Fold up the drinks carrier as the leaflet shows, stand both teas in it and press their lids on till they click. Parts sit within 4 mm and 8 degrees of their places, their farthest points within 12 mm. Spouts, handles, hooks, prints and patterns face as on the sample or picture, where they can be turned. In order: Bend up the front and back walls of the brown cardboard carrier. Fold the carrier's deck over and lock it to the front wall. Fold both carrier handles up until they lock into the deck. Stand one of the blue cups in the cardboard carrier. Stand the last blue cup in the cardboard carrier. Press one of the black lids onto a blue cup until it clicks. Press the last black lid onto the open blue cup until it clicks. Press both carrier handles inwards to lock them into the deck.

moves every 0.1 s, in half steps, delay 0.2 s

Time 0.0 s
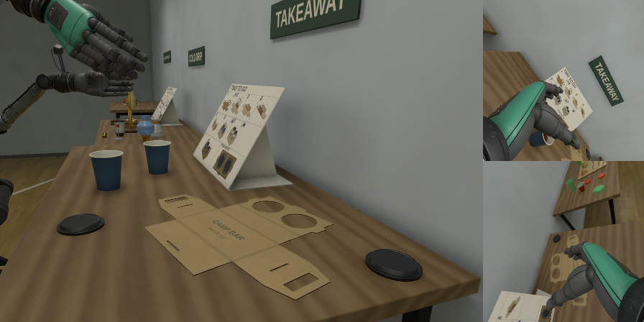C514 R453495406572540557543538418096t515488623i521606624m504606625r487607622l472604602e371535366 L400508522582494443443490418096t515512623i521394624m504394625r487393622l472396602e278558525

hold
B501497499
B502490495
B503480490
B505470484
B506461480
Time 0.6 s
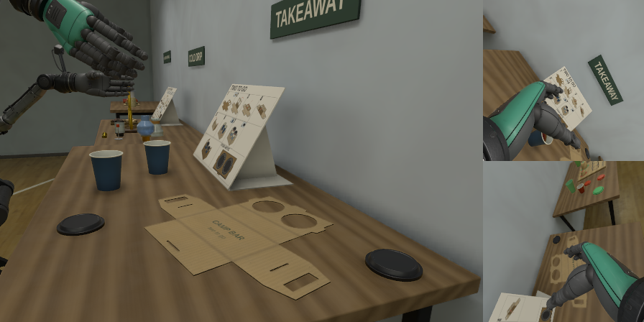C514 R454494404573540556543537418096t515488623i521606624m504606625r487607622l472604602e372535364 L402508520582493443442489419096t515512623i521394624m504394625r487393622l472396602e279558524

B508453476
B508447473
B509443471
B509441470
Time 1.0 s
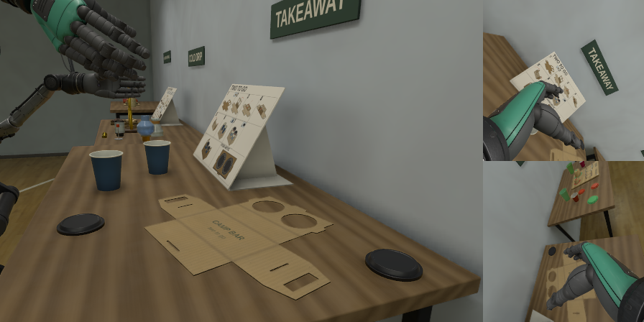C514 R462495380576540551537538415096t515488623i521606624m504606625r487607622l472604602e377535348 L418508499578494438437490423096t515512623i521394624m504394625r487393622l472396602e294558513

B509440469
B509440469
B509442470
B508446472
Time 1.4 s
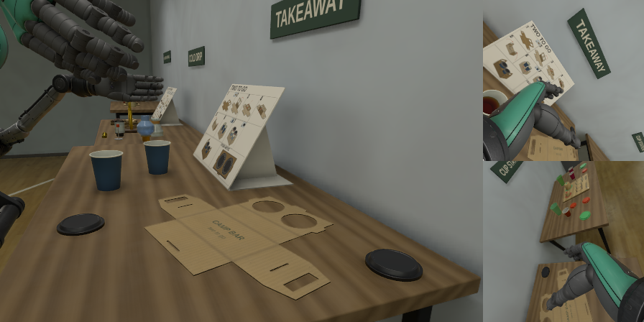C514 R471495345580540544529538412096t515488623i521606624m504606625r487607622l472604602e383535322 L438508468572494431430490429096t515512623i521394624m504394625r487393622l472396602e315558494

B507452475
B507460479
R496496505 B506469484
B504478489
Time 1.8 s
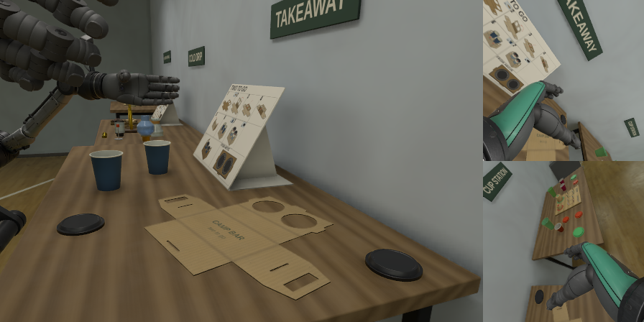C514 R476495314583540538522538410096t515488623i521606624m504606625r487607622l472604602e386535298 L453508439566494425425490435096t515512623i521394624m504394625r487393622l472396602e333558474

B502487494
hold
hold
hold
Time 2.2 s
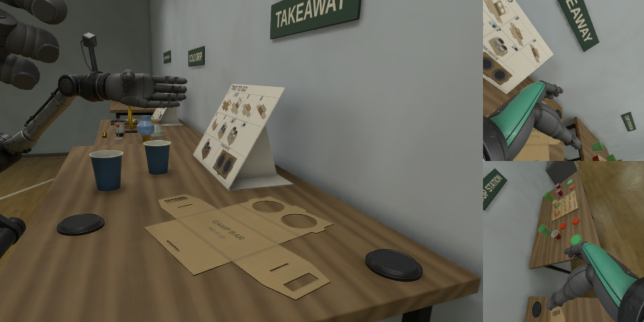C514 R477495302585540535519538410096t515488623i521606624m504606625r487607622l472604602e387535287 L458508428564494423423490437096t515512623i521394624m504394625r487393622l472396602e340558465

hold
hold
hold
hold
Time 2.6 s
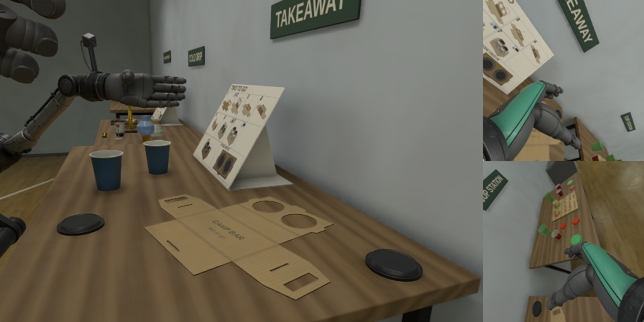C514 R477495303585540535520538409096t515488623i521606624m504606625r487607622l472604602e387535287 L457508429564494423423490437096t515512623i521394624m504394625r487393622l472396602e340558465

hold
hold
Le504490537
L500500500e508476578
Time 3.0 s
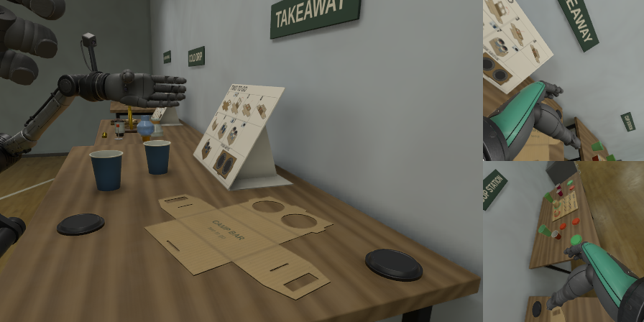C514 R477495303585540535520538409096t515488623i521606624m504606625r487607622l472604602e387535287 L457508429564494423423490437096t515512623i521394624m504394625r487393622l472396602e340558465

Le509466593
Le513460590
Le516454584
L500502500e517450581
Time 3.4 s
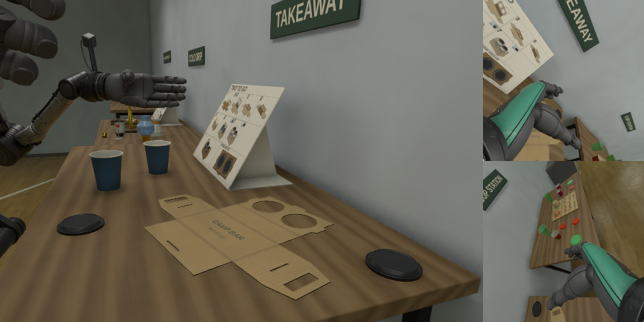C514 R477495303585540535520538409096t515488623i521606624m504606625r487607622l472604602e387535287 L458508429564494423423490437096t515512623i521394624m504394625r487393622l472396602e342554478

Le519444575
Le521440569
Le523438563
L499500502e524436558
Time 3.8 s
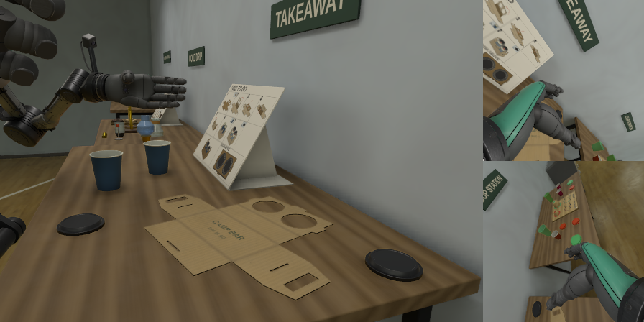C514 R477495303585540535520538409096t515488623i521606624m504606625r487607622l472604602e387535287 L458508429564493423423490437096t515512623i521394624m504394625r487393622l472396602e346544495

Le524436551
Le517454532
hold
hold
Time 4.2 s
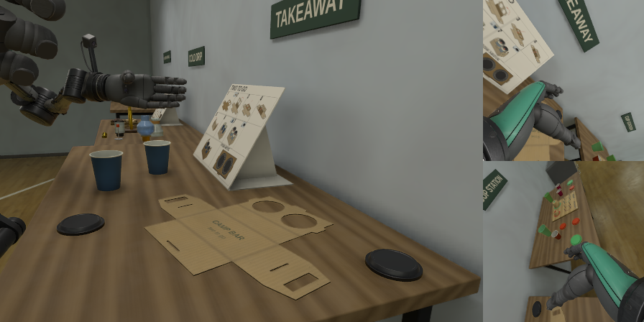C514 R477495303585540535519538409096t515488623i521606624m504606625r487607622l472604602e387535287 L458508429564493423423490437096t515512623i521394624m504394625r487393622l472396602e351530507

hold
Lm500502500
Li498500500m500519499r500511501l500502501
Li496500500m500544485r500542494l502524507
Li495500500m502554462r502563467l506554496
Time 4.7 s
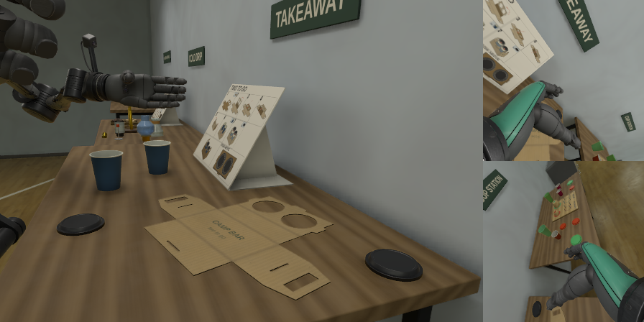C514 R477495303585540535520538409096t515488623i521606624m504606625r487607622l472604602e387535287 L457508429564493423423490437096t515512623i521394624m504396625r487394622l472396602e351528509

Lm502539457r503549448l507560468
Li498500500m502516471r502521458l504536455
Ll501510466
Lm500501494l500500487
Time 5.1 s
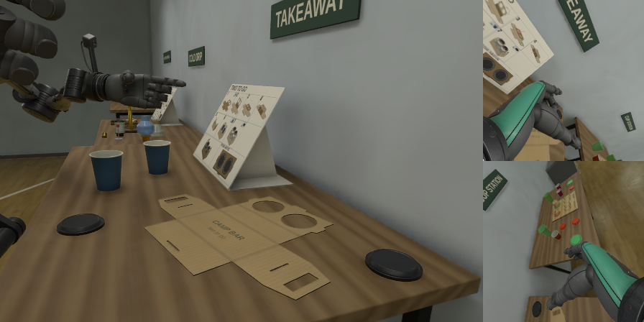C514 R477495303585540535519538409096t515488623i521606624m504606625r487607622l472604602e387535287 L457508429563493423423490437072t515512623i516396624m506455584r490460579l478460585e351528509

Lm500500495r500500498
Rm500498500 Lr500500498l501500498
Ri498500500m500481499r500489501l500498501 Lr500500498
Ri496500500m500456485r500458494l502476507 Lr500500498
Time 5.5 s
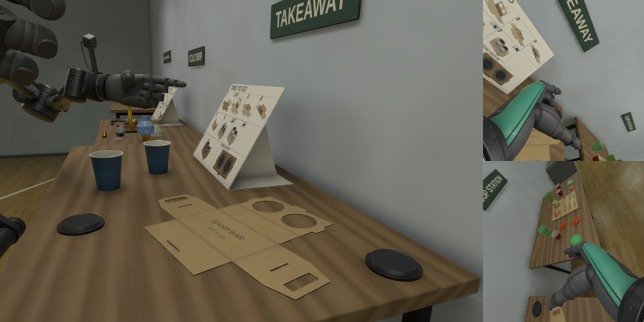C514 R477495303585540535519538409096t515488623i521606624m504606625r487607622l472604602e387535287 L457508429563493423423490437072t515512623i515394624m506456575r490461569l478462563e351528509

Ri495500500m502446462r502437467l506446496 Ll500499499
Rm502461457r503451448l507440468
Ri498500500m502484471r502479458l505464455 Lr500499499l500499499
Rl501490466
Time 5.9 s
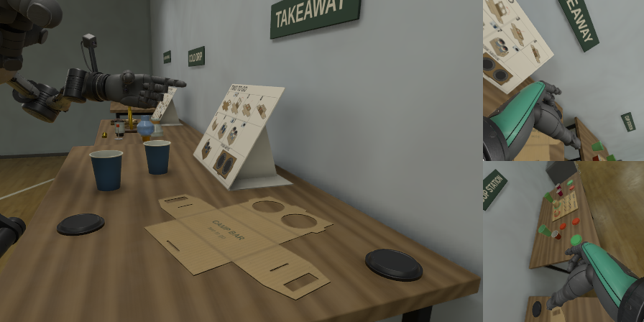C514 R477495303585540535519538409076t515488623i517605624m505552598r489548601l476560605e387535287 L457508429563493423423490437072t515512623i515394624m506456574r490461567l479461561e351528509

Rm500499494
Ri500499500m500500495r500501495l500501494 L499500502
R503508509496494499500t500506502i500494502 L508508500506500506500t500494502i500505502
R511520526490488499500t500511501i500489501 L523520501517502512500t500489502i500511502e522492503
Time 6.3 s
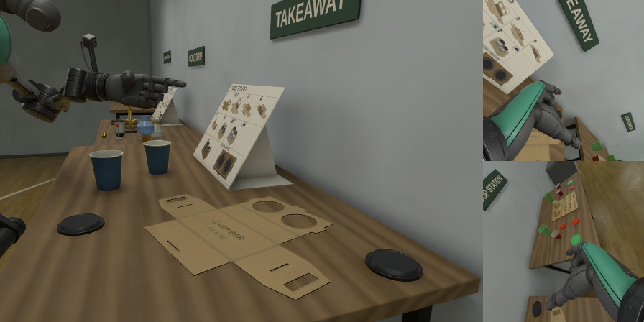C514 R477495303585540535519538409072t515488623i515605624m506543577r490539570l478538562e387535287 L457508429563493423423490437072t515512623i515394624m506456574r490460567l479461560e351528509

R516532543485480500500t500511501i500485498 L535530500526504518500t500489501i500511501e534486504
R521542554481474501500t500510499i500489495 L540534500529504521500t500490499i500512496
R523546561479470500500t500509495i500490488 L540534500531504522500t500492495i500510491
R523548561477470499500t500511489i501489485 L542536498533504523500t500490490i500512484
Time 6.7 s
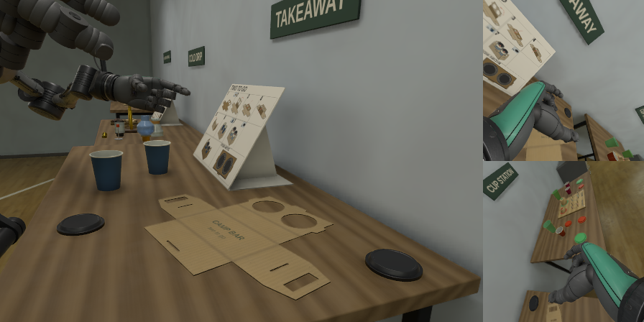C514 R479500310581543541530530409053t515499625i515590624m506544574r490540566l478539560e384536287 L463513429562510422423491437054t515501625i515407626m506456574r490460567l479461560e356526509

R521546561477470499500t501511484i501490489 L542536498533506523500t501488483i501511486
R519546560479470500500t500510487i500497494e489490488 L542536498531506522500t500490487i500503493
R515546561479470500500t500504493i500498499e491486487 L542536498531504522500t500496493i501503498
R513546560479470500500t500503498e498486487 L541536496531504522500t500497497
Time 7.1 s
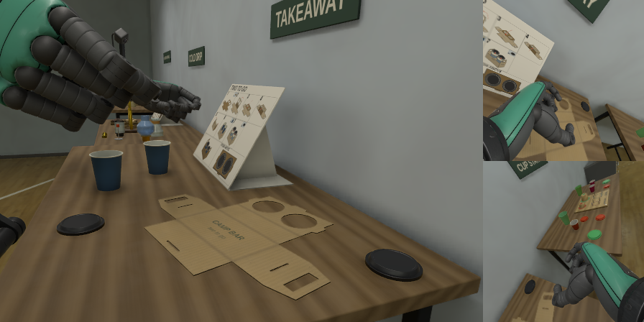C514 R484511324570551550550515414031t516514611i516576609m506544574r490540566l478539560e381536287 L472522429555538426422493438031t517486611i516423609m506456574r490460567l479461560e367521509

R511546560479470500500t500501499i500497499e504484487 L540536498533504523500t500498499i500503499r500500499
R509546559479470500500t500505499i501494498m500500498r500500498l500500498e508484486 L540536498533504523500t500490498i501509497m500500497r500500497l500500498
R507544559478470497500t500501500i500499500m500499500r501500500l501500500e512480487 L543536496532504520500t500498500i500503499m500500499r500500499l500500499
R505544558478470497500i499502501m500500501r500500501 L543538496532504520500t500501500i499498501m500500501r500500501
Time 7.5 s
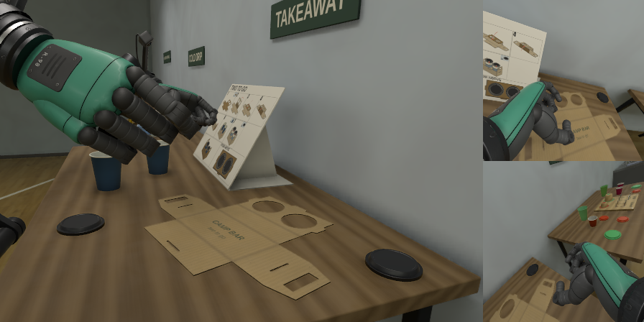C514 R487521337558559555568502426026t516518607i516574607m506544574r490540566l478539560e381533284 L481531428545562436421495439026t516482606i516426608m506456574r490460566l479461560e380518505

R502544557479470500500t500499500i499503501m500500501r500500501l500500501 L543540496531504522500i499495501l500500501
R500542554479470500500i500501500 L545544495531504522500
R498540554479470500500 L545546495532504520500
R496538553479470500500 L545546495532504520500e556478446
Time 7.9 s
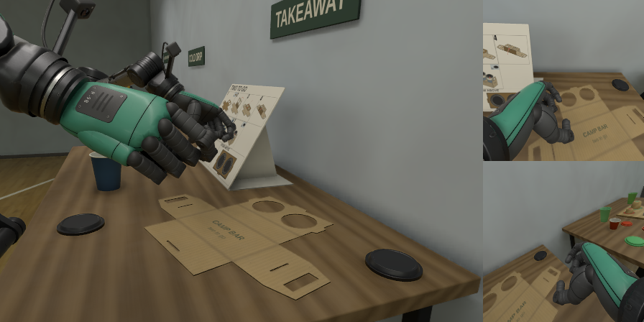C514 R487531350546568557582491444025t516519607i516574608m506543574r490540566l479539560e384528281 L490541428531582451419496441024t516480606i516426607m506456574r490460566l478461559e392515497

R493536552477470499500 L545546495532504520500
R491536550477470499500 L545546497532504520500
R490536547479470500500 L544548494531504522500e549478421
R488534547479470500500 L545548495532502520500e546474410
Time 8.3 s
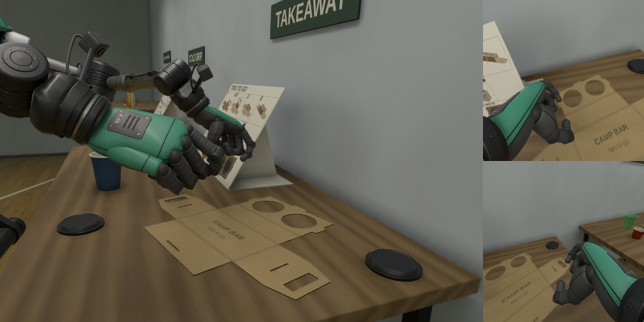C514 R486540362534578553593483466025t516519606i516574608m506543574r490540566l478539560e391524280 L499552427516595471418497443025t516481606i516425607m506456574r490460566l478461560e405511485

R487532544479472500500 L541542496528502517500
R483530543479472500500 L535536496524504516500
R481530542479470500500 L523524499518502510500
R479528542479470500500 L511510499508500502500
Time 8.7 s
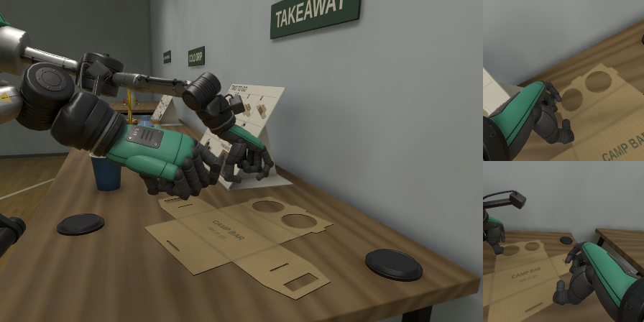C514 R483548372523586546597479490025t516519606i516574608m506543574r490540566l478539560e398522281 L508562427500600493417496445025t516481606i516425607m506456574r490460566l478461560e414506466

R478526539479470500500 L502502501
R478524537477470499500
R479524535477470499500
R477522533479470500500
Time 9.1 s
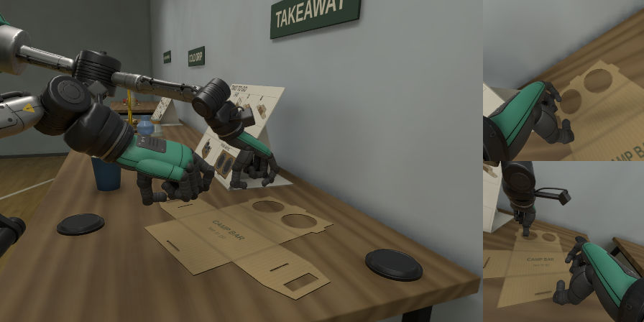C514 R478555380514592536597480516025t516519606i516574608m506543574r490540566l478539560e403524285 L510565427497600498417497445025t516481606i516425607m506456574r490460566l478461560e416506457

R476522530479470500500
R475520528479470500500
R473518527479472500500
R473518525479472500500
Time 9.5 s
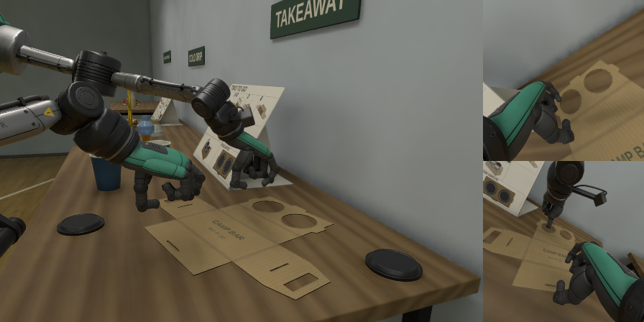C514 R473560387507597522590484541025t516519606i516574608m506543574r490540566l478539560e408526289 L510565427497600498417497445025t516481606i516425607m506456574r490460566l478461560e416506457

R475518526479472500500
R477516522479472500500
R483510516485480500500
hold
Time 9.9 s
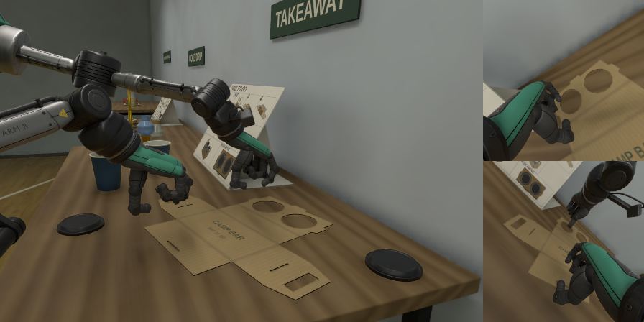C514 R467564392504600508579492561025t516519606i516574608m506543574r490540566l478539560e412528294 L510565427497600498417497445025t516481606i516425607m506456574r490460566l478461560e416506457

R498500501
R500500500
hold
hold
hold
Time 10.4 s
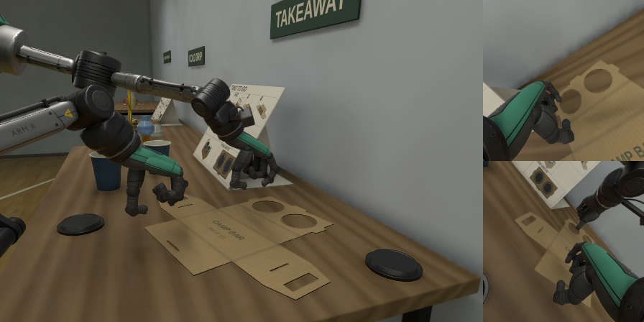C514 R466565393504600503575495566025t516519606i516574608m506543574r490540566l478539560e414529296 L510565427497600498417497445025t516481606i516425607m506456574r490460566l478461560e416506457

R500516500 L497518495
R501536502500498500500 L494536492
R501548504501498502500e495508503 L491546487498500501500
R501550504 L493546488
R503538503 L494538492498500499500
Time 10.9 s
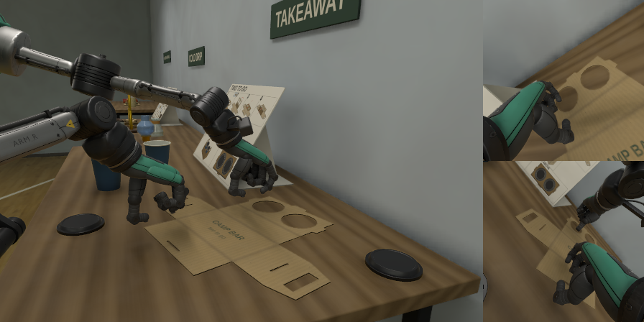C514 R466570394504600504574495567025t516519606i516574608m506543574r490540566l478539560e413530296 L509570426497600498417496445025t516481606i516425607m506456574r490460566l478461560e416507456

R501524502 L495524494
R500516500 L496518499
R500514500 L498516499
R500510500
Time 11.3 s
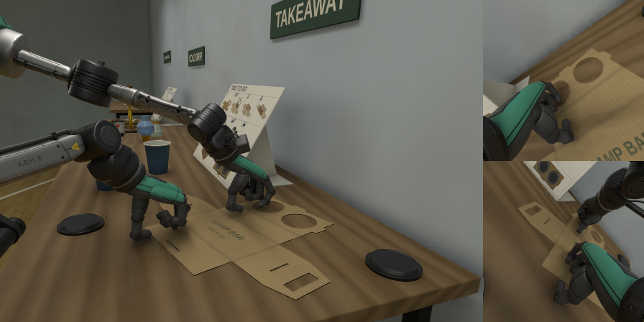C514 R466577395503600504574495567025t516519606i516574608m506543574r490540566l478539560e413532297 L508577424497600496417495445025t516481606i516425607m506456574r490460566l478461560e415511454

Li500500501
hold
Ri500501501
R502508501t501500501 Lt501501501i500501502
R505506504 L495506496
R512504508 L489506495
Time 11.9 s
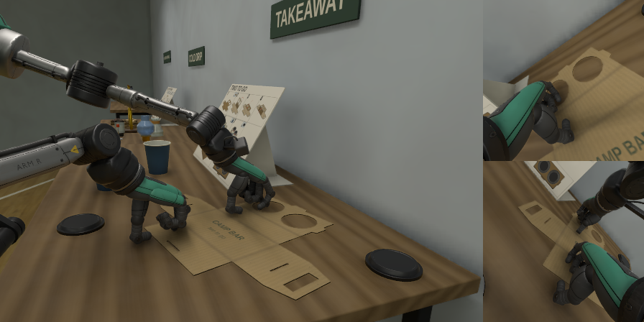C514 R466578395503600504574495567025t516519606i516574607m506543574r490540566l478539560e412532298 L508578424498600496417496445025t516480606i516425607m506456574r490460566l478461560e414512453

R516504509 L488506492
R514504508 L488506492
R510502507498498501500 L492504493501502498500
R506500506494498505500i499501501 L493504496504502495500
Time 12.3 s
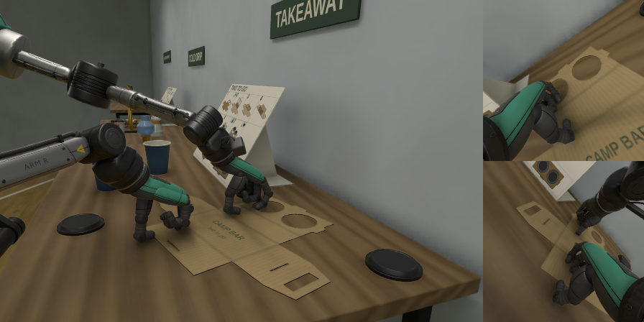C514 R468578396503600504574495567025t517519607i517574607m506543574r490540566l478539560e413533299 L506578423498600497417497445025t517481607i516425608m506456574r490460566l478461560e414512455

R507500504493498508500 L497502497506502494500t499500500i500505500
R507498504493498510500t500504498 L497500497507502492500i500506499
R505494504490498512500 L495498496508502488500t500494499m500500499r500500499l501500499e500496515
R505492506488498513500t498504500i500496500m500500499r500500499 L495496496508502486500t501487497i502513496m500500497r500500497l501500498
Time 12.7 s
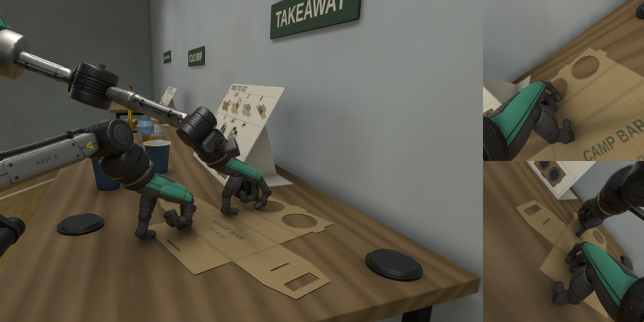C514 R469578396499600501574500568028t517516608i516574607m506543574r490540566l478539560e416533301 L505577422502600499416501446027t517481607i516421609m506456574r490460566l478461560e414513457

R506492506485496514500t499509499i502490497m500500497r500500497l501500497 L495494496512504483500t502481494i504521492l501500497
R506490506485496516500t499514497i502487495 L492490493512504483500t502484495i504522491m500500497r500500497
R506482506491496510500i501492497m500500497r500500497 L488486490505506489500t501489497i504521489m500500497r500500497l501500498
R508474509498494501500t499506496i498510503m500500502r500500502l500500502 L488482486501508498500t498518505i499498499m500500503r500500502l500500502
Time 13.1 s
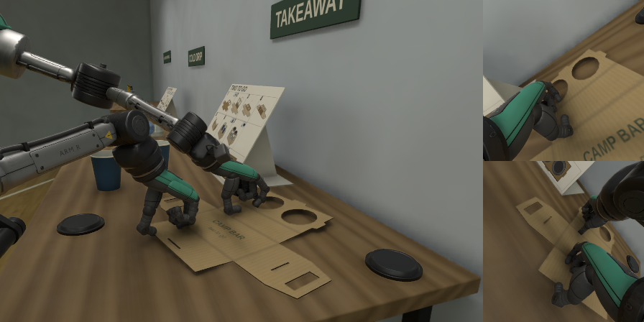C514 R469577396490599492572513569027t517514610i517569606m506544573r490540565l479539559e420533306 L506576423513599506416514447013t517469604i516425609m506456572r490460564l479461558e413512460

R511470512504494493500t500507495m500500502r500500502l500500502 L484478483496508507500r500499503
R515468513512494489500t499508494m500500502r500500502 L484476485492508512500i500498499r500499503
R514468510517492486500t498507495m500500501r500500501l500500501 L486474490490508518500r500500502l500500502
R513468512518492482500t497506495m500500501 L485472487489508522500i501509497
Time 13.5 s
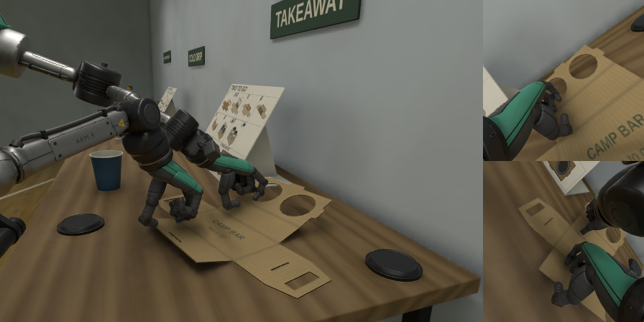C514 R469573397488599488569517571027t518516609i517571607m506543573r490540565l479539559e423531308 L504572423516598507415518451022t517475606i515420609m506456573r490460564l479461558e413511464

R516472515518492482500 L482472484487508521500i502512497
R519476514517494486500 L482478484488510519500i502513497
R509490505511498493500 L494492492493506517500i502514497
R495504494506502495500 L506506502497500510500i502513498
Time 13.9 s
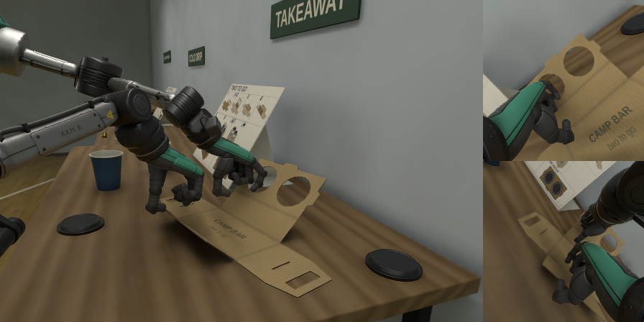C514 R472566400500600500566500575023t518521605i516574607m506543574r490540566l479539559e421530305 L501566421503600500411503454029t516481607i515417608m506456574r490460566l479461560e413508466

R489512488501504498500t499499500 L510518503499496504500i501511499
R489516488498506501500t499498500 L510522503500494500500
R490516491499506502500t499497501 L508522502500496500500i501507500
R488512490500504500500t501497502 L512510508501496498500i499496502
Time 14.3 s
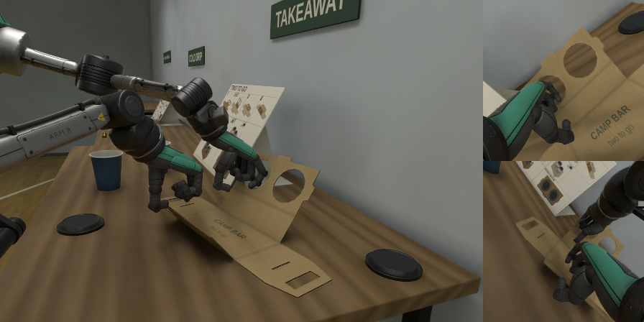C514 R472566399503600505566494575021t517523604i516574607m506543574r490540566l479539559e419530302 L502565421497600497411496455025t516481607i517426605m506456574r490460566l479461560e414507465

R488490490501502498500t501497502 L510490507499498502500i499493502
R490466493502500499500t500498501 L508468509
R496458499502500501500 L501458502e504476507
R505464506498502501500 L493460496501502498500
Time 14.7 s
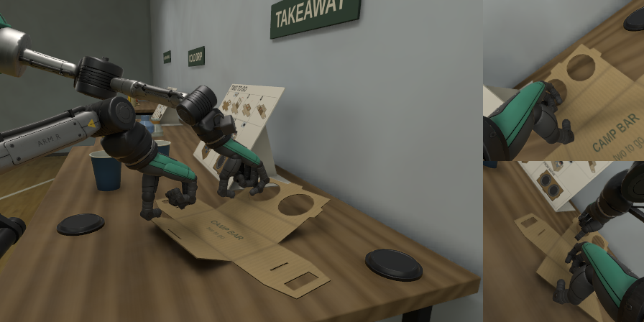C514 R469567397504600504568494573024t517520606i516574607m506543574r490540566l479539559e417531300 L504567422497600496412495452024t516481607i517429607m506456574r490460566l479461560e415508462

R506478506 L484470499501512496500
R503494503499500502500 L475476505499524496500
L472478510497532495500
L470478510497536495500
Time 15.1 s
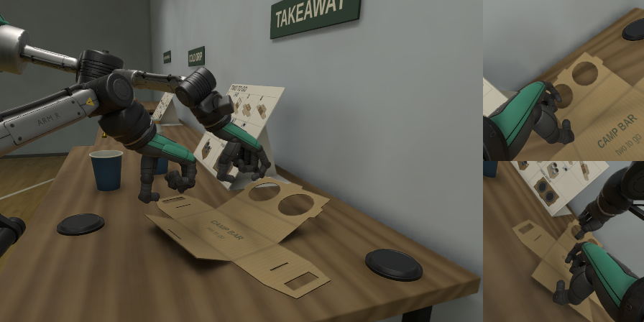C514 R470560398503600504569495572025t516519606i516574607m506543574r490540566l479539559e419529300 L503559422498600497410497456025t516481607i517426607m506456574r490460566l479461560e414505466

L468480509497536495500
L466484509497534495500
L467492511499534496500e469494553
L469498512499536496500
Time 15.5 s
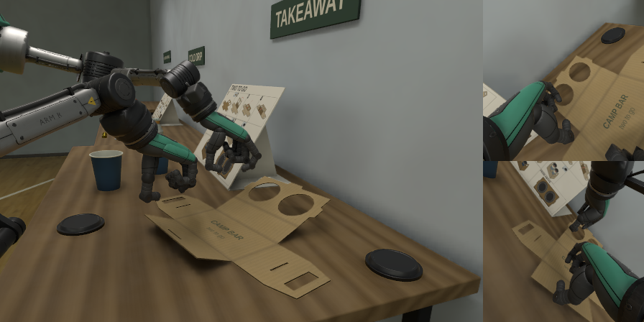C514 R470560398503600504569495572025t516519606i516574607m506543574r490540566l479539559e419529300 L497555424501600496402500479025t516481607i517426607m506456574r490460566l479461560e409505480

L470502510497536495500
L472506508497534495500
L472508508497534495500
L472512510497534495500
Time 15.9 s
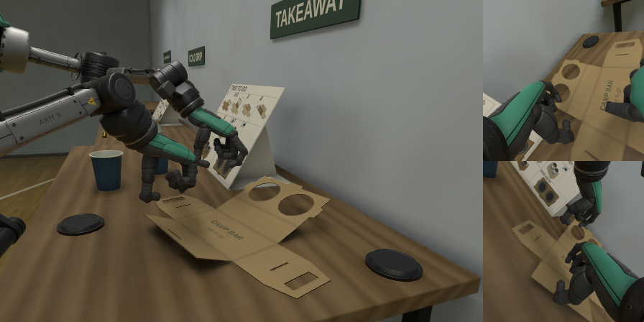C514 R470560398503600504569495572025t516519606i516574607m506543574r490540566l479539559e419529300 L490554427504600494400505506025t516481607i517426607m506456574r490460566l479461560e402504491

L472516510497534495500
L472518510499536496500
L470520510499536496500
L469518512497534495500
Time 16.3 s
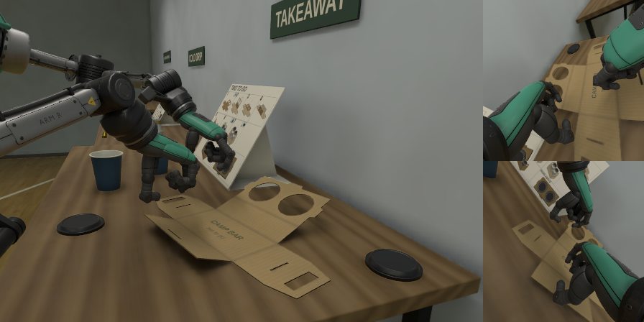C514 R470560398503600504569495572025t516519606i516574607m506543574r490540566l479539559e419529300 L484556429507599492405509531025t516481607i517426607m506456574r490460566l479461560e396506498

L470518510497534495500e477496522
L470518510499536496500
L472518510499536496500
L472518510497534495500
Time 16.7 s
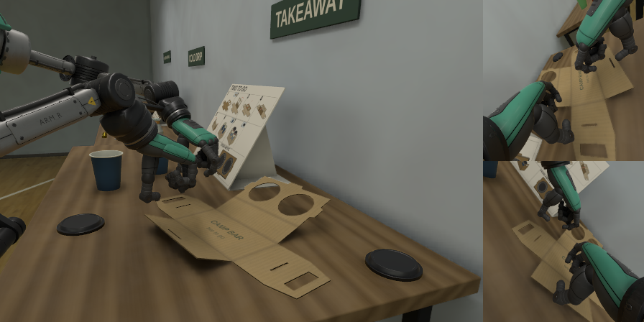C514 R470560398503600504569495572025t516519606i516574607m506543574r490540566l479539559e419529300 L478560431508599489417513554025t516481607i517426607m506456574r490460566l479461560e390506503

L471518512497534495500
R502498501t500497501i500504500 L470518510499536496500
R515490511t499492507i499509507 L472516508499534496500
R532480524t499488514i499514516 L475514507497530495500
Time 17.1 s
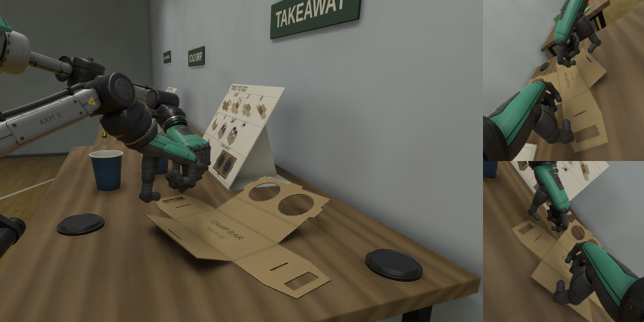C514 R470560398503600504569495572025t516519606i516574607m506543574r490540566l479539559e419529300 L471564433509599486434517574025t516481607i517426607m506456574r490460566l479461560e385507506

R552472537t499486515i499513515e539494550 L486510506499518498500
R569466548t501483510i500515508 L495504503
R579468555500498500500t501483503i500514501 L500500500500502500500
R581476558t501488500i500511499 L500500500
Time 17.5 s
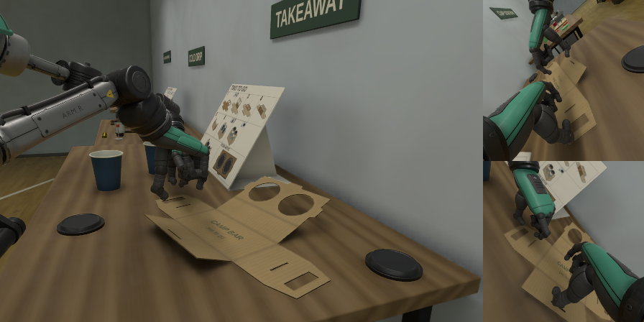C514 R476557402502600504569495573046t515506620i515590623m506543574r490540566l479539559e424529307 L467567434509598483451519585025t516481607i517426607m506456574r490460566l479461560e383510507

R584484559t499493499
R586494562
R586498562
R586498560503498497500
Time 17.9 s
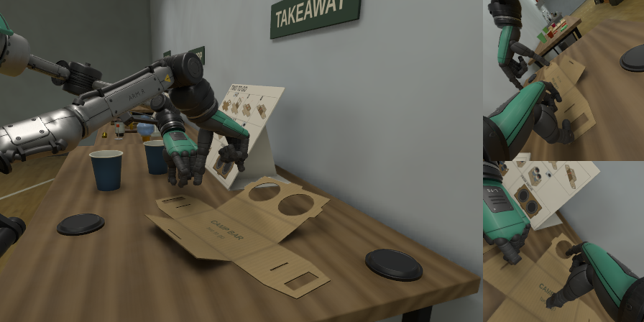C514 R494551415502600504568496573071t516489623i515605624m506543574r490540566l479539559e434526324 L467567434508598483452519586025t516481607i517426607m506456574r490460566l479461560e383510507

R583498557
R578498553
R560498543
R541500529
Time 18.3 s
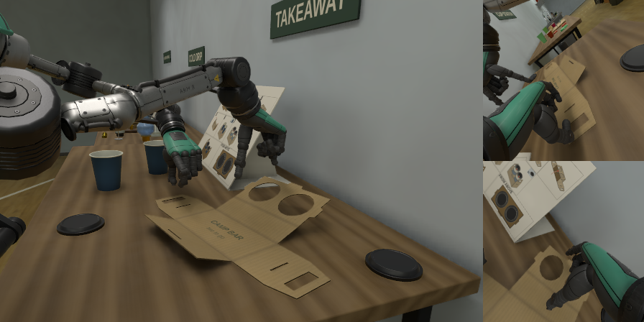C514 R512551428502600504567496574072t515488623i515605624m506543574r490540566l479539559e441518344 L467567434508598483452519586025t516481607i517426607m506456574r490460566l479461560e383510507

R521500513
hold
hold
hold
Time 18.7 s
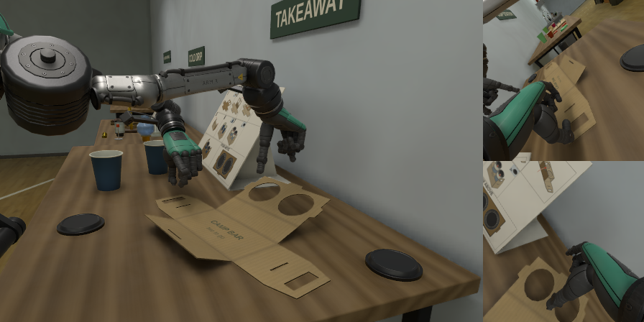C514 R522551435502600504567495574072t515488623i515605624m506543574r490540566l479539559e442510358 L467567434509598483452519586025t516481607i517426607m506456574r490460566l479461560e383510507

hold
hold
hold
R500500500
hold
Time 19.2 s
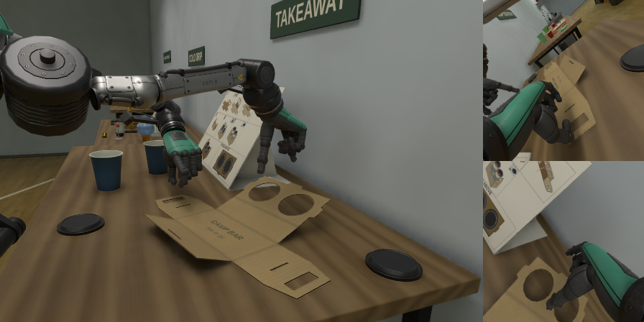C514 R522551434503600505567495574072t515488623i515605624m506543574r490540566l479539559e442510358 L467567434508598483452519586025t516481607i517426607m506456574r490460566l479461560e383510507

hold
hold
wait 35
Le505482504
Le511466505
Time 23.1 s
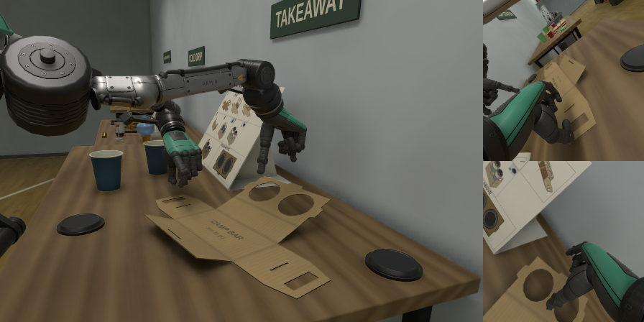C514 R522551434503600505567495574072t515488623i515605624m506543574r490540566l479539559e442510358 L467567434508598483452519586025t516481607i517426607m506456574r490460566l479461560e383510507

R500498500 Le513458506
Le513458504
L499500502e514458502
Le513460500
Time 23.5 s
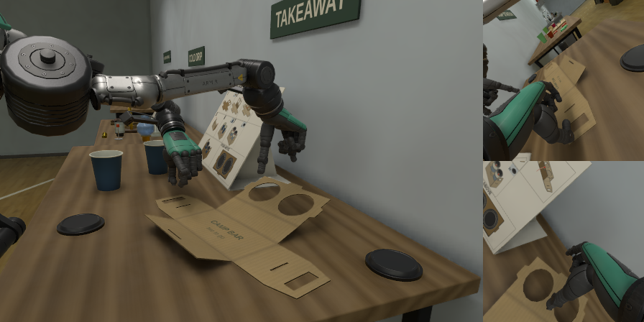C514 R522551434503600505567495574072t515488623i515605624m506543574r490540566l479539559e442510358 L467567434508598483452519586025t516481607i517426607m506456574r490460566l479461560e385505508

hold
L500498500e504484499
Le504490499
hold
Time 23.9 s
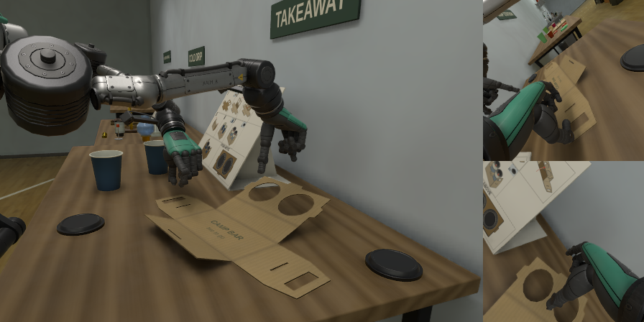C514 R522551434503600505567495574072t515488623i515605624m506543574r490540566l479539559e442510358 L467567434508598483452519586025t516481607i517426607m506456574r490460566l479461560e387497508

hold
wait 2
Lt507496502i499495503m500500503
Lt532480503i500475508m499497521r500502508l500501502
Lt547460494i503456505m498462549r498487538l499499518
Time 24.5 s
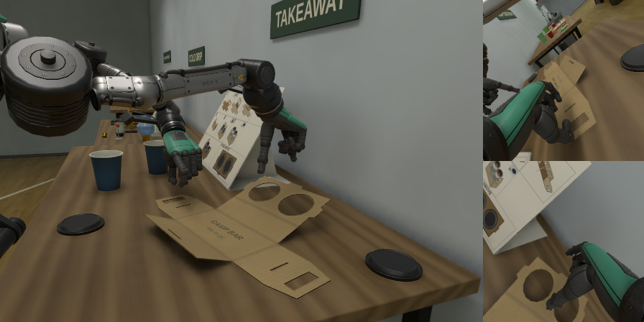C514 R522551434503600505567495574072t515488623i515605624m506543574r490540566l479539559e442510358 L467567434508598483452519586025t516481607i517426607m506456574r490460566l479461560e388496508

Lt542444478i508444489m498409535r494442552l491472542
Lt514440468i508459483m499402505r493399521l481427530
Lt493454471i507483489m500437481l483424505
Lt485474484i504493493m501478485l488452485
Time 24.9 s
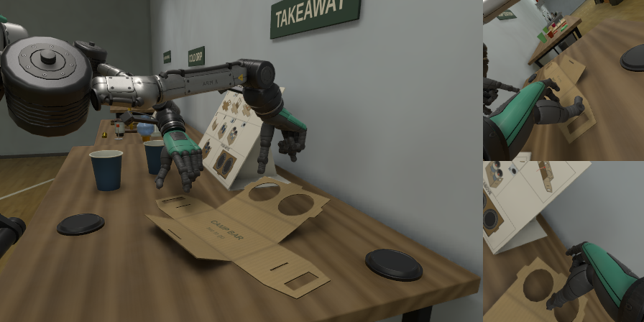C514 R522551434503600505567495574072t515488623i515605624m506543574r490540566l479539559e442510358 L467567434508598483452519586032t565443602i519378613m504415626r488444609l478457584e388496507

Lt491489492m501491491r500490492l499485490
Lt494496498r500493493l500493493
Lt497499501m500496496
hold
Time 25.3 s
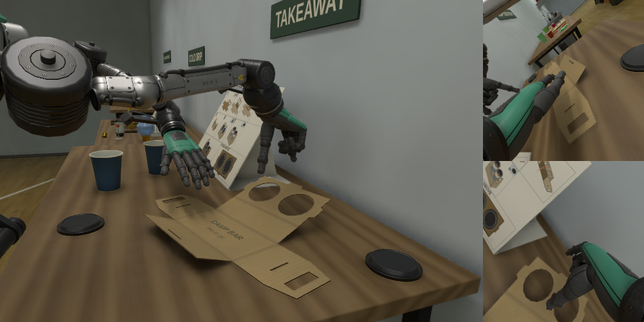C514 R522551434503600505567495574072t515488623i515605624m506543574r490540566l479539559e442510358 L467567434508598483452519586028t559397574i526358598m504350606r483360603l460382590e388496507

L501508498499500498500
L502528492493500496500
L507550485488502492500
L509570478481502488500
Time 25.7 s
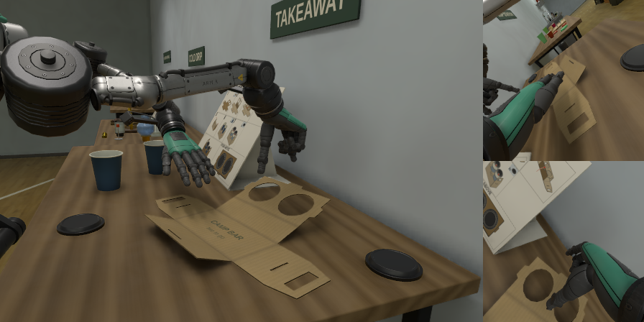C514 R522551434503600505567495574072t515488623i515605624m506543574r490540566l479539559e442510358 L467568434509598482452520586030t556396575i526357597m505346601r483355598l460377585e388497507

R500508500 L509576478479502487500
R496528501498498499500 L505566483482502490500
R494548500498496499500 L506552487488500492500
R492562500 L505546491
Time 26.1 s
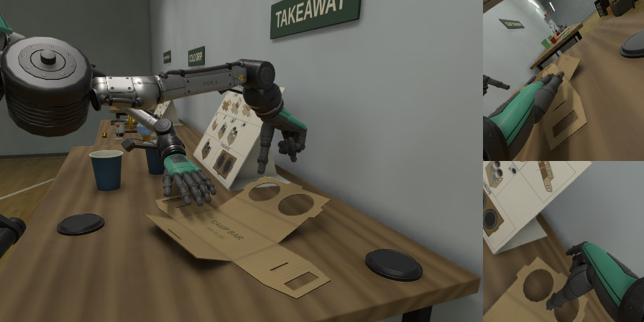C514 R522552434503600505567495574072t515488623i515605624m506543574r490540566l479539559e442511358 L469581430515594470455534583030t556396575i526357597m505346602r483355598l460377585e386513504

R492564500498498499500 L502544492e506522479
R494552498499498498500 L499540496506500502500e513508483
R494530494 L497542497512502508500m499503503r499502503
R488504486 L497542497r499503504
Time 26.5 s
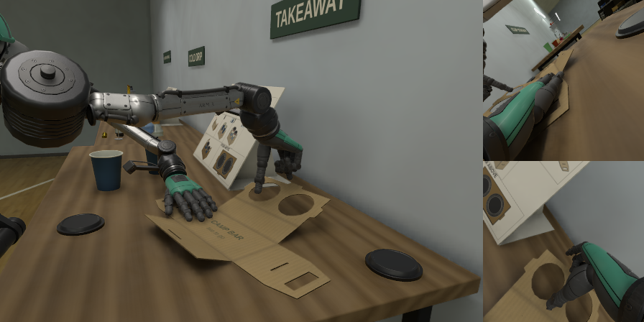C514 R520563435503600503565495576072t515488623i515605624m506543574r490540566l479539559e440515359 L470590428519591463457541580032t556396574i527355594m505344599r483353595l460377585e385523499

R483484480 Li500504505m499503505r499505506
R480472477e504514445 L497540497512500508500i500505506m499506508
R478466477 Lt500502504m499506507r499506506l500502503
R478464477 Li500506507m499505506r499506507
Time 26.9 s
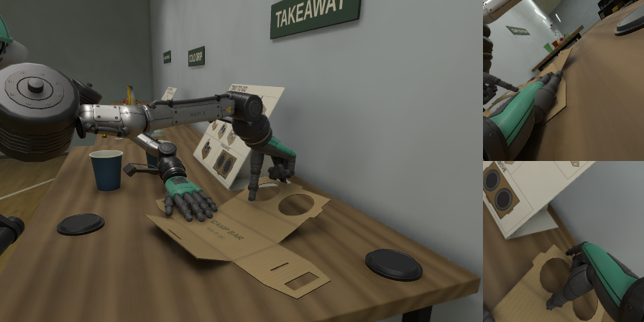C514 R517565432505600503565494576072t515488623i515605624m506543574r490540566l479539559e439519354 L470591428520591463457542580032t555395572i527353592m505343597r483352593l460375583e385524498

R479464479 Lt500502504m499506507r499506507l500503504
R481462480 L499540498i500506507m500507508r499506506l500502503
R480466477 Lt501503504i501506507r499507507l500502502
R477472474 Li501507508m500507507
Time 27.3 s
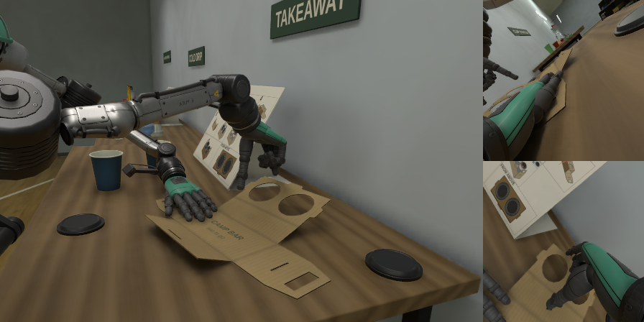C514 R511557428505600504565494576072t515488623i515605624m506543574r490540566l479539559e439521343 L470591427521590463457543580031t555395573i526354594m504344599r482353595l460376584e384524498

R473476473 Lm500506506l501502503
R471478472 Li500507508m500507507r499506507l500501501
R469482470 Li500507508m499506505
R469484470 Lt500502504m499507507
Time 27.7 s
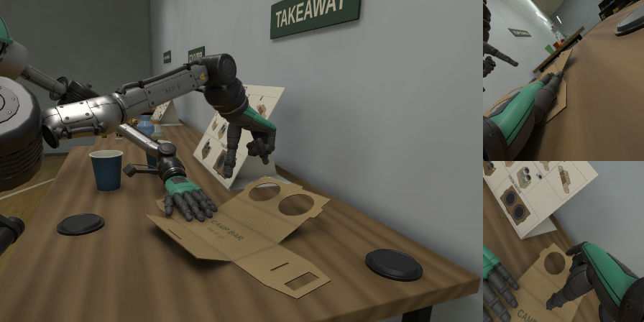C514 R504549422505600504565494576072t515488623i515605624m506543574r490540566l479539559e439522335 L471591427521590462458543580031t556396574i527355595m505345600r482354596l460378586e384524498

R468488469 Li500508509m499505504r499506507l500501500
R466496469499498502500 Lm499506505
R468502467 Lt500502504m500503502r499507507l500501501
R468510467 Lt501503504i501507508m500504503
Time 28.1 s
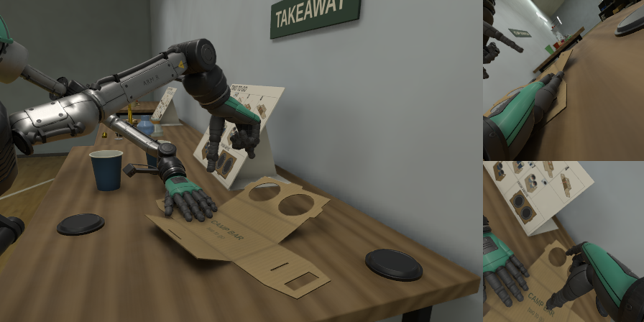C514 R496545416505600504565494576072t515488623i515605624m506543574r490540566l479539559e436524326 L470590427521590462458544580031t556396575i526356596m504345601r482354596l460377585e384525498

R468516467 Lt500503504i501508509m500502500l501501501
R469522470 Lt501503504m500503501r500507508
R471526470 Lt501502503i501509509m500501499
R473530471 Li500510509m500502501
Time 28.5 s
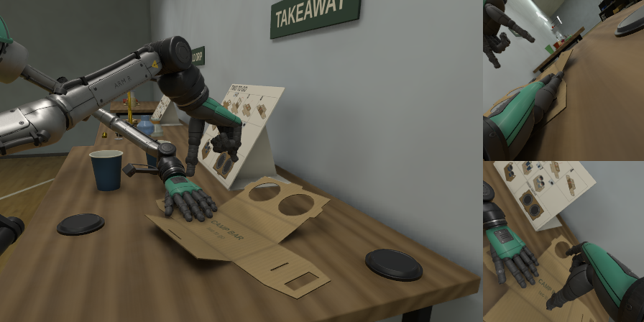C514 R488546409505600504565494576072t515488623i515605624m506543574r490540566l479539559e432526317 L470591427521590462458543580031t556396575i527355596m504345600r482354596l460377585e384524498

R475532473500500500500 Li500509509l500501501
R475534473502500501500 Lt500503504i500509509m500503503
R477538474502500499500 Lt501503504
R478540477502500499500 Lt500503504i500510510m500503504l500501501
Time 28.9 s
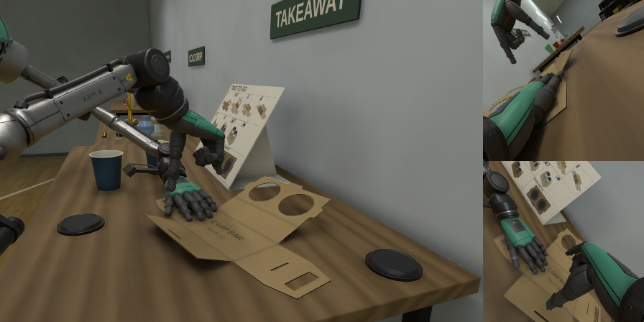C514 R480552402505600504565494576072t515488623i515605624m506543574r490540566l479539559e426528308 L470591427520590462458543580031t556396574i527355595m504345598r483354596l460377584e385524498

R479540479502500499500
R485538481502500499500 Lm499503505r498509509
R490530486502500499500 Lt499502504l499500501
R496516493 Lt501503504i499510511m499504505r498510510
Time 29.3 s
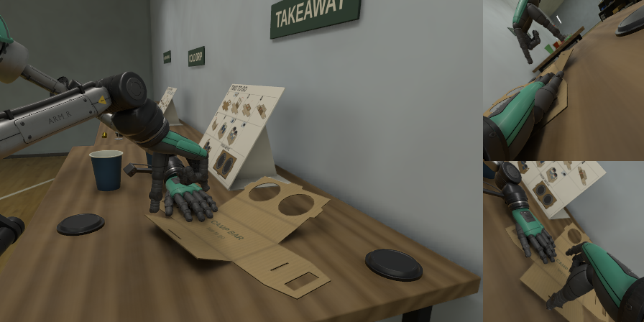C514 R474560397507600506565491576072t515488623i515605624m506543574r490540566l479539559e419529301 L471591427520590462458543580031t556396574i527355595m505345598r483354596l461377584e385524498

Lm499504506l499502502
Lt499502504i499511511m499504505l500502503
Li499511511r498510511
Li499511512m499505506
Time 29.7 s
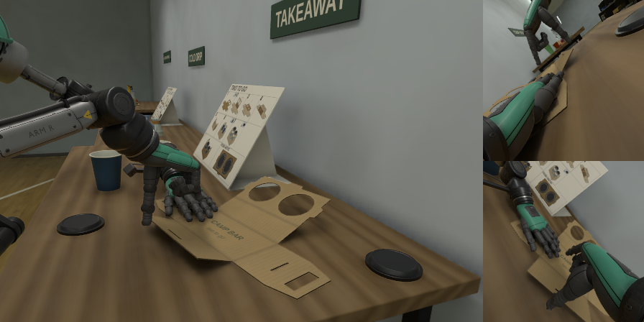C514 R472563395508599507565489576072t515488623i515605624m506543574r490540566l479539559e416529298 L471591427520590462458543580031t556396574i527355595m505345599r483354596l460377585e385524498

Li500511512m500505506r498511510l500504504
Li500512512m500506506l500502502
Lm500506506l501504503
Lm500506506r499510510l500501501
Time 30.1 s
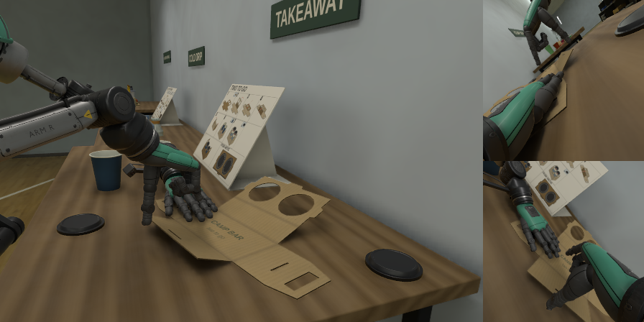C514 R472563396508599507565490576072t515488623i515605624m506543574r490540566l479539559e416529298 L471590427521590462458544580031t555396575i527356596m504345600r482355597l460378586e384525498

Lt499501503i500511510m500506507r499511510l500501500
Ll501500500
Lt499501502i500511511r499510510
R508506500 Lt499502503l501501501
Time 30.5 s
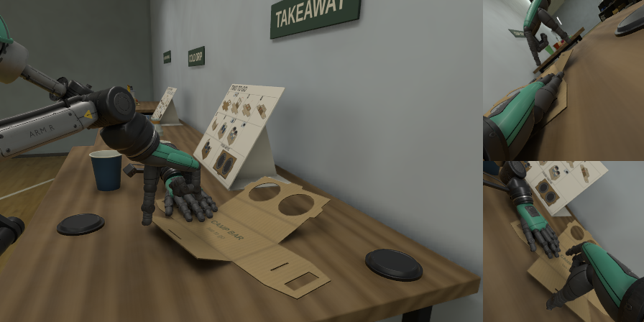C514 R472563396508599507565490576072t515488623i515605624m506543574r490540566l479539559e416529298 L471590427521590462458544580030t556397575i527356597m504346601r482355597l460378586e384525498

R510506501 Lt499502503
Lt499501503
R506504500 Li500512511m500507508l500500501
Lt499501502
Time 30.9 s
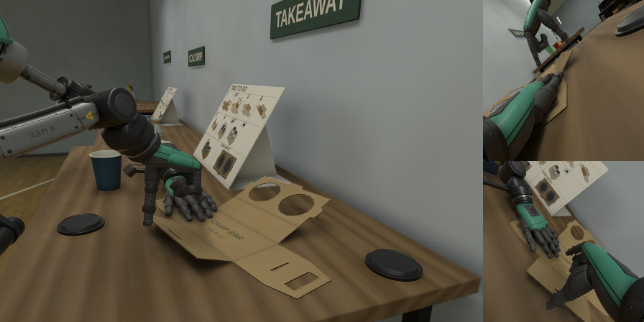C514 R473563396507599507565490576072t515488623i515605624m506543574r490540566l479539559e416529298 L471590427521590462458544580031t555397575i527356596m504346601r482355597l460378586e384525498

Lt498501503
Lt499501502l501500500
Li500512512r500510511l500500499
Lm501507507
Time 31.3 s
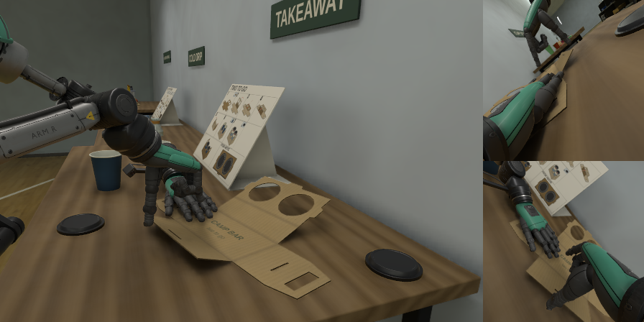C514 R473564396508599507565490576072t515488623i515605624m506543574r490540566l479539559e416529298 L471590427521590462458544580030t556396575i527356596m504346601r482355597l460377586e384525498

Ll500500501
Lm501508508r499509510l500500501
Lr499510510
Lm500508509l500499499
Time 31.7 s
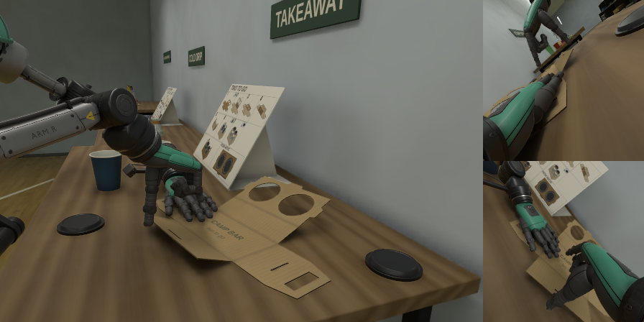C514 R473564396508599507565490576072t515488623i515605624m506543574r490540566l479539559e416529298 L471590427521590462458544580030t556396574i527356596m505346601r483355597l460377585e384525498

hold
Li500513513m500509509l500499498
Lr499509509
Lm500509509
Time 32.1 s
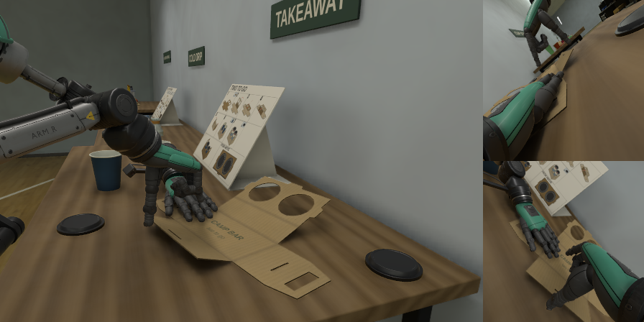C514 R473564396508599507565490576072t515488623i515605624m506543574r490540566l479539559e416529298 L471590427521590462458544579030t556396574i527356596m505346601r483355597l460376584e384525498

Ll500500499
Lm500509510r499510509
Li499513512l499499499
Lr499510509
Ll499499498
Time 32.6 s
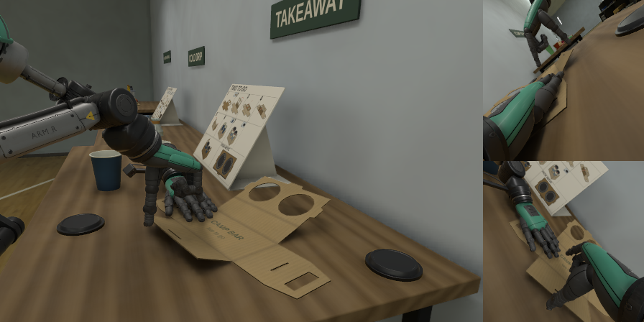C514 R473564396508599507565490576072t515488623i515605624m506543574r490540566l479539559e416529298 L471590427522590462458544580030t556396575i527356597m505346601r483355598l461378586e384525498

Lt499500501m500509509l499498497
Lr499511510l500498497
Ll500499499
R506508500505500497500e497496491 Lm500510510l500499498
R506524502513500491500 Lr500511511
R504534501519498487500 Lm501510510l500498498
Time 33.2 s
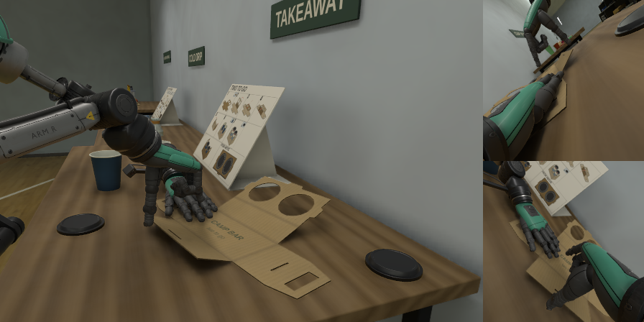C514 R473564396508599508565489576072t515488623i515605624m506543574r490540566l479539559e416529298 L471590427522590461458544580030t556396574i526356596m504346601r482356597l460377585e384525497

R506532500521492486500 Ll500500499
R510524501516486488500 Lt499501501r500510510
R517512499507478496500 Li500513513
R520502496497472503500 Lt499501502
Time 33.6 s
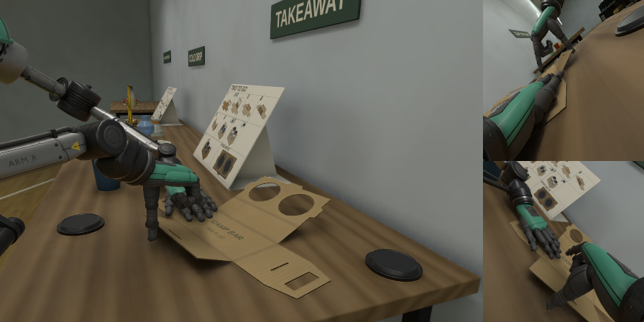C514 R474569396517596521560473575072t515488623i515605624m506543574r490540566l479539559e411529294 L471590427522590462458544580030t556396574i526356597m504346601r482355598l460377585e384525498

R521496494489470507500 Lt498500502
R517494493485472508500 Lt499500502i500513512m500511511
R516494495485470508500 Lt499501501
R518496495487468509500t498501500
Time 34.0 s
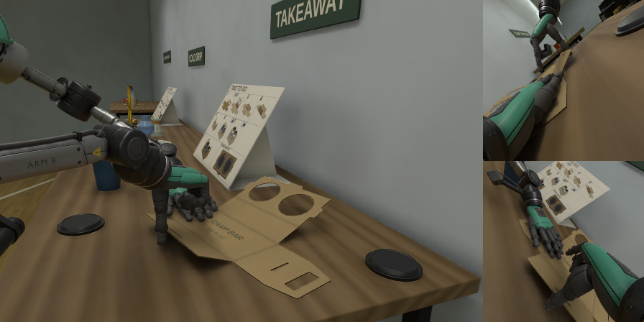C514 R476569396511597521544477587072t517487623i515605624m506543574r490540566l479539559e415524293 L471590427522590461458544579030t555396575i527356597m504346601r482355597l460377585e384525498

R521498498490468505500t497501500 Lt496500502i500513512
R521500498493468504500 Lt499500502m501511511
R521500498493466502500t495501500 Lt497500502
R524502497491464502500t492502500 Lt498500501
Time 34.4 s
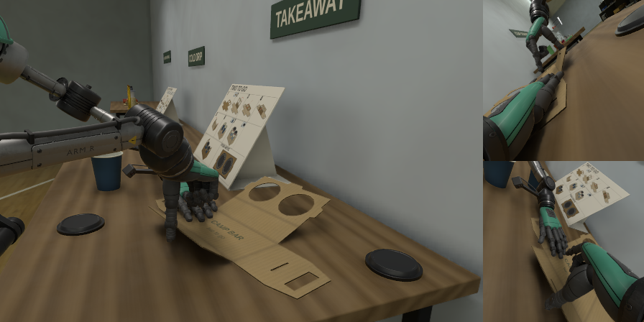C514 R478568395503599514523486596073t519487623i515605624m506543574r490540566l479539559e422522297 L471590427522590462458544579030t555396575i527356597m504346601r482355598l460377585e384525498

R528504498491464502500t489502500 Lt501501501
R528506498494466500500 Lr500509510
R525508501496466501500t486504500 Lt503502501
R520508502496472501500t489503500
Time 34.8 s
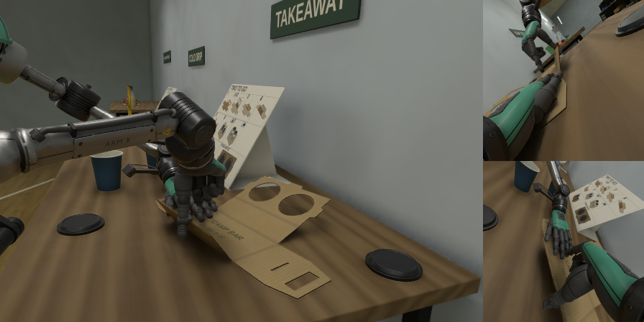C514 R481566394500600508499492600073t521486623i515605624m506543574r490540566l479539559e427522304 L471590427522590462458544579029t553395575i527356597m504346601r482355597l460377585e384525498

R512506502498484501500t492502499 Lt503502501i500514513r499509509
Lt502501501m500512512r499508508
Rt498500499 Lr499509509
R507504498t500499499 Lt503501501r498509508
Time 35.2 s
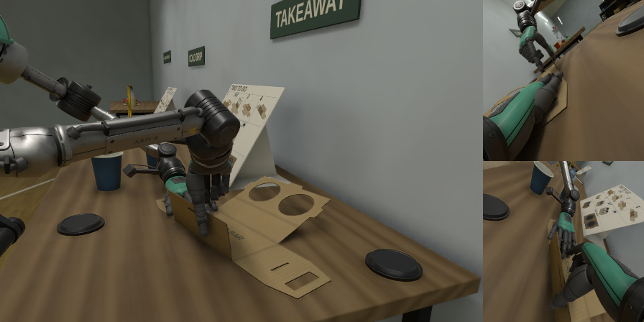C514 R484567394499600506484494599069t509490623i515605624m506543574r490540566l479539559e431522311 L471590427522590462458544579029t554396574i528357597m505346601r483355598l460377585e384525498

Rt501498499 Li499514513
Rt501499500 Lt503502501m500512512r499509509
Rt502501500 Lt501501501r499509509
Rt503502501 Lt503502501
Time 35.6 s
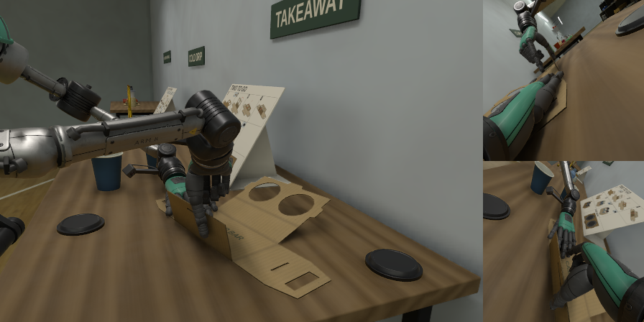C514 R484567394499600506484494598070t510489622i515605624m506543574r490540566l479539559e431522311 L471590427522590462458544579029t555396574i527356597m505346601r483355597l460377585e384525498

Rt504503501 Lm499512512
Rt500503500
Rt503502500 Lt504502501i498514513
Lm499513512r498509509
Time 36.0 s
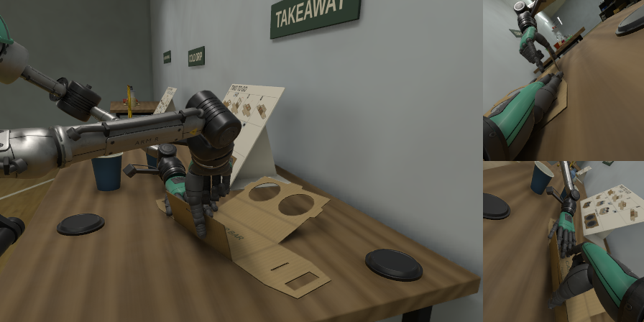C514 R484567394499600506484494598069t515490622i515605624m506543574r490540566l479539559e431522311 L471590427522590461458544579029t554396574i527357597m505346602r483355598l460377585e384525498

Rt498501500
Rt498501500
hold
Rt497501501
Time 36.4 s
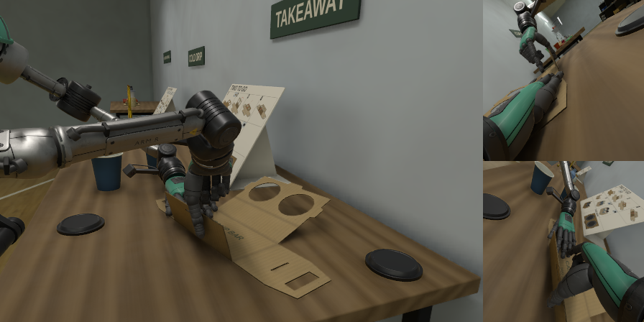C514 R484567394499600506484494598069t516491622i515605624m506543574r490540566l479539559e431522311 L471590427522590461458544579029t555396574i527357597m504347602r482355598l460377585e384525498

Rt498501501
Rt502501501 Lt504502501
Rt498502500
Rt500501500
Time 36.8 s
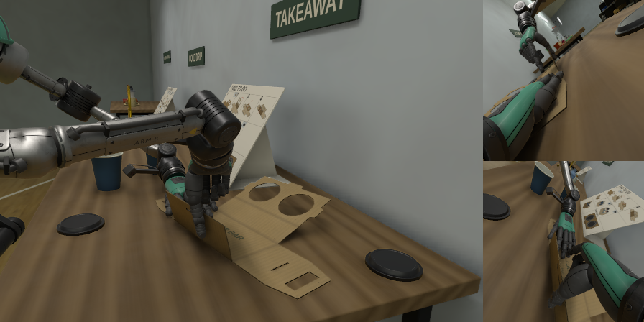C514 R484567394499600506484494598069t514491623i515605624m506543574r490540566l479539559e431522311 L471590427522590461458544579029t555396574i527357597m504347602r482355598l460377585e384525498

Rt497501500 Lt505503501m500513513
hold
Rt500501500
hold
Rt498501500 Lt504502501r499508508
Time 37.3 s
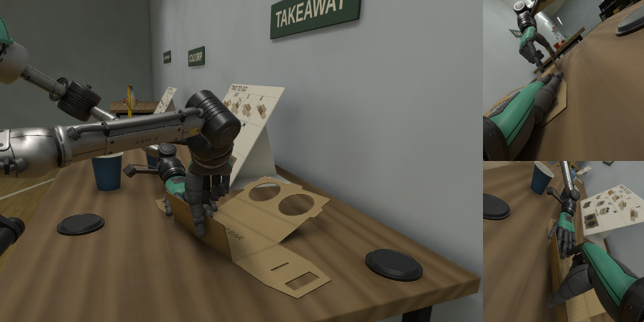C514 R484567394499600506484494598068t514492623i515605624m506543574r490540566l479539559e431522311 L471590427522590461458544579029t555396575i527357597m504346602r482355598l460377585e384525498

hold
Rt499500500
Rt498501500 Lt505502500
hold
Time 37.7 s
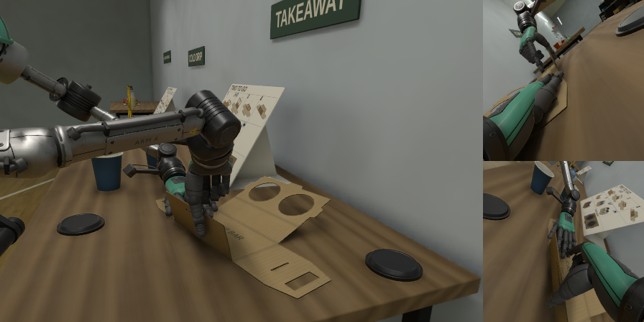C514 R484567394499600506484494598068t514492623i515605624m506543574r490540566l479539559e431522311 L471590427522590461458544579030t555396575i527357597m504346602r482355598l460377585e384525498

Rt500501500
Rt501500500
hold
Rt497500500 Lt503502501
Rt498500500
Rt500501500
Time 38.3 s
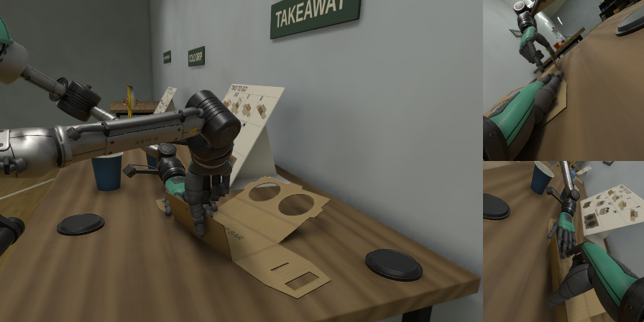C514 R484567394499600506484494598068t515492623i515605624m506543574r490540566l479539559e431522311 L471590427522590461458544579030t556396574i527357597m504346602r482355598l460377585e384525498

Rt498501500
hold
Rt499500500 Lm499514513
Rt498501500
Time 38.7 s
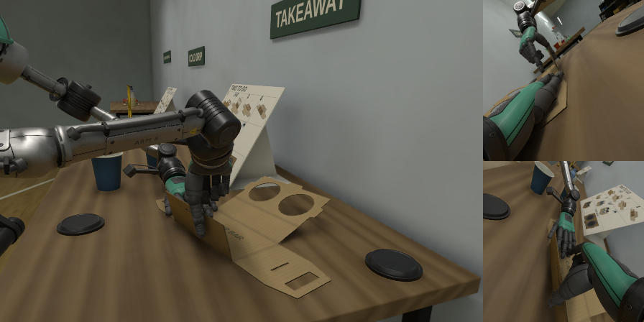C514 R484567394499600506484494598068t515492623i515605624m506543574r490540566l479539559e431522311 L471590427522590461458544579030t556396574i527357597m504346602r482355598l460377585e384525498

hold
Rt500501500
Rt498500500 Lr499507508
Rt499500500 Lt503502501
Rt501500500
Rt498501500 Lr499508508
Lt502502502r499509509
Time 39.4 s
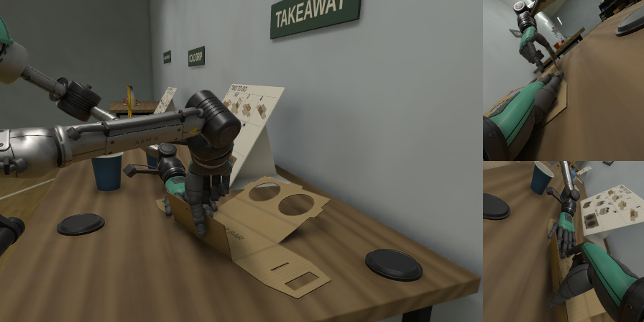C514 R484567394499600506484494598068t514492623i515605624m506543574r490540566l479539559e431522311 L471590427522590461458544579030t556396574i527357597m504346602r482355598l460377585e384525498

Rt498501500 Lr499509508
Rt500501500 Lr499508507
Rt501500500 Lt502501501r499507507
Rt498500500 Li499513513
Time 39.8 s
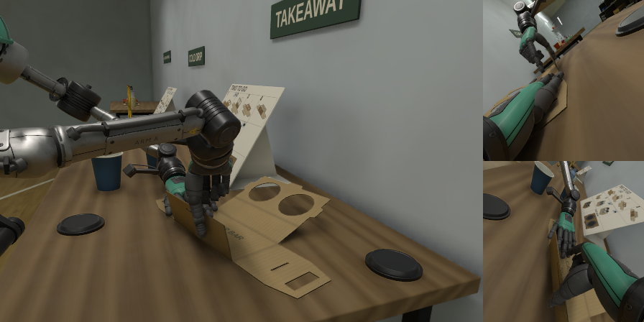C514 R484567394499600506484494598068t513492623i515605624m506543574r490540566l479539559e431522311 L471590427522590461458544579030t555396575i527357597m504347602r482356598l460377585e384525498

Rt498500500 Lt503502501m500514513
Rt500501500 Lt502502501
Rt498501500 Li499512512
Li499513513r499507507
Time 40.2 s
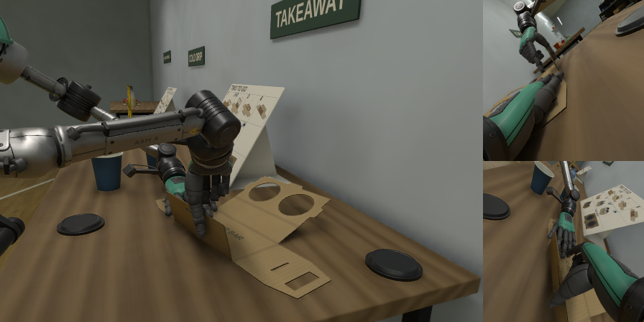C514 R484567394499600506484494598068t514492623i515605624m506543574r490540566l479539559e431522311 L471590427522590461458544579030t555396575i526356597m504347602r482355598l460377585e384525498

Rt499500500 Lt502501501i499514513
Rt501500500 Lt503501501r499507507
Rt498501500 Lt502501501i499515514
Rt499501500 Lt502502501i499513512
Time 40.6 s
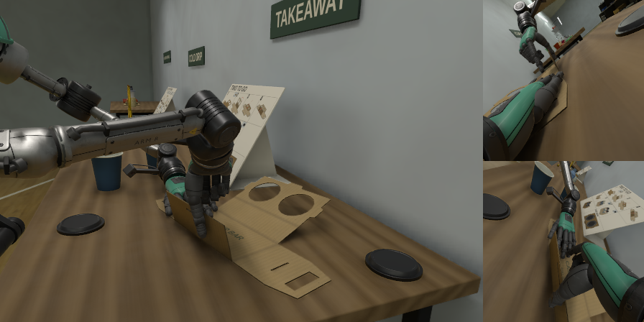C514 R484567394499600506484494598068t513492623i515605624m506543574r490540566l479539559e431522311 L471590427522590461458544579030t555396574i527356597m504347602r482355598l460377585e384525498

Rt500501500
Rt498501500
Rt499501500 Lt504502500
Rt501500500 Lt505502500
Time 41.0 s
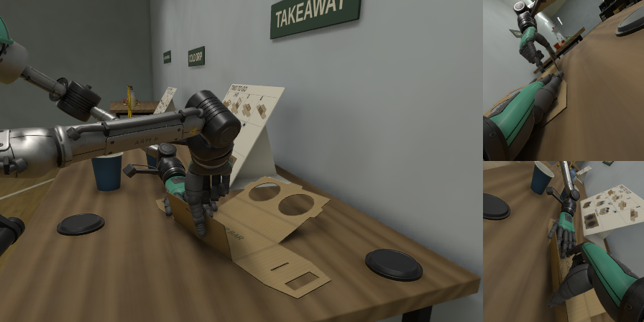C514 R484567394499600506484494598068t514492622i515605624m506543574r490540566l479539559e431522311 L471590427522590461458544579030t555396574i527357597m504347602r482355598l460377585e384525498

Rt499501500 Lt506502500
Lr499506506
Rt499501500 Lt504502500
Rt501500500 Lt500501501
Rt503500500
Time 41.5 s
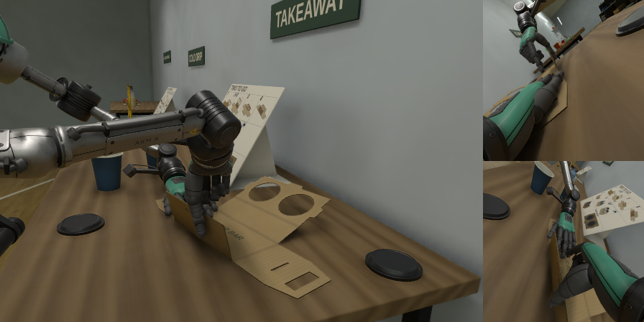C514 R484567394499600506484494598068t514492622i515605624m506543574r490540566l479539559e431522311 L471590427522590461458544579030t557397574i527357597m504347602r482355597l460377585e384525498

R504504501499502502500t498501500 Lt502502501
R498504501502514501500e491496481 Lt502501501i498513512
R492502500504526499500t499501500 Lt502502501
R488496498506532500500t503501501 Lt500501502
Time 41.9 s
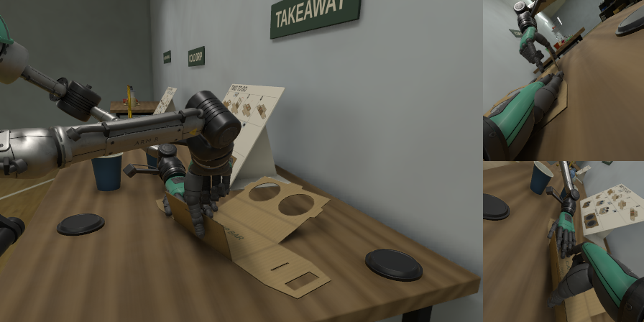C514 R484567394499600506486494599069t515491622i515605624m506543574r490540566l479539559e431522311 L471590427521590461458544579030t556397574i527356597m505347602r482355597l460377585e384525498

R487488500504534499500t499501501 Lt499501502
R491470503500534500500 Lt495499502
R496452507495534503500t498501500 Lt500501501m500514514
R513454521495530503500t499499500 Lt499500501
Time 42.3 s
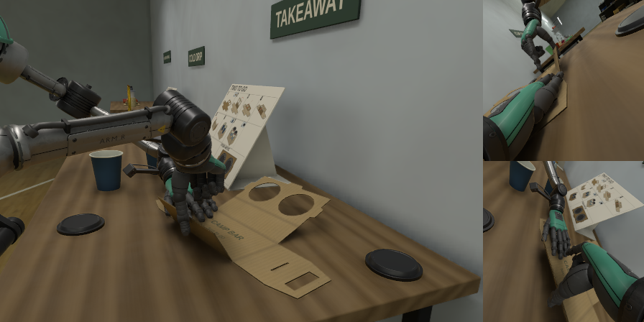C514 R480565394502600509510491599068t514492623i515605624m506543574r490540566l479539559e427521303 L471590427521590461458544579030t555397574i526357597m504347602r482355597l460377585e384525498

R531470535495528503500t498497500
R553486552497526503500t498496500 Li500513512m500514513r500506507
R572498566499524502500t499498500 Lt498500501m501514514
R580504574500522500500t503499500 Lm501513513
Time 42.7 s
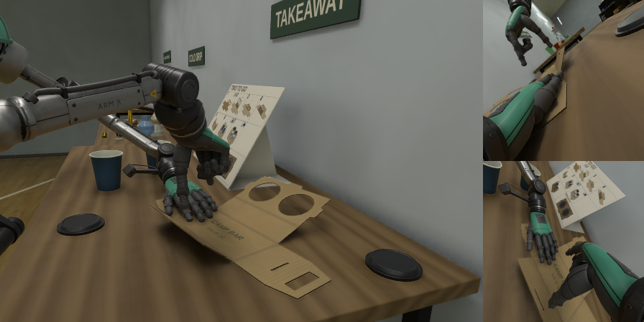C514 R484556399502600505532494595070t512490623i515605624m506543574r490540566l479539559e429519303 L471590427522590461458544579030t555396574i526356597m504346602r482355597l460377585e384525498

R583506577501524498500t504499500 Lr500506506
R581506577501524498500t503499500 Lm501512512r500505506
R582506575500524500500
R580506573500524500500 Lr500505506
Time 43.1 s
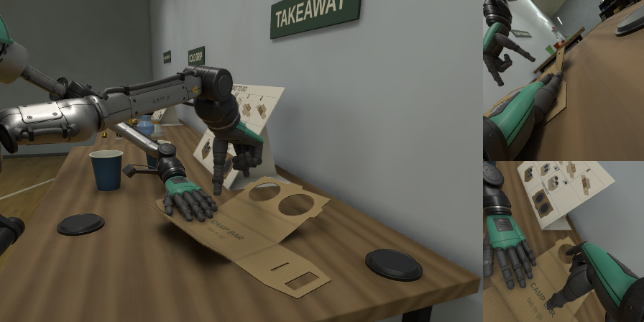C514 R500555415502600505548495588072t515488623i515605624m506543574r490540566l479539559e437519322 L471590427522590462458544579030t554396574i526356596m504346602r482355597l460377585e384525498

R577506571501522498500 Lr500506506
R560506556501518498500
R545506539501512498500
R528506519501506498500 Lr500505505
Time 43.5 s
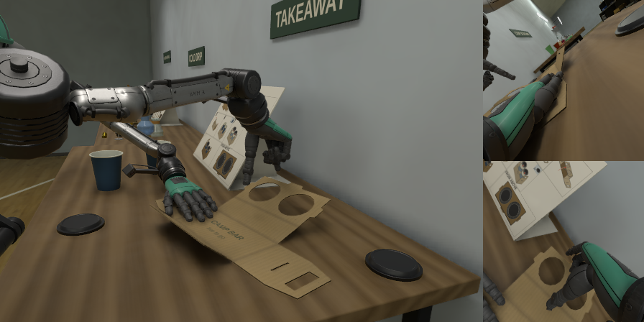C514 R515555431503600504561495579072t515488623i515605624m506543574r490540566l479539559e442515345 L471590427522590462458544579030t554396574i527356596m504346601r482355597l460377585e384525498

R513506506 Lr500506506
Lm501513512
Li500514513m501513511
Lm501514512r501506507
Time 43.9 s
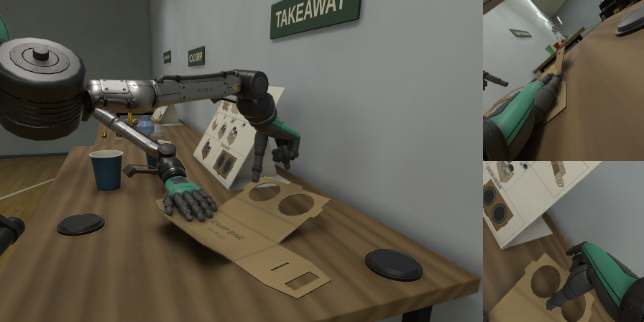C514 R519556434504600504565494576072t515488623i515605624m506543574r490540566l479539559e443511354 L471590427521590462458544579030t555396574i527356596m504346601r482355597l460377585e384525498

Lm501514513
Lm501515513
Lt498501502m501515514
Lr500506506
Lt499501502m500515514
Lt500501501r500506506
Li499514513r500507506
hold
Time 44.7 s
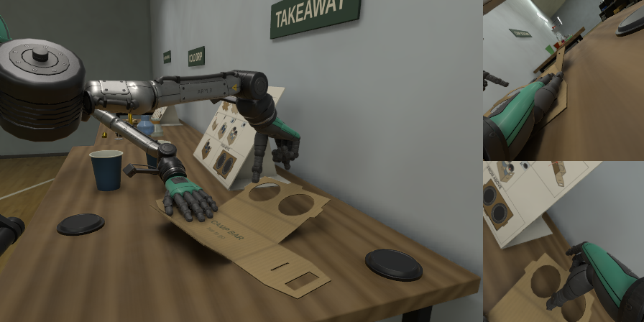C514 R519556434504600504564494576072t515488623i515605624m506543574r490540566l479539559e442511354 L471590427521590461458544579030t555397574i527356597m505347601r483355597l460377585e384525498

Lt496499502m500516515r500507507
Lt502501501r500505506
Lt500500501
Lt498500501r500506507
Lm500516515r500507507
hold
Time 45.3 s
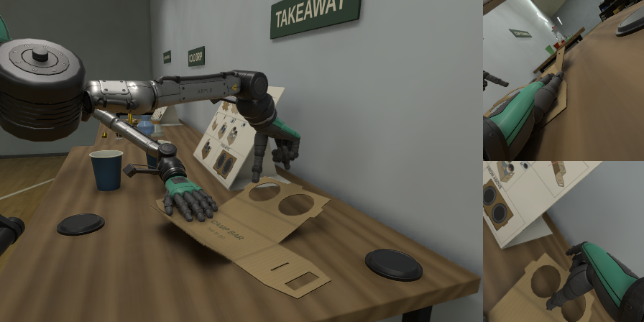C514 R519556434504600504564494576072t515488623i515605624m506543574r490540566l479539559e442511354 L471590427521590461458544579030t555396574i527356597m504347601r482355597l460377585e384525498

Li499514514
Lm501515515r500507507
Lr500507508
Li500513512
Lr500507507
hold
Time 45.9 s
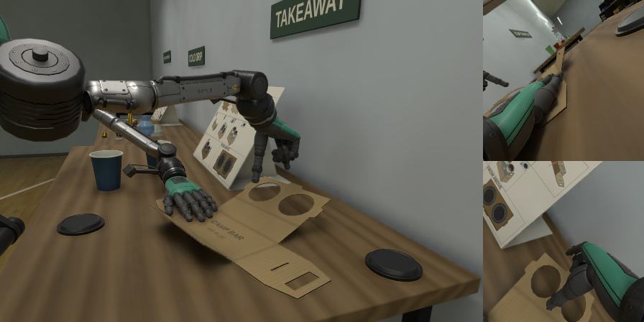C514 R519556434504600504564494576072t515488623i515605624m506543574r490540566l479539559e442511354 L471590427522590461458544579030t555396574i527356597m504346602r482355597l460377585e384525498

R506508500 Li500514513
R504522499
R505538497
R505546497
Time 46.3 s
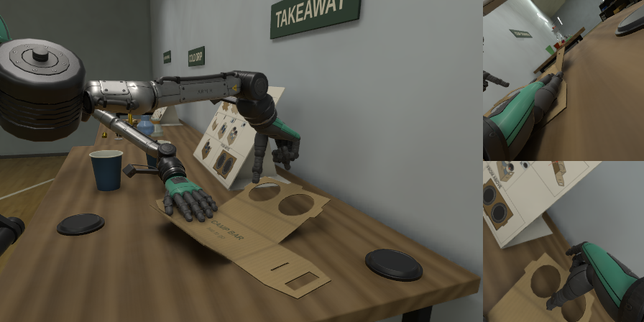C514 R519556434504600504564494576072t515488623i515605624m506543574r490540566l479539559e442511354 L471590427522590461458544579030t555396574i527357597m504346602r482355597l460377585e384525498

R503548497 Lm501515514
R502542494498500499500
R498532491e499508489
R490510486e504508468 Lm500514513
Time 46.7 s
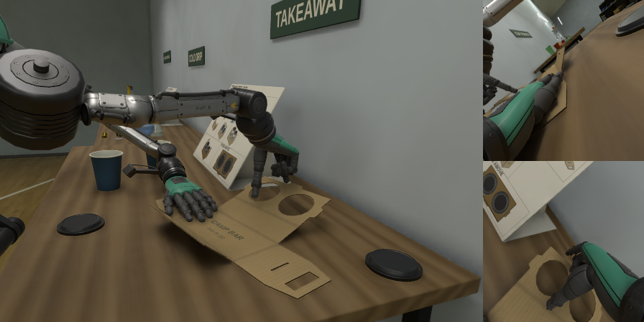C514 R519565434504600504564494576072t515488623i515605624m506543574r490540566l479539559e441514355 L471590427522590461458544579030t555396574i527357597m504346602r482355597l460377585e384525498

R481488480 Lr500507508
R479472479 Lm500515513
R481462482 Lr500506507
R481460482
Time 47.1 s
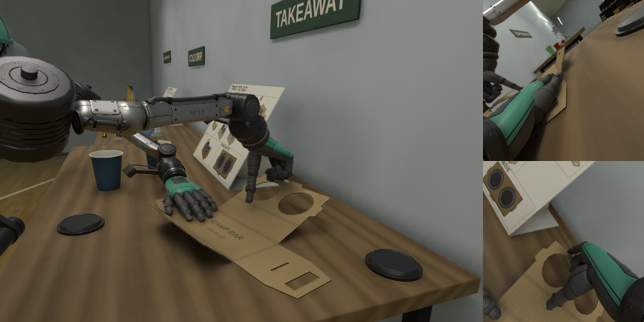C514 R515565430505600504564494576073t515488623i515608623m506543574r490540566l479539559e441517348 L471590427522590461458544579030t555396574i527357597m504346602r482355598l460377585e384525498

R479460479i501495502 Lr500506506
R476462476 Lm501516514r500505506
R474466475i501494502
R471474472i501493503 Lm501516515
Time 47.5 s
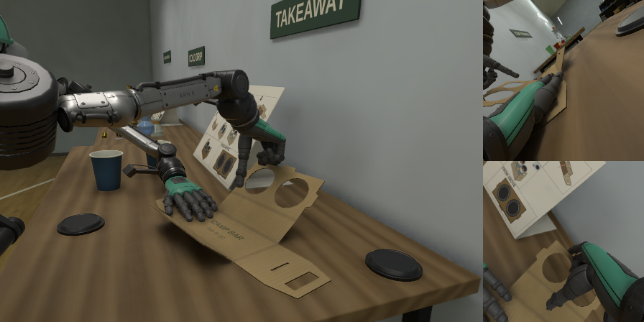C514 R510555426505600504565494576074t515488623i515609622m506543574r490540566l479539559e442516339 L471590427522590461458544579030t555396574i527356597m504347601r482355598l460377585e384525498

R468478469 Lm500515514r500506507
R466482469i501494502 Lm500515515
R466486469i501492503 Lm500516515r500506506
R464494466 Li499514512
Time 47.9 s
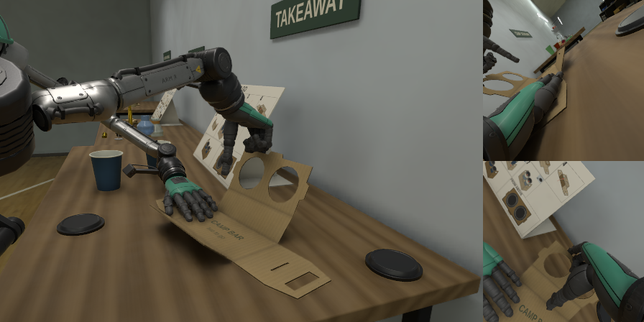C514 R503547420506600504565493576073t515488623i515608623m506543574r490540566l479539559e441516330 L471590427522590461458544579030t555396574i527357597m504347602r482355598l460377585e384525498

R463502464 Lr500506505
R463512464i501493502e485500454 Lr500505504
R463522464 Li499515513r500506505
R465526464 Lr501507507
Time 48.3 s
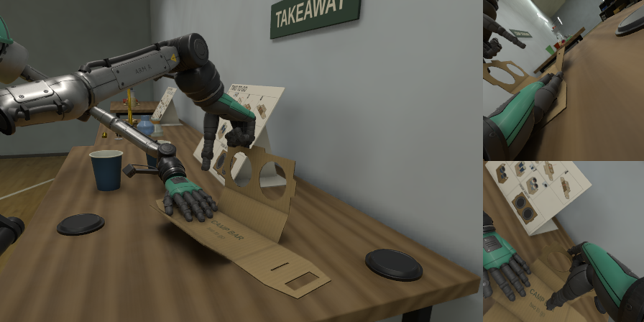C514 R494544413506600505565492576072t515488623i515606624m506543574r490540566l479539559e438517320 L471590427522590461458544579029t555396574i527357597m504346602r482355597l460377585e384525498

R466526467 Li499516514
R468532469i501500500 Lr501507507
R471538470
R473540473499498502500i500496501 Lr501507507
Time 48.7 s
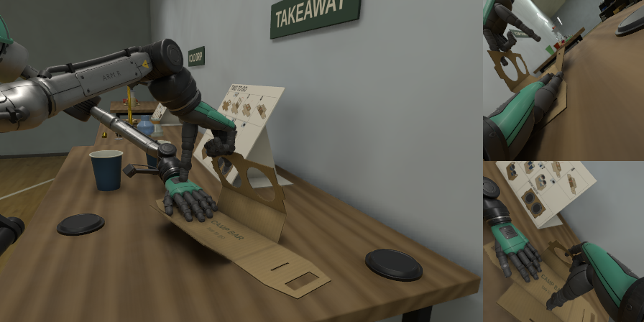C514 R485548406505600504565493576071t515488623i516603624m506543574r490540565l479539559e433518310 L471590427522590461458544579029t555396574i527357597m504347602r482356597l460377585e384525498

R473542473502498501500i500494502r499501501
R475544473i500493502 Li500516514m501516514
R478544477502500499500i500494501 Lr501507508
R481542480502500499500i500496501 Li500516515
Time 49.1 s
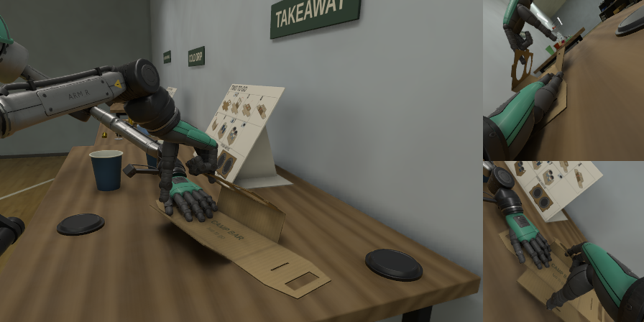C514 R478556400506600506564492576070t515488623i516601625m506543574r490540566l479539560e427519301 L471590427522590461458544579029t555396574i527357597m504347602r482356597l460377585e384525497

R486536483502500499500i500497501 Li499516515
R494522492 Li499515514m501516515r500506506
Li499514514l500501501
Lm501515515
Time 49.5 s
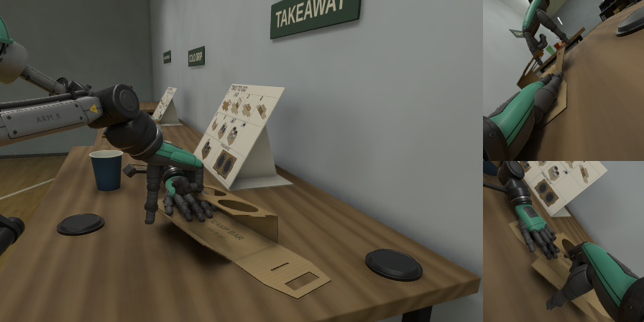C514 R473563396507599508564489576067t515488623i516597626m506543574r490540566l479539560e421520295 L471590427522590461458544579029t555396574i527357597m504347602r483355598l460377585e384525498

R506504500 Ll500501501
Ri499500500 Li499516515l500501501
Li499517515m501516515l500501502
Ri499501500 Lt499500500m501517515r500505506
Ll499500501
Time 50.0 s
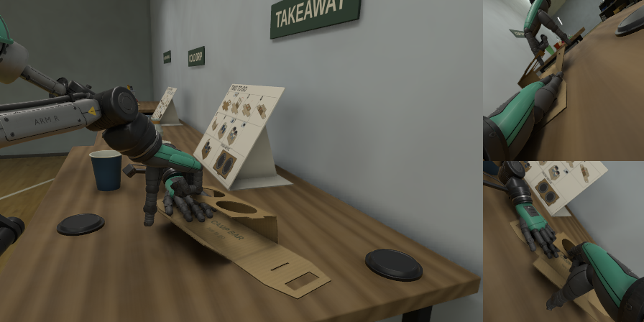C514 R473563396507599508564489576067t515488623i516596626m506543574r490540566l479539560e421520295 L471590427522590461458544579030t554396574i527356597m504346602r482355597l461378586e384525498

Ri500501499m500500501 Li500515513m501516514l499499499
Ri500501499 Li500514512m501515513
R506506502502500499500i500505499 Lr500504505l500498498
R506522502511500491500i500507499 Lt500500501l500499499
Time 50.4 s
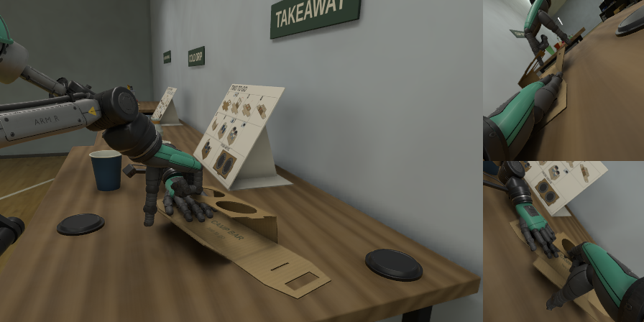C514 R473563395507599508564489576068t515488623i515597626m506543574r490540566l479539560e421520295 L471590427522590461458545579029t554396574i527357597m505347602r482355598l460377586e384525498

R504534501519498487500i500506499 Lm500515514r500507507l500499499
R504534501521494486500m500501500 Li499514513r501509509l500499498
R510528501518488489500 Lt498500501r500508508
R515516500507478496500 Lt497500501r500505505
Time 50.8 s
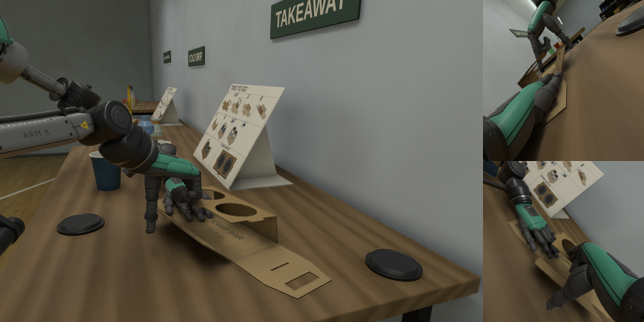C514 R473567396513598515563480575071t515488623i515604624m506543574r490540566l479539560e417521292 L471590427522590461458544579029t555396574i527357597m505346601r482355597l460377585e384525498

R520504498498472501500 Lr500504504l500499499
R520496496492472506500e532462505 Lt499500501r500505505
R519496493487472509500
R519496493484472510500 Lm501516515l499498497
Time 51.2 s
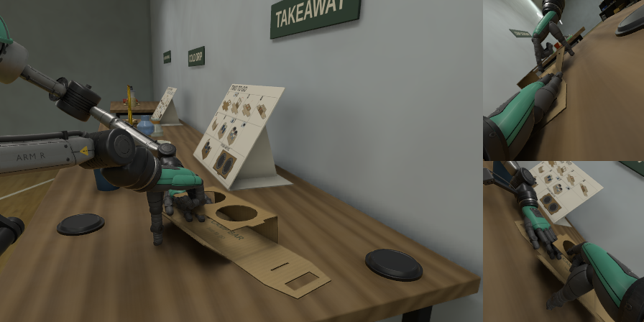C514 R475569396515596524550472582072t515488623i515605624m506544574r490540566l479539560e417518291 L471590427522590462458544579029t553396574i527357596m504346601r482355597l460377586e384525498

R518498495485470508500 Lt498500501l499499498
R518498497488468505500 Lt497500501
R519498499493466504500m501499501 Lr501506506
R521498500493466502500 Lt498500501i500514514l500500499
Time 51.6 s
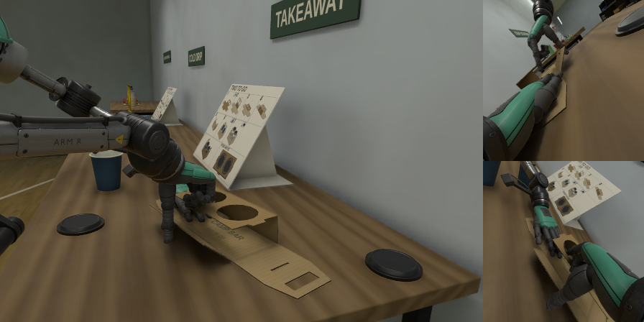C514 R478568395506599516533483593072t515488623i515605624m506544574r490540566l479539560e424514294 L471590427522590462458544579029t554396574i526356596m504346601r482355597l460376585e384525498

R521502498493466502500t498500500 Lt499500501
R523502501493466502500
R523504501494468500500 Li500513513m501516515l500499498
R521504500494468500500t497501500 Li500514513
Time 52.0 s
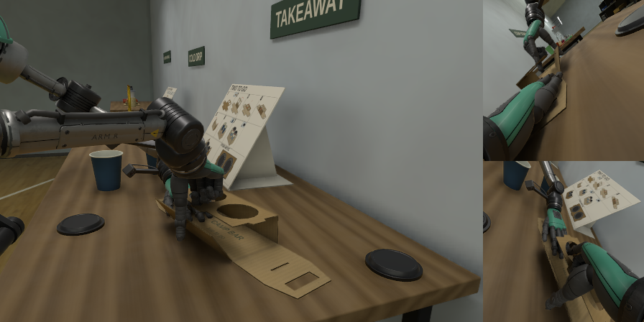C514 R480567394501599511509489599072t517487623i515605624m507543575r490540566l479539560e428514300 L471590427522590462458544579029t553396574i527356597m504346602r482355597l460378586e384525497

R518504501494472500500 Lt498500501i500515513r501506506
R514504502496484501500t496500500m499501500 Ll500499497
Li500514513m501516515r501506507
Ll500499497
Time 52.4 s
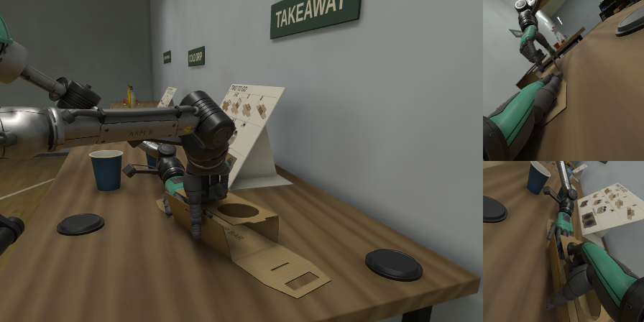C514 R483567394499600506486494599071t516489623i515605624m507543575r490540566l479539560e433515307 L471590427522590462458544579029t554396574i527356597m504346602r482355597l460378586e384525498

Ll500498496
Rt499500500 Lr501506506l500498495
Ll500497494
Ll500499497
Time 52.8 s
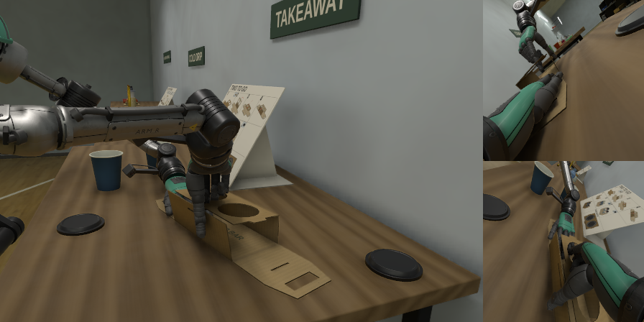C514 R484567394499600505484495599072t514488623i515605624m506544574r490540566l479539560e434515308 L471590427522590462458544579029t554396574i527356597m504346602r482355597l460378586e384525498

Lm501517516l500501502
hold
Rm500499500 Ll500502503
Rt500499500
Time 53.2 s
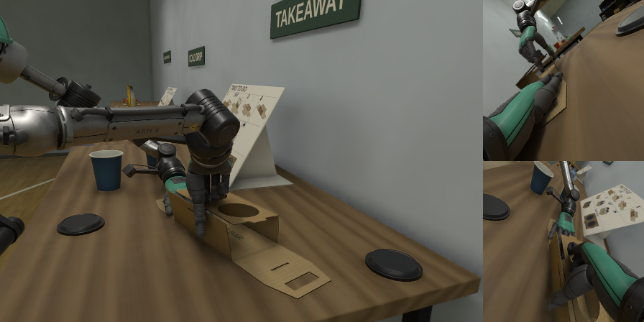C514 R484567394499600505484495599072t514488623i515605624m506544574r490540566l479539560e434515308 L471590427522590462458544579029t554396574i527356597m504346602r482355597l460376582e384525498

hold
Lm501517515
Lr500506507
hold
Li500515513
hold
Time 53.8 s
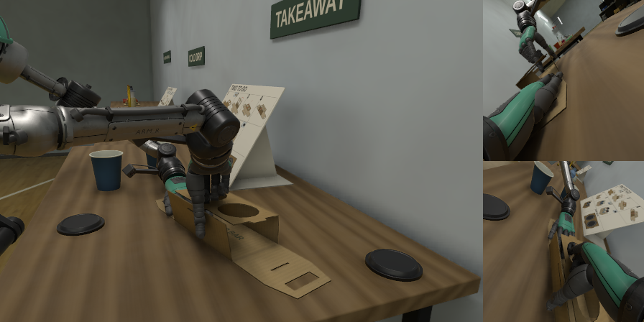C514 R484567394499600505484495599072t515487623i515605624m506543574r490540566l479539560e434515308 L471590427522590462458544579029t554396574i527356597m504346602r482355597l460377585e384525498

hold
Rt499501500m500501500
Li500515514
Lm501517515r501506506
Rm500500501
Rt499502501 Lr500505505
Li500514514r500506505
Rt499502500
Rt499501500
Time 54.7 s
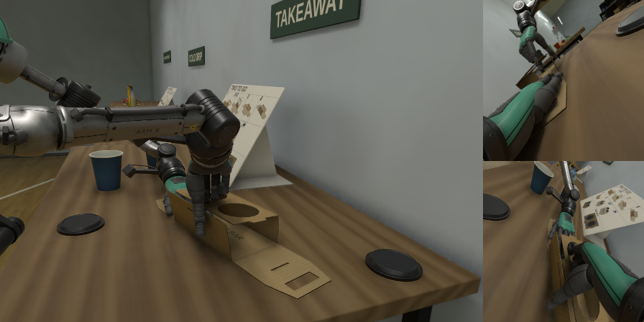C514 R484567394499600505484495599073t515487623i515605624m506544574r490540566l479539560e434515308 L471590427522590461458544579029t554396574i527357597m504347602r482355597l460377585e384525497

R506508500 Li500516514m500517516r500505506
R506508500500498500500 Lr500504505
R504508501t498499499 Lr501505506
R504508501t498499499 Li500515513r501506506
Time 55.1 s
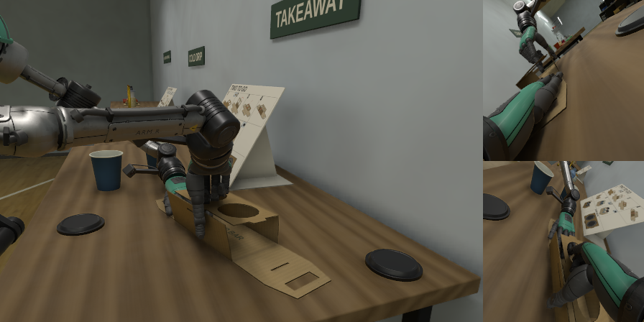C514 R484567394499600505484495599070t516490623i515605624m506544574r490540566l479539560e434515308 L471590427522590461458544579029t554396574i527356597m504347602r482355597l460377585e384525497

R504510499t498498500 Lm501517516
hold
R506508500499498502500 Lm501517515r501506507
R506508500m500499501 Li500514513m501516515
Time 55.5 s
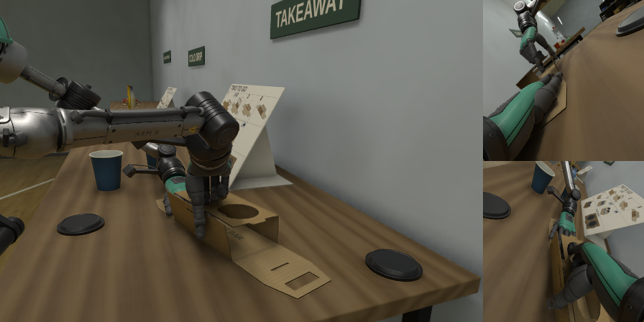C514 R483568394500600505483495598071t515488623i515605624m506544574r490540566l479539560e433515308 L471590427522590461458544579029t554396574i527357597m504346602r482355597l460377585e384525497

R506510500
Lm501517515
hold
Rt500502500 Lr500506506
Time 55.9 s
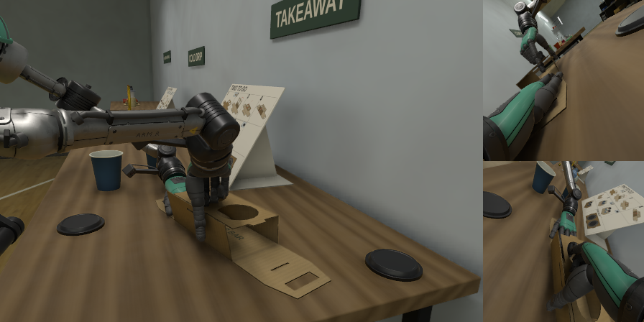C514 R484568394500600505483495598073t515487622i515605624m506543575r490540566l479539560e434515309 L471590427522590461458544579029t554396574i527357597m504346602r483355597l460377585e384525497

hold
Rm500501499
Rt499501500 Lm500517515
hold
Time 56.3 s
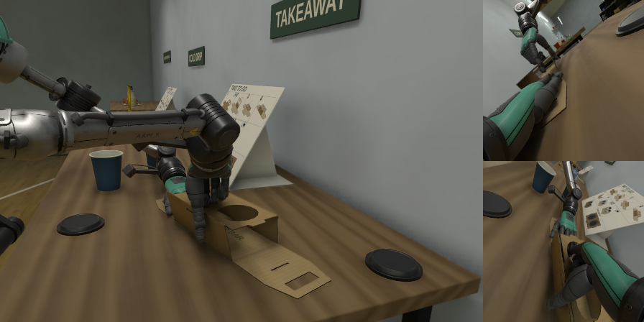C514 R484568394500600505483495598071t515488623i515605624m506543575r490540566l479539560e434516309 L471590427522590462458544579029t554396574i527357597m504347602r482355597l460377585e384525497

Rt498501500
Rt498502500
hold
Rt499503501m500500501 Li500514514
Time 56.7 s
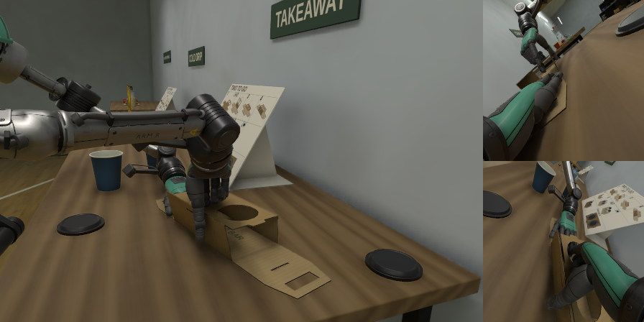C514 R484568394500600505483495598070t516490623i515605624m506544574r490540566l479539560e434516309 L471590427522590462458544579029t554396574i527357597m504347602r482355597l460377585e384525497

hold
Rt499501500
Rt499501500 Li500513513
hold
Rt499501500
Li500514513m501517516
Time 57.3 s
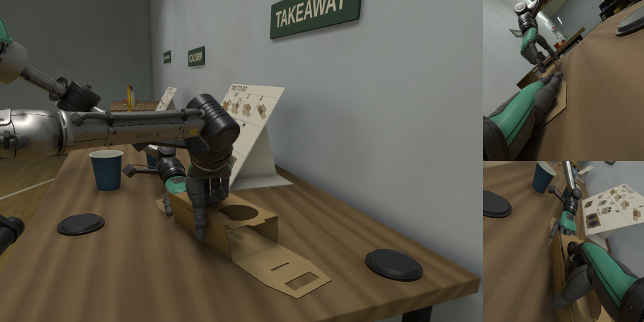C514 R484568394500600505483495598068t516492623i515605624m506544574r490540566l479539560e434516309 L471590427522590461458544579029t553396574i527356597m504347602r482355597l460377585e384525497

Li500513512r501506507
Li500514513
Rt498500500m500499501 Li500513512
Li500514512r500505506
Lr500506506
Rt499500500 Lr501508508
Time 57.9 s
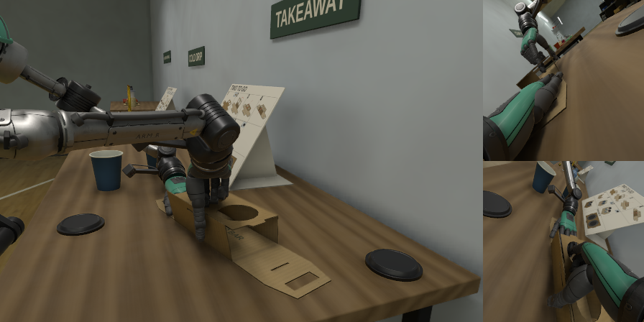C514 R484568394500600505483495598067t515492623i515605624m506543575r490540566l479539560e434516309 L471590427522590462458544579029t553396574i527356597m504346602r482355598l460377585e384525498

Li500515513
R506504500499494502500m500501500 Lr500505505
R508502500501488502500 Li500514513r500505505
R510502501502488501500 Lr500506505
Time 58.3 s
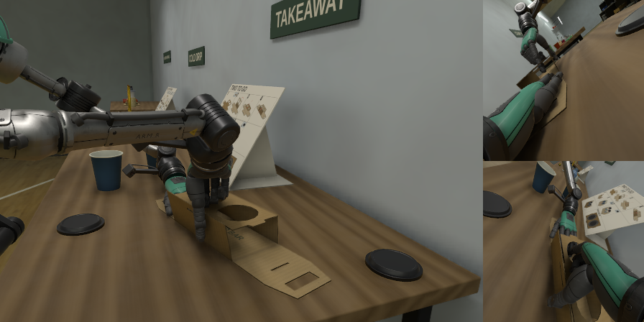C514 R484568394500600505482495598067t515492623i515605624m506543575r490540566l479539560e434516309 L471590427522590462458544579029t553396574i527357597m504347602r483355598l460377585e384525498

R508502500500488500500
R508502500 Li500515514m501517515
Lr500505506
Rm501500500 Lm501518515
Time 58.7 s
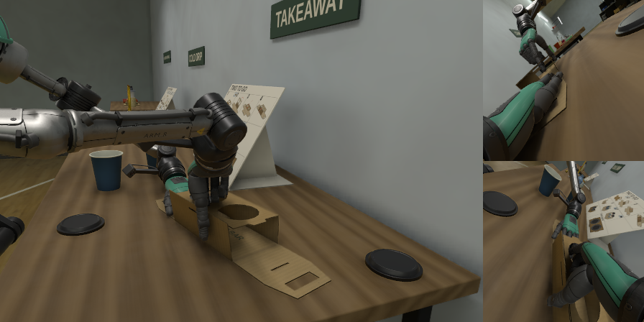C514 R484568394500600505474495596067t516493623i515605624m506544575r490540566l479539560e435516311 L471590427522590462458544579029t553396574i527357596m504346602r482355597l460377585e384525498

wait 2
Lm501518516r501506506
Lm501519516
Lm501519517
Lr500506507
Rm499500499
hold
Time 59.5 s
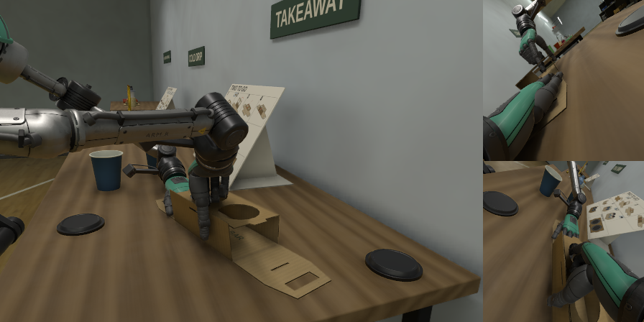C514 R484568394499600505474495596067t516493623i515605624m507544575r490540566l479539560e435516311 L471590427522590462458544579029t554396574i527357597m504347602r482355597l460377585e384525497

Lm500518516
Lr500506506
Lt499500500r500505506
Rm500499501 Lr500506506
Li499514514m501518517r500505505
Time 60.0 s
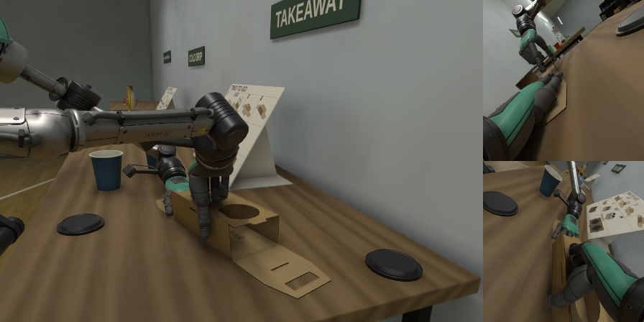C514 R484568394500600505474495596067t516493623i515605624m506544574r490540566l479539560e435516311 L471590427522590461458544579029t554396574i527357597m504347602r482355598l460377585e384525498

Lt500500501
Lr500506506
Lt499500501i500513513m500518516
Lt497500501
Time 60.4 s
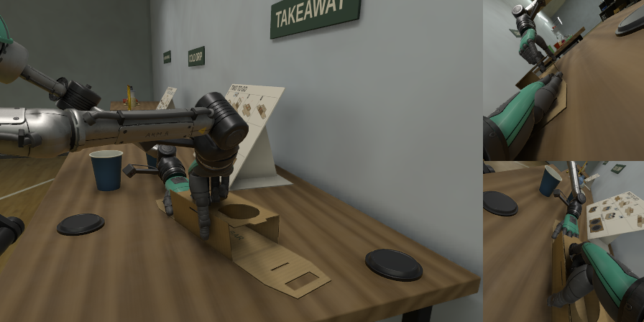C514 R484568394500600505474495596067t516493623i515605624m506543574r490540566l479539560e435516311 L471590427522590461458544579029t553396574i527356597m504346602r482355597l460377585e384525497

Li500514513m501517516r501506506
Rm500501501 Li500515514m501518516
Lt500500501i500514513
Lm501517516
Lt498500501m501518516
Lt496499501i500513512
R506506500499498502500 Lm501517515
R506508500 Li500514512
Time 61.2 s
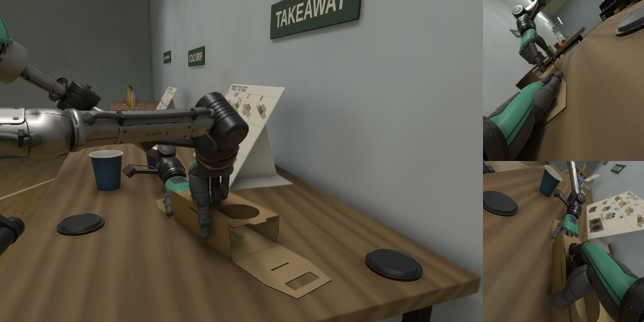C514 R484568394500600505474495596067t516493623i515605624m506544574r490540566l479539560e435516311 L471590427522590461458544579029t553396574i527356597m504346602r482355597l460377585e384525497

Lt498500500m501518515
R506508502 Li500515513
R506508502 Lm501518516
R506508500m499500500 Lt499500501m500518516r500506507
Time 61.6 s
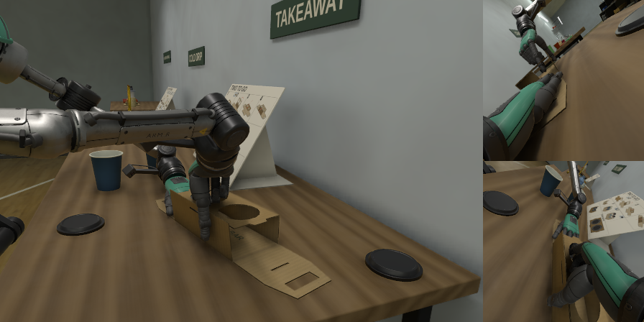C514 R484568394499600505473495596067t516493623i515605624m506544575r490540566l479539560e435516312 L471590427522590462458544579028t553395574i527357597m504347602r482355597l460377585e384525497

R504510499499498502500 Li499515514m500519516
R504510499499496502500 Lt499500501
R506510500 Lm500519517
R506510500501496502500 Lr500506506
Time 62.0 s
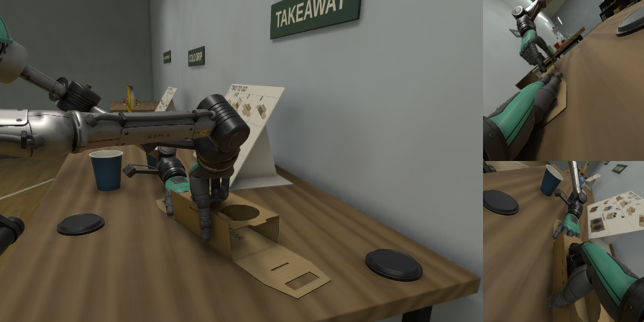C514 R484569394499600504472496596068t516492623i515605624m505544574r490540566l479539560e435516312 L471590427522590462458544579028t552395574i527357597m504347602r482355598l460377585e384525497

R506512500m501499500 Lm501519517
R506512500499496502500 Lm501518517
R506512500499492502500 Lr501506506
R508510500499488502500e509494513
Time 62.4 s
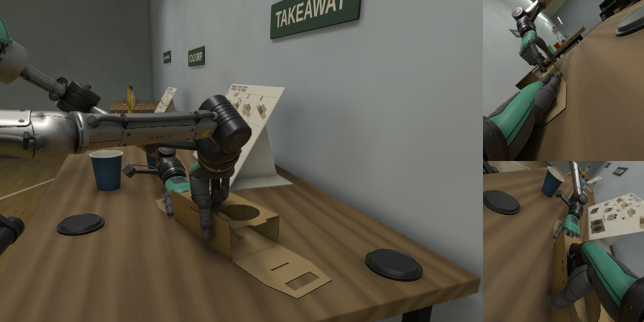C514 R484569394499600505471495595067t516492623i515605624m506544574r490540566l479539560e435516313 L471590427522590462458544579028t552395574i527357597m504347602r482355598l460377585e384525497

R508508500499486502500 Lm501518516
R509506498499486502500 Li500515514m501517516
R509506498499490502500i501500500
Rt497500499 Lm501517515
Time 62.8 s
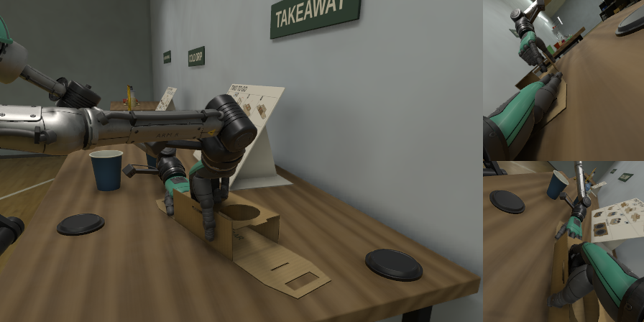C514 R485569394499600505463495593067t516493623i514606623m506543574r490540566l479539560e437515315 L471590427522590462458544579028t552395574i527357597m504346602r482355597l460377585e384525497

Rt496499499m500501501 Lm501516515
Rt495499499i502499500 Lm501517515
hold
Ri503500500
Rt494498499 Lm501518515r500505506
Ri502499501
Ri502497501
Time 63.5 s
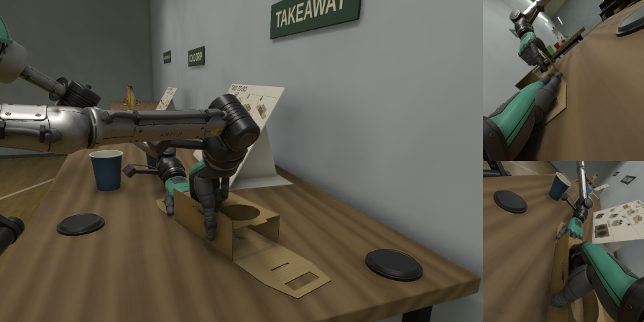C514 R485569394499600505461496592065t517494623i515605623m506543574r490540566l479539560e437515316 L471590427522590462458544579028t552395574i527357597m504347602r482355597l460377585e384525497

Ri502495502 Lm501518516
Ri502494502 Lm501519516r500505505
Rt494499499i502494502 Lm501519517r501506506
Ri502493502 Lr500505505
Ri502493502 Lr500505506
Rt493499500i502493502
Ri502493502
Ri502493502m500500501 Lm500519517r501506506
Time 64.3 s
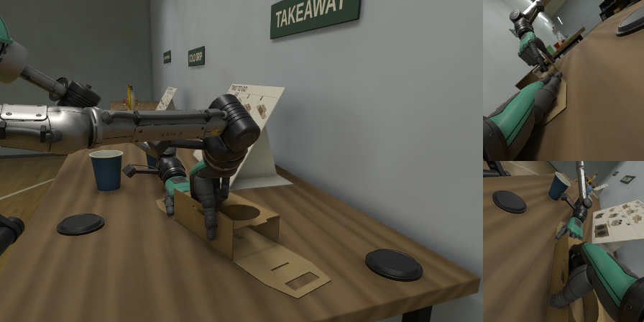C514 R485569395499600505462495592063t517494623i515600625m506544574r490540566l479539560e437515316 L471590427522590462458544579028t552395574i527356597m504347602r482355597l460377585e384525497

Ri502492502 Lr501507507
Lr500506506
Lr500505505
hold
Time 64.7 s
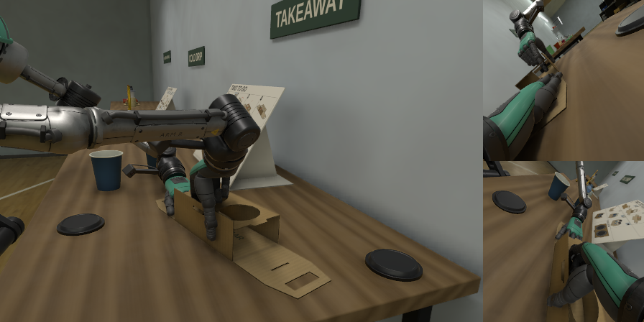C514 R485569395499600505462495592063t516493623i515598626m506543575r490540566l479539560e437515316 L471590427522590462458544579028t552395574i527357597m504347602r482355598l460377585e384525497

Ri503493502
Rt493500499
R505504497499500502500t493504500i503490502
R504494499499514502500t493502500i503491502
R504482501499522502500t493503500 Lt499500500
R501464502499518502500t495502500i501496501
R504454501500512500500t498501500m500500499 L493532502
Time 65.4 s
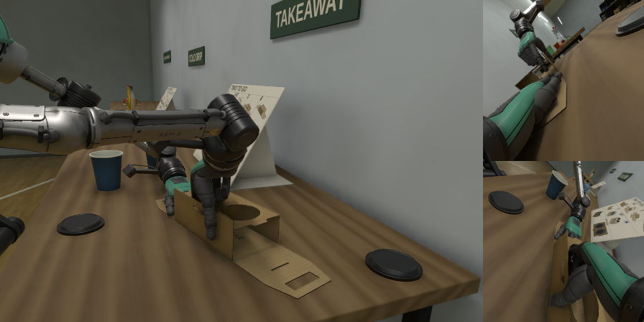C514 R485568395498600505467495594060t514494623i517594627m506544575r490540566l479539560e437515314 L471590427522590461458544579029t552395574i527357597m504347602r482355597l460377585e384525497

R512448495500506500500t501500500i498510498 L493506502
R515452492499508502500t504508502i497503498 L496480501t501500500i500514513m501518516r501505505
R518468489499520502500t505510499i498496496 L498468501t503501500
R519486487498532501500t504512493i499491494 L497470503t504501500i500507506m501515512r500497497
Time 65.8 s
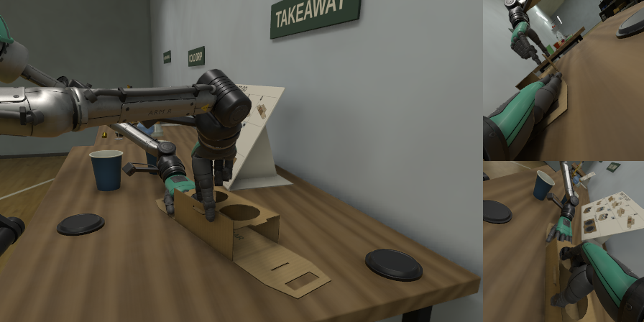C514 R486559394499600505477495597058t510495623i517593627m506544574r490540566l479539560e436512310 L470589427521590463457543580026t551395574i526359600m504349605r482357600l460377585e384523499

R520494483498536499500t502511487i500490488 L497482503i500503502m501510507r500495495
R523498480500536500500t502510485i501489485e489488474 L494492506505502506500i500490491m501505503
R525500478499536502500t501509489i501490488 L487490521505500512500i500487488m501499500r500498498e505470512
R527502479499536502500t500505497i500497499m500500499r500500499l500500499 L481484536507500519500m500499500r499498498
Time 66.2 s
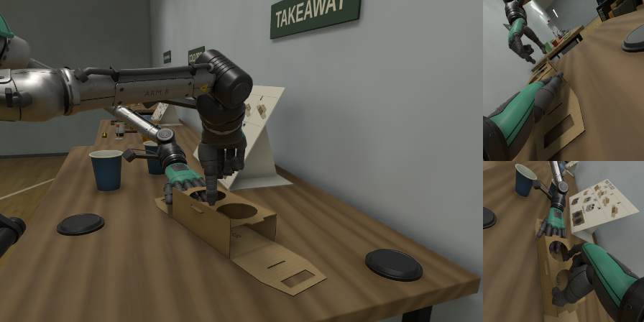C514 R490554391499600504498496600039t515510617i515584619m506544574r490540566l479539560e435510306 L470583427517593467456537582014t555396574i526370610m505363617r483357600l460377585e386516502

R527502479498536499500t499499500i499502499m500500501r501500500l501500500 L476478545508502523500i500496495m500497497
R528502477498536499500t500501499i500499498m500500501 L472476550510502522500m500495495
R528502477500536500500i501499497 L470472558516502517500i500499498m500494495r500501500
R527502479499536502500t500501500i500499500m500500499 L470468558517500512500i500499499m500492493r500501501
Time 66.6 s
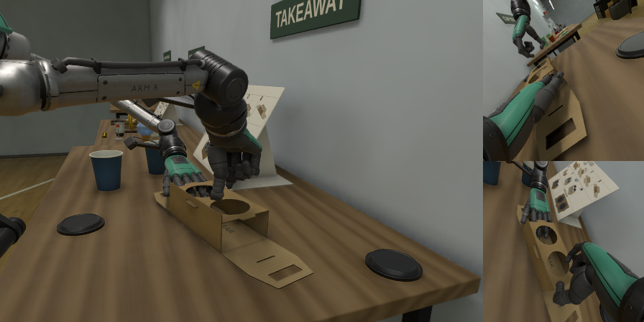C514 R496554387499600503524497597028t516517608i516577610m506544574r490540566l479539559e433508302 L466580434506596471453528584022t555396574i527358598m505360615r482354597l460377585e386509505

R528502477498536501500t501510497i502490497m500500497r499500498l500500498 L471466546518492501500m500492492e470446531
R528502477498536499500t500502499i500498499m500500499r499500500l499500500 L472464531518484495500m500493493
R525502478498534499500t500499499i499501500m500500501l500500501 L473464519515482492500
R528500477500536500500i499505502r500500501l500500501 L479472508511486493500
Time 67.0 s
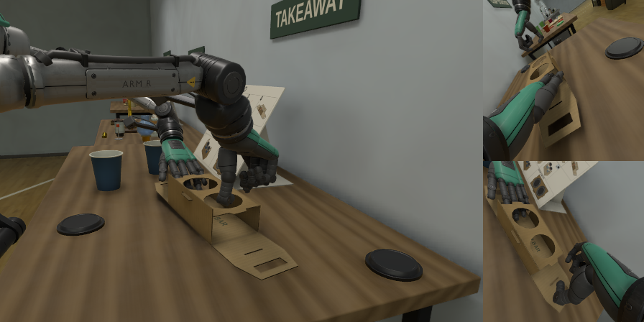C514 R502555382499600503550498587023t516520607i517573607m506544573r490540566l479539559e432507300 L459574446499599483450514585027t555396574i527356596m505351607r482355597l460377585e381499511

R528502477500536500500 L489486503506492495500
R528504477498536501500
R528502477498536501500e505492504 L502500501
R527500479499536502500e505492504
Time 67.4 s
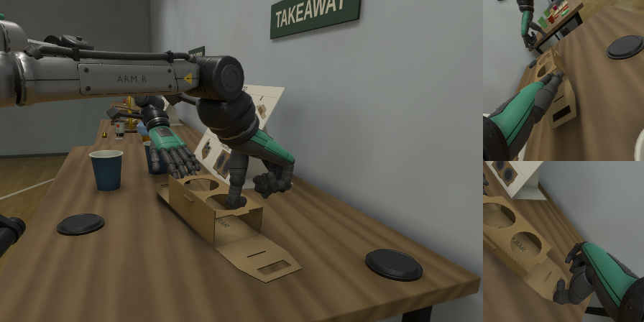C514 R508555377499600503571499570024t516520606i516575608m506544574r490540566l479539560e431506299 L455568449506600492442510581029t555396574i527356597m505347603r482355598l460377585e375491515

R525500478500534500500
R520502483498526499500
R511500493498514499500
R502500499
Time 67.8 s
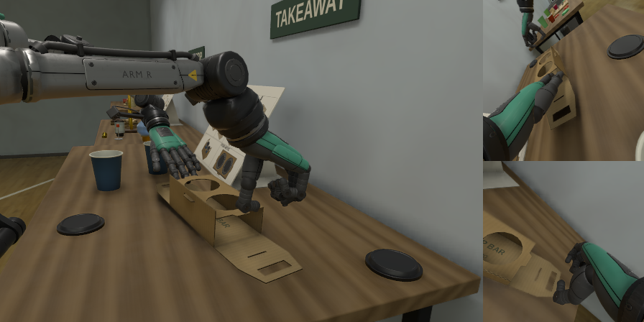C514 R514555372498600502587500549025t516520606i516575608m506544574r490540566l479539560e432505299 L455568449505600492441510580029t555396574i527356597m505347603r482355598l460377585e375491515

hold
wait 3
R498500501
R494498500
hold
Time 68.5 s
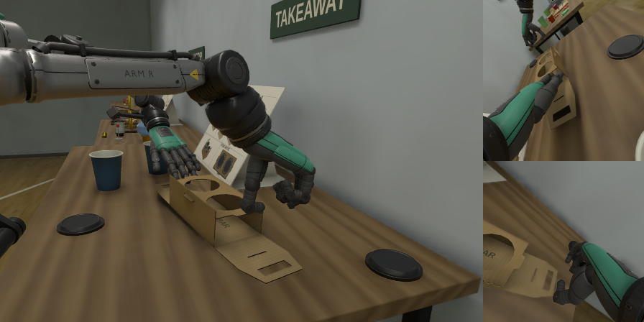C514 R516555371499600502590500544025t516520606i516575608m506544574r490540566l479539560e432505300 L455568449505600492442510581029t555396574i527356597m505347603r482355598l460377585e375491515

hold
hold
Lt501500500i500500501
Lt513510506i498505507m499507506r500502502
Lt523536523i494518517m498548523r501523516l501510509
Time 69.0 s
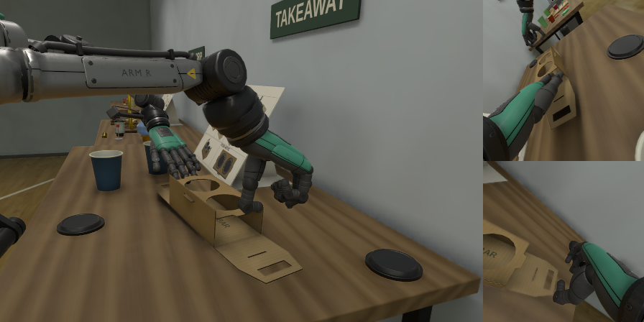C514 R515555371499600501590500544025t516520606i516575608m506544574r490540566l479539560e432505299 L455568449505600492442510581029t555396574i527356597m505347603r482355598l460377585e375491515

Lt511565540i491527521m500593505r504575518l507547519
Lt474585544i491526517m502593465r507597481l516576497
Lt445580527i495521511m503554450r506570453l515566467
Lt451547510r503527458l519529459
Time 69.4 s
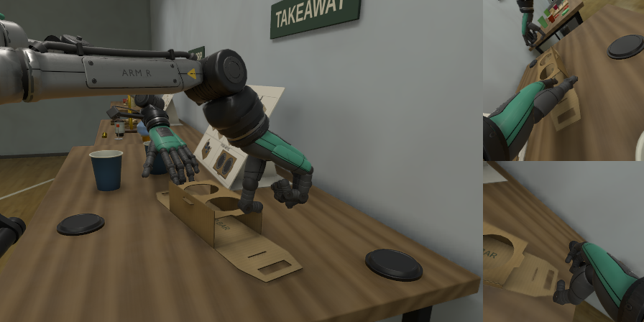C514 R515555371499600502590500544025t516520606i516575608m506544574r490540566l479539560e432505299 L455568449505600492442510581027t577430597i520373613m503402625r483389617l463395598e375491515

Lt474526498r501504483
Lt487510497m500501497r501501493l501500492
R500500500500502500500 L501500502500498500500t493498499i500503501r500500494l501500497
R501500496500514500500 L506500508499486502500t495489501i499508502m500500499
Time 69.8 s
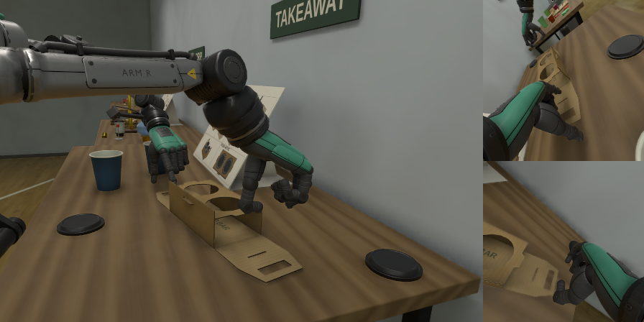C514 R515555371499600502590500544025t516520606i516575608m506544574r490540566l479539560e432505299 L455568449505600492442510581067t522507625i516394624m506456576r490460572l478461563e375491515

R500500494499526502500 L512502514501474502500t498487500i499511502l500500499
R500502494499532502500 L515502519503468503500t500488494i500512500
R500502494498534501500 L515502519503468505500t500489488i500511495e509474497
R500502494498534501500 L514502517503468505500t501489484i500510490
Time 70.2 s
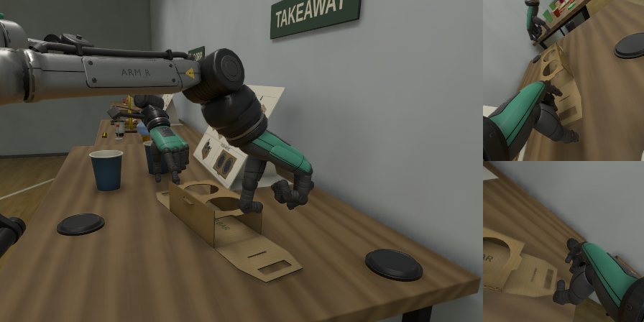C514 R515555370498600502594501535025t516520606i516575608m506544574r490540566l478539560e432505300 L457568451505600493434509574056t515500625i515402626m506457574r490460566l479461560e375490515

R502500492498534499500 L514502515503472503500t501491488i501511483
R502504492498534499500 L508500509502484501500i501510487
R500506494499532502500 Lt500497498i501503493
R500508494499532502500 Lt500498499i500503498
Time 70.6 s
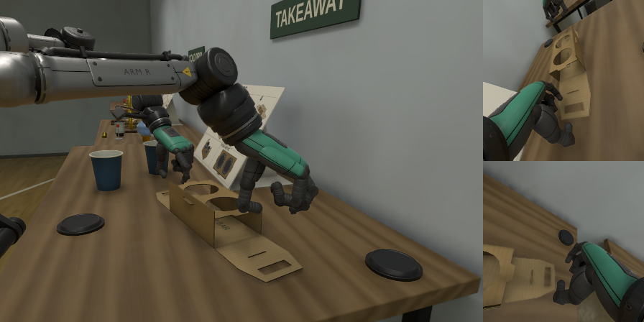C514 R515556369498600501600502510025t516520606i516575608m506544574r490540566l479539560e433506302 L460569454503600496418505557032t516485609i515419615m506456574r490460566l479461559e377486514

R500510494498534501500e511500518 Lt500496499i500501499
R500520494498534501500 Lt501493499i501505499m500500498r500499498l500500498
R503528490498534501500 Lt500499500i500502500m499500500r500499500l501500500
R503536490499532502500 Lt500497499i501505499m500500498r500500498l501500499
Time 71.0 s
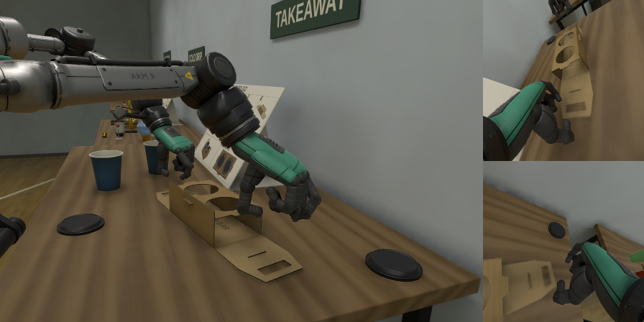C514 R515557367497600501599503485025t516520606i516575608m506544574r490540566l479539560e435507305 L460569455503600496417505556025t516481606i516425607m506456574r490460566l479461559e377486514

R501540490499532502500 Lt500503501i500498501m500500501r500500501l500500501
R500538492498530501500 Ll500500501
R500530494498524499500
R501518496500512500500 Lt500502500
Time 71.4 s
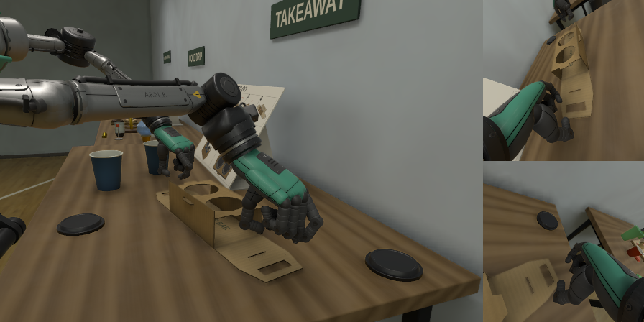C514 R516565365496600501592504461025t516520606i516575608m506544574r490540566l479539560e437510310 L460569455503600496417505556020t517477606i517429607m506456573r490460565l479461558e377486514

R500506500500504500500
hold
hold
hold
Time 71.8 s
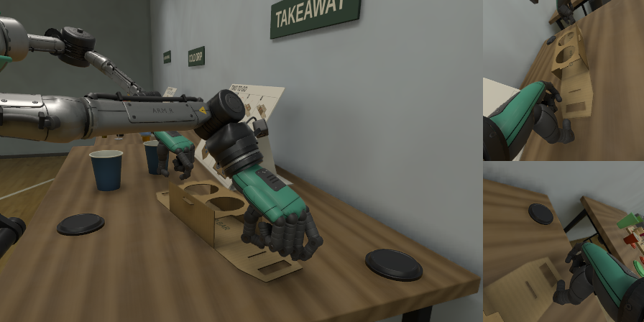C514 R516569364496600501587504450025t516520606i516575608m506544574r490540566l479539560e437512313 L460569455503600496417505556025t517481607i517425608m506456574r490459566l479461560e377486514

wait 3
R498502499 L500502500
R498516501 L501516498
R498532501 L499532498
R497536503502500499500 L499538496
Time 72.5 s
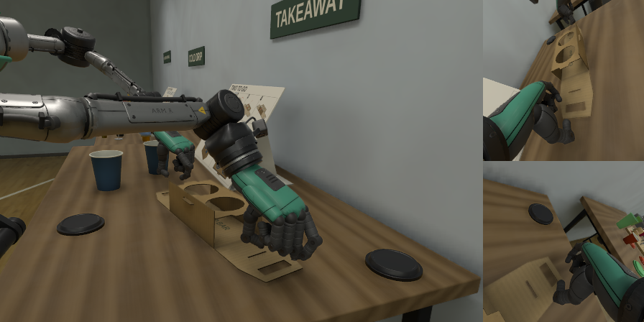C514 R516570365497600501587503451025t516520606i516575608m506544574r490540566l479539560e437512313 L460569455504600496417505556025t517481607i517425608m506456574r490459566l479461560e377486514

R495532503 L501532496
R496524501 L501524496
R498516501 L501516496
R496508507 L504508495
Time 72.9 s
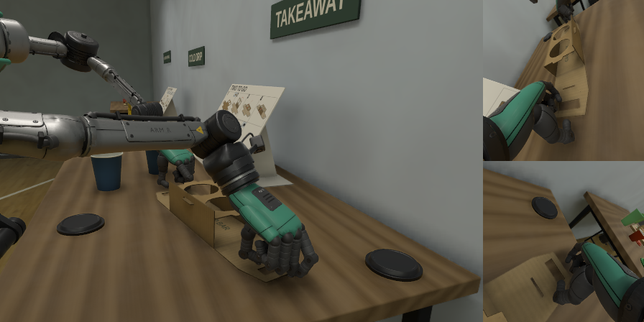C514 R515577365497600502587504451025t516520606i516575608m506544574r490540566l479539560e436515313 L461577454503600496417505556025t517481607i517425608m506456574r490459566l479461560e379489513

R493504510 L505508491
R493502510 L508508488t500499500
R495502511i500499500 L508506488502500501500i499499501
R496498507499500498500 L505502491503500503500
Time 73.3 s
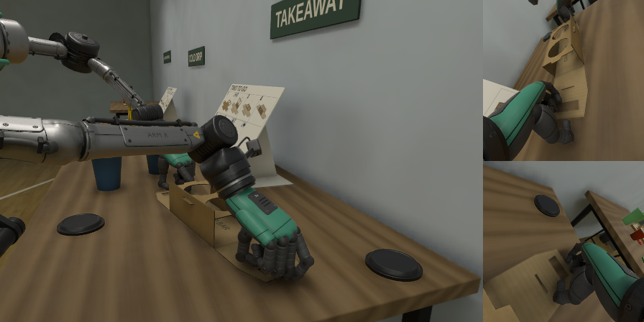C514 R514578367497600502587503451025t516520606i516575608m506544574r490540566l479539560e436516314 L461578453504600496417505556025t516481606i517426607m506456574r490459566l479461560e380490512

R498494508495500494500 L504498493505500506500i499498501
R498490506494500492500i501495498e502492499 L506492495505500510500e518484489
R498486506495498488500 L506488495507500511500i499497501e523480486
R497484503492498485500i501494498 L506484494509500513500
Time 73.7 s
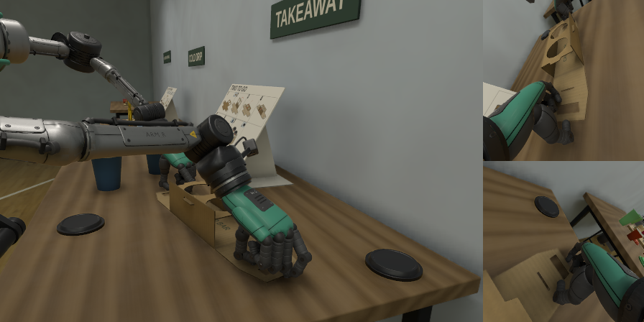C514 R513577367500600499587499450027t516520606i516578609m506544574r490540566l479539560e436516314 L462577452500600499417501556025t515482607i517427607m506456574r490459566l479461560e382490511

R496484501490500484500i500499500 L503484497510500516500i500501500
R494480505491500483500i500501501 L503478497511500518500i500501500
R496476507489500482500 L504474495512500516500
R493468508 L507466492507500511500
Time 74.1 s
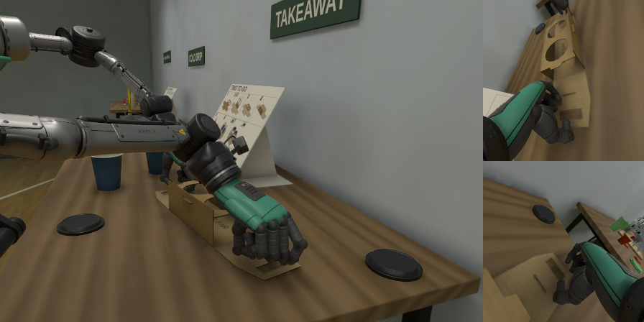C514 R513574368511599494586487451024t516520606i517573607m506544574r490540566l478539560e436515313 L463574451490599506418489556024t516480606i516425608m506456574r490459566l479461560e387486508

R492460512 L508460488501500502500
R489452515506500508500 L511452485494500492500
R485448521511500518500 L513448479489500482500
R482446524513500525500 L518446476486500477500e482486511
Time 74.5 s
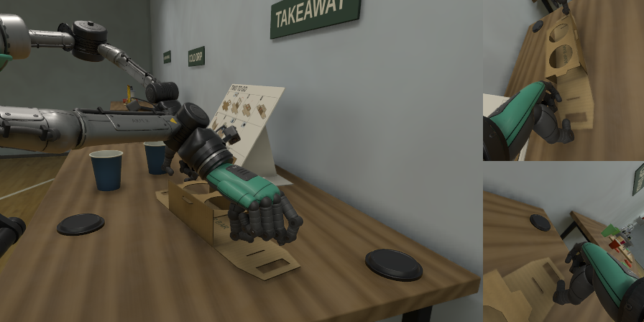C514 R512567370517598490585480451024t516520606i517574608m506544574r490540566l479539560e437514313 L464567449485598509418482555024t516480606i516425608m506456574r490459566l479461560e390483506

R484452526513500525500 L516452476486500479500e482488511
R495482509503500509500 L505484491494500492500e495496503
R508516488494500492500 L493518510504500507500
R515538477489500482500 L485538523511500518500
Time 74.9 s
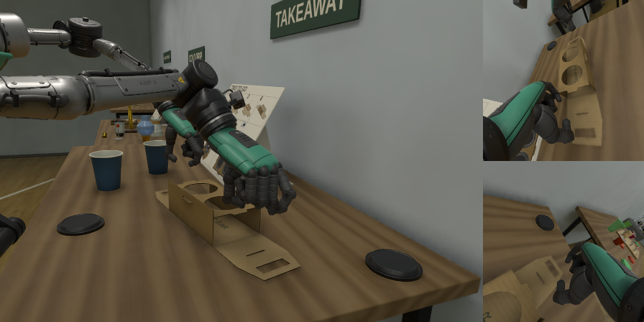C514 R508556375502600499587498450024t516520606i517574608m506544574r490540566l479539560e439511315 L468556444499600500417500556024t516480606i516425608m506456574r490459566l479461560e387480508

R516546476488500478500 L483544522513500521500
R513546479491500483500e494512494 L485544521512500516500
R512540481495500488500t500497501i499503500e495508494 L488540519507500511500t500503501i500497500
R513522477t499491507i498509506 L485522523505500506500t499509507i499492507
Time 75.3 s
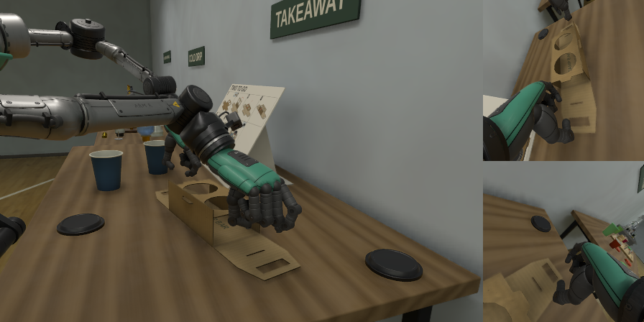C514 R511565370514599491586483451024t516520606i517574608m506544574r490540566l478539560e437513314 L464565449487599507418485555024t516480606i516425608m506456574r490459566l479461560e389481507

R514504473500498500500t499488513i499514515 L484504526500500500500t499512513i499487515
R508492480505496512500t499486515i499516515 L490494520493496489500t499514515i499487515
R501490490512494522500t501489511 L498490512487492479500t502511510
R495488494515492527500t502494505i500504503 L504490507485490474500t500506505i500495503
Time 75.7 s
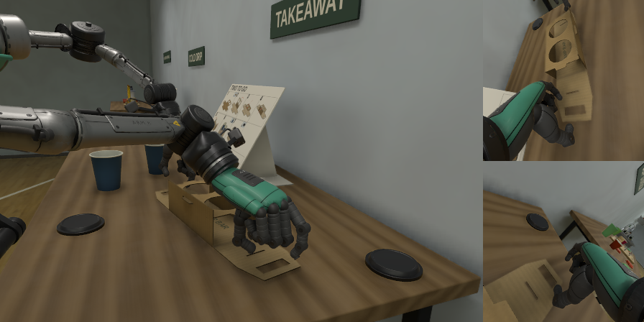C514 R515569365516598491586481452042t515509617i515587620m506544574r490540566l479539560e436514312 L461569454485598509418483555041t516491617i515413620m506456574r490459566l479461560e388483508

R493488496515492527500t500499501 L505490504485490473500t500502501e465506519
R494488498515492527500t500498500 L506490502487490475500t499502500
R495488496513494525500t499498500 L506490500488492478500t499502500
R496492499508496515500 L502496501491496487500
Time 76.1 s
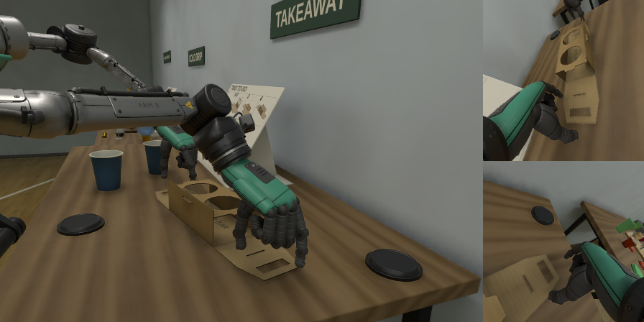C514 R513567365496600501590504456053t516501624i515595625m506544574r490540566l479539560e436511309 L463566455503600498413504549053t516499624i515406625m506456574r490459566l479461560e379484513

hold
L500498500
hold
hold
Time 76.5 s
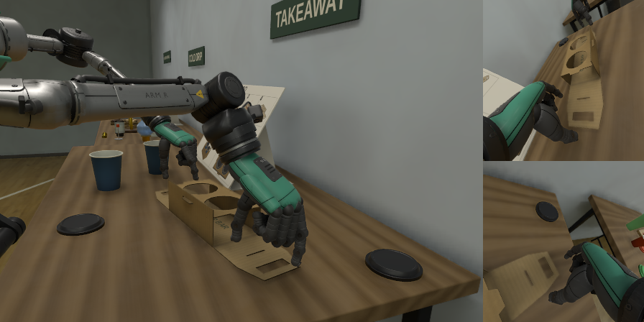C514 R512565365487599506590514459055t515499624i515594625m506544574r490540566l479539560e436510309 L464565455511599493412513546055t515501625i515406626m506456574r490459566l479461560e375486515

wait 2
R502508501499502498500t500504499i501495498 L498508501502502501500t500496500i500505499
R504516501497504495500t500508496i500489490 L494516500501504502500t500492496i500510490
R504520501497504495500t500511488i501487484 L492518500501504504500t500489489i500512486
R503520503497504495500t500512484i501489486 L493518502503506505500t501488483i501511484
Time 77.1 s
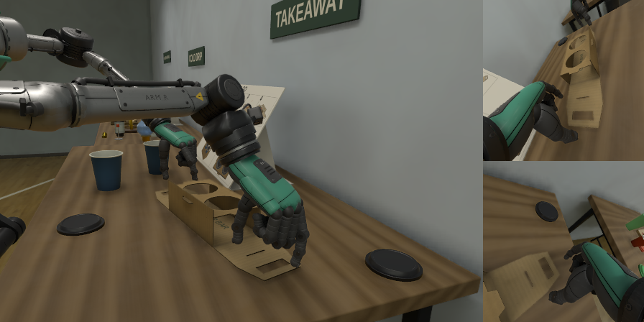C514 R512567365488599505590513458050t515502624i515590624m506544574r490540566l479539560e436510309 L463566455511599494413513547051t515499624i515410625m506456574r490459566l479461560e375486515

R503520503497506495500t501509487i501497493 L493518502503506503500t501491486i501504492
R503518503497506495500t500505493i500497497 L493518502503506503500i501503496
R503518503497504495500t500503498i500497499 L493518502501506504500t500497497i500503499
R503520503497504495500t500503499i500497499 L493518502501504504500t500498500
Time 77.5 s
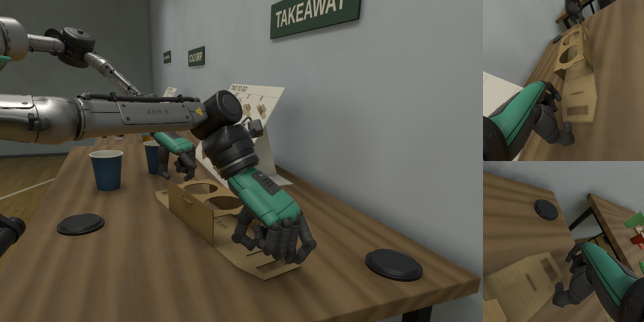C514 R513571365492600504589509454030t516516608i516578608m506544574r490540566l479539560e436512311 L462571455508600495414509551030t516484608i516422608m506456574r490459566l479461560e377487514

R505520504497504495500t500507498i501493498m500500498r500500498l500500498 L493518502503504503500t500492499i501508498m500500498r500500498l500500498
R503518503499504496500t500501500i500498500m500500499r501500500l501500500 L494518500503506503500t500498500i500501500m500500501r500501500l501500500
R501516502i500501501m500500501r500500501 L496518499501504502500m500500501r500500501l500500501e502512499
R500516500498502499500m500500501r500500501l500500501 L496518499t500503500r500500501l500500501e500518500
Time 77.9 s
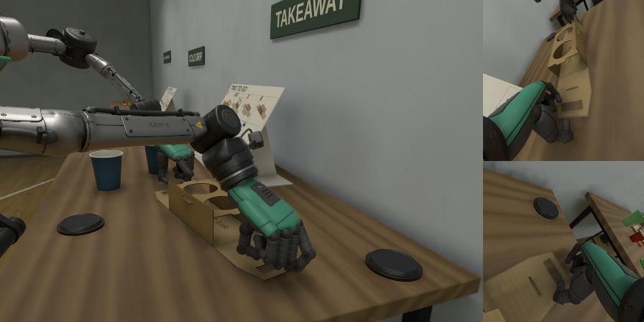C514 R514575366496600502587505452021t516522606i517572606m506544573r490540565l478539559e436514313 L460575456505600496416506554021t516478606i517429606m506456573r490460565l479461559e378487514

R500516500e503500505 L498516499e500514500
R499516502i500501500 L500514500
Lt501500501i500499501
R500510500
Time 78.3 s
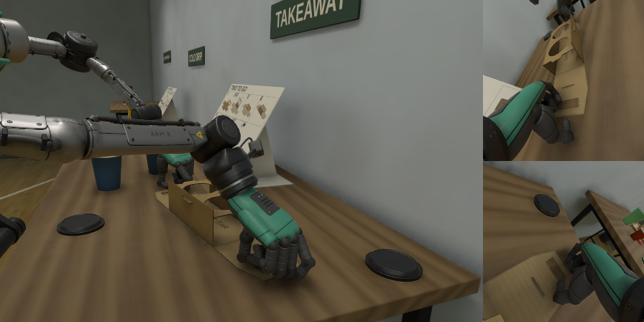C514 R515578366497600501587504450024t516519607i517574607m506544574r490540566l478539560e437515314 L460578455504600496417505555024t516481606i517427607m506456574r490460566l478461560e378490514

Rt501499500 L500512500i500499501
Lt501501501i500498501
hold
Ri499501502
R499508502t501499501
R496506505i499502502 L504510495i499498502
R493506510502498501500 L507508490
R492506514 L508508486
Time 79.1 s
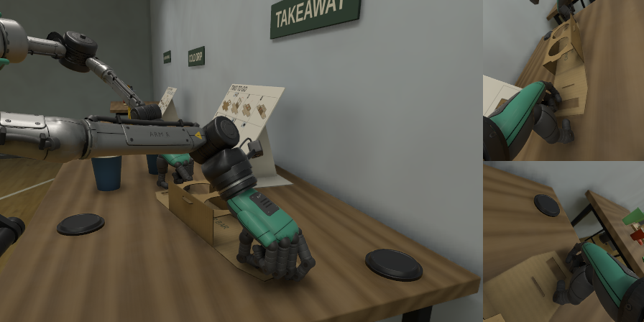C514 R514578366497600502587503450025t516519606i516574607m506544574r490540566l478539560e437515315 L460578455504600497417505555024t516480606i517426607m506456574r490460566l478461560e379490513

R492506514 L508506486i499497502
R493502510498500499500i500499501 L507502492501500504500
R496498507497500495500i500499500 L504498493504500507500t501500501i499497502
R498494506494500492500t500505499i501493498m500500499r500500499l501500499 L504494495505500510500t501499500
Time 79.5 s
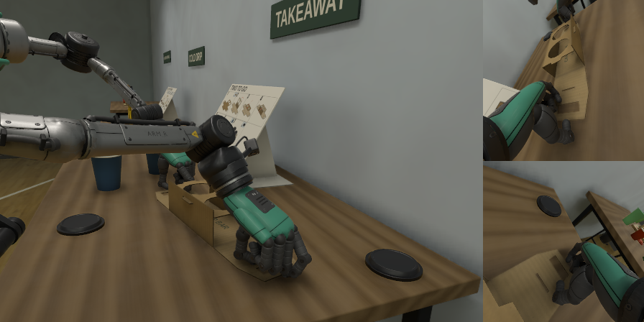C514 R513578368498600502587503451027t517519607i516577608m506544574r490540566l478539560e437515314 L461577453504600497417505555025t516482607i516427607m506456574r490460566l478461560e380490513

R497490503493500489500t500511497i502487495m500500497r500500497l501500497 L506490495507500511500i499496502
R494486505493498488500t501516495i503481492 L506486495510500514500t501498499
R495484503492500485500t499496501i499503501m500500501r500500501l500500501 L503484497510500516500t500499499i500501499
R497480503489500482500 L504478495512500516500
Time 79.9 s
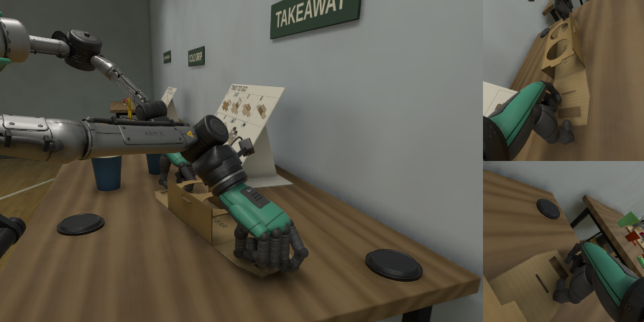C514 R513577369504600498587496450019t517524606i517571606m506544573r490540565l479539558e437516314 L462576453497600500417498555026t517482607i516424609m506456574r490460566l478461560e383488511

R496480505489500482500 L504478495511500518500
R497486503m500500501 L503484497507500511500i500501499
R498496501497500495500i500501500
hold
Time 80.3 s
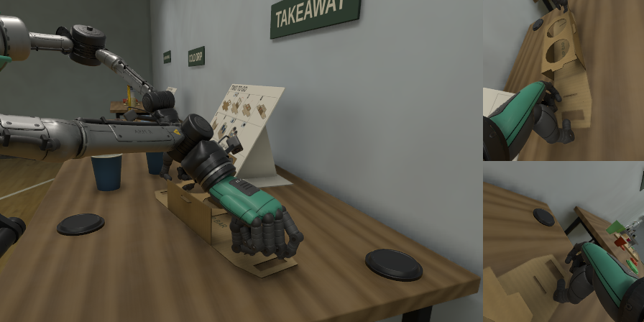C514 R512573369516598491586482452023t516521606i516574607m506544574r490540566l479539559e436516314 L462572452485599508418483555025t517481606i516425608m506456574r490460566l478461560e389485507

R499500502500500500500
hold
hold
hold
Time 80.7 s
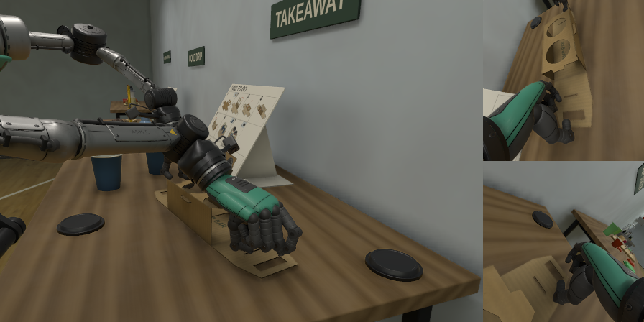C514 R512572370518598490585479452024t516520607i516575607m506544574r490540566l479539559e436516314 L462572452484598510418481555025t517480606i516425608m506456574r490460566l478461560e389484507

R504508493507500512500 L491508510493500489500
R508514488513500525500 L483518520486500479500
R510516488517500528500 L480522525483500474500
R509516492515500526500 L483520522482500476500
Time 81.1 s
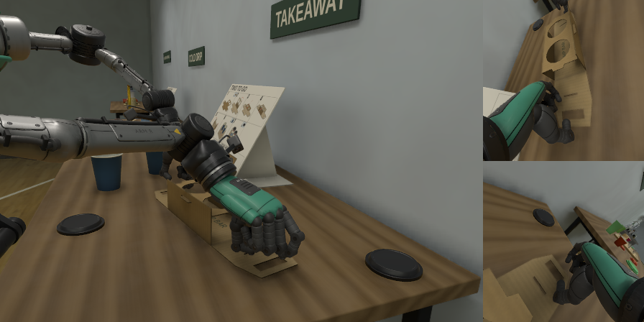C514 R513574369512599493586487451025t516520607i516575607m506544574r490540566l479539559e436516314 L461573453489599506417487555025t517480606i516425608m506456574r490460566l478461560e387485508

R504516495510500516500 L488520513488500484500
R501514498 L495516503e495502503
R498512501e503498503 L502510494e509498497
R494506506 L507506492
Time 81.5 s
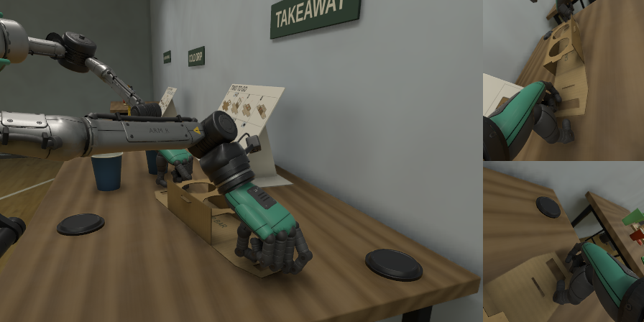C514 R513577368497600502587504451025t516520607i516575607m506544574r490540566l479539559e437515314 L459577457503600496417505555025t517480606i516425607m506456574r490460566l478461560e377490514

R493502508 L507506492
R495502511 L505506491
R496502507499500502500 L504506493i500499501
R499502504
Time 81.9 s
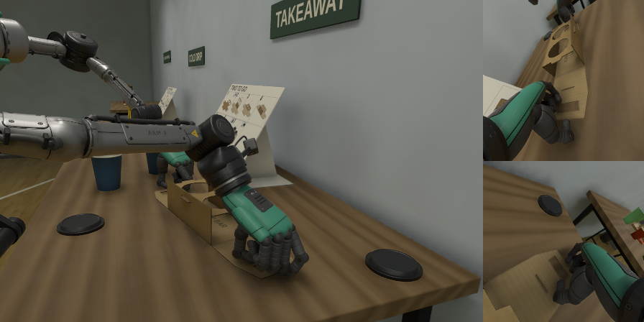C514 R512578369497600502587504451025t516520607i516575607m506544574r490540566l479539559e437515315 L460578455504600496417505555024t516481606i516426607m506456574r490460566l478461560e379490513

Ri500497500
hold
Lt502499500
Ri500496500 Li500498501
hold
R499502504 L504504495499500498500
R496502505501500502500i500496500 L504504493i499498502
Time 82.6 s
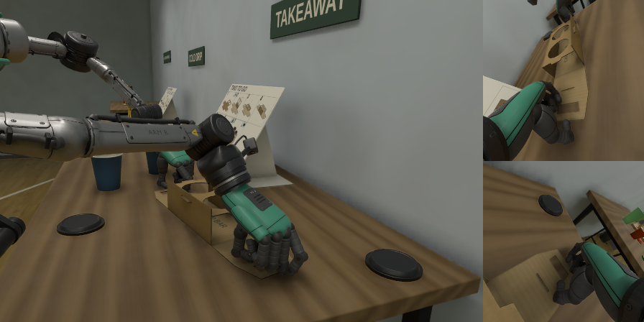C514 R512578370497600502587504450026t516519607i516576608m506544574r490540566l479539559e437515315 L460578455503600496417505555025t516481606i517426607m506456574r490460566l478461560e379490513

R496502505503498505500i501495500 L507504492497500497500t502498500
R496502507503498505500i501494499 L507504492497500497500
hold
Ri501492498 L504506493499500498500i500499500
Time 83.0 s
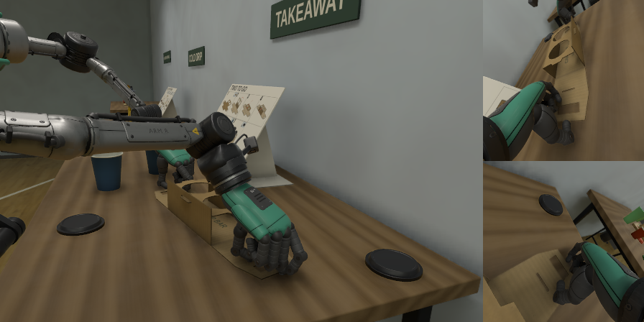C514 R512578370495600503587506451026t516519607i516577609m506544574r490540566l479539559e437515315 L461577455505600495417507555027t516483607i516425609m506456574r490460566l478461560e379490513

Lt503496499
Ri501491498 L504506493t503495499i500500499
Ri501491497 Lt504495499i500501499
Ri502490497 Lt504494499
Lt505494499
R498502508i502489497 L504504493t504493499i500501500
R498500508 L504500493
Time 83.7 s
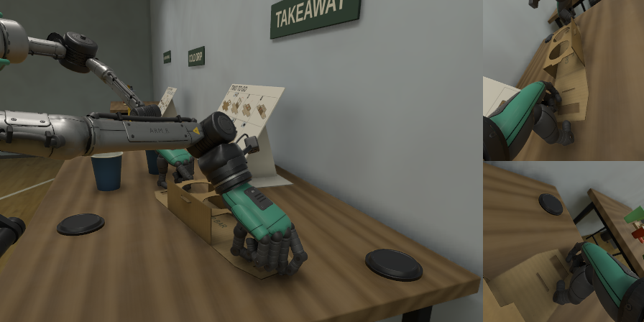C514 R512578370495600503586506450026t516519607i516577608m506544574r490540566l479539559e437515315 L461577454506600495417508556027t516483607i516425608m506456574r490460566l478461560e378490514

R498496508 L504498493499498502500t505493498
R498494508501498498500i502489496 L504496495t506492498
R498492508497498495500 L506492494503500505500
R495490511496498493500i502488496 L506486494504500507500t504492497
R492486512493498488500 L507482492507500511500
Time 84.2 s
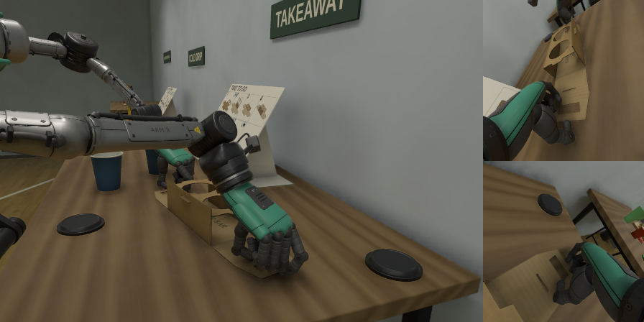C514 R512577369495600503586506450026t516520607i516576608m506544574r490540566l479539559e437515315 L461577454505600495417507556026t517482607i516426608m506456574r490460566l478461560e378490514

R492486512492496485500i502488496 L507482490510500514500
R492492512495496490500 L507484490
hold
Ri502487495 L504496493499498502500t503493496
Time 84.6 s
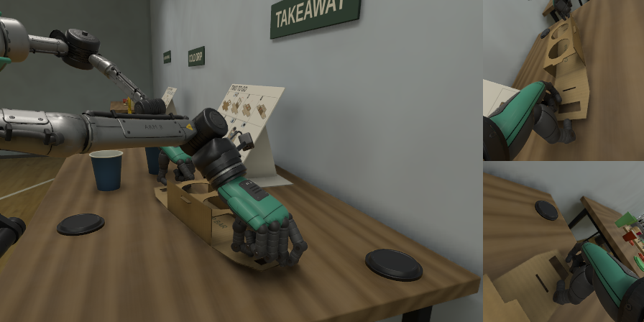C514 R512574369504600497586496450025t516520607i516576608m506544574r490540566l479539559e437515314 L461575454497600501417497556025t519481607i516426608m506456574r490460566l478461560e382487512

R494500513502498501500
hold
Ri502486495
R494502513501496498500i503486495 L507496492
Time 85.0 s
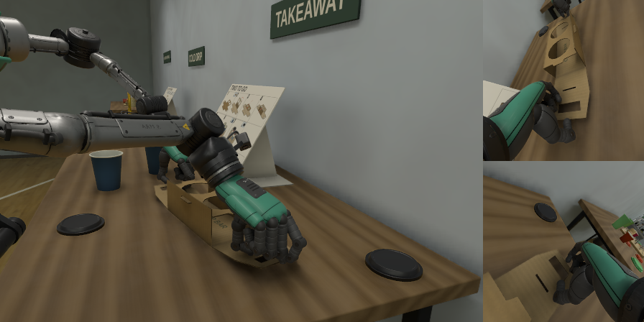C514 R512574369505600497586494450025t516520607i516576608m506544574r490540566l479539559e437515314 L460574455495600502417495556024t519480607i516426608m506456574r490460566l478461560e382487512

R492494514496496493500 L510488488506500508500
R491484516491496487500 L510478486510500514500
R488476519493496489500i503485495 L513468483507498511500t502495496
R487470521i503485495 L514462481503498505500
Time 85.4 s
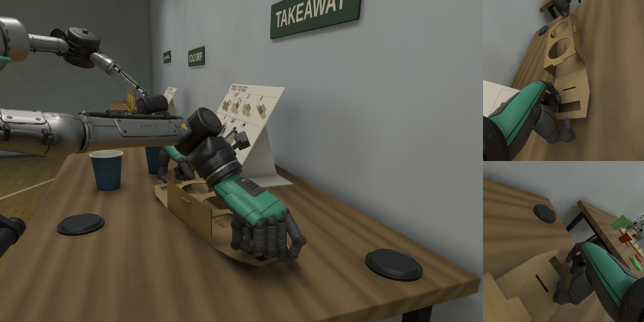C514 R512573369508600495586491450025t516520607i516576608m506544574r490540566l479539559e437515314 L460574455493600503418492556024t519480607i516426608m506456574r490460566l478461560e383486511

R484466524503496503500i503485494 L517456478498498499500e511478491
R483464528506496508500 L518454474496498493500
R480464532508498515500 L522456469493500488500
R479466535509498519500 L522460469490500486500t501496497
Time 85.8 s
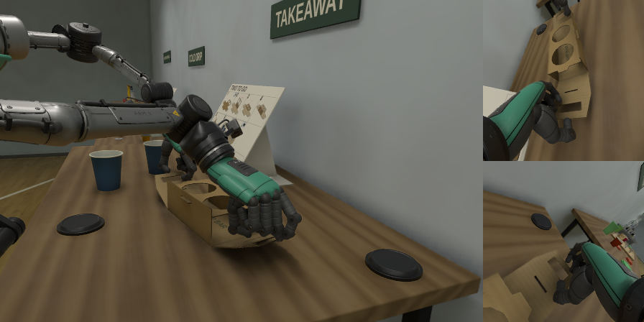C514 R511565371513599493585485450025t516520607i516575608m506544574r490540566l479539559e437513314 L462566453489599506418487556024t520480606i516426608m506456574r490460566l478461560e385483510

R485464529509498517500i501495499 L521464473488498484500t498501501
R487464521508498515500i498509504 L515466479490498484500t497504503
R494490505501500502500i497512505 L501490496499500498500t496504503
R509518484495500490500e498500491 L487518515507500511500t497503502
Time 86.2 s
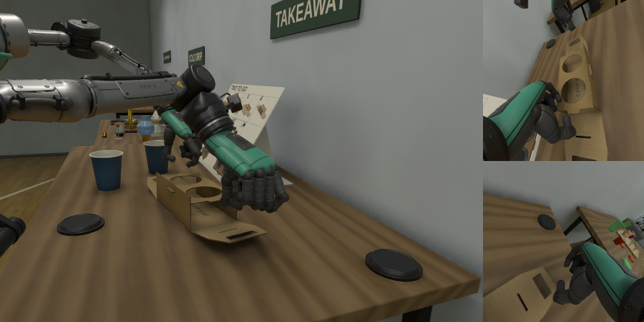C514 R507558377502600499587498450018t516520607i519562602m506544574r490540566l479539559e439511316 L466557447499600499417500556020t520476603i516426608m506456574r490460566l478461560e384481510

R517540472490500484500i499505502e494506486 L482540524512500516500e508500494
R519548470491500483500e491512489 L484546526511500518500e510502495
R518550474494500486500i500501500 L484548526509500513500e507508496
R515546477494500492500 L482546524504500507500t500503500i500497500
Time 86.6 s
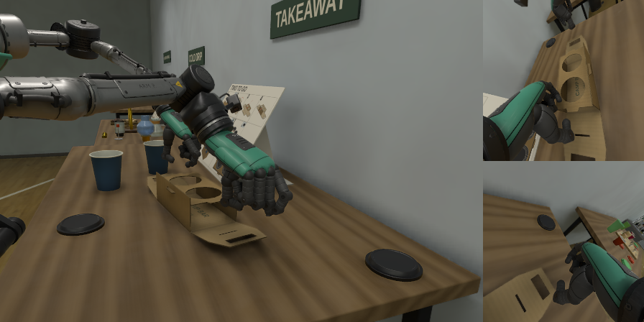C514 R508560375505600497587494451024t516520607i516574608m506544574r490540566l479539559e439511315 L465560448495600502417495556025t516481607i516426608m506456574r490460566l478461560e385481510

R514528475 L475540528503498505500t499508506i498489509
R518508476500500500500t500497500i500503500 L474534532499494502500t499511513i498479520
R515496479506498508500t499491506i499508506 L481532528494490492500t499513515i498476521
R498504512498500499500t499487513i499513515 L509510497503502505500t501505507i498485512
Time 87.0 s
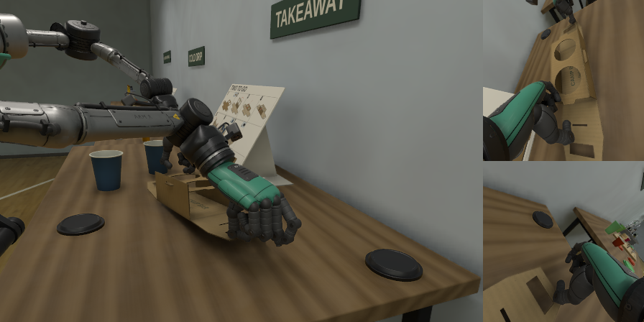C514 R511569369512599493586486451025t516520607i516575608m506544574r490540566l479539559e437513314 L462564453492600504417491555028t516484608i517425604m506456574r490460566l478461560e384482511

Rt499486516i499516516 Lt501494494i498486496
R503510511498500499500t501490510 Lt500490486i499481489
Rt502494504 Li498482490
Rt500498501 Li498485495
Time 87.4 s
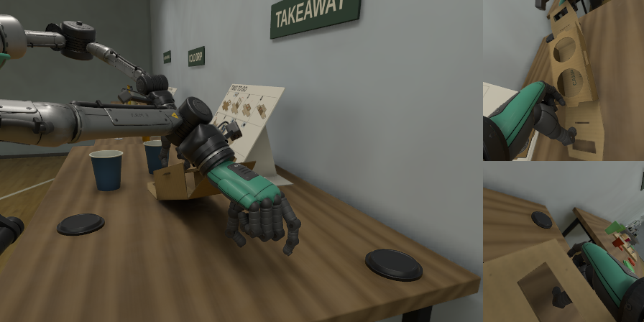C514 R511568370512599493586486451046t515506620i515590623m506544574r490540566l479539559e437514313 L462561454495600502417495555033t516492620i517431617m506456574r490460566l478461560e381482512

R499496502t497498500 Lt500499498i498489498
Rt499498500 Li498493500
Li498497501
Rt501498500 Li499499502
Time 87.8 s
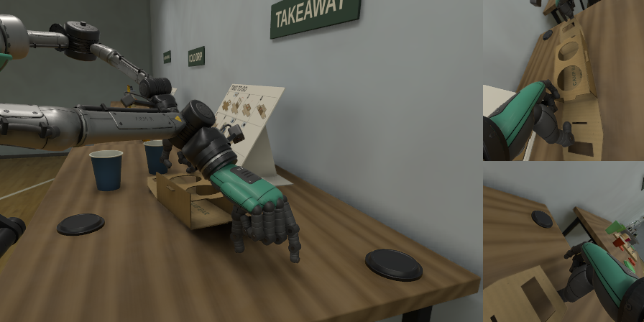C514 R512569369512599493586486451053t515501624i515594626m506544574r490540566l479539559e437514313 L463563453493600503417493555034t516485608i516415605m506456574r490460566l478461560e383482511

Li499501503
R502488499 L499496502t499506507i498494512
R506470494t501499500 L499480504t499510513i498486519
R507446492 L491474516499498498500t498514514i500488517
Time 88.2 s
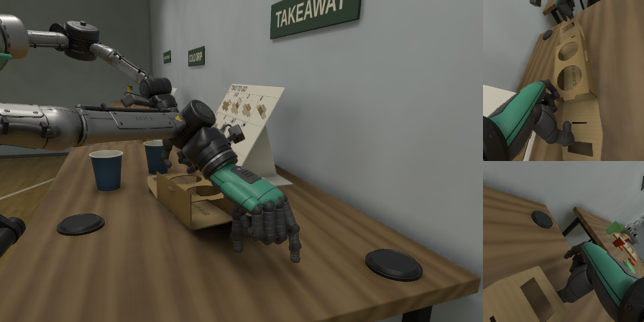C514 R512569369512599492586486451055t515499624i515594626m506544574r490540566l479539559e437514313 L463563453493600503417492555033t516484608i515416606m506456574r490460566l478461560e383482511

R503428497 L482482538494494492500t499510509i501494509
R491432508503498505500t500501500e506472494 L473492555490492484500t501505504i502500503
R475452520508496515500e506476495 L466494565487492479500t502502501i500501500
R461474526512496522500 L465510560489494480500t501501500i499499499
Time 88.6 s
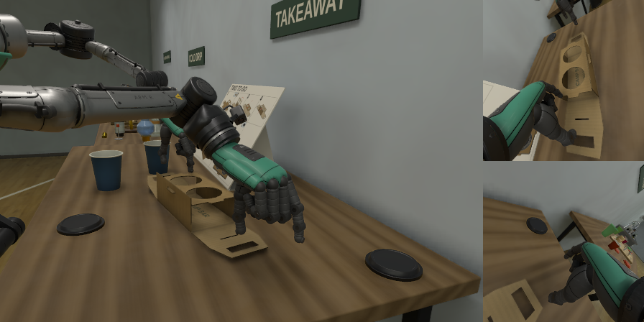C514 R513558368512599492586486451056t515498624i515594626m506544574r490540566l479539559e437510312 L461558457497600501416496554053t514499623i515406626m506456574r490460566l478461560e376482514

R453490530516494530500 L473534542493496489500
R457510533515494527500 L486544525497498495500
R466536529509496519500 L494540513
R475548526505498510500 L498528506
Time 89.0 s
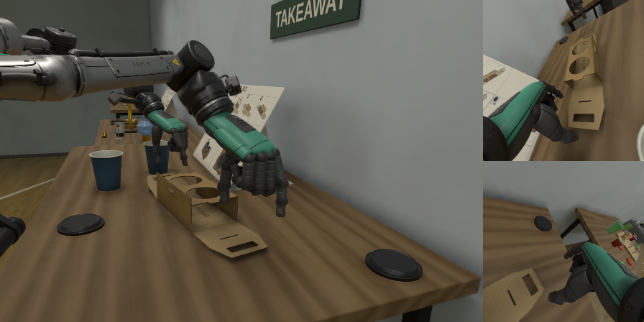C514 R505551374497600501589503454055t516499624i515594626m506544574r490540566l479539559e438507311 L455561469510599494414511550054t516501624i515406626m506456574r490460566l478461560e360486520

R483544520
R491532510
R495516503
hold
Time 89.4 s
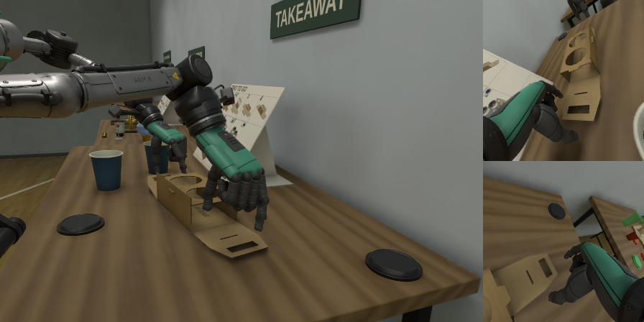C514 R499560379488599506589513456055t516499624i515594626m506544574r490540566l479539559e438511313 L454567470510599493414512549054t515501624i515406626m506456574r490460566l478461560e360488520

hold
hold
L498500499
hold
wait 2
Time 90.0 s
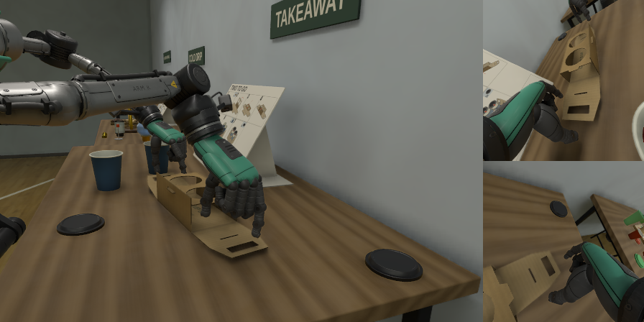C514 R498562380488599506589513456055t516499624i515594626m506544574r490540566l479539559e437512313 L454567470510599494414512549054t515501624i515406626m506456574r490460566l478461560e360488520

R502520501 L504510495498500499500e509496498
R502540501 L505520489
R499546502 L508522488499500498500
R499540504 L505518491
R496526505 L505508491
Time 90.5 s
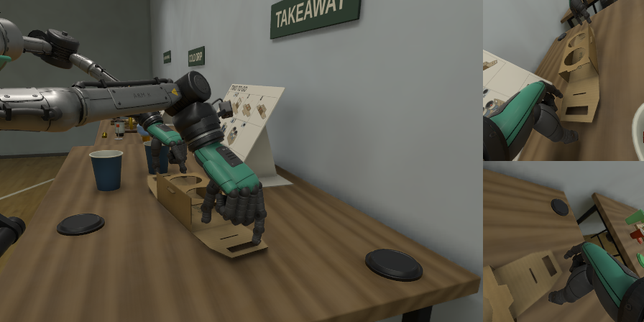C514 R499566380488599506589513456055t516499624i515594626m506544574r490540566l479539559e437513314 L455569469510599493414513549054t515501624i515406626m506456574r490460566l478461560e362488519

R493514508 L505502491
R491506510 L505500491
R493502510 L505500491
hold
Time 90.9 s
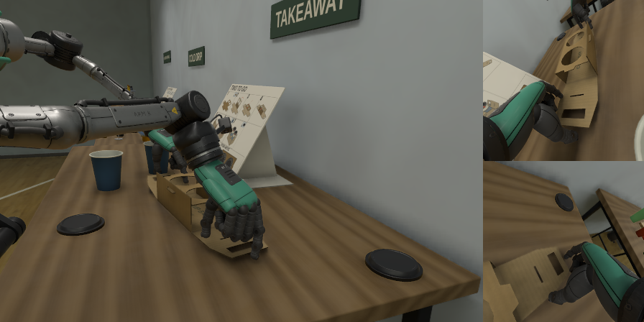C514 R498572381488599506589513456055t516499624i515594626m506544574r490540566l479539559e436516315 L456571467511599492414514549054t515501624i515406626m506456574r490460566l478461560e364489519

hold
R498496501 L500496500
R498492501i501498500 L501492498
R499484502 L503486497
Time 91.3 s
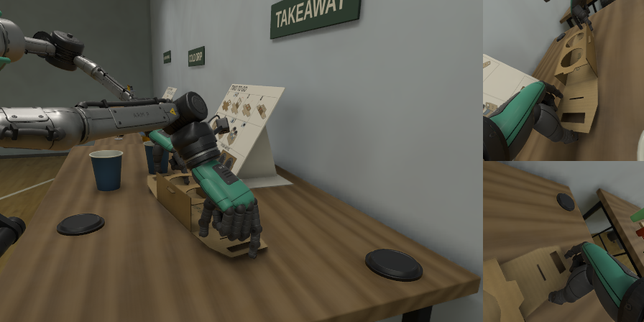C514 R497572382488599506589513456055t516499624i515595625m506544574r490540566l479539559e437516316 L457571466511599492414514549054t515501624i515406626m506456574r490460566l478461560e365489519

R499476502e506486500 L503482497
R497470503 L504476495
R496468505 L505474491
R495466509i500499500 L505474489t499499501
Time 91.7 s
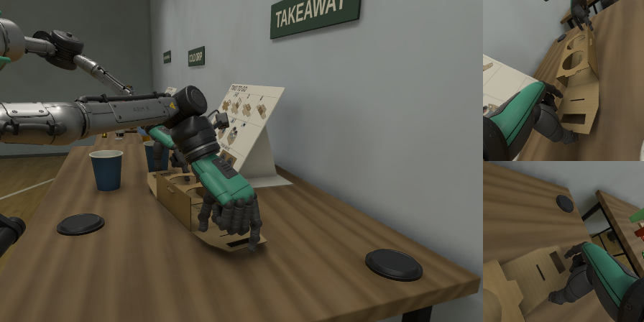C514 R497569383488599506589513456055t516499624i515594625m506544574r490540566l479539559e437515316 L457569465511599492414514549055t515501624i515406626m506456574r490460566l478461560e365488519

R493468510 L507476490
R496478507 L504484493
L501494496
Lt501497500
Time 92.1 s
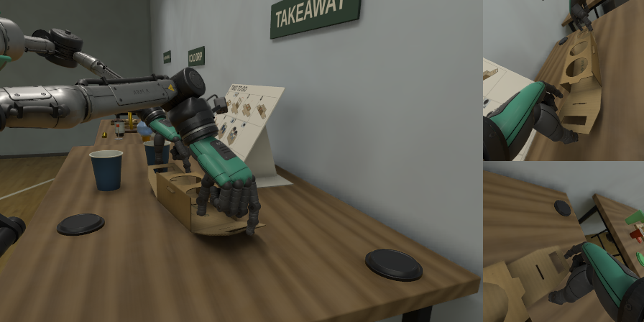C514 R496562384488599506589513456055t515499624i515595625m506544574r490540566l479539559e438513316 L458563463512599493414514549056t514502625i515406626m506456574r490460566l478461560e365487519

hold
Ri500498500
hold
R498498501i500498501 L501498498t502498500
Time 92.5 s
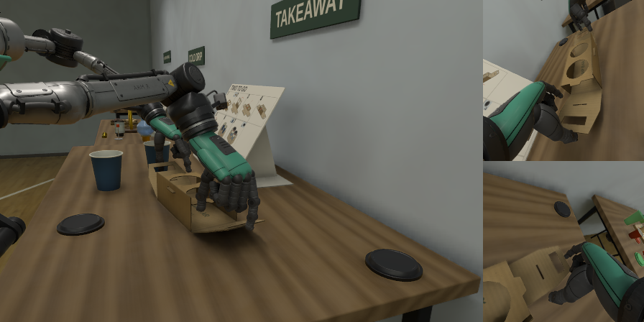C514 R496561385488599506589513456055t515499624i515595625m506544574r490540566l479539559e438512316 L459563463511599493414514549055t514501625i515406626m506456574r490460566l478461560e365487519

R496492505 L504492495
R493484510 L507486490
R489476515 L511480485
R485472521499500502500 L513476479
R481472528 L516478474e523486492
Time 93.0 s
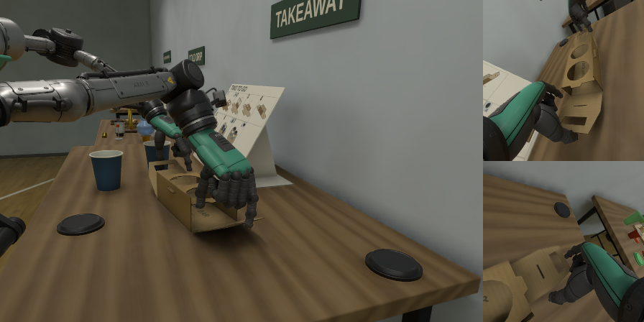C514 R495560386488599506589513456056t515499624i514595625m506544574r490540566l479539559e439512317 L459561462511599492414514549054t515501624i515406626m506456574r490460566l478461560e366486518

R477476533i501495501 L520480468
R476480539 L523486465t503496501
R473482542 L526492462
R470484545i502492501e510494530 L527496458t503495501
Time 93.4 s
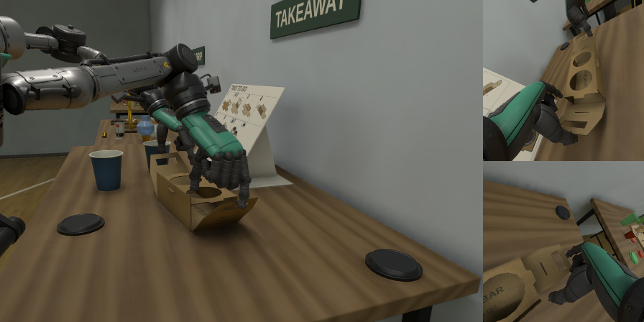C514 R491553391488599505588513455056t515499624i514597625m506544574r490540566l479539559e440511320 L462556457511599492414514549056t514503624i515406626m506456574r490460566l478461560e370484517

R473484542 L530500457t503495501
R476486539 L528496463t502497501
R477490535i501500500 L521498467
R481492528i500501500 L517500472t500500501
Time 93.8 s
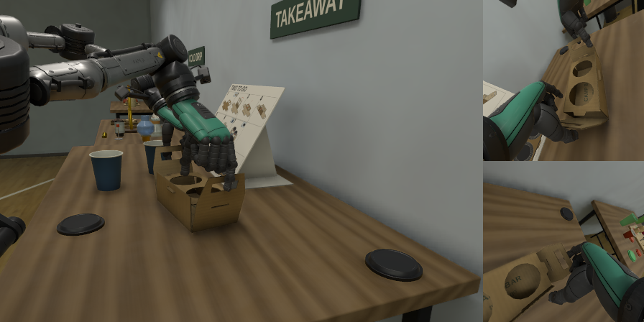C514 R486549400488599505589513456053t515499624i515591626m506544574r490540566l479539559e442510327 L468554448511599492414513549053t516499624i515406626m506456574r490460566l478461560e379483513

R485496523i500502500 L516500476t499501500e526496485
R488498519 L515502479
R488498517i500502500 L512502483t499501499
R493498510 L505500489
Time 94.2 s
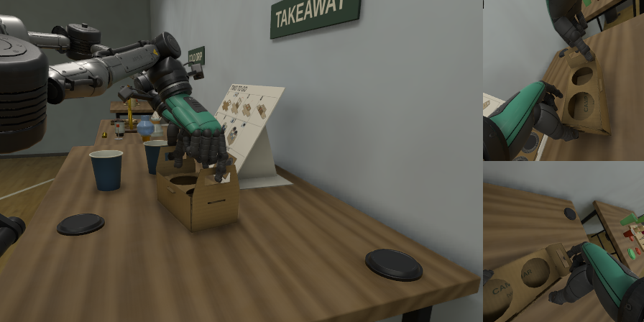C514 R481548406488599505589514456054t515499624i516592626m506544574r490540566l479539559e443510332 L472554442511599492414513549052t517499625i515406626m506456574r490460566l478461560e385483510

R497502503 L501500498t500499500
R505516491i500498500 L492496514
R512526481 L482488526t501497500
R516510476 L481468528
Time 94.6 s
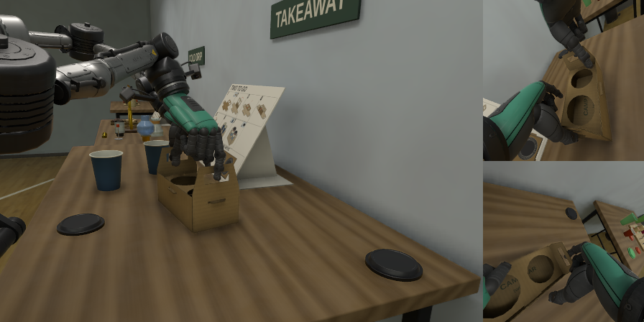C514 R480548408488599505588513455056t515499624i515596625m506544574r490540566l479539559e443511334 L473555439511599492414514549056t515502624i515406626m506456574r490460566l478461560e387483508

R513484477 L487444521t500501500
R512448483e509462484 L493424515t500501500
R508418488i500501500e517430486 L495418509
R504422493e516428490 L494430505
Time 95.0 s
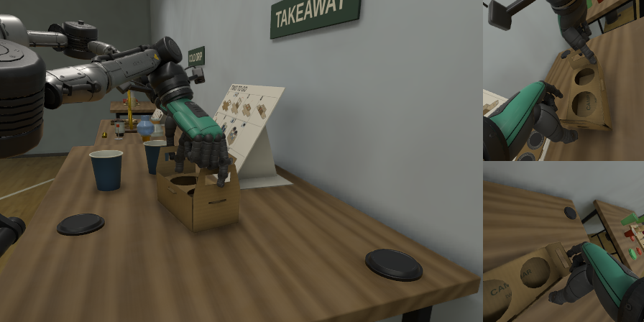C514 R483549404488599505589514456055t515499624i515594625m506544574r490540566l479539559e443511330 L470548445512599492414514549054t515500624i515406626m506456574r490460566l478461560e381481512

R502446494e510448495 L496452505
R503472497e504472495 L499476504
R502490499
hold
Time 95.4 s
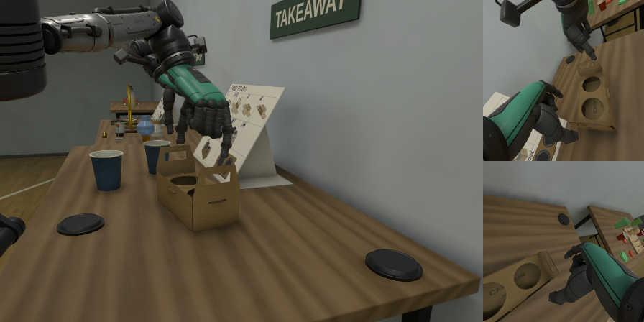C514 R484534402488599505589513456055t515499624i515595625m506544574r490540566l479539559e446498328 L469534446512599493414514549054t515500624i515406626m506456574r490460566l478461560e377476513

hold
hold
hold
hold
B499498504
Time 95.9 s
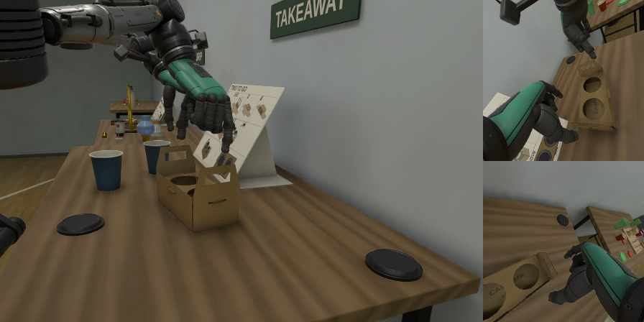C514 R484533402487599505589514456055t515499624i515595625m506544574r490540566l479539559e446497328 L469533446511599492414514549054t515500624i515406626m506456574r490460566l478461560e377476513

B498494515
B495488531
B493482546
B491476558
B491473566
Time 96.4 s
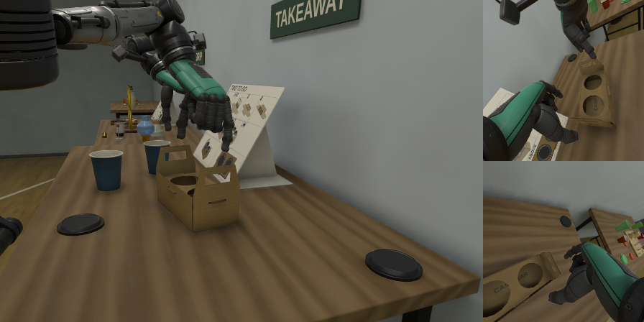C514 R484533406487599504591514460055t515499624i515595625m506544574r490540566l479539559e448497330 L467533450512599493412514545054t515500624i515406626m506456574r490460566l478461560e371476512

B491472569
B491473568
B491475562
B492479553
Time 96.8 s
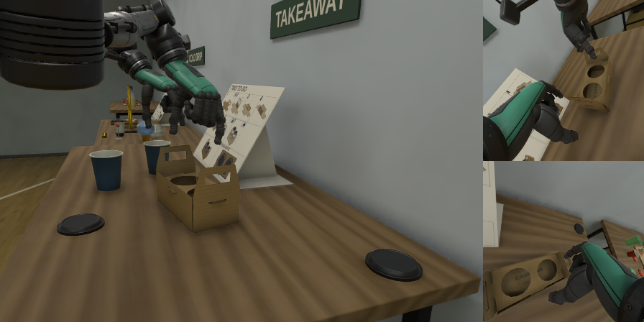C514 R478533419487599502597513478055t515499624i515595625m506544574r490540566l479539559e458497338 L453533458513599495405514528054t515500624i515406626m506456574r490460566l478461560e347476502

B494484540
B497491525
hold
hold
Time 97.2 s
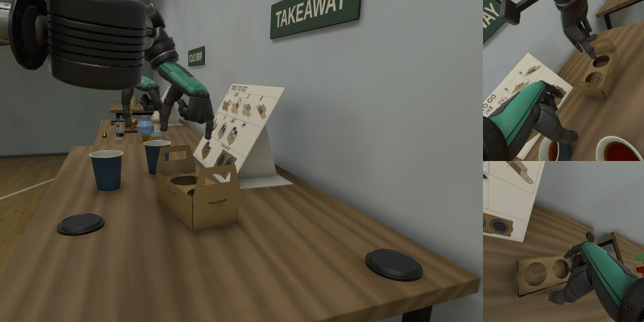C514 R471533429487599500599513493055t515499624i515595625m506544574r490540566l479539559e464497346 L440533464514599498402514512054t515500624i515406626m506456574r490460566l478461560e329476491

hold
hold
hold
hold
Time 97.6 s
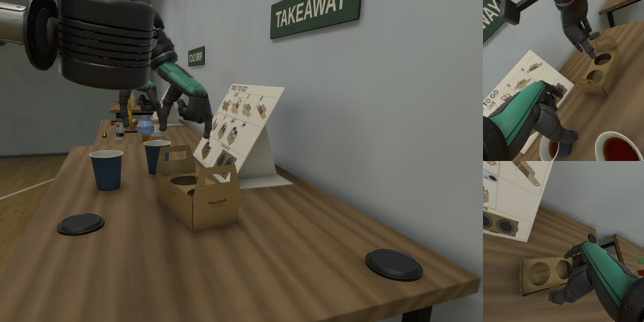C514 R471533431486599500599514495055t515499624i515595625m506544574r490540566l479539559e465497348 L439533466513599498401514510054t515500624i515406626m506456574r490460566l478461560e327476490

hold
hold
hold
Lt500502500i502497499m500500506
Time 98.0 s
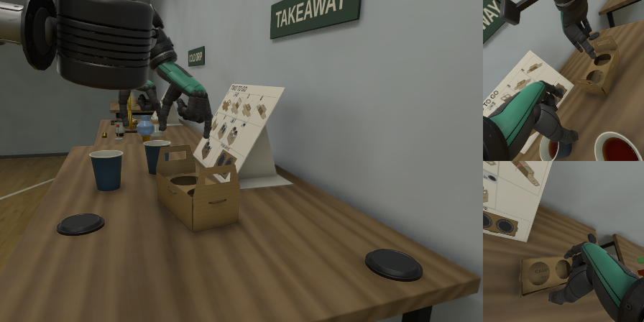C514 R471533430486599500599514495055t515499624i515595625m506544574r490540566l479539559e465497348 L439533465513599498401514511054t515500624i515406626m506456574r490460566l478461560e327476490

Lt500506500i505493499m499495525
Lt500509499i506491499m499470544
Lt500509499i506492499m499448540
Li504495499m499449522
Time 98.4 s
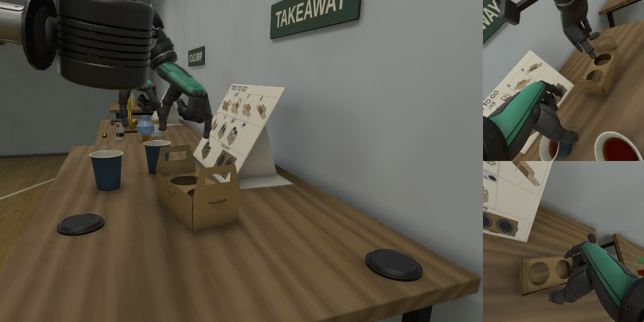C514 R471533431486599500599514495055t515499624i515595625m506544574r490540566l479539559e465497348 L439533465513599498401514511058t515503624i517403625m506457585r490460566l478461560e327476490

Lm502466505
Li501499500m502484500
Lm502494500
hold
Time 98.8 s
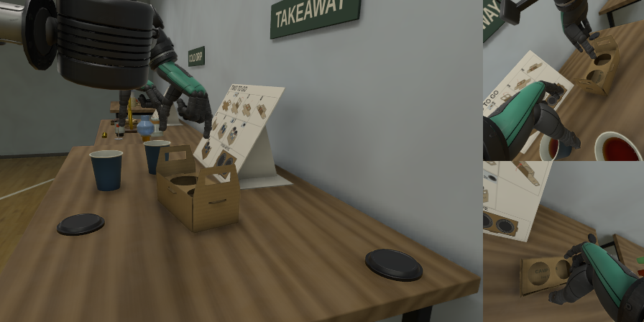C514 R471533431486599500599514495055t515499624i515595625m506544574r490540566l479539559e465497348 L439533465513599498401514511096t515512623i523394624m505400626r490460566l478461560e327476490

Rt500498500i501502500m500500507
Rt500494500i504506500m499505525
Rt500491499i506509499m499530544
Rt500491499i507508499m499552540
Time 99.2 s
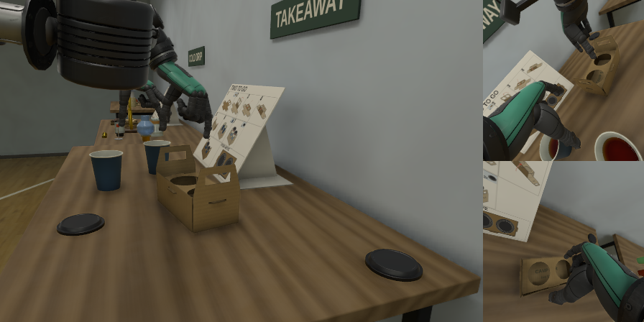C514 R471533431486599500599514495056t515499624i515595625m506543576r490540566l479539559e465497348 L439533465513599498401514511096t515512623i524394624m506394625r490460566l478461560e327476490

Rm500548523
Rm503531505
Rm502516500
hold
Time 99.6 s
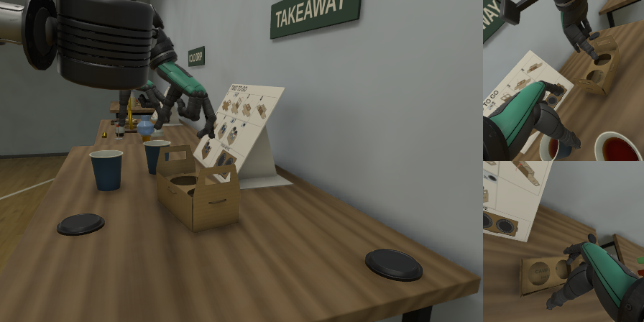C514 R471533431486599500599514495095t515488623i523606624m505590625r490540566l479539559e465497348 L439533465513599498401514511096t515512623i524394624m506394625r490460566l478461560e327476490

Rm500504500
hold
R503500497t500508502i500494501m500497500 L499500504502498501500t500497501i500503501m500503500
R521500486t500514502i500488501m500491500e506488481 L501504519509492505500t500494502
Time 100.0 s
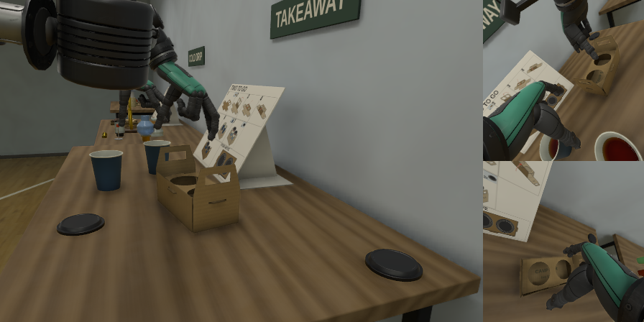C514 R471533431486599500599514495096t515488623i524606624m506606626r490540566l479539559e465497348 L439533465513599498401514511096t515512623i524394624m506394625r490460566l478461560e327476490

R542502473501500498500t500514501i500487501m500489500e510476466 L502508534517484507500t500481504i500509503m500509501r500500497l501500498
R567502458501498496500t500504500i500496500m500489500e512482447 L504510543522478509500t500496501i500503501m500503500r501500500l501500500
R583504446501498496500t500503500i500496500m500495500e508494438 L503510547524476509500t500505499i500499500m500499500r500500501
R589504441501498496500t499500500i500501500m500501500e505498435 L502512549526476510500l500500501
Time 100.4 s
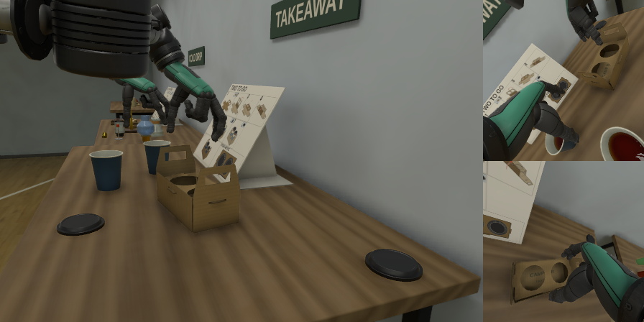C514 R477534427487599500599512495078t515502625i524592626m506596626r490540566l479539559e466494344 L439534471510599507401509503085t515500626i524400626m506400626r490460565l479461559e329475489

R591506440499498496500t500511500i500496500m500497499r500500499l500500499e503496442 L502512549526476510500
R591508440499498496500t500501500i500498500m500497500r500500501l500500501 L501516551526476510500
R591506442501498496500t500508500i500495500m500494500r500500499l500500499 L503518551526478510500
R591510442502498494500t500496500i500501500m500499501r500500501l500500501 L503522551526478510500
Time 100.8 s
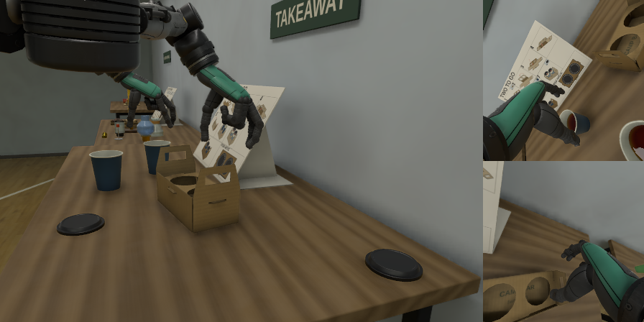C514 R497535414490599499599510497069t515507625i523590626m506592625r490540565l479539559e467493331 L439537482499597526401503486095t515509624i524399626m506397626r490460566l479461560e334472488

R591514442i500501500m500501500 L504522549524478509500
R591520442499500496500 L503518545522480509500
R588526443500500494500 L502514536519484508500
R586534443500498494500 L501508519510490503500
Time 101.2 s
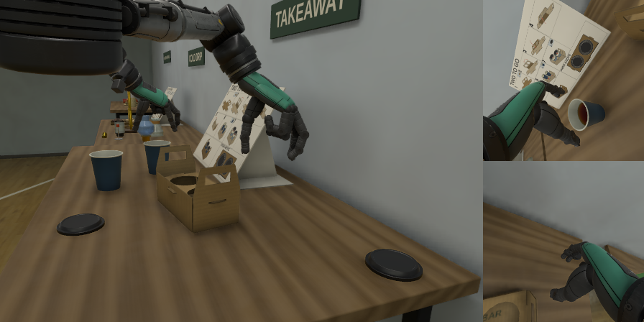C514 R517538401492600500600508498071t515504625i524590626m506590626r490540566l478539560e467494321 L440541494487590542405500470096t515509624i524399626m506397626r490460566l479461560e342472487

R586538445502498494500
R583542446502498494500
R583546448 L499500498
R583550448499500496500
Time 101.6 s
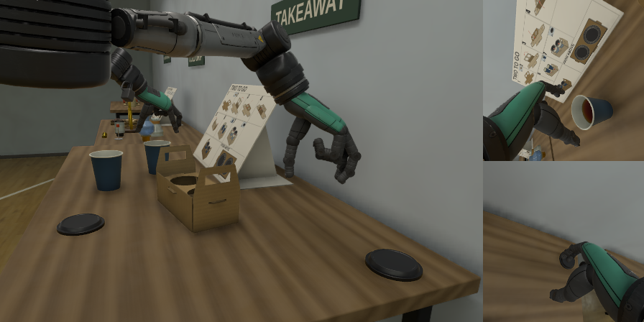C514 R536546389496600500600504500072t515504625i524590626m506590625r490540566l478539560e466496317 L440543498482587546407500464096t515509624i524399626m506397626r490460566l479461560e347473486

R580550449500500494500
R577550452502498494500e502510528
R572544455
R556532467501500496500
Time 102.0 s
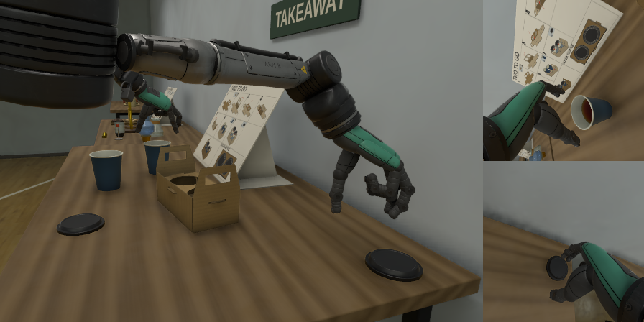C514 R553556378498600500600502500072t515504625i524590626m506591625r490540566l478539560e466500319 L440543498483587546407500464096t515509624i524399626m506397626r490460566l479461560e346473486

R536524479499500496500
R517512491
hold
hold
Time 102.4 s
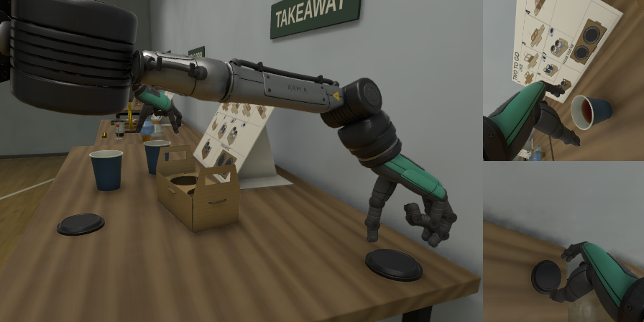C514 R564563371500600500600500501072t515504625i524590626m506591625r490540566l478539560e466501328 L440543498483587546407500464096t515509624i524399626m506397626r490460566l479461560e346473486

hold
hold
hold
hold
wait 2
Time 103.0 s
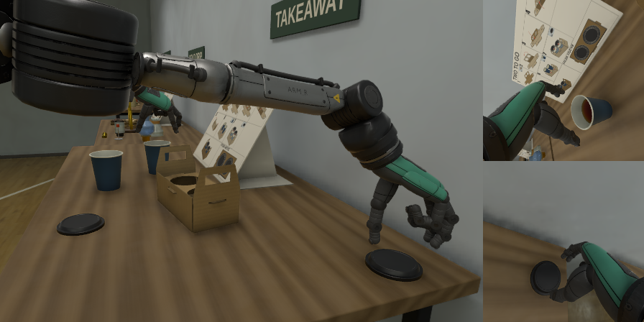C514 R564563371501600500600499501072t515504625i524590626m506591625r490540566l478539560e466502328 L440543498483587546407500464096t515509624i524399626m506397626r490460566l479461560e346473486

hold
R499498502
hold
R500498500
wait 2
L498510499
L496526499
L496538499e511512499
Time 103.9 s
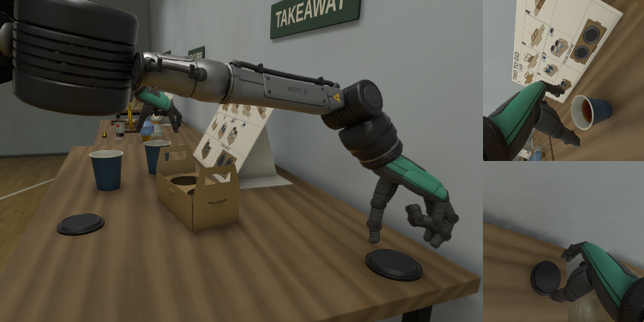C514 R565563371501600500600499501072t515504625i524590626m506591625r490540566l478539560e466502328 L440543498483587546407500464096t515509624i524399626m506397626r490460566l479461560e346473486

L498542499e511514499
L498542499e511516499
L498536499
L499522502
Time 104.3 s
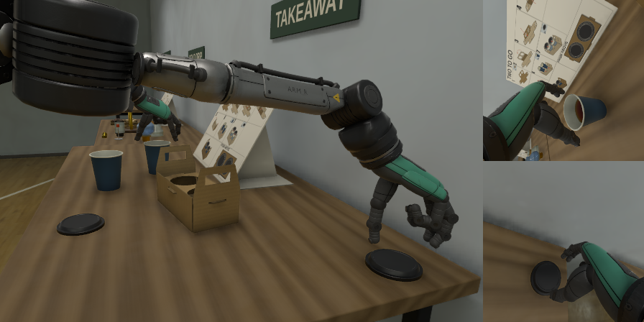C514 R564563371501600500600499501072t515504625i524590626m506591625r490540566l478539560e466502328 L439550497482587546407500464096t515509624i524399626m506397626r490460566l479461560e348476486

L500510500
hold
hold
hold
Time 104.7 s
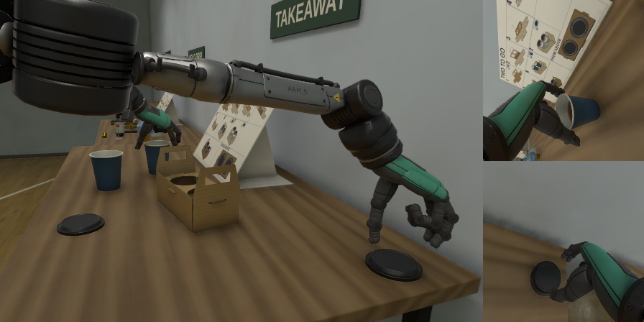C514 R565563371501600500600499501072t515504625i524590626m506591625r490540566l478539560e466502329 L439556498482587546407500464096t515509624i524399626m506397626r490460566l479461560e349478486

hold
Lt500496501i500500499m500502500
Lt500490500i500506499m500508499
Lt500488500i500508499m500511499
Lt500490500i500507499m500512500
Lt499500500i500508500m500506501
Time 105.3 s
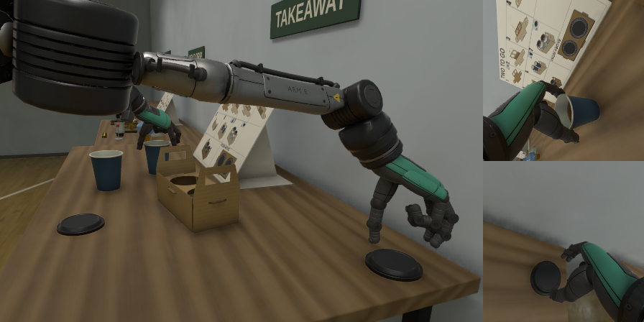C514 R565563371501600500600499501072t515504625i524590626m506591625r490540566l478539560e466502329 L439556497483587546407500464083t515501625i523404626m506403625r490460566l479461560e349478486

Lt500503500i500505500m500500501
Li500504500m500499500
Lt500496500i500498500m500502499
Lt500492500i500500501m500504499r500500497l500500498
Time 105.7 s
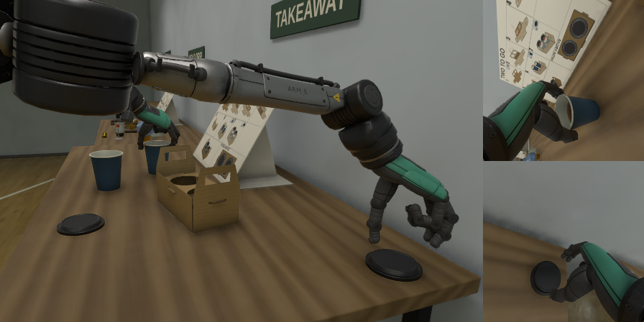C514 R565563371501600500600499501072t515504625i524590626m506591625r490540566l478539560e466502329 L439556497483587546407500464075t515500624i523412626m506409626r490460566l479461560e349478486

Li500501500
L500498500m500504500r500500497l501500497
L500494500i500503500m500505500r500500497
L500488500t499495501i500503500r500500497l501499498
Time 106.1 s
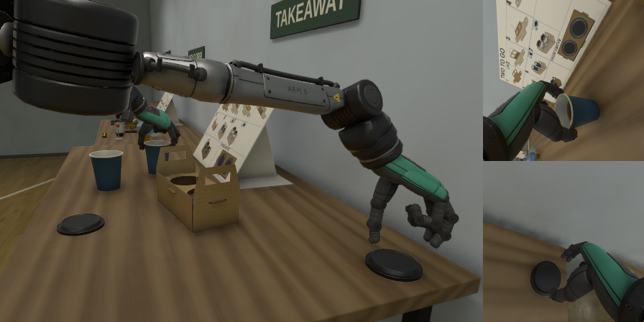C514 R565563371501600500600499501072t515504625i524590626m506591625r490540566l478539560e466502329 L439556497483587546407500464071t516496624i524411626m506411625r490460564l478461558e349478486

L501478498l500499498
L502468494
L506456487m500503500r500499498l500499498
L511448478
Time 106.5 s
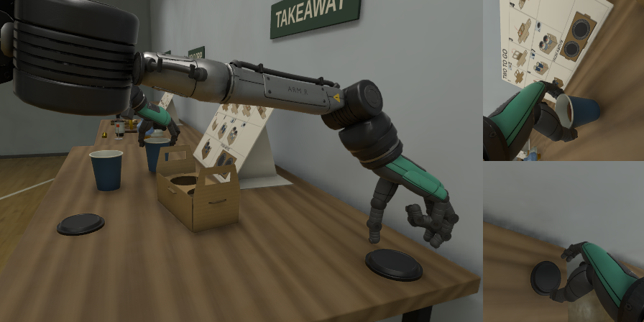C514 R565563371501600500600499501072t515504625i524590626m506591625r490540566l478539560e466502329 L440553497483587546407500464070t515497625i524412626m507412625r490460561l479460555e349477486

L517442465500504500500e511470491
L522440454502508501500e514466488
L528436442502508501500e521468486
L532432435500508500500e527470481
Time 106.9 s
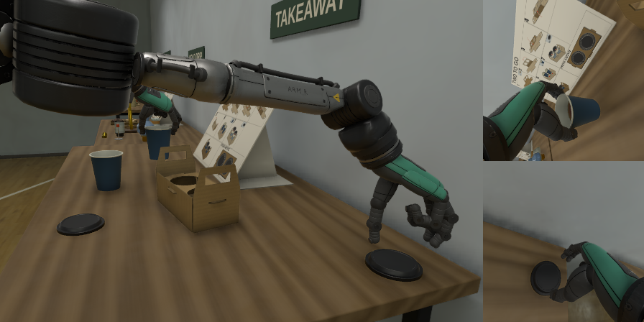C514 R564563371501600500600499501072t515504625i524590626m506591625r490540566l478539560e466502328 L442542492484587547406500466070t515497625i524412626m507411625r490459559l479459553e349472485

L535438427499508502500e534472477
L540438424500508500500e540472472
R500498500 L541446420500508500500e543476469
L540454416500510500500e546476464
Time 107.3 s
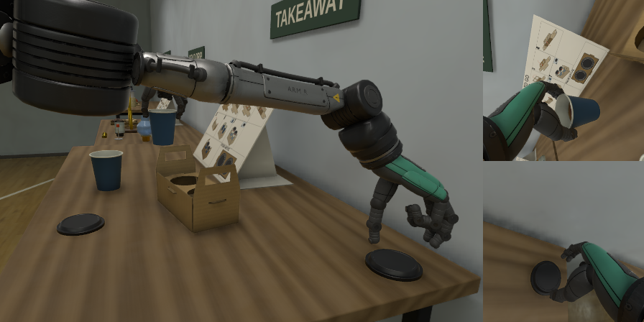C514 R565563371501600500600499501072t515504625i524590626m506591625r490540566l478539560e466502328 L449528477486586548404500472070t515497625i524412626m507411625r490459559l479459553e355466481

L541466414500512500500e546484464
L545472413500512500500e550490461
L543484413498510499500e553494456
L543490415498510499500e549496454
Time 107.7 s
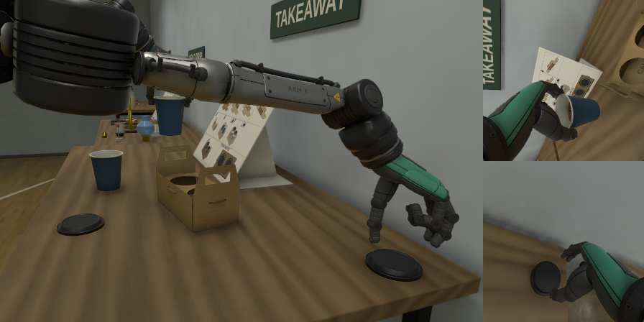C514 R565563371501600500600499501072t515504625i524590626m506591625r490540566l478539560e466502328 L458519459490586549402500480070t515497625i524412626m507411625r490459559l479459553e365461473

L538496422501510498500e547502456
L533504433501510498500e541506460
L526510447500508500500
L519520460500506500500
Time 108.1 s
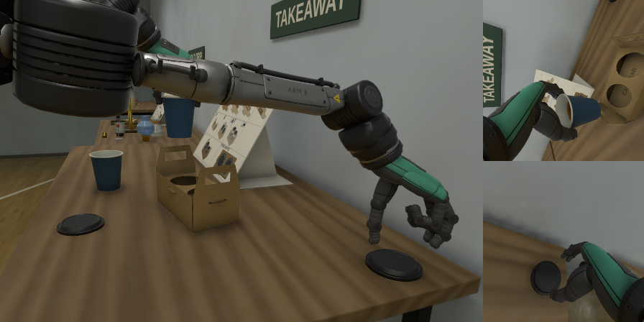C514 R565563371501600500600499501072t515504625i524590626m506591625r490540566l478539560e466502328 L467518441493587550401500487070t515497625i524412626m507412625r490459559l479459553e376461463

L513532471
L508540481
L503546489
L502546494
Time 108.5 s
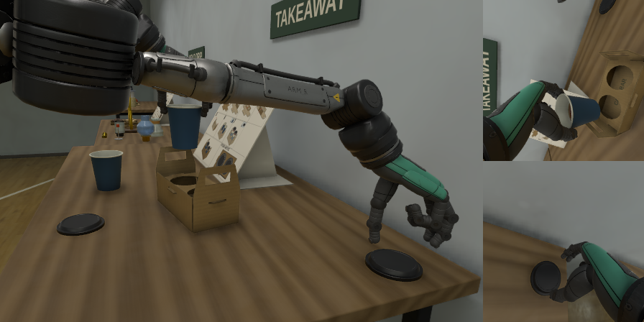C514 R565563371501600500600499501072t515504625i524590626m506591625r490540566l478539560e466502329 L471524433495586550400500490070t515497625i524412626m507411625r490459559l479459553e382463458

L501540498e504514499
L500528500e505510497
L498518499e502508501
L499510498e500502500
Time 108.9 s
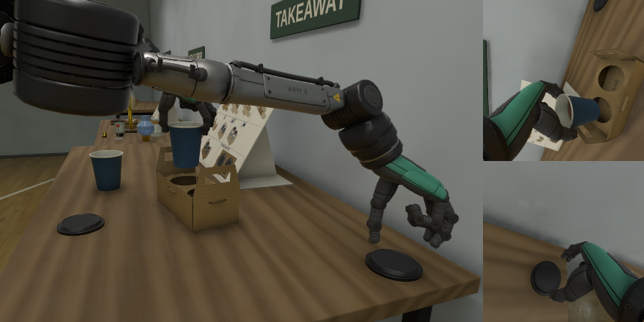C514 R565563371501600500600499501072t515504625i524590626m506591625r490540566l478539560e466502328 L472533432495587550400500490070t515497625i524412626m507412625r490459559l479459553e384468456

Lt501495500r500499500
L500496500
hold
hold
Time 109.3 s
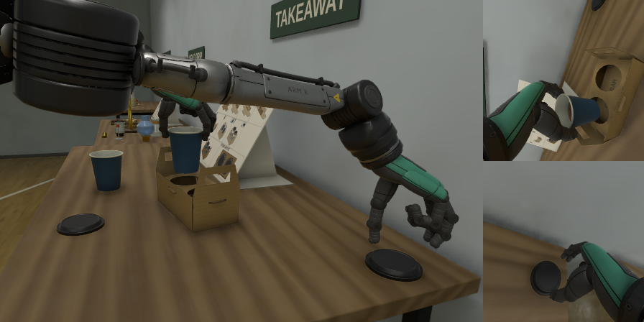C514 R565563371501600500600499501072t515504625i524590626m506591625r490540566l478539560e466502328 L472535432495587550400500490070t516496625i524412626m507412625r490459559l479459553e384469456

hold
hold
Lt498496500
hold
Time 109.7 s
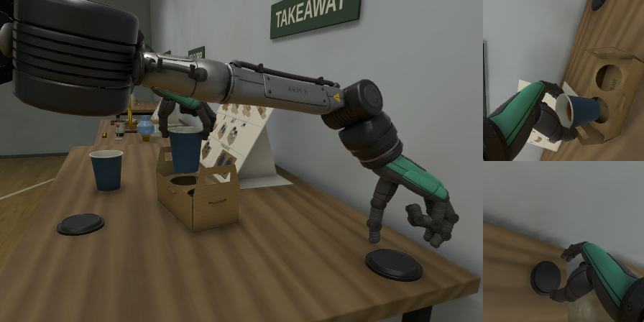C514 R565563371501600500600499501072t515504625i524590626m506591625r490540566l478539560e466502328 L472535432495587550400500490069t517496625i524412626m507412625r490458559l479459553e384469456

hold
hold
hold
hold
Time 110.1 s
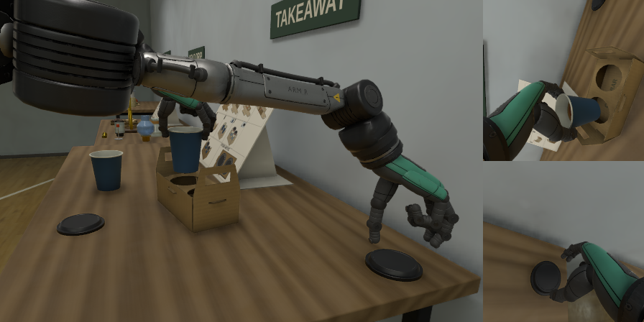C514 R565563371501600500600499501072t515504625i524590626m506591625r490540566l478539560e466502328 L472535432495587550400500490069t515496624i524412626m507412625r490458559l479459553e384469456

hold
hold
hold
hold
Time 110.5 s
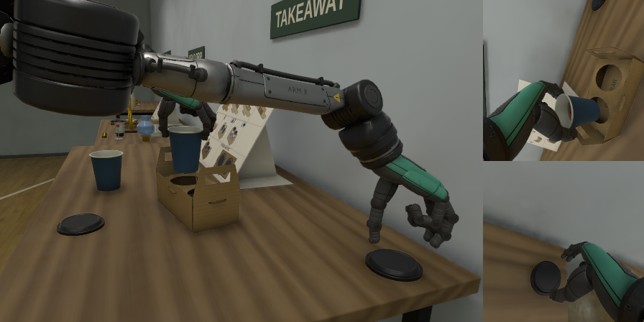C514 R565563371501600500600499501072t515504625i524590626m506591625r490540566l478539560e466502328 L472535432495587550400500490069t515496624i524412626m507412625r490458559l479459553e384469456

hold
hold
L500500500
L498512499
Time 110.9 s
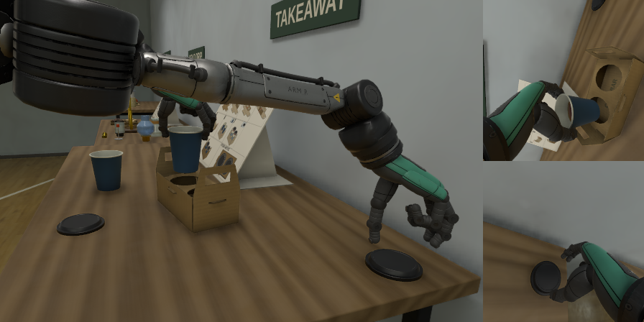C514 R565563371501600500600499501072t515504625i524590626m506591625r490540566l478539560e466502328 L472535432495587550400500490069t515496624i524412626m507412625r490458559l479459553e384469456

L498526501t501495500
L498538501
L498544501
L498546499
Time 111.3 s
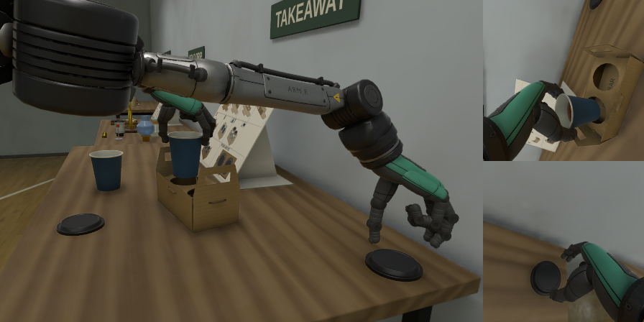C514 R565563371501600500600499501072t515504625i524590626m506591625r490540566l478539560e466502328 L472539432495587550400500490069t516496624i524412626m507412625r490458559l479459553e385470456

L500542500e506516495
L500536500
L498526499t499496500
L498522499
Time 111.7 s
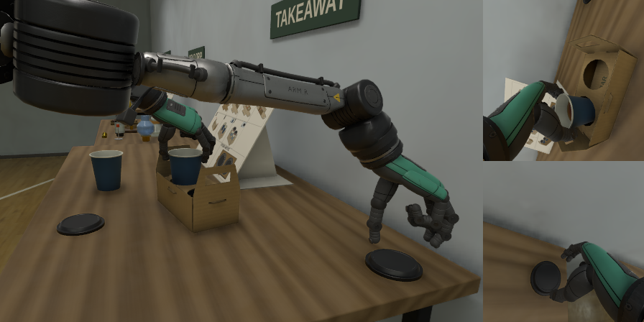C514 R565563371501600500600499501072t515504625i524590626m506591625r490540566l478539560e466502328 L472549432495587550400500490069t516496624i524412626m507412625r490458559l479459553e386475456

L500516500e501518502
L500516500e498526508
L498514499e498526508
L498508499
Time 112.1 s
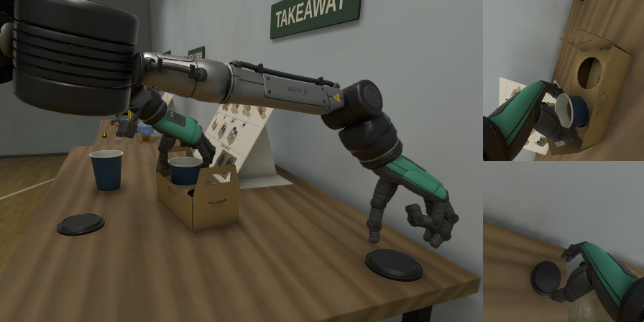C514 R565563371501600500600499501072t515504625i524590626m506591625r490540566l478539560e466502329 L471554432495587550400500490069t516496624i524412626m507412625r490458559l479459553e387478456

Lt499497500i500502500
L500500500t500499500i500501500m500501500
Lt500501500i500499500m500499500
Li500498500m500498500
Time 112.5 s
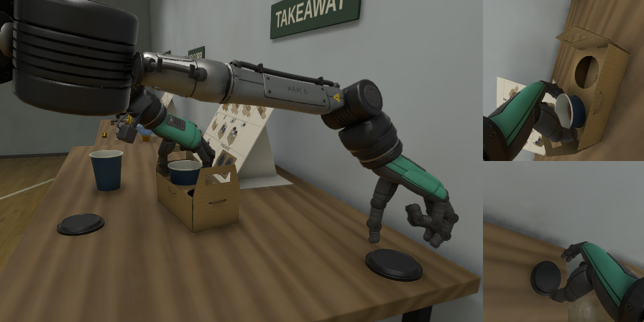C514 R564563371501600500600499501072t515504625i524590626m506591625r490540566l478539560e466502328 L471555432495587550400500490069t516496624i524412626m507412625r490458559l479459553e387482456

Lt500502500i500497500m500498500
Lt500502500i500497500m500497500
Lt500505500i500494500m500494500r500500501l500500501
Lt500508500i500492500m500492500r500500502l500502503
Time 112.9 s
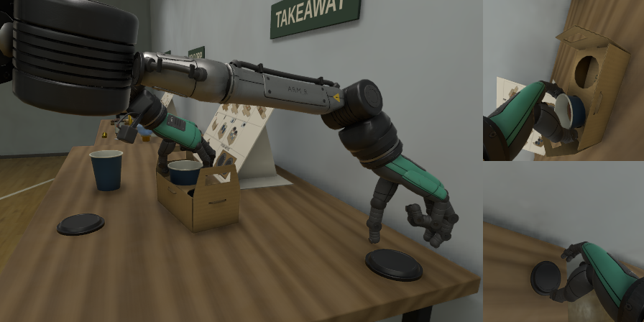C514 R565563371501600500600499501072t515504625i524590626m506591625r490540566l478539560e466502328 L471555432495587550400500490074t516499624i524410626m507410625r490458559l479459553e387482456

Lt500506500r500500503
Lt500502500r499500503l501502503
Ll501501502
Lr500500502
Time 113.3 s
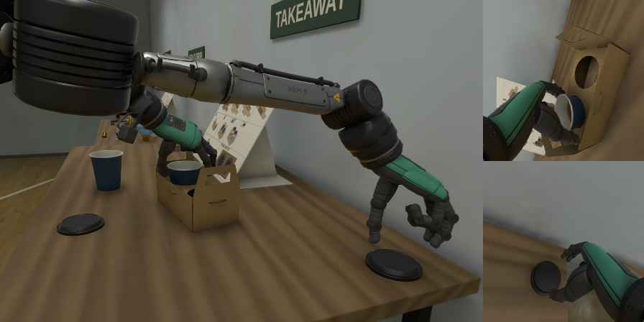C514 R565563371501600500600499501072t515504625i524590626m506591625r490540566l478539560e466502328 L471555432495587550400500490090t516506624i524401626m507402626r490458562l479461556e387482456

Lr500500502l500500501
Lt499500500
Lr500501501l500499501
L500496500r500501501
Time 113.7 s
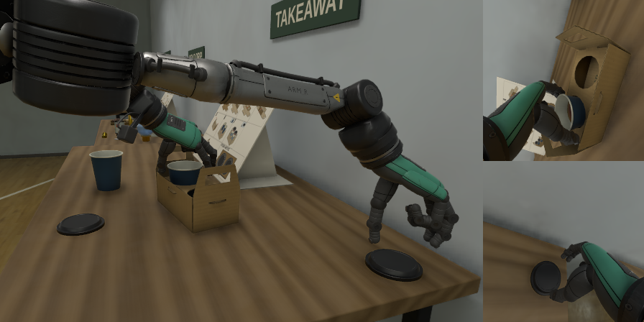C514 R565563371501600500600499501072t515504625i524590626m506591625r490540566l478539560e466502328 L471555432495587550400500490089t516506624i524401626m507402625r490458564l479462558e387482456

L500478500l500499501
L498456499r500501501
L493430502
L483418507498502499500t500502500i500498500m500497500e477452522
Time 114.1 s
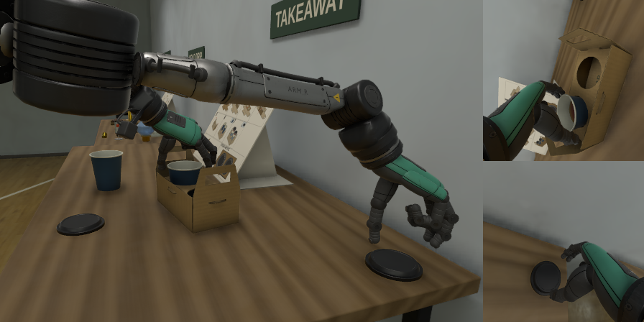C514 R565563371501600500600499501072t515504625i524590626m506591625r490540566l478539560e466502328 L471552432495587550400500490089t515506624i524401626m507402625r490459565l478461559e387481457

L456432522493510502500t500503500i500496500m500496500
L424460536487518502500t500503500
L407484545482522503500
L402496548482522503500e390492581
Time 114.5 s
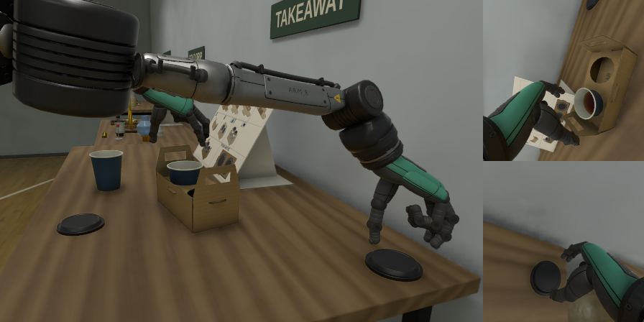C514 R565563371500600500600500501072t515504625i524590626m506591625r490540566l478539560e466502328 L465538435498588547400500496095t515508624i524397625m507398626r490460566l478461559e381473463

L403504546482522503500
L403508546482520503500
L404512546484520504500
L404516546484520504500e371520534
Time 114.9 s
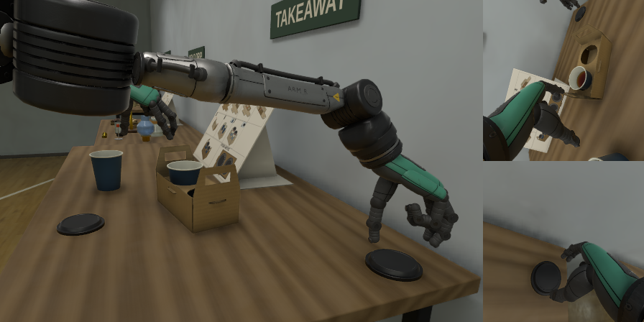C514 R564563371501600500600499501072t515504625i524590626m506591625r490540566l478539560e466502328 L445537445504593536401499512096t515509624i524397625m507398625r490460566l478461559e357471481

L408520543484520504500e370520521
L415520539484518504500e383522508
L434516530489514503500
L456512522493510502500
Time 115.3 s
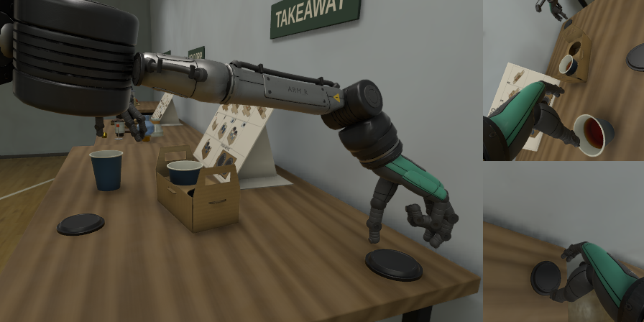C514 R565563371501600500600499501072t515504625i524590626m506591625r490540566l478539560e466502328 L425540454507597525404500527096t515509624i524397625m507398625r490460566l478461559e329475489

L478506512
L493504504498502501500
hold
hold
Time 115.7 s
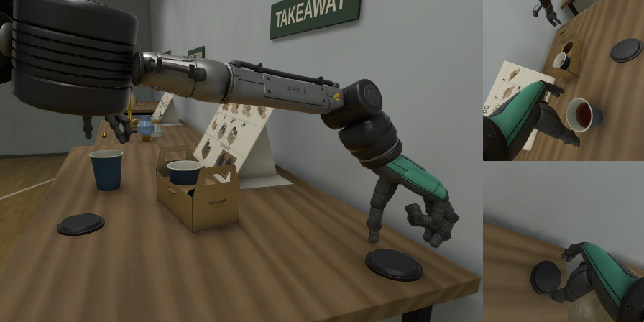C514 R564563371501600500600499501072t515504625i524590626m506591625r490540566l478539560e466502328 L417543458508598520406501533096t515509624i524397625m507398625r490460566l478461559e314479489

hold
hold
hold
L498516499
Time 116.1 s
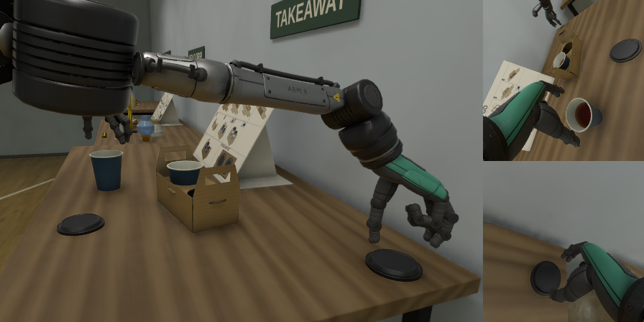C514 R564563371501600500600499501072t515504625i524590626m506591625r490540566l478539560e466502328 L417543458507598519406500533096t515509624i524397625m507398625r490460566l478461559e314479489

L496532501
L496542501
L498542501
L498540499
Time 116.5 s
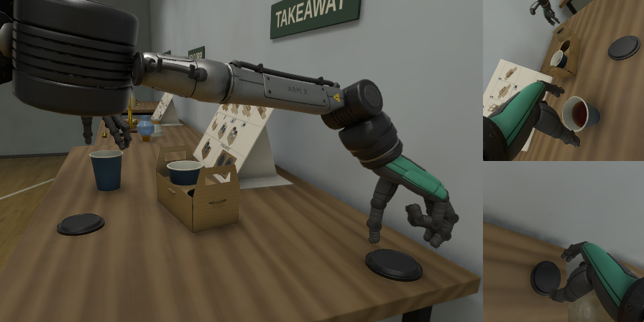C514 R565563371501600500600499501072t515504625i524590626m506591625r490540566l478539560e466502328 L417547459507598519406500533096t515509624i524397625m507398625r490460566l478461559e315480489

L500532500
L500518500
hold
hold
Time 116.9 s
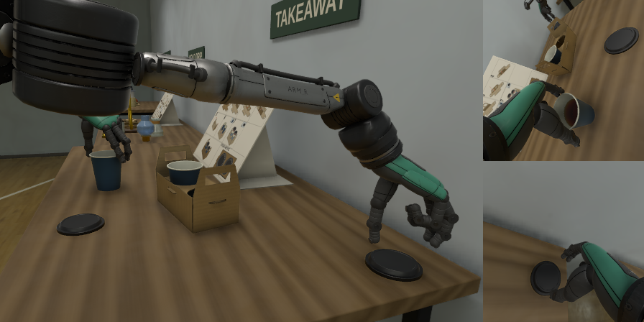C514 R565563371501600500600499501072t515504625i524590626m506591625r490540566l478539560e466502328 L417555459507598519406500533096t515509624i524397625m507398625r490460566l478461559e316483490

hold
hold
Lt500496501i500502500m500502500
Lt500491501i500507500m500508500
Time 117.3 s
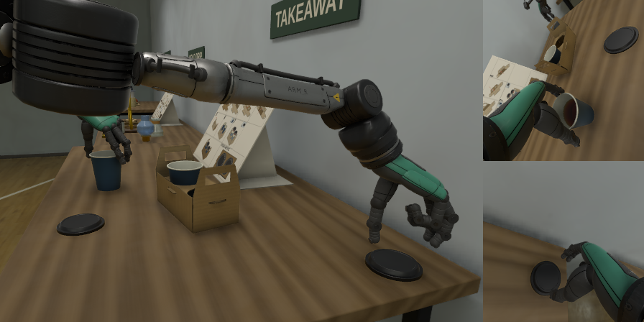C514 R564563371501600500600499501072t515504625i524590626m506591625r490540566l478539560e466502328 L416555459507598519406500533096t515509624i524397625m507398625r490460566l478461559e316484490

Lt500488500i500511500m500512500
Lt500490500i500511500m500512500
Lt500492500i500509500m500505500
Lt500503500i500499500m500505500
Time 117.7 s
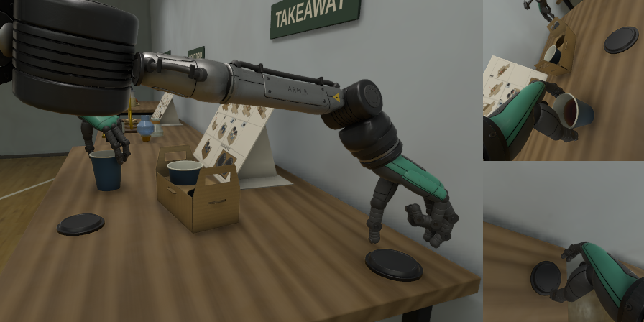C514 R565563371501600500600499501072t515504625i524590626m506591625r490540566l478539560e466502328 L417555459507598519406500533076t515498625i524407626m507408625r490460566l478461559e316484490

Lt500496500i499500500m500501500r500500499
Lt500493500m500501500r500500497l500500497
Li500502500l501500497
L500494500i500503500m500503499r500500497
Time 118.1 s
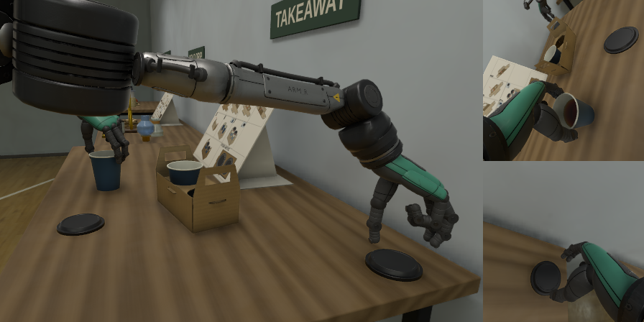C514 R565563371501600500600499501072t515504625i524590626m506591625r490540566l478539560e466502328 L417555459507598519406500533072t515497625i523409626m507411626r490460565l478461559e316484490

L500488500i500504500r500500497l501499498
L502478499l500500498e502484499
L506466495r500499498l500500498
L513452491
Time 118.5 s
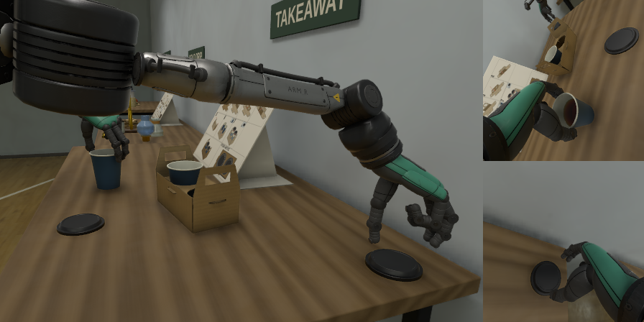C514 R565563371501600500600499501072t515504625i524590626m506591625r490540566l478539560e466502328 L417554459507598519406500533070t515496625i524410625m507411625r490460561l479460556e316483490

L521446486500498500500
L536436478500494500500i500502500r500499499l500499499
L547432470499488502500
L558430461500488500500
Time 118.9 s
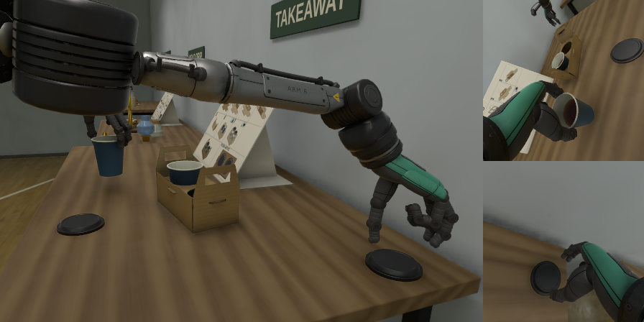C514 R564563371501600500600499501072t515504625i524590626m506591625r490540566l478539560e466502328 L420544456507598519405500532070t515496624i524410625m507412625r490459560l479460554e318479490

L566430455502488501500e583456488
L573434451500488500500e590450479
L576440448501488498500
L581452447501486498500
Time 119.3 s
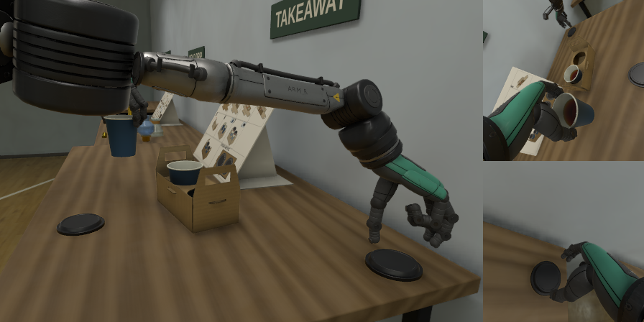C514 R565563371501600500600499501072t515504625i524590626m506591625r490540566l478539560e466502329 L433529448504598520403499523069t515495624i524410625m507412625r490459559l478459554e333471488

L586462445501484498500
L589472441501484498500e600476445
L589480441501484498500e597478435
L589488441501482498500e592488430
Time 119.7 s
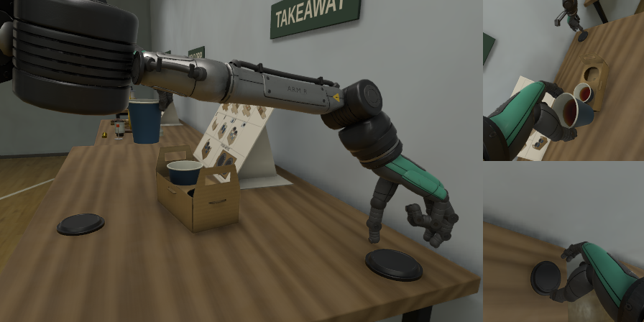C514 R564563371501600500600499501072t515504625i524590626m506591625r490540566l478539560e466502329 L451520436502598520401500513069t515495624i524410625m507412625r490459559l478459554e354464481

L586492443501484498500
L581498447501486498500
L573504453501486498500
L562510462501488498500
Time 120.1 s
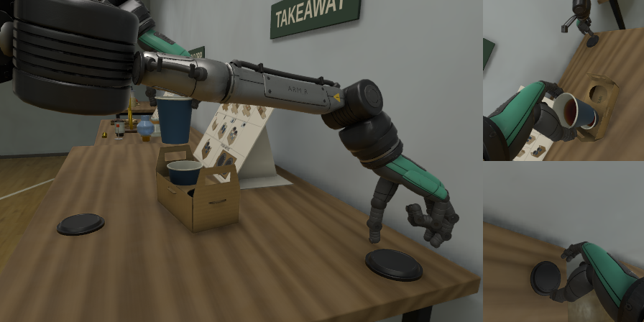C514 R565563371501600500600499501072t515504625i524590626m506591625r490540566l478539560e466502329 L469517423500598520400499500069t515495624i524410625m507412625r490459559l478459554e374461465

L549516471501490498500e544532453
L533526481501494498500e532546472
L521540487e523552486
L512544495e514548496
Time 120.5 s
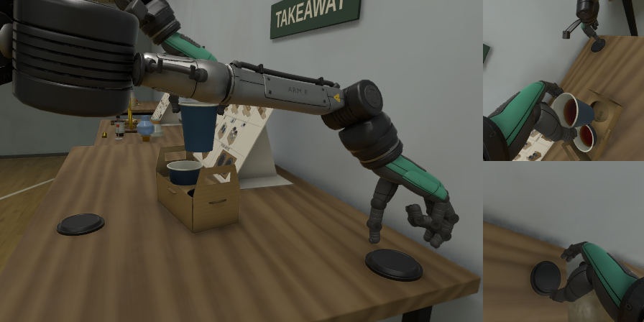C514 R564563371501600500600499501072t515504625i524590626m506591625r490540566l478539560e466502328 L482521414498598520400499492069t515495624i524410625m507411625r490459559l478459554e386466451

L505550497e510550501
L502542499e508548502
L501534498e503540503
L498522499e501524502
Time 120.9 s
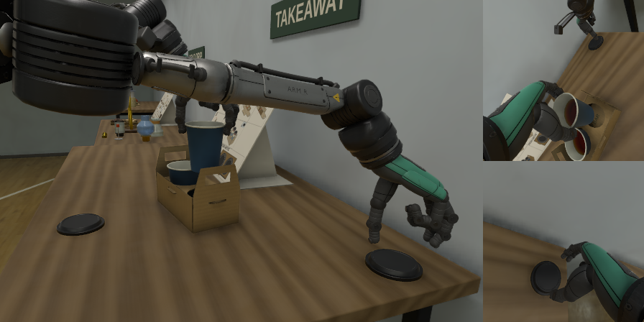C514 R564563371501600500600499501072t515504625i524590626m506591625r490540566l478539560e466502328 L484530413498598520400500491069t515495624i524410625m507411625r490459559l478459554e390477450

L498512501
hold
hold
hold
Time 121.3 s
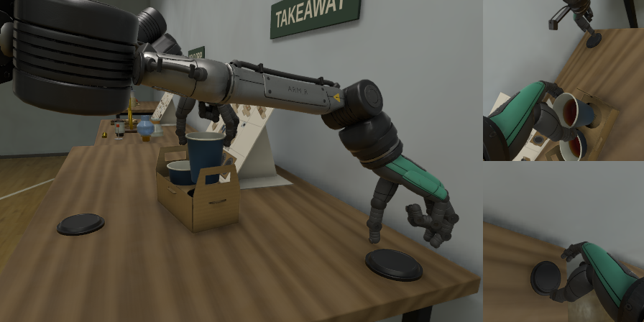C514 R565563371501600500600499501072t515504625i524590626m506591625r490540566l478539560e466502329 L484535413498598520400500491069t515495624i524410625m507411625r490459559l478459554e390483450

hold
hold
hold
hold
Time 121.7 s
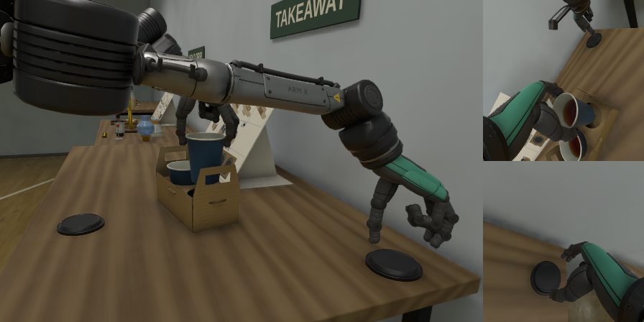C514 R565563371501600500600499501072t515504625i524590626m506591625r490540566l478539560e466502329 L484535413498598520400500491069t515495624i524410625m507411625r490459559l478459554e390483450

hold
hold
hold
hold
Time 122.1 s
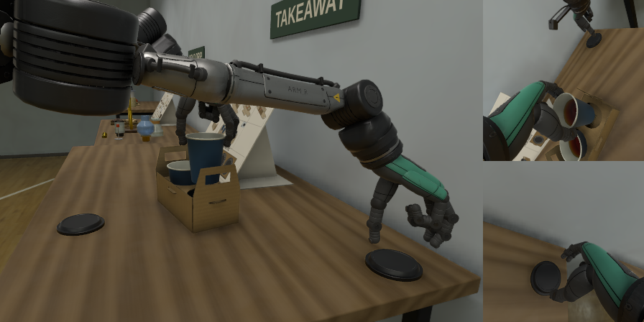C514 R565563371501600500600499501072t515504625i524590626m506591625r490540566l478539560e466502329 L484535413498598520400500491069t515495624i524410625m507411625r490459559l478459554e390483450

hold
hold
hold
hold
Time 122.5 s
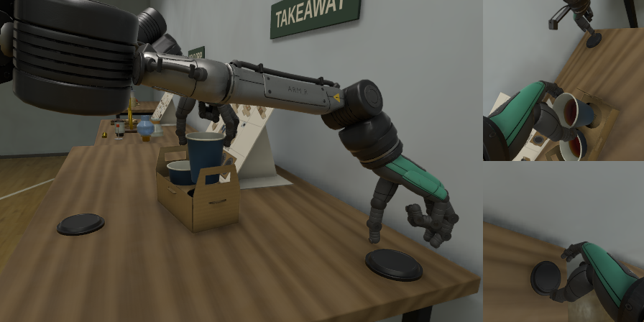C514 R565563371501600500600499501072t515504625i524590626m506591625r490540566l478539560e466502329 L484535413498598520400500491069t515495624i524410625m507411625r490459559l478459554e390483450

hold
hold
hold
L499512498e502518499
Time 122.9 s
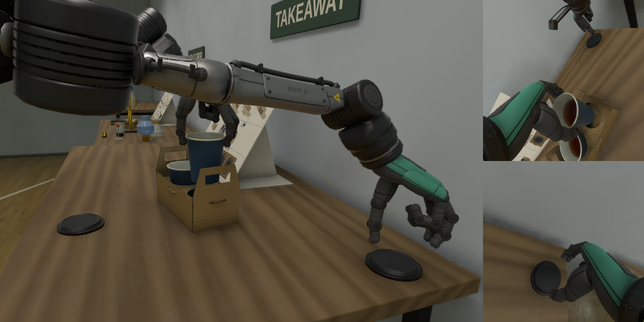C514 R565563371501600500600499501072t515504625i524590626m506591625r490540566l478539560e466502329 L484535413498598520400500491069t515495624i524410625m507412625r490459559l478459554e390483450

L499526498e502534499
L498538499
L498544499
L498548499e501536498
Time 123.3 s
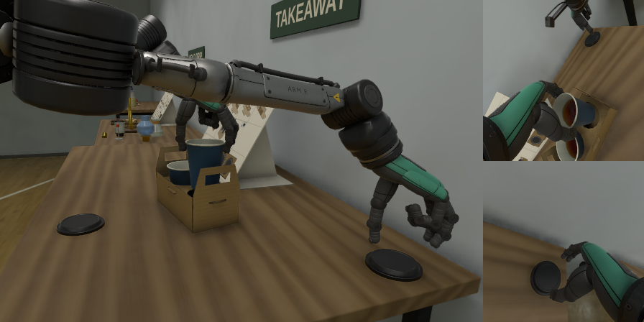C514 R565563371501600500600499501072t515504625i524590626m506591625r490540566l478539560e466502329 L484539413498598520400500491069t515495624i524410625m507412625r490459559l478459554e390486450

L498546499e499544498
L498538499
L498528499
L498522499
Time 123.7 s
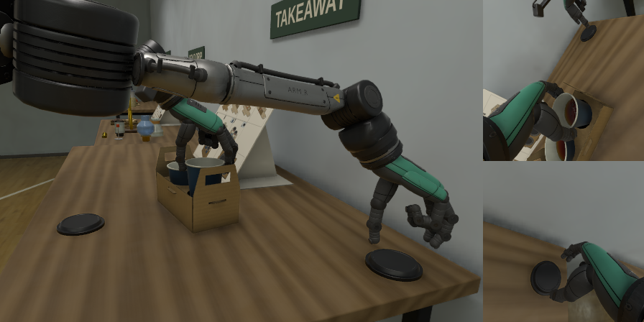C514 R565563371501600500600499501072t515504625i524590626m506591625r490540566l478539560e466502328 L484549413498598520400500491069t515495624i524410625m507412625r490459559l478459554e390494450

L500518500
L500516500
L498514499
L498508499
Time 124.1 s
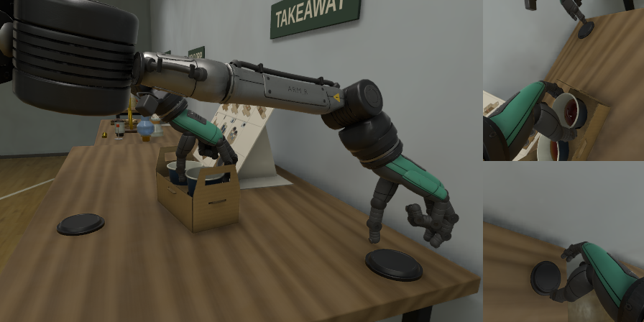C514 R565563371501600500600499501072t515504625i524590626m506591625r490540566l478539560e466502328 L484554413498598520400500491069t515495624i524410625m507412625r490459559l478459554e390497449

Lt499497500m500502500
L500502500t500499500i500501500m500501500
Lt500501500i500499500m500499500
Lt500501500i500498500m500498500
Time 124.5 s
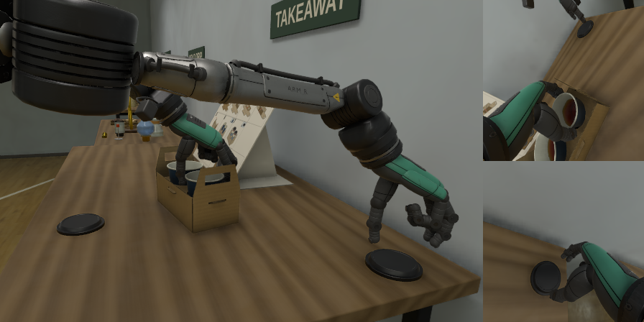C514 R564563371501600500600499501072t515504625i524590626m506591625r490540566l478539560e466502328 L484555413499598520400500491070t515496624i524411625m507412625r490459559l478459554e390498449

Lt500502500i500497500m500498500
Lt500502500i500497500m500497500
Lt500505500i500494500m500494500r500500501l500500501
Lt500507500i500493500m500492500r500500502l500500502
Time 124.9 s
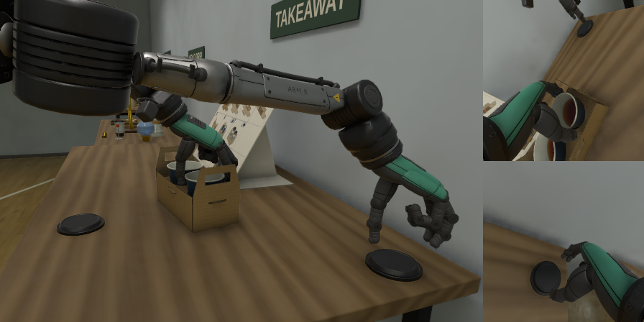C514 R565563371501600500600499501072t515504625i524590626m506591625r490540566l478539560e466502328 L484556413498598520400500491074t515498624i524408625m507410625r490459559l478459554e390499449

Lr500500503l500500503
Lr500499503l500500502
Lr500500502l500500502
Li500501500r500500502
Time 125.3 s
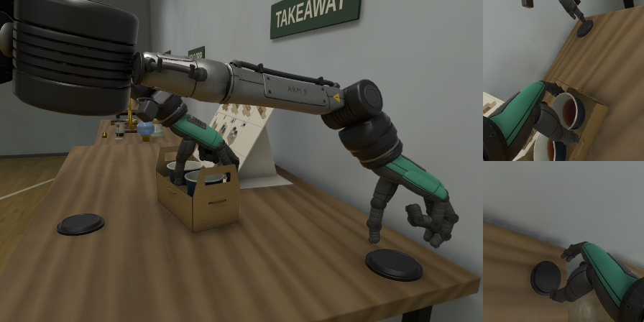C514 R565563371501600500600499501072t515504625i524590626m506591625r490540566l478539560e466502328 L484556413498598520400500491089t514505624i524401625m507402625r490459562l478459556e390499449

Ll500500501
Lr500500502
Lr500501501l500501501
R500502500 L500496500r500501501
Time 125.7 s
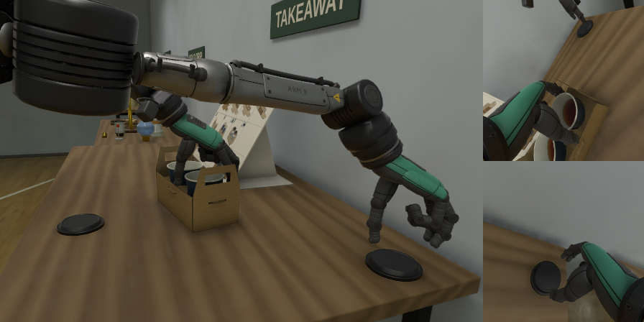C514 R565563371501600500600499501072t515504625i524590626m506591625r490540566l478539560e466502328 L484556413498598520400500491089t514505624i524402625m507401625r490459564l478459558e390499449

R497516503 L500480500r500501501l501501502
R495530509 L498460499
R495538509 L498442499
R496536507 L500430500
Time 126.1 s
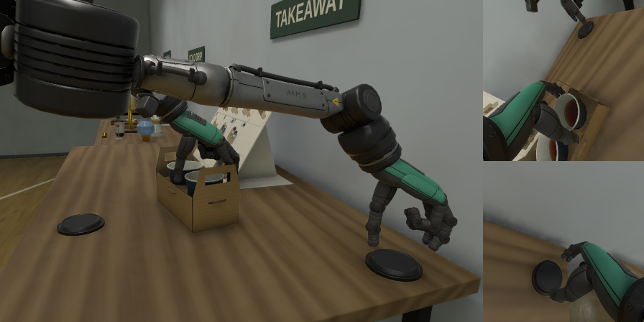C514 R564565372501600500600499501072t515504625i524590626m506591625r490540566l478539560e466502329 L484553413498598520400500491089t514505624i524402625m507401625r490460566l478461559e390498449

R497530503 L500438500
R498522501 L500456500e502474501
R498512499 L500476500
Rt500499500i500501500m500499500
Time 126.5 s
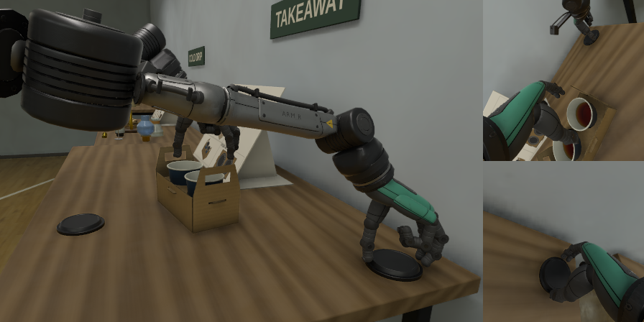C514 R563573373500600500600500501072t515504625i524590626m506591625r490540566l478539560e465505332 L484540413499598520400500491089t514505624i524402625m507401625r490460566l479461560e390493450

Rt500504500i500498500m500497500r500500498l501500498
Rr500500497l501500497
Rr500500497
R500500500r500500497l500500497
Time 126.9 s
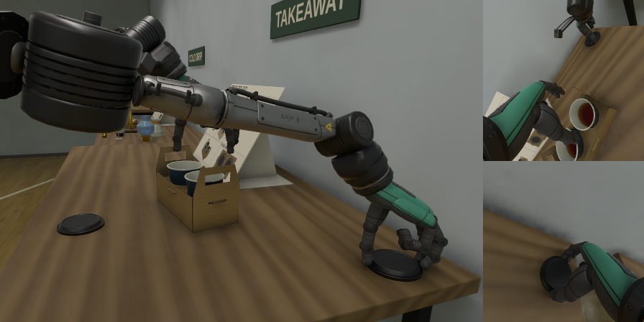C514 R563573373501600500600499501071t515504625i523590626m506590625r490540565l479539559e465506333 L484538413498598520400500491089t514505624i524402625m507401625r490460566l479461560e390490450

R500498500m500499500l500501498
Rt500501500i500499500r500501498
R500498500i500499500m500499500r500501500
Rl500500501
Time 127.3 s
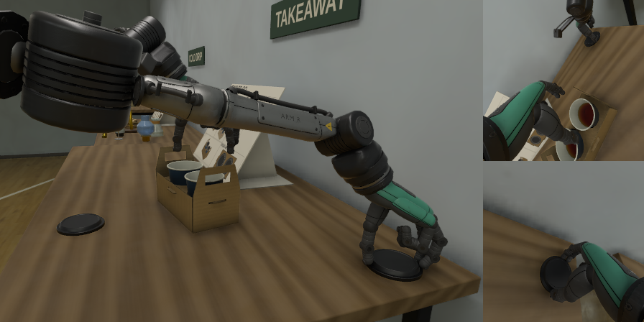C514 R563573373500600500600500501069t515505625i523589626m506589625r490540562l479540556e465506333 L484538413498598520400500491089t514505624i524402625m507401625r490460566l479461560e390490450

Rr499500501
hold
Rr500500501l500500501
hold
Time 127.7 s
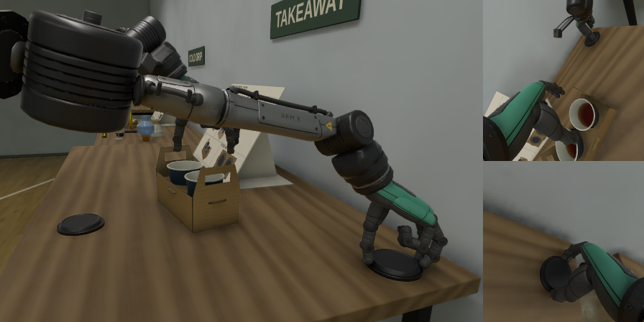C514 R563573373501600500600499501069t515505625i523588626m506589625r490541562l479540556e465506333 L484538413498598520400500491089t514505624i524402625m507401625r490460566l479461560e390490450

hold
Rm500498500
hold
R500498500
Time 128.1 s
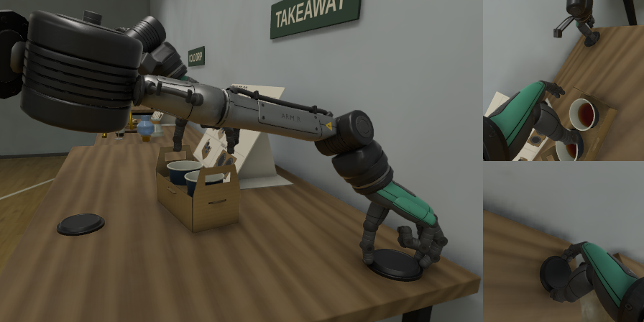C514 R563573373501600500600499501069t515505625i523588626m506589625r490541563l478540557e465506333 L484538413498598520400500491089t514505624i524402625m507401625r490460566l479461560e390490450

hold
R499496502
R499494502
R500492500
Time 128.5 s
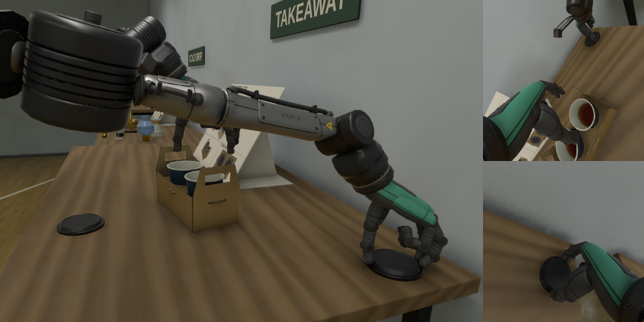C514 R563573373501600500600499501068t515505625i523588626m506588625r490541563l478540557e465506333 L484538413498598520400500491089t514505624i524402625m507401625r490460566l479461560e390490450

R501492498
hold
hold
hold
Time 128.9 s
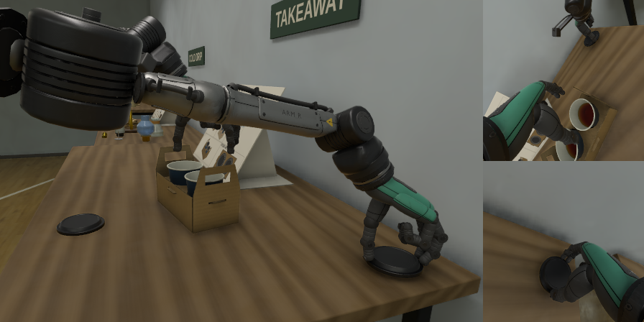C514 R564571373501600500600499501068t515505625i523588626m506588625r490541563l478540557e465505332 L484538413498598520400500491089t514505624i524402625m507401625r490460566l479461560e390490450

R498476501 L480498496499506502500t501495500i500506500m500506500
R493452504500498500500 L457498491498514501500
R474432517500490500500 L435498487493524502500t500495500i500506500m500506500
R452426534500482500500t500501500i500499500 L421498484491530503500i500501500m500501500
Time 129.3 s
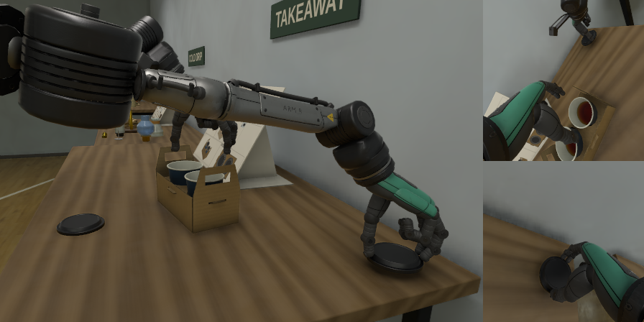C514 R563568373501600500600499501068t515505625i523588626m506588625r490541563l478540557e465505331 L482538412498598520400500494082t515502624i524405625m507405625r490460566l479461560e390490452

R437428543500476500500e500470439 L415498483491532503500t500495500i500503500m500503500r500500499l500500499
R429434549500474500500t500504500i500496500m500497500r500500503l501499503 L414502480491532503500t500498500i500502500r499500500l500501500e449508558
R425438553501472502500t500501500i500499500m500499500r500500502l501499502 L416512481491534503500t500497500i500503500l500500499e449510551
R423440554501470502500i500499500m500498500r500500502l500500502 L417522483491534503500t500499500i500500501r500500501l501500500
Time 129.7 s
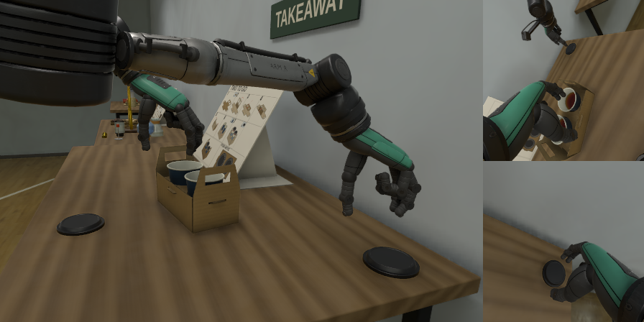C514 R553553381501600500599499515066t515506625i523587626m506587625r490541563l478540557e466499319 L465538409501599514401499516073t515497624i524409625m507409625r490460566l479461559e381493464

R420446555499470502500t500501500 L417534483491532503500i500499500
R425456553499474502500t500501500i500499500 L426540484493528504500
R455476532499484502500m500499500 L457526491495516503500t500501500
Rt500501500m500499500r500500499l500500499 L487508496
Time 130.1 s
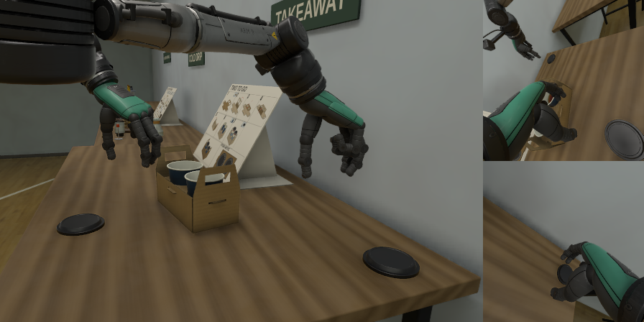C514 R537541392501600500594499535063t515508625i523586626m506585625r490540566l479539560e465495312 L447543405503600508408499539071t515496624i524410626m507410625r490460566l479461559e369497475

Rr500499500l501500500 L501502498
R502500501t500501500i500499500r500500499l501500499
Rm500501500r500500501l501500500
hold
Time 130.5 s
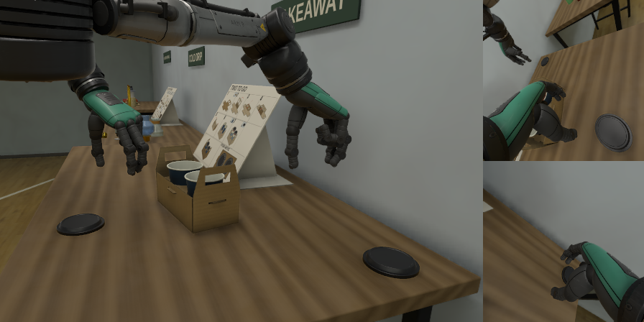C514 R533540394501600500592500539061t515509625i523585626m506584625r490540566l479539559e465495311 L444546404502600506410499543072t515497624i524410625m507410625r490460566l479461559e366499477

R506498494500502500500t500495500i500506500m500506500l500500501 L494504500500502500500
R524494484500508500500 L482516497498506499500
R544490472500518500500i500504500 L467530492496512501500
R560486462500526500500 L453542490495518503500
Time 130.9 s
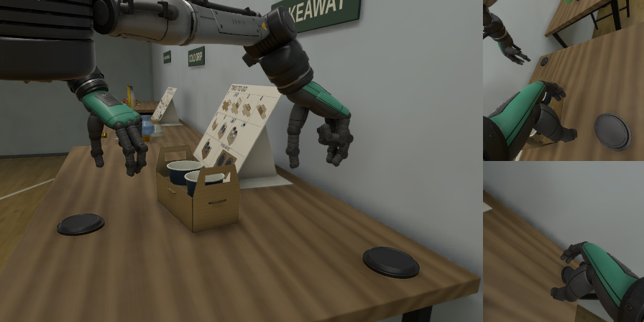C514 R534539394500600500592500538066t515506625i523588626m506587626r490540566l479539560e465495312 L443547404502600506410499544072t515497624i524410625m507410625r490460566l479461559e366499477

R566496455500526500500 L445550489495520503500
R565516457500522500500 L443552487493522502500
R560542460501518498500 L451546489493520502500
R555568464501518498500 L462534493496514501500
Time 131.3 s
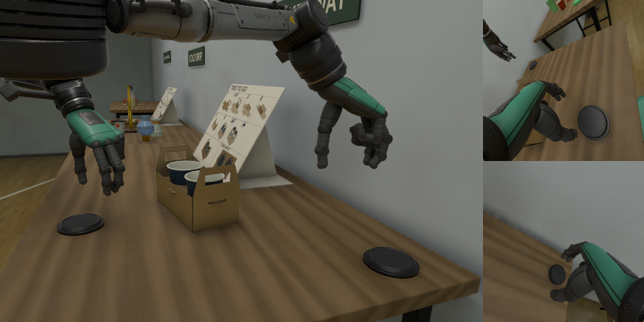C514 R547538386500600500598500522071t515504625i523590626m506590625r490540566l479539560e466494315 L433556402501600502417500556072t515497624i524410625m507410625r490460566l479461559e359504480

R550582467501520498500 L478520496498508501500
R544584472499518498500 L490510497
R537572476499514498500
R527554481500510500500
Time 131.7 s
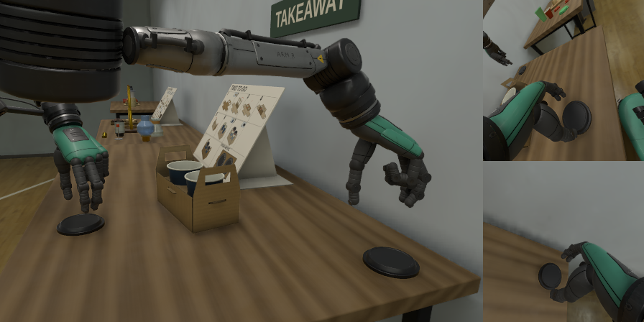C514 R559553378500600500600500508071t515504625i523590626m506590625r490540566l479539560e466498322 L426563400501600499423501563072t515497624i524410625m507410625r490460566l479461559e353508481

R516532488500506500500
R506516495
hold
hold
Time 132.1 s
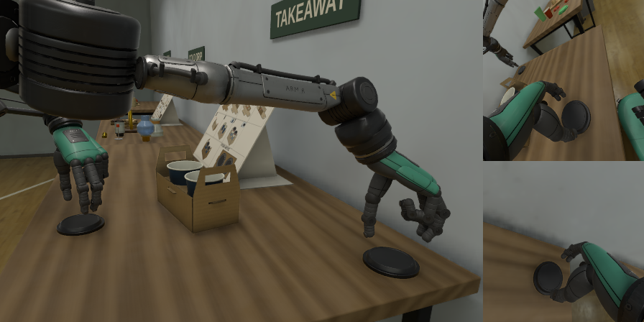C514 R564563375500600500600500502071t515504625i523590626m506590625r490540566l479539560e466502330 L426563400500600499422501563072t515497624i524410625m507410625r490460566l479461559e353508481

hold
hold
hold
hold
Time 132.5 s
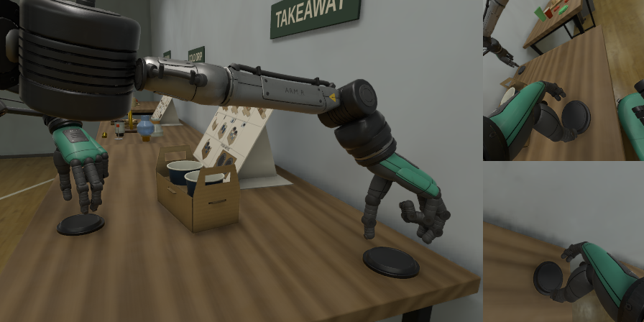C514 R564563375500600500600500502071t515504625i523590626m506590625r490540566l479539560e466503330 L426563400500600499422501563072t515497624i524410625m507410625r490460566l479461559e353508481

R500514500
R498532501
R497540503
R498536501
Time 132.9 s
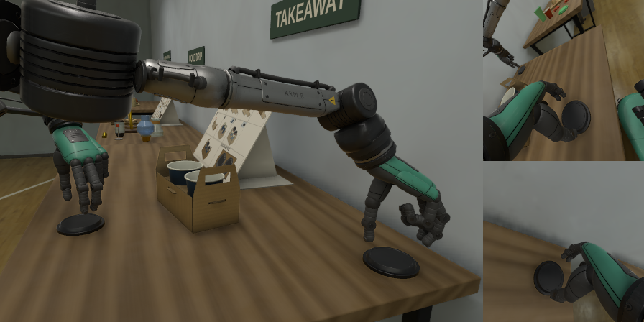C514 R564565374500600500600500502071t515504625i523590626m506590625r490540566l479539560e466503331 L426563400500600499422501563072t515497624i524410625m507410625r490460566l479461559e353508481

R498530499
R498522501
hold
hold
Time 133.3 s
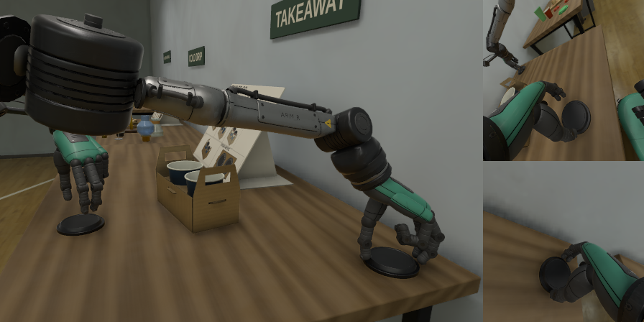C514 R563573375500600500600500502071t515504625i523590626m506590625r490540566l479539560e465506334 L426563400500600499422501563072t515497624i524410625m507410625r490460566l479461559e353508481

R501500498
R501498498
Rt501499500m500501500
R500498500
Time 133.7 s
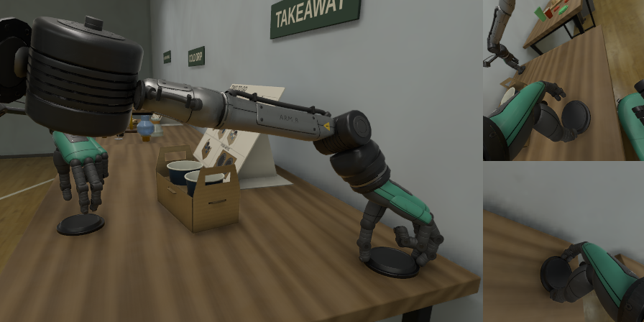C514 R563573375500600500600500502071t515504625i523590626m506590625r490540566l479539560e465507334 L426563400500600499422501563072t515497624i524410625m507410625r490460566l479461559e353508481

Rt500502500i500498500m500497500
Rt500504500i500496500m500495500
Rm500495500
Rt500501500i500496500m500500499
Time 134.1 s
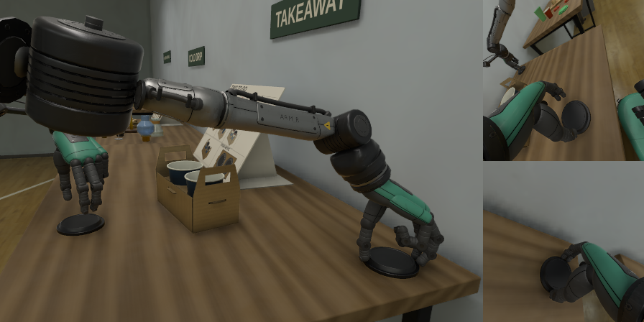C514 R563573375500600500600500502070t515504625i523589626m506589625r490540566l479539560e465507334 L426563400500600499422501563072t515497624i524410625m507410625r490460566l479461559e353508481

Rt500501500i500501500m500499500r500500499l500500499
Rt500502500r500500498l500500498
Ri500501500
Rm500498500r500500498
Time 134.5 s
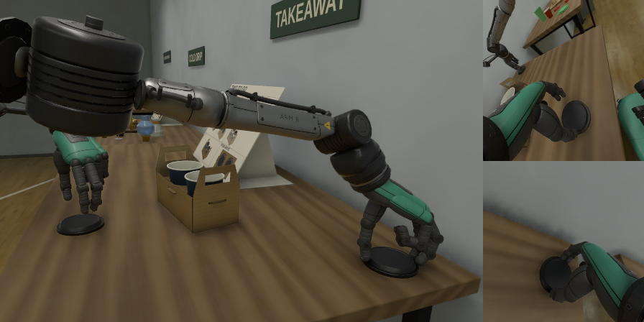C514 R563573375500600500600500502068t515505624i523587626m506588625r490540566l479539559e465507334 L426563400500600499422501563072t515497624i524410625m507410625r490460566l479461559e353508481

Rl500500499
hold
hold
hold
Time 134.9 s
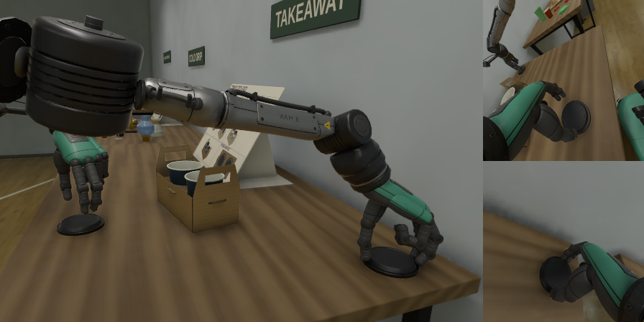C514 R563573375500600500600500502067t515505624i523587626m506588626r490540564l479539558e465507334 L426563400500600499422501563072t515497624i524410625m507410625r490460566l479461559e353508481

hold
R500498500
R500496500
R500494500
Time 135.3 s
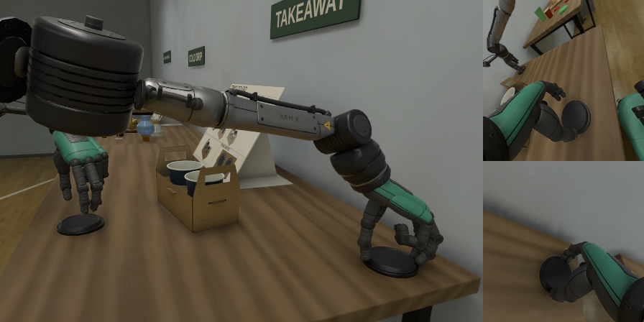C514 R563573375500600500600500502067t515505624i523587626m506588626r490540564l479539557e465507334 L426563400500600499422501563072t515497624i524410625m507410625r490460566l479461559e353508481

R500492500
R498492499e502490492
hold
hold
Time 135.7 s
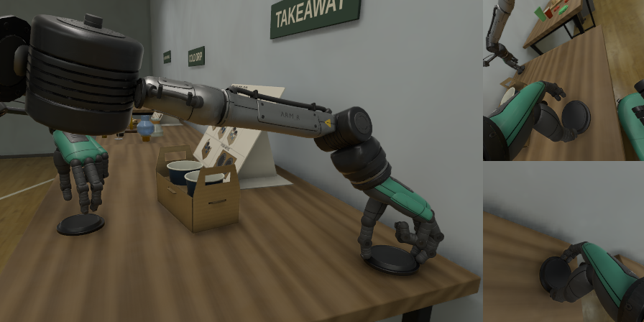C514 R563572375500600500600500502067t515505624i523587626m506588626r490540564l479539557e465506334 L426563400500600499422501563072t515497624i524410625m507410625r490460566l479461559e353508481

hold
R500496500
R500490500
R498478501
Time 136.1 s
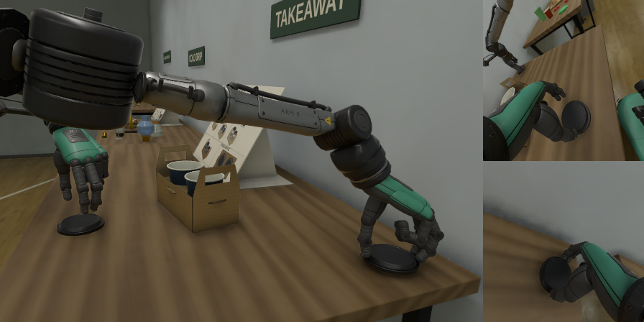C514 R563571375500600500600500502067t515505624i523587626m506588626r490540564l479539557e465505333 L426563400500600499422501563072t515497624i524410625m507410625r490460566l479461559e353508481

R495470503
R489460507
R481454515
R466448521500490500500
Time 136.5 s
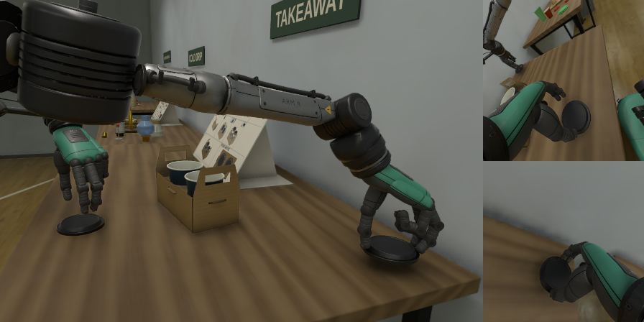C514 R562567375500600500600500502067t515505624i523587626m506588626r490540564l479539557e466504331 L426563400500600499422501563072t515497624i524410625m507410625r490460566l479461559e353508481

R453444530500478500500
R443442537500472500500
R434442545500472500500
R429442549499472502500e496478465
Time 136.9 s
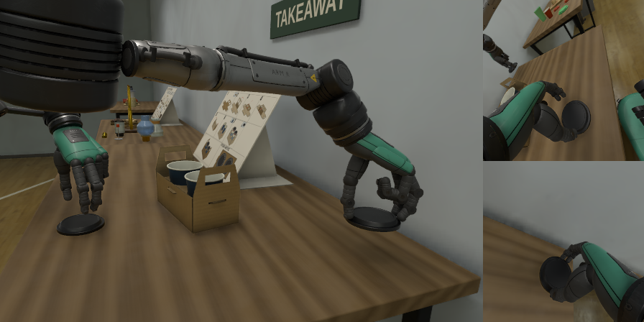C514 R554555381501600500599499512067t515505624i523587626m506588626r490540564l479539557e466500321 L426563400500600499422501563072t515497624i524410625m507410625r490460566l479461559e353508481

R424444552499472502500e497478474
R420450555499470502500e498484480
R418456557501470502500e498488487
R416468558499468502500
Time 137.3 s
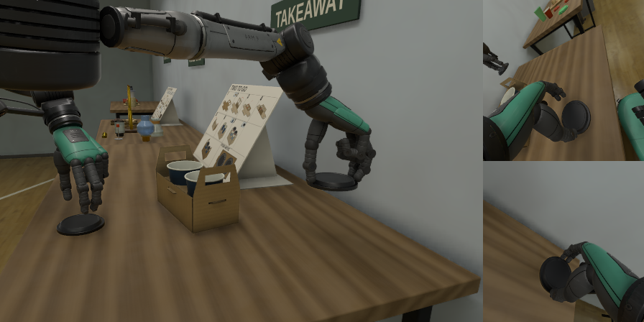C514 R539543391501600500595499532067t515505624i523587626m506588626r490540564l479539557e465496314 L426563400500600499422501563072t515497624i524410625m507410625r490460566l479461559e353508481

R415472560500466500500 L500498500
R412482561499464502500
R413488559501464502500
R416496556501466502500
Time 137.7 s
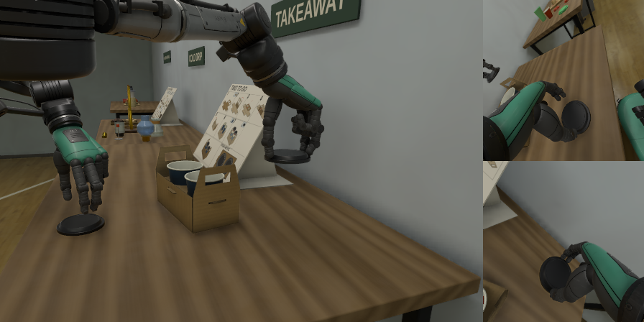C514 R521536404501600500584499554067t515505624i523587626m506588626r490540564l479539557e465495312 L426563400500600499422501563072t515497624i524410625m507410625r490460566l479461559e353508481

R422498551500468500500e504498514
R432500546500468500500
R444504541500470500500
R457508531501482502500
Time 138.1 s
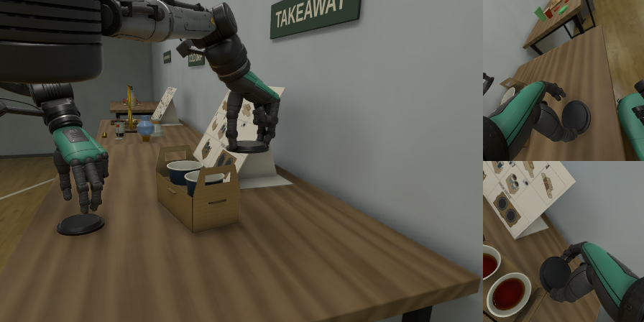C514 R503535416501600500568499573067t515505624i523587626m506588626r490540564l479539557e465495314 L426563400500600499422501563072t515497624i524410625m507410625r490460566l479461559e353508481

R469512520
R482514511
R492514506
R498512501
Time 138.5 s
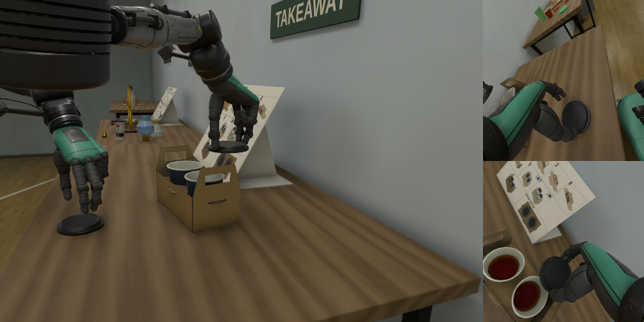C514 R495537422500600501560499580067t515505624i523587626m506588626r490540564l479539557e466496317 L426563400500600499422501563072t515497624i524410625m507410625r490460566l479461559e353508481

R500508500
hold
hold
hold
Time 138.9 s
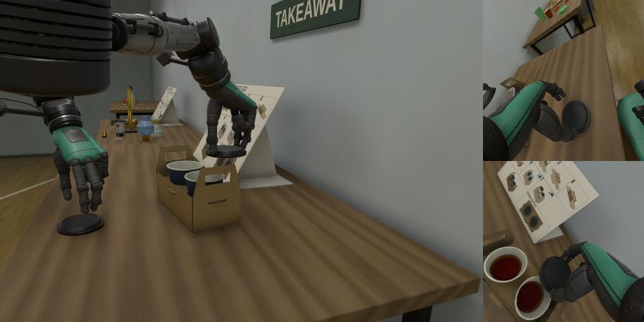C514 R494540422500600501560500580067t515505624i523587626m506588626r490540564l479539557e466497317 L426563400500600499422501563072t515497624i524410625m507410625r490460566l479461559e353508481

hold
hold
hold
hold
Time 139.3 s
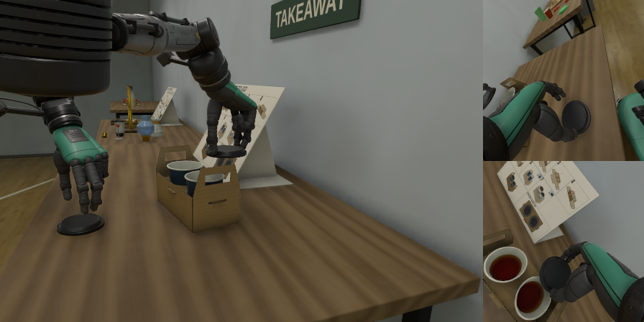C514 R494540422500600501560499580067t515505624i523587626m506588626r490540564l479539557e466497317 L426563400500600499422501563072t515497624i524410625m507410625r490460566l479461559e353508481

R486504490
R473508479
R465512471
R461514469
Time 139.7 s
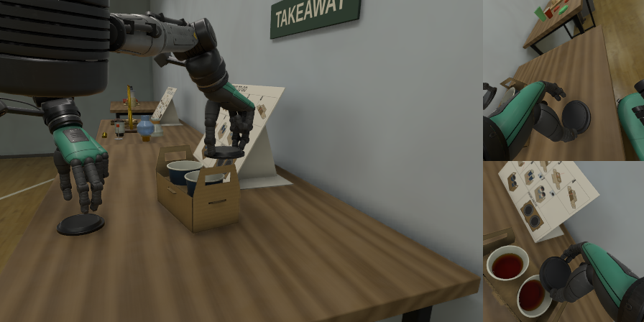C514 R492540421500600501560499580067t515505624i523587626m506588626r490540564l479539557e465497316 L426563400500600499422501563072t515497624i524410625m507410625r490460566l479461559e353508481

R464514472
R473510479498500499500
R486506490
R495500496
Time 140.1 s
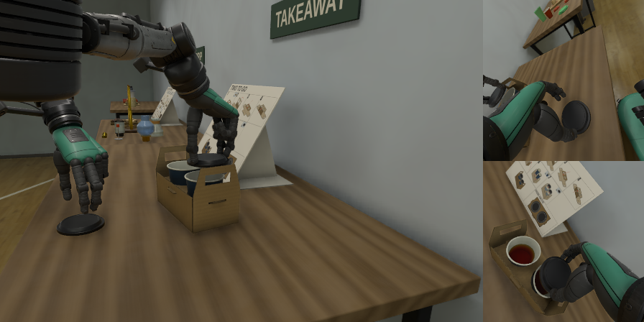C514 R485543415500600501560499580067t515505624i523587626m506588626r490540564l479539557e464498309 L426563400500600499422501563072t515497624i524410625m507410625r490460566l479461559e353508481

hold
R500498500
hold
hold
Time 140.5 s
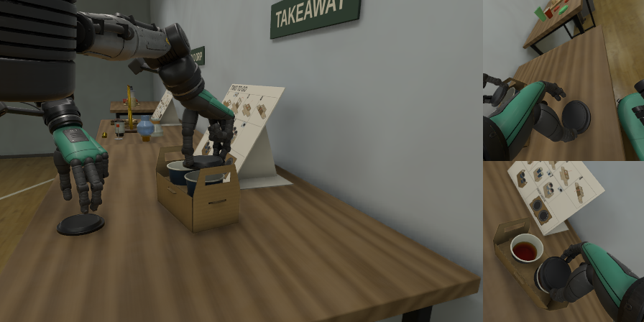C514 R484543414501600500560500580067t515505624i523587626m506588626r490540564l479539557e463498308 L426563400500600499422501563072t515497624i524410625m507410625r490460566l479461559e353508481

R500508500
R500516500
R500520500
R500520500
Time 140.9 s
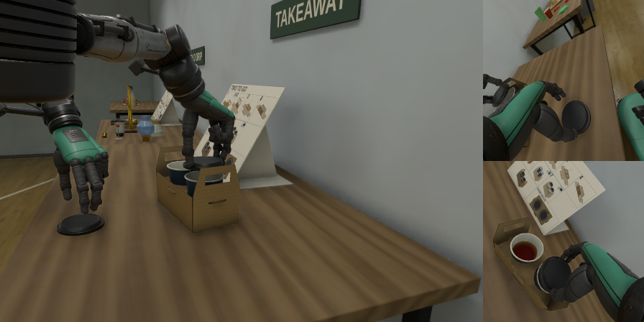C514 R484545414501600500560500580067t515505624i523587626m506588626r490540564l479539557e463498308 L426563400500600499422501563072t515497624i524410625m507410625r490460566l479461559e353508481

R500518500
R500514500e500498500
R500512500
R500512500
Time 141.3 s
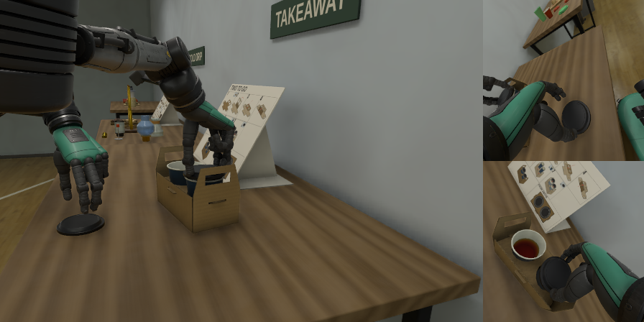C514 R484549414500600500560500580067t515505624i523587626m506588626r490540564l479539557e463499308 L426563400500600499422501563072t515497624i524410625m507410625r490460566l479461559e353508481

R500518500
R500522500
R500528500m500499500
R501532498
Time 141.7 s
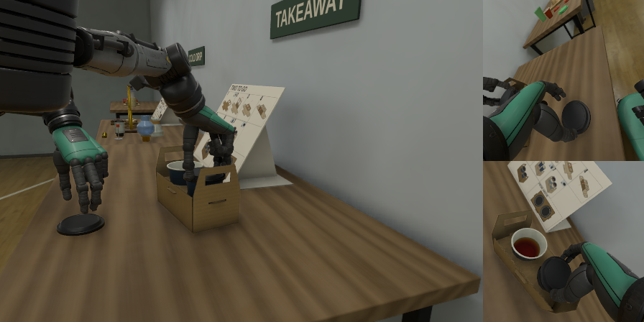C514 R484551414501600501560499580068t515504624i523587626m506587625r490540564l479539557e463499308 L426563400500600499422501563072t515497624i524410625m507410625r490460566l479461559e353508481

R499534498
hold
hold
R499534496
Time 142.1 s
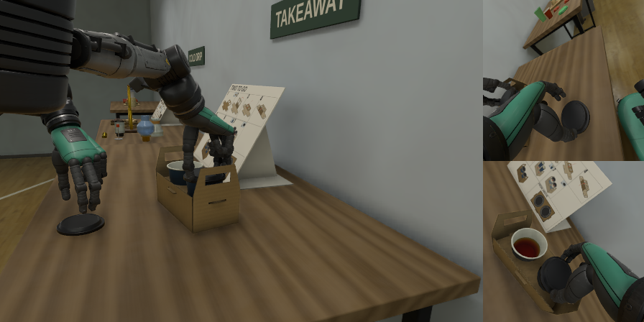C514 R484551414501600501560498580068t514504624i523587625m506587625r490540564l479539557e463500308 L425563400501600499422501563072t515497624i524410625m507410625r490460566l479461559e353508481

R499536496
hold
hold
R499524496
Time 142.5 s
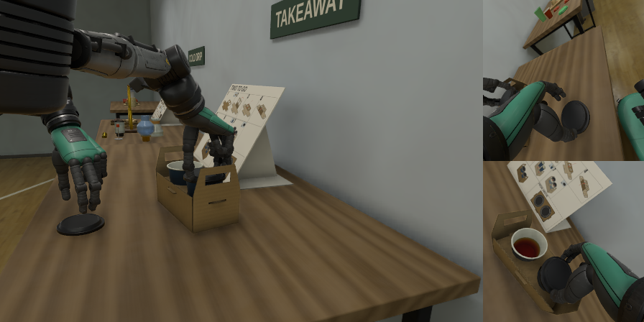C514 R484551414501600501560498580068t514504624i523587625m506587625r490540564l479539557e463500308 L425563400501600499422501563072t515497624i524410625m507410625r490460566l479461559e353508481

R499512498
R501502498
R501496498i500499500m500498500
R499494498t500501500i500499500m500499500
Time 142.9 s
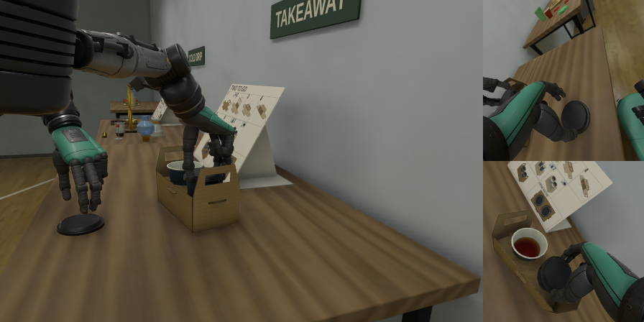C514 R484551414501600500560499580068t515505624i523587625m506588625r490540564l479539557e463500308 L426563400500600499422501563072t515497624i524410625m507410625r490460566l479461559e353508481

Rt499499500i500501500m500501500
Rt499498500i500502500
Rt500497500i500503500m500503500
Rt500496500i500504500m500504500r500500501l500500501
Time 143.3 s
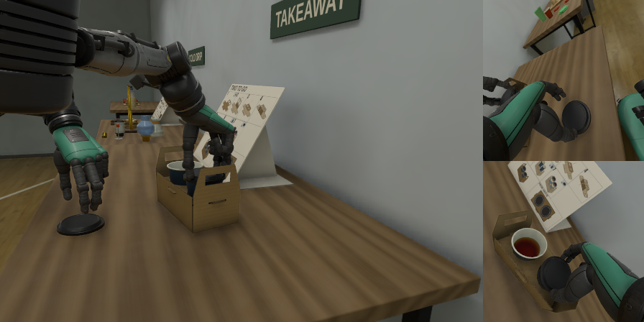C514 R484550414500600500560500580069t515504624i523588626m506588625r490540564l479539557e463500308 L426563400500600499422501563072t515497624i524410625m507410625r490460566l479461559e353508481

Rr500500502
Rt500499500i500502500l500500502
R500500500
hold
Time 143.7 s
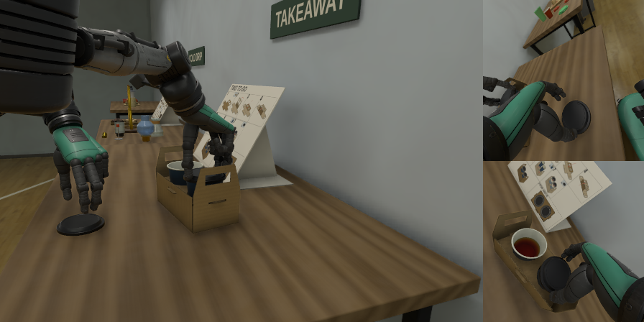C514 R484550414500600500560500580076t514501624i523592626m506592625r490540565l478539558e463499308 L426563400500600499422501563072t515497624i524410625m507410625r490460566l479461559e353508481

hold
R500480500 L499516502
R500460500 L499532504
R499440502 L501536504
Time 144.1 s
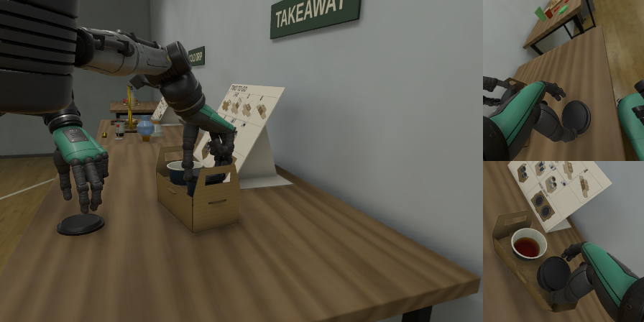C514 R484550414500600500560500580076t514501624i523592626m506592625r490540565l478539560e463499308 L426563400500600499422501563072t515497624i524410625m507410625r490460566l479461559e353508481

R498430501 L501534502e501510498
R498438499e504476501 L499528502
R500456500 L500520500
R500476500 L500512500
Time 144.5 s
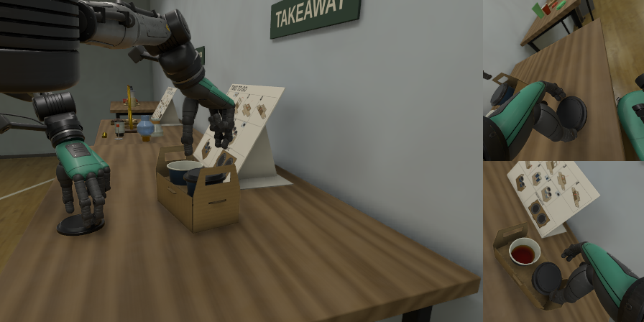C514 R484537414501600500560499580077t514501624i523592626m506592625r490540565l478539560e463496308 L426571401500600499423501563072t515497624i524410625m507410625r490460566l479461559e353511481

Rr500500501 Lm500499501
hold
Lt500499500i500501500
hold
hold
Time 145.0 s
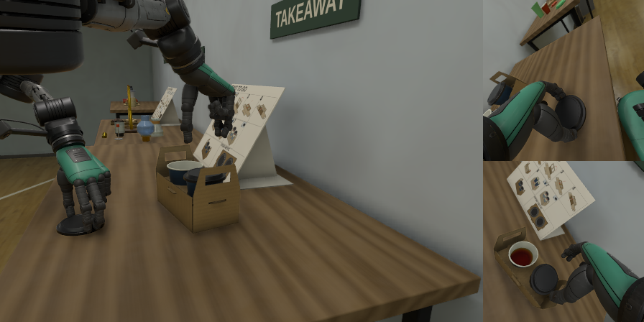C514 R484533414501600500560500580076t514501624i523592626m506592625r490540566l478539560e464494309 L426572401501600499422501563073t515497624i524410625m507409625r490460566l479461559e353511480

Lm499501500
hold
Lm499501501
L498502501i500500501
L498500501
L499500502t500498500
L500500500i500501500
Lt500495500i500502499m500504499
Lt500495500m500505499
Li500504500
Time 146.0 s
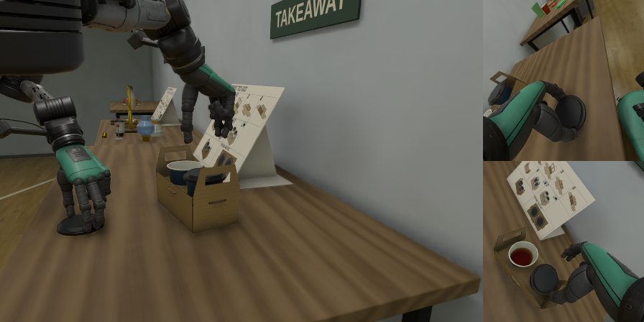C514 R484533414501600500560500580076t514501624i523592626m506592625r490540566l478539560e464494309 L426572401501600499423501563071t515496624i523410626m506409626r490460566l479461559e352511481

Lt500497500i500501500m500501500r500500499
Lr500500498l500500499
hold
Ll500500499
Lr500499499l500500499
hold
hold
L500500500
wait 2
L500498500
L500496500
L500494500i500501500m500503500r500500499
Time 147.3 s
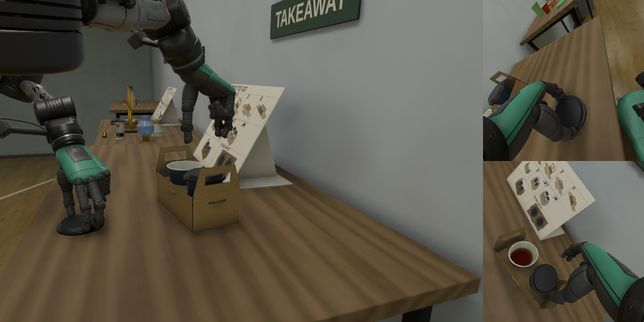C514 R484533414501600500560500580076t514501624i523592626m506592625r490540566l478539560e464494309 L426572401500600499422501563068t515494624i524412625m506410625r490459564l479461558e353511481

L500494500i500502500
L500494500
Lt500497500
Li500501500
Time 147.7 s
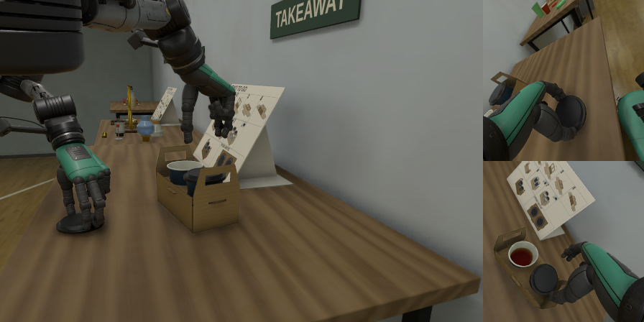C514 R484533414501600500560500580076t514501624i523592626m506592625r490540566l478539560e464494309 L426571401500600499422501563067t515494624i524412625m506411625r490459563l479461558e353511481

hold
hold
R508498481505500497500 L500494500
R517496459511502493500 L500488500
R525494432516504488500 L500480500
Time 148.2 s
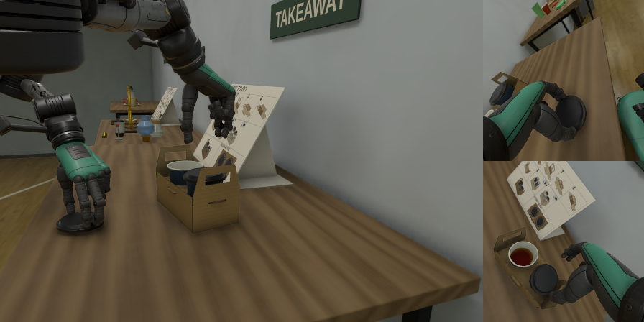C514 R484533414501600500560499580076t514501624i523592626m506592625r490540566l478539560e464494309 L426570401500600499422501563067t515494624i524413625m506411625r490459563l479461558e353511481

R532492416519504485500 L504470501
R536492410520504483500 L511458505
R532494416517504484500 L519452512500498500500
R524496434514502488500 L530446524500486500500
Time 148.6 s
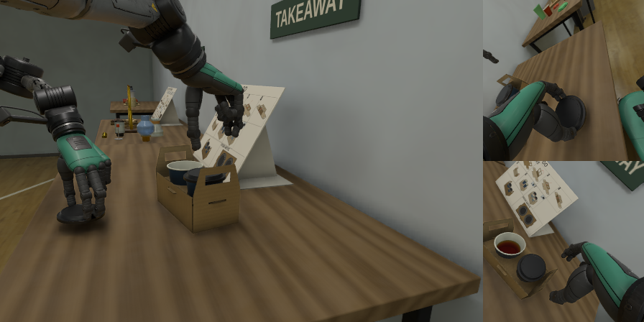C514 R491531399510599513561483577076t514501624i523592626m506592625r490540566l478539560e456492292 L427565402500600499422501563067t515494624i524413625m506411625r490459563l479461558e353509481

R518496455511502491500 L543440532500474500500
R509498478 L555438540502470501500
R504500493 L562438544502468501500e524466497
L567440548500468500500e525466495
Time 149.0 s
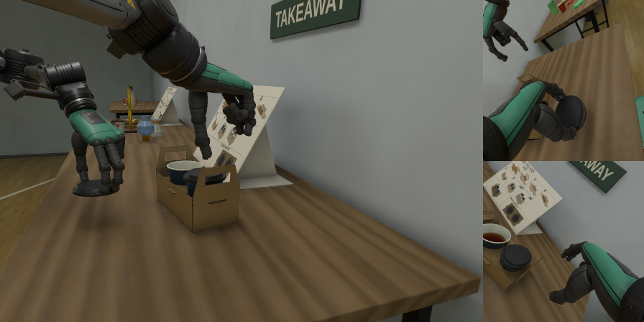C514 R496530387519596522561471574076t514501624i523592626m506592625r490540566l478539560e444486277 L434553407501600499415501553067t515494624i524413625m506411625r490459563l479461558e355504482

L570444551500468500500e528470492
L570452551500468500500e528474490
L572462553501466498500
L574472554501464498500
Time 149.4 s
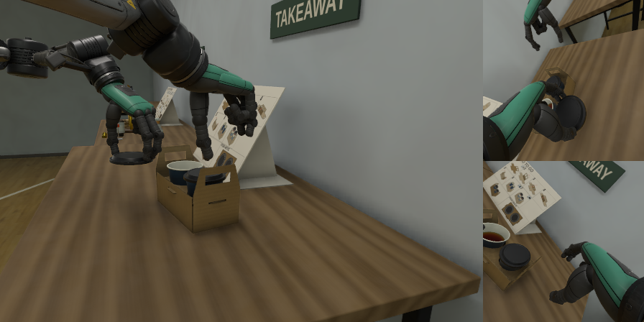C514 R496531387519596522561471574076t514501624i523592626m506592625r490540566l478539560e444486277 L449541417500600499405500531067t515494624i524413625m506411625r490459563l479461558e360497481

L574482552502464499500
L572490551502464499500
L570494551501464498500
L563500546501462498500e538488470
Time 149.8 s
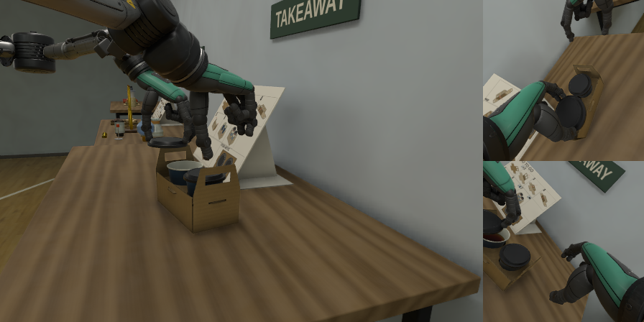C514 R496530387519596522561471574076t514501624i523592626m506592625r490540566l478539560e444486277 L465536429500600500400500505067t515494624i524413625m506411625r490459563l479461558e368494476

L554504542502464499500
L543506532502476499500
L531510522
L519514514
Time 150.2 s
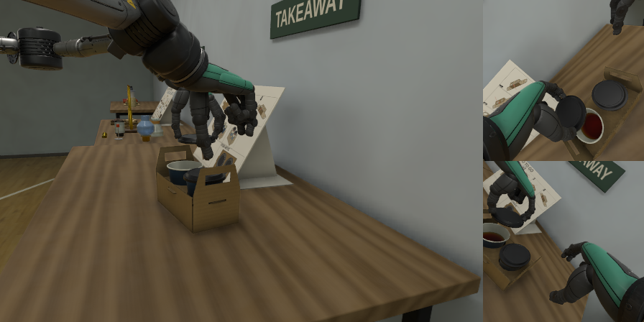C514 R496530387519596522561471574076t514501624i523592626m506592625r490540566l478539560e444486277 L478536438500600500402500479067t515494624i524413625m506411625r490459563l479461558e376492470

L508514507
L503512503
hold
L500502500
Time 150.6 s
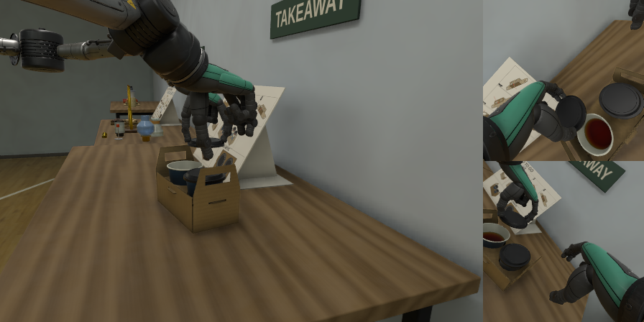C514 R496530387519596522561471574076t514501624i523592626m506592625r490540566l478539560e444486277 L482538441500600500403500477067t515494624i524413625m506411625r490459563l479461558e378493467

hold
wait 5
L486504492
L472508481
L460512473
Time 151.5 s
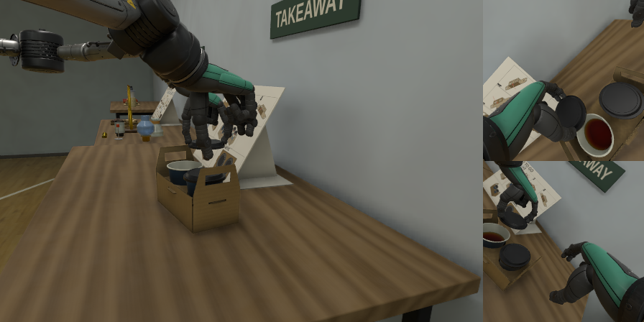C514 R496530387519596522561471574076t514501624i523592626m506592625r490540566l478539560e444486277 L482539441501600500403501477067t515494624i524413625m506411625r490459563l479461558e378493467

L457514470
L462514474e483500516
L473510479
L485504487
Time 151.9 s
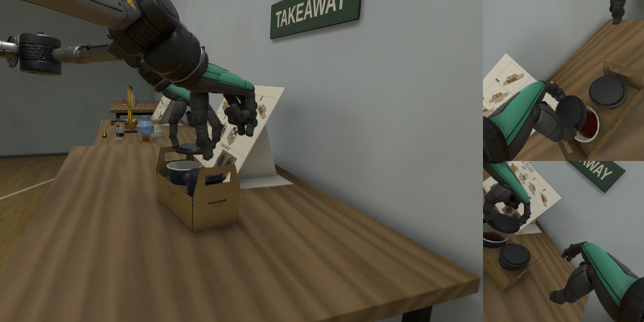C514 R496530387519596522561471574076t514501624i523592626m506592625r490540566l478539560e444486277 L475542436501600500403501477067t515494624i524413625m506411625r490459563l479461558e375495471

hold
hold
hold
hold
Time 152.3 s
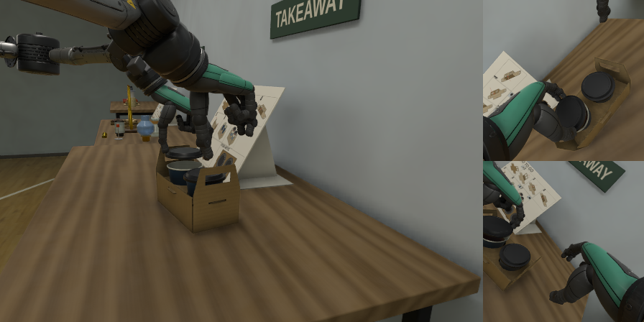C514 R496530387519596522561471574076t514501624i523592626m506592625r490540566l478539560e444486277 L471543433501600500403501477067t515494624i524413625m506411625r490459563l479461558e373495472

L500506500
L499514502
L499520502
L499520502
L498516499
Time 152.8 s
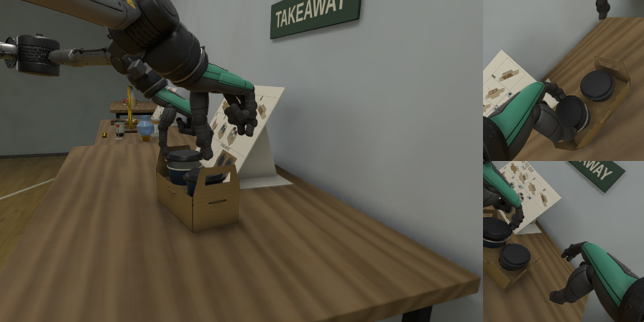C514 R496530387519596522561471574076t514501624i523592626m506592625r490540566l478539560e444486277 L471545433501600500403501477067t515494624i524413625m506411625r490459563l479461558e373496472

L498514499
L500514500
L500514500
L498520499
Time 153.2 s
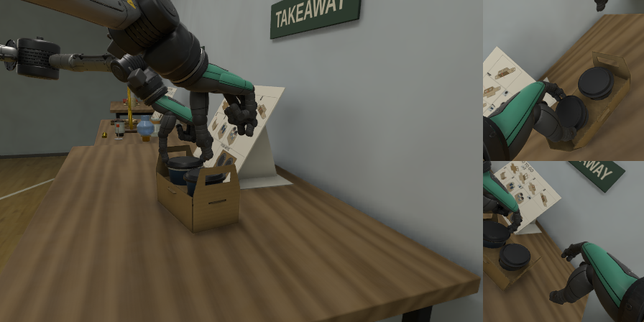C514 R496530387519596522561471574076t514501624i523592626m506592625r490540566l478539560e444486277 L471548433501600500403501477067t515494624i524413625m506411625r490459563l479461558e373497472

L498528499
L498536499
L498542501
L498542501
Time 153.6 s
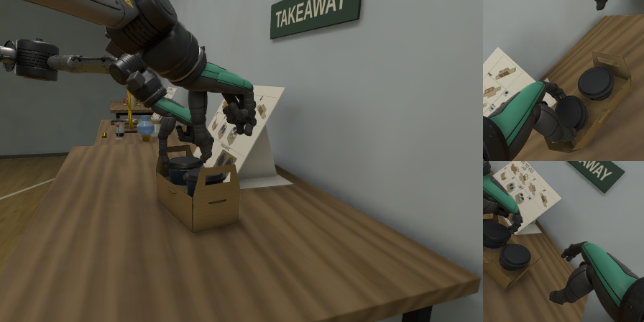C514 R495530386519596522561471574076t514501624i523592626m506592625r490540566l478539560e444486277 L471549433503600501403503477067t514495624i523413625m506412624r490459563l479461558e373498472

hold
hold
L498532501
L496524501
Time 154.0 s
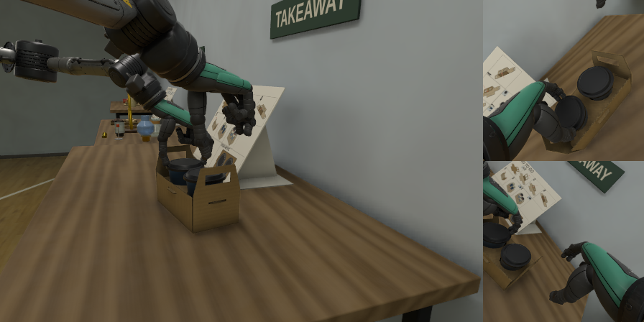C514 R495530386519596522561471574076t514501624i523592626m506592625r490540566l478539560e444486277 L471550433503600501403503477067t514494623i523413625m505411624r490459563l479461558e372499472

L498512501
L498502501
L498494501
L498492499
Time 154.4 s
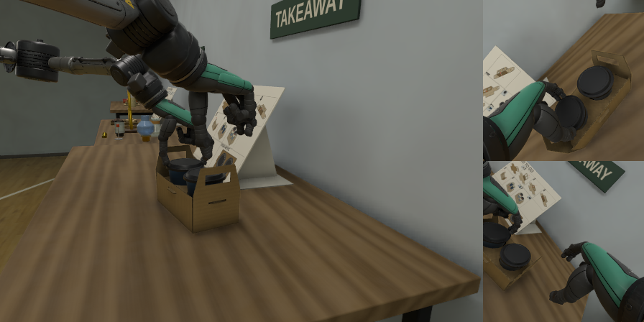C514 R496530386519596522561471574076t514501624i523592626m506592625r490540566l478539560e444486277 L471550433501600501403502477067t514494624i524412625m506411625r490459563l479461558e373499471

hold
hold
hold
hold
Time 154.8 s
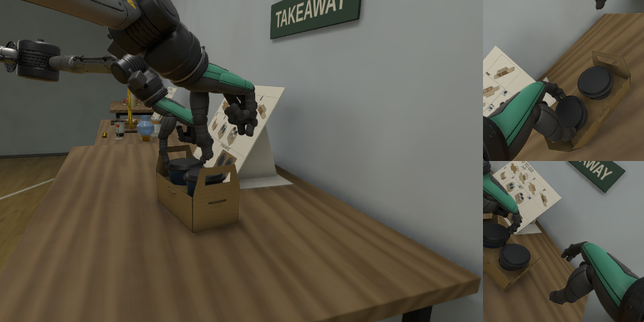C514 R496530387519596522561471574076t514501624i523592626m506592625r490540566l478539560e444486277 L471549433501600500403501477066t515493624i524413625m506411625r490459563l479461558e373499472

L500496500
L500494500
L500494500t500497500i500502500
L499496502t500498500m501502500
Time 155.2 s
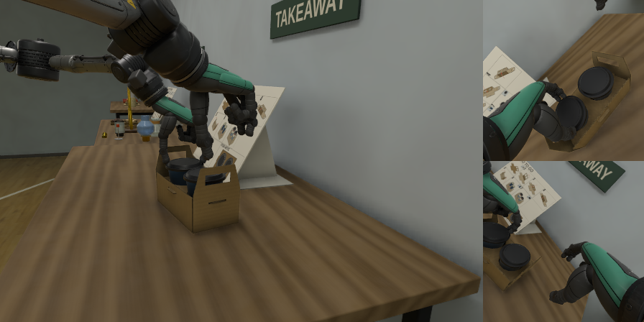C514 R496530387519596522561471574076t514501624i523592626m506592625r490540566l478539560e444486277 L471548433501600500403501477064t515492624i524413625m506412625r490459563l479461558e373498472

Lt500498500i500502500
Lt500501500m500502500r500500502l500500502
hold
Lr500500502
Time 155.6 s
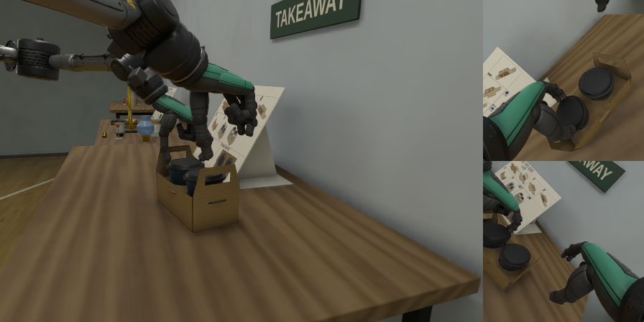C514 R496530387519596522561471574076t514501624i523592626m506592625r490540566l478539560e444486277 L471548433501600500403501477060t515490624i524415625m507414625r490459563l479461558e373498472

hold
hold
L500494500t500503500i500497500m500497500
L500486500t500508500i500492500m500492500
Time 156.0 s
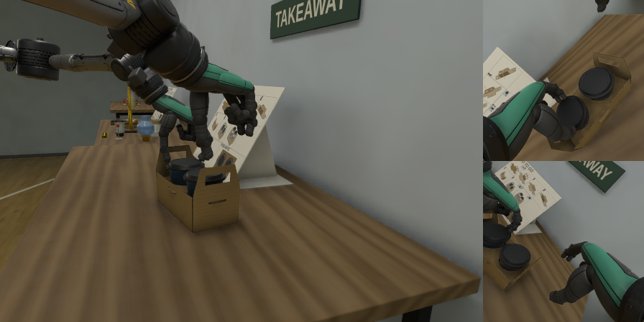C514 R496530387519596522561471574076t514501624i523592626m506592625r490540566l478539560e444486277 L471548433501600500403501477060t515491624i524415625m506415625r490459565l479461560e373498472

L500476500
L498470499
L495462503
L489458509t500502500i500499500m500499500
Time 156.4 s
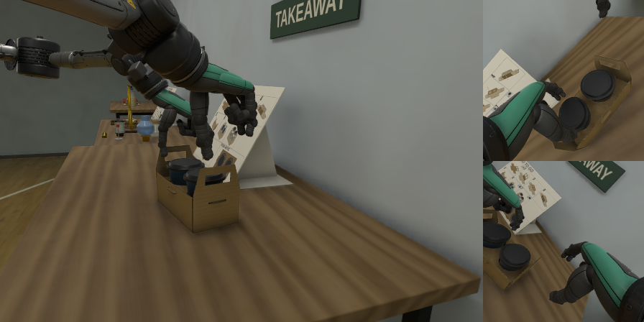C514 R496530387519596522561471574076t514501624i523592626m506592625r490540566l478539560e444486277 L471544433501600500403501477075t515498624i524408625m506408625r490459566l479461560e373497472

L465462531502498494500t500507500i500493500m500493500
L441472555503494490500t500512499i500492501m500488500e433490549
L425482567503492489500t500511499i500492500m500488500e412492555
L422486570505494489500i500494499
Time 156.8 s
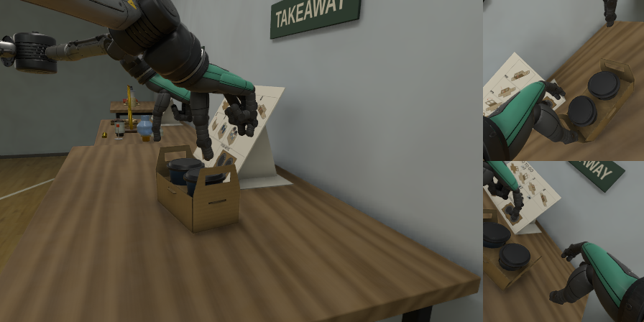C514 R496531386519596522561471574076t514501624i523592626m506592625r490540566l478539560e444486277 L466536438504600501403504476086t515503624i524403625m506403625r490459566l479461560e369494475

L422490570505494491500
L422490570503494490500i500497499
L422490570503494490500
L422488570503494490500e390492517
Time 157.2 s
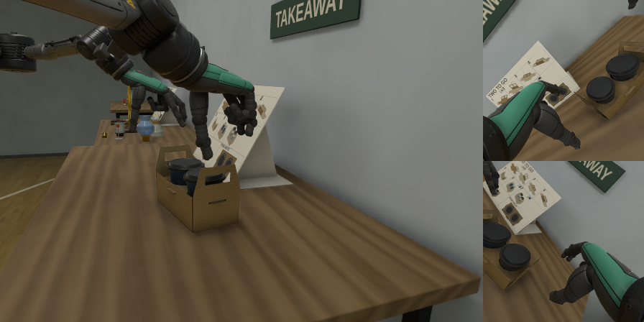C514 R496530387519596522561471574076t514501624i523592626m506592625r490540566l478539560e444486277 L450533454512599505405513471096t515512623i524395625m506394625r490459566l479461560e349493486

L422488570505494491500e389488508
L424488571505492489500e390490498
L427490568503492489500
L431490563503494490500
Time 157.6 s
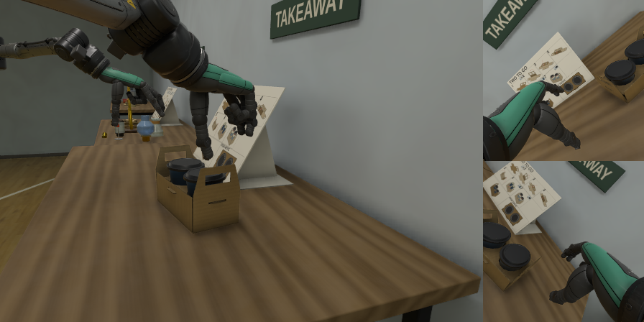C514 R496530387519596522561471574076t514501624i523592626m506592625r490540566l478539560e444486277 L433531469520598509408522467096t515512623i524394624m506394625r490459566l479461560e325493490

L447492551502496494500
L464494535501498496500
L483498516
hold
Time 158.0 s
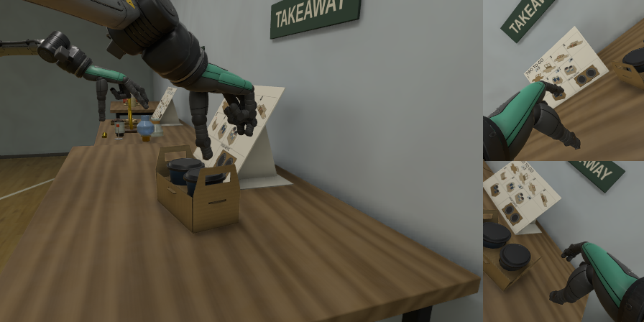C514 R496530387519596522561471574076t514501624i523592626m506592625r490540566l478539560e444486277 L421529482526596512411529464096t515512623i524394624m506394625r490459566l479461560e304491487

L500500500
hold
hold
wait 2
L513508491501510496500t500491501i500506501m500506500
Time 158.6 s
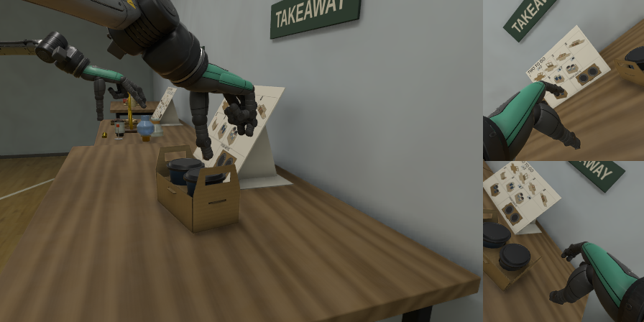C514 R496530387519596522561471574076t514501624i523592626m506592625r490540566l478539560e444486277 L419529483526596512411529464096t515512623i524394624m506394625r490459566l479461560e301490486

R500502500500498500500 L525518480500522494500i500511501m500511500
R504512495502486499500 L533526474500528494500t500492501i500512501m500512500
R507524490507474498500 L537528476500530492500t500494500i500505500m500505500
R508530488509468498500 L537528474498532491500t500498500i500499500m500499500
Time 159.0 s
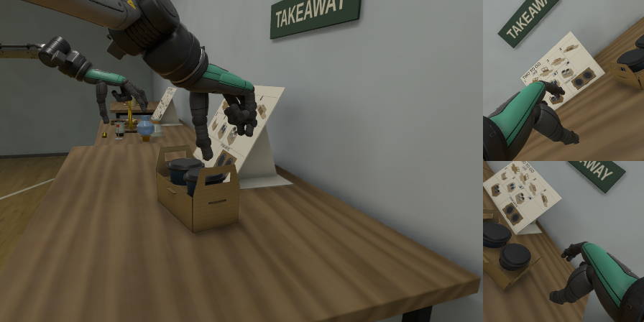C514 R496531387519596523559471575076t514501624i523592626m506592625r490540566l478539560e444486277 L423531480530595509409532474086t515504624i524404626m506402625r490459566l479461560e302491487

R510532488509466498500 L536528471498534491500t500489501i500504500m500504500r500500499l500500499
R512530487509466497500 L535528473498534491500t500499500i500502500m500502500r500501501l501500500
R512528487509468497500 L537526476498532491500t500492500i500503500m500504500r500501500
R510530488509468497500 L537526476498530491500t500503500i500499500m500501500r500500501l500500501e539500508
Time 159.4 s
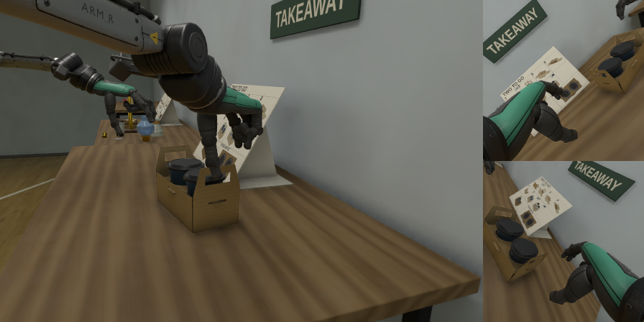C514 R497537384513594532540465585076t514501624i523592626m506592625r490540566l478539560e442485275 L431537474537593501407537496074t515496625i524408626m506407625r490459565l479461559e307494488

R509530490509466497500 L537528474500532492500t500503500
R509530492509466497500 L537530476500532492500m500499500
R507528496509466497500 L537530476500532492500
R502530501509470497500 L535532473498528491500
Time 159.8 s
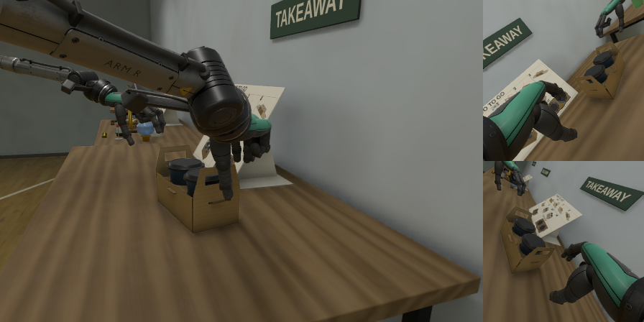C514 R500544382506591541518459589076t514501624i523592626m506592625r490540566l478539560e444487277 L439543468541591490411542518074t515497625i524408626m506408625r490460566l479461560e315495489

R499534504507476498500 L532538470498524493500
R492546514504486499500 L529546467499514496500
R484558524 L526554464e538528493
R482554526 L520552468
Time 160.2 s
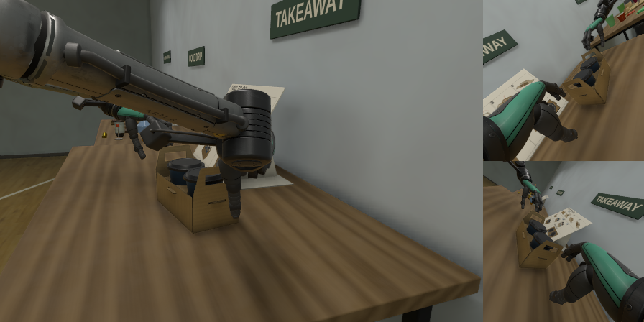C514 R500551383499588547499453588076t514501624i523592626m506592625r490540566l478539560e448491281 L447551462543588481418547534075t515498625i524408626m506407625r490460566l479461560e325503489

R485542523 L516538476
R486524519 L512522481
R487506517 L510506482
R487500517 L510500482
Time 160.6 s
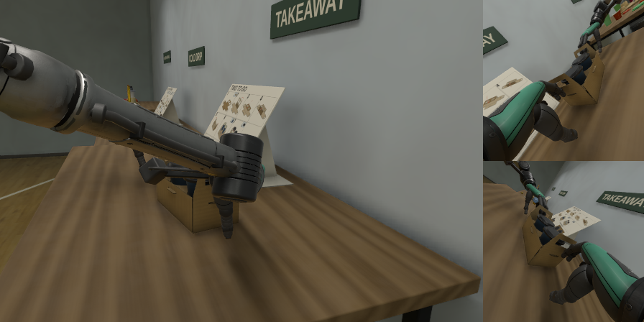C514 R496562388499588547499453588076t514501624i523592626m506592625r490540566l478539560e451496285 L451561455543588481419547534075t515498625i524408626m506407625r490460566l479461560e331509487

R488498517 L511498485
R488500517 L511498485
R489500515 L511500485
R493500510 L508500488
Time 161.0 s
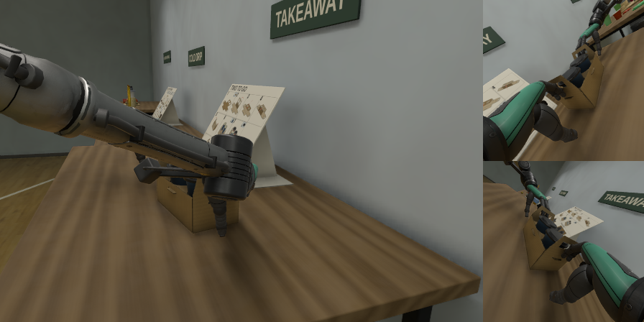C514 R494562392499588547499453588076t514501624i523591626m506592625r490540566l478539560e452496286 L454561452543588481419547534075t515498625i523409626m506407625r490460566l479461560e334508487

Ri502505499 L502502492502502501500i502494499
R494502505498498499500i503507499 Li503492499
R494502505i503508499 Li503491499
Li504490499
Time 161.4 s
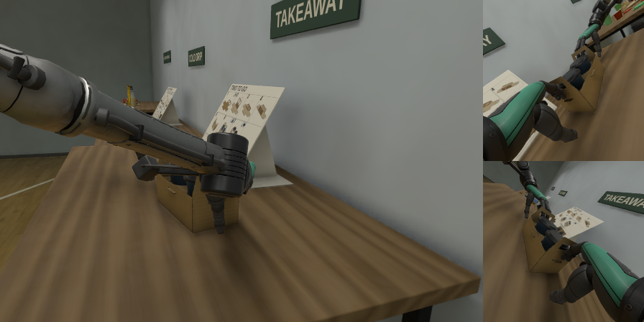C514 R493562393499588548499452588074t514501624i522587626m506592625r490540566l478539560e452497287 L455561451544588482419548534073t515498625i522413626m506407625r490460566l479461560e336507487

Ri504509499 Li504489499
Ri504510499 Li504488499
R500502494i505511499e497506497 L494502505499502502500i504487498
R508500480498500499500i505513499m500501500e491504489 L487500517t500502500i505485498m500498500
R516494469499502498500t501494500i504518498m500506500 L481496530499504502500t500508500i504481497m500493500
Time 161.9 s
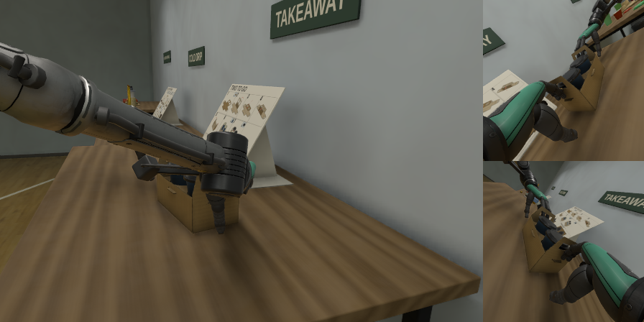C514 R493562393500588547499453588074t514501624i522587625m506592625r490540566l478539560e452497287 L454561451544588482419548534074t515498625i523412626m506407625r490460566l479461560e336507487

R517486463499504498500t501489499i502518496m500512500 L477490535499502502500t500513499i502481496m500488500
R516470461499510498500t501488499i498505500m500512500 L472474537499492502500t500511498i499491497m500489500
R514448460498518499500t500493499i497499501 L471452535501482502500i497502501e469436518
R514436462500524500500i497496502 L472438531502478501500i497506503e469410520
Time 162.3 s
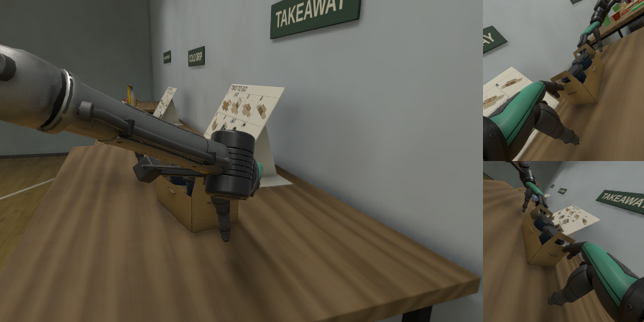C514 R496560386502589546501454589096t515492624i527610622m506601625r490540566l478539560e450496284 L450560457542588481419547535096t515509624i527387621m506398626r490460566l479461560e331510487

R511436464500524500500 L471434527500476500500e465420512
R510442467500522500500 L472438525499478502500i499502501e457456504
R510450474500518500500 L479448521498482501500
R508464481500512500500 L485464516500486500500
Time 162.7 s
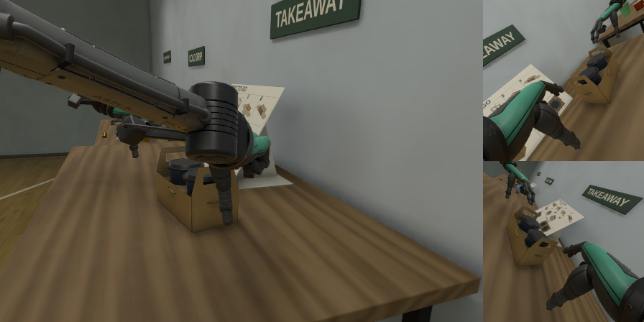C514 R500547378510589545516454587096t515488623i524606624m506606625r490540566l478539560e443487276 L444547464545589489414546521096t515512623i524394624m506394626r490460566l479461560e323495490

L493482508500492500500
R501496498 L499494502
hold
hold
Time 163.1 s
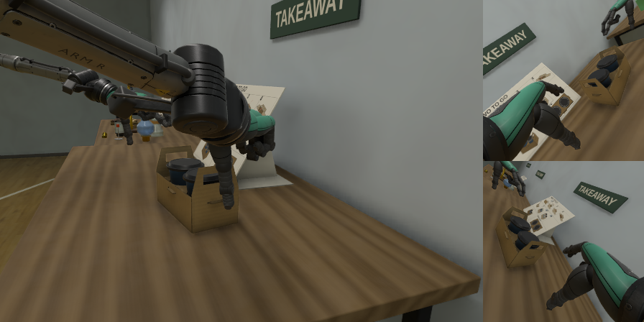C514 R501541375513589544522454586096t515488623i524606624m506606625r490540566l478539560e439482273 L441540467545589492412546513096t515512623i524395625m506394626r490460566l479461560e317493490

hold
hold
hold
hold
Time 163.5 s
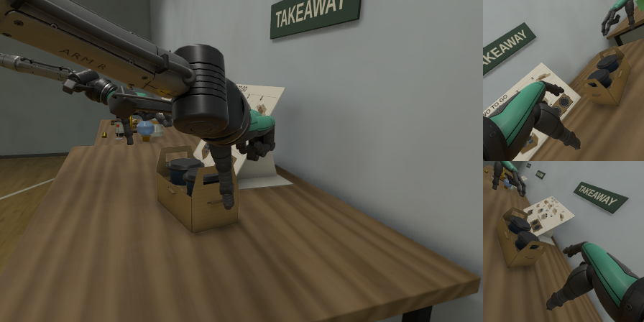C514 R501541375513589544522454586096t515488623i524606624m506606625r490540566l478539560e439482273 L441540467545589492412546514096t515512623i524395625m506394626r490460566l479461560e317493490

hold
hold
hold
hold
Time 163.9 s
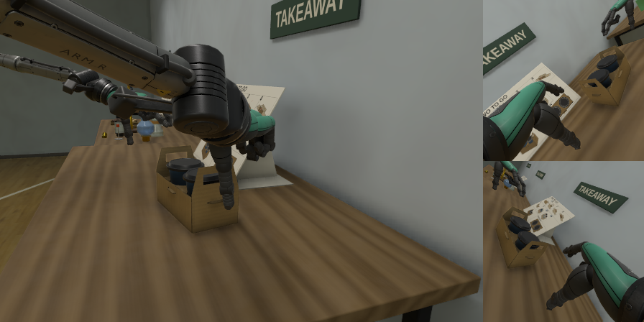C514 R501541375513589544522454586096t515488623i524606624m506606625r490540566l478539560e439482273 L441540467545589492412546514096t515512623i524395625m506394626r490460566l479461560e317493490

done
